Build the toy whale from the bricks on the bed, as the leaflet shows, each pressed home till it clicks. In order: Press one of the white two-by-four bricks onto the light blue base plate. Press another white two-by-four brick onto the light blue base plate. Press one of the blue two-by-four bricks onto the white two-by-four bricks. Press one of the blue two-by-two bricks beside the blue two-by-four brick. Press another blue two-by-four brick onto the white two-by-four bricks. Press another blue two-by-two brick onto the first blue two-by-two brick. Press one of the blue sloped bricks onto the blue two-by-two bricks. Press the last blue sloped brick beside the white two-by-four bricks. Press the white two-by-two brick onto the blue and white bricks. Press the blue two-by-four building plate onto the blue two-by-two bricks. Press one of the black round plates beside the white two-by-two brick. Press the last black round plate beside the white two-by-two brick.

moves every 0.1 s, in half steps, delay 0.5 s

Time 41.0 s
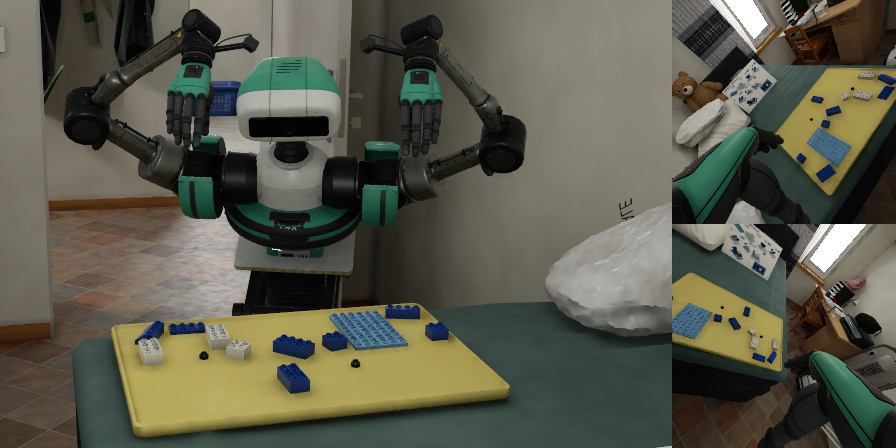C516 R434592716499600500495500400096t515488623i521606624m504606625r487607622l472604602e368592763 L533589699499600500506500600096t515512623i521394624m504394625r487393622l472396602e586599757

hold
B501500501
B505499505
R500500500 L500500500 B511498511
B516497516
B520496520
B524495524
B528495528
B531495532
B533494534
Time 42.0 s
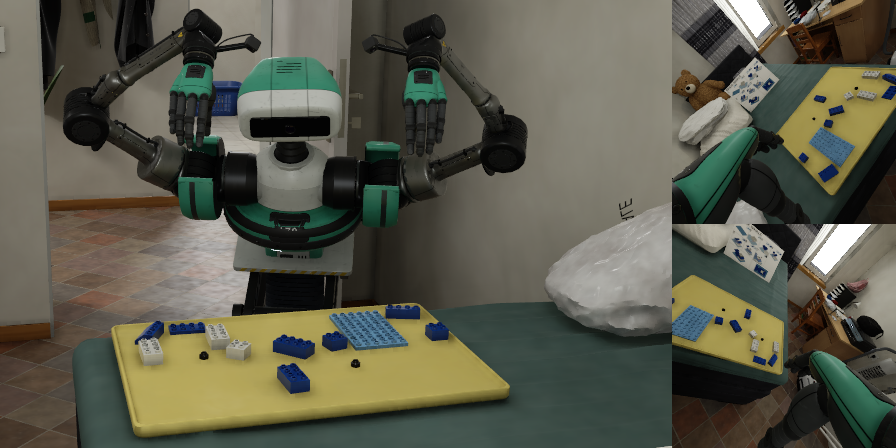C516 R436592711499600500498500400096t515488623i521606624m504606625r487607622l472604602e370592755 L536589696499600500503500600096t515512623i521394624m504394625r487393622l472396602e587599756

B535494535
B536494535
B535494535
B534494535
B532495533
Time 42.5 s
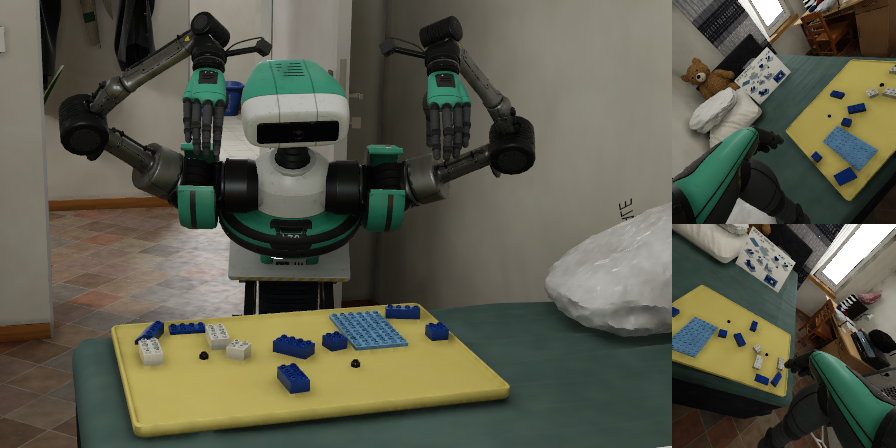C516 R446592692499600500509500400096t515488623i521606624m504606625r487607622l472604602e375592728 L547589688499600500492500600096t515512623i521394624m504394625r487393622l472396602e592599753

B530495530
B526495527
B523496523
B518497518
B513497513
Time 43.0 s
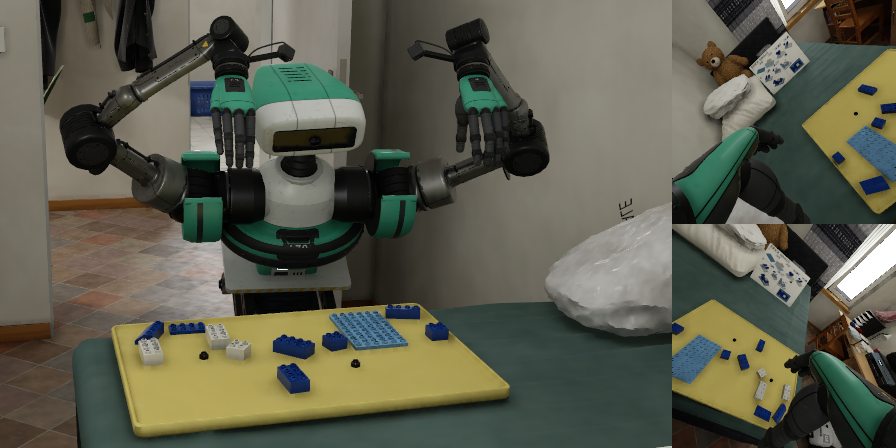C516 R461593670499600500522501402096t515488623i521606624m504606625r487607622l472604602e386592697 L562589679499600500479500598096t515512623i521394624m504394625r487393622l472396602e598599750

B508498508
hold
hold
hold
hold
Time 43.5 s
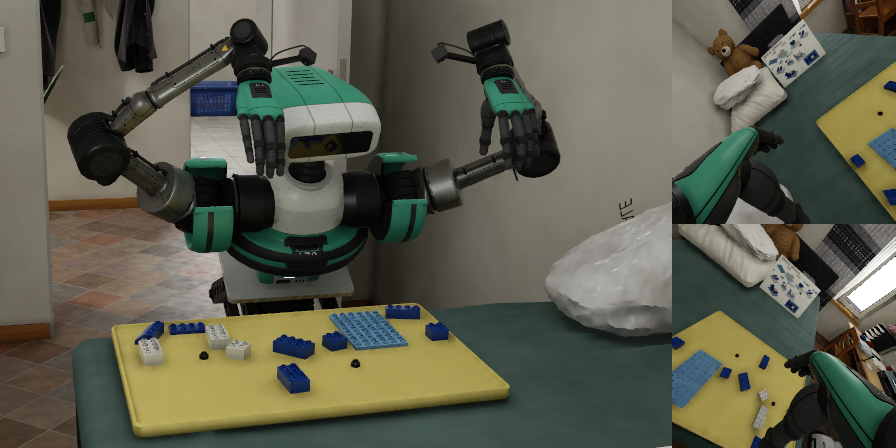C516 R472593658499600500530501404096t515488623i521606624m504606625r487607622l472604602e395592679 L571589675499600500471500596096t515512623i521394624m504394625r487393622l472396602e601599749

hold
R500498500 L500498500
R498488504e505498493 L498486504e499498491
R499472508498500499500e512492487 L497472507498500499500e499490487
R499460508e511478489 L497460507e498478488
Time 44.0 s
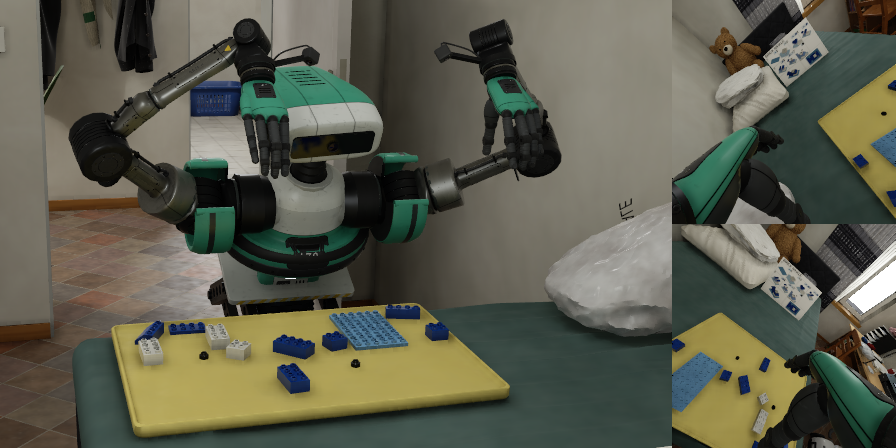C516 R473592657499600500530500405096t515488623i521606624m504606625r487607622l472604602e395592678 L572589675499600500470500595096t515512623i521394624m504394625r487393622l472396602e601599749

R498452506e510468496 L497450507498500499500e497466492
R498446506e511462500 L498444506e492458493
R499448502500500500500e513462501 L499446502e490460492
R501454498e507464503 L501454498e491462496
R501462498e502466505 L501462498e495464502
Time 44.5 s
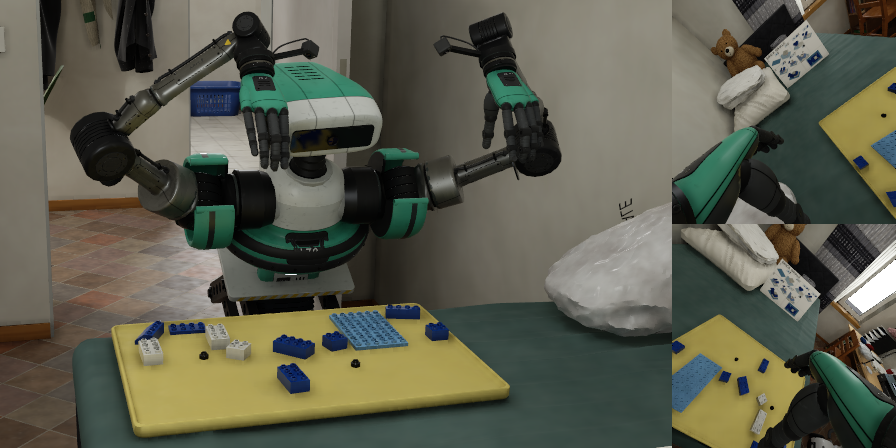C516 R472587658500600499530499405096t515488623i521606624m504606625r487607622l472604602e397590676 L571583676499600499470501595096t515512623i521394624m504394625r487393622l472396602e601597746

R500460500e501464507 L500460500e494462504
R499460502e501462509 L499460502e493460506
R499462502e501466507 L500462500e494464504
R501464498e501464507 L501462498e494464504
R502460496e503462510 L501460498e494460504
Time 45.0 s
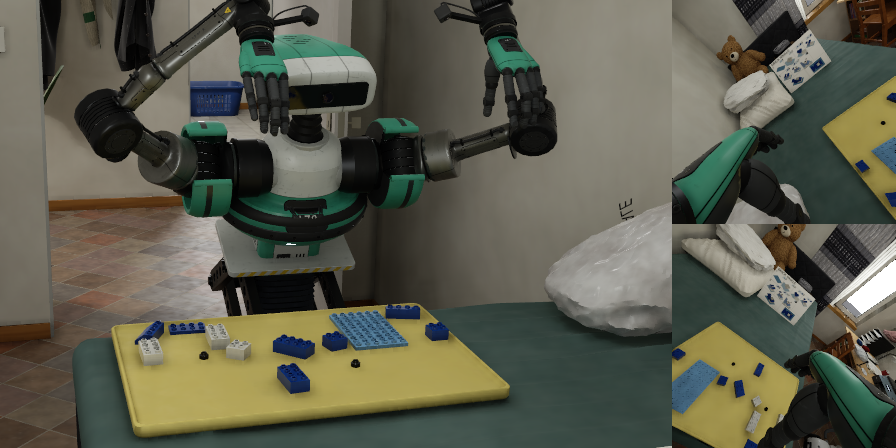C516 R472573659500600499530499405096t515488623i521606624m504606625r487607622l472604602e400580677 L571570677499600499470501596096t515512623i521394624m504394625r487393622l472396602e599585745

R501460498e503464508 L501460498e492462503
R500460500e503464508 L499460497e491464501
R501460498e505462509 L499460497e490464498
R502464496e503466508 L502466496e491468496
R502476494502500501500e499470508 L502476496502500501500e493476497
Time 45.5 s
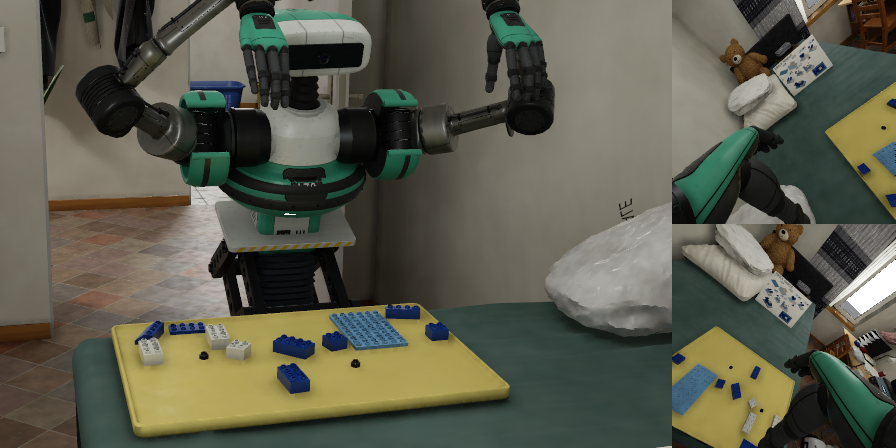C516 R472562659500600499530499405096t515488623i521606624m504606625r487607622l472604602e400569679 L571558677499600499470501596096t515512623i521394624m504394625r487393622l472396602e596574746

R502488496e498480506 L502486496e493488495
R500498496 L502498496e495500491
Le497504492
hold
hold
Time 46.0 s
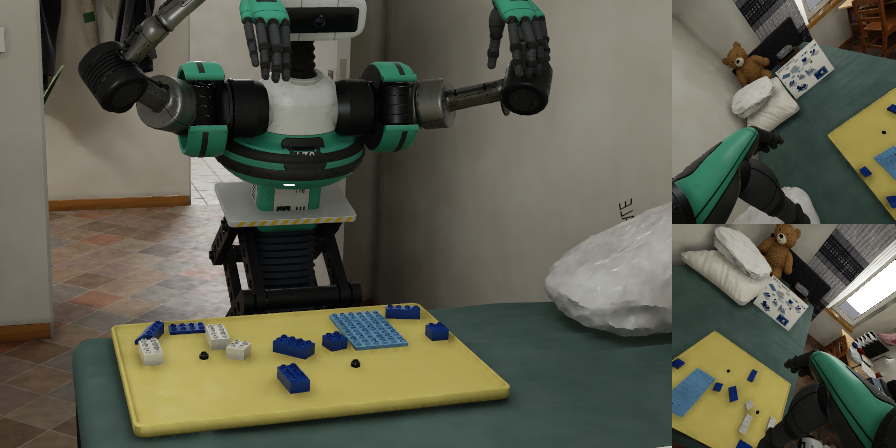C516 R473552658500600500530500405096t515488623i521606624m504606625r487607622l472604602e401560681 L571549676499600499470500596096t515512623i521394624m504394625r487393622l472396602e594565746

hold
E498504
E486523
E467554
E447587
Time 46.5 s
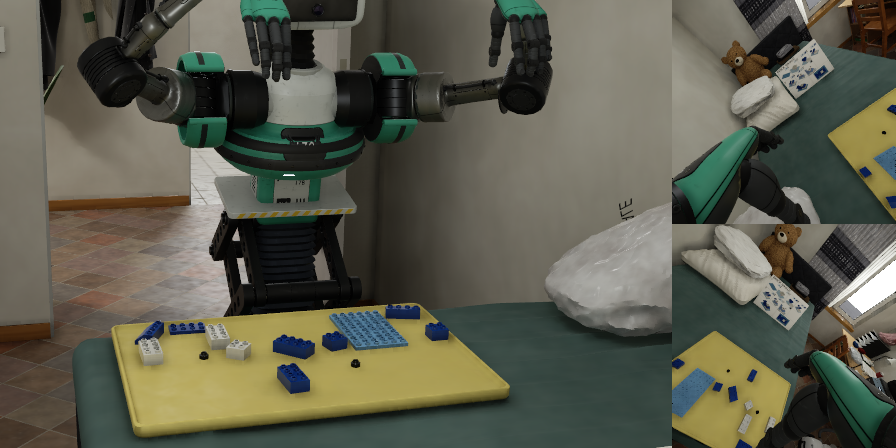C516 R473553657499600500530501405096t515488623i521606624m504606625r487607622l472604602e401559681 L572549675499600500470500595096t515512623i521394624m504394625r487393622l472396602e593566745

E433611
E429617
E437604
E455574
hold
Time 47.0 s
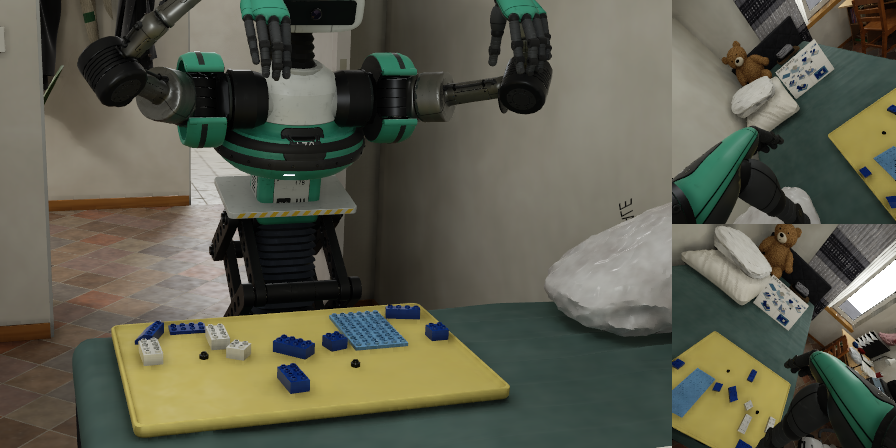C516 R473552657499600500530500405096t515488623i521606624m504606625r487607622l472604602e401559682 L572549675499600500470500596096t515512623i521394624m504394625r487393622l472396602e593566745

hold
hold
hold
hold
hold
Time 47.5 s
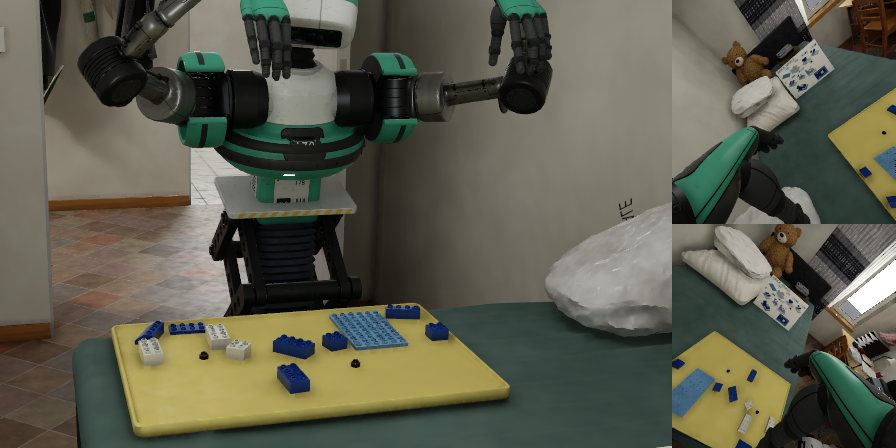C516 R473552657499600500530500405096t515488623i521606624m504606625r487607622l472604602e401559682 L572549675499600500470500595096t515512623i521394624m504394625r487393622l472396602e593566745

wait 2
Ri501500500r500492501l500499501
Ri502500500m501500500r500462496l502480507
Rm502500500r502437471l505448498
Ri502500500m502500500r502446450l507437471
Rr502473451l505458452
Rr501495472
Rl500500482
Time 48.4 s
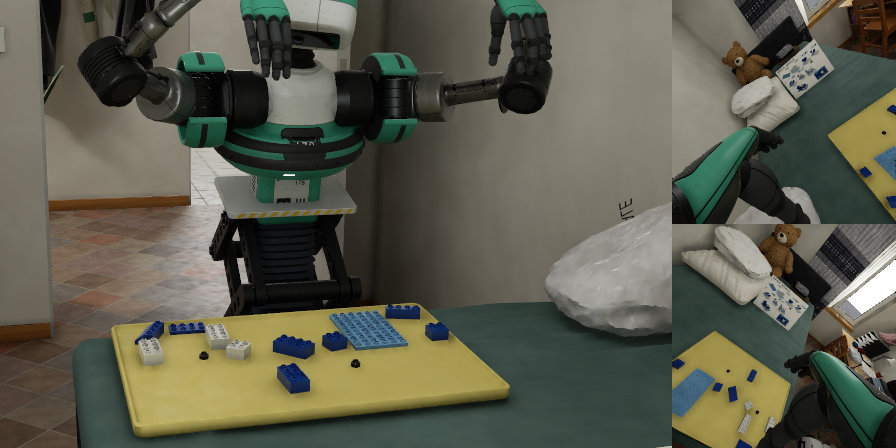C516 R473552657499600500530500405096t515488623i522605624m504606625r487594623l472600605e401559682 L572549675499600500470500595096t515512623i521394624m504394625r487393622l472396602e593566745

hold
R494510498t500505501i500492501m500494500r500500499l501500498e486498507 L502508506
R484530491t500511501i500486501m500489500r500500499e463504515 L509526516e519510531
R471556483t500511501i500487501m500488500e441514524 L517548529e534514563
R461580477t500506500i500496500m500489500e431532529 L524568541502500500500e541524587
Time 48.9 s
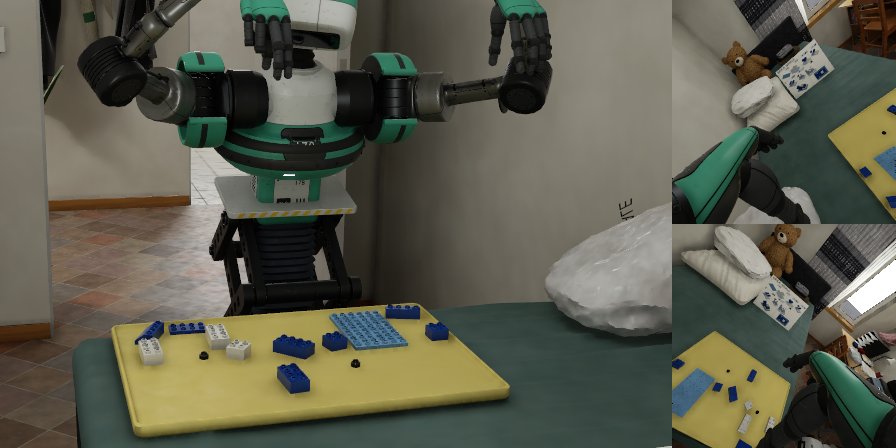C516 R473552657499600500530500405096t515488623i524605624m506606625r490540568l478539562e401559682 L572549675499600500470500595096t515512623i521394624m504394625r487393622l472396602e593566745

R453596472t500505500i500497500m500495500e431552529 L528584549e537538593
R449600468t500505501e431558535 L530588551
R447602466t500520500i499490500m500493499r500501498l500500498e436548542 L532590553500500500500
R447604468t500504500i500499500m500498500r500501500l500500499e442550544 L532590555
R447602470498498500500t501515499i500493500m500492499r500500498l500501498 L532588557
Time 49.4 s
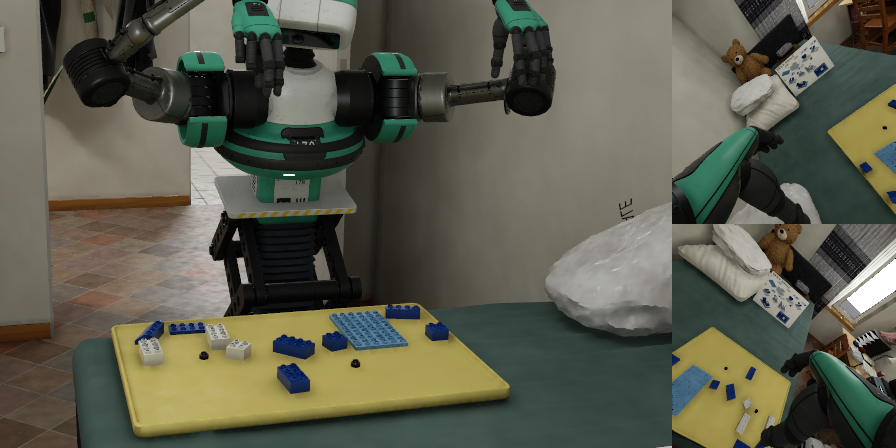C516 R467564654499600500530500405079t515499624i524592626m506593625r490540566l479539560e389563686 L575559681500600500470500595096t515512623i521394624m504394625r487393622l472396602e600570757

R447604470t500491500i500505500m500503501r500500501l500500501 L532592555502500500500
R447602468t500492500 L530584551
R447606468 L526576545
R449606468m500502500 L521558535
R449604468 L513536524
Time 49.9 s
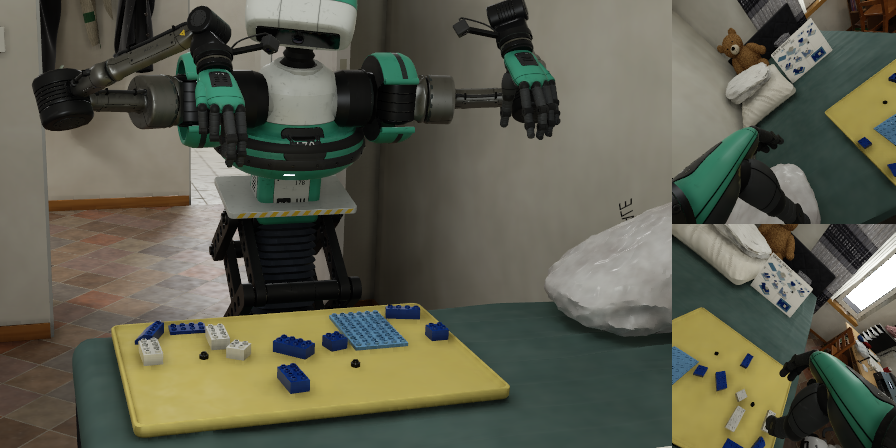C516 R453593644500600500531500405061t515511625i524586626m506587625r490541565l479539559e372577697 L583584696500600500470500595096t515512623i521394624m504394625r487393622l472396602e604577788

R447604466 L506518512
R447604466500500502500
R447604468 L500500500
R449604468498500500500
R459596473
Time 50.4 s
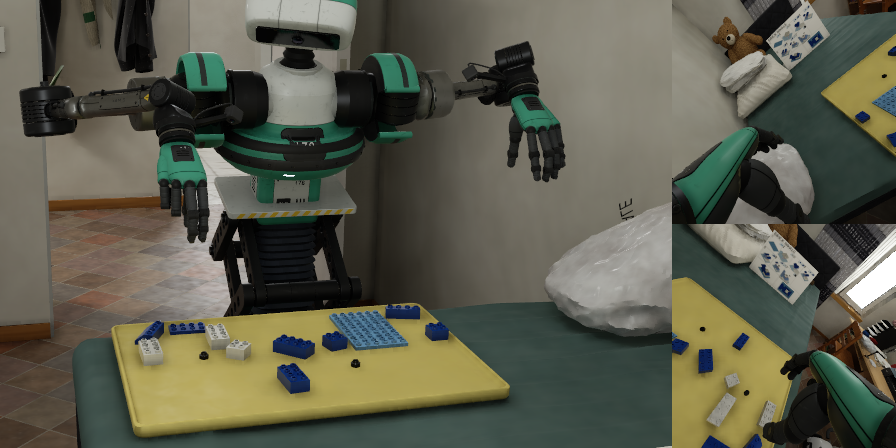C516 R439621635500600500531500405072t515503625i523590626m506590626r490540566l479539560e363582709 L589602706500600500470500595096t515512623i521394624m504394625r487393622l472396602e597573811

R473578483
R486552491
R494528496
R500510498
R500502500500498500500
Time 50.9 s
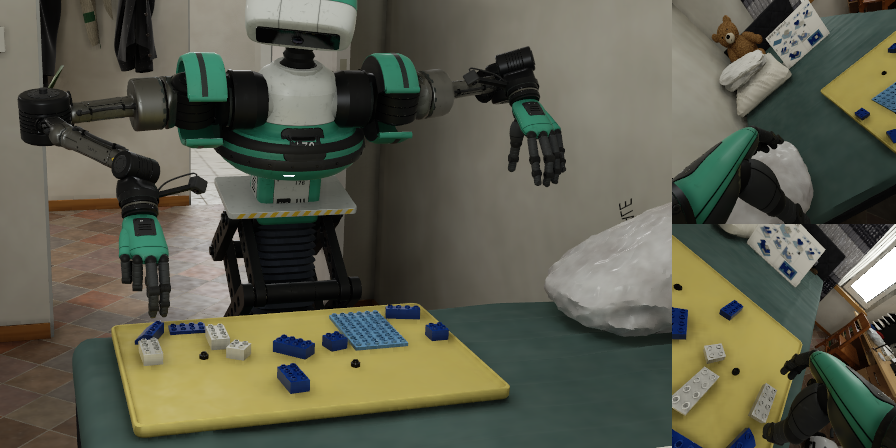C516 R426649627499600500531501405072t515503625i523590626m506590626r490540566l479539560e362586711 L590603707500600500470500595096t515512623i521394624m504394625r487393622l472396602e596573812

R500500500
R500500500
hold
hold
R508514500
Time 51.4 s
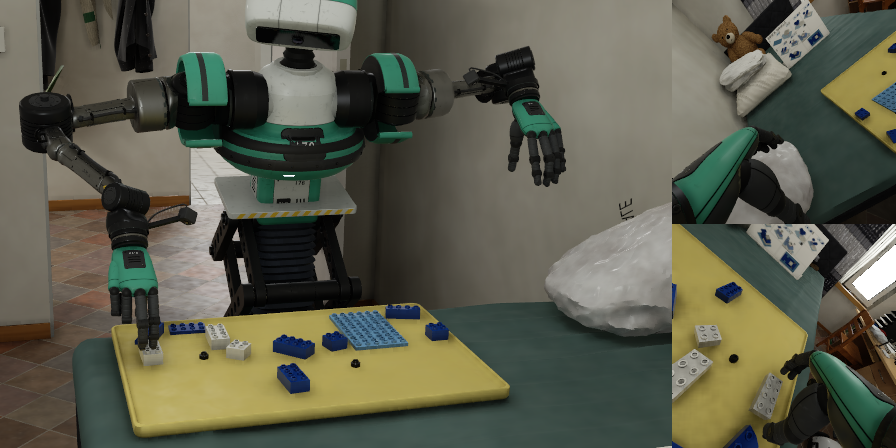C516 R424657625500600500532500405072t515503625i523590626m506590626r490540566l479539560e362588710 L590603707500600500470500595096t515512623i521394624m504394625r487393622l472396602e596573812

R516526497
R512528498e509504486
R504520500
R502508500
L500500502
hold
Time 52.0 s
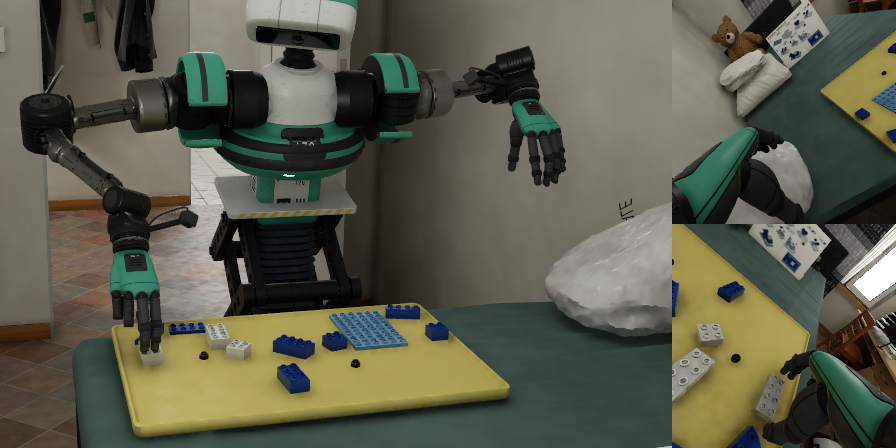C516 R426660625500600500532500405072t515503625i523590626m506590626r490540566l479539560e363589709 L590603707500600500470500595096t515512623i521394624m504394625r487393622l472396602e596573812

hold
Rt500501500i500499500m500497500
Rt500507500i500493500m500492500
Rt500511500i500489500m500488500
Rt500510500i500490500m500488500
Rt500499500i500502500m500499500
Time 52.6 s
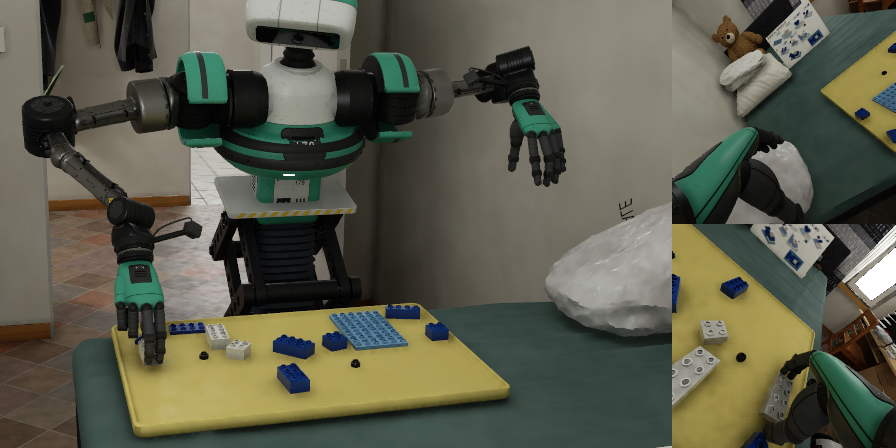C516 R427663625500600500532500405072t515503625i523590626m506590626r490540566l479539560e364589708 L590603707500600500470500595096t515512623i521394624m504394625r487393622l472396602e596573812

Rt501517499i500495500m500493498r500500498l500500499
Rt502535493i499487498m500486495r500500497l501500497
Rt503547487i498478496m500478493
R500496500t503544488r500500497l501501497
R500476500t503545486i498475495m499474492r500500497l501501497
R506452504m499474493
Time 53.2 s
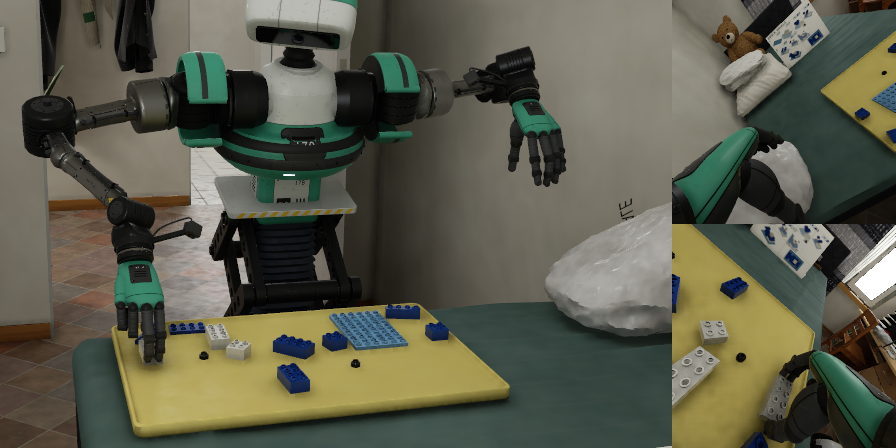C516 R427663625500600500532500405061t515508625i523584626m506583626r490540566l478539560e364589708 L590603707500600500470500595096t515512623i521394624m504394625r487393622l472396602e596573812

R531438515r500500497l500500498
R559440528t503546486i499476496l500500498
R585460539
R602486548m500476493r500501497l500501498
R608500552500502500500
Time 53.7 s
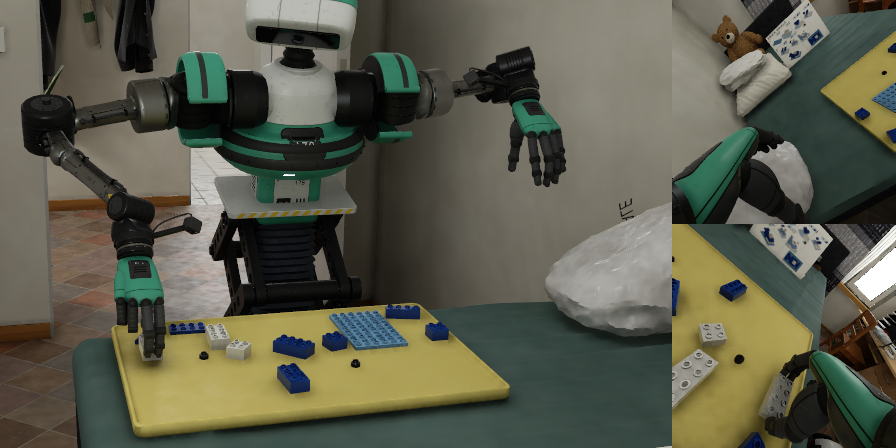C516 R427658625500600500532500405057t515510625i523583625m506582625r490540561l479540555e363588709 L590603707500600500470500595096t515512623i521394624m504394625r487393622l472396602e596573812

R608502552e542522450
R608500552
R608498552t504547486r499501499l500501499
R608500552502500498500
R608500552e580528447
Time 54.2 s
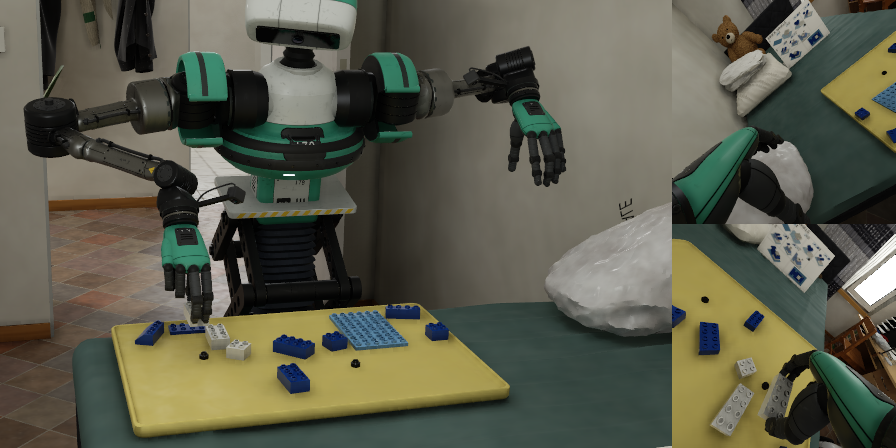C516 R450649636499600500531500405057t515510624i524582625m507582625r490541557l479541552e368590702 L590603707500600500470500595096t515512623i521394624m504394625r487393622l472396602e596573812

R608500552e590524449
R608498552e598524452
R608500554500502500500e605526460
R608500552e611524470
R606504552t505547486r500501500e611520480
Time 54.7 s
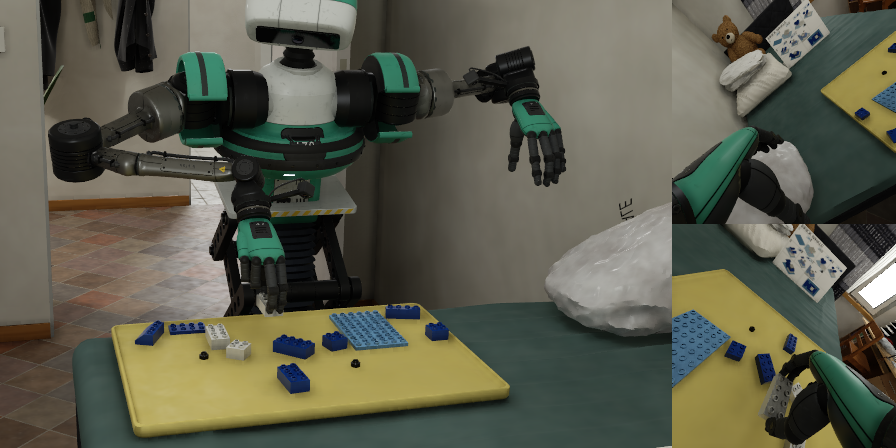C516 R479650651500600500531500405057t515510625i524582625m507582625r490542556l478542551e386598688 L590603707500600500470500595096t515512623i521394624m504394625r487393622l472396602e596573812

R598514548e604520492
R569530533e572522501
R535540519e536520507
R510534508
R502518502
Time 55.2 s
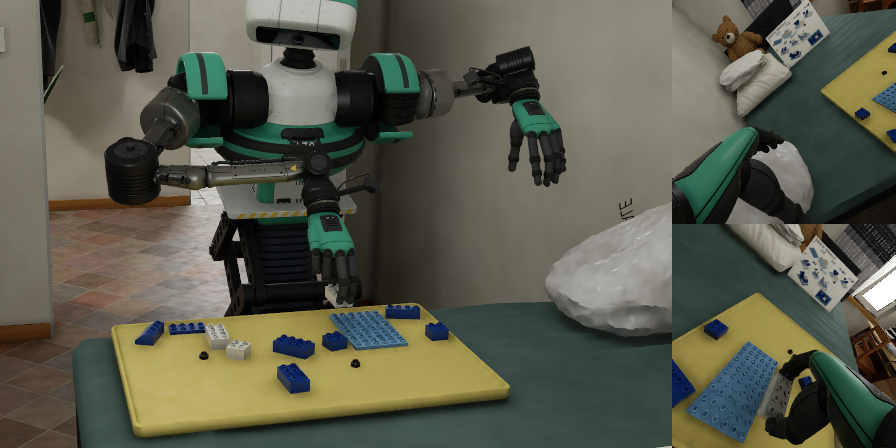C516 R508650666500600500530500405057t515510625i524582625m507582625r490542556l478542551e415604679 L590603707500600500470500595096t515512623i521394624m504394625r487393622l472396602e596573812

hold
R500502500
hold
hold
hold
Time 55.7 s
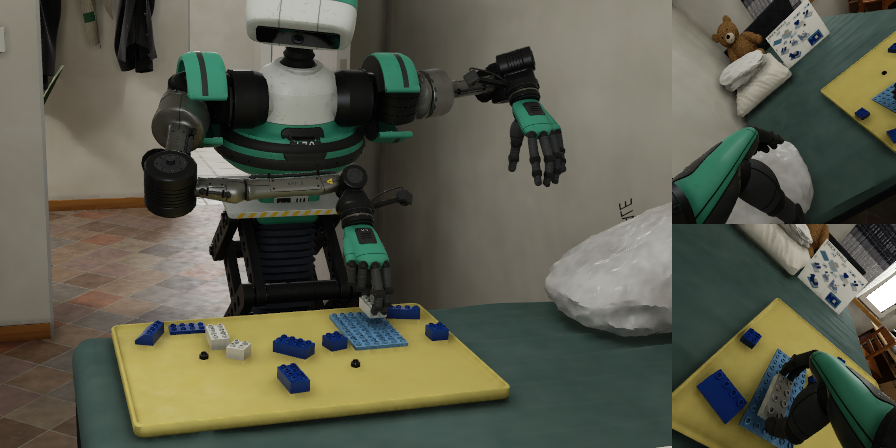C516 R518658671500600500530500405057t516510625i524582625m507582625r490543556l478542551e426609680 L590603707500600500470500595096t515512623i521394624m504394625r487393622l472396602e596573812

R496506496
R492512494
R494510496
R498504498
R500504500t506547486m498476493
R500506500
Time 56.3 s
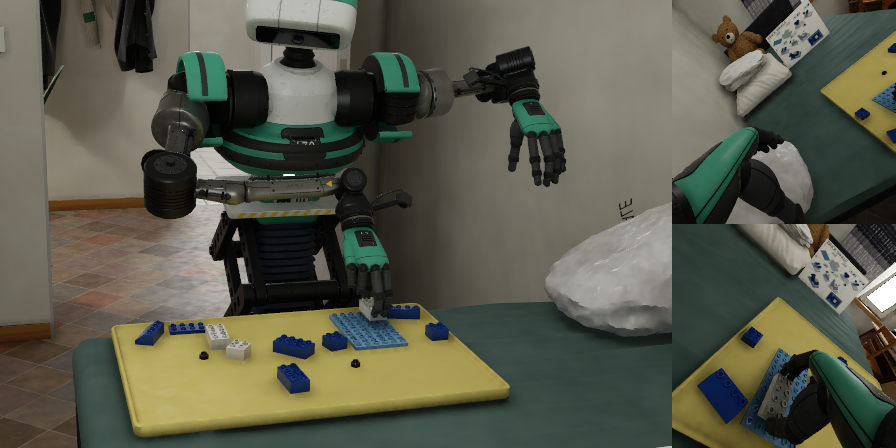C516 R518659671500600500530500405057t516510625i524582625m507582625r490543556l478542551e425609680 L590603707500600500470500595096t515512623i521394624m504394625r487393622l472396602e596573813

R498504502
hold
hold
R500504498
hold
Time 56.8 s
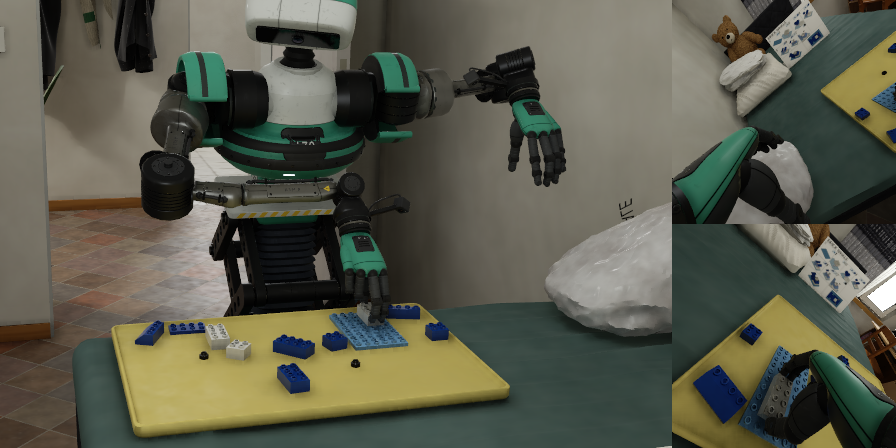C516 R517660670500600500530500405057t516510625i524582625m506582625r490543556l478542551e424610680 L590603707500600500470500595096t515512623i521394624m504394625r487393622l472396602e596573812

R502508500t503547486
R502516500
R500528500
R498536500
R498542502
R498544502
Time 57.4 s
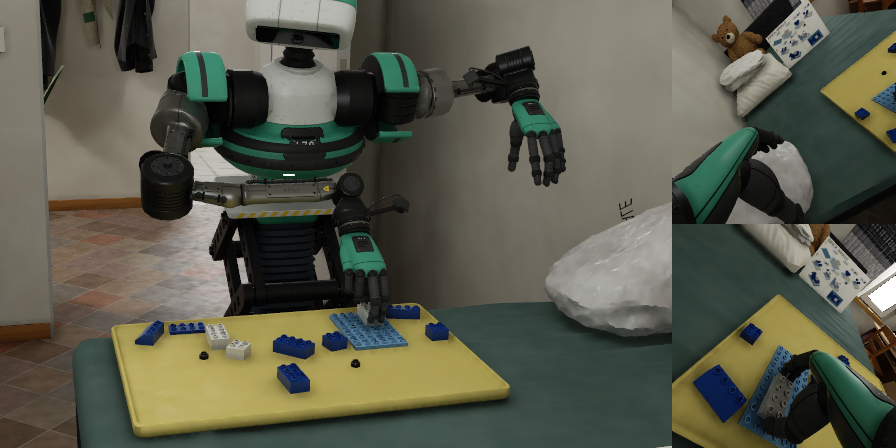C516 R517660670500600500530500405057t517510625i524582625m506582625r490543556l478542551e424610680 L590603707500600500470500595096t515512623i521394624m504394625r487393622l472396602e596573812

R496538502
R496520502
R496508502e500496496
R498506502
hold
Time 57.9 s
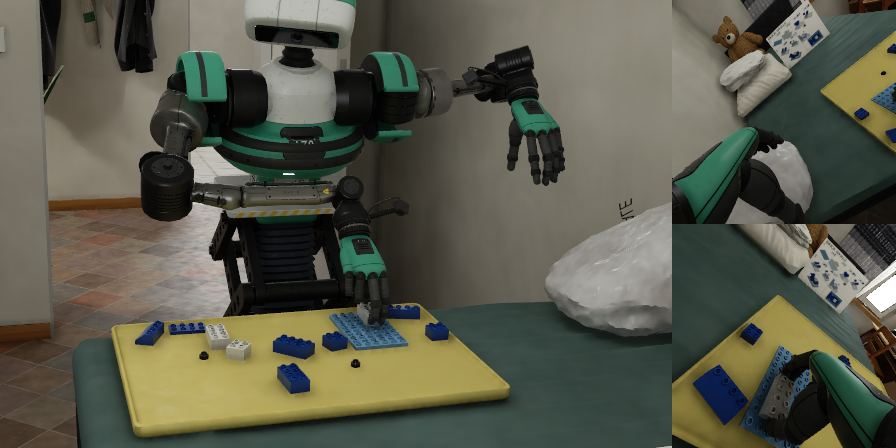C516 R517662670501600499530499405057t516509624i524581625m505580624r490543556l478542551e424611681 L590603708500600500470500595096t515512623i521394624m504394625r487393622l472396602e596572812

hold
hold
R498502502502496502500
R498498502500492502500
R498500502500494500500
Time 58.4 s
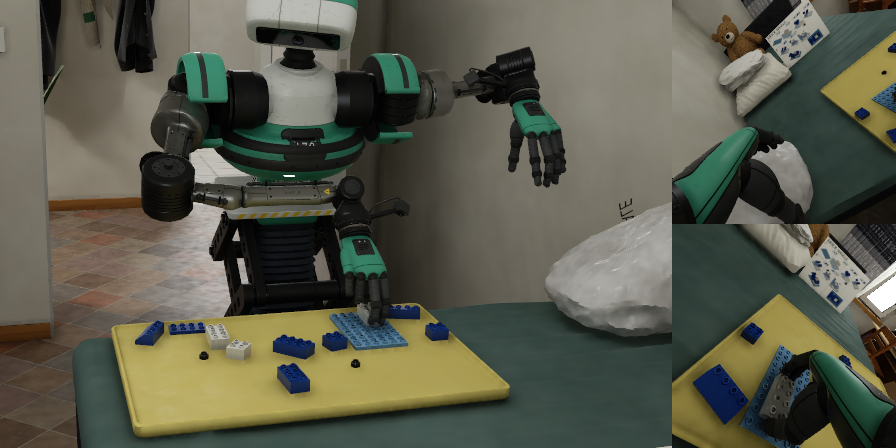C516 R517662670500600499530499405057t517509624i524581625m505580624r490543556l478542551e424610680 L590603707500600500470500595096t515512623i521394624m504394625r487393622l472396602e596573812

R500502502
R500504502
hold
Rt502548486
R498504500
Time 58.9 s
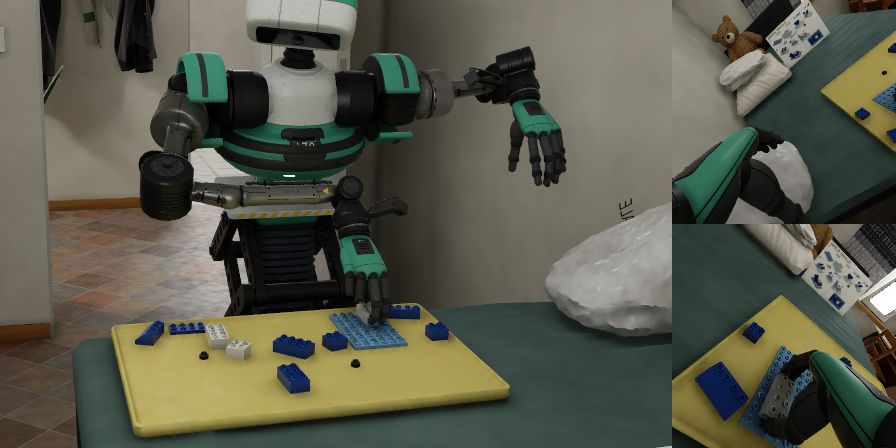C516 R517662670500600499534499406057t517509624i524581625m505581624r490543556l478542551e424610680 L590603707500600500470500595096t515512623i521394624m504394625r487393622l472396602e596573812

R500504500
R502506500
R500516500
R500526502
R498534502
R498542500
R498544500
R496542502
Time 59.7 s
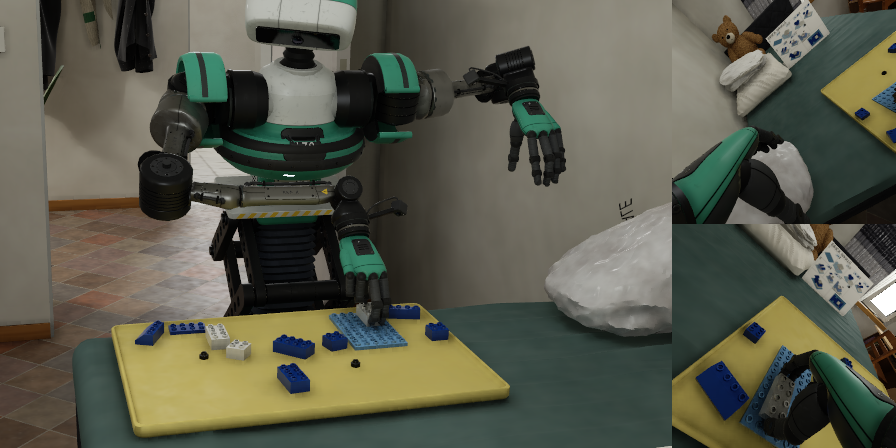C516 R517662670500600499533499406057t516509624i524581625m505580624r490543556l478542551e424610680 L590603707500600500470500595096t515512623i521394624m504394625r487393622l472396602e596573812

R496528502
R496516502
R498514502
R498514502
hold
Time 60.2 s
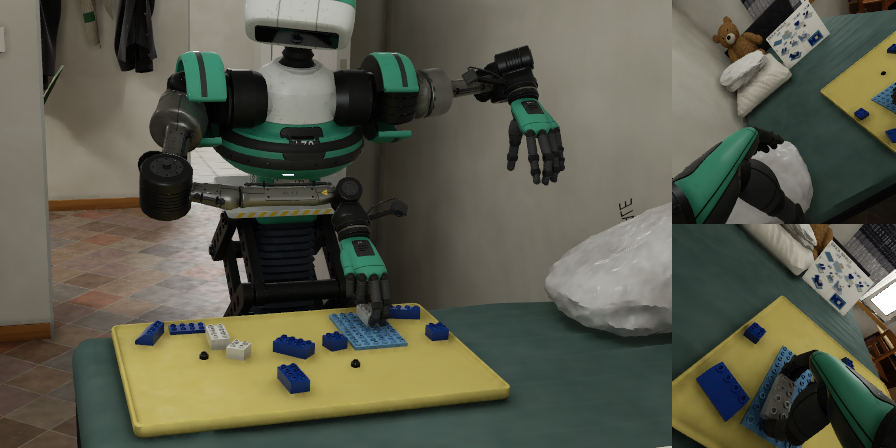C516 R517662670501600500533499406057t515508624i523581625m505580624r490543556l478542551e424611681 L589603708500600500470500595096t515512623i521394624m504394625r487393622l472396602e596573812

hold
R498512502t502538492i499483497m501483496
R498508502t500513499i500494499m500494499
Rt500499500i500501500m499500500
R498506502t500499500i500501500m499501500
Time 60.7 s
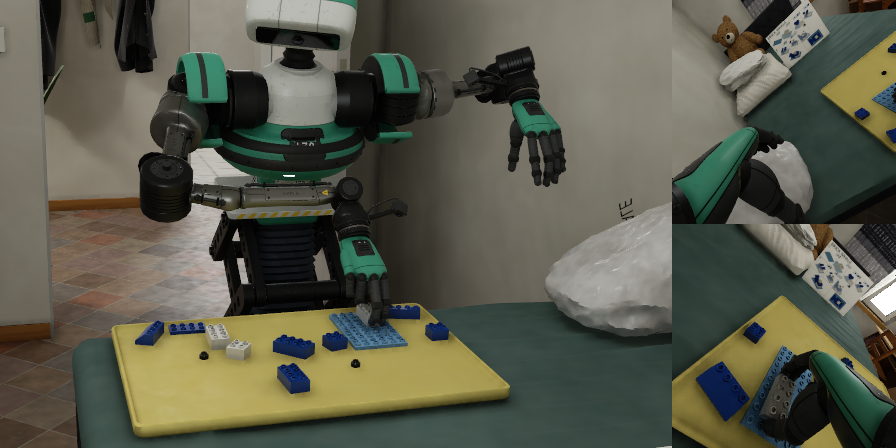C516 R517662670500600499533499406057t516509624i523581625m505580624r490543556l478542551e424611681 L590603707500600500470500595096t515512623i521394624m504394625r487393622l472396602e596573812

R498504502t500498500i500502500m500501500
Rt500498500i500502500m500502500
R498502500t500494499i500505500m500505500r500499501l500499501
R498498500t499494500i500507501m501509501r500499504
R500484500t499496500m501506501l501498505e502486496
R502468498t499501501i500502500m501502501r500499507l501499504
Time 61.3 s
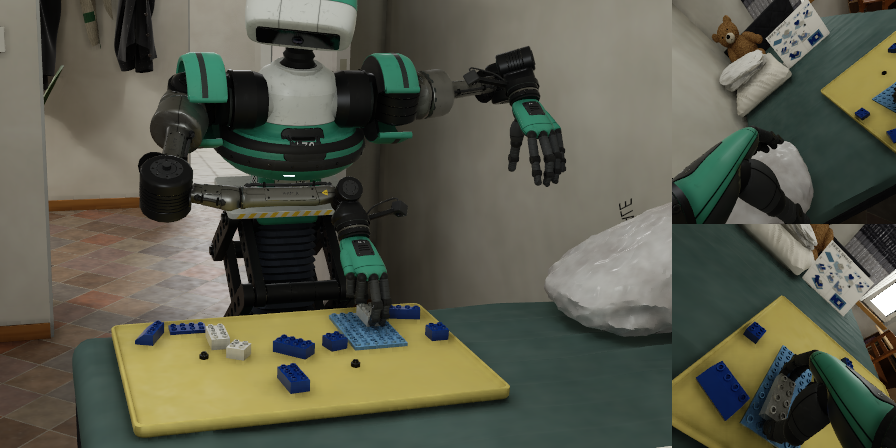C516 R517662670500600500534500406063t516506624i524584625m505583624r490543556l478542551e424611681 L590603707500600500470500595096t515512623i521394624m504394625r487393622l472396602e596573812

R506466488t500504500i500498499m501498500
R509476478t500504500r500499505l501499503
R513488466i500499500r500500502
R513498460r500500502l500499503
R511506468
R507514482
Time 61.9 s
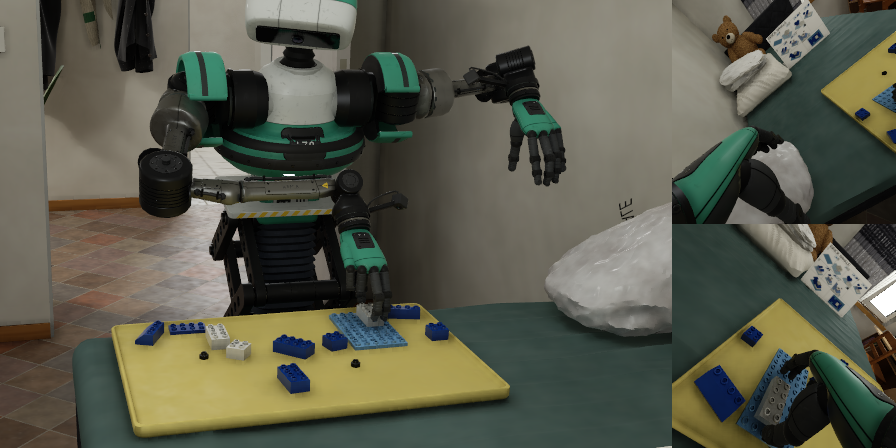C516 R517657669500600500534500406072t515502624i524590625m506590625r490541563l479540556e424608680 L590603707500600500470500595096t515512623i521394624m504394625r487393622l472396602e596572813

R502516494
R498518498 L500500500
R498524500
R498530500t501503501
R498534500t503503501
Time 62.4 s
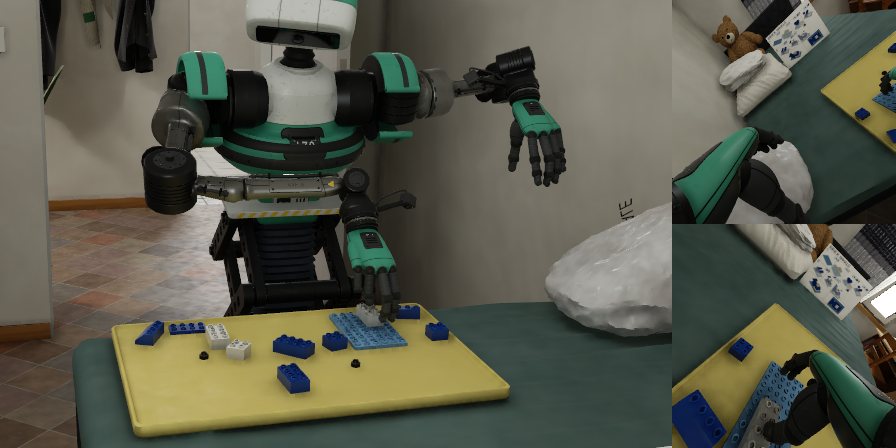C516 R521657661500600500534500406070t515504624i524589625m506589625r490541566l478538559e426607679 L590603707500600500470500595096t515512623i521394624m504394625r487393622l472396602e596572813

R496538502t504504501
R494538502t506506501
R492534502
R492514500t508506502e492500498
R494494500t508506502e490492494
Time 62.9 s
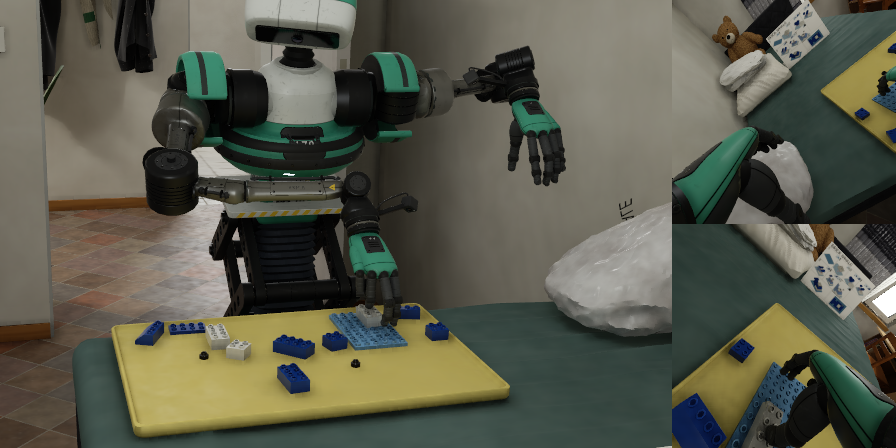C516 R521658661500600501534501406072t511502624i524589625m506588625r490541566l478538559e427608680 L590603707500600500470500595096t515512623i521394624m504394625r487393622l472396602e596572812

R496490500t507506501
hold
R500496502t499499499
Rt496496499
hold
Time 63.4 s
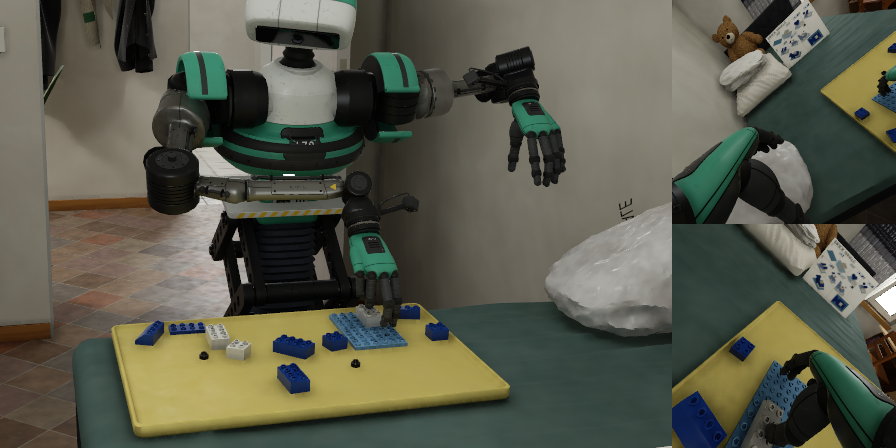C516 R521657661499600502534503406068t515505625i524589625m506588625r490541566l478538559e427607679 L590603707500600501470500595096t515512623i521394624m504394625r487393622l472396602e596573812

hold
R500510500t499499500
R500520500
R500524500
R498528502
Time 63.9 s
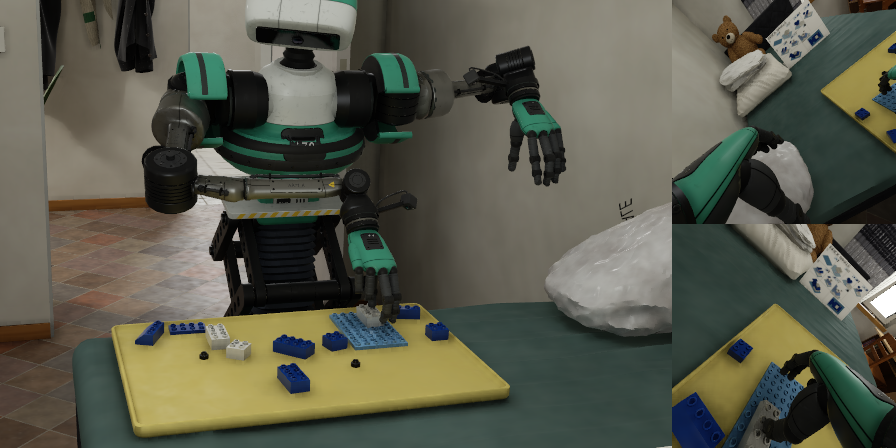C516 R521656661500600500534500406068t516506624i524589625m506588625r490541566l478538559e426606679 L590603707500600500470500595096t515512623i521394624m504394625r487393622l472396602e596573812

R498534502
R496538500
R494538500
R494534502t502501501
R494510502
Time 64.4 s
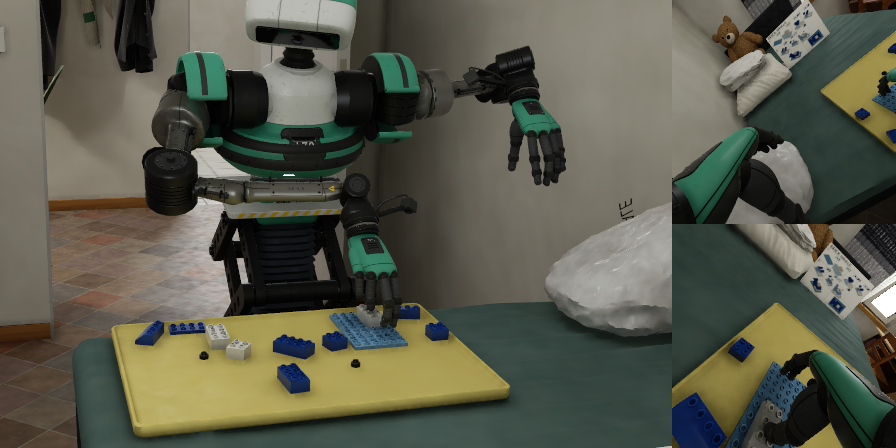C516 R521658661501600500534500406069t514505624i524589625m506588625r490541566l478538559e426608679 L590603707500600500470500595096t515512623i521394624m504394625r487393622l472396602e596573812

R494486502
R498482500t501499501
hold
hold
Rt499500499
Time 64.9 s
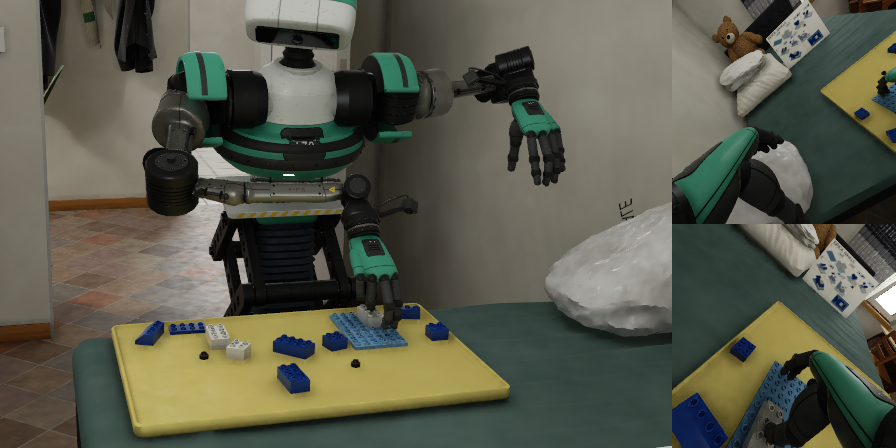C516 R521659661500600503534503406068t515506624i524589625m506588625r490541566l478538559e427608679 L590603707500600500470500595096t515512623i521394624m504394625r487393622l472396602e596573812

R498496498t499496499i500504500m500504500
R488480496e488484494
R474466493
R439470486
R407484477500502500500
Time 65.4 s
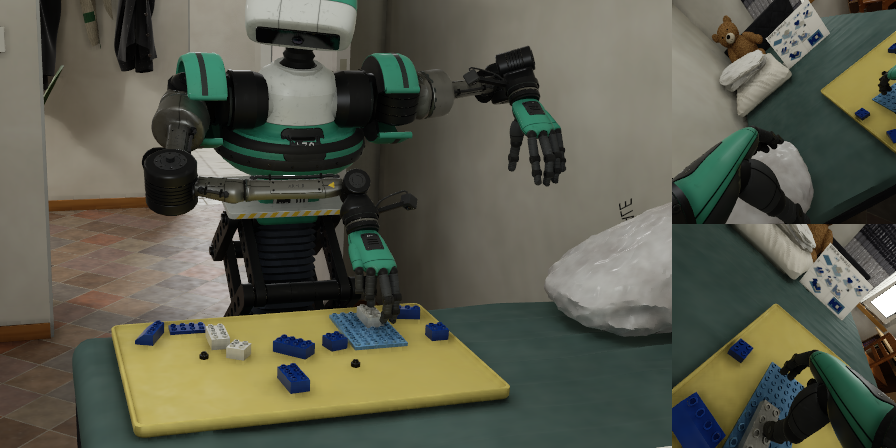C516 R521656661500600500534500406069t516505625i524589625m506588625r490541566l478538559e426607679 L590603707500600500470500595096t515512623i521394624m504394625r487393622l472396602e596573812

R389494474e393484518
R383498472502502500500e389478526
R383500472502504500500e391478536
R383502474e396478546
R383500472500502502500e402472554
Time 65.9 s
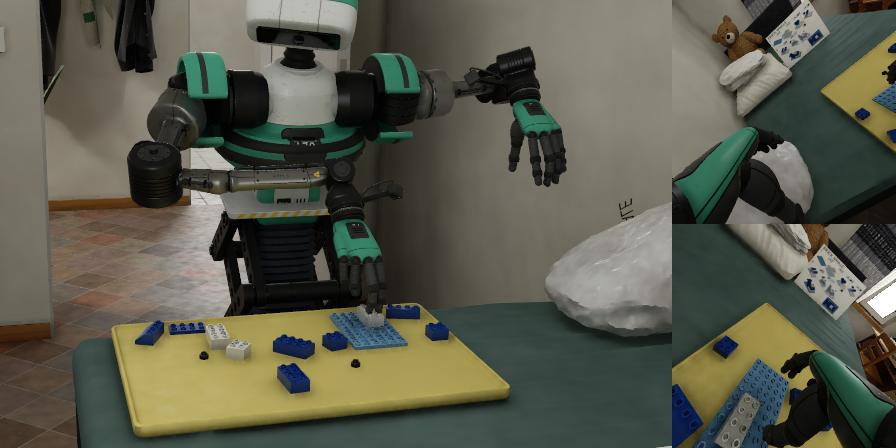C516 R508651658500600499533499406076t515501624i524592625m507592625r490541566l478538559e414604679 L590603707500600500470500595096t515512623i521394624m504394625r487393622l472396602e596573812

R383500472500502502500e408468559
R383502474500502500500e418464563
R389508476500504500500
R419522481
R452534488
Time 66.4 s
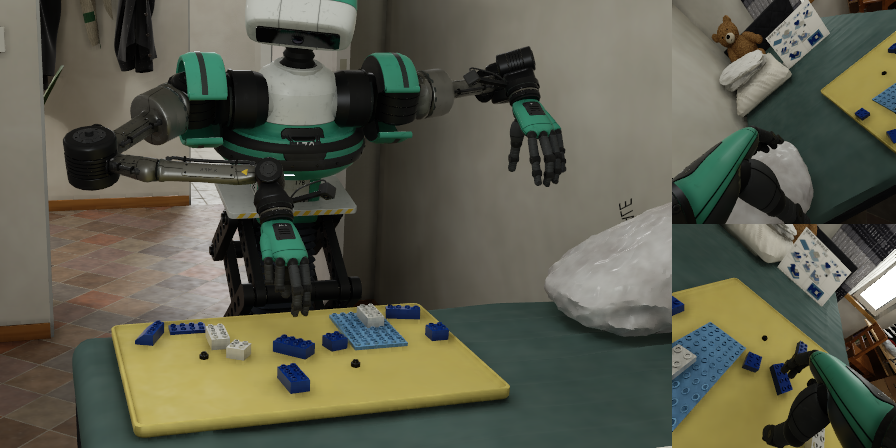C516 R476651649500600500531500405076t515501624i524592625m506592625r490541566l478538559e384597689 L590603707500600500470500595096t515512623i521394624m504394625r487393622l472396602e596573813

R478530495
R494516498
R500508500
hold
hold
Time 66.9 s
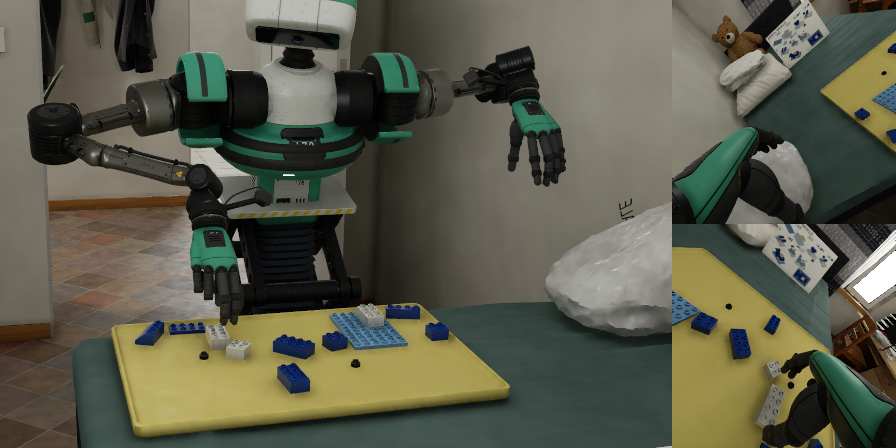C516 R452655644500600500529500404076t515501624i524592625m506592625r490541566l478538559e368591703 L590603707500600500470500595096t515512623i521394624m504394625r487393622l472396602e596573812

R500500500
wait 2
R498514500
R496528500
R496528500
R498520502
hold
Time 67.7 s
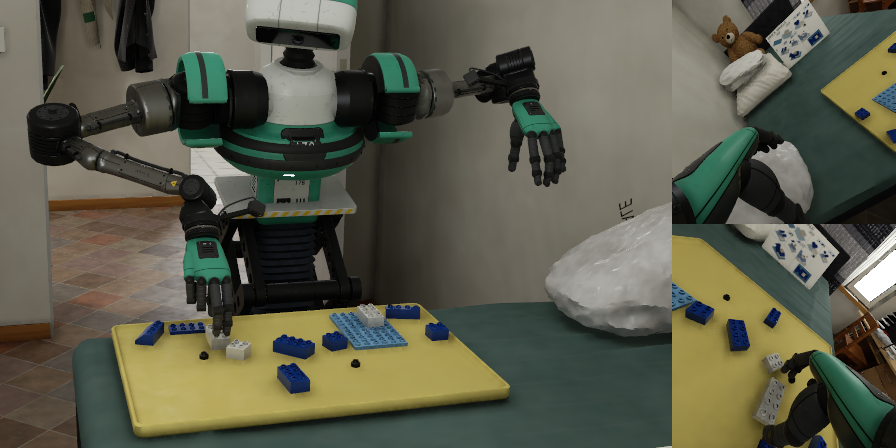C516 R451657643500600500529500404076t515501624i524592625m506592625r490541566l478538559e368592703 L590603707500600500470500595096t515512623i521394624m504394625r487393622l472396602e596573812

hold
hold
hold
Rt500505500i500497500m500497500
Rt500511500i500492500m500491500
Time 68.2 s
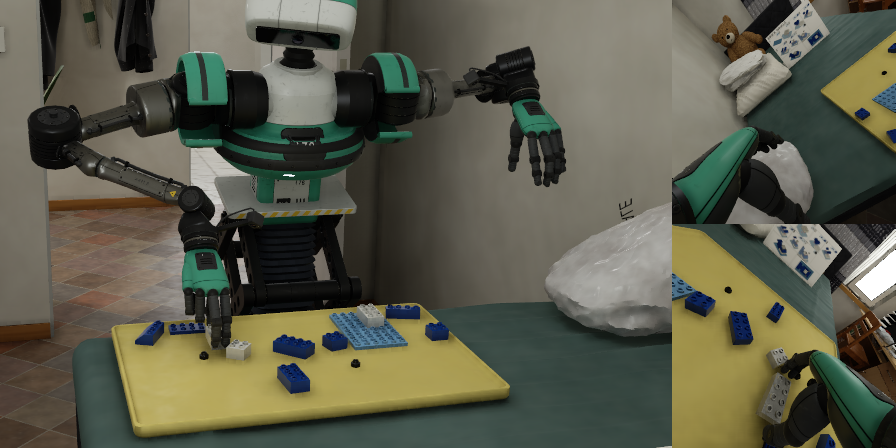C516 R451663643500600500529500404076t515501624i524592625m506592625r490541566l478538559e368593703 L590603707500600500470500595096t515512623i521394624m504394625r487393622l472396602e596573812

R500500500t500514500i500488500m500488500
Rt500513500i500488500m500488500
Rt500507500i500498500m500497500
Rt502525496i499491499m499490498r500500497l501501499
Rt504542490i498483498m499483496l501501497
Rt504547486i498478497m499479494r500500497
R500496500t504547485i498475496m500476493r500500497l501500497
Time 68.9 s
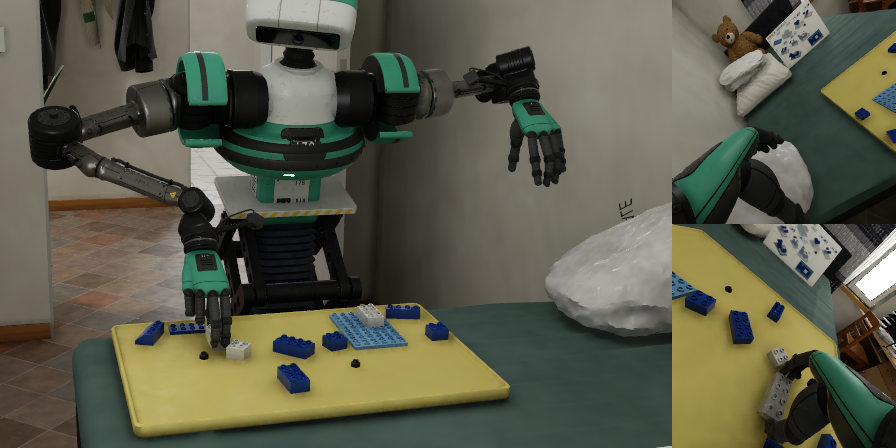C516 R451663643500600500529500404060t515509624i524585625m507585625r490541566l478538559e368593703 L590603707500600500470500595096t515512623i521394624m504394625r487393622l472396602e596573812

R500476500r500500497
R504454502l500500498
R526438511r500500497l500500498
R555436522
R583458533r500501497l500501498
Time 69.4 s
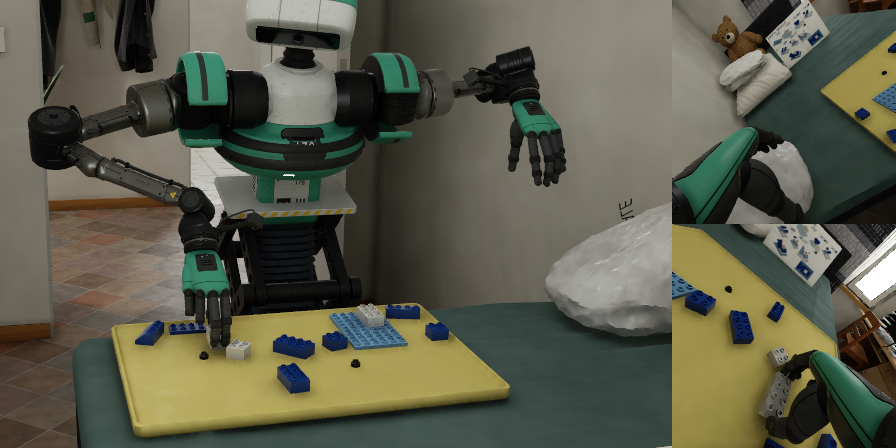C516 R451663643500600500529500404057t515512624i523584625m506584625r490541563l479539556e368593703 L590603707500600500470500595096t515512623i521394624m504394625r487393622l472396602e596573812

R602484540e564524440
R610498544e580528435
R610500544r500501498l500501499e588530439
R608500544e596530444
R608498546e602528452
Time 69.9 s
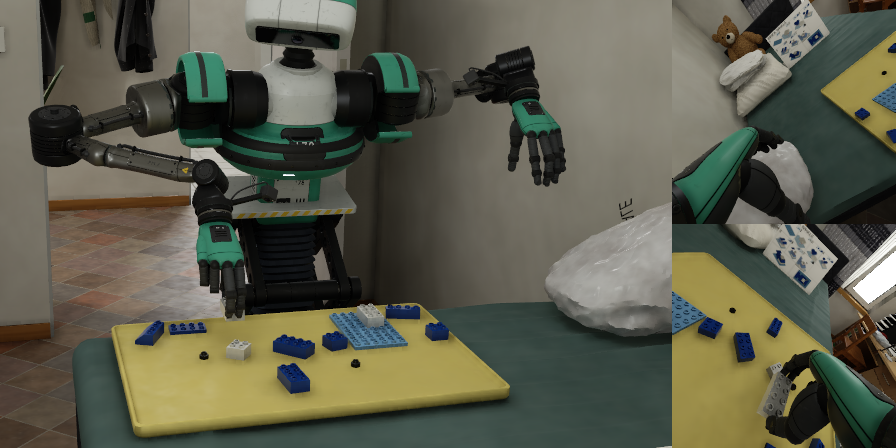C516 R461649648500600499529499404057t515512624i523584625m507584625r490541559l479540553e372593698 L590603707500600500470500595096t515512623i521394624m504394625r487393622l472396602e596573812

R608500546e607526462
R602504542e605522472
R577514533e582518485
R549522522
R522522511
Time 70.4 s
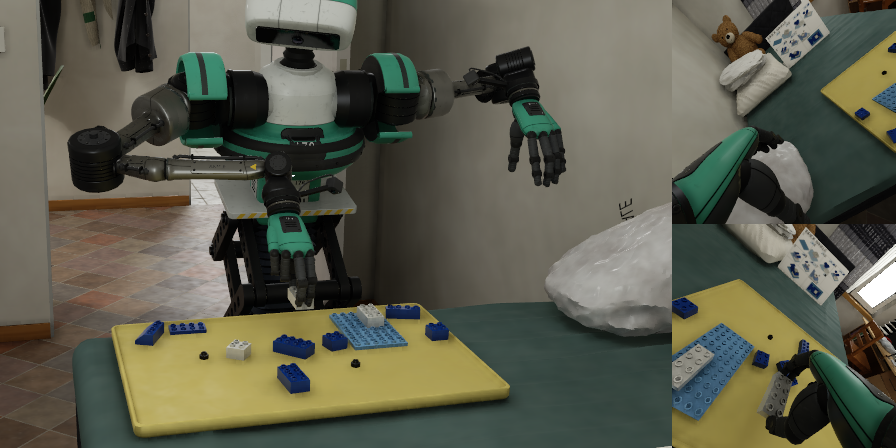C516 R491649661500600500529500404057t515512624i523584625m507584625r490542556l478541551e397601683 L590603707500600500470500595096t515512623i521394624m504394625r487393622l472396602e596573812

R506514504
R500506500
hold
hold
hold
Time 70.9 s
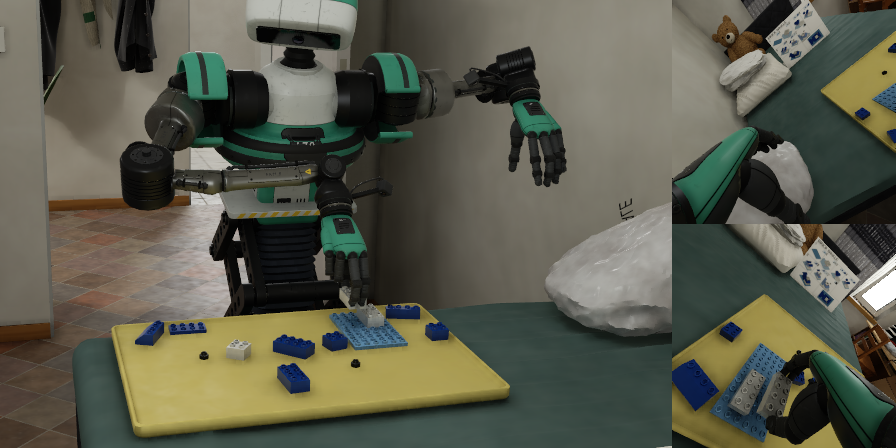C516 R509653668499600500529500404057t515512624i523584625m507584625r490542556l478541551e416606679 L590603707500600500470500595096t515512623i521394624m504394625r487393622l472396602e596573812

hold
R496502500502498500500
R494508500502496500500
R496514500
R498518500
R502522502
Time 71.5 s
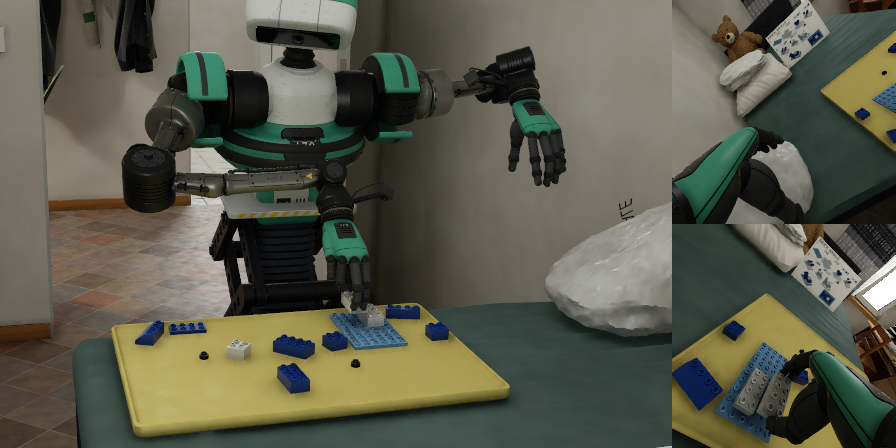C516 R509654668500600499529500404057t515512624i523584625m507584625r490542556l478541551e416606679 L590603707500600500470500595096t515512623i521394624m504394625r487393622l472396602e596573812

R504522502t503546485i499475496r499501499l500501499
R504516502
R502510502
R500504500
hold
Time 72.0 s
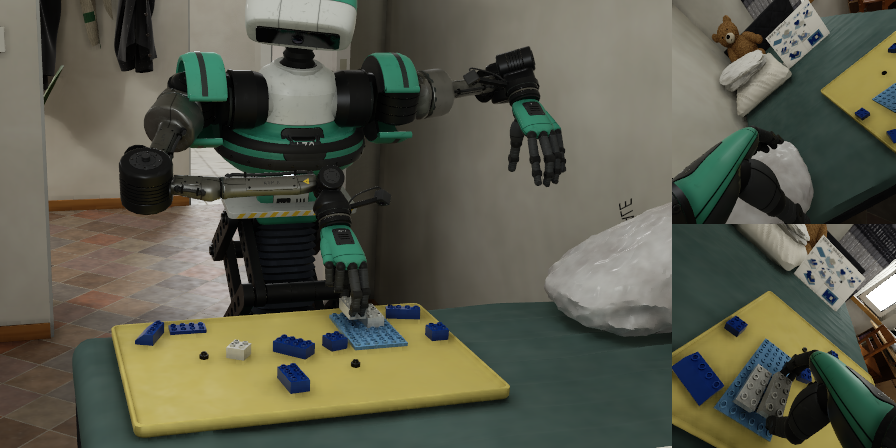C516 R508658668500600500530501405057t515512624i523584625m507584625r490542556l478541551e415608680 L590603707500600500470500595096t515512623i521394624m504394625r487393622l472396602e596573812

hold
R500504502
R500514502
R498526502
R498534502
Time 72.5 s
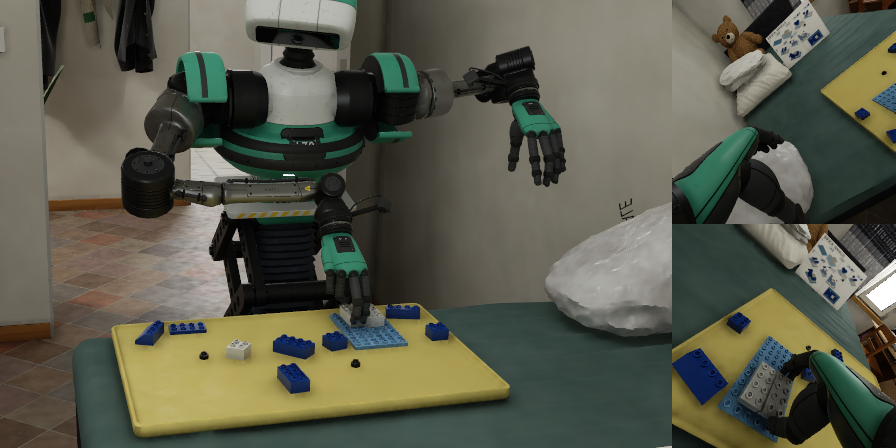C516 R509660669500600500530500405057t514512624i524584625m507584625r489543556l478542550e416609681 L590603707500600500470500595096t515512623i521394624m504394625r487393622l472396602e596573812

R498542502
R498542502
R496530502
R496518502e500498498
R496506502
R498502502
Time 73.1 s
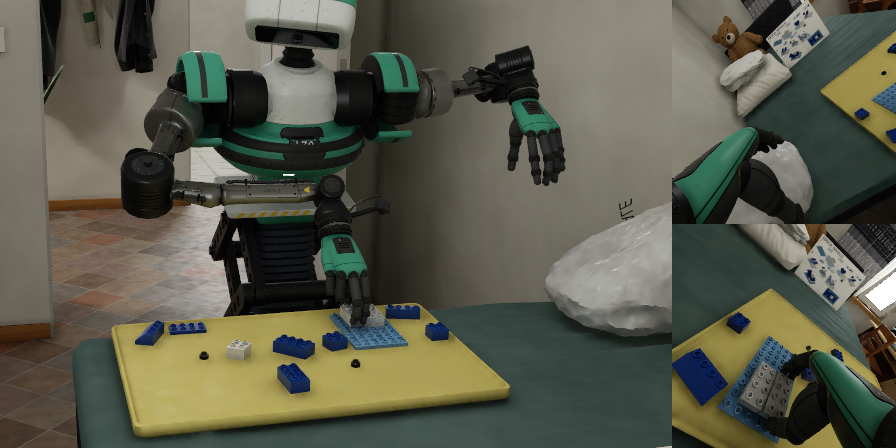C516 R509662668501600499530499405057t514512624i524583625m507583624r489543556l478542550e416610681 L590603708500600500470500595096t515512623i521394624m504394625r487393622l472396602e596573812

hold
hold
R498504502
Rt503537491i498482498m499483497
Rt501513499i499494500m500494500
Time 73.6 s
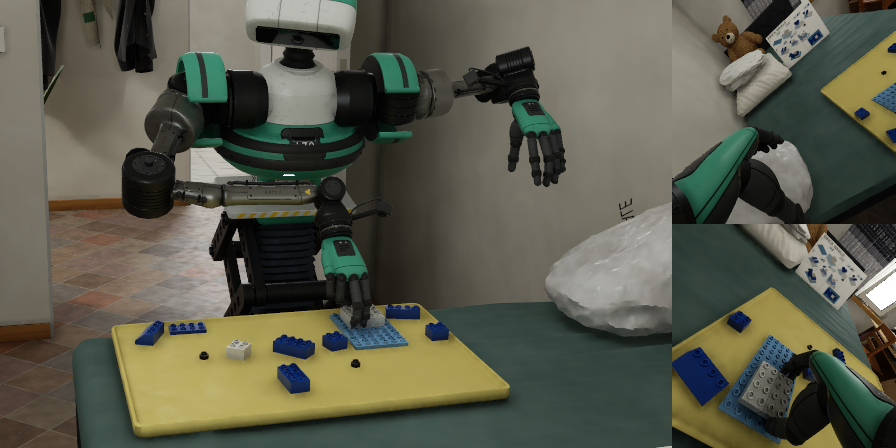C516 R509662668500600500530500405057t515511624i524583625m507583624r489543556l478542550e416609681 L590603707500600500470500595096t515512623i521394624m504394625r487393622l472396602e596573812

R498502502t500499500i500501500m500501500
Rt500499500i500501500
R498500502t500498500i500501500m500501500
Rt500498500i500502500m500501500
R498498500t500495499i500505500m500505500r500499501l500499501
R500496500t500490500i500511500m500512501r500499502l501497503
R500492500t500492500i500509500m500512501r500500505l500499504
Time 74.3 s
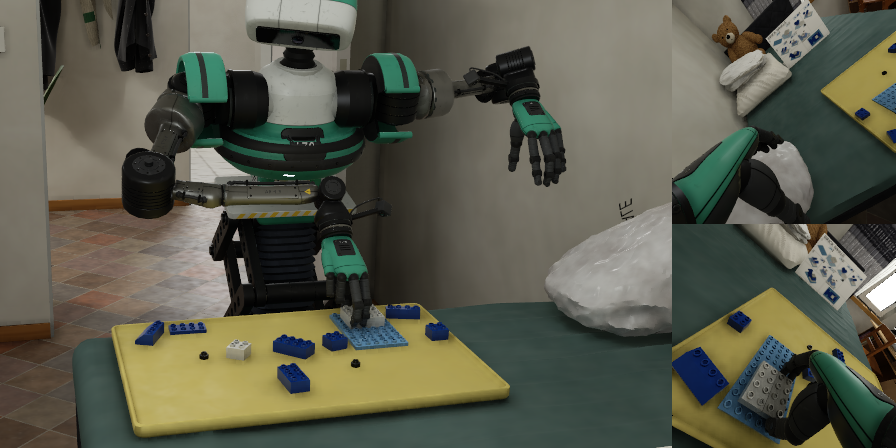C516 R509662668500600500530500405061t515509624i524585625m507585624r489543556l478542550e416609681 L590603707500600500470500595096t515512623i521394624m504394625r487393622l472396602e596573812

R500474498t500496500i500503500m499505500r500499504l501498506
R496454488t500501500i499497500m499498500r500499507
R484450457500498500500m500496500l500500503
R471458423m500497500r500499504l501500502e466466495
R464476399500496500500m500498500r500500502l501500502e460468497
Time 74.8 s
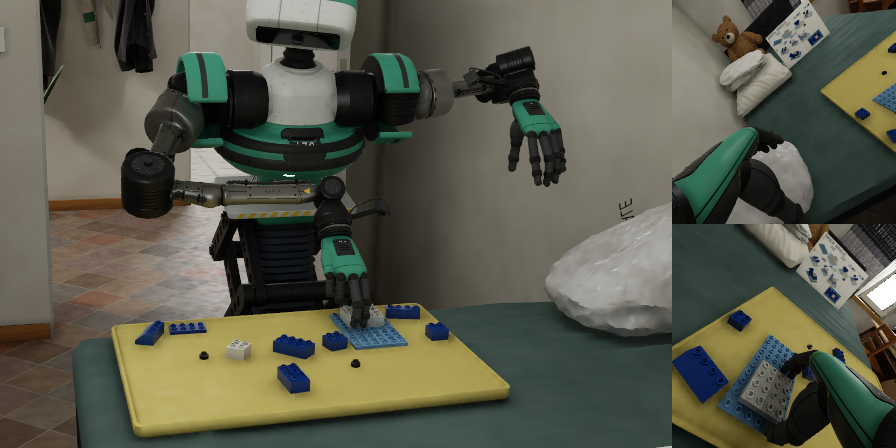C516 R508661669500600500530500405077t515501624i524594625m507594625r490542557l478540552e416609681 L590603707500600500470500595096t515512623i521394624m504394625r487393622l472396602e596573812

R460492389500496500500e464478501
R458500385500496500500e470486503
R458498385500496500500e480486503
R458498385498496500500e490488500
R458500385498496498500e498490498
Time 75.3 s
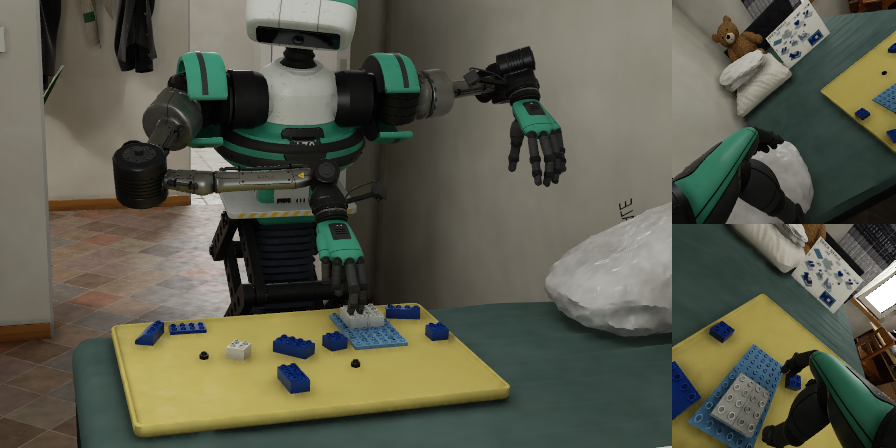C516 R505651657500600500532500405078t515501624i523592625m506593625r490540565l478539558e409602679 L590603707500600500470500595096t515512623i521394624m504394625r487393622l472396602e596573812

R458504387498496498500e508494496
R460508391498496500500e518496493
R471522419
R482534453
R493530480
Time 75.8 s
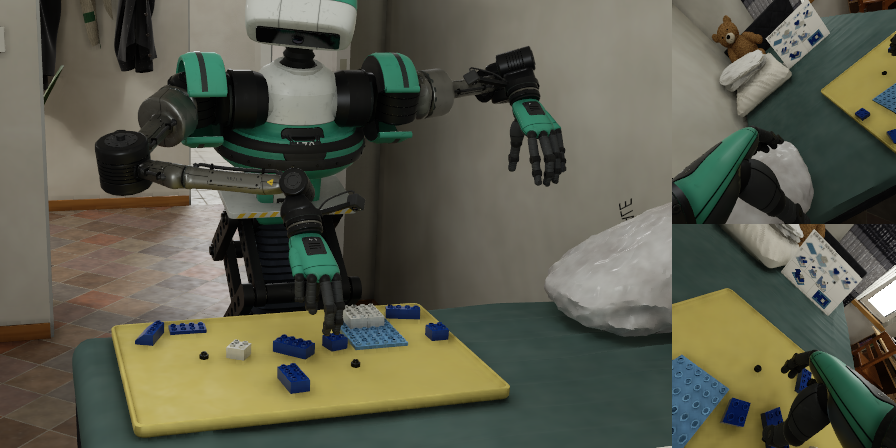C516 R494650625499600501536501407077t515501624i523592625m506593625r490541566l479539559e405598679 L590603707500600500470500595096t515512623i521394624m504394625r487393622l472396602e596573812

R498518494
hold
R500504502
hold
hold
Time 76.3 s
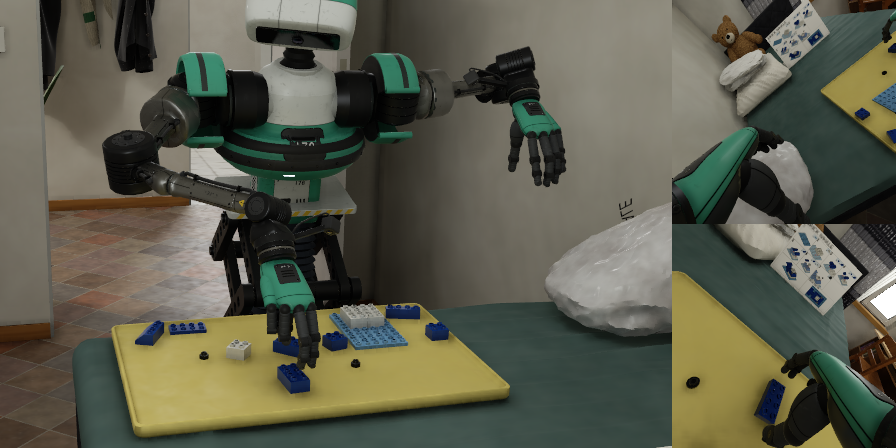C516 R486656604500600501538501407077t515501624i523592625m506593625r490541566l479539559e410599678 L590603707500600500470500595096t515512623i521394624m504394625r487393622l472396602e596573812

hold
R500516500500498500500
R500530500
R500528502
R498518500
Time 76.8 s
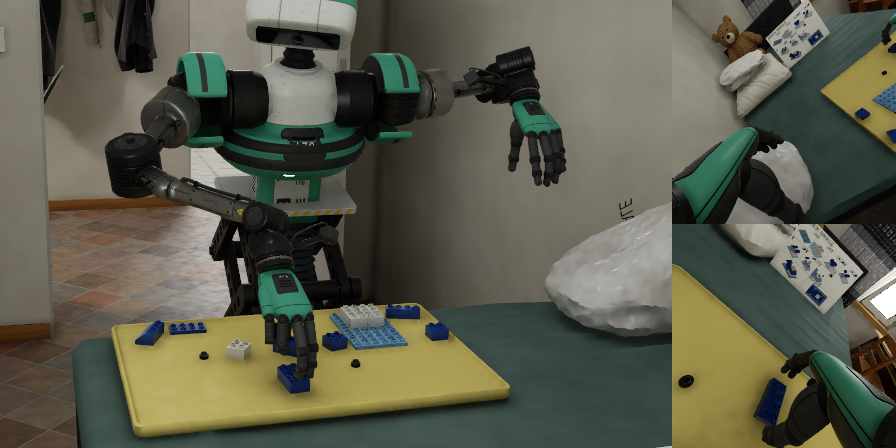C516 R486657603500600500538500407077t515501624i523592625m506593625r490541566l479539559e410600678 L590603707500600500470500595096t515512623i521394624m504394625r487393622l472396602e596573812

R498510500
hold
hold
hold
hold
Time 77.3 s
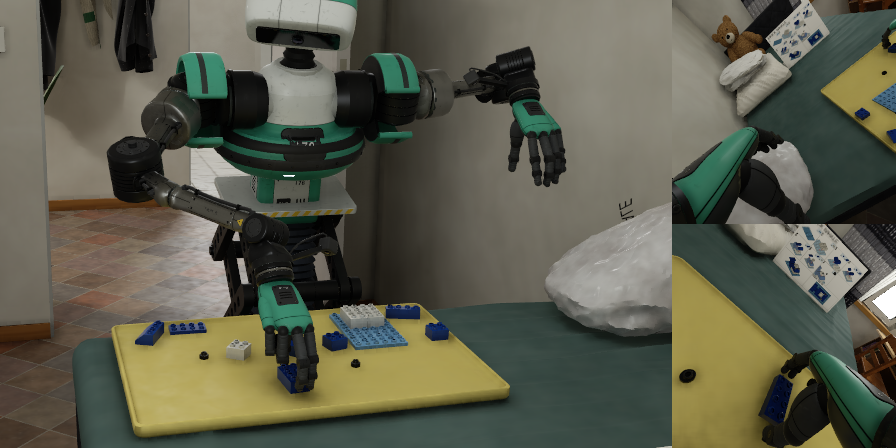C516 R486663603500600500539500408077t515501624i523592625m506593625r490541566l479539559e411602679 L590603707500600500470500595096t515512623i521394624m504394625r487393622l472396602e596573812

Rt500507500i500494500m500494500
Rt500512500i500488500m500489500
Rt500513500i500488500m500488500
Rt500512500i500488500m500488500
Rt501509500i500497500m500498499
Rt502527497i499490499m500491498r500500498l500500498
Rt504544489i498482497m499484495r500500497
Rt504546487i498478496m499480494l501500497
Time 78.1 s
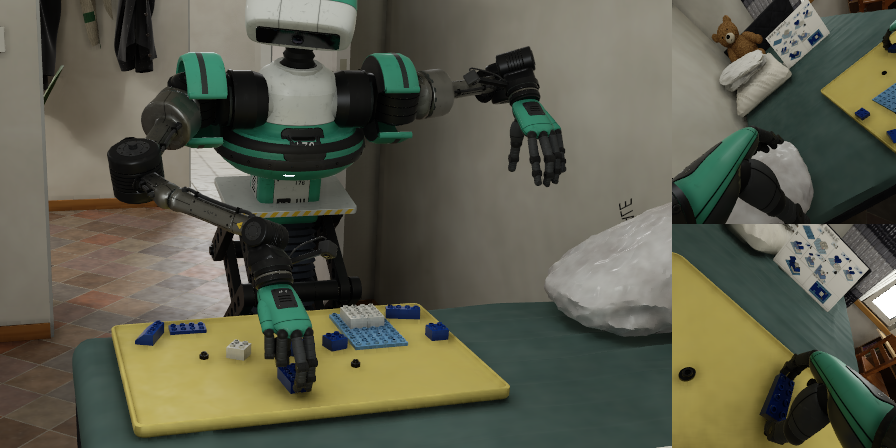C516 R486663603500600500539500408061t515508624i523584625m506584625r490541566l479539559e411603679 L590603707500600500470500595096t515512623i521394624m504394625r487393622l472396602e596573812

R500488500500498500500t504546486i498475496m499477494r500500497
R500466502500496500500m500476494r500500497l501501498
R504446510500486500500l500500498
R513440522500468500500r500500497l500500498
R523448539500454500500l500500498e478476501
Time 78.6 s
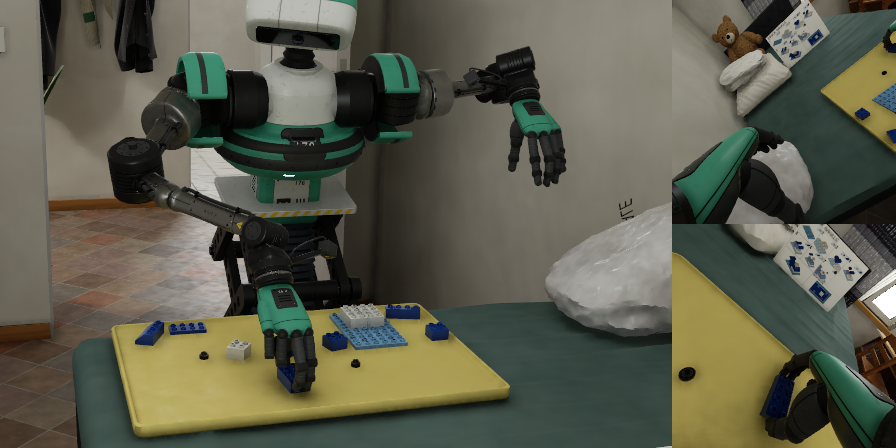C516 R486663603500600500539500408057t515511624i523584625m506584625r490541563l479539557e411603679 L590603707500600500470500595096t515512623i521394624m504394625r487393622l472396602e596573812

R534470557500448500500
R539488569500448500500r500501497l500501498
R543496572502448500500
R543498572502448500500
R543500572502446500500
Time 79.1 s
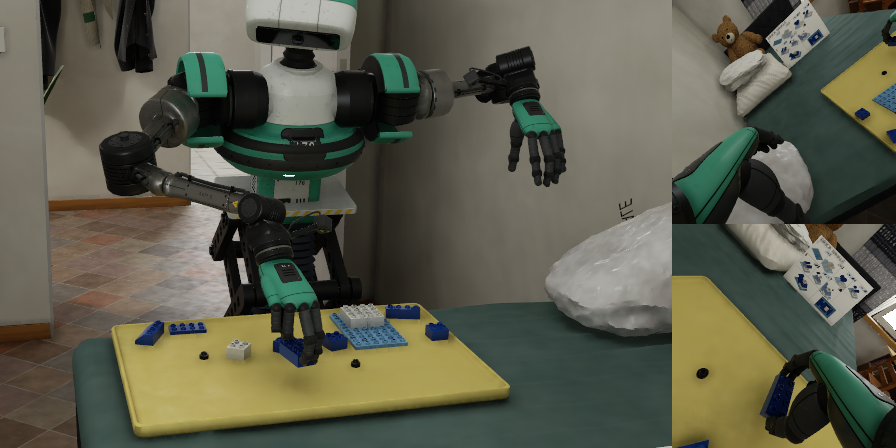C516 R489651608500600500558500419057t515511625i523583625m506583625r490540560l479539554e407598679 L590603707500600500470500595096t515512623i521394624m504394625r487393622l472396602e596573812

R543500572502446500500r500501499l500501499
R545500572500448498500
R545500574500448500500e520504495
R543500574502446500500e526504493
R543500570502448500500e532508495
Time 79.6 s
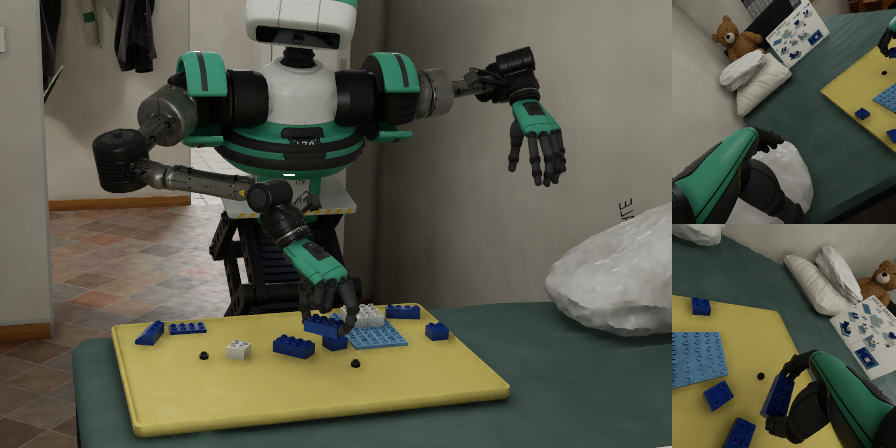C516 R500649628499600500590500457057t515511625i523583625m506583625r490541557l478540552e405599679 L590603707500600500470500595096t515512623i521394624m504394625r487393622l472396602e596572812

R541504571502450500500e536510495
R536510561500456500500
R528520545500470500500
R517522527502484500500
R504518512
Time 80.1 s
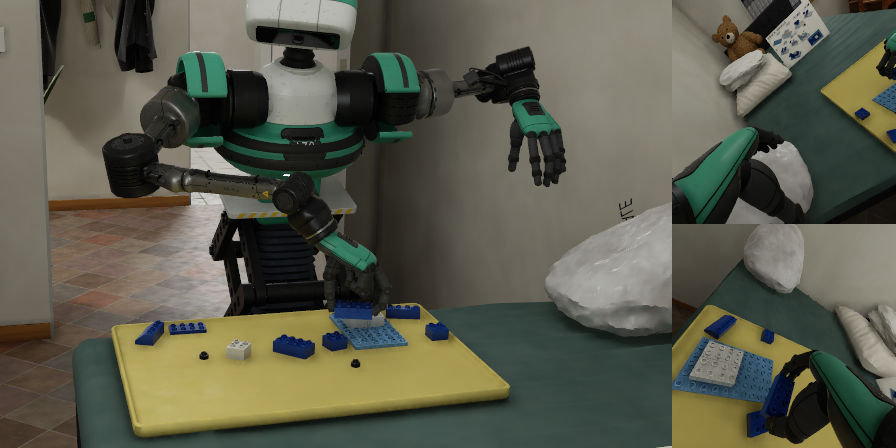C516 R511649648500600500600500506057t515512625i523583625m506583625r490542556l478541551e411601678 L590603707500600500470500595096t515512623i521394624m504394625r487393622l472396602e596573812

R500510502
hold
hold
hold
Rt503546486r500501499
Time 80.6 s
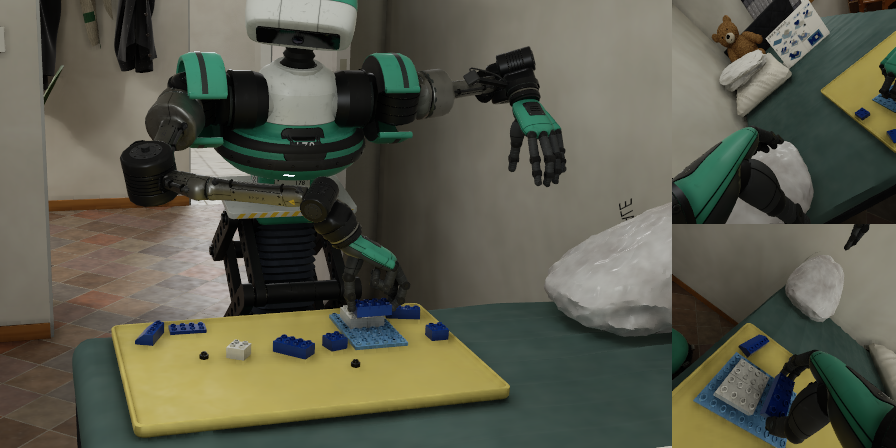C516 R517654659500600500595500530057t515511625i523583625m506583625r490542556l478541551e417604678 L590603707500600500470500595096t515512623i521394624m504394625r487393622l472396602e596573812

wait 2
R498504500500500502500
R498508500500498502500
R500512500
R500518502
R498522504
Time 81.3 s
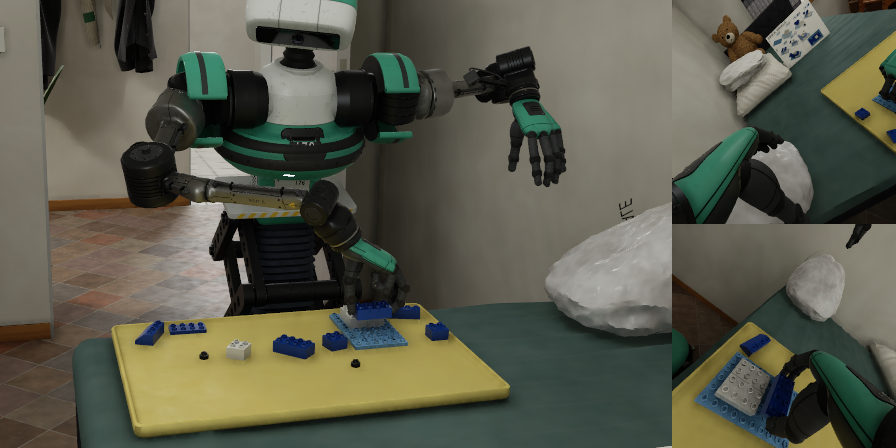C516 R517654658500600500596500530057t515512625i523583625m506584625r490543556l478541551e417604678 L590603707500600500470500595096t515512623i521394624m504394625r487393622l472396602e596573812

R498520506
R498514502
R498510502
R500504502
hold
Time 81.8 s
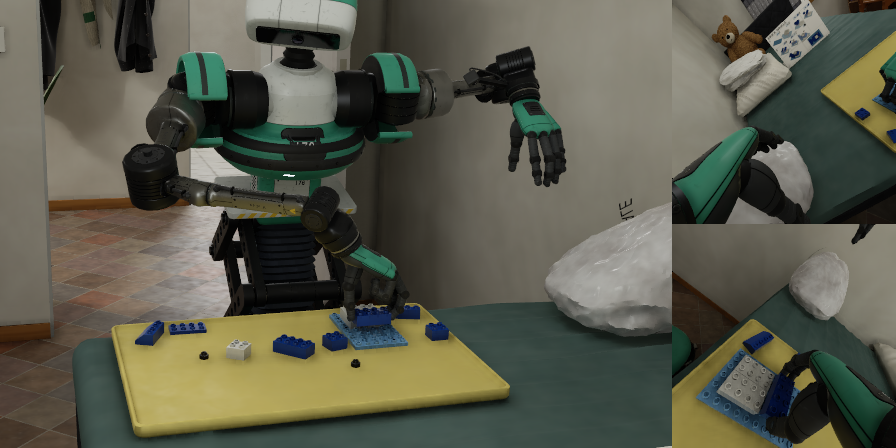C516 R517658659499600500595501531057t515512625i523583625m506584625r490543555l478541551e418606679 L590603707500600500470500595096t515512623i521394624m504394625r487393622l472396602e596573812

R500502500
R498504500
R498512500
R500524498
R500532500
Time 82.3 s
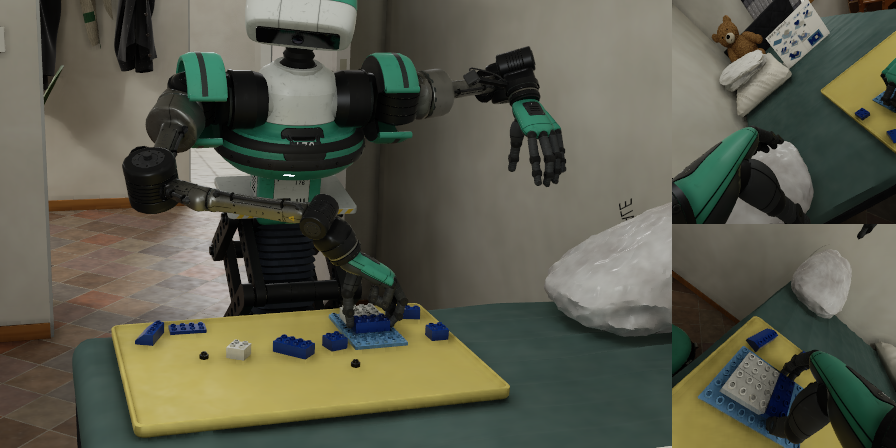C516 R517661659499600500595501530057t515511625i523583625m506584625r490543555l478541551e418607679 L590603707500600500470500595096t515512623i521394624m504394625r487393622l472396602e596573812

R498538500
R498536498
R498534498502500504500
R498522498
R496508498
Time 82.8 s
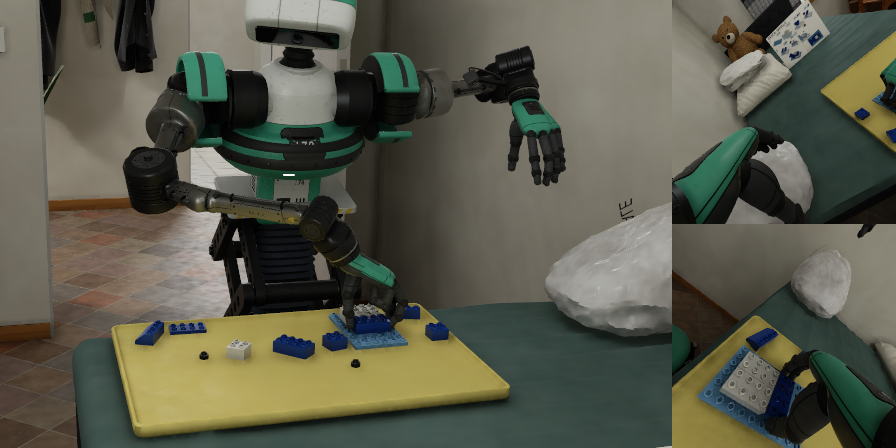C516 R517662659500600500595500530057t515511625i523583625m506583625r490543555l478541551e418608680 L590603707500600500470500595096t515512623i521394624m504394625r487393622l472396602e596573812

R498506500
R498506500
hold
hold
Rt503536491i499482497m500483496
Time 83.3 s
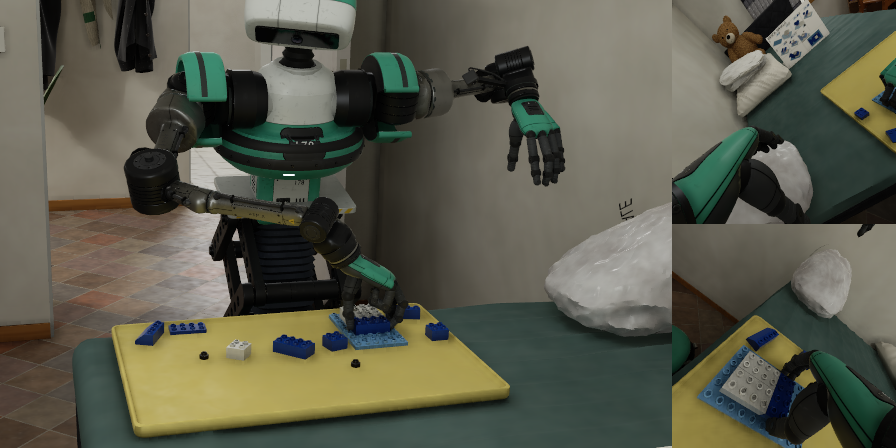C516 R517662659499600501595500530057t515511625i523583625m506583625r490543555l478541551e418608680 L590603707500600500470500595096t515512623i521394624m504394625r487393622l472396602e596573812

R498504498t501513499i500494500m500494499
Rt500499500i500501500m500501500
R498502500i500501500m500501500
Rt500498500i500501500m500501500
R498500500t500498500i500502500m500502500
Rt500494499i500505500m500505500r500499502l500499501
R500496500t500491499i500511500m500511500
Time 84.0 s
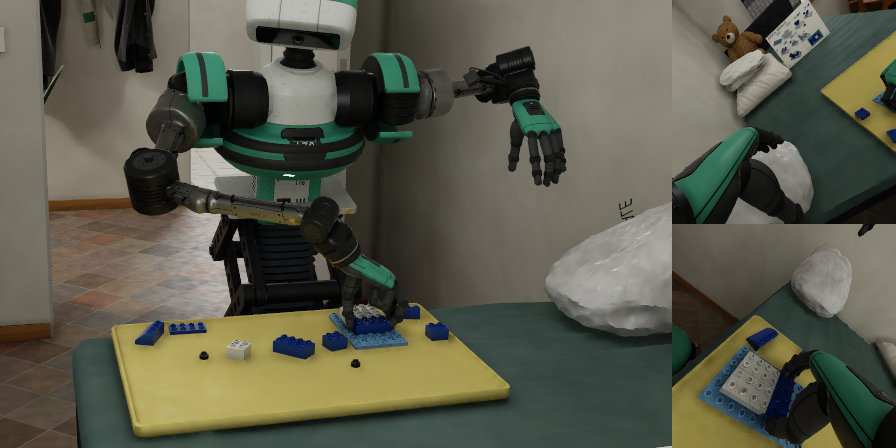C516 R517662659499600501595500530060t515510624i524584625m507584625r490543555l478541551e418608680 L590603707500600500470500595096t515512623i521394624m504394625r487393622l472396602e596573812

R500488500t500494500i500508500m500512500r500499505l500499504
R502480500t500498500i500503500m500506500r500499504e500484494
R500476500i500497500m500498500r500499506l501499506
R500476500t500502500i500496500m500494500r500499505
Rr500499505l501499504
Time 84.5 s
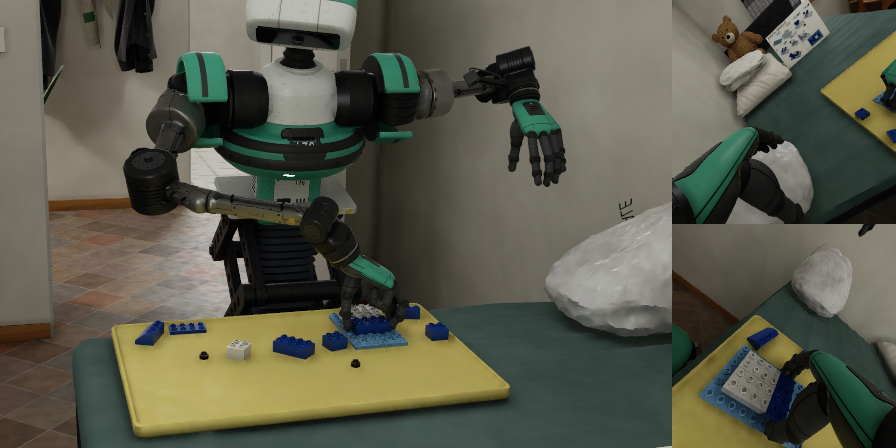C516 R517661659499600501595501530072t515503624i524591625m506590625r490542557l478541551e418607680 L590603707500600500470500595096t515512623i521394624m504394625r487393622l472396602e596573812

R500496500r500500502
Rr500500501
hold
R502496500t501504500i500497500m500497500
R514486499t500510500i500492500m500491500
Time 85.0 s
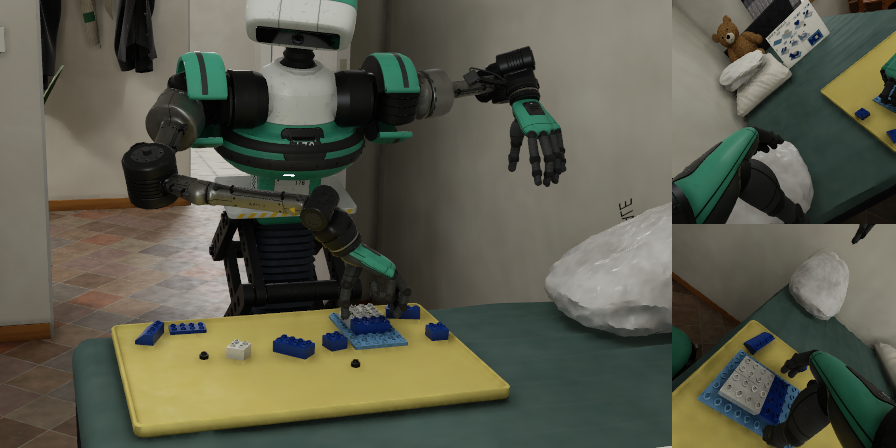C516 R517656659499600501595501530075t514502624i524591625m506592625r490540565l479539558e418604679 L590603707500600500470500595096t515512623i521394624m504394625r487393622l472396602e596573812

R532474499t500513500i500488500m500488500
R562478496t500513500i500488500m500488500
R588490493498500498500t500503500i500499500m500499500
R604500494t501517498i499493499m500493499r500500498l500500499
R602504494t500501500i500496500m500496500r500500501l500500501
R578514495t500502500
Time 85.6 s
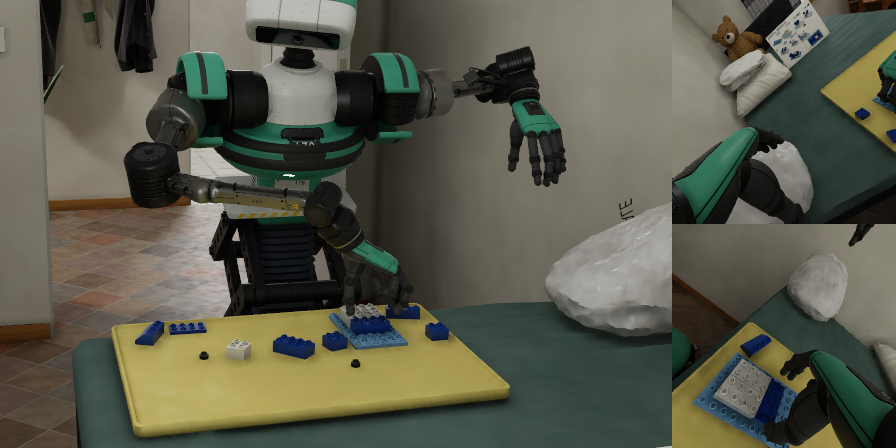C516 R520654659499600501595501530059t515510624i524584625m506584625r490540566l479539559e421604678 L590603707500600500470500595096t515512623i521394624m504394625r487393622l472396602e596573812

R548524498t500507499i500495499m500496499r499500500l500501500
R522522499498500498500t502523494i499489498m500490497r500500497l501500497
R506514498t500503500i500498500m500498500r500500499l500500499
Rt500490502i501504501m500503502r500500501l500500501
R500502500
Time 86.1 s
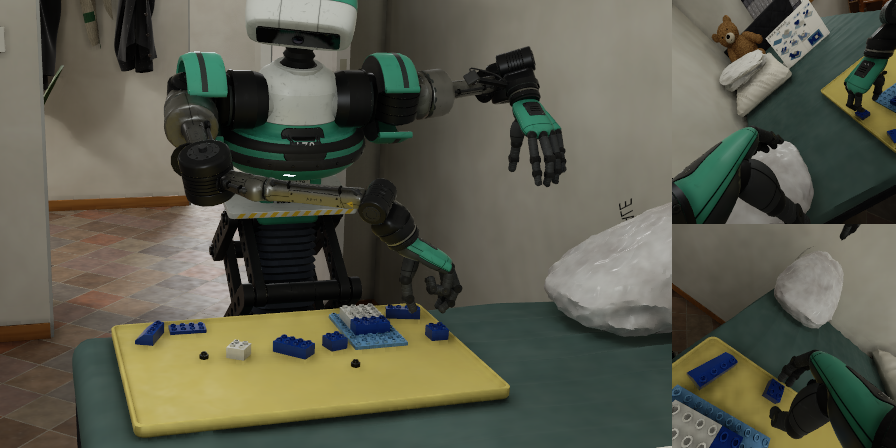C516 R545654658499600501595501531039t515521624i523575625m506575625r490540566l479539560e447603681 L590603707500600500470500595096t515512623i521394624m504394625r487393622l472396602e596573812

Rm500503501
hold
hold
hold
hold
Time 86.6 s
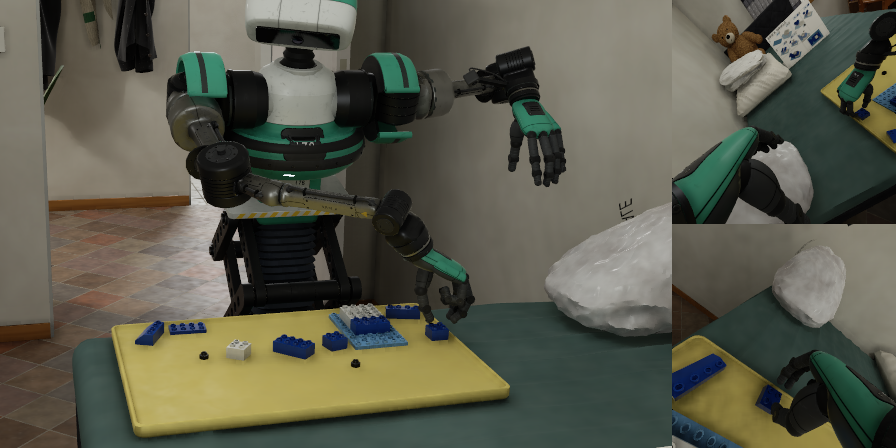C516 R548657657500600500595500531036t515523624i524573625m506573625r490540566l478539559e450604683 L590603707500600500470500595096t515512623i521394624m504394625r487393622l472396602e596573812

R496514500500498500500e498498500
R494526500
R496524500
R498516500
R500508500
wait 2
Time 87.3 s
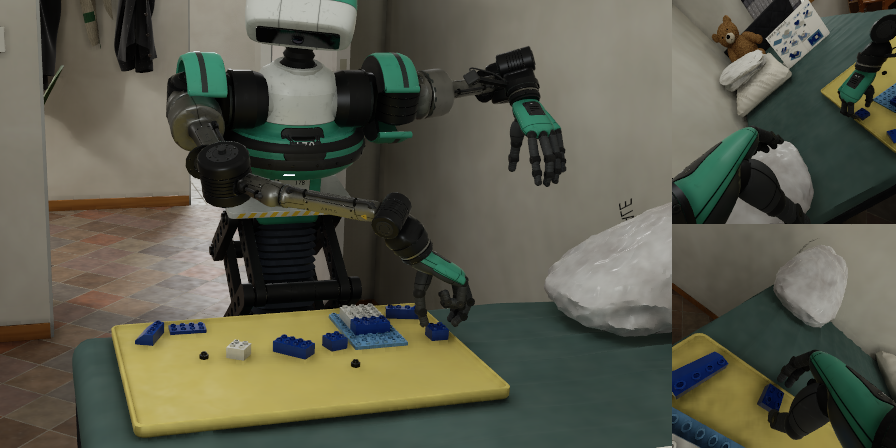C516 R547660657500600500595500531039t515520624i524574625m506574625r490540566l478539560e450604683 L590603707500600500470500595096t515512623i521394624m504394625r487393622l472396602e596573812

hold
Rt500506500i500495500m500494500
Rt500512500i500489500m500489500
Rt500512500i500488500m500488500
Rt500503499i499499500m500498499
Rt502520493i498493497m499492495r500500498l501500498
Rt504536485i497486494m499485492r500500497
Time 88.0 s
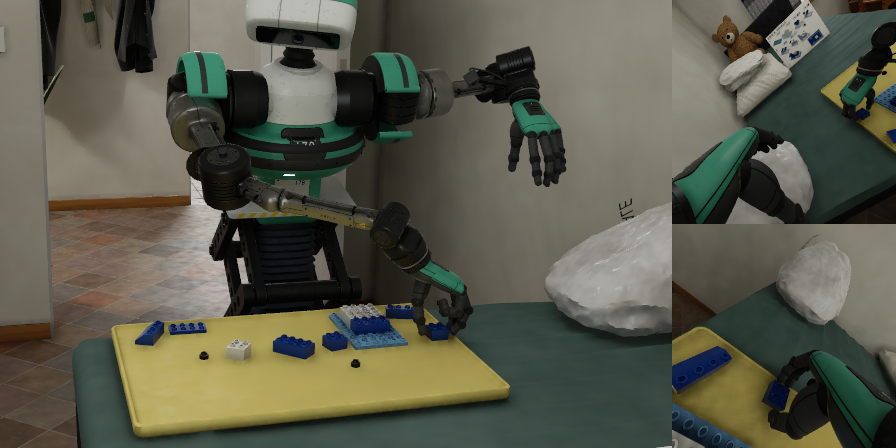C516 R547662657500600500595500531039t515520624i524574625m506574625r490540566l478539560e450605683 L590603707500600500470500595096t515512623i521394624m504394625r487393622l472396602e596573812

Rt505542480i498480493m499481491l501500497
Rt504540481i498479493m499480491r500500497
R498486500t504540481i497478493m499479491r500500497l501500498
R498462500l500500498
R480446495i497477492r500500497l500500498
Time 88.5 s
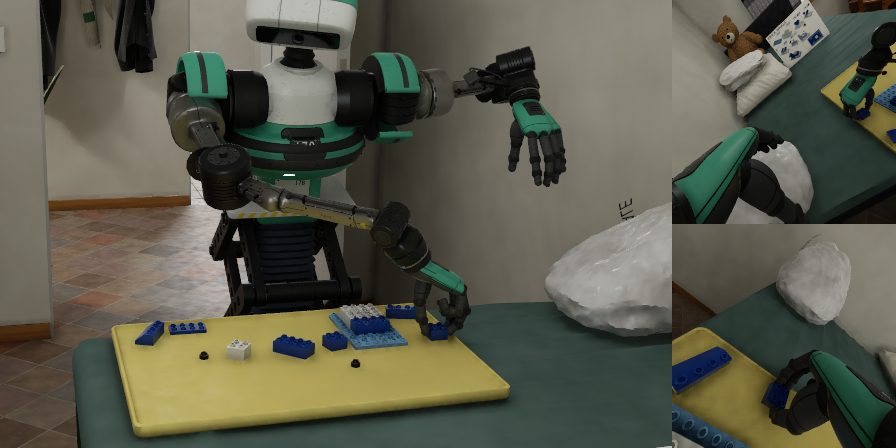C516 R547663657500600500595500531027t516526624i523568625m506568625r490540565l479539559e450605683 L590603707500600500470500595096t515512623i521394624m504394625r487393622l472396602e596573812

R446440488
R415452479500502500500r500501497l500501498
R395474476e399494482
R401498478e412500491
R425516483r500501498l500501498
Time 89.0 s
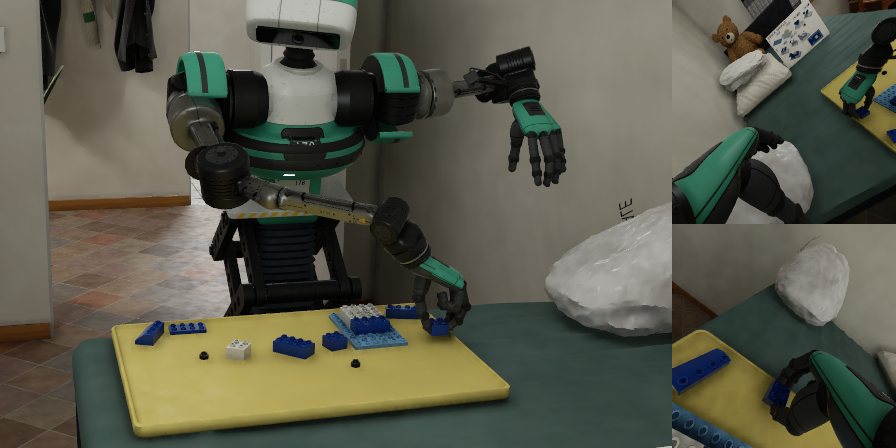C516 R546657657500600500595500532025t516528624i522568625m506568625r490540561l479539555e447603681 L590603707500600500470500595096t515512623i521394624m504394625r487393622l472396602e596573812

R458524492
R482520497
R496510500r499501499l500501499
R500504500
hold
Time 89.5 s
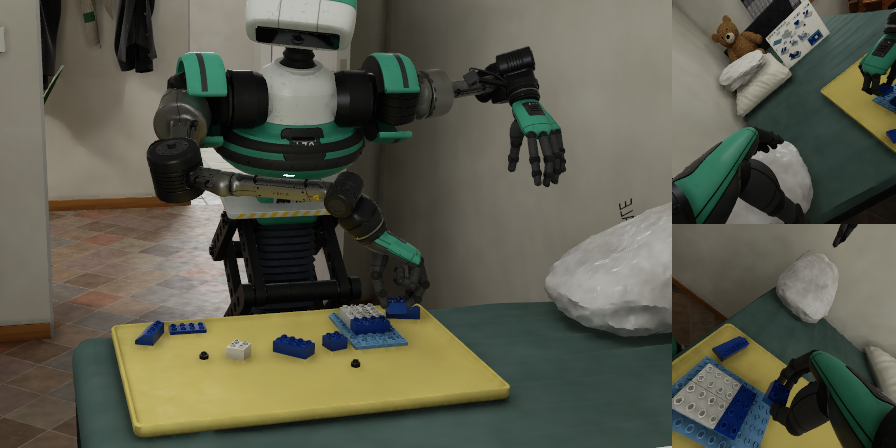C516 R523650651500600499595500530025t516528624i523568625m506568625r490541558l479541553e425602677 L590603707500600500470500595096t515512623i521394624m504394625r487393622l472396602e596573812

R500500500
hold
hold
R500504498504496500500
R500508496508492500500
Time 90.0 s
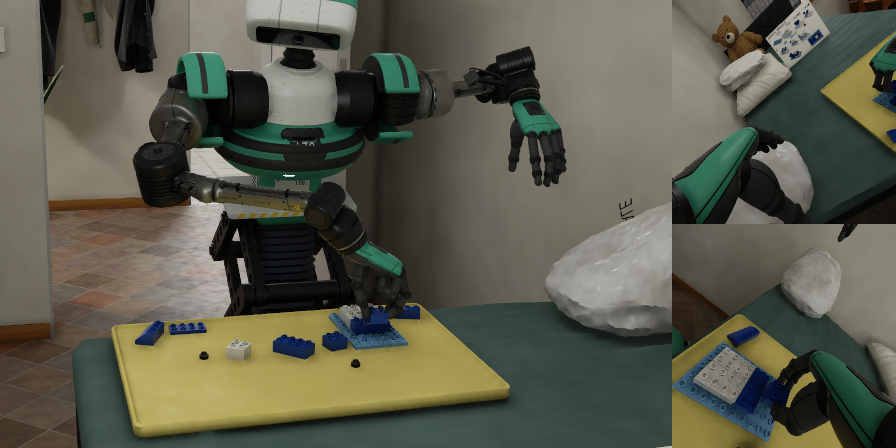C516 R520654650500600500595500531025t516528624i523568625m506568625r490542556l478542551e423603678 L590603707500600500470500595096t515512623i521394624m504394625r487393622l472396602e596573812

R500514496506492500500
R500520498
R500522504
R498522506t503540481r500501500
R498516504
R498510502
R500504502
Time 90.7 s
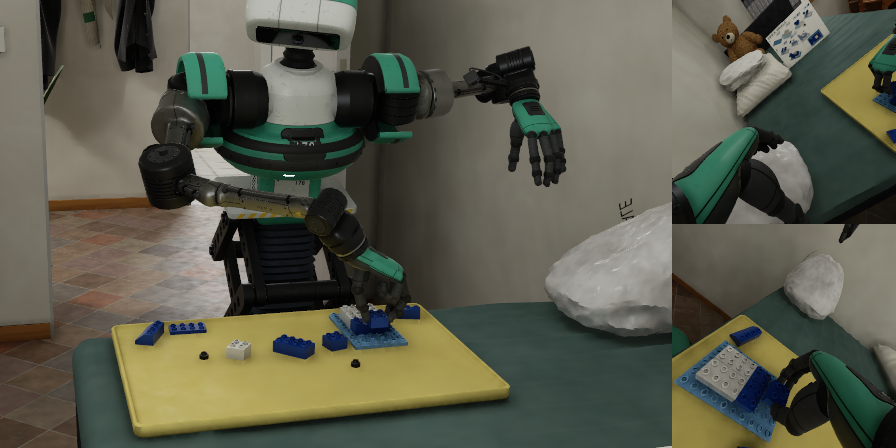C516 R520656650500600504594499535025t516528624i523568625m506568625r490542556l478542551e426605678 L590603707500600500470500595096t515512623i521394624m504394625r487393622l472396602e596573812

hold
hold
R496504500
R498512500
R500520500
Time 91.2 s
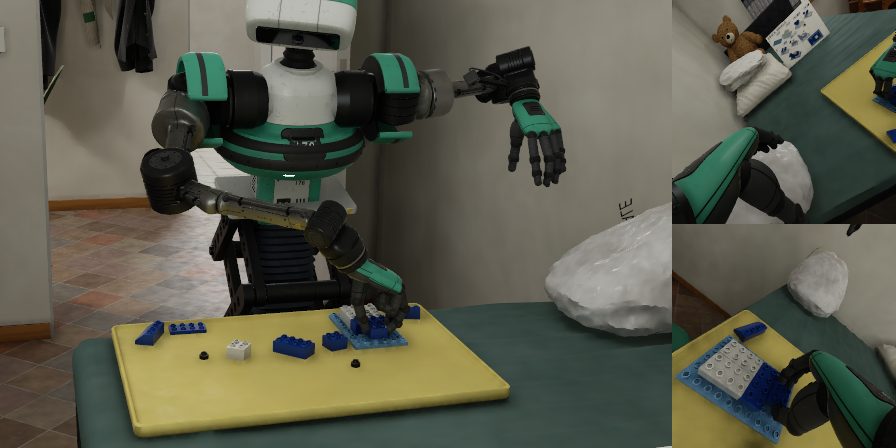C516 R520660651500600504594499535025t515528624i523568625m506568625r490543556l478542551e426607679 L590603707500600500470500595096t515512623i521394624m504394625r487393622l472396602e596573812

R498524500
R498526500
R498526500
R498524500t505541480i498479493
R498516500
R498506500
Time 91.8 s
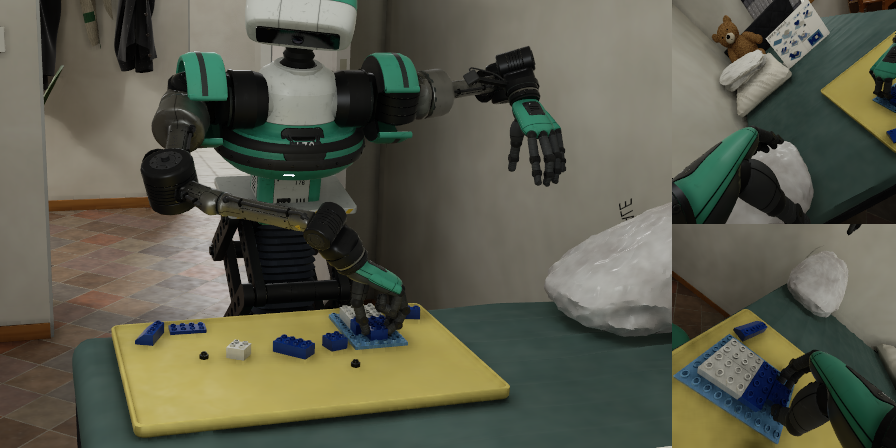C516 R520661651501600503594498535025t515528624i523568625m506567625r490543556l478542551e426607679 L590603707500600500470500595096t515512623i521394624m504394625r487393622l472396602e596573812

R498506500
R498506500
hold
hold
Rt503532487i498483495m499484494
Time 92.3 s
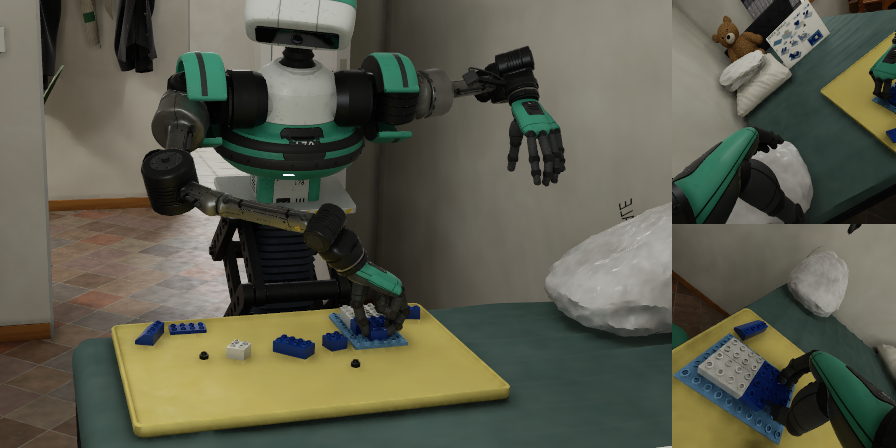C516 R520661651501600503594498535025t515528624i523568625m506567625r490543556l478542551e426607679 L590603707500600500470500595096t515512623i521394624m504394625r487393622l472396602e596573812

R498504500t501511497i499494499m500494498
R498502500t500499500i500501500m500501500
Rt500499500i500501500m500501500
R498502500t500499500i500502500m500502500
R498496500t500498500i500502500m500502500
R496478500500502500500t500493500i500505500m500505500r500499501l500499501e494484494
R492458496500508500500t500488500i500511500m500511500r500499502l501497503
R472454487500522500500t500485500i500515500m500515500r500498506l501497504
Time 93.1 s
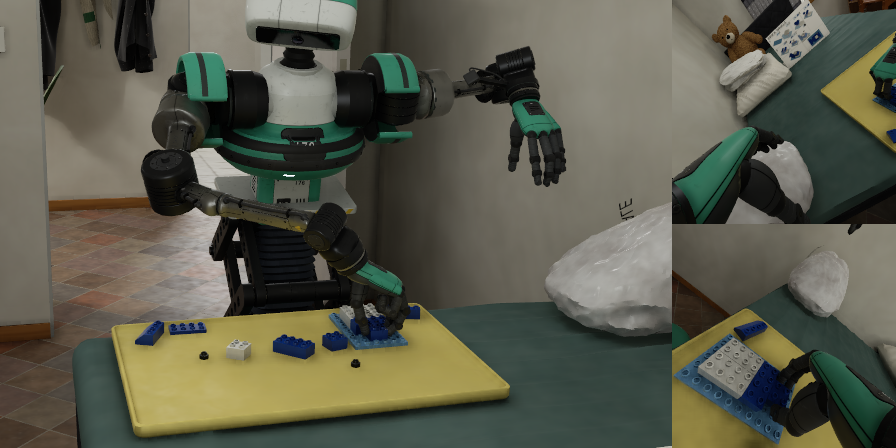C516 R520661651500600504594498535029t515526624i523570626m506569625r490543556l478542551e426607679 L590603707500600500470500595096t515512623i521394624m504394625r487393622l472396602e596573812

R449464480500538502500t500484500i500517500m500517500r500499504l501499505
R435476472498548500500t500486500i500513500m500513500l500500504
R427490471498552500500t500491500i500506500m500507500r500498503
R423498469498552500500m500502500r500498503l500500502e419484519
R423500469498550500500r500499503e425482521
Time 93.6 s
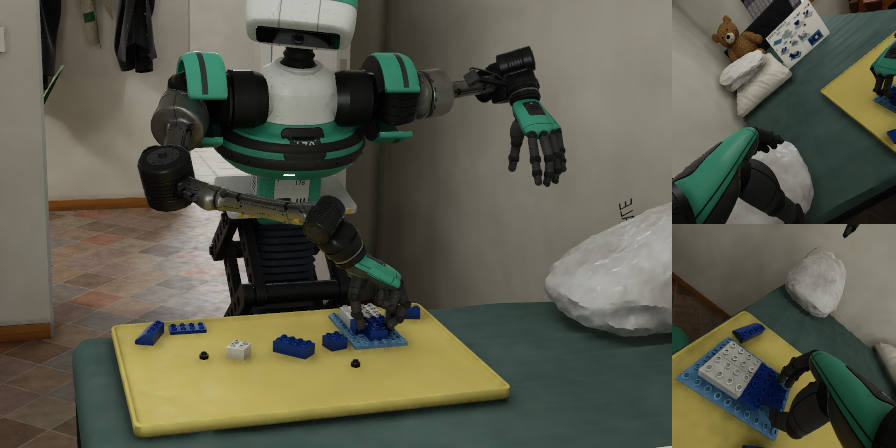C516 R518655650500600503595499530046t515517624i523578626m506578625r490542557l478540553e421604678 L590603707500600500470500595096t515512623i521394624m504394625r487393622l472396602e596573812

R423502471498550502500r500500502l501500502
R429508473498548502500
R447518478498534500500r500501501
R466526487500520500500r500501501
R484522495500510502500
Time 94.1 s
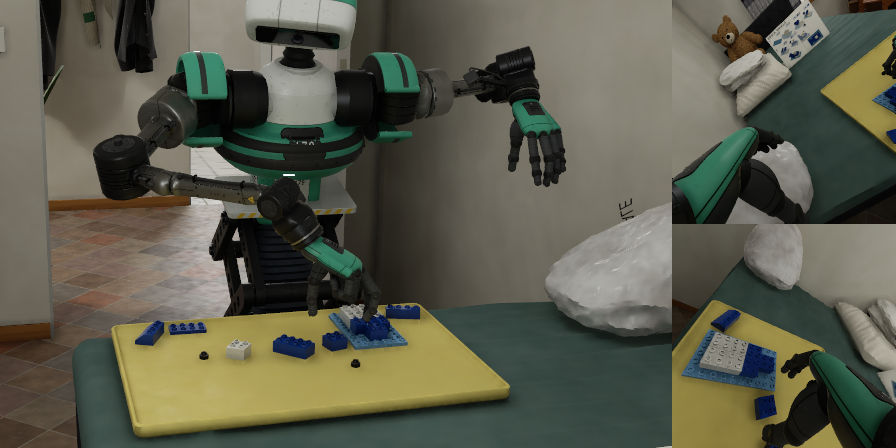C516 R499651641501600501599500485077t515501624i523593626m506593625r490539563l478539558e399600682 L590603707500600500470500595096t515512623i521394624m504394625r487393622l472396602e596573812

R496514498
hold
hold
R500500500
hold
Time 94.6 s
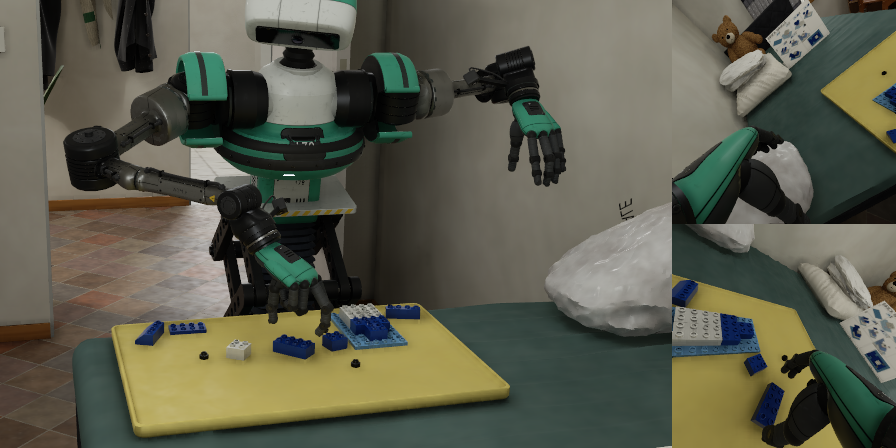C516 R485656636500600500589500454077t515501624i523593626m506593625r490540565l479539559e389600686 L590603707500600500470500595096t515512623i521394624m504394625r487393622l472396602e596573812

hold
R500514500
R498528500
R498530500500498500500
R500520500
hold
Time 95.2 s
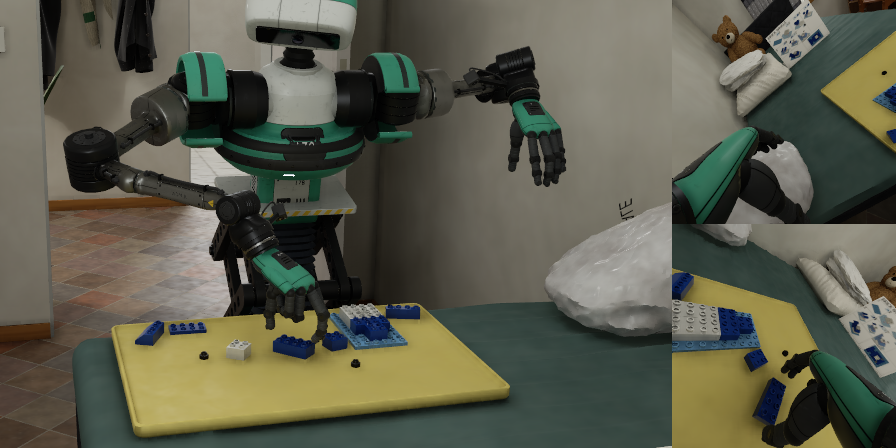C516 R485657635500600500588500453077t515501624i523593626m506593625r490540566l479539559e390600686 L590603707500600500470500595096t515512623i521394624m504394625r487393622l472396602e596573812

R500502500
hold
hold
Rt500504500i500499500m500497500
Rt500509500i500494500m500492500
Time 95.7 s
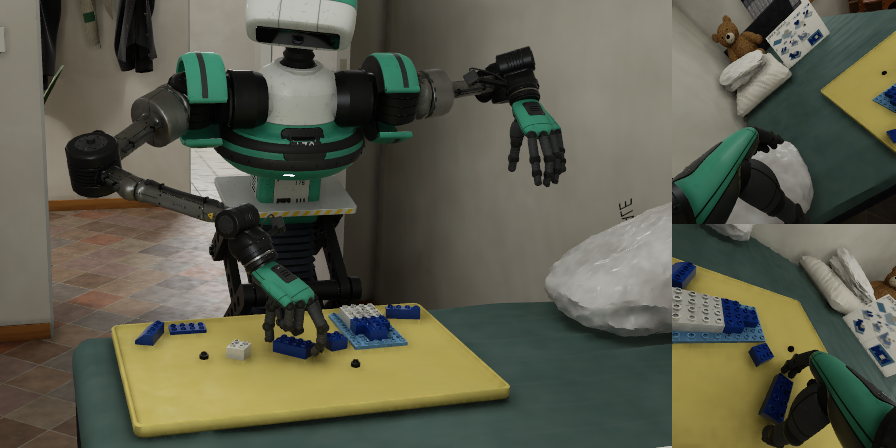C516 R485663635500600500589500454077t515501624i523593626m506593625r490540566l479539559e390602687 L590603707500600500470500595096t515512623i521394624m504394625r487393622l472396602e596573812

Rt500513500i500490500m500488500
Rt500512500i500490500m500488500
Rt500505500i500490499m500493500
Rt500507500i500499500m500497499
Rt501526496i499492499m500489497r500500498l500500498
Rt503543489i499484498m499482494r500500497
R500496500t504547487i499479497m499478494l501500497
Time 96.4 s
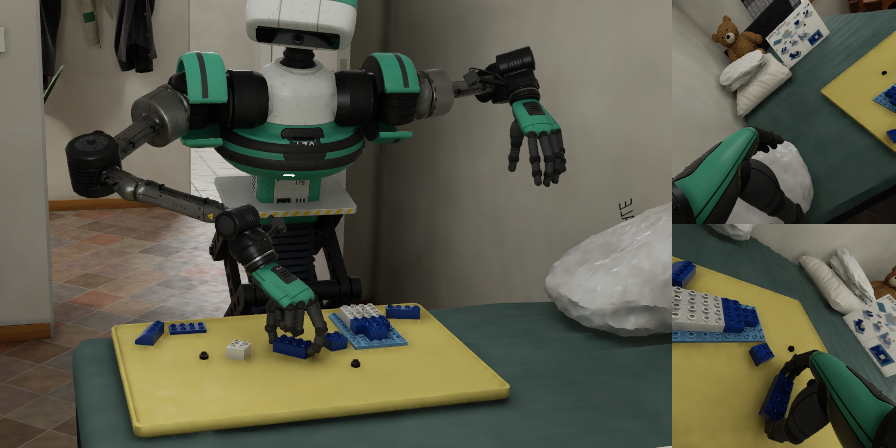C516 R485663635500600500589500454061t515509624i523585626m506584626r490540566l479539559e390602687 L590603707500600500470500595096t515512623i521394624m504394625r487393622l472396602e596573812

R500478500t504546486i499476496m499474493r500500497
R504456504500496498500r500500497l501501498
R517442517500480500500l500500498e502476492
R533440535500464500500r500500497l500500498
R554458552500454500500
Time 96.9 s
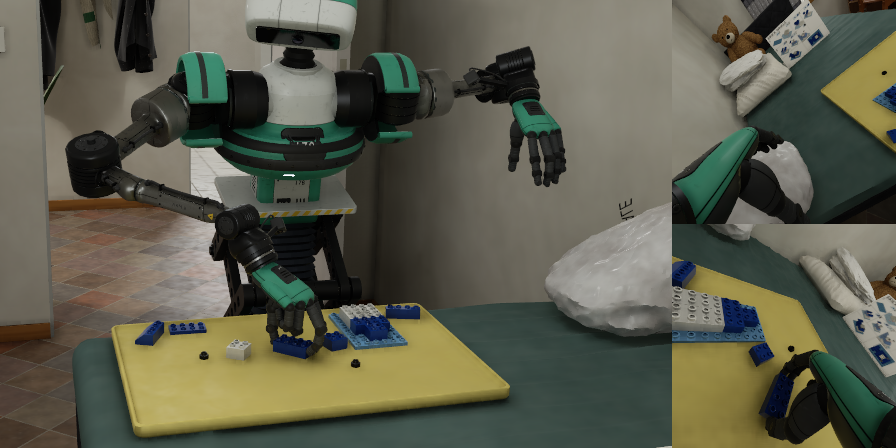C516 R485663635500600500589500454057t515512624i523584625m506584625r490540563l479540557e390602687 L590603707500600500470500595096t515512623i521394624m504394625r487393622l472396602e596573812

R569482568502450500500t504547485r500501497l500501498
R575492573502450500500
R575496575500450500500
R573500573500452500500r500501499l500501498e559508480
R567504568500456500500e559506482
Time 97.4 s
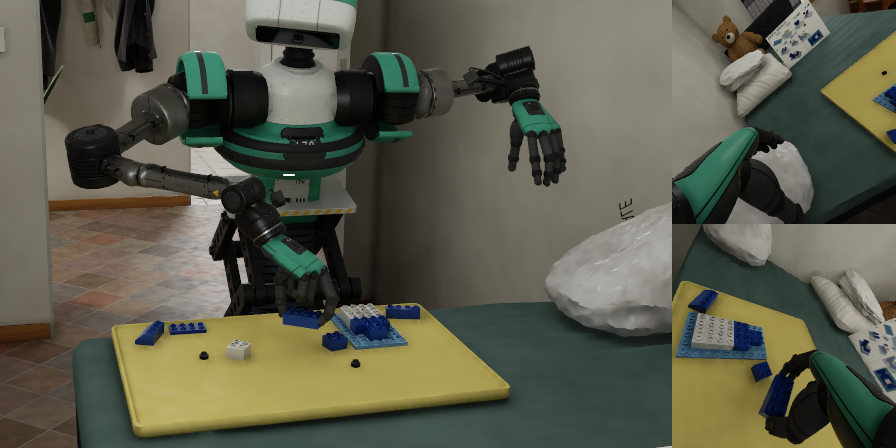C516 R491650642500600499597500476057t515511624i524583625m506583625r490540559l479540554e393598684 L590603707500600500470500595096t515512623i521394624m504394625r487393622l472396602e596572812

R548512550500468500500
R529522531500484500500r499501499
R513520514502494500500
R502512504
R500506500500500498500
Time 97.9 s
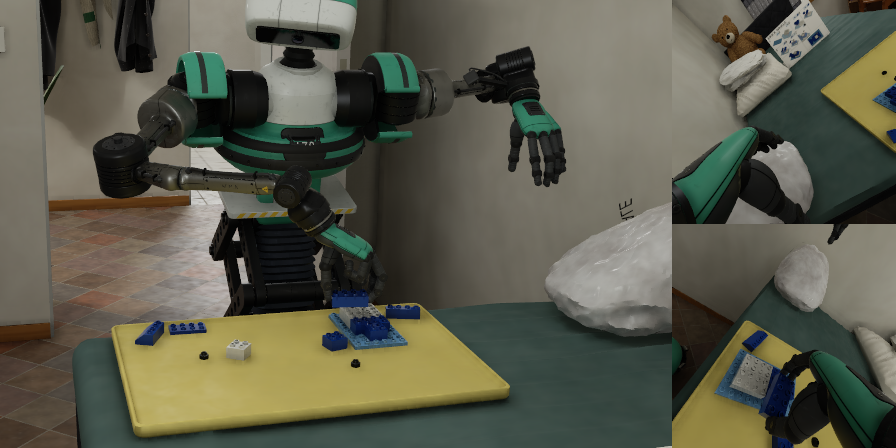C516 R511649663500600500598500522057t515511624i524584625m506583625r490541557l478541551e408601679 L590603707500600500470500595096t515512623i521394624m504394625r487393622l472396602e596573812

hold
hold
hold
hold
R498504500500498502500
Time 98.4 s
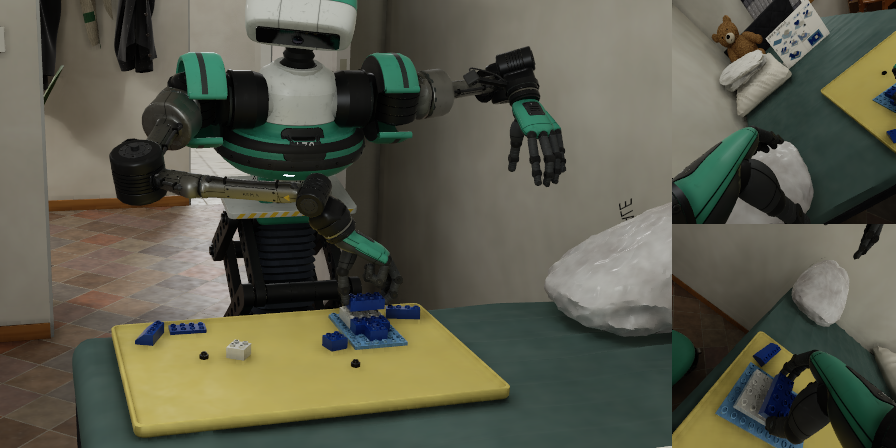C516 R515654667500600500595500530057t515511624i524584625m506583625r490542556l478542551e412603679 L590603707500600500470500595096t515512623i521394624m504394625r487393622l472396602e596573812

R498508500498496504500
R500508500
R500508502
hold
R498502502
R498500500500500502500
R498500498
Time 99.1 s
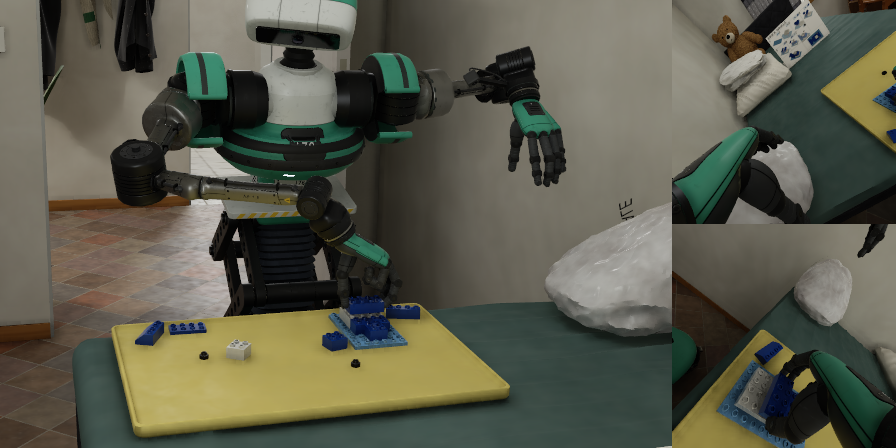C516 R514655666499600499595501531057t515511624i524584625m506583625r490542556l478542551e413604679 L590603707500600500470500595096t515512623i521394624m504394625r487393622l472396602e596573812

R500502498
R502504500
R500512500
R500524500
R498532500
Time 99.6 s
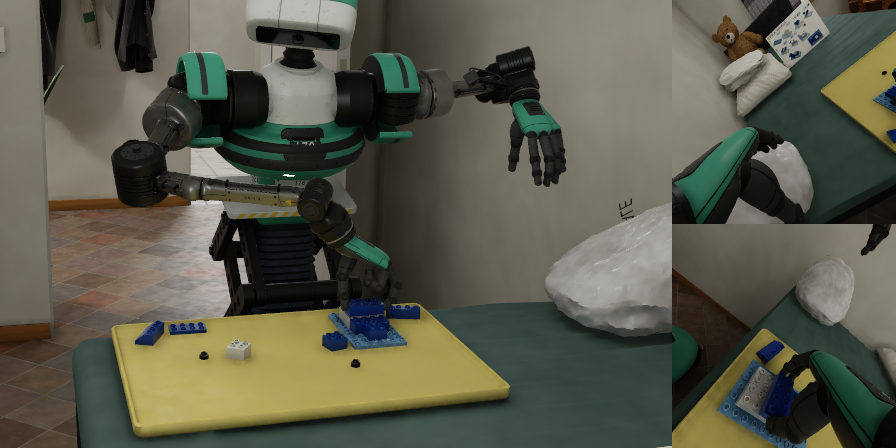C516 R514656667498600499595502531057t515512624i524584625m506583625r490542556l478542551e413604679 L590603707500600500470500595096t515512623i521394624m504394625r487393622l472396602e596573812

R498538500
R498534500
R498530500
R496518498
R496504498
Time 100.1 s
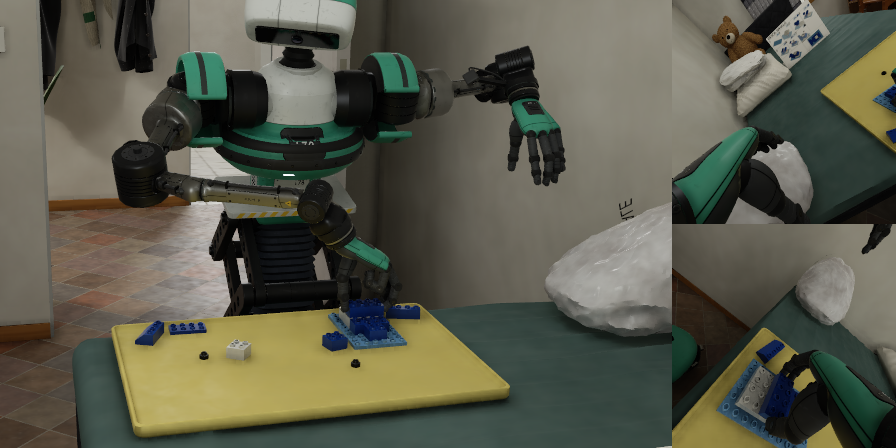C516 R515657667499600499595502531057t515511624i524583625m506582625r490542556l478542551e413605679 L590603707500600500470500595096t515512623i521394624m504394625r487393622l472396602e596573812

R498502500
R498504500
hold
hold
Rt503537491i499483498m500482496r500501500
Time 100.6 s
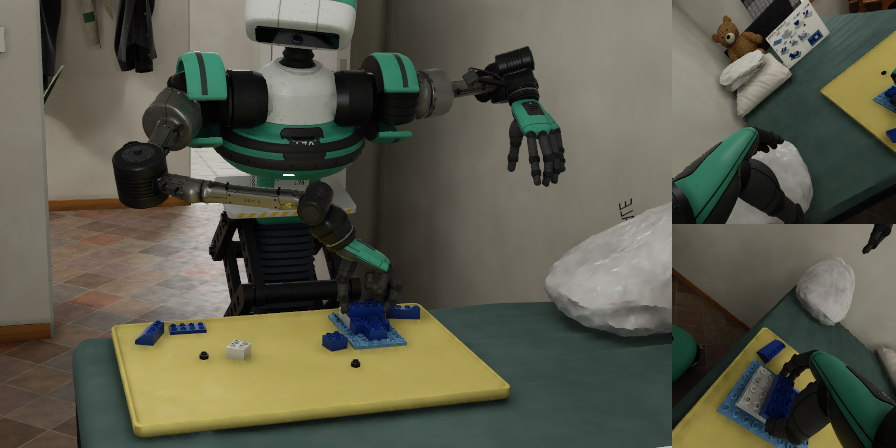C516 R515657667498600499595502531057t515510624i524582625m506582624r490542556l478542551e413605679 L590603707500600500470500595096t515512623i521394624m504394625r487393622l472396602e596573812

R498502500t501513499i500494500m500494499
Rt500499500i500501500m500501500r500499500
R498500500t500499500i500501500r500499500
Rt500498500i500502500m500501500
R498498500t500498500i500502500m500502500
R500496500t500495499i500505500m500505500r500500501l500499501
R500494500t500492499i500509500m500511500r500498503
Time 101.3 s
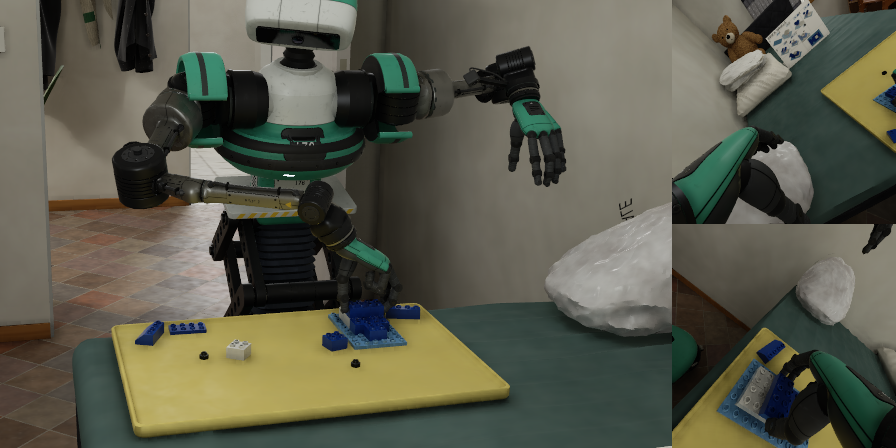C516 R515657667499600499595502531059t515509624i524583625m507583625r490543556l478542551e413605679 L590603707500600500470500595096t515512623i521394624m504394625r487393622l472396602e596573812

R500488500t500495500i500507500m500509500r500499506l501498505
R500480500i500503500m500503500l501499504
R500476500t500501500i500498500m500497500r500500503l501498504
R500478500t500502500r500500502l500499504
R500486500r500500502
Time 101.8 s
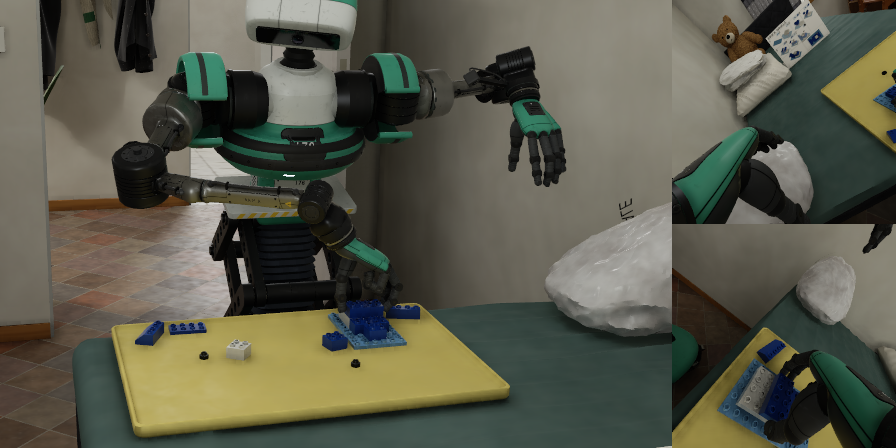C516 R514656667498600499595502531068t515505624i524588625m507588625r490542557l478541551e413604679 L590603707500600500470500595096t515512623i521394624m504394625r487393622l472396602e596573812

Rr500500502
Rr500500502l501501501
Rr500500502
R500498498t500505500i500496500m500497500
R494486488500502500500t500510500i500491500m500491500e494486498
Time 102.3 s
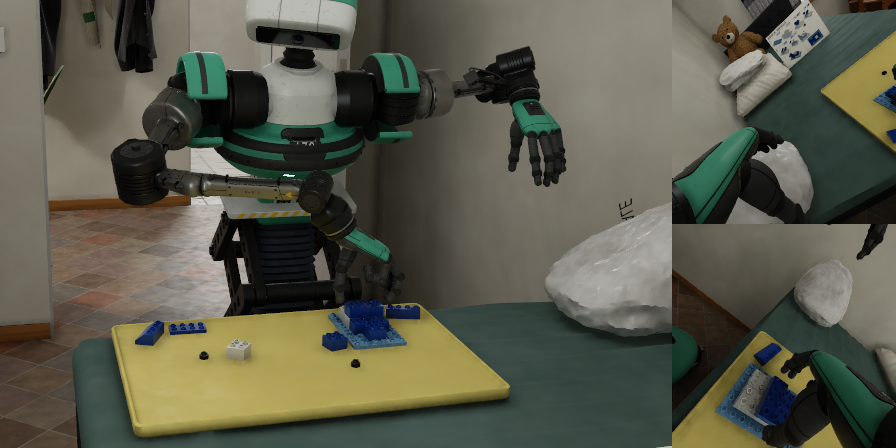C516 R514651667498600499595502531075t515502624i524591625m507591625r490540563l478538558e413603679 L590603707500600500470500595096t515512623i521394624m504394625r487393622l472396602e596573812

R487476478500510498500t500514500i500487500m500488500
R485480473500526498500t500502500i500493500m500492500
R483490471500540500500t501511500i499495500m500496500r500500499l500500499
R483494469500550500500t500500501i500498500r500500501l500500501
R481498467500554498500t500504500i500497500m500497500r500500501
R481498467498554498500t500509499i500494500m500494500r500500499l500499500
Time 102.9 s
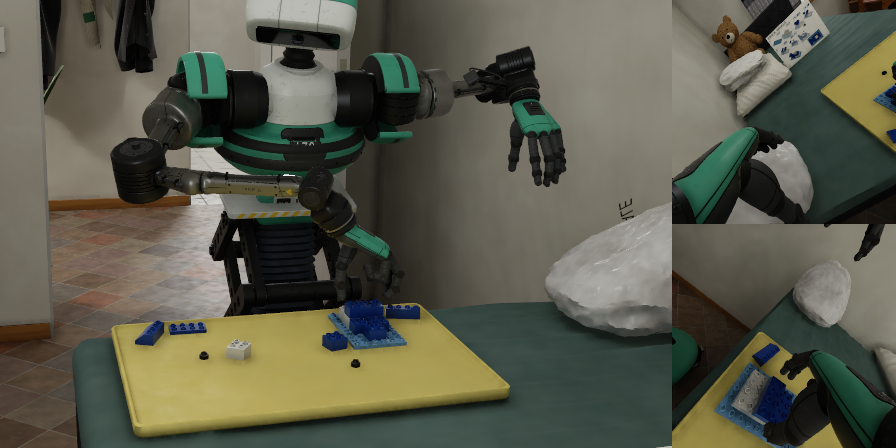C516 R513649665498600499595502530062t515509624i524585625m507586625r490540566l479539559e411600678 L590603707500600500470500595096t515512623i521394624m504394625r487393622l472396602e596572812

R481500469500552500500t502526494i499487498m499487497r500500497l500500497
R483500469500552500500t500503500i500498500m500498500r500500499l500500499e486492503
R483502467500554498500t499491501i500504500m500503501r500500501l500500501e490494500
R483506469500554498500i501508501e494500502
R483512471500554500500m500503501
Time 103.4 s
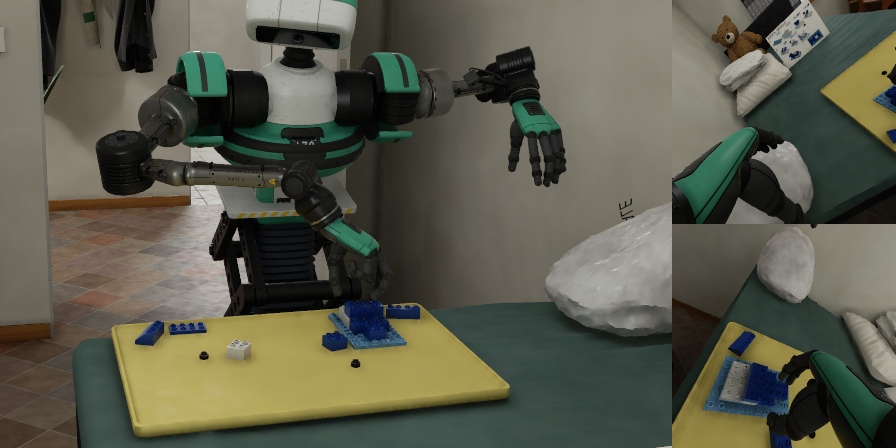C516 R509647656499600500599501488047t515516625i524577625m507578625r490540566l479539560e404599680 L590603707500600500470500595096t515512623i521394624m504394625r487393622l472396602e596573812

R485518475498554500500
R489526482500550500500
R494530488500538500500
R496532494500526500500
R500526500
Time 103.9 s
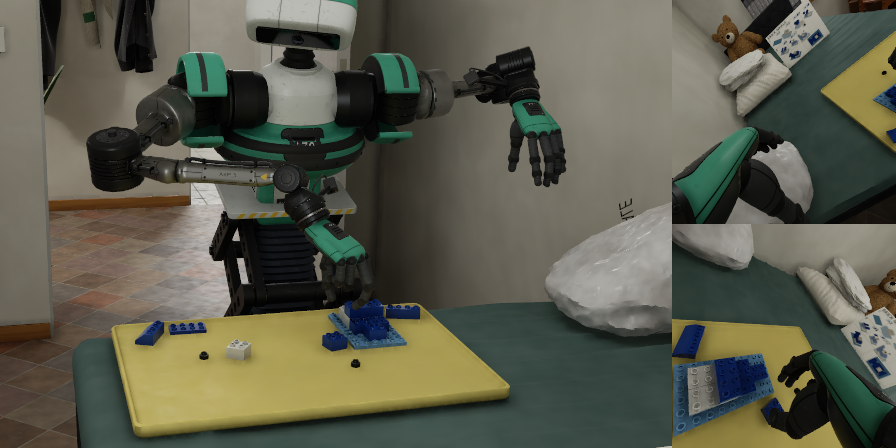C516 R504648647500600500581501441043t515518624i524576625m506576625r490540566l478539560e402598680 L590603707500600500470500595096t515512623i521394624m504394625r487393622l472396602e596572812

R500516502
R500506500498500500500
hold
R500500500500500500500
hold
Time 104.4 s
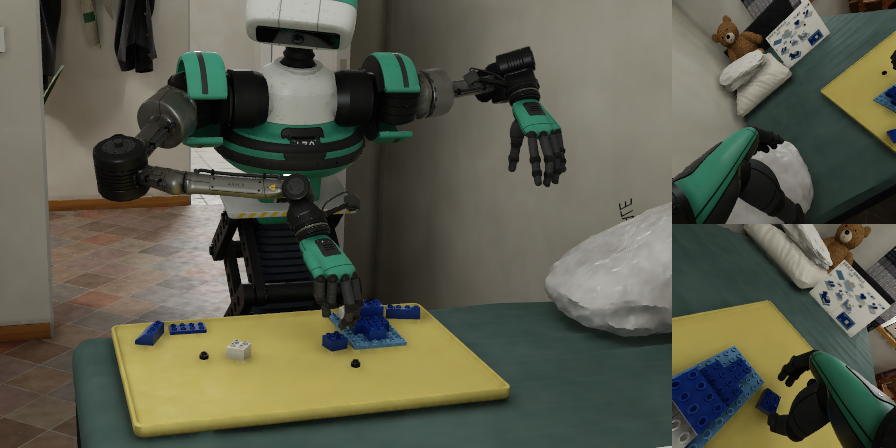C516 R502656643500600501555500416045t515517624i524577625m506576625r490540566l478539560e404603681 L590603707500600500470500595096t515512623i521394624m504394625r487393622l472396602e596573812

hold
R498516500
R496530500500498500500
R496528500
R498518498
R500510500
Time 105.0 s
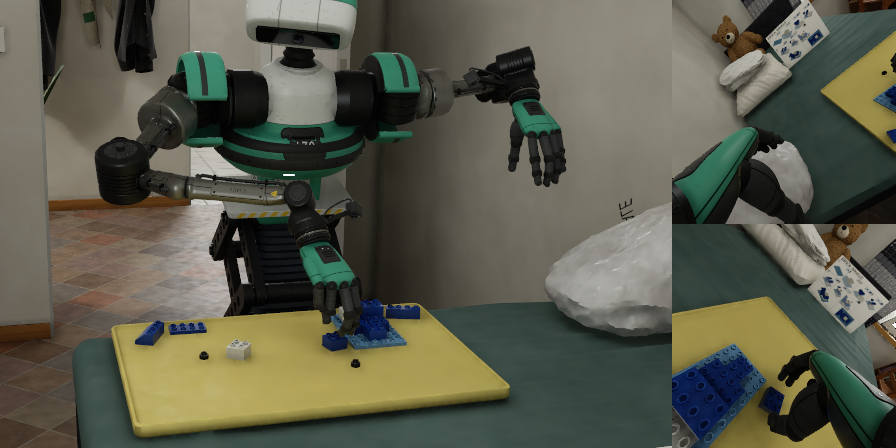C516 R502657643500600500554500416045t515517624i524577625m506576625r490540566l478539560e405604681 L590603707500600500470500595096t515512623i521394624m504394625r487393622l472396602e596573812

hold
hold
Rt500503500i500498500m500497500
Rt500509500i500492500m500491500
Rt500512500i500488500m500488500
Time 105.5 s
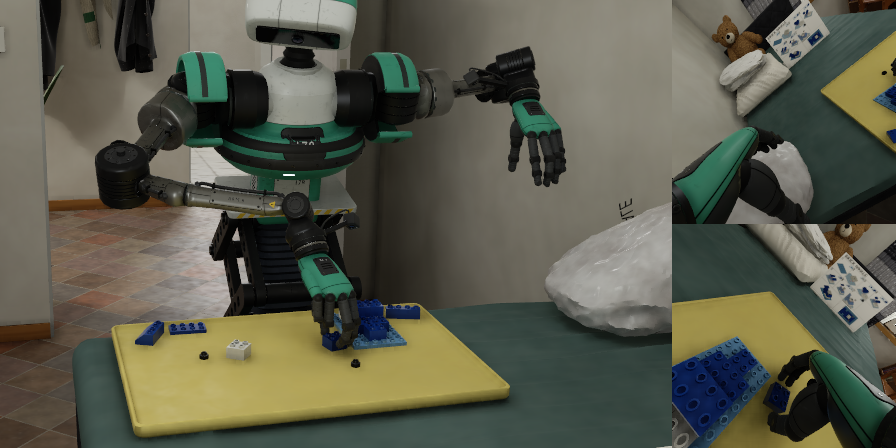C516 R502663643500600500555500417045t515517624i524577625m506576625r490540566l478539560e404606682 L590603707500600500470500595096t515512623i521394624m504394625r487393622l472396602e596573812

Rt500511500i500488500m500488500
Rm500497500
Rt502515496i499495498m500493496r500500499l501500499
Rt504532488i497488495m499486492r500500497l501500497
Rt506543479i497481492m499479489
R500496500t505541480r500500497l501500497
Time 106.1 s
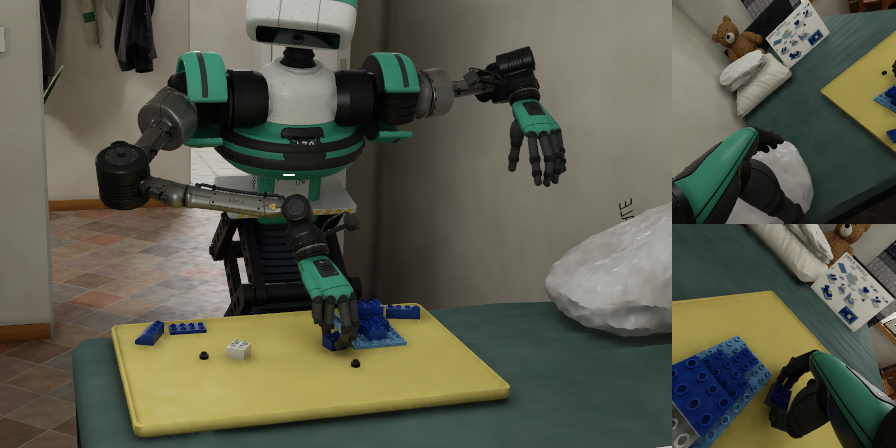C516 R502663643500600500555500417029t515524625i524568625m506568626r490540566l478539560e404606682 L590603707500600500470500595096t515512623i521394624m504394625r487393622l472396602e596573812

R500476500500502500500t505541480i497477492m499477490r500500497l501500497e500484494
R502452500500506500500
R516428507500514500500r500500497l500500498
R535422519500524500500r500501497l500500498
R563448532500530500500
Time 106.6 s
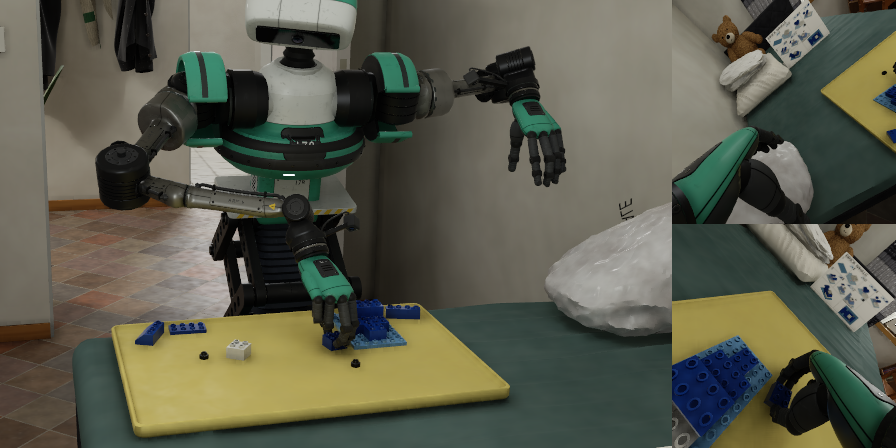C516 R502663643500600500555500417025t515527624i524568625m507567625r490540563l479539557e404606682 L590603707500600500470500595096t515512623i521394624m504394625r487393622l472396602e596573812

R584486541500530500500r500501498l500501498e597504482
R567520534500522502500e582510493
R537536519500512502500e546516502
R512530510500506500500t504541480r499501499l500501499
R502516504
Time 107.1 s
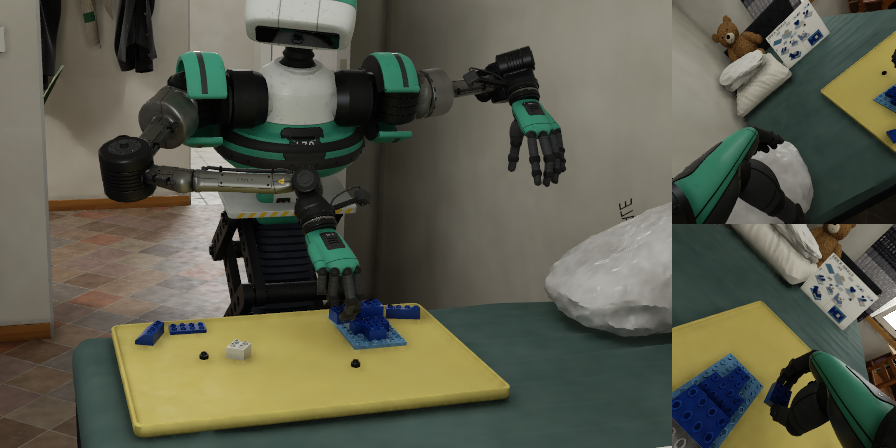C516 R507648646501600500543499410025t515527624i523567625m507567625r490540559l479539554e413602679 L590603707500600500470500595096t515512623i521394624m504394625r487393622l472396602e596572812

R500506500
R500502500r500501499l500501499
hold
hold
hold
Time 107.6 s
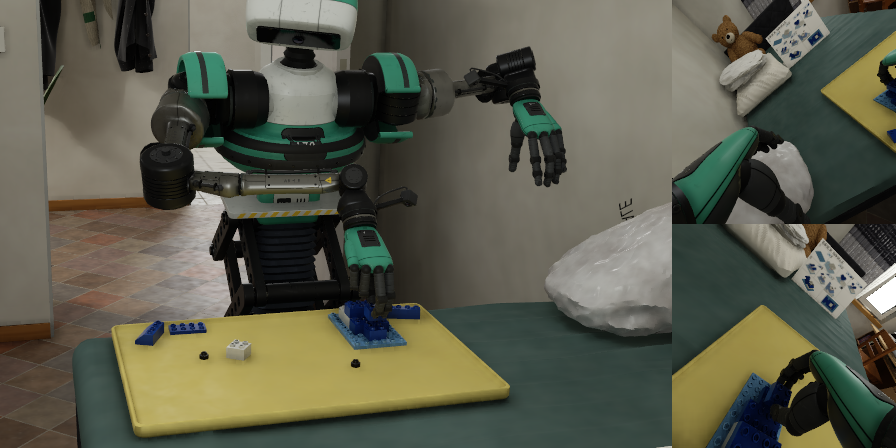C516 R519653652500600500529500404025t515527624i523567625m507567625r490541557l479540552e425605678 L590603707500600500470500595096t515512623i521394624m504394625r487393622l472396602e596573812

R500504498498496498500
R502508496498492498500
R502512498
R500512500
R500508502
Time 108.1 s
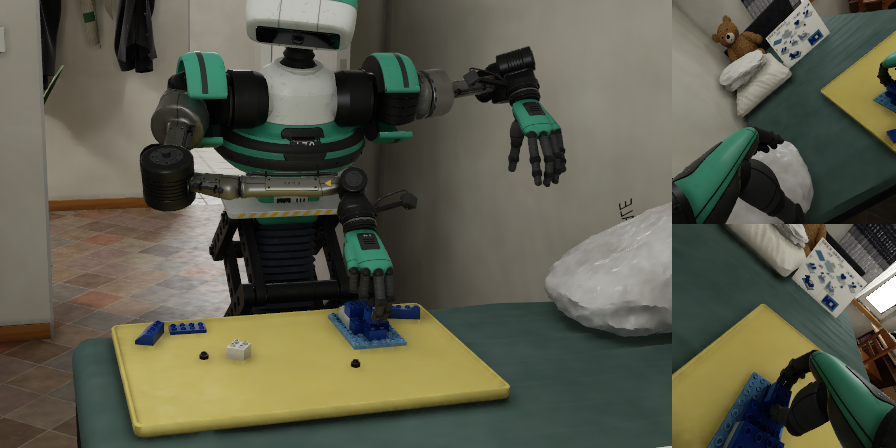C516 R519654652500600500530500404025t515527624i523567625m507567625r490542556l478542551e425605678 L590603707500600500470500595096t515512623i521394624m504394625r487393622l472396602e596573812

R498504502
R498504500
R498504498500500500500
R500504498
R502506500
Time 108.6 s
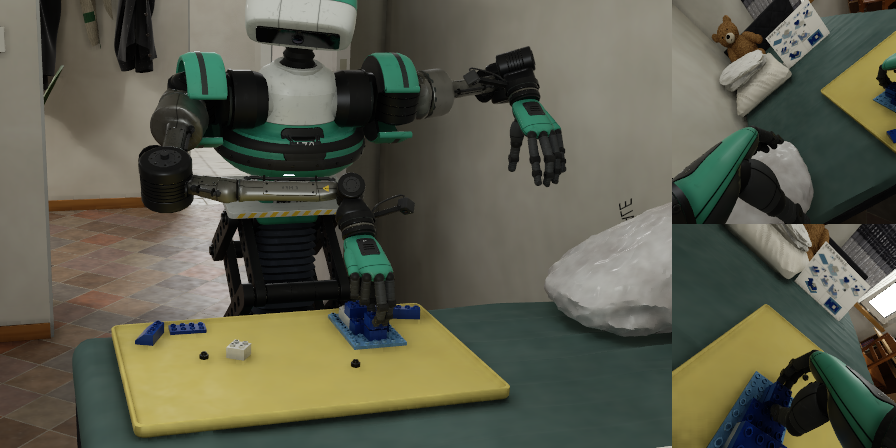C516 R519656651501600499533499406025t515527624i523567625m507567625r490542556l478542551e424606679 L590603707500600500470500595096t515512623i521394624m504394625r487393622l472396602e596573812

R500512500
R498520500
R498526500
R498526500
R498528500
R498526500
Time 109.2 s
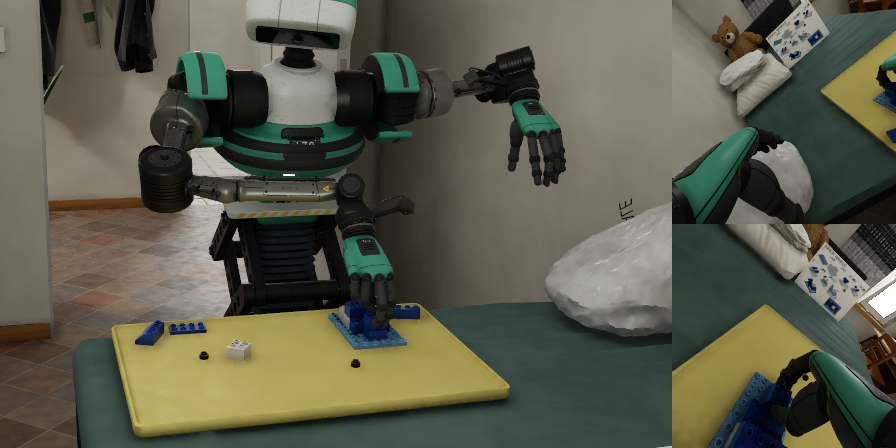C516 R519656651501600499533498406025t515527624i523567625m507566625r490542556l478542551e424606679 L590603707500600500470500595096t515512623i521394624m504394625r487393622l472396602e596573812

R498516500
R498508500
R498506500
hold
hold
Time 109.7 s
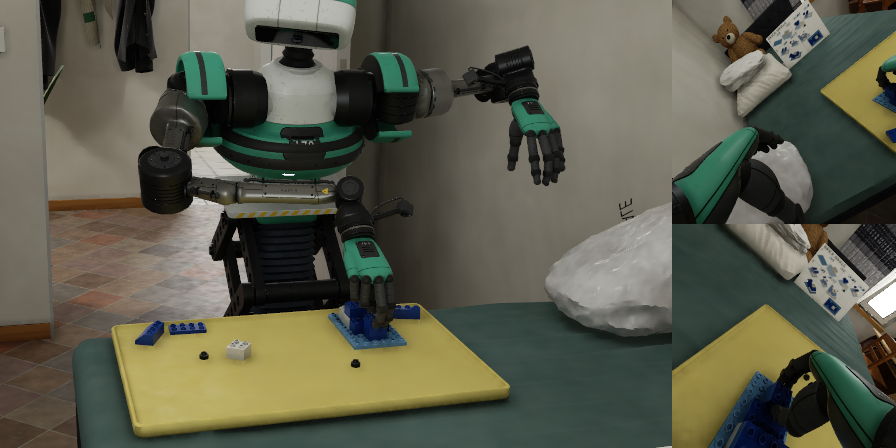C516 R519657651502600498533498406025t514527624i523567625m507566625r490542556l478542551e424607679 L590603707500600500470500595096t515512623i521394624m504394625r487393622l472396602e596573812

Rt502523493i499489497m499488496
R500506500t500499500i500499500m500499500
R500504500i500501500m500501500
Rt500499500i500502500m500501500
R498502502t500499500i500502500m500502500
R498496502t500498500i500502500m500502500
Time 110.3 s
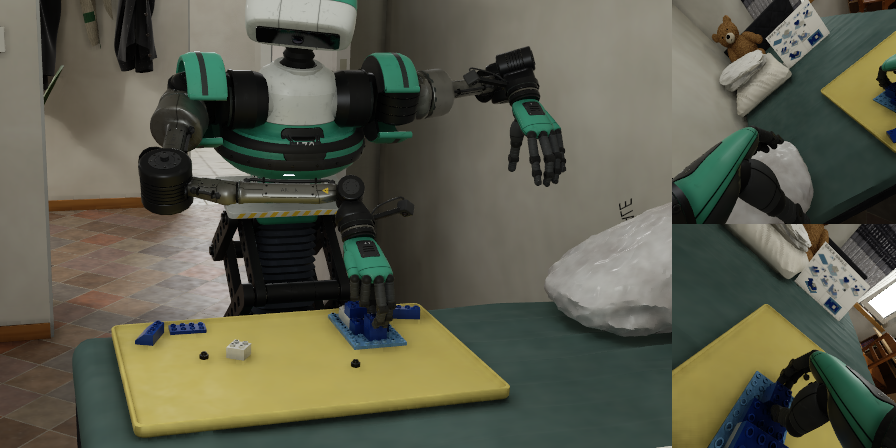C516 R519657651501600499533498406026t515526624i523567625m507567625r490542556l478542551e424607679 L590603707500600500470500595096t515512623i521394624m504394625r487393622l472396602e596573812

R498476500t500491500i500509500m500508500r500500503l500499503e498484494
R492454498500502500500t500487500i500515500m499514499r500499504
R466442499500506500500t501484500i500518500m499517499r500497504l501498506
R434444498500512500500t501484500i500517500m499517500r500499505l500499504
R406464495502514500500i500509500m500510500l500500503
R390488494502514500500t500494500i500503500r500500504l500500502e405486516
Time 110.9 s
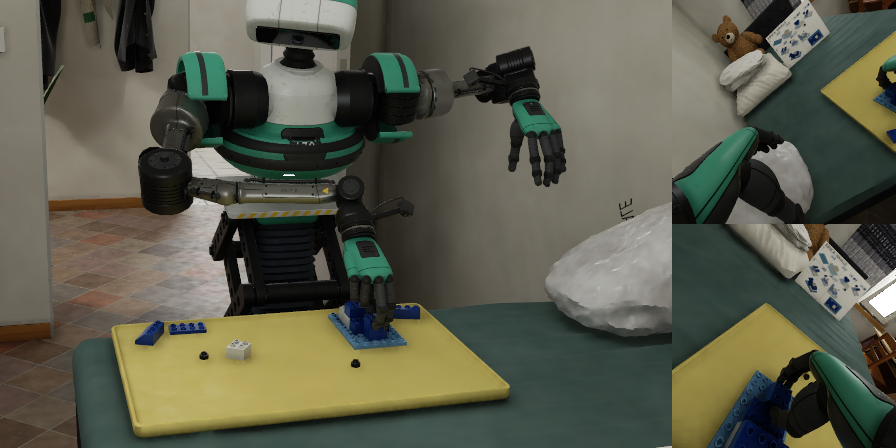C516 R519656651501600499533499406033t514523624i523571625m507570626r490542556l478542551e424606679 L590603707500600500470500595096t515512623i521394624m504394625r487393622l472396602e596573812

R382500494502516502500r500500502e399486526
R382502494502516502500r500500502l501500501e401484534
R382502496502514502500r500500502l501500501
R380500496500514502500
R382500496500516500500
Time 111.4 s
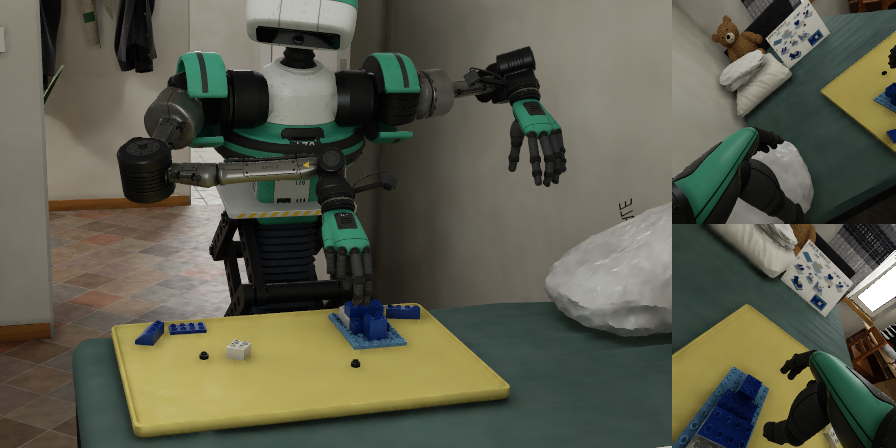C516 R503644650501600499525499403076t515502624i523593626m506592625r490541563l478540557e407601679 L590603707500600500470500595096t515512623i521394624m504394625r487393622l472396602e596573812

R382500494502516500500l500499501
R384500494502514502500
R384500496502514502500
R382500496500516502500
R384502496500516500500
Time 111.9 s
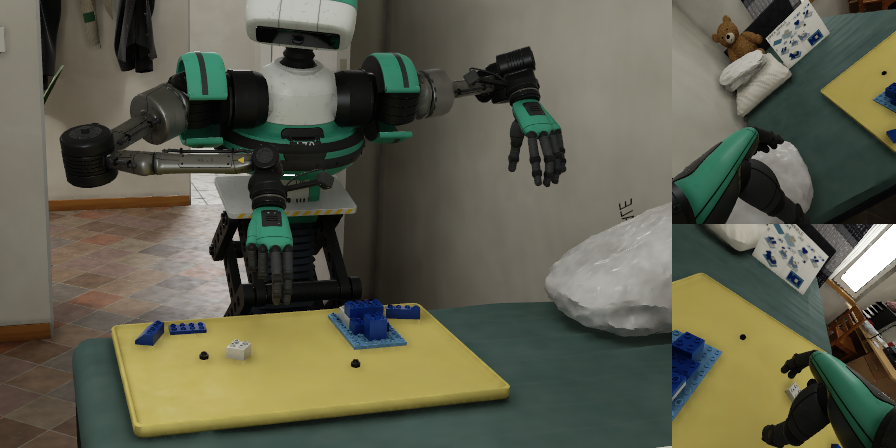C516 R471644648501600499511499401077t515501624i523593626m507592625r490540566l479540559e380596692 L590603707500600500470500595096t515512623i521394624m504394625r487393622l472396602e596573812

R394518496500514500500
R408538495502514502500
R442552498502510502500
R476552499500506500500
R494538500
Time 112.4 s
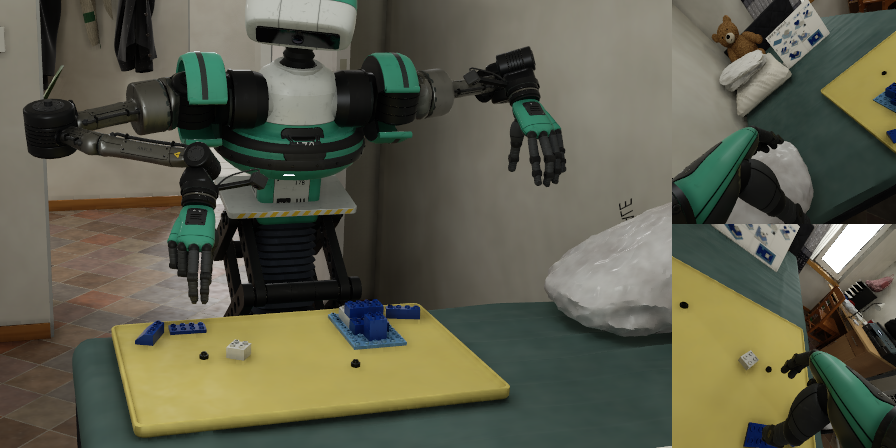C516 R439645647500600499496499400077t515501624i523593626m507592625r490540566l479539560e361586712 L590603707500600500470500595096t515512623i521394624m504394625r487393622l472396602e596573812

R500518500
R500506502
hold
R500500500
hold
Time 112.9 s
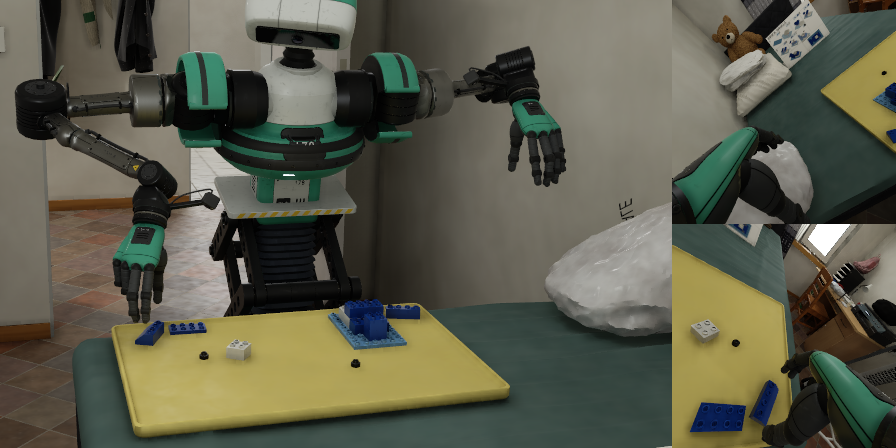C516 R422656646500600500487500401077t515501624i523593626m507592625r490540566l479539560e358583718 L590603707500600500470500595096t515512623i521394624m504394625r487393622l472396602e596573812

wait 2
R500516500
R502532500
R502534502500498500500
R500524500
R500510500
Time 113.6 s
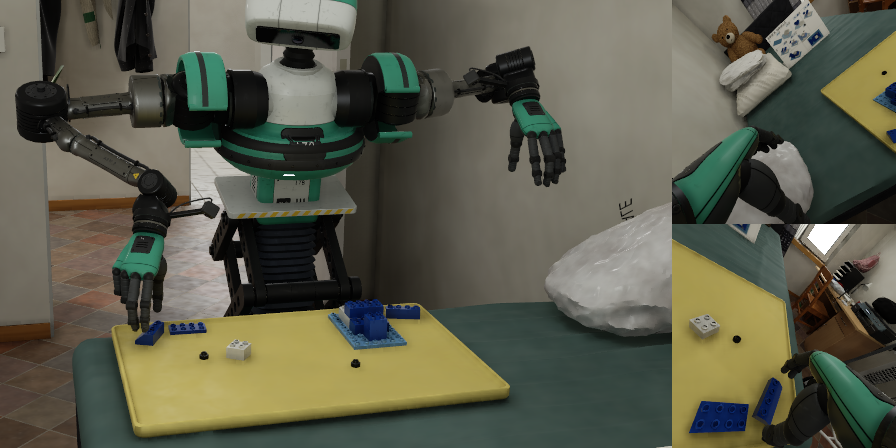C516 R422657646500600500487500401077t515501624i523593626m507592625r490540566l479539560e358584718 L590603707500600500470500595096t515512623i521394624m504394625r487393622l472396602e596573812

R500502502
hold
hold
Rt500504500i500498500m500497500
R500500500t500509500i500493500m500491500
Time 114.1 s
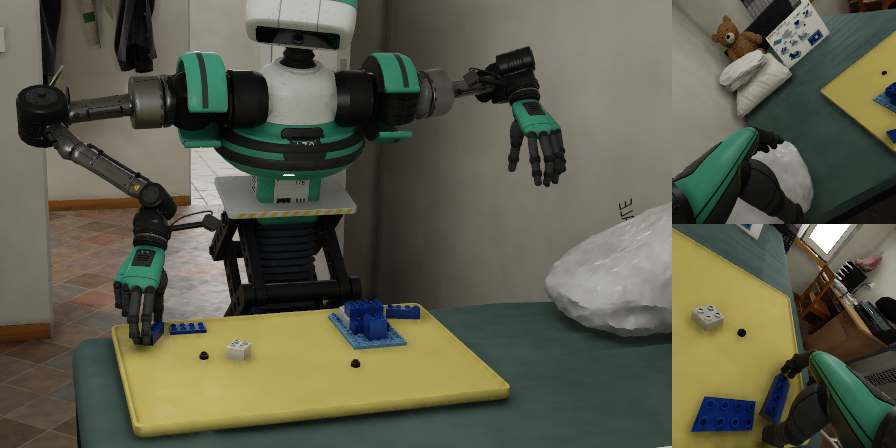C516 R422664646500600500488500401077t515501624i523593626m507592625r490540566l479539560e359586716 L590603707500600500470500595096t515512623i521394624m504394625r487393622l472396602e596573812

Rt500513500i500489500m500488500
Rt500512500i500489500m500488500
Rt500499500i500489500m500497500
Rt501516499i500495500m500493499r500500498l500501499
Rt502535494i499488499m499486497r500500497l501500497
Rt504550486i498482497m499480494
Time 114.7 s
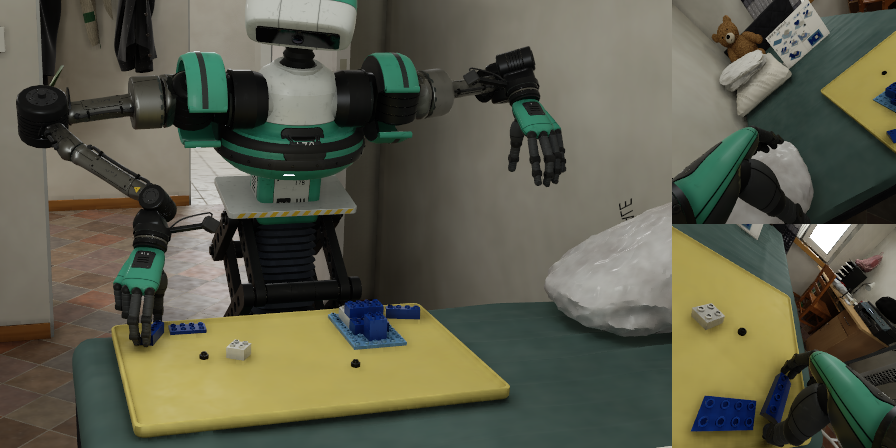C516 R422664646500600500488500401066t515507624i523588626m507587625r490540566l479539560e359586716 L590603707500600500470500595096t515512623i521394624m504394625r487393622l472396602e596573812

R500496500t504547487i498480497m499479494r500500497l501501497
R500474500500498500500t504547485i498477496m499476493r500500497l501501497
R500448500500492500500
R506426500500474500500r500500497l500500498
R520416501500458500500
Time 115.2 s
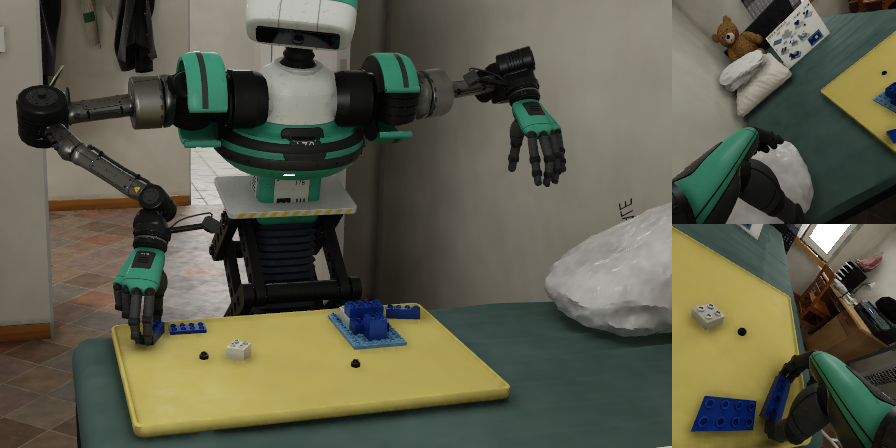C516 R422664646500600500488500401058t515510624i524583626m506583625r490540564l479539558e359586716 L590603707500600500470500595096t515512623i521394624m504394625r487393622l472396602e596573812

R550432504500448500500i499476496r500501497l500500498
R580458509500444500500
R596482510500444500500
R600494510500444500500m500476493r500501498l500501499
R602500510500446498500e528526445
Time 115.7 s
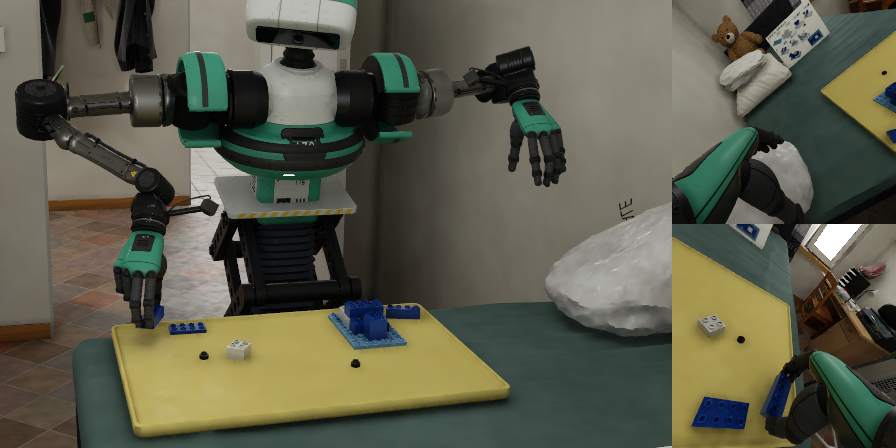C516 R423652646500600500501500400057t515511624i523583626m505583625r490540560l479540554e357580721 L590603707500600500470500595096t515512623i521394624m504394625r487393622l472396602e596573812

R603500512500446498500
R603498512500444500500t503546485r499501499l500501499
R603500512500444500500
R603500512500446498500
R603500512500446498500
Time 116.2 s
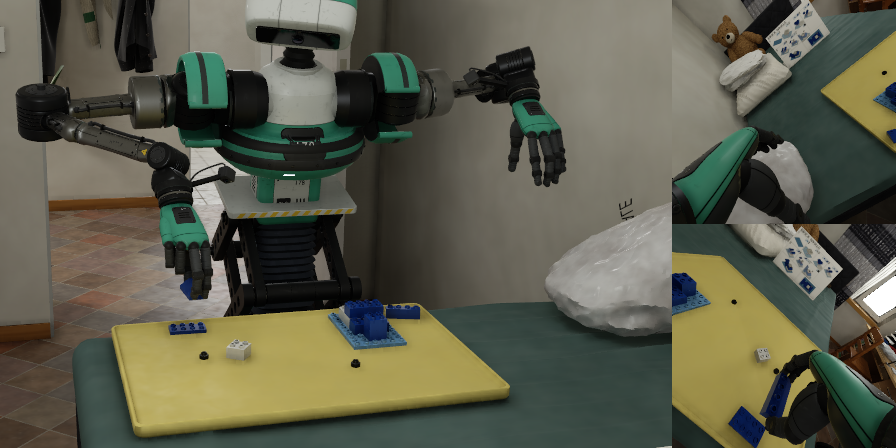C516 R447644649500600500551500414057t515511624i523583626m506583625r490541557l479540552e362586711 L590603707500600500470500595096t515512623i521394624m504394625r487393622l472396602e596573812

R601498512498444500500
R601498512498444500500e580516443
R603500512500446498500e588514447
R603500512500446498500
R601504512500444500500
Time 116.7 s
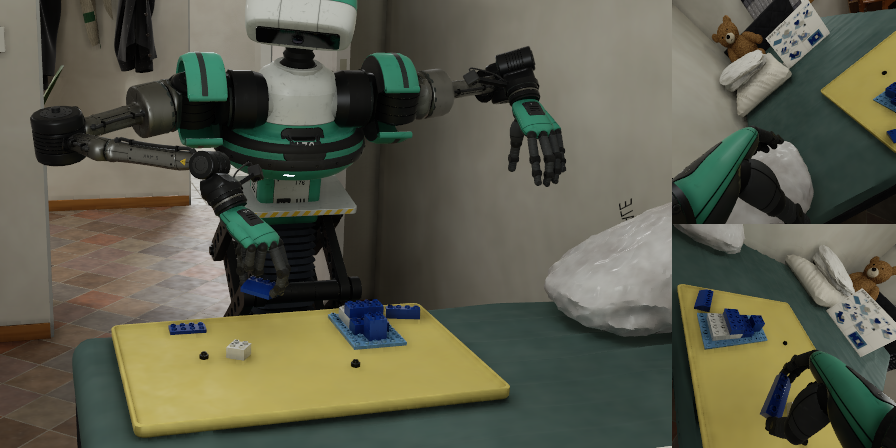C516 R475644653500600501587501451057t515511624i523583626m506583625r490542556l478542551e377594694 L590603707500600500470500595096t515512623i521394624m504394625r487393622l472396602e596573812

R596506510498448500500
R574518509498460498500
R548528506500474498500
R522526503500488500500
R506516502
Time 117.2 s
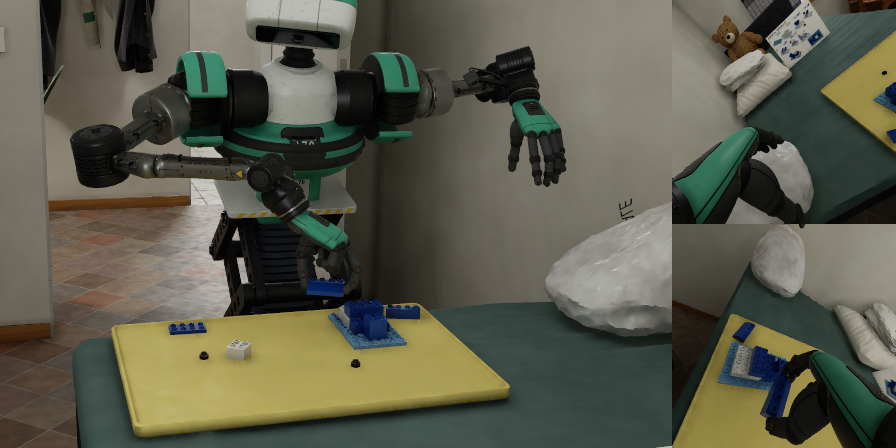C516 R503644657500600500600500503057t515511624i523583626m506583625r490542556l478542551e403599680 L590603707500600500470500595096t515512623i521394624m504394625r487393622l472396602e596572812

hold
R498502500
hold
hold
hold
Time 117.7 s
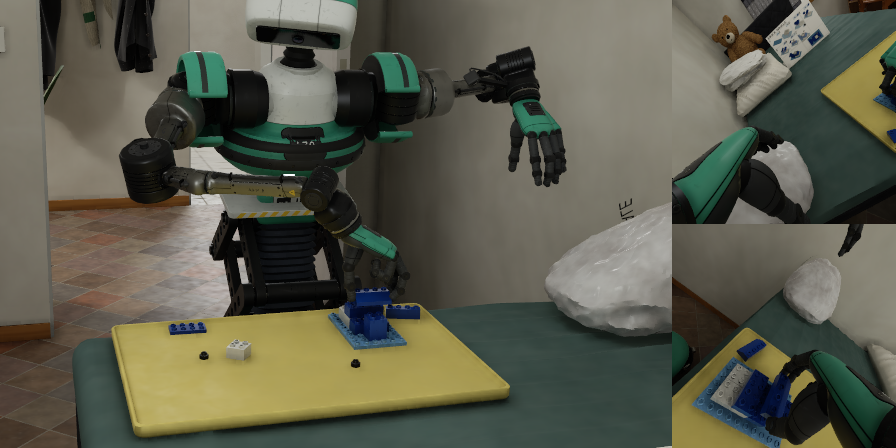C516 R517649659499600500596500530057t515511624i523583626m506583625r490542556l478542551e417602678 L590603707500600500470500595096t515512623i521394624m504394625r487393622l472396602e596572812

R496502506490496496500
R492504510480494493500
R492508508478496493500e470498503
R496510504482500495500e478496503
R500508502490500496500
R500504502
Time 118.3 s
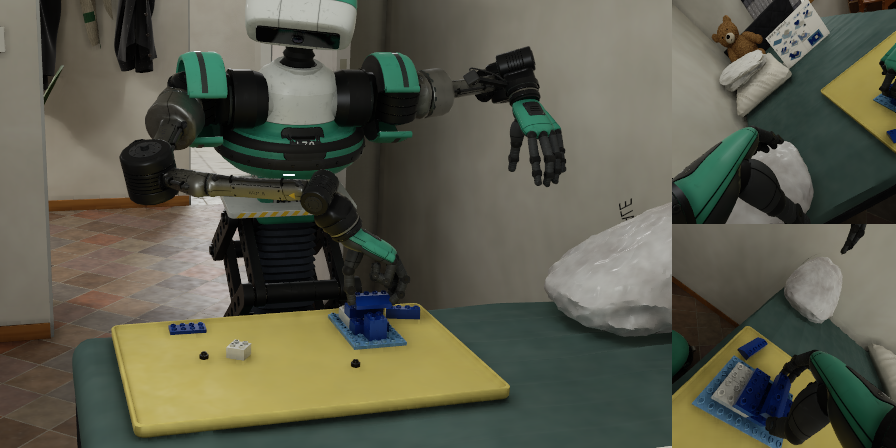C516 R517650659500600499596500530057t515511624i523583626m506583625r490542556l478542551e416603678 L590603707500600500470500595096t515512623i521394624m504394625r487393622l472396602e596572812

R498502502502500500500
R498500502506500502500
R500502498514500503500
R502506496522500507500
R504510494520500507500
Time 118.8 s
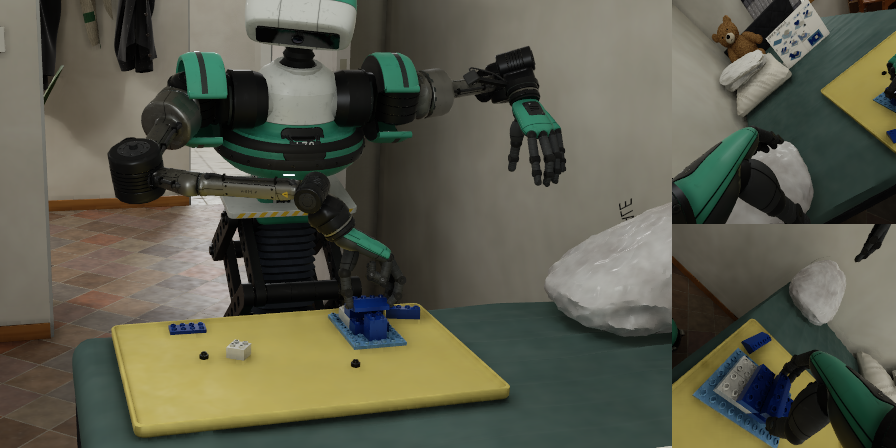C516 R516652660505599484595500532057t515511624i523583626m506583625r490542556l478542551e411603679 L590603707500600500470500595096t515512623i521394624m504394625r487393622l472396602e596573812

R502514496514500505500
R500510498508500502500
R500504500
R500502500
R500502500
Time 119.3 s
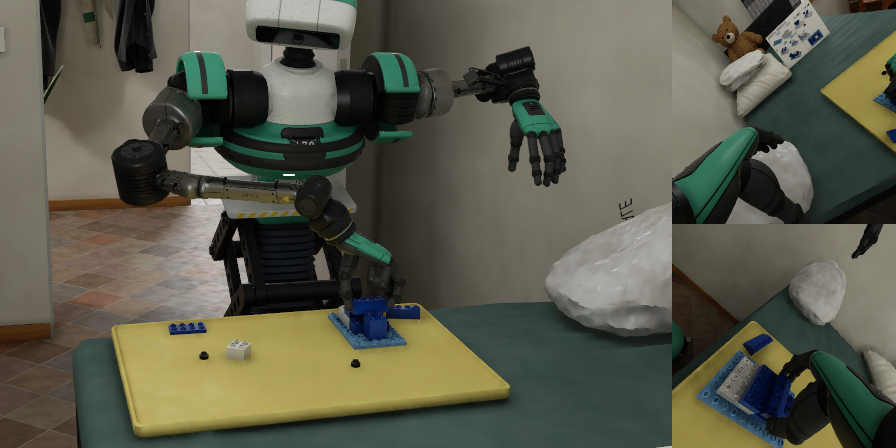C516 R516653659502600496595500532057t515511624i523583626m506583625r490542556l478542551e416604679 L590603707500600500470500595096t515512623i521394624m504394625r487393622l472396602e596573812

R500504500
R500506500
R498504500
hold
R500502500
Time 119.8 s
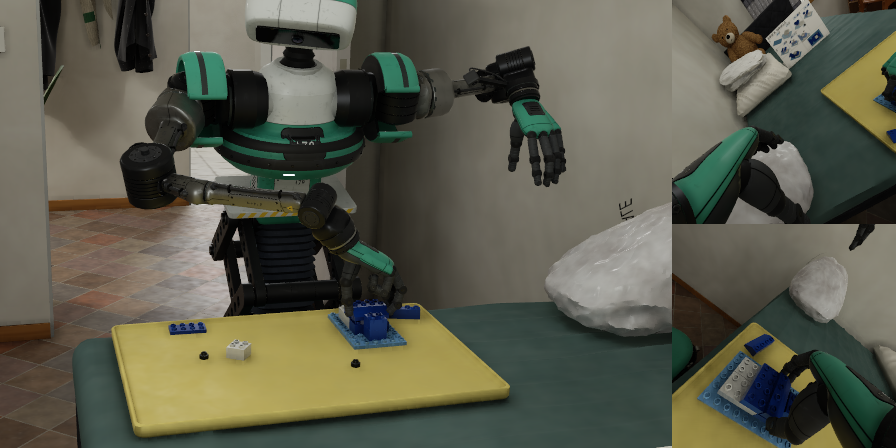C516 R516656659500600501595499532057t515511624i523583626m506583625r490542556l478542551e417605679 L590603707500600500470500595096t515512623i521394624m504394625r487393622l472396602e596573812

R502504500
R502514500
R498524500
R498532500
R498540500
hold
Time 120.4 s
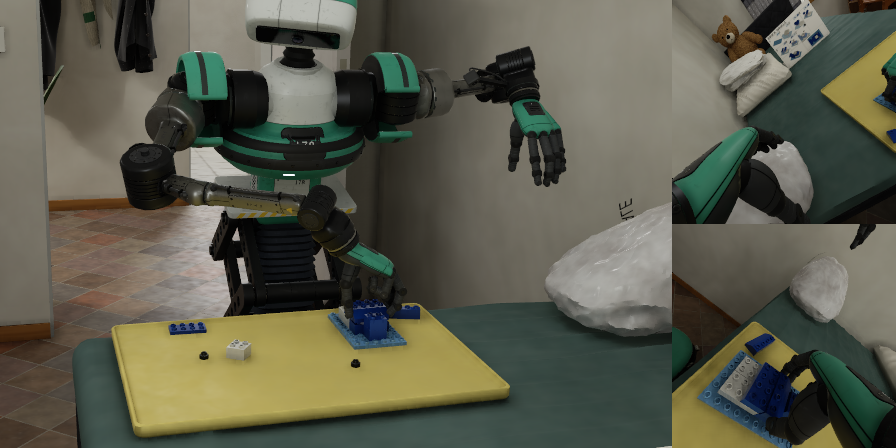C516 R516656659500600501595499532057t515511624i523583626m506583625r490542556l478542551e417605679 L590603707500600500470500595096t515512623i521394624m504394625r487393622l472396602e596573812

hold
R496518498
R496506498
R496504498
hold
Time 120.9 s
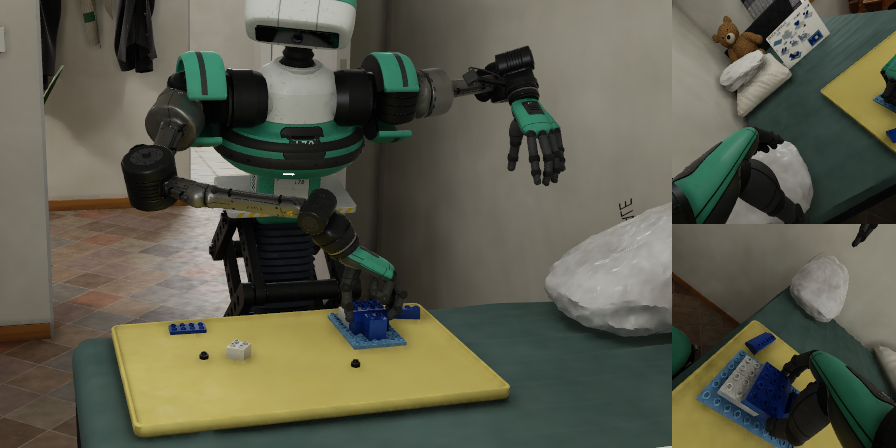C516 R517658659501600501595499532057t515510624i523582625m506582624r490542556l478542551e417606679 L590603708500600500470500595096t515512623i521394624m504394625r487393622l472396602e596572812

hold
hold
R498504500t503537492i499483498m500482496
Rt501513499i500494500m500494499
R498502500t500499500i500501500m500501500
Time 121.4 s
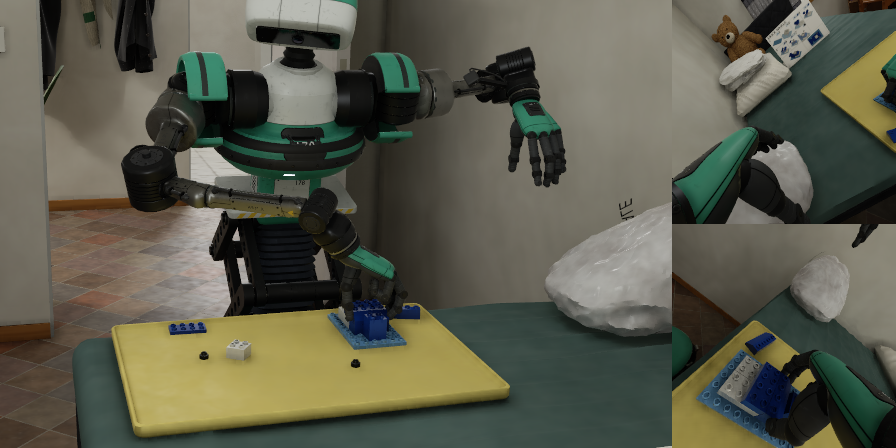C516 R517658659500600501595499532057t515510624i523582625m506582625r490542556l478542551e417606679 L590603707500600500470500595096t515512623i521394624m504394625r487393622l472396602e596573812

Rt500499500i500501500m500501500
R498500500t500498500i500502500m500501500
Rt500498500i500502500m500502500
R498498498t500495500i500505500m500505500r500499501l500499501
R498494500t500493500i500508500m500510500r500497503
R500478502t500496500i500506500m500507500r500499506l501498505e498484494
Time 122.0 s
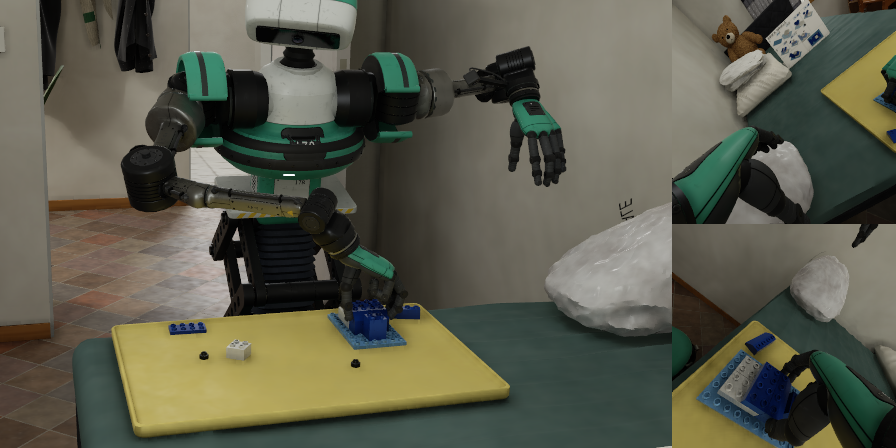C516 R517658659500600501595499532062t515508624i523584625m506584625r490542556l478542551e417606679 L590603707500600500470500595096t515512623i521394624m504394625r487393622l472396602e596573812

R506460506500502500500t500499500i500502500m500502500r500499505l501499503
R523454527500512500500t500502500i500498500m500497500l501498504
R538458551500520500500i500497500r500500502l500499504
R553474568498524500500r500500502
R561492578498526500500r500500502l500501503
R557514576500526500500r500500502
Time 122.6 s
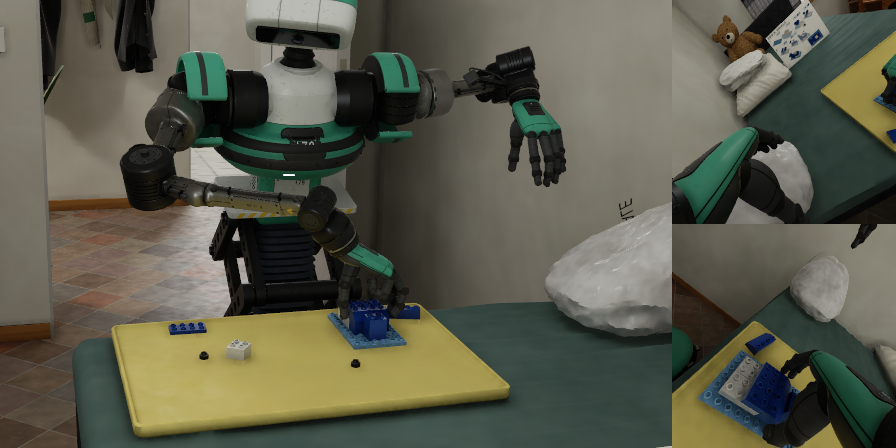C516 R516654659500600501595499532077t515502624i523593626m506593625r490540560l478540554e417603678 L590603707500600500470500595096t515512623i521394624m504394625r487393622l472396602e596573812

R546532564500524498500r500500502l501500501
R530540541500518498500e520514503
R511538518500510500500
R500526502
R500514500
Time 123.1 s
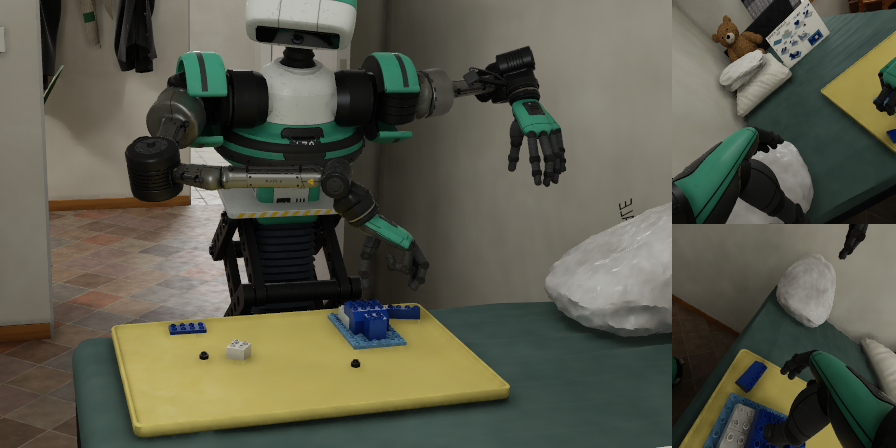C516 R529648676500600500599500512072t515503624i523590626m506590625r490540564l478539559e422602677 L590603707500600500470500595096t515512623i521394624m504394625r487393622l472396602e596573812

R500506500
hold
hold
hold
hold
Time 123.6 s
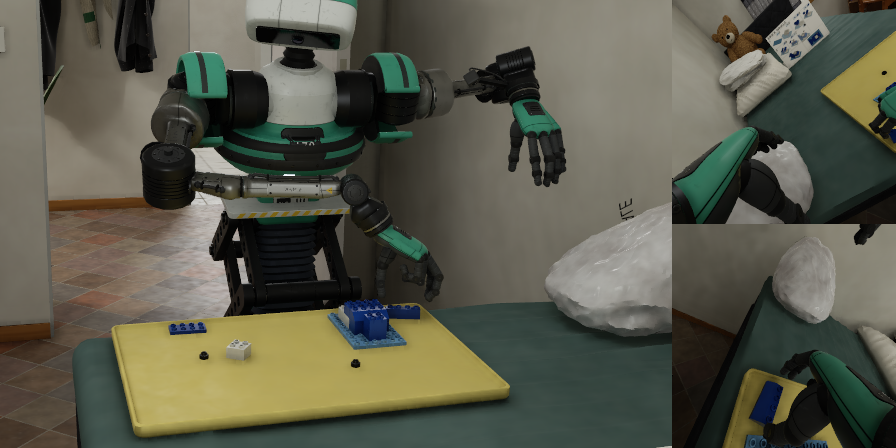C516 R534657683500600500600500500072t515504624i523590626m506590625r490540566l479539560e425605678 L590603707500600500470500595096t515512623i521394624m504394625r487393622l472396602e596573812

R496516500
R494530500500498498500
R496530498
R498520500
R500510500
R500504500
hold
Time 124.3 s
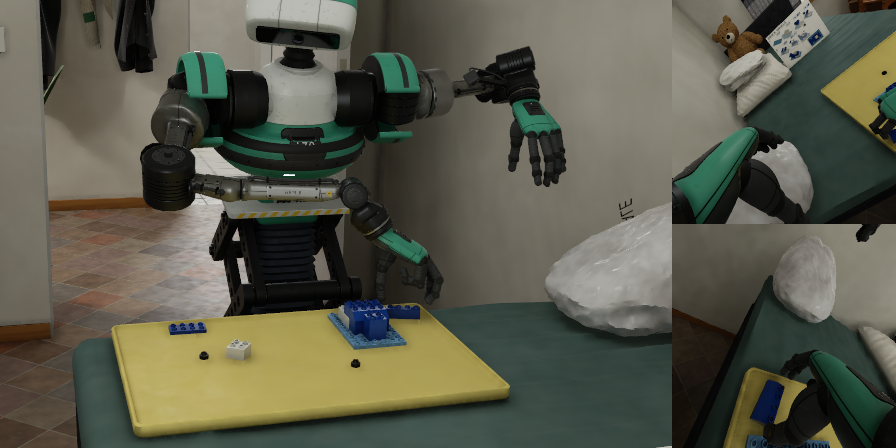C516 R533660683500600500600500501072t515504624i523590626m506590625r490540566l479539560e425607679 L590603707500600500470500595096t515512623i521394624m504394625r487393622l472396602e596573812

hold
Rt500507500i500495500m500494500
Rt500513500i500489500m500489500
Rt500513500i500488500m500488500
Rt500505500i500488500m500497500
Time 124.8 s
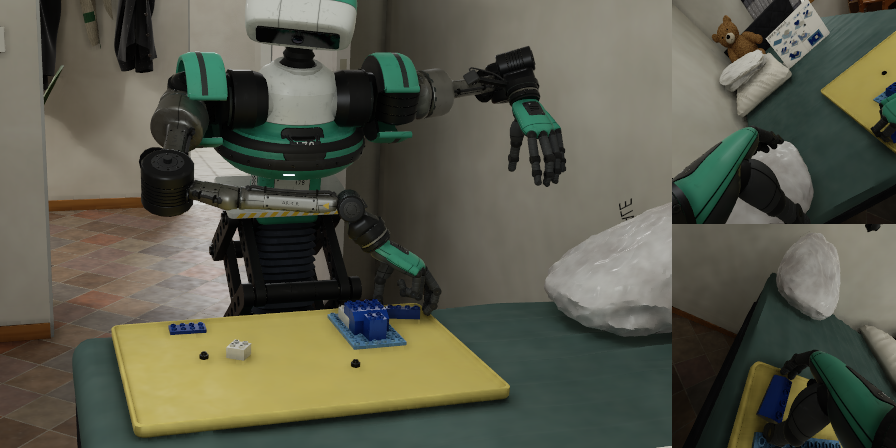C516 R533663683501600500600499501071t515504624i523589626m506590625r490540566l479539560e425608679 L590603707500600500470500595096t515512623i521394624m504394625r487393622l472396602e596573812

Rt501517499i500494500m500493499r500500499l500500499
Rt503534494i499487499m500485497r500500497l500500497
Rt504548486i498479497m500478494l501500497
Rr500500497
R500488500t504547486i498476496m499476494r500500497l501501497
R500464500500498502500
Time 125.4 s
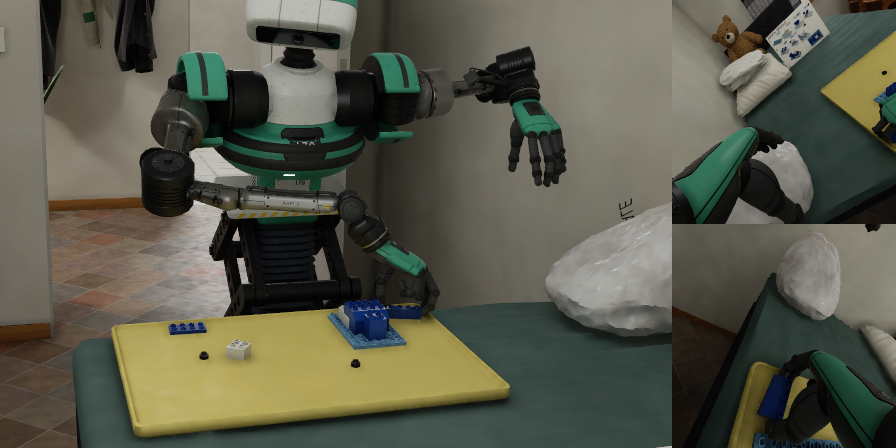C516 R533663683501600500600499501060t515509624i524583626m506584625r490540566l479539560e425608679 L590603707500600500470500595096t515512623i521394624m504394625r487393622l472396602e596573812

R490438496500490500500r500500497
R474418489500480500500t505547485r500501497l500500498
R447424478500472500500
R417452467500468502500r500501498l500500498
R411484465500474502500e430486509
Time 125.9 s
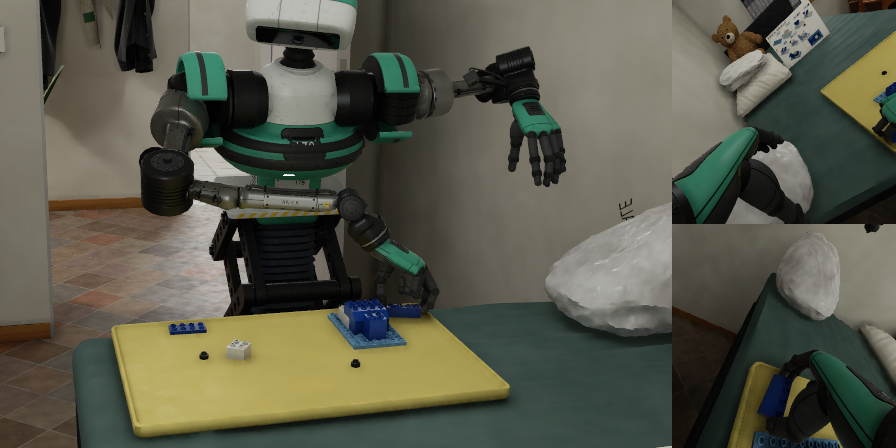C516 R533660683500600500600500502057t515511625i524583626m506583625r490540561l479540555e425607679 L590603707500600500470500595096t515512623i521394624m504394625r487393622l472396602e596573812

R429510473500482500500e446496510
R457520484502488500500r500501499l500501499
R484518493
R498508498
R500504500r499501499l500501499
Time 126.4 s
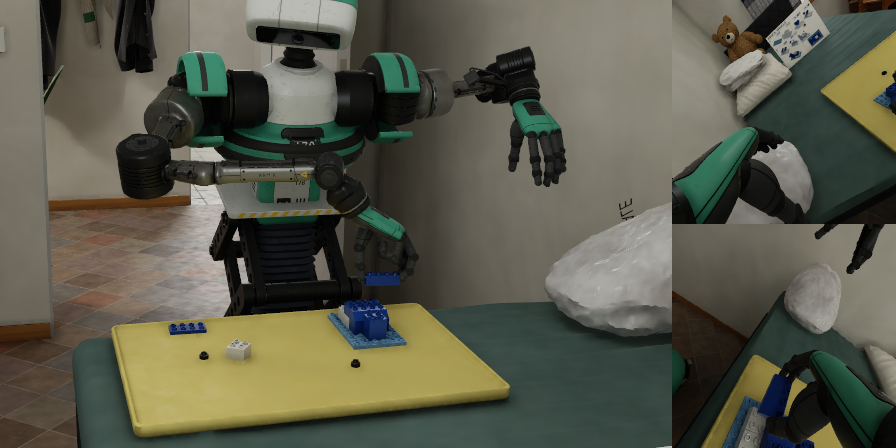C516 R517645676500600499597500525057t515512625i524584626m506583625r490541558l479540553e411600678 L590603707500600500470500595096t515512623i521394624m504394625r487393622l472396602e596573812

hold
hold
hold
R500500500
hold
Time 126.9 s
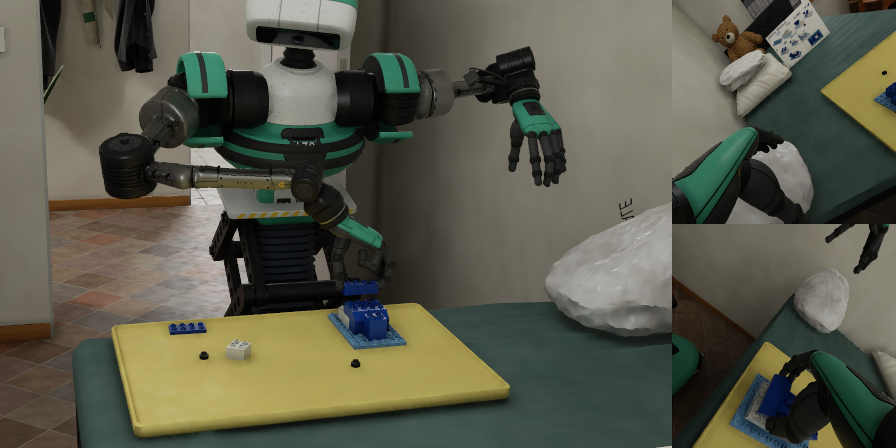C516 R512649674500600500595500530057t515512625i524584626m506583625r490542556l478541551e407601679 L590603707500600500470500595096t515512623i521394624m504394625r487393622l472396602e596573812

hold
R498504502500498500500
R498508504500496500500
R498514504
R500520502500498500500
R500524498
R502522494
R502516496
R500510500
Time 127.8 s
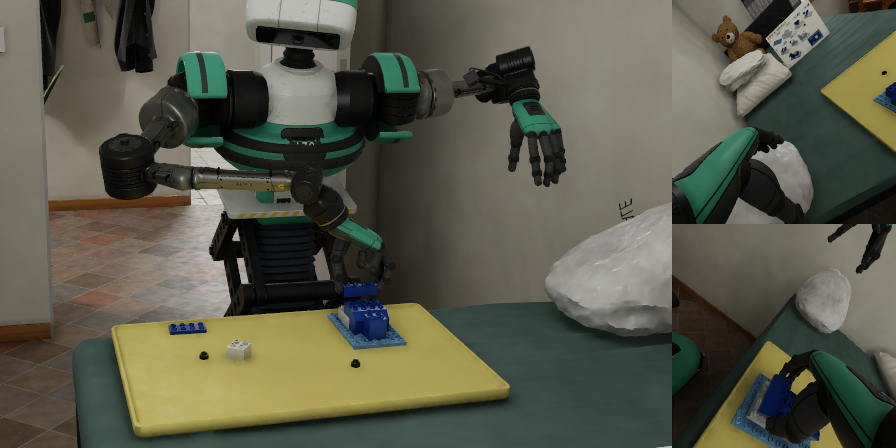C516 R512650674500600500595500531057t515512625i524584626m506583625r490542556l478542551e407602680 L590603707500600500470500595096t515512623i521394624m504394625r487393622l472396602e596573812

R498506500
hold
R500502500
R502504500t503546485r500501500
R500514502
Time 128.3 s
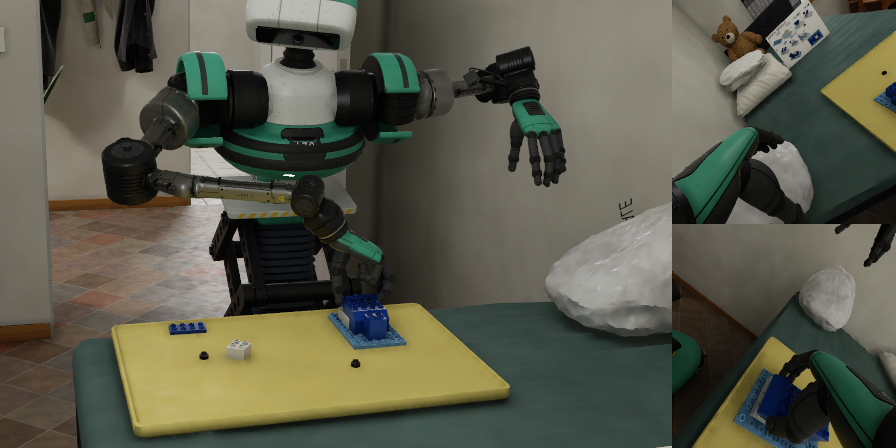C516 R512656673500600500595500532057t515512625i524584626m506583625r490542556l478542551e408604680 L590603707500600500470500595096t515512623i521394624m504394625r487393622l472396602e596573812

R498526502
R498534502
R498538502
R496536500
R496532500
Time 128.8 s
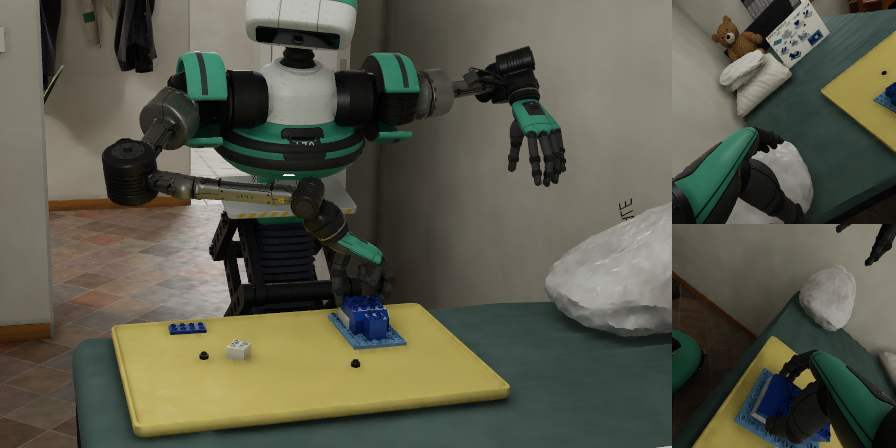C516 R512656673501600500595499532057t515511624i523583626m506583625r490543556l478542551e408604680 L590603707500600500470500595096t515512623i521394624m504394625r487393622l472396602e596573812

R496520500
R496508500
R496506500
hold
R498506500
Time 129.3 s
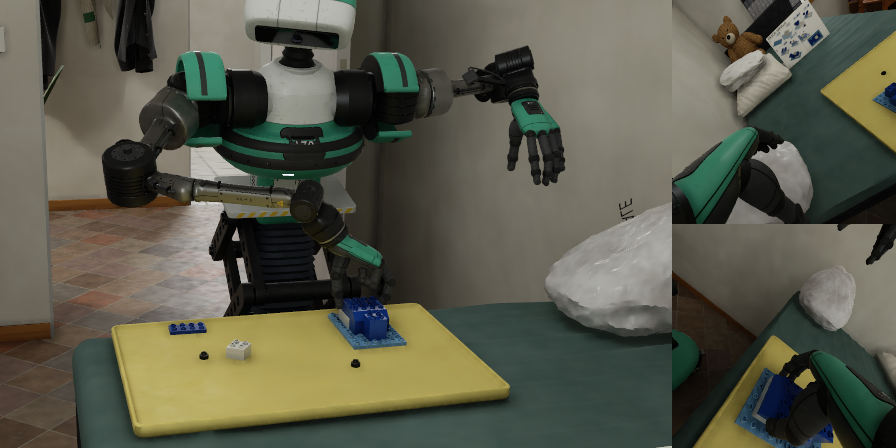C516 R512657674502600500595499532057t515510624i523582625m506582624r490543556l478542551e408605681 L590603707500600500470500595096t515512623i521394624m504394625r487393622l472396602e596573812

hold
Rt503537492i499483498m500483496
Rt501513499i500494500m500494499
R498504500t500499500i500501500m500501500
Rt500499500i500501500m500501500
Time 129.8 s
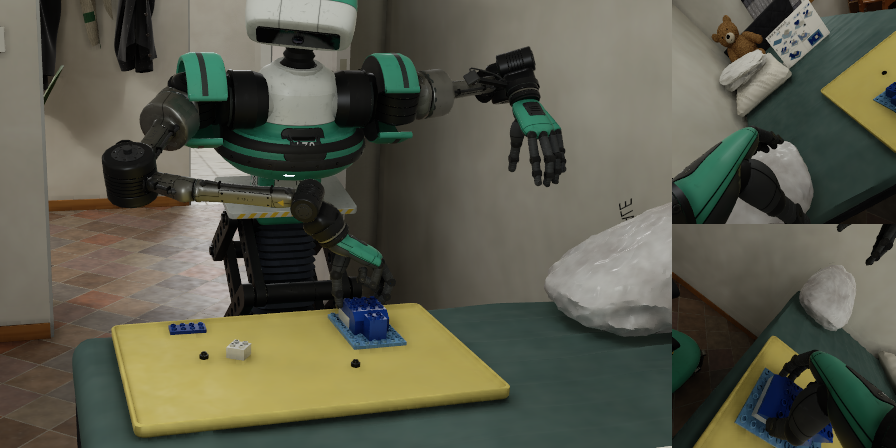C516 R512657674501600500595499532057t515510624i523582625m506582625r490543556l478542551e408605680 L590603707500600500470500595096t515512623i521394624m504394625r487393622l472396602e596573812

R498502500t500498500i500502500m500501500
R498500500t500498500i500502500m500502500
R498498500t500495499i500505500m500505500r500499501l500499501
R498496500t500492500i500510500m500511500r500500503
R500494500t500495500i500507500m500509500r500498506l501498505
R500488500i500503500m500503501r500499503l501499504
R500480502t500501500i500498500m500497500r500497504l501498504
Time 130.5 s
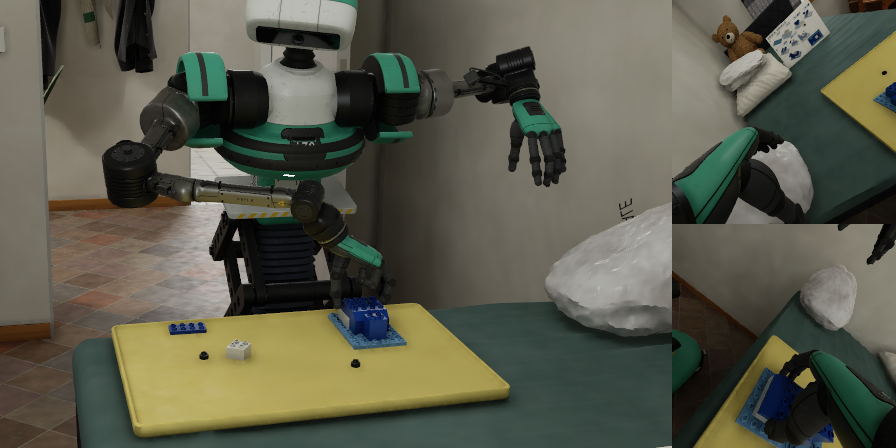C516 R512657674500600500595499532064t515507624i524586625m506585625r490543556l478542551e408605680 L590603707500600500470500595096t515512623i521394624m504394625r487393622l472396602e596573812

R500476500i500497500r500498504l501500504e500484494
R500478500
R500486500
Rr500501501l500500501
Rr500501501l500500501
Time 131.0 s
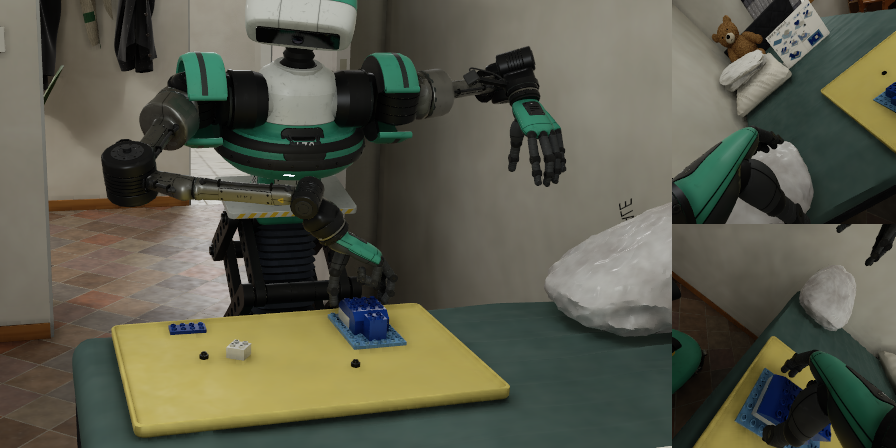C516 R512655674500600500595500532077t515501624i524593626m506593625r490541561l478539556e408604680 L590603707500600500470500595096t515512623i521394624m504394625r487393622l472396602e596573812

hold
R498498500t500504500i500498500m500497500
R492482494500502500500t500510500i500492500m500491500
R479466483500504500500t500514500i500489500m500488500
R452470460500514500500i500489500m500488500
R428484439500524500500t500504500i500495500m500495500
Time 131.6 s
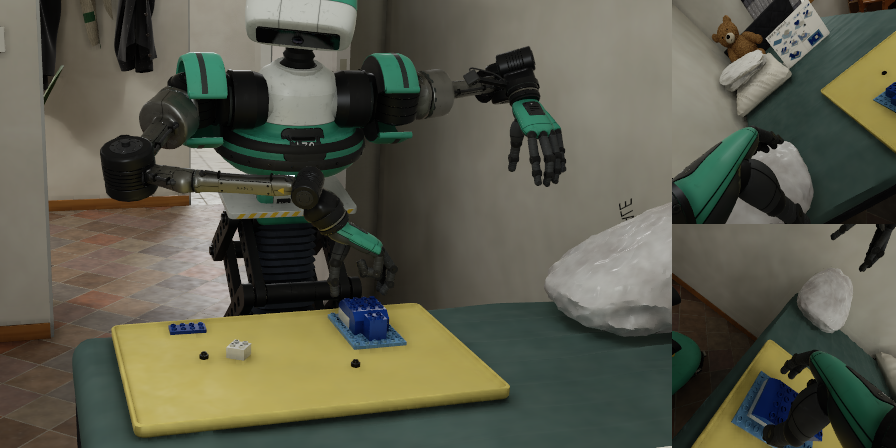C516 R512652674500600500595500532075t515502624i524591626m506591625r490540566l479539559e408602679 L590603707500600500470500595096t515512623i521394624m504394625r487393622l472396602e596573812

R413494427500528500500t500503500i500496500m500497500
R409500425500530502500t501508499i500495499m500496499l500500499e437482526
R409500423500532502500t500500501i500498500m500499500l500499500e443480526
R411498423500532500500t501506500i500496500m500496500e449486528
R409500425500530500500t500497501i500501501m500501501l500500501e457490528
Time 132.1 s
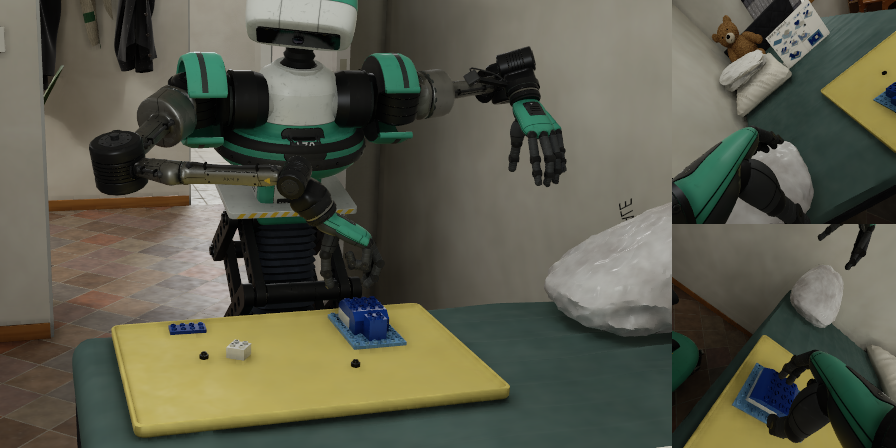C516 R502646665501600500598500522048t515515624i524579626m506578625r490540566l479539560e399599681 L590603707500600500470500595096t515512623i521394624m504394625r487393622l472396602e596573812

R411502425500530500500i500501500e465488523
R413514427498530502500
R422530435498530502500
R450544458500522500500
R479550483500512500500
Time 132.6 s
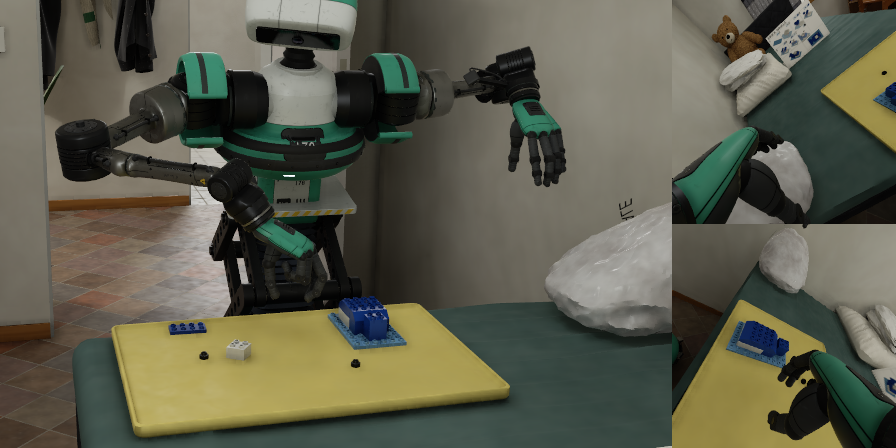C516 R478646644500600500600500493040t515520624i524574626m506575625r490540566l478539560e384595689 L590603707500600500470500595096t515512623i521394624m504394625r487393622l472396602e596573812

R496538496
R500518500498502500500
R500506502
R500502502
hold
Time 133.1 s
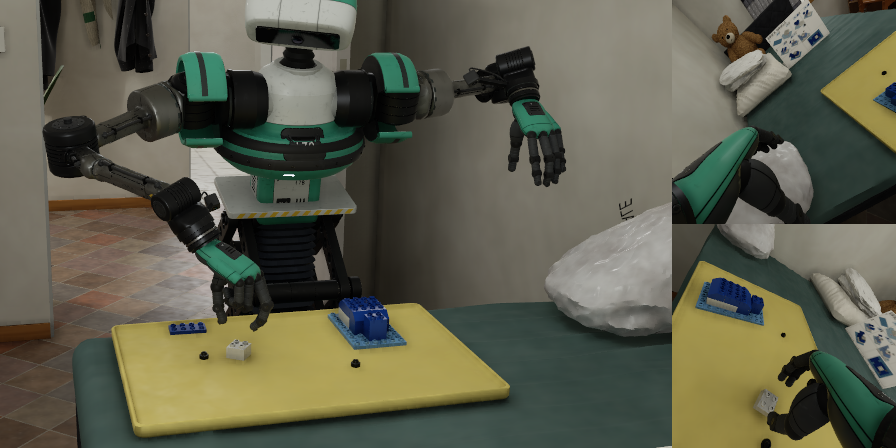C516 R462655630500600500596500471045t515517625i524576625m506576625r490540566l478539560e379596693 L590603707500600500470500595096t515512623i521394624m504394625r487393622l472396602e596573812

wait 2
R502514500
R502528502
R500528502500498502500
R500518500
R500508500500500500500
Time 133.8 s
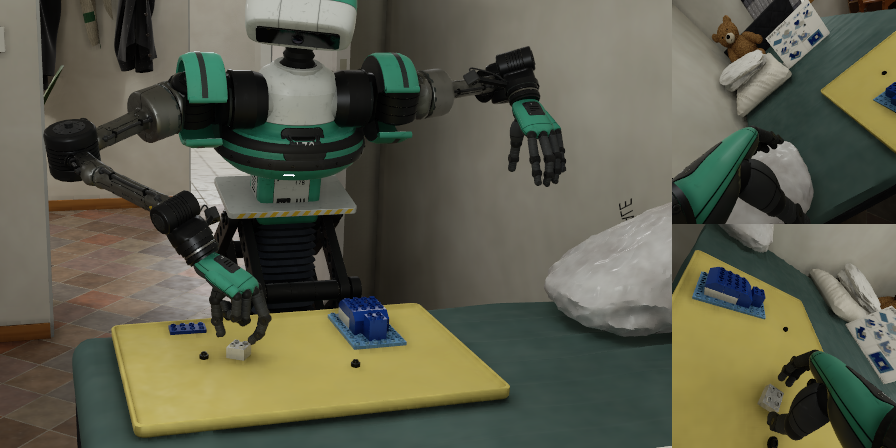C516 R462657630500600500595500470045t515517625i524576625m506576625r490540566l478539560e379597693 L590603707500600500470500595096t515512623i521394624m504394625r487393622l472396602e596573812

hold
hold
hold
Rt500504500i500497500m500497500
Rt500510500i500492500m500491500
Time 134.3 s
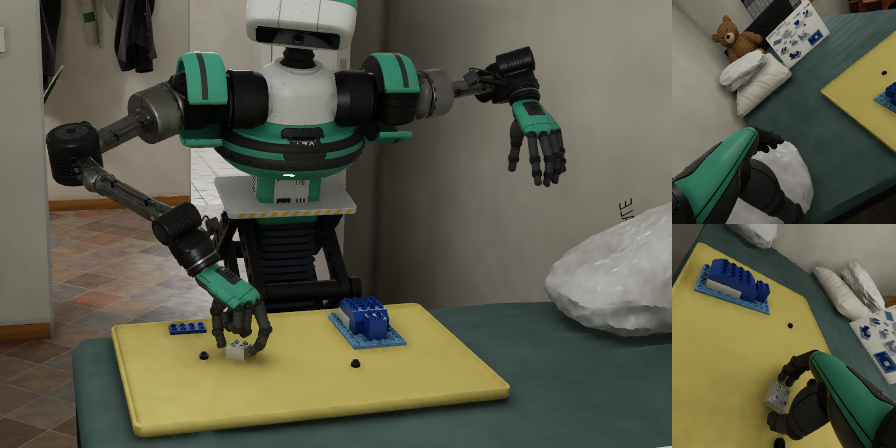C516 R462663630500600500596500471045t515517625i524576625m506576625r490540566l478539560e380599692 L590603707500600500470500595096t515512623i521394624m504394625r487393622l472396602e596573812

Rt500513500i500488500m500488500
Rt500512500i500488500m500488500
Rt500507498i500497499m500497498l501500499
Rt502525491i498491496m500490494r500500498l501500497
Rt505540481i497484493m499483491r500500497
Rt505542479i497480493m499480491r500500497
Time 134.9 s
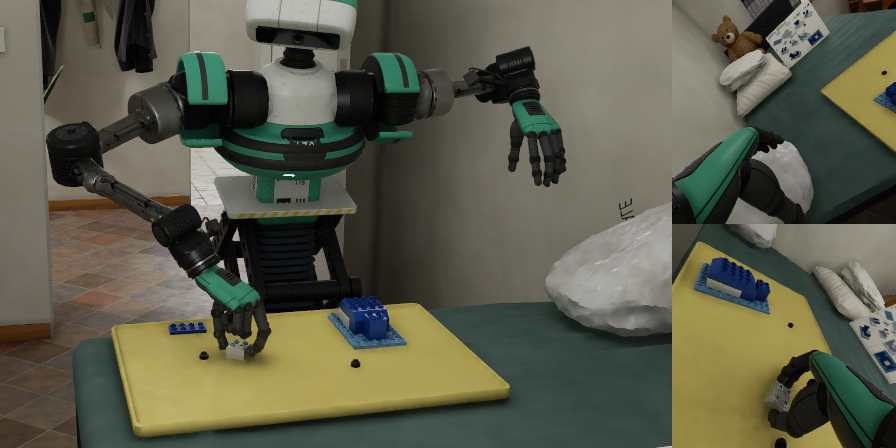C516 R462663630500600500596500471030t515525625i524569626m506569626r490540566l478539560e380599693 L590603707500600500470500595096t515512623i521394624m504394625r487393622l472396602e596573812

R500496502t505541480i498477492m499478490r500500497l501500497
R500474500500502500500r500500497
R504448502500506500500
R514424509500522500500r500500497l500500498
R531414521500536500500e486464503
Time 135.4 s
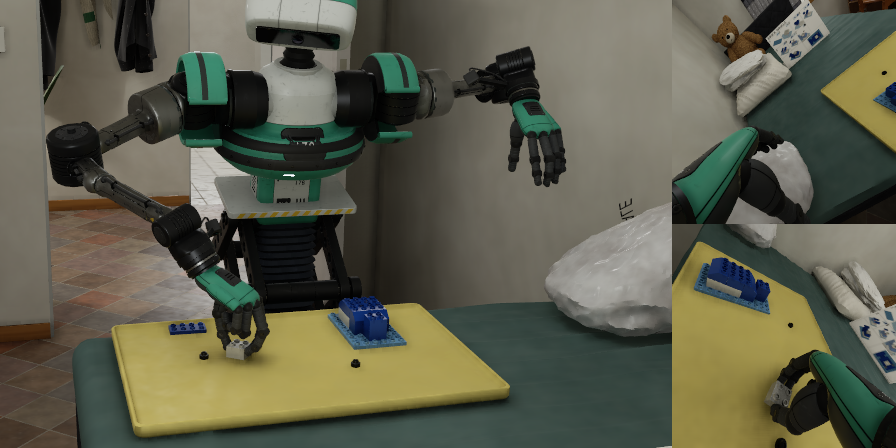C516 R462663630500600500596500471025t516528624i523569625m506568625r490540563l479539557e380599693 L590603707500600500470500595096t515512623i521394624m504394625r487393622l472396602e596573812

R562438544500544500500m499478491r500501497l500501498e502474492
R588470563502546500500
R603490570502546498500
R603496570500548498500m499478490r500501499l500501499
R603500570500548500500
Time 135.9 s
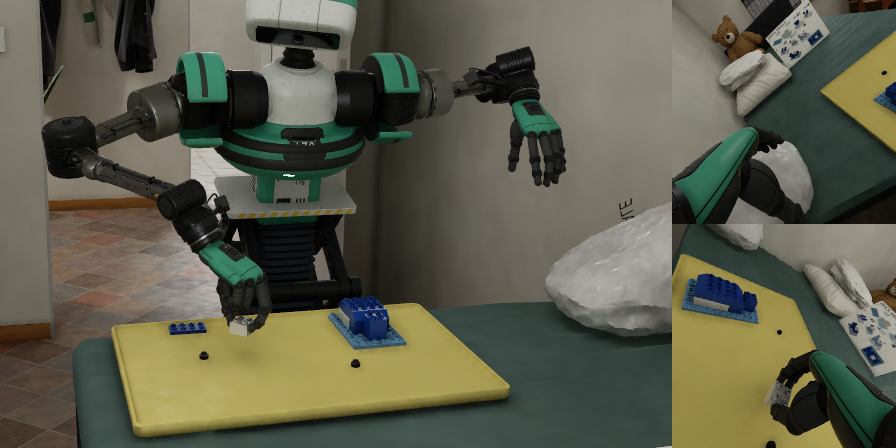C516 R465648632500600500590500456025t516528624i524568625m506568625r490540559l479539554e378593693 L590603707500600500470500595096t515512623i521394624m504394625r487393622l472396602e596573812

R603498570500548500500e602526452
R601500570500548500500r499501499l500501499e620524456
R597502568500546500500e629524467
R576514553500536500500e607524482
R551524536500522500500
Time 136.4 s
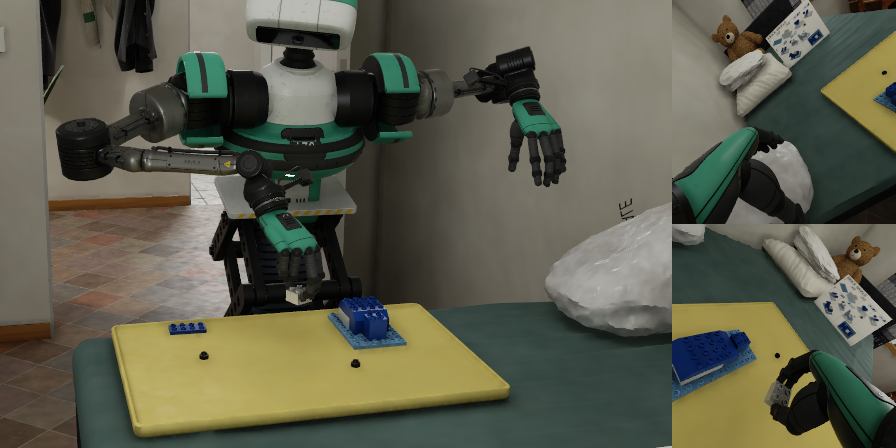C516 R491644651499600500562500422025t516528624i524568625m507568625r490541557l478541552e391597685 L590603707500600500470500595096t515512623i521394624m504394625r487393622l472396602e596573812

R525524519500510500500
R506514506
R500506502
R500502500
hold
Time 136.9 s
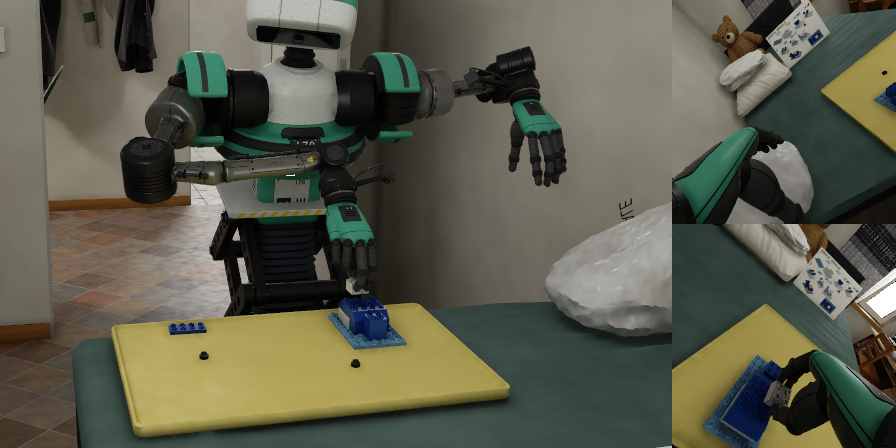C516 R513647666500600500531500405025t515528624i524568625m507568625r490542556l478542551e420603678 L590603707500600500470500595096t515512623i521394624m504394625r487393622l472396602e596573812

hold
R498500500
hold
hold
hold
R500502500
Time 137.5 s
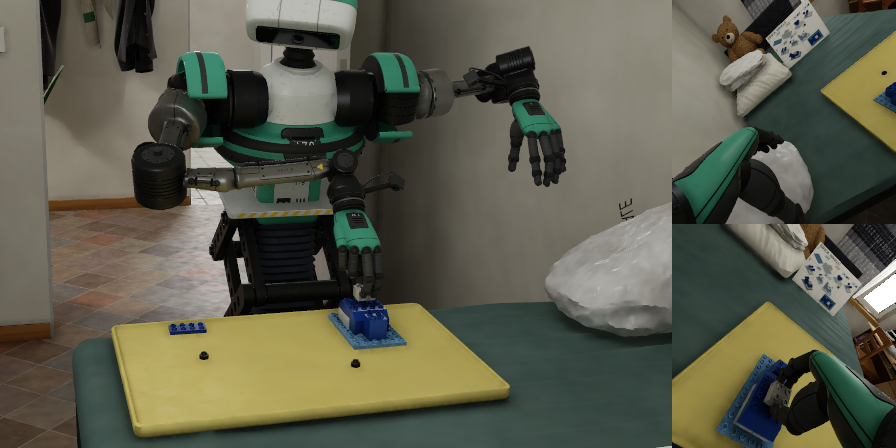C516 R514649667500600500530500405025t515528624i524568625m507568625r490542556l478542551e421605678 L590603707500600500470500595096t515512623i521394624m504394625r487393622l472396602e596573812

R502506500500498502500
R502508500
R500508500
hold
R498502502
R498500500
R500500498
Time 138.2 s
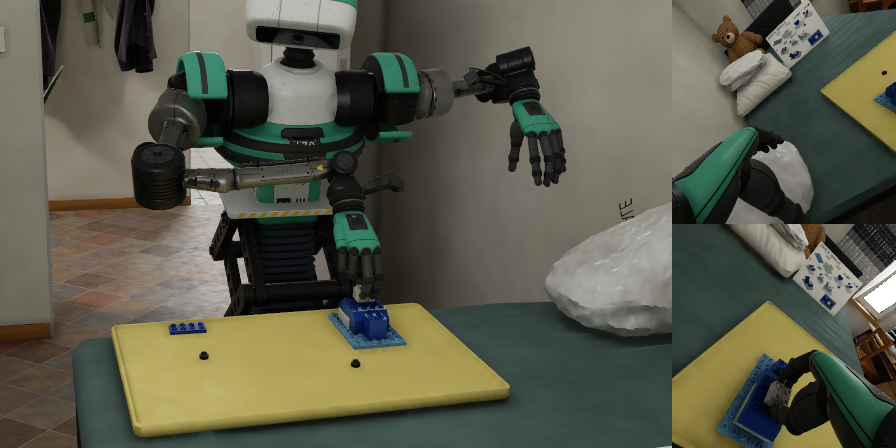C516 R514650667499600500531500405025t515528624i524568625m507568625r490542556l478542551e421605678 L590603707500600500470500595096t515512623i521394624m504394625r487393622l472396602e596573812

R502502498
hold
R500510502
R500516502
R498522502
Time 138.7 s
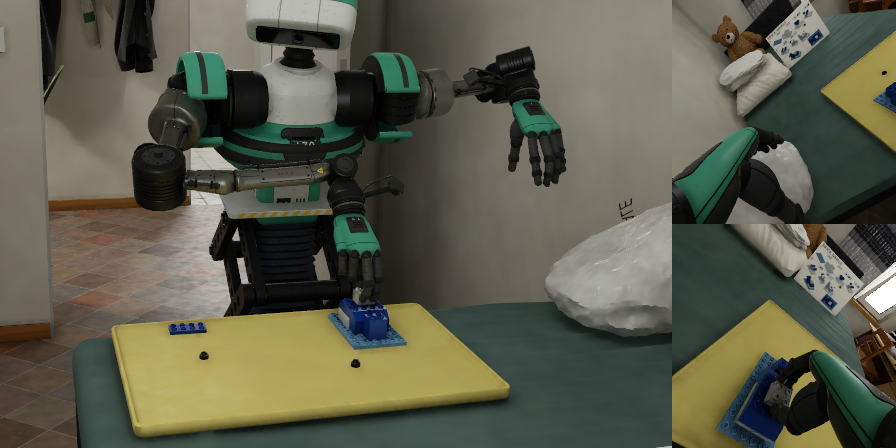C516 R513651667499600500531500405025t515528624i524568625m507568625r490542556l478542551e421605679 L590603707500600500470500595096t515512623i521394624m504394625r487393622l472396602e596573812

R498526502
R498522502
hold
R498512502
R498502502
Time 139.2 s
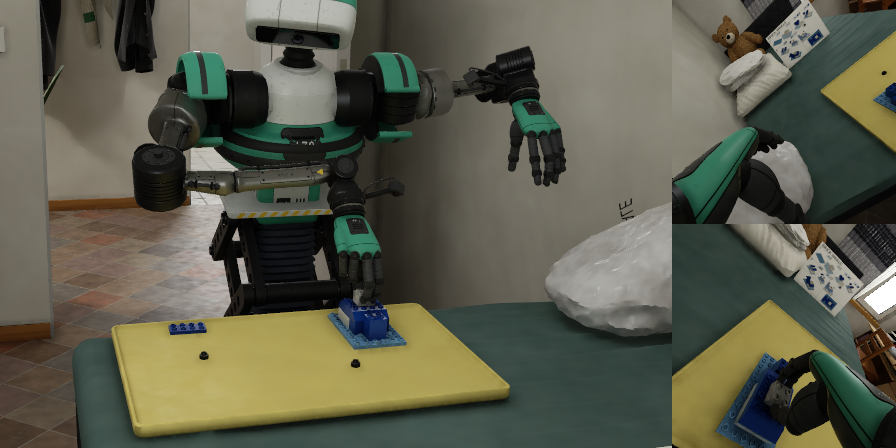C516 R514652667499600499531500405025t515528624i524568625m507568625r490542556l478542551e421606679 L590603707500600500470500595096t515512623i521394624m504394625r487393622l472396602e596573812

R500502502
hold
hold
hold
R500502502t503532487i497484496m499484494
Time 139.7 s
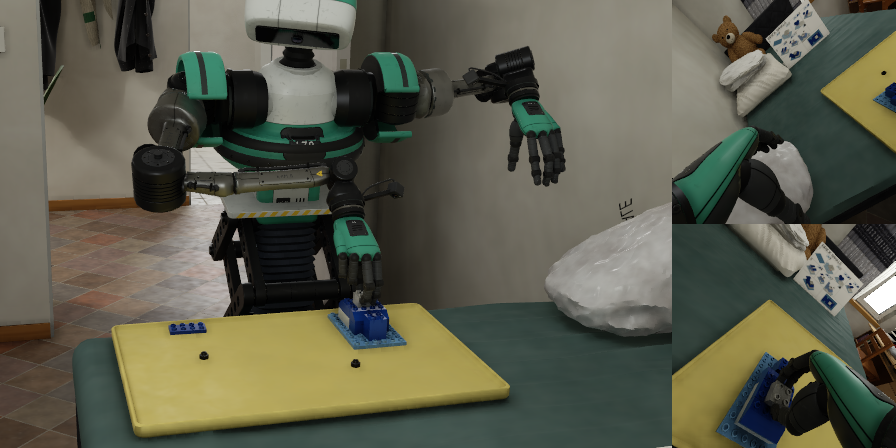C516 R514652667499600499531500405025t515528624i524568625m507568625r490542556l478542551e421606679 L590603707500600500470500595096t515512623i521394624m504394625r487393622l472396602e596573812

R500500502t501512497i499494499m500494498
Rt500499500i500501500m500501500
R500500502t500499500
R500498502t500498500i500501500m500501500
R500494502t500498500i500502500m500502500
R500482500t500494500i500505500m500505500r500499501l500499501
R500468500t500492500i500508500m499507500r501497503l500500503e502482494
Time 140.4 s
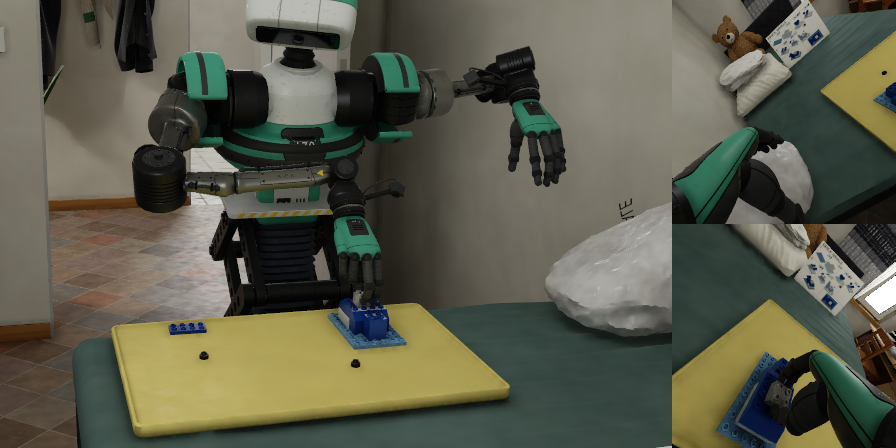C516 R514652667499600500531500405028t515527624i524569625m507569625r490542556l478542551e421606679 L590603707500600500470500595096t515512623i521394624m504394625r487393622l472396602e596573812

R498462500t500494500i500505500m499504500r500499506l500499504e502478492
R498466500t500498500i500501500m499501500r500499505l501497504
R500480500i499498500m500499500l501498505
Rr500500502
Rr500500502
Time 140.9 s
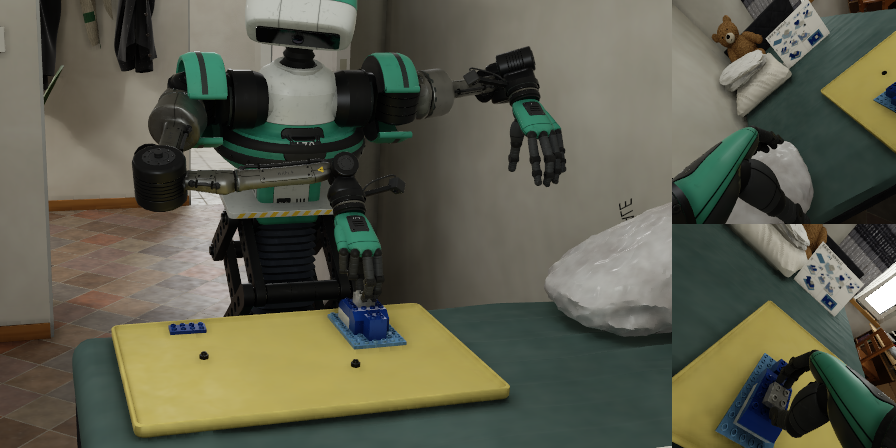C516 R514648667499600500531500405039t515521624i524575625m507575625r490541557l478541552e422604678 L590603707500600500470500595096t515512623i521394624m504394625r487393622l472396602e596573812

Rr500500502l500500502
Rr500500502
Rt500497501i500504501m500495498
Rt500488502i498515502m499480487
Rt500477500i495522500m499473471
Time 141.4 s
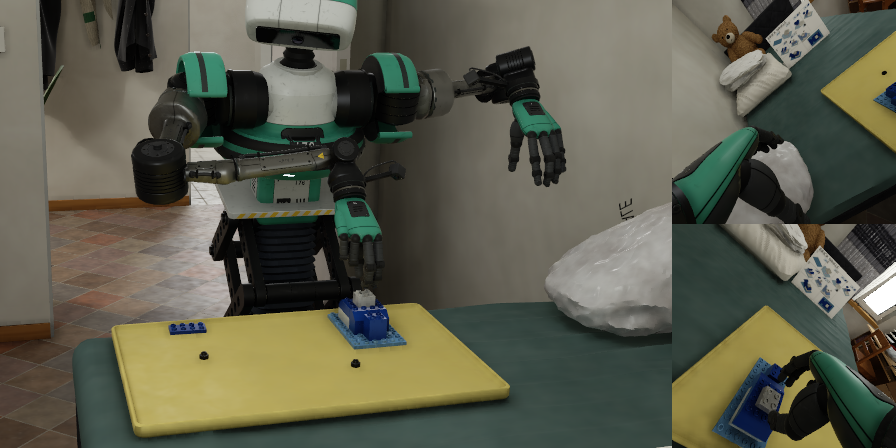C516 R514644667499600500531500405042t515518624i523575625m506575625r490540564l478539559e422602677 L590603707500600500470500595096t515512623i521394624m504394625r487393622l472396602e596573812

Rt500474498i494523498m500475456r500500501
Rt500481497i494516497m501487467
Rm501498482
Ri498503499m500499494
Rm500500495
R496496498t500507501i499497501
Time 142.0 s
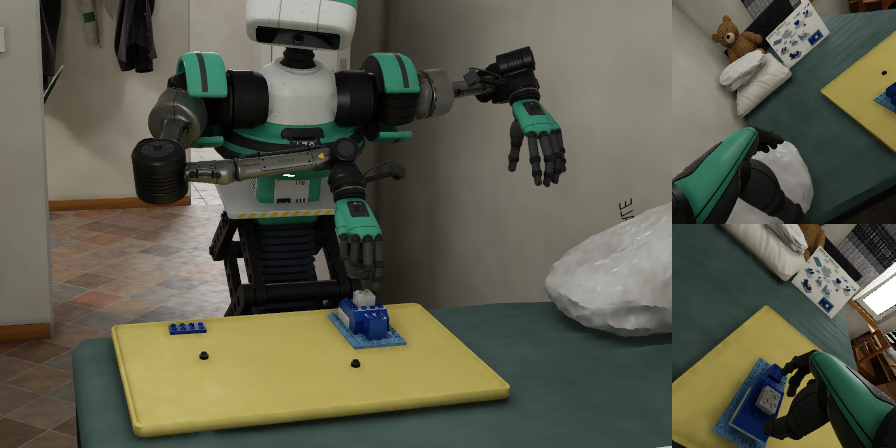C516 R514644667499600500531500405060t515498625i519597626m505547596r490540565l478539560e422602677 L590603707500600500470500595096t515512623i521394624m504394625r487393622l472396602e596573812

R482488495t500512501i499492501
R462480489t500514500i500489501
R429484481502502500500t500512495i500488500
R401492474t500512489i500488492e401486518
R387498470502502500500t501512484i500487485e385480530
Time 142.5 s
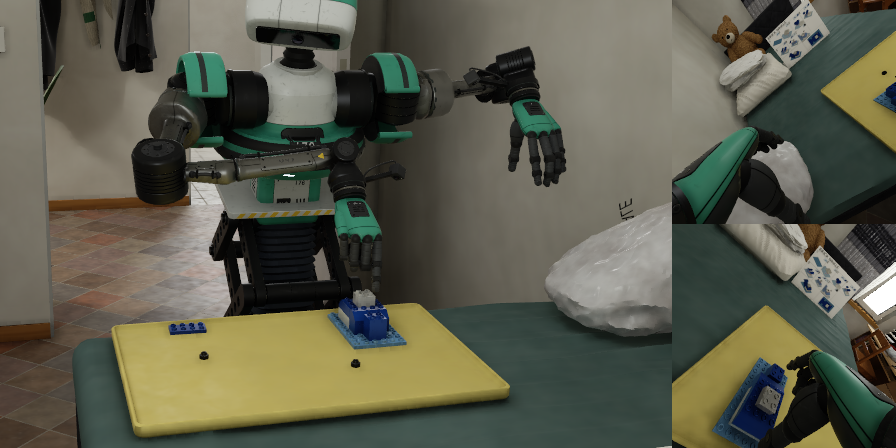C516 R513644667499600500531500405070t515490623i515605624m506544575r490540566l478539560e421602677 L590603707500600500470500595096t515512623i521394624m504394625r487393622l472396602e596573812

R383498474504502502500t501509487i501489484e383478542
R381498478504502502500i501491489e386476554
R379500482504502502500t500504497i501496496e392472564
R377500489504502500500i500500499e395466578
R378498492504502500500t500506499i500496499m500500499r500500499l501500499e403460588
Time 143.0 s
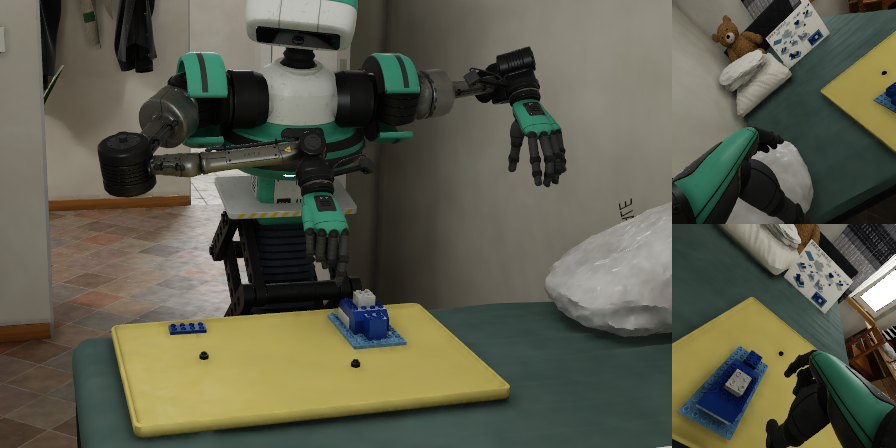C516 R493641661499600501530501404037t516512614i515583618m506544574r490540566l478539560e400599681 L590603707500600500470500595096t515512623i521394624m504394625r487393622l472396602e596573812

R378500496504502502500t500502500i500498500m500499500r500501500l501500500e413454595
R382506500504502502500t501504499i501495499m500500499r500500499l500500499
R402536504t500499500i500501500m500500501r500500501l500500501
R426566503504502500500
R458574500
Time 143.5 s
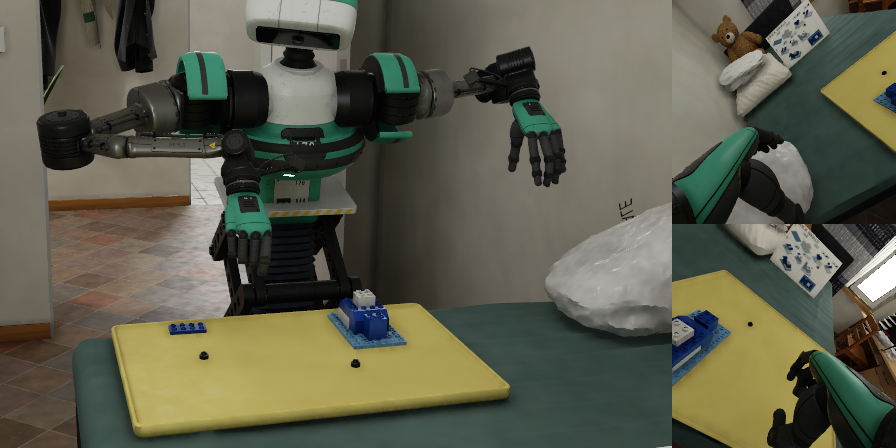C516 R460640657499600504528504404026t516519606i516576607m506544574r490540566l478539560e370590700 L590603707500600500470500595096t515512623i521394624m504394625r487393622l472396602e596573812

R486564499
R500542500500500502500l500500499
R500520502
R500508502
hold
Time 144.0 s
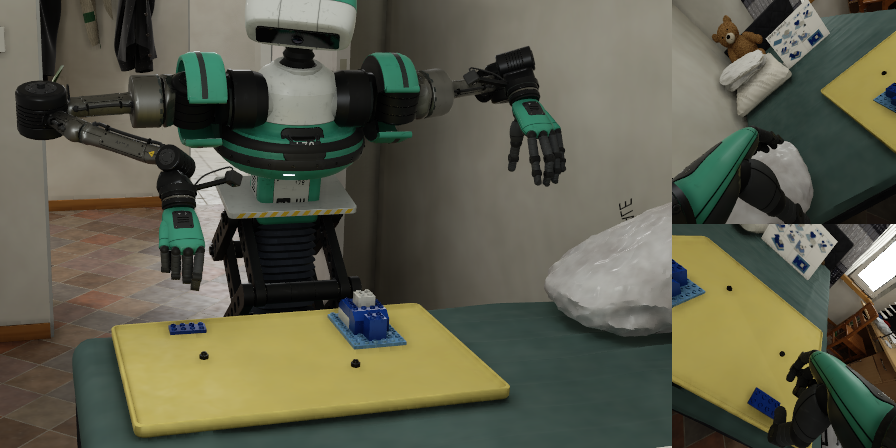C516 R437652657499600507527508404024t516520606i517574607m506544575r490540566l479539560e358583718 L590603707500600500470500595096t515512623i521394624m504394625r487393622l472396602e596573812

hold
hold
hold
hold
R498516498
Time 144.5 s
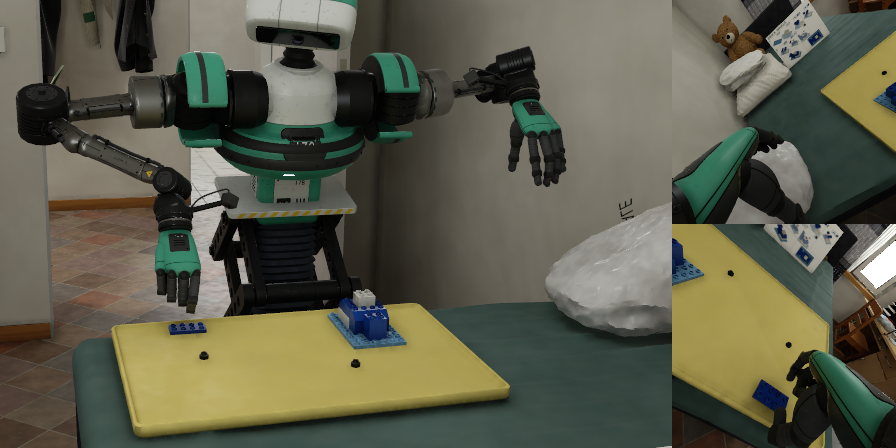C516 R437658657498600507527508404024t516520606i517574607m506544575r490540566l478539559e359585716 L590603707500600500470500595096t515512623i521394624m504394625r487393622l472396602e596573812

R498534496
R498542498
R500542500
R500532500
R500522502
hold
Ri500500501
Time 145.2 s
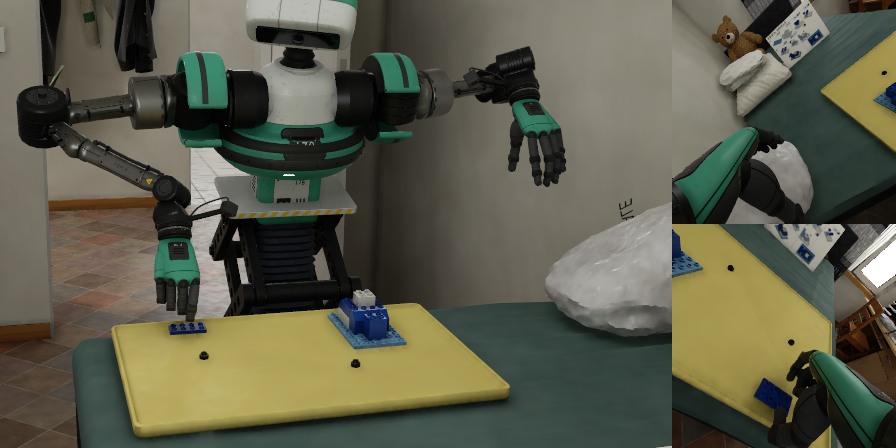C516 R437664656498600508527508404024t516520606i517574607m506544575r490540566l478539559e360587715 L590603707500600500470500595096t515512623i521394624m504394625r487393622l472396602e596573812

Rt501499501
hold
Rt501501501i500497500
Rt501503501i500495500
R498502502
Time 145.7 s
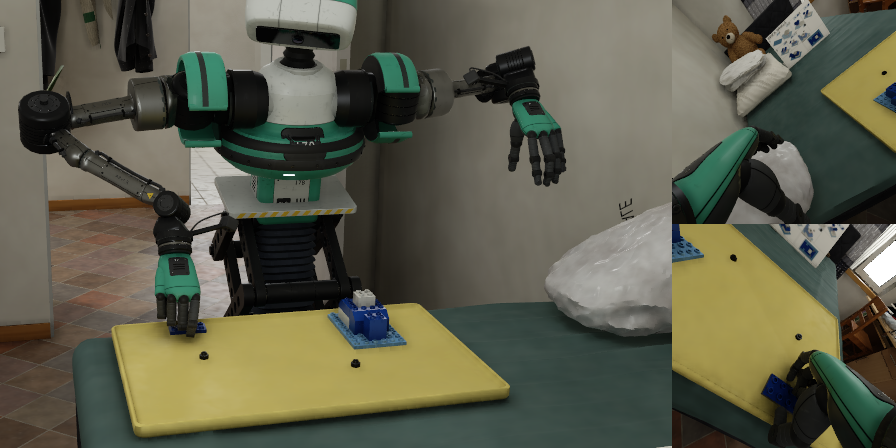C516 R437669656498600508526508404024t516520606i517574608m506544575r490540566l478539559e360588714 L590603707500600500470500595096t515512623i521394624m504394625r487393622l472396602e596573812

Rt501503501i501495500
R500502500t501503500i501495500
R500500500t501503500i501495500
Rt501503500i501495500
Rt500500499i500499499m500500499r500500499
R500502500t500503499i500496498m500500497r500500497l501500498
Rt500506498i501493497
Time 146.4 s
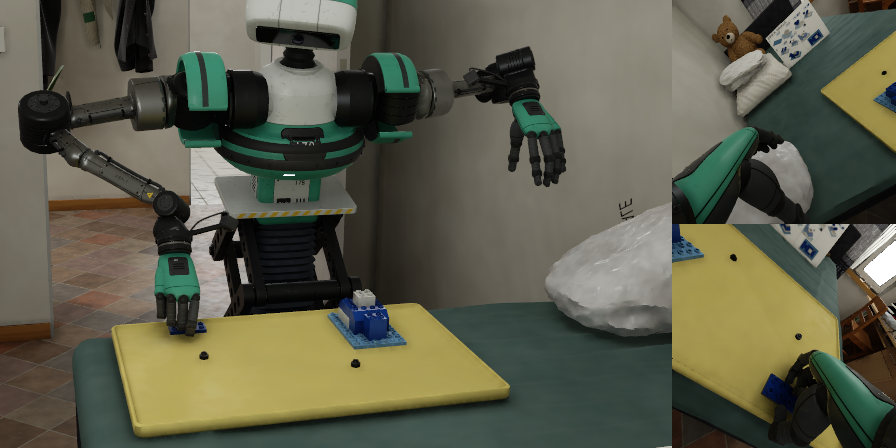C516 R437669656498600508526508404017t516523606i517568608m506544575r490540566l478539559e360588714 L590603707500600500470500595096t515512623i521394624m504394625r487393622l472396602e596573812

Rt500507498i501493497m500500497r500500497l501500497
Rm500500497r500500497
Ri501492496m500500497r500500497l501500498
Rm500500497r500500497l500500498
Rm500500497r500500497l500500498
hold
Rm500500497r500501497l500501498
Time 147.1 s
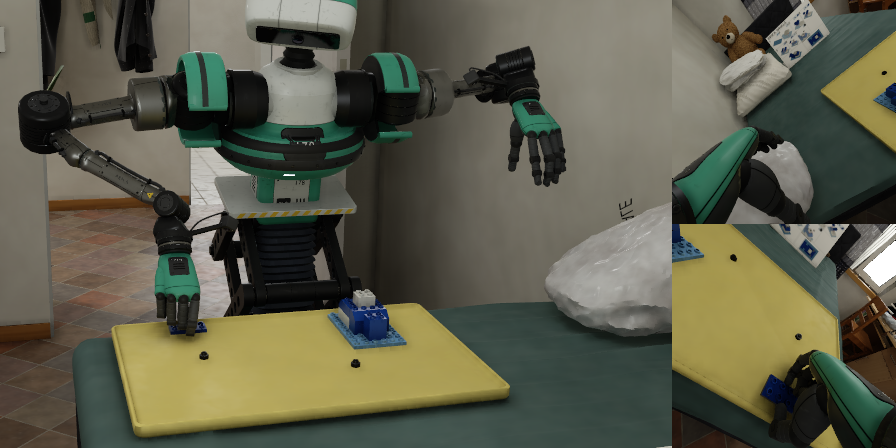C516 R437669656498600507526508404016t517525607i518567608m506544571r490540563l479539557e360588714 L590603707500600500470500595096t515512623i521394624m504394625r487393622l472396602e596573812

R500500500
R500496500m500500497l500501498
R500490498
R500484498m500501498r500501499l500501499
R500480500
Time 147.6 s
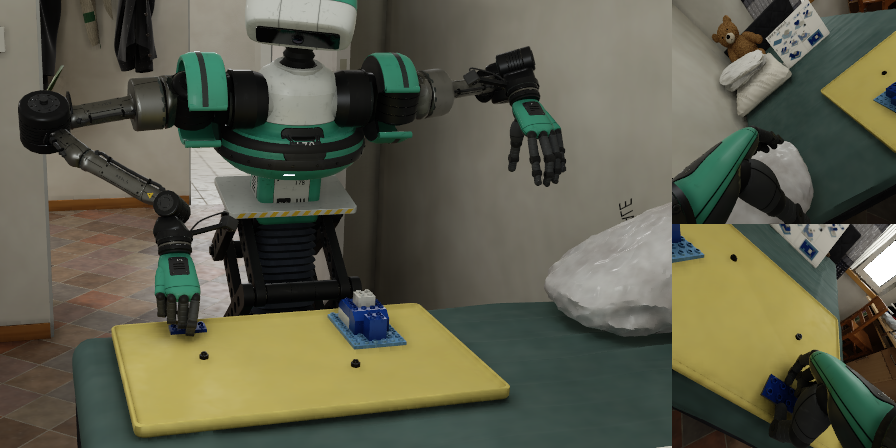C516 R437669656498600507527508404016t517525607i517567608m506544566r490540559l479540554e360588714 L590603707500600500470500595096t515512623i521394624m504394625r487393622l472396602e596573812

R500464500
R502446498r499501499
R510422498
R526408497
R562432492
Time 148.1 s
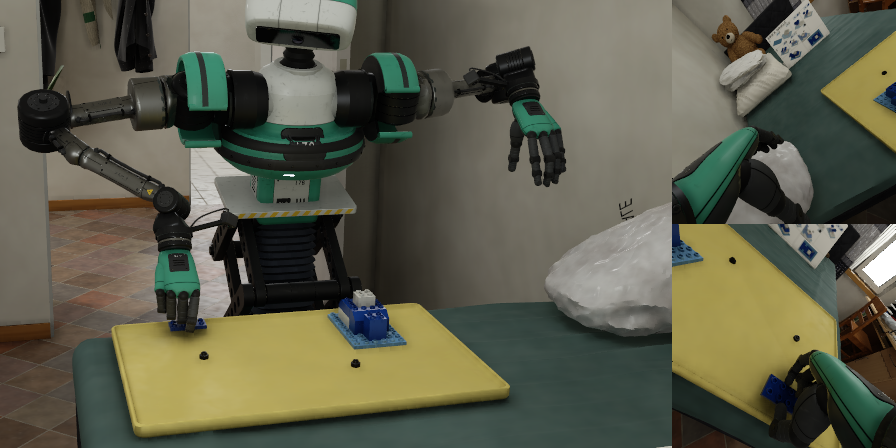C516 R437666656498600507526508404016t517525607i517567608m506545563r490541557l478541551e360587715 L590603707500600500470500595096t515512623i521394624m504394625r487393622l472396602e596573812

R600464488
R618488486502498500500
R621496484e585544405
R620500486e595534412
R620498486
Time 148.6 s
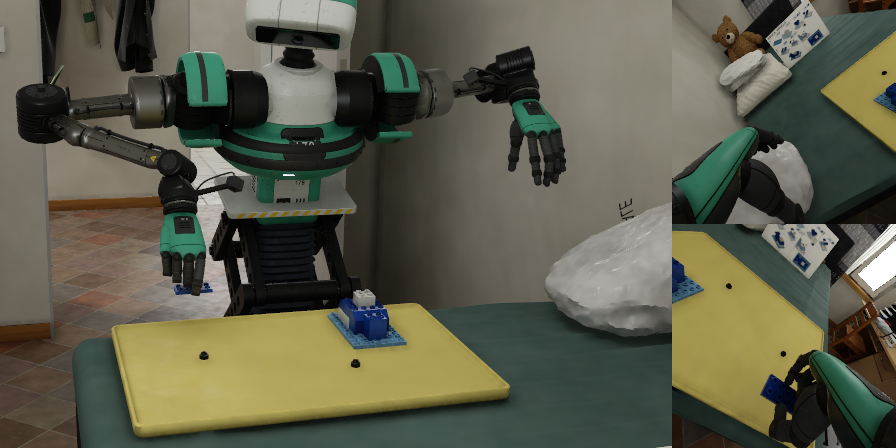C516 R443647655498600507527507404016t517525607i517567608m506545563r490542556l478541551e361586712 L590603707500600500470500595096t515512623i521394624m504394625r487393622l472396602e596573812

R620498488
R620500488498498498500
R620500486e611514458
R618500486e613506466
R616506486498498500500e613506476
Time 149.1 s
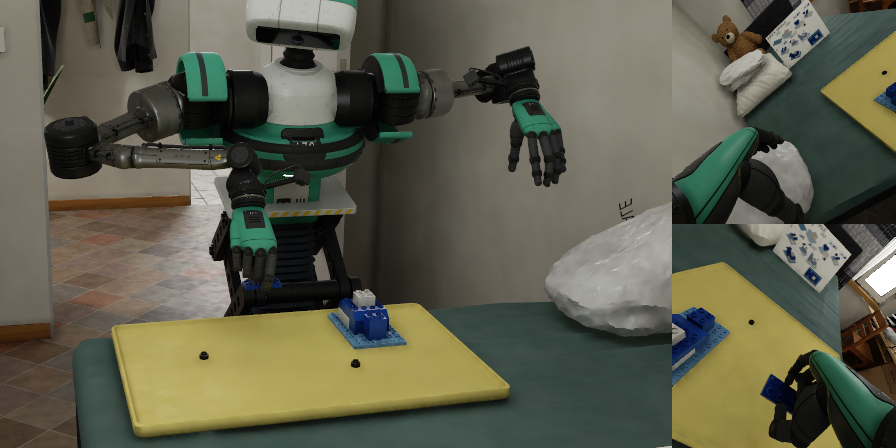C516 R476645652497600508527509404016t517525607i517567608m506545563r490542556l478541551e386597688 L590603707500600500470500595096t515512623i521394624m504394625r487393622l472396602e596573812

R608518488e606508488
R576532491
R538544497
R510538500
R498520498
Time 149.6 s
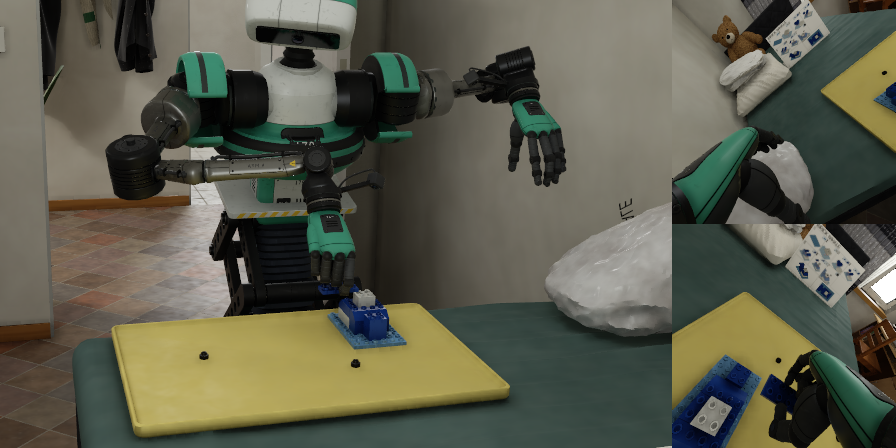C516 R508646648497600508529508405016t517525607i517567608m506545563r490542556l478541551e417601678 L590603707500600500470500595096t515512623i521394624m504394625r487393622l472396602e596573812

R498508500
R500504500
hold
hold
hold
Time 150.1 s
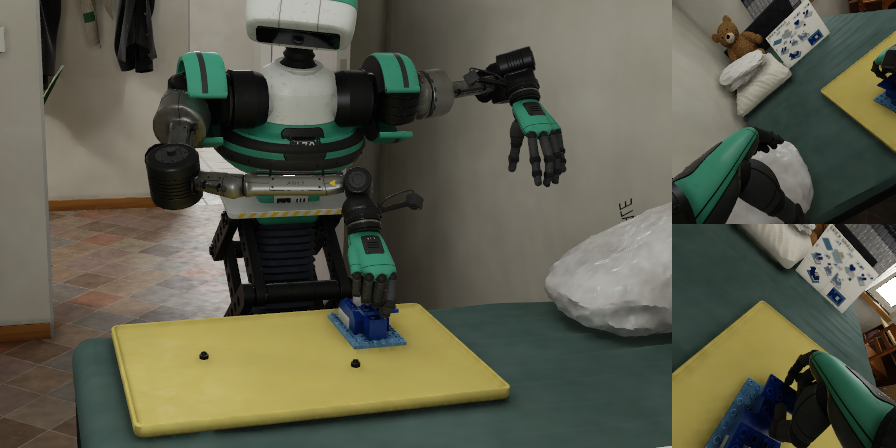C516 R519654647497600508529508405016t517525607i517567608m506545563r490542556l478541551e428605678 L590603707500600500470500595096t515512623i521394624m504394625r487393622l472396602e596573812

R502502500502498500500
R506506502
hold
R500504502
R498504500
R498504500
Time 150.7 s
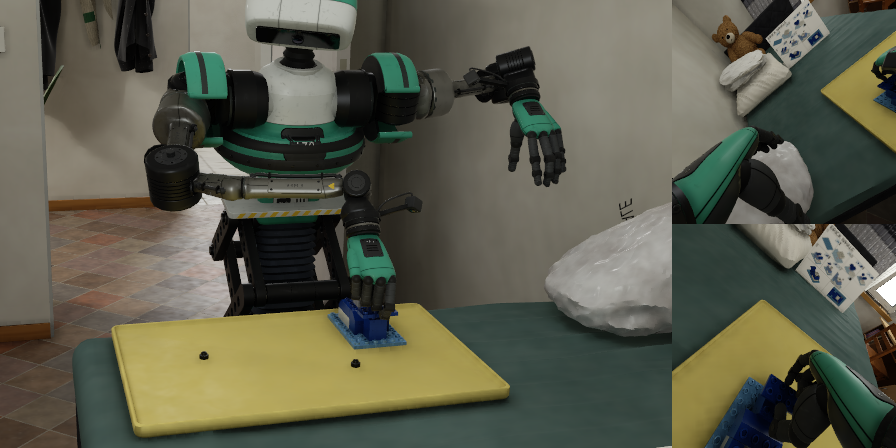C516 R519655647498600508530508405016t517525607i517567608m506545563r490542556l478541551e428605678 L590603707500600500470500595096t515512623i521394624m504394625r487393622l472396602e596573812

hold
R498502500
hold
R500502498t499506496i502492497r500501500
R502502498
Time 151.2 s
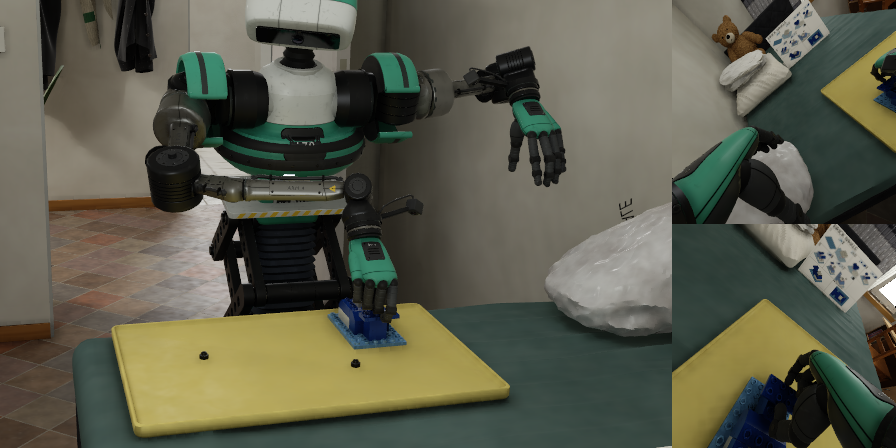C516 R520656648498600508530509405016t517525607i517567608m506545563r490542556l478541551e428606679 L590603707500600500470500595096t515512623i521394624m504394625r487393622l472396602e596573812

hold
R502500502
R502500504
R502502502
R500504500
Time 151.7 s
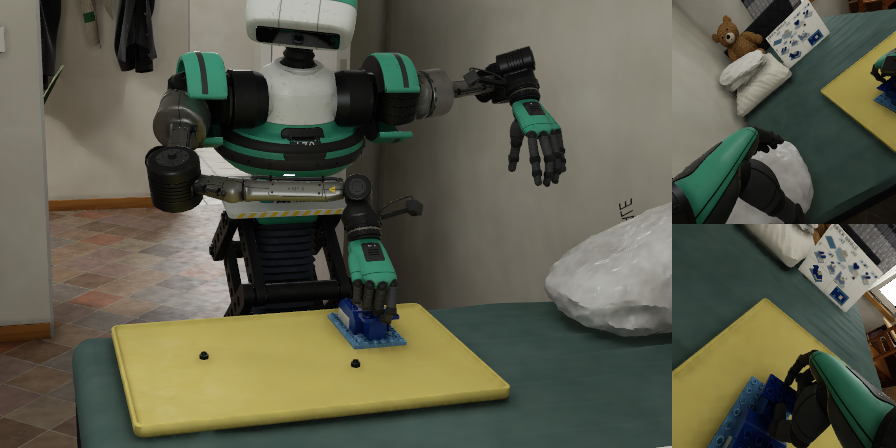C516 R520657647498600508530509405016t517525607i518567608m506545563r490543556l478541551e428606679 L590603707500600500470500595096t515512623i521394624m504394625r487393622l472396602e596573812

R498504500
R498506500500500502500
R500504500
R500500500
hold
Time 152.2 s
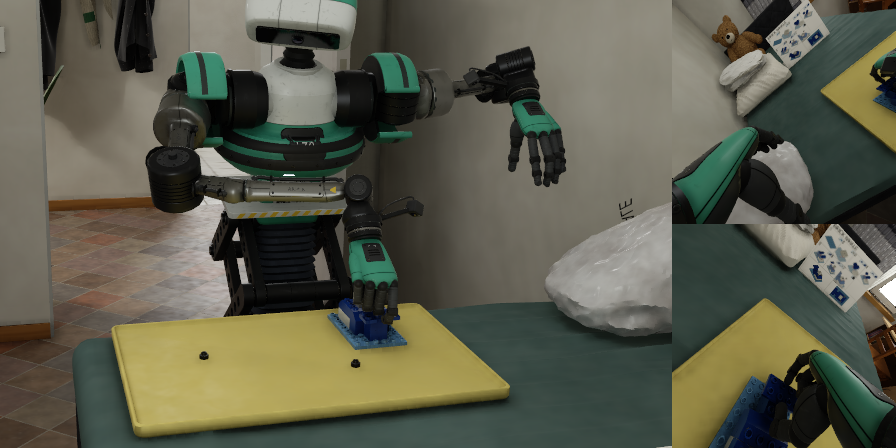C516 R520657648498600508530508405016t516526606i518568608m506545563r490543556l478541551e428606679 L590603707500600500470500595096t515512623i521394624m504394625r487393622l472396602e596573812

hold
R500498500t499502499i500495498
R500496500t500500499i500499500
Rt500499500i500501500
R500494500498500498500t500498500i500502500
R498484502492500496500t500497500i500503500
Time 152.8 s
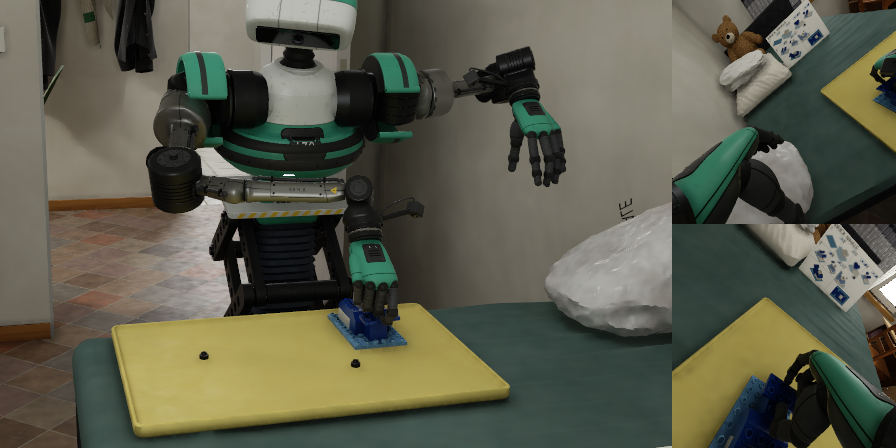C516 R520657648497600508530509405016t517526606i518568608m506545563r490543556l478541551e429606679 L590603707500600500470500595096t515512623i521394624m504394625r487393622l472396602e596573812

R498476500484500495500t499494500i499506499m500499503r500499502l500499502
R503484484t500496500m500499506r500497503l501497503
R509496470496500498500m500500507r500498506l501498505e508490496
R507508478i499501500m500500506r500499504
R502514492m500500506r500500503
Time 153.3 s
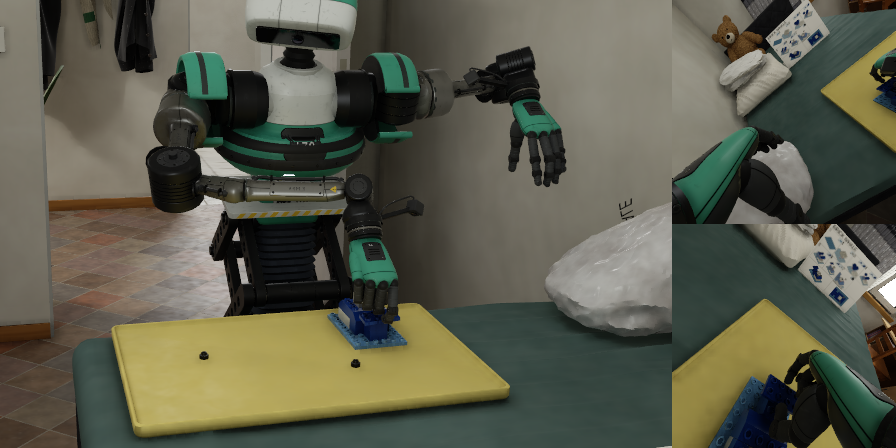C516 R520655648498600506530506405019t516524606i518570609m506545563r490543556l478541551e428606679 L590603707500600500470500595096t515512623i521394624m504394625r487393622l472396602e596573812

R500516500r500500502l500500502
R500516502r500500502
R500518500r500500502l500500502
Rt500499501r500500502
R498506498r500500502l501500502
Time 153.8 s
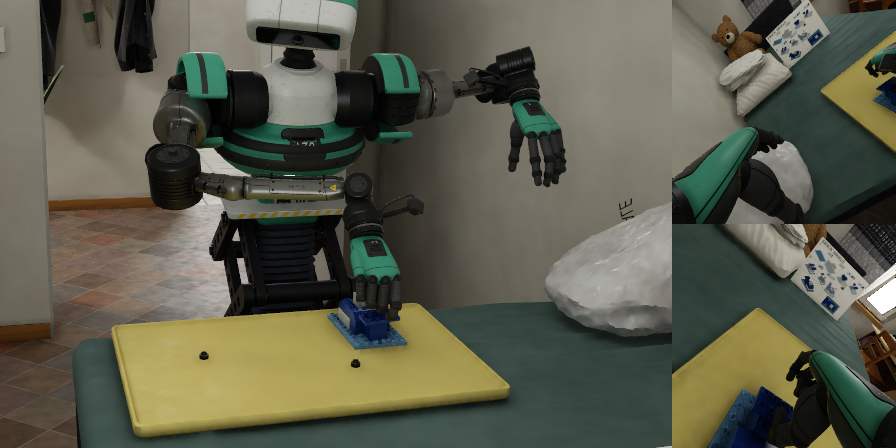C516 R521655643500600500530500405025t516520606i516575608m506544572r490540562l479539556e428605678 L590603707500600500470500595096t515512623i521394624m504394625r487393622l472396602e596573812

R498498498
R498496498
hold
Rt499500501
R500498502
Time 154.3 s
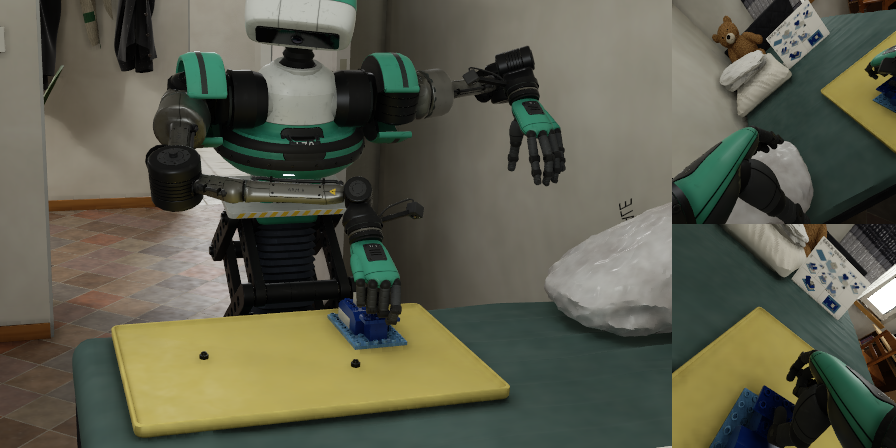C516 R521656643501600501530500405024t517520606i516575608m506544574r490540565l479539559e428605679 L590603707500600500470500595096t515512623i521394624m504394625r487393622l472396602e596573812

hold
hold
R496478494500498500500t500504500i501495500
R489458482500496500500t500504499
R472458453500486500500i500495500
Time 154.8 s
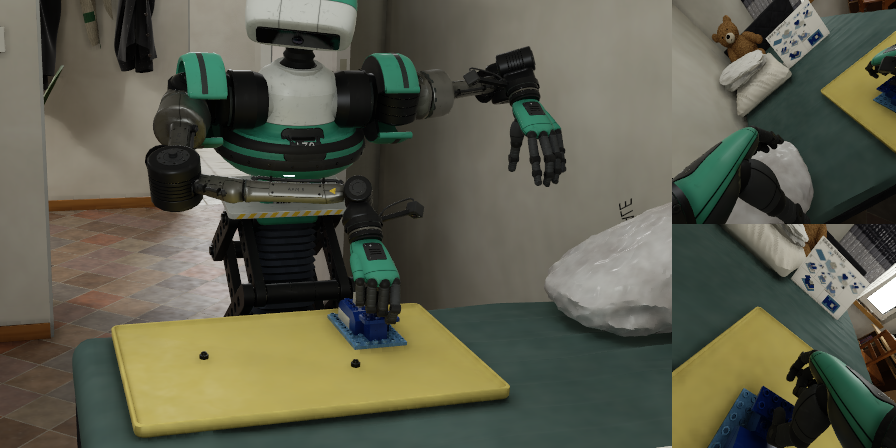C516 R521655643500600500530500405025t517520607i516575608m506544574r490540566l479539560e428605678 L590603707500600500470500595096t515512623i521394624m504394625r487393622l472396602e596573812

R457480426500478500500t500502499i500496500
R453516416500474500500t500503500e462490499
R457550428500474500500
R474564457500480500500t500499500i500498499
R489562486498488500500t501505498i501493497m500500498r500500498l500500498
R498542500498494500500t500499500i500499500m500500501r500500501l500500499
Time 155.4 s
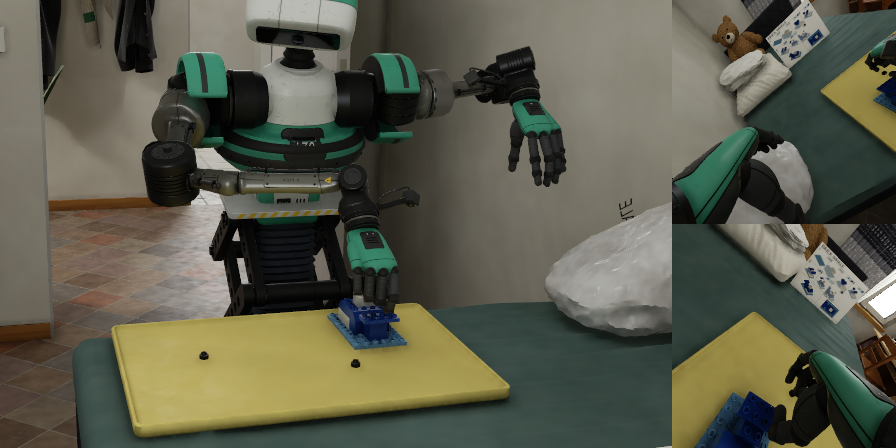C516 R517648636500600500537500407018t517523606i517569608m506544574r490540566l479539560e423602677 L590603707500600500470500595096t515512623i521394624m504394625r487393622l472396602e596573812

R500520502t501505499i501496499m500500499r500500499l500500499
R500508502t500499501i499504502m500500501r500500501l500500501
Rm500500501
hold
Ri500501500
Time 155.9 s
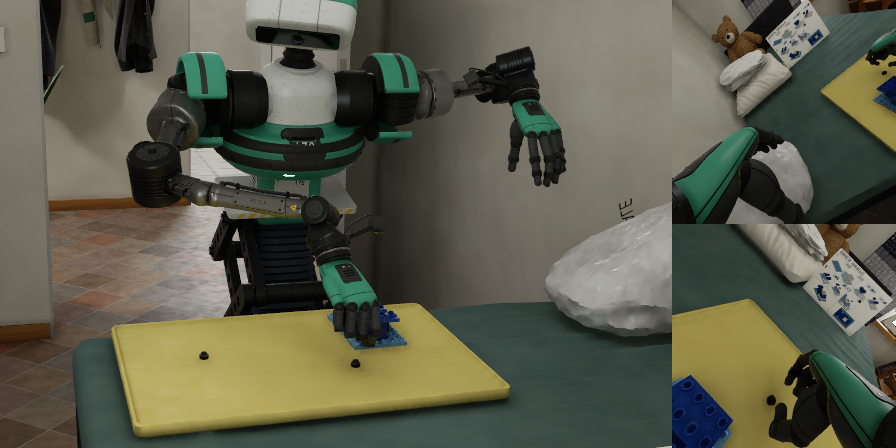C516 R511661623499600500553500415012t517527605i518564606m506544573r490540565l479539559e420605679 L590603707500600500470500595096t515512623i521394624m504394625r487393622l472396602e596573812

hold
hold
R498516496
R494534494
R496534496
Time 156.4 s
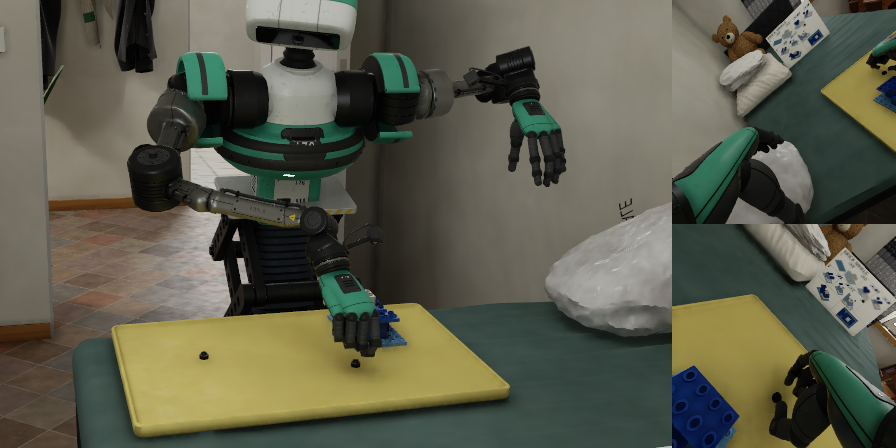C516 R511663623500600500553500415014t517527606i517567608m506544574r490540566l479539560e420606679 L590603707500600500470500595096t515512623i521394624m504394625r487393622l472396602e596573812

R498522500
R500512502
hold
hold
hold
Rt500505500i500496501
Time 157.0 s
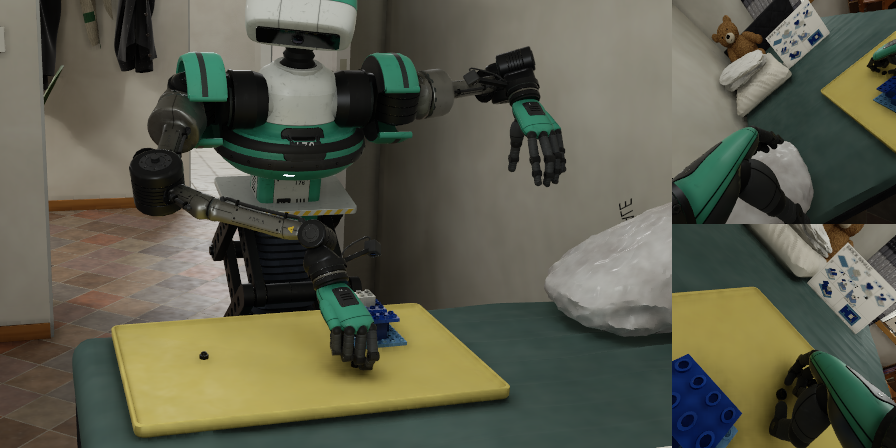C516 R510669622500600500553500415014t517527606i517567607m506544574r490540566l479539560e420608680 L590603707500600500470500595096t515512623i521394624m504394625r487393622l472396602e596573812

hold
R500502502
Ri501495500
Ri501495500
Rt501501500i501495500
Rt500502500i500495500
Rt500503500
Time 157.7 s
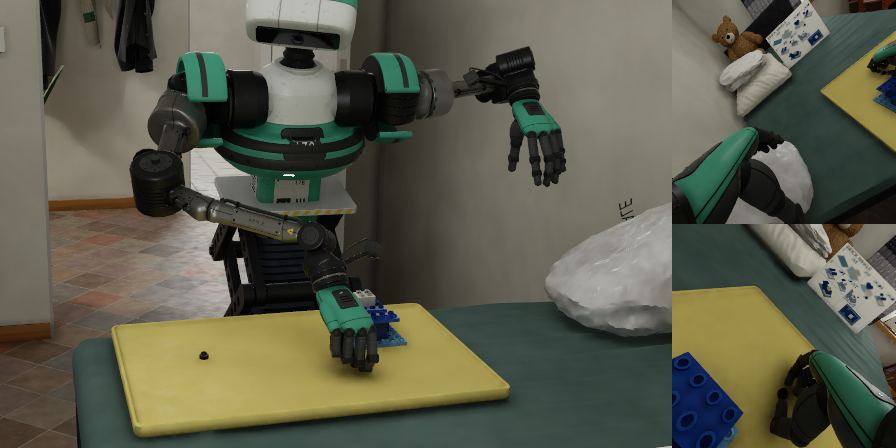C516 R510669622500600500553500415009t517530606i517565608m506544574r490540566l479539560e421608680 L590603707500600500470500595096t515512623i521394624m504394625r487393622l472396602e596573812

Rt500500499i500499499
R498502502t501503498i501497498m500500498r500500498l500501498
Rt501506497i501494497m500500497r500500497l501500497
Rt501506497i501493497m500500497l501500497
Rt500506497i501492497m500500497r500500497l501501497
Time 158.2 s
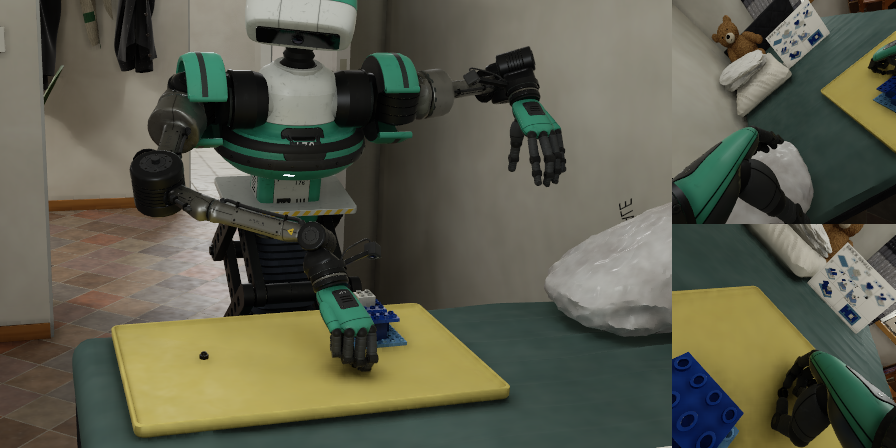C516 R510669622500600500553500415005t517532606i518560608m506544574r490540566l479539560e421608680 L590603707500600500470500595096t515512623i521394624m504394625r487393622l472396602e596573812

Rm500500497r500500497l501501498
Rm500500497l500500498
Rt501506498m500500497r500500497l500500498
Rm500500497l500500498
hold
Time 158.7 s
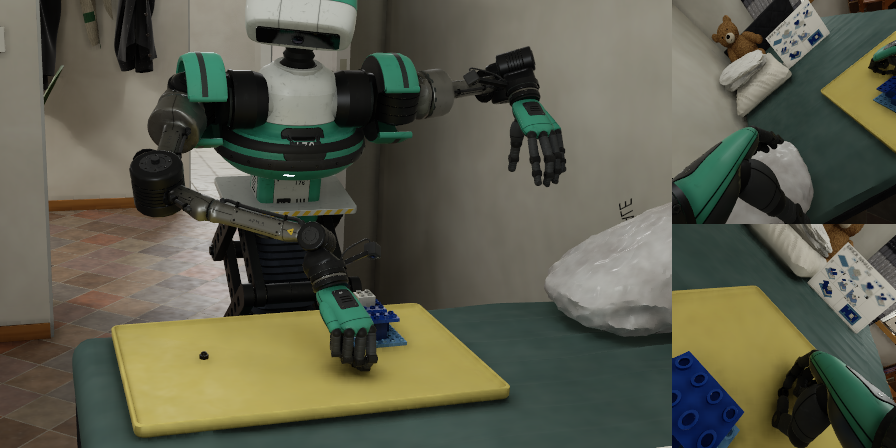C516 R510669622500600500553500415003t518534605i518560607m506544572r490540563l479539557e420608680 L590603707500600500470500595096t515512623i521394624m504394625r487393622l472396602e596573812

R500498500m500500497r500501498l500501498
R500494500
R500488500
R500482500m500501498r500501499l500501499
R500472500
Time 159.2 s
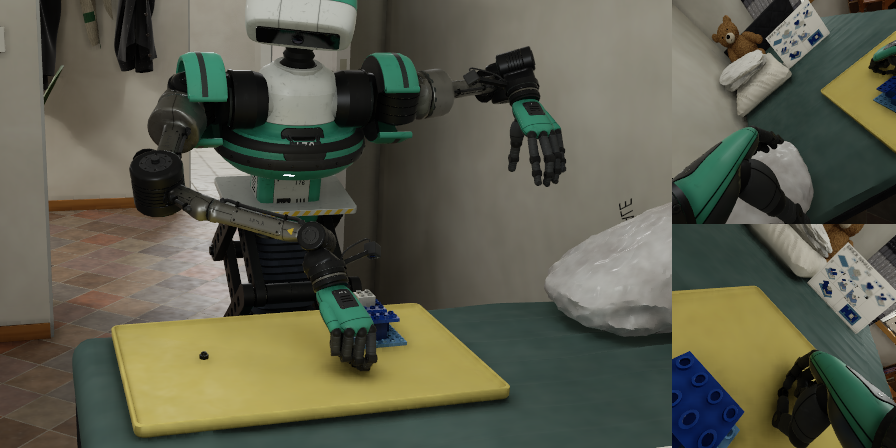C516 R510669622500600500553500415003t518534606i518560607m506544567r490540559l479540553e420608680 L590603707500600500470500595096t515512623i521394624m504394625r487393622l472396602e596573812

R500460500500502500500
R500440502502512498500r499501499
R498418508504530498500
R497420534506544498500e502472490
R495444570508550498500
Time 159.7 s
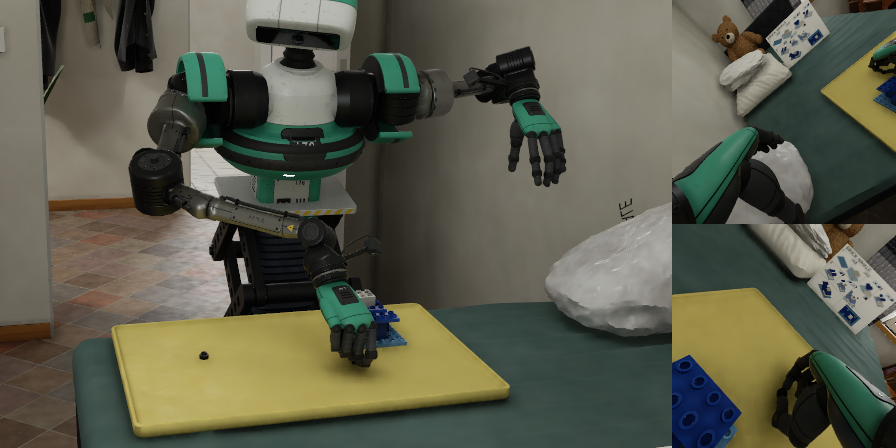C516 R510666623500600500553500415003t518533606i518559608m506544564r490541557l478541551e420607679 L590603707500600500470500595096t515512623i521394624m504394625r487393622l472396602e596573812

R491470594508552500500
R492488606508554502500
R492498610508554502500e522516503
R492502612508552502500e528518505
R490506610510552502500e536522507
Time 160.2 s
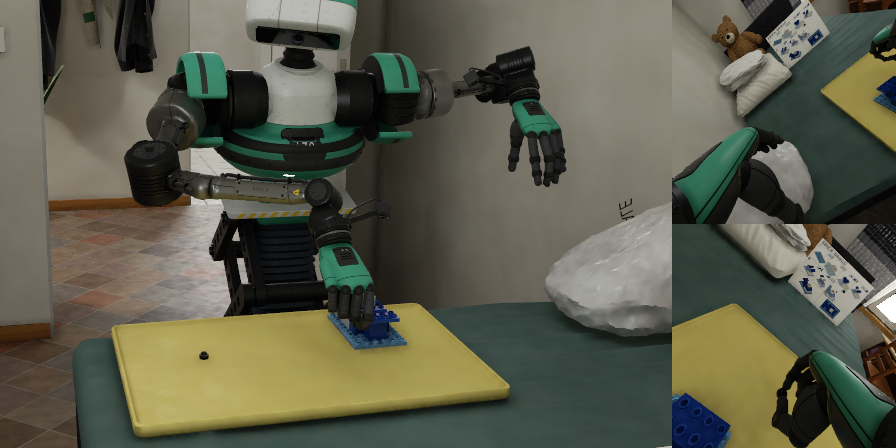C516 R509649628502600503531502405004t518533606i518559608m506545563r490542556l478542551e419602677 L590603707500600500470500595096t515512623i521394624m504394625r487393622l472396602e596573812

R492514606510552504500e540512503
R493526584510542504500e534498499
R496540548506526504500e522494499
R497538520504514502500e512494498
R500524508t500506497i501494497r500501499e506492498
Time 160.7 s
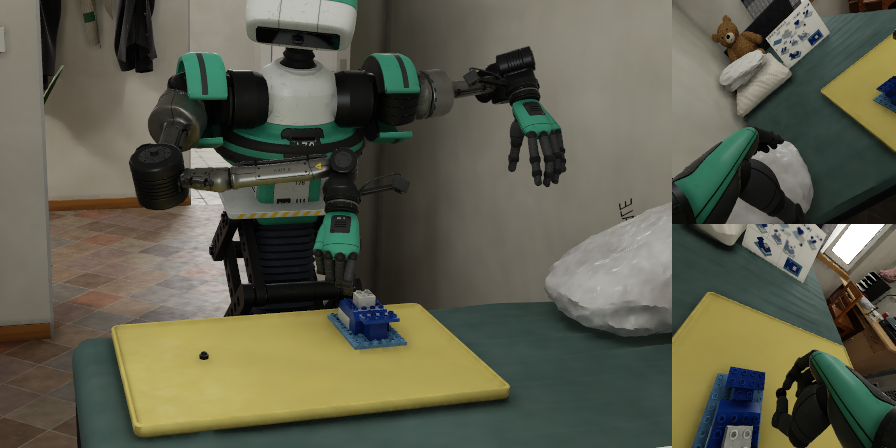C516 R506646657505600507482508402003t518533606i518558607m506545563r490542556l478542551e424607679 L590603707500600500470500595096t515512623i521394624m504394625r487393622l472396602e596573812

R500512502t500505497i501495497e504488496
Rt499503499i500497499r500501500e502486496
Rm500500501r500500501l500500501
Rt500503498e502484496
R500500500m500500502r500499501
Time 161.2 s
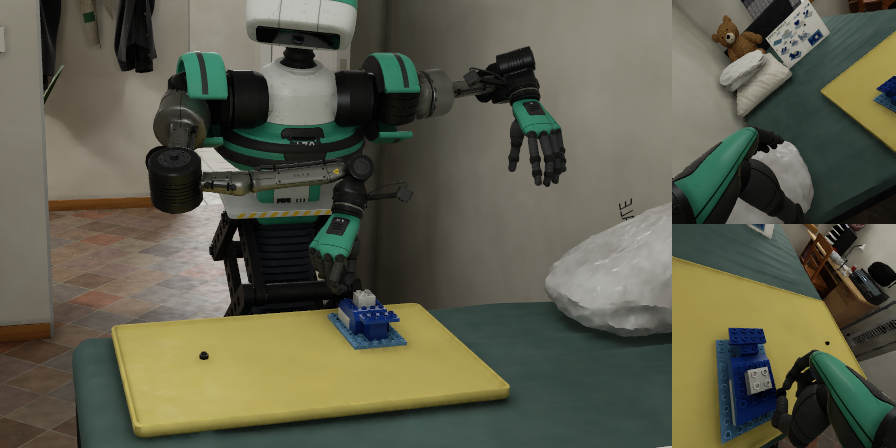C516 R504654672506599510455512411004t518533606i518558607m506545563r490542556l478542551e429606679 L590603707500600500470500595096t515512623i521394624m504394625r487393622l472396602e596573812

hold
hold
hold
R504502494508502512500e524482495
R506502490515502521500e542468492
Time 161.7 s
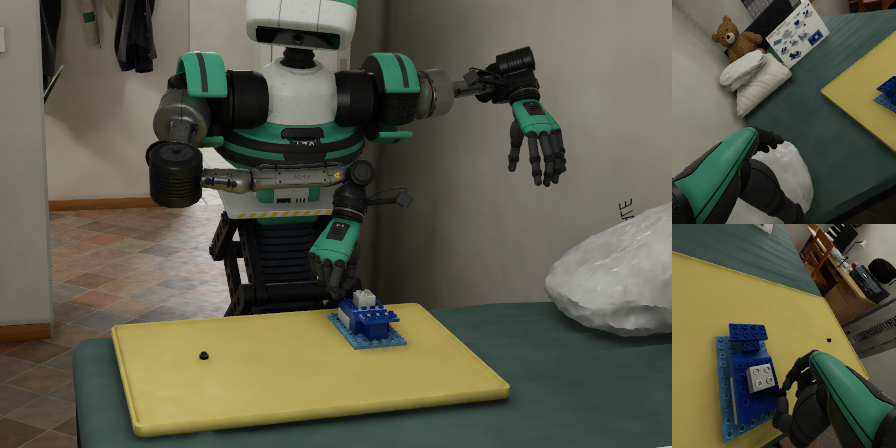C516 R504655672506599511455512411004t517533607i518558608m506545564r490543557l478542552e429602677 L590603707500600500470500595096t515512623i521394624m504394625r487393622l472396602e596573812

R506500492511500518500i501497498l501499501e532472495
R502502498r500500501e514482497
R500504500e504486498
R498504500e500486498
Re500486496
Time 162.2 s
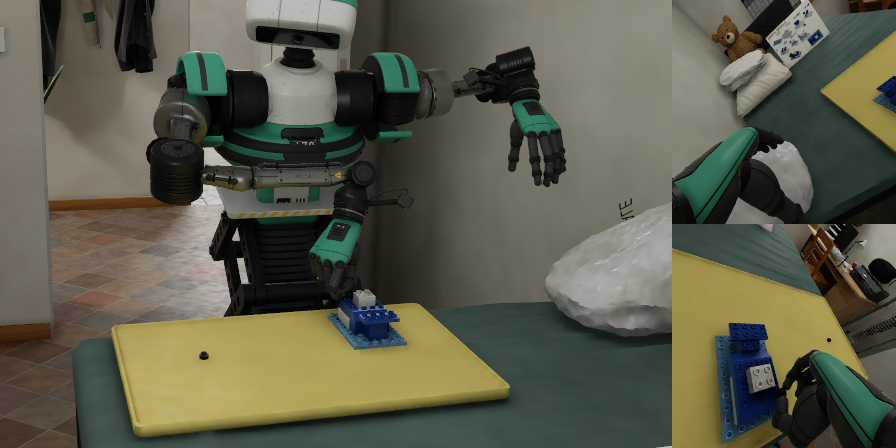C516 R505656671500599515454513412003t517533606i518559608m506545565r490542557l478542552e433599677 L590603707500600500470500595096t515512623i521394624m504394625r487393622l472396602e596573812

R498502502e500486496
R498502500e500486498
R500502498r500500499e502486498
Rt500504498i500495498m500500499r500501499l500501499e504486498
R502504500t500503499i500496499
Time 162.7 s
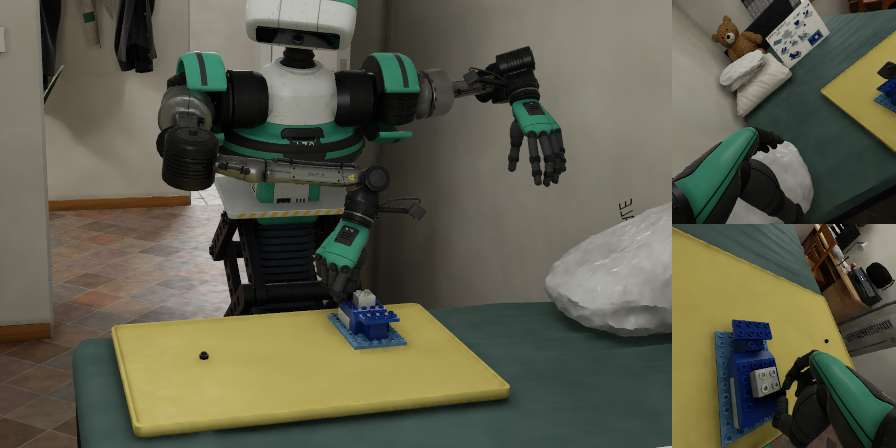C516 R505656671495598518453513413004t517533606i519559607m506545565r490542558l478541553e435594676 L590603707500600500470500595096t515512623i521394624m504394625r487393622l472396602e596573812

R502508500t500504498i501495498r500501499e506488500
R502512500m500500499r500500499l500500499e506486500
R498512500t501505498i501493497
R496510502i501492496r500500499
R496508500t501506498
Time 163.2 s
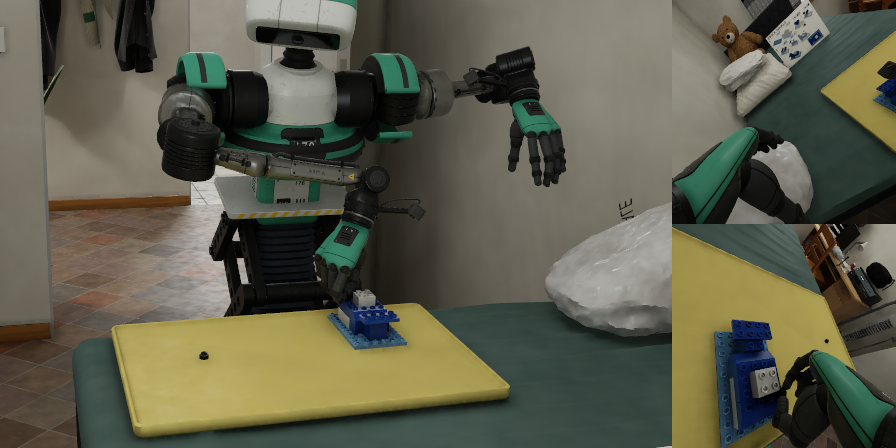C516 R505656671495598518453513413003t517534606i518559607m506545564r490542558l478541552e436591676 L590603707500600500470500595096t515512623i521394624m504394625r487393622l472396602e596573812

R498506500
R500506500
hold
hold
R500500502496500502500e506492500
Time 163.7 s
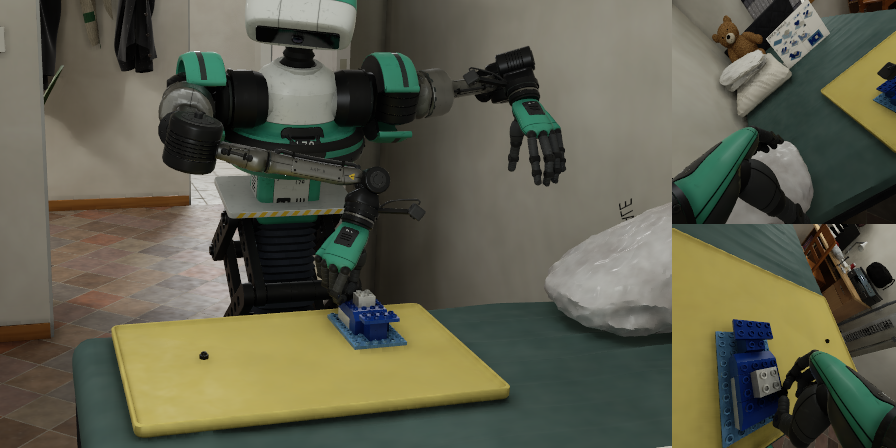C516 R505657671495598518453513413003t517534605i518560608m506545563r490543556l478541551e436589675 L590603707500600500470500595096t515512623i521394624m504394625r487393622l472396602e596573812

R500496504490500502500e514482499
R500498504492500502500
R500504504t501504498i501493496m500500499e506486500
Rt501504499i501494497
R500502502t501501500i501496498
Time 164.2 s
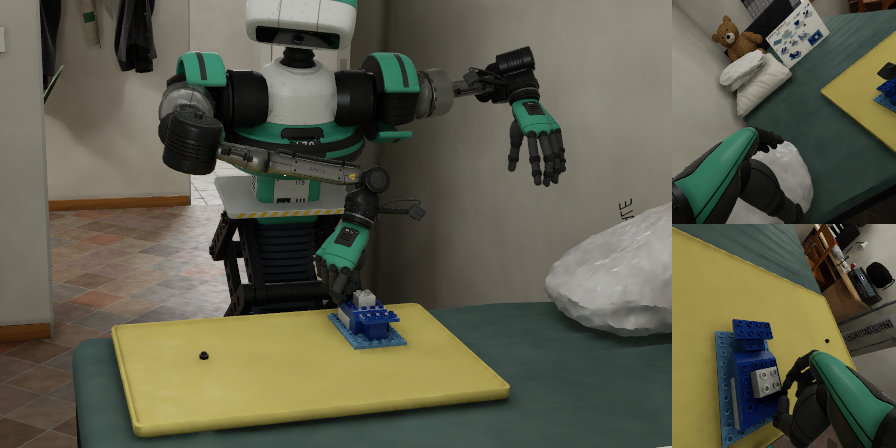C516 R505657671495598517453513413003t517534605i518560608m506545563r490543556l478541551e437588675 L590603707500600500470500595096t515512623i521394624m504394625r487393622l472396602e596573812

Rt501502500m500500501
R500502500t501503499i501495498
R502504500t501504498i501494497
Rt501505498
R504508500t500506497i501493496m500500499
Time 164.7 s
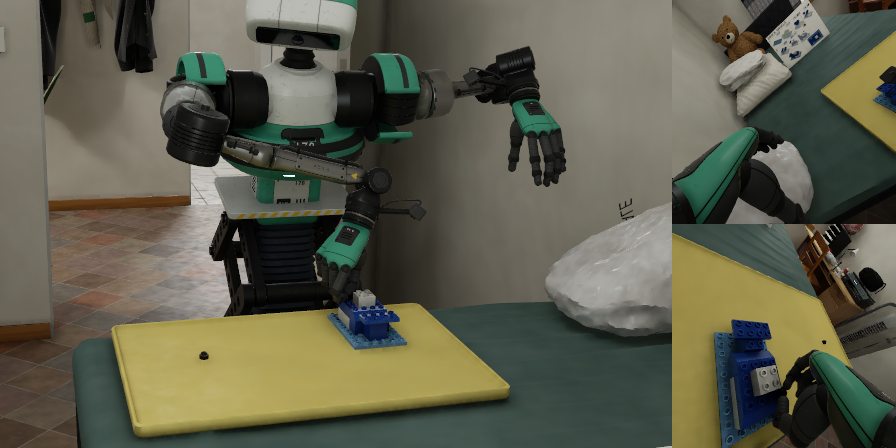C516 R505657671494599513453508412003t517534606i518559608m506545562r490543556l478541551e439585675 L590603707500600500470500595096t515512623i521394624m504394625r487393622l472396602e596573812

R502512500t501507497
R500510502
R498508502t502506498
R498506502
R500504502
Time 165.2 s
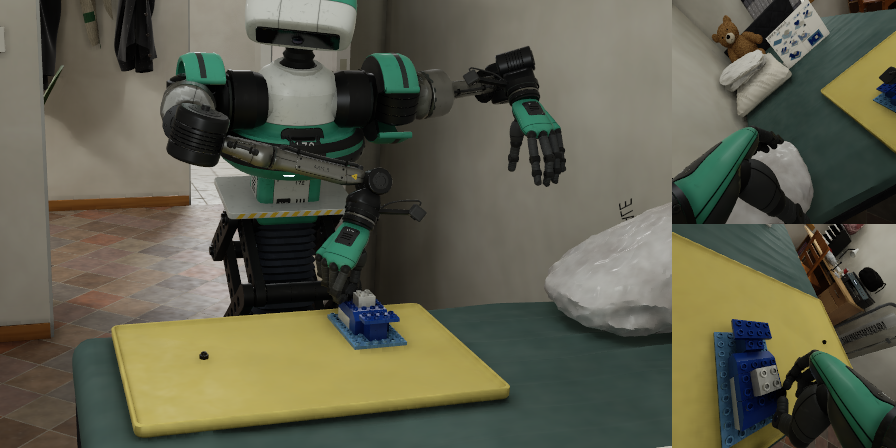C516 R505657671494599513453508412004t517533606i518559607m506545563r490543556l478541551e439585675 L590603707500600500470500595096t515512623i521394624m504394625r487393622l472396602e596573812

hold
hold
R500502500t501503499i501496498
Rt499500500i500499500
R500500500t500499500i500501500
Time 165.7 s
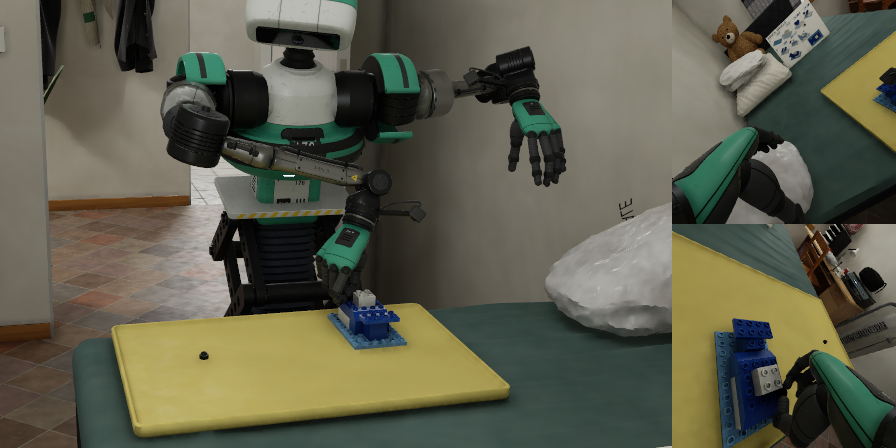C516 R505658671494599513453508412003t517534605i518559607m506545563r490543556l478541551e439585675 L590603707500600500470500595096t515512623i521394624m504394625r487393622l472396602e596573812

Rt500498500i500502500
R500498500t500497501i500503500
R500494500t500496500i499503500
R498472500500498500500t500495501i499506500m500499504r500499502l501498502
R492452494500494500500m500499506r500498506l501497503
R467444473500480498500m500501507r500499505l501498505
R438450452500466496500m500500506r500499503e400456494
R416470437498460494500m500500505r500500502e378462504
R405490429498458494500m500499504r500500502l500500502e365480517
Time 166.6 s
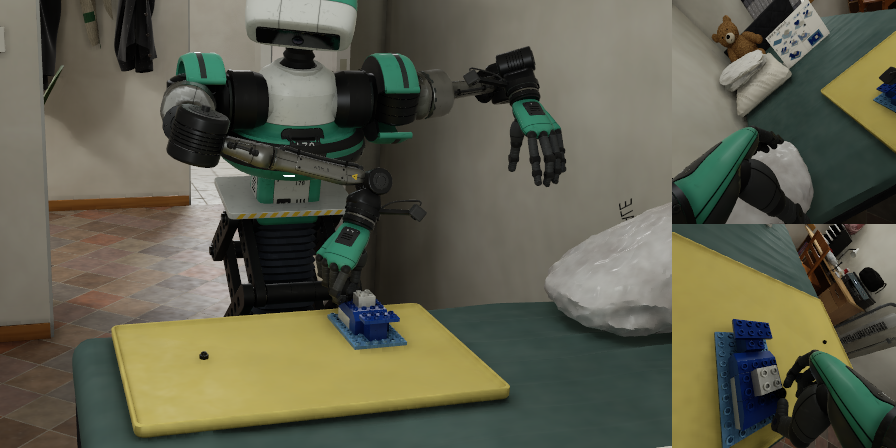C516 R505655671494599513454509412010t517529606i518564607m506544563r490542557l478541551e438584675 L590603707500600500470500595096t515512623i521394624m504394625r487393622l472396602e596573812

R401498428498458494500r500500502e361490531
R401500428498458494500r500500502l500500502e367498543
R401498426496456494500r500500502e378502555
R401500426496456494500r500500502l501500502e388508562
R401500428494458494500e408508563
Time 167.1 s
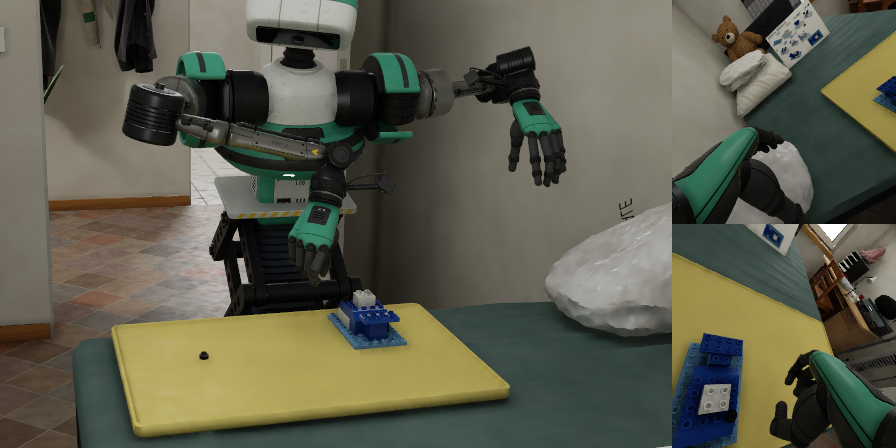C516 R488645657494599510482509402014t517527607i517567607m506544573r490541563l479539557e412575675 L590603707500600500470500595096t515512623i521394624m504394625r487393622l472396602e596572813

R403506430494458496500r500499501
R416534439494458494500
R434566454494460494500
R463574475494470496500
R488566492496480498500
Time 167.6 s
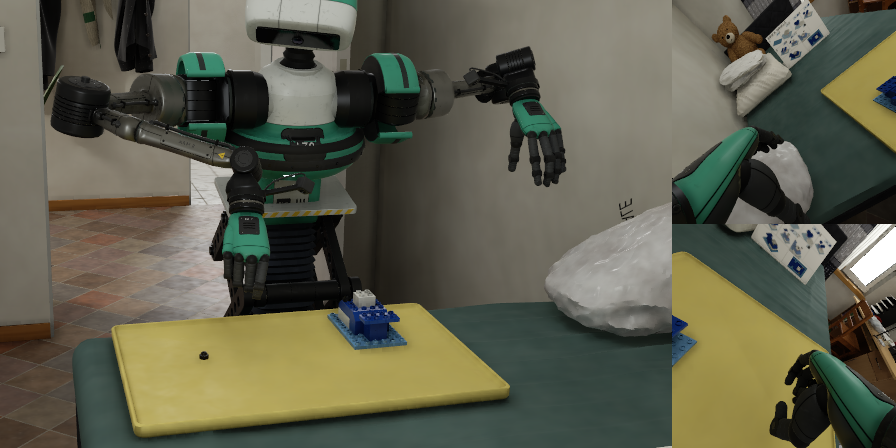C516 R462646637497600506523506403014t517527607i517567607m506543574r490541565l479539559e380576690 L590603707500600500470500595096t515512623i521394624m504394625r487393622l472396602e596573812

R502544500
R502522502
R500508502
R500504500500500500500
R500502500
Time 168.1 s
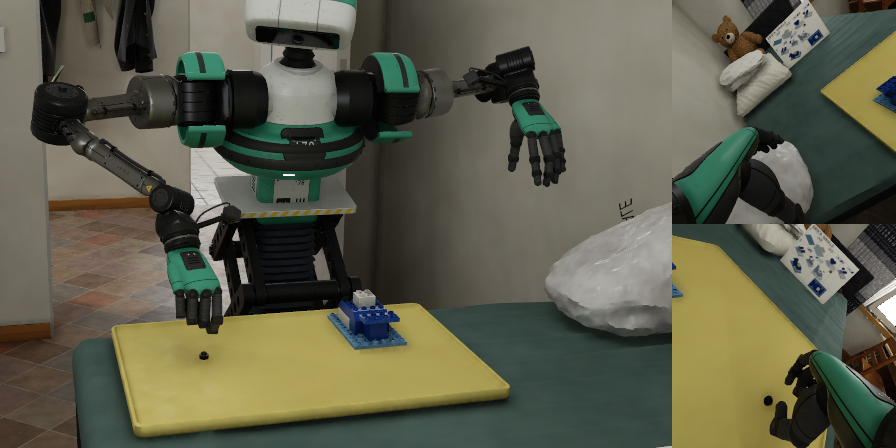C516 R448660626500600500552500415014t517527607i517567607m506543574r490540566l479539560e373582696 L590603707500600500470500595096t515512623i521394624m504394625r487393622l472396602e596573812

hold
hold
hold
R498516500
R494532500
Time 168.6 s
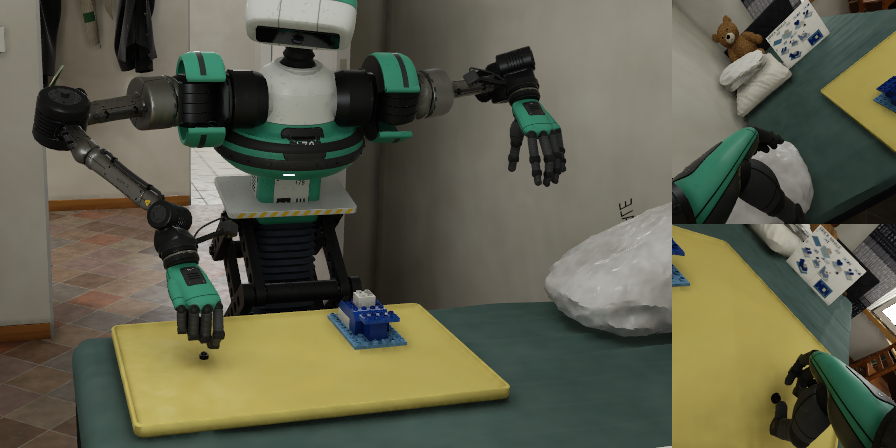C516 R448663626500600500553500415014t517527607i517567607m506543574r490540566l479539560e374583695 L590603707500600500470500595096t515512623i521394624m504394625r487393622l472396602e596573812

R496534500
R500524500e506502494
Re504498496
R500504502i500500501
Rt501500500
hold
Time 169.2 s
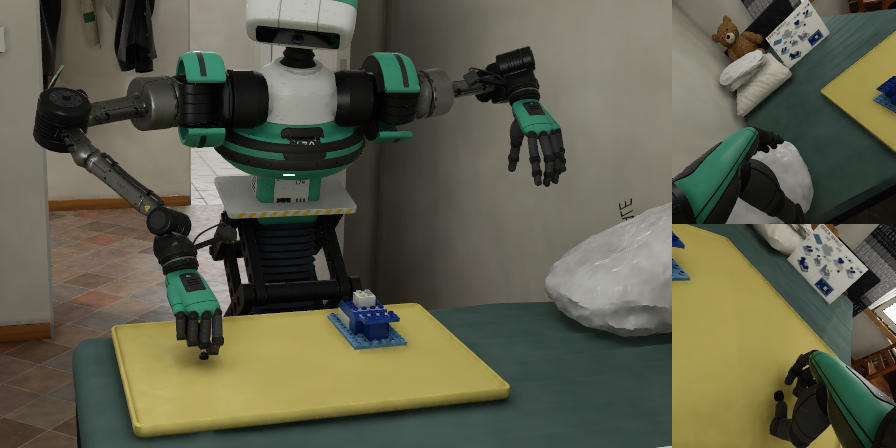C516 R448668626500600500553500415014t517527607i517567607m506543574r490540566l479539560e375584695 L590603707500600500470500595096t515512623i521394624m504394625r487393622l472396602e596573812

Rt501503500i500498501
Rt501505500i500496501
R500502502
R498502502i500495500
Ri501495500
Rt500501500i501495500
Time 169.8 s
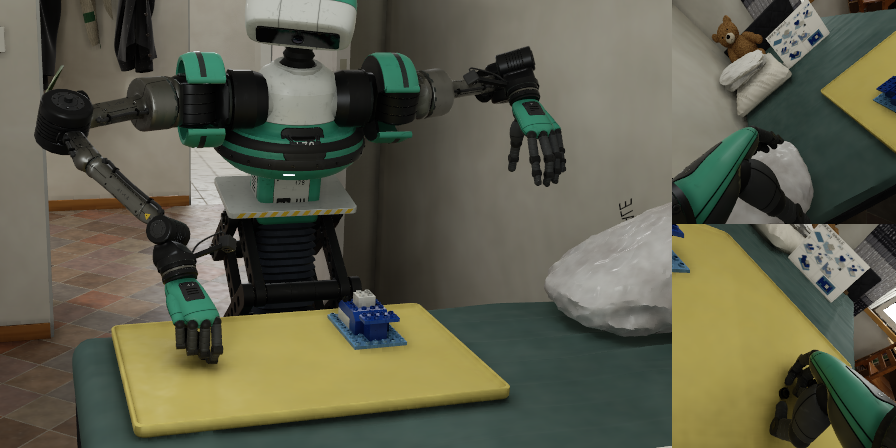C516 R448669626500600500553500415013t517527606i517567607m506543574r490540566l479539560e375584694 L590603707500600500470500595096t515512623i521394624m504394625r487393622l472396602e596573812

Rt500502500i501495500
Rt500503500i500498500
Rt500500499
Rt500502498i500496498m500500498r500500498l500501498
Rt501505497i501493497m500500497r500500497l500500497
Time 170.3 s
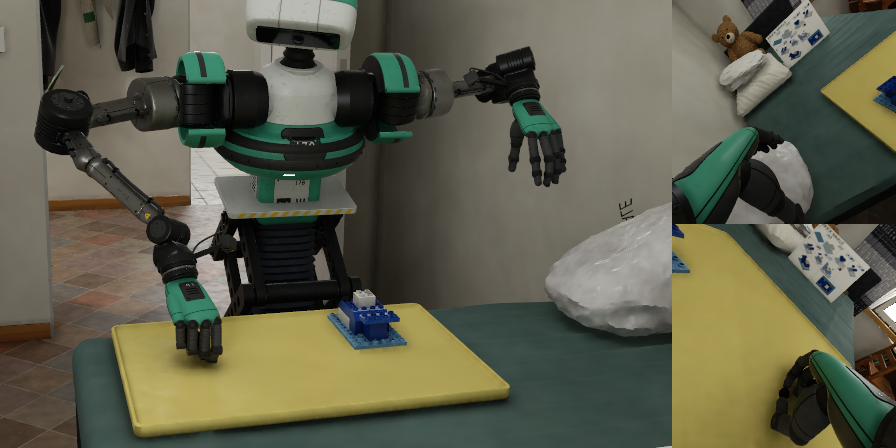C516 R448669626500600500553500415006t518532606i518561607m506543574r490540566l479539560e375584694 L590603707500600500470500595096t515512623i521394624m504394625r487393622l472396602e596573812

Rt501506497m500500497
Rt501507498i502492497m500500497r500500497l501500497
Ri501492497m500500497r500500497
Rm500500497l501501498
Rt500507497i501492496m500500497r500500497l500500498
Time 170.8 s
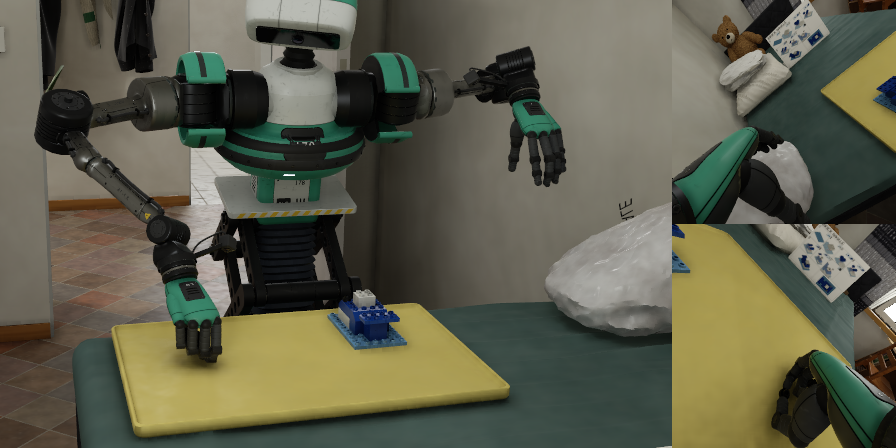C516 R448669626500600500553500415004t518533605i518560607m507544572r490540564l479539558e375584694 L590603707500600500470500595096t515512623i521394624m504394625r487393622l472396602e596573812

Rm500500497l500500498
R500500500
R500496500m500500497r500501498l500501498
R500492500
R500486500
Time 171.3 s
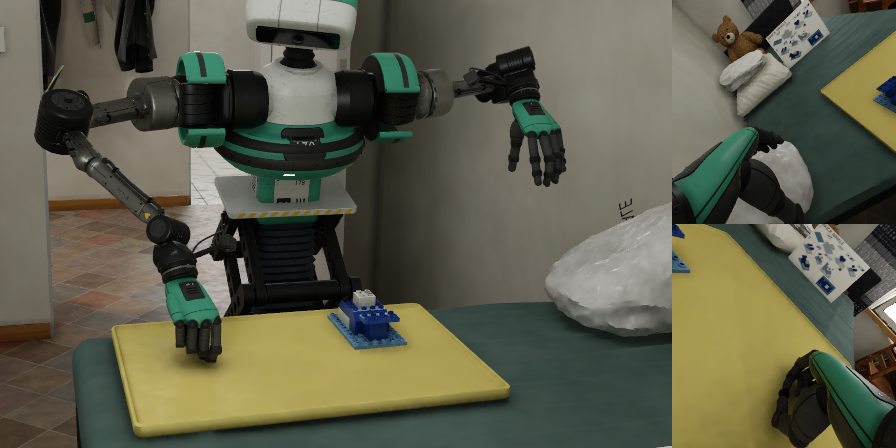C516 R448669626500600500553500415003t518533606i518559608m507544567r490540560l479540554e375584694 L590603707500600500470500595096t515512623i521394624m504394625r487393622l472396602e596573812

R500480500m500501499r499501499l500501499
R500466500
R500450500500498500500
R504426502500492500500r500501499l500501499
R512412508502486502500
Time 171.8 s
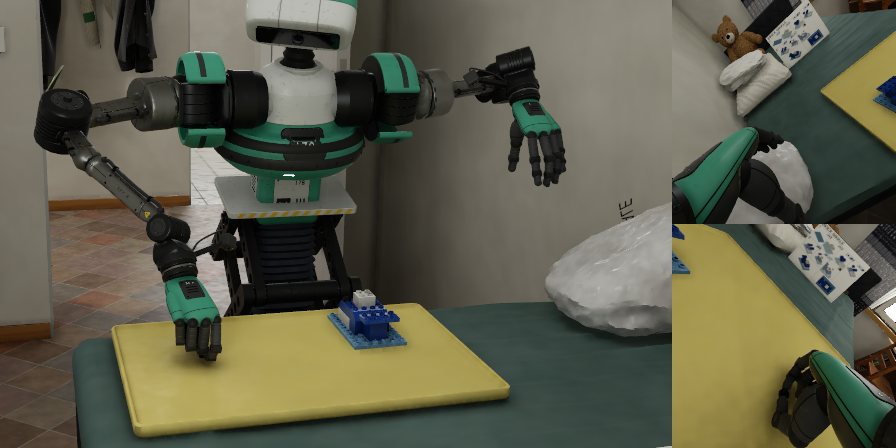C516 R448668626500600500553500415003t518533606i518559608m507544564r491541558l479540552e375584694 L590603707500600500470500595096t515512623i521394624m504394625r487393622l472396602e596573812

R541426527502484504500
R570452545502484504500e513480485
R588476555504484504500e529482471
R594490559504482504500e537488465
R596498562504482502500e543492462
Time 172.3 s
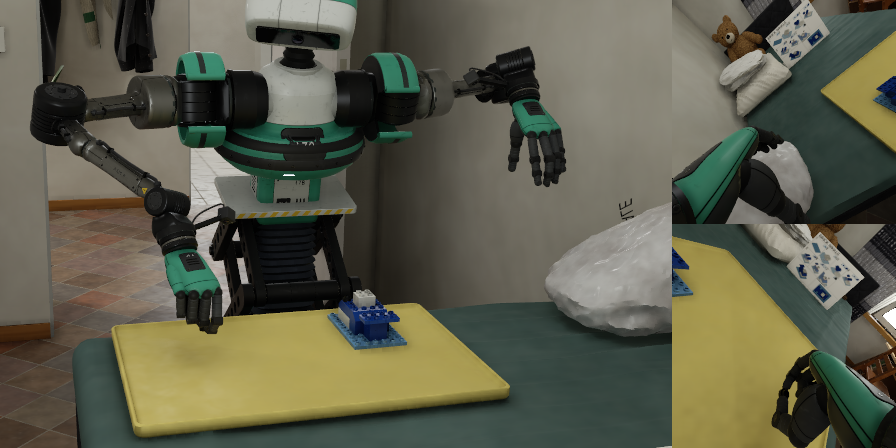C516 R449652627499600500558501418004t518533606i518559608m507545563r490542556l478542551e371580698 L590603707500600500470500595096t515512623i521394624m504394625r487393622l472396602e596573812

R594500563504482502500e551492460
R594500563502482502500e555492460
R596500564502482502500e563494460
R594498563504484502500e569494461
R594498563504484502500e575494463
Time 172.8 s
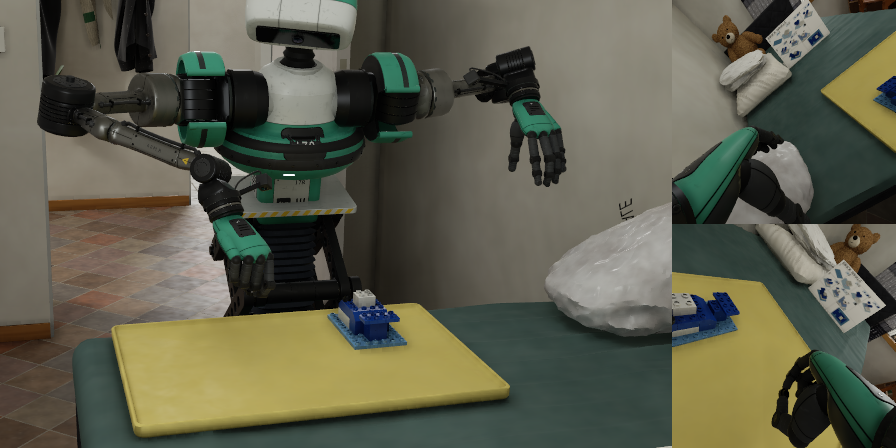C516 R471645642496600503570505429004t518533606i518559608m507545563r490542556l478542551e380576690 L590603707500600500470500595096t515512623i521394624m504394625r487393622l472396602e596573812

R594500563504482502500e581498467
R594500561502482502500e585500471
R588512559502484502500e585506477
R578528553504486502500e579516483
R551536534502488500500e554520492
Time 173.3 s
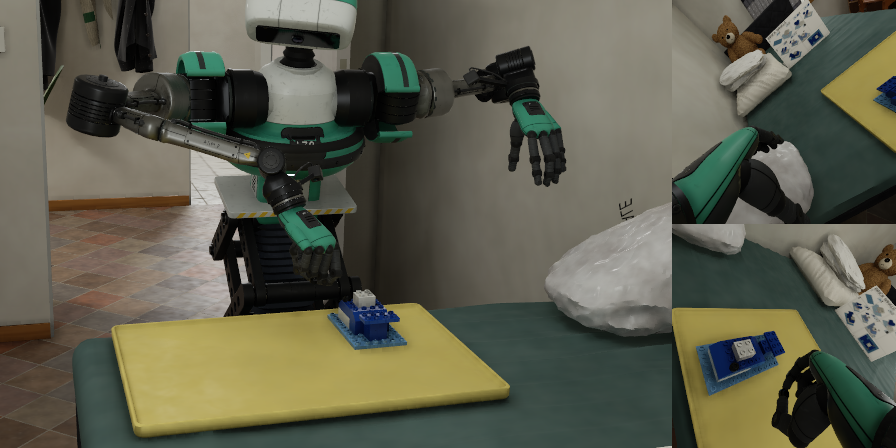C516 R496645660492600504580509441004t518533606i518559608m507545563r490542556l478542551e398574680 L590603707500600500470500595096t515512623i521394624m504394625r487393622l472396602e596573812

R521544517e526524497
R502532504500498498500
R498518500
hold
R500502500
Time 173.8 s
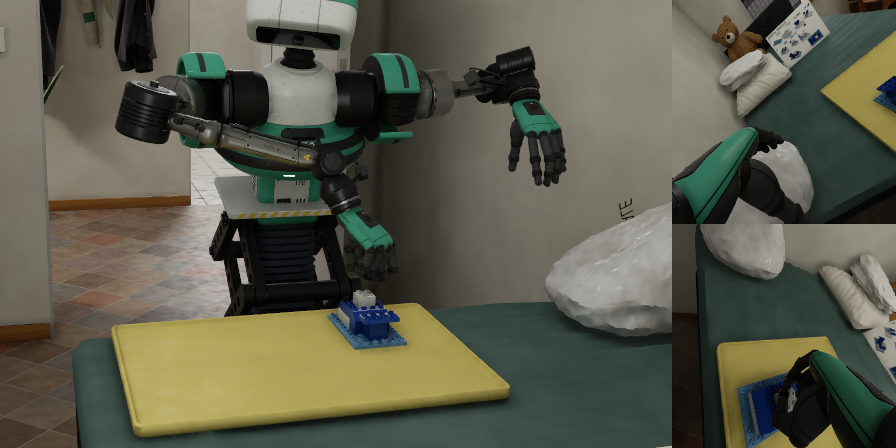C516 R518651674489599506588513454004t518533606i518559608m507545563r490542556l478542551e419577674 L590603707500600500470500595096t515512623i521394624m504394625r487393622l472396602e596573812

hold
hold
hold
R498502498498500498500
R496504496496500496500
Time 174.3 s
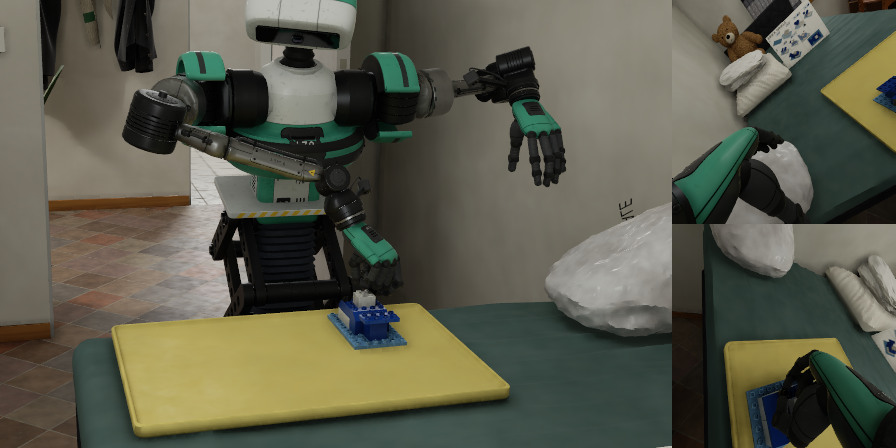C516 R518656675490599506588512455004t518533606i518559608m507545563r490542556l478542551e420579674 L590603707500600500470500595096t515512623i521394624m504394625r487393622l472396602e596572812

R496506496498500496500
R498506498
R498506500
R498502502
hold
R500502498
hold
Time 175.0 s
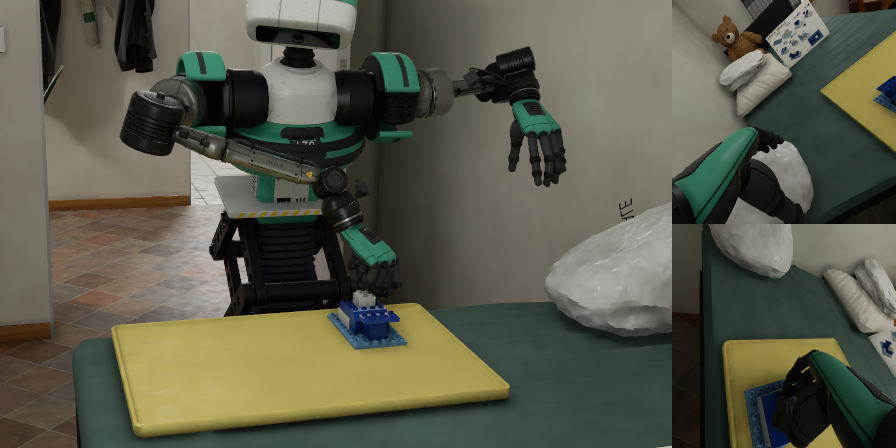C516 R518657674492600504589509455004t518533606i518559608m507545563r490542556l478542551e419581674 L590603707500600500470500595096t515512623i521394624m504394625r487393622l472396602e596572812

R502502500
R502508502
R500512502
R498508502
R498506500
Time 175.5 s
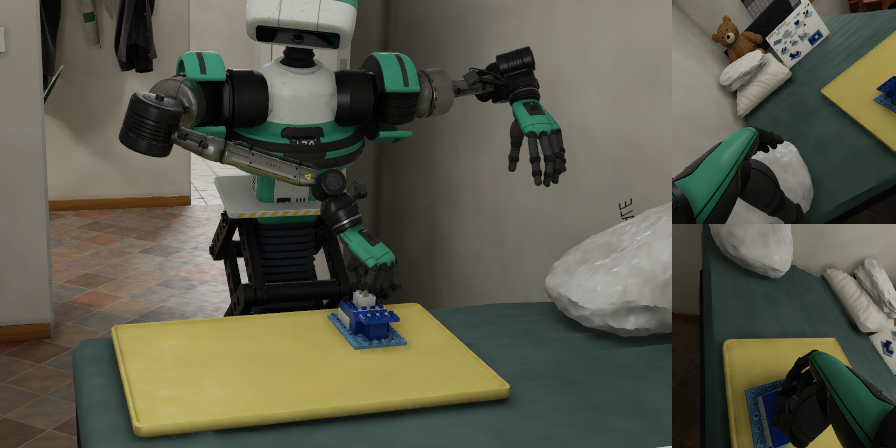C516 R517657674492600504589509454004t518533606i518559608m507545563r490542556l478542551e419581674 L590603707500600500470500595096t515512623i521394624m504394625r487393622l472396602e596572812

R498504500
R498502500
hold
hold
R498500502502500502500
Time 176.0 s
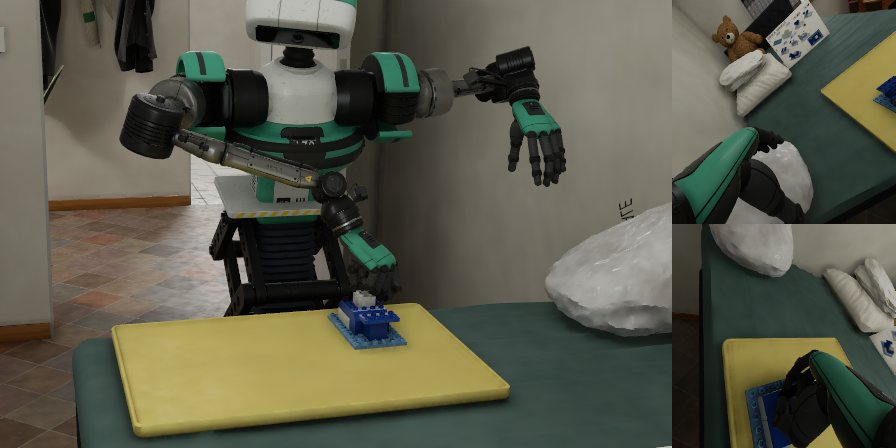C516 R518658674492600504589509455004t517533606i518559608m507545563r490542556l478542550e419582674 L590603707500600500470500595096t515512623i521394624m504394625r487393622l472396602e596572812

R498500502504500502500
R498504502
R498508502
R498510500
hold
R496506500
R498502500
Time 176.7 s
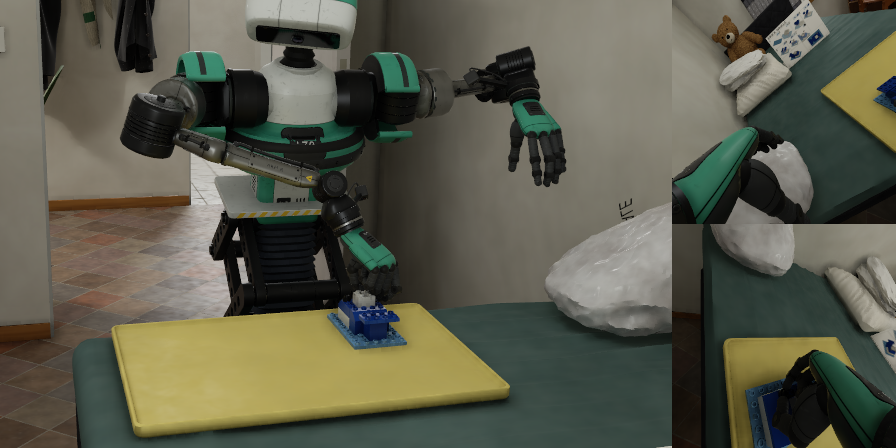C516 R518658674491599505589510455004t517533606i518559608m507545563r490542556l478542550e419581674 L590603707500600500470500595096t515512623i521394624m504394625r487393622l472396602e596572812

hold
hold
R496502502504500502500
R496502502506500504500
R498506502
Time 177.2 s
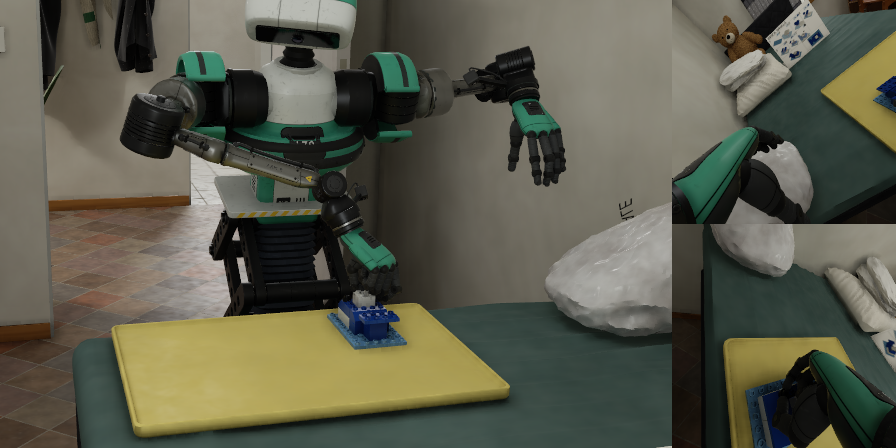C516 R518658674491599505589510455004t517533606i518559608m507545563r490542556l478542550e419581674 L590603707500600500470500595096t515512623i521394624m504394625r487393622l472396602e596572812

R498512502
R496514500
hold
R496508500
R496504500e500494500
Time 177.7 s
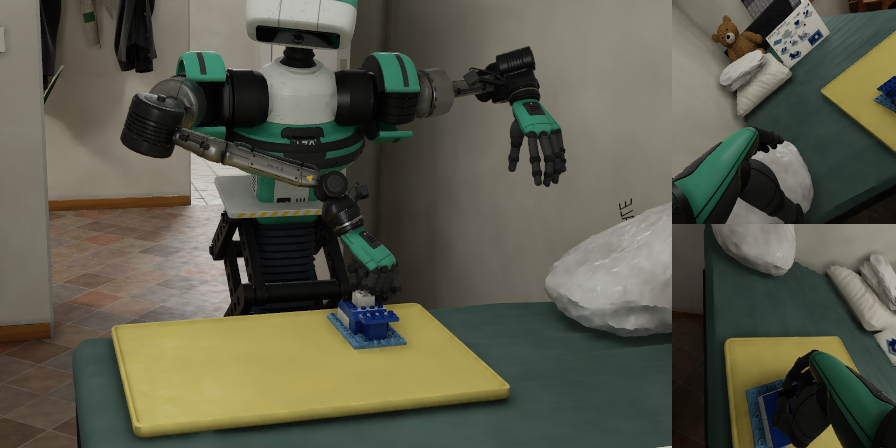C516 R517658674489599507589513455004t517533606i518559608m507545563r490542556l478542550e420581674 L590603707500600500470500595096t515512623i521394624m504394625r487393622l472396602e596572812

hold
hold
R498502500t500505498i501493496r500501500
Rt500502500i500498499
R498500500t500499500i500501500r500499500
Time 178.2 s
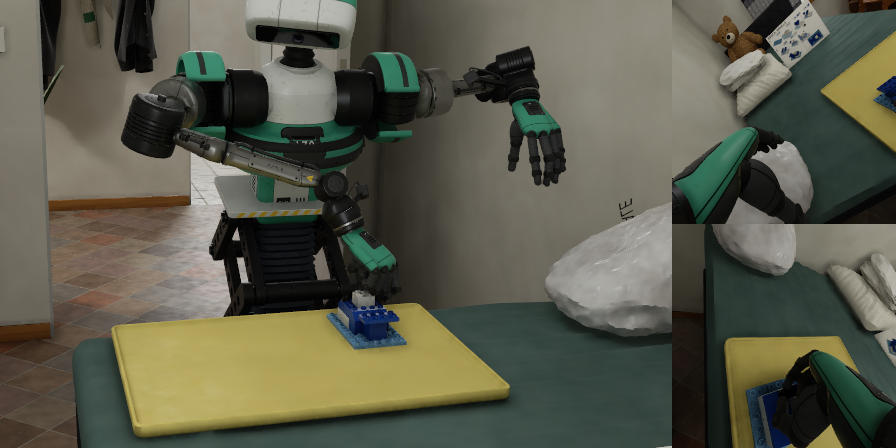C516 R517658674489599507589513456004t517533606i518559608m507545563r490542556l478542550e420581674 L590603707500600500470500595096t515512623i521394624m504394625r487393622l472396602e596572813

R496496500500502498500t500498500r500499500
R496484502492500488500t500497500i500502500
R498470502485500479500t500497500i500503500
R512476494489500484500t500496500i499506500m500499503r500499502l500499501
R528492487m500500506r500499504l501498505
R524508489m500498507r500499507l500498504
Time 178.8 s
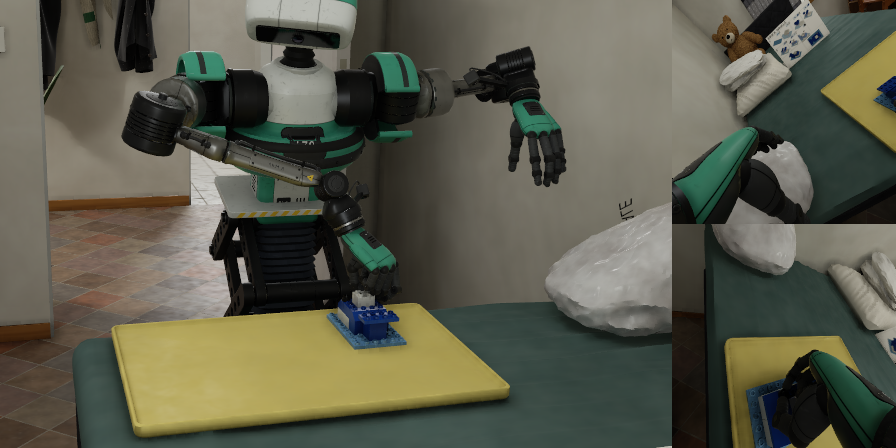C516 R517658674489599507588513455005t517533606i518560608m507545563r490542556l478542550e419580674 L590603707500600500470500595096t515512623i521394624m504394625r487393622l472396602e596572812

R508514496m500500506l501498506
R500516500m500500505r500499504
R498514500r500500502l501500504
R498512500m500500502r500500502l500500502
Rr500500502
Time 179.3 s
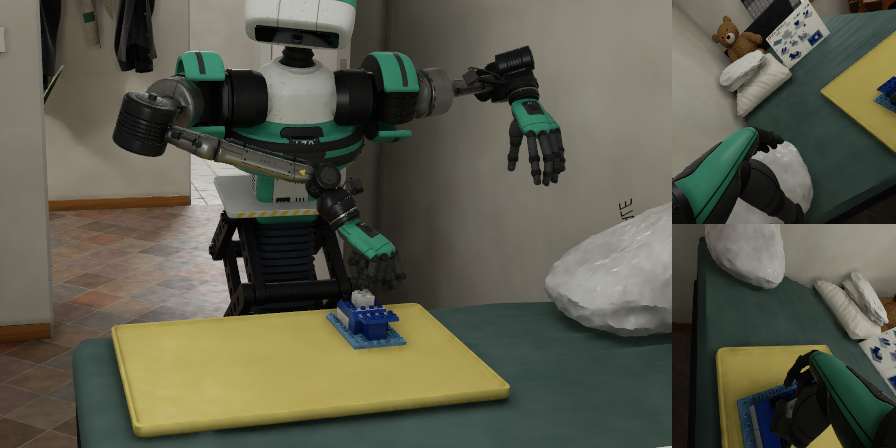C516 R521654672500600500589500455012t517528606i517566608m507544567r490541559l478540553e418581674 L590603707500600500470500595096t515512623i521394624m504394625r487393622l472396602e596572813

R500504500t500499502m500500501l500500501
R500498500e500492498
R500496500
Rt500499502
hold
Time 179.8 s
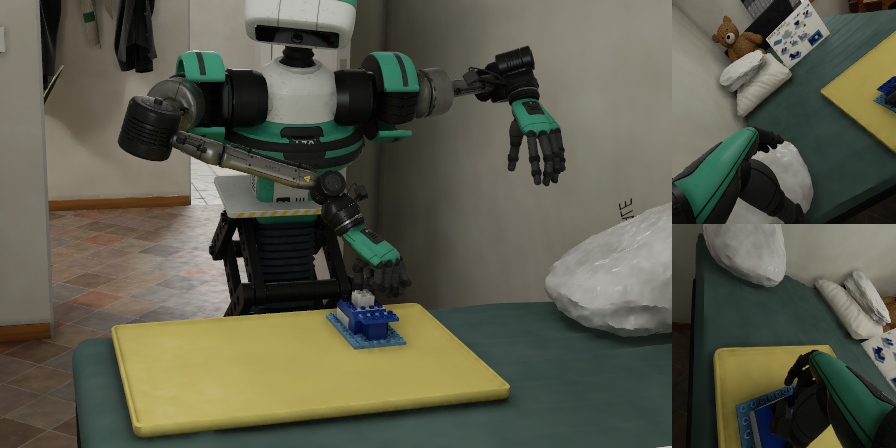C516 R521656672500600500589500455012t517528605i517567608m507543573r490540565l479539559e418583675 L590603707500600500470500595096t515512623i521394624m504394625r487393622l472396602e596572813

hold
R500478500
R498454500t501499500
R492426498t500500499
R482412497e470452507
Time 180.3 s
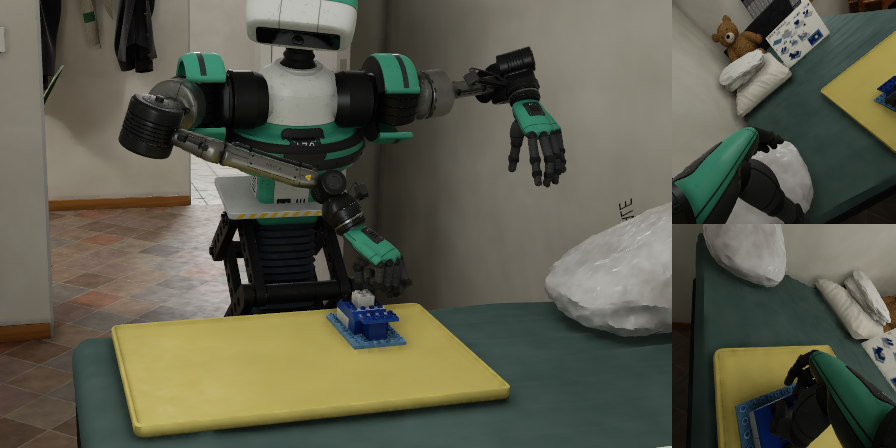C516 R521656672499600500589501455012t517528607i517567608m507543574r490540566l479539560e418581674 L590603707500600500470500595096t515512623i521394624m504394625r487393622l472396602e596573812

R454416492e444454514
R425430487500500500500e419462525
R407444483
R399450482
R395460482
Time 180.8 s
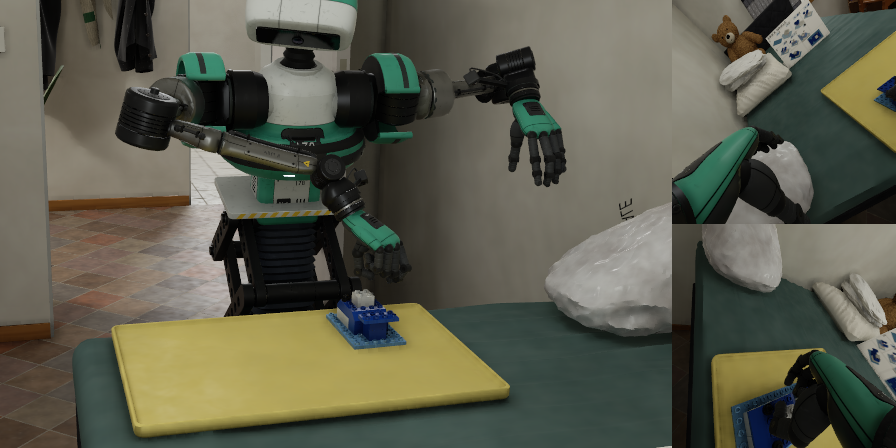C516 R520644672500600500589500455013t517527607i517567608m507544574r490540566l479539560e414574675 L590603707500600500470500595096t515512623i521394624m504394625r487393622l472396602e596573812

R399460482
R409464483
R421468487
R444478490
R468486493500500500500
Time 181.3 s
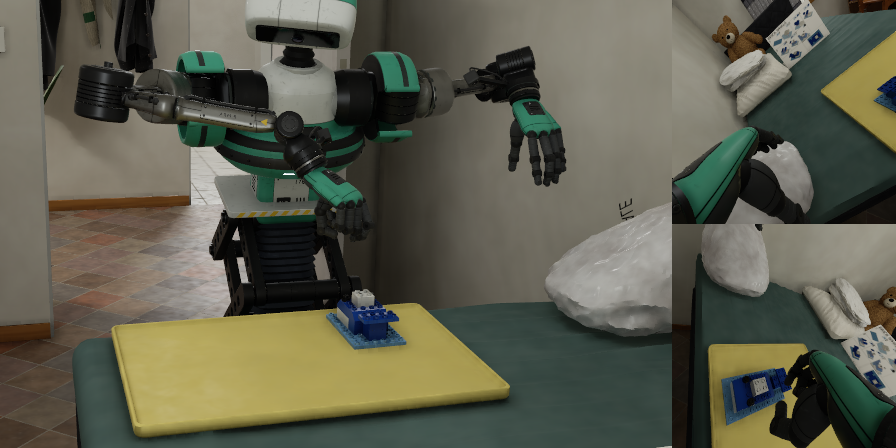C516 R498627668500600500589499455013t517528607i517567608m507544574r490540566l479539560e389569685 L590603707500600500470500595096t515512623i521394624m504394625r487393622l472396602e596572813

R486494497
hold
hold
hold
hold
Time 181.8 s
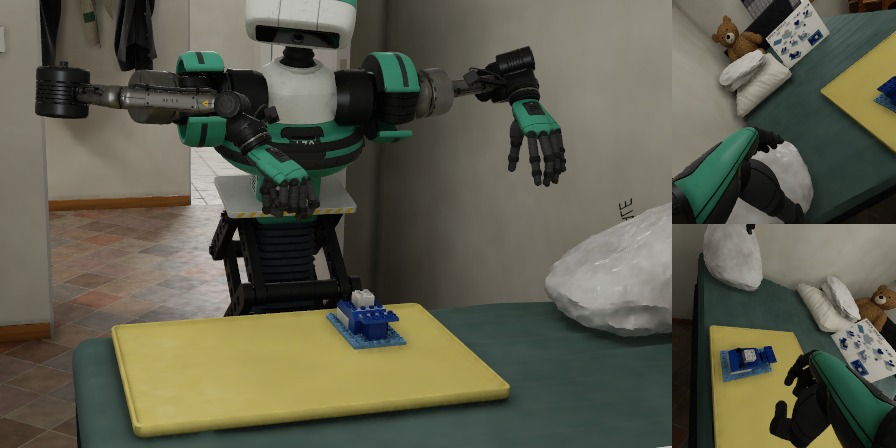C516 R478619664501600500589499455013t517528607i517567608m507544574r490540566l479539560e373571696 L590603707500600500470500595096t515512623i521394624m504394625r487393622l472396602e596572813

hold
hold
hold
hold
hold
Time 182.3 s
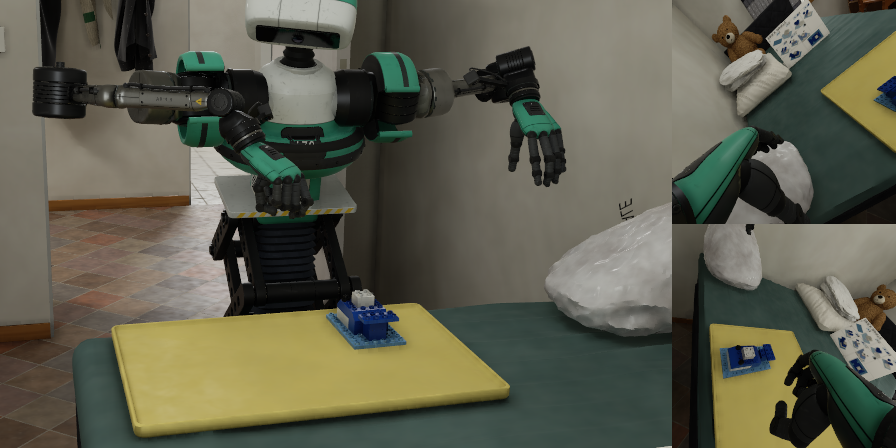C516 R477618664501600500589499455013t517528607i517567608m507544574r490540566l479539560e373571697 L590603707500600500470500595096t515512623i521394624m504394625r487393622l472396602e596572812

hold
hold
hold
hold
hold
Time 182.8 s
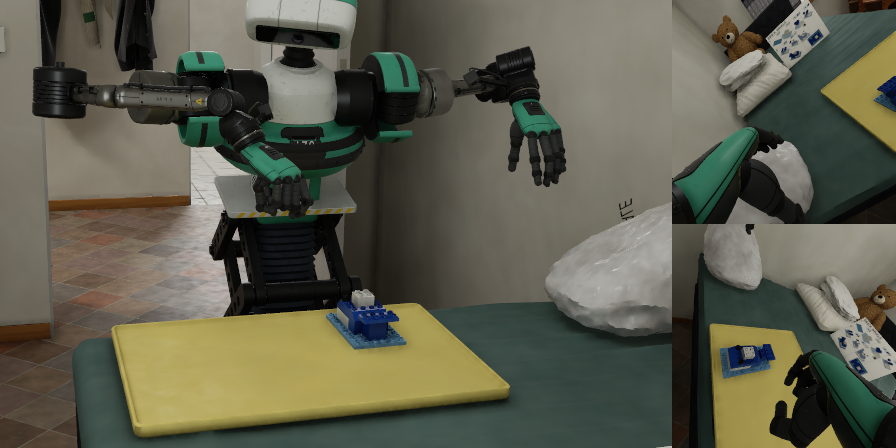C516 R477618664500600500589499455013t517528607i517567608m507544574r490540566l479539560e373571697 L590603707500600500470500595096t515512623i521394624m504394625r487393622l472396602e596572812

done
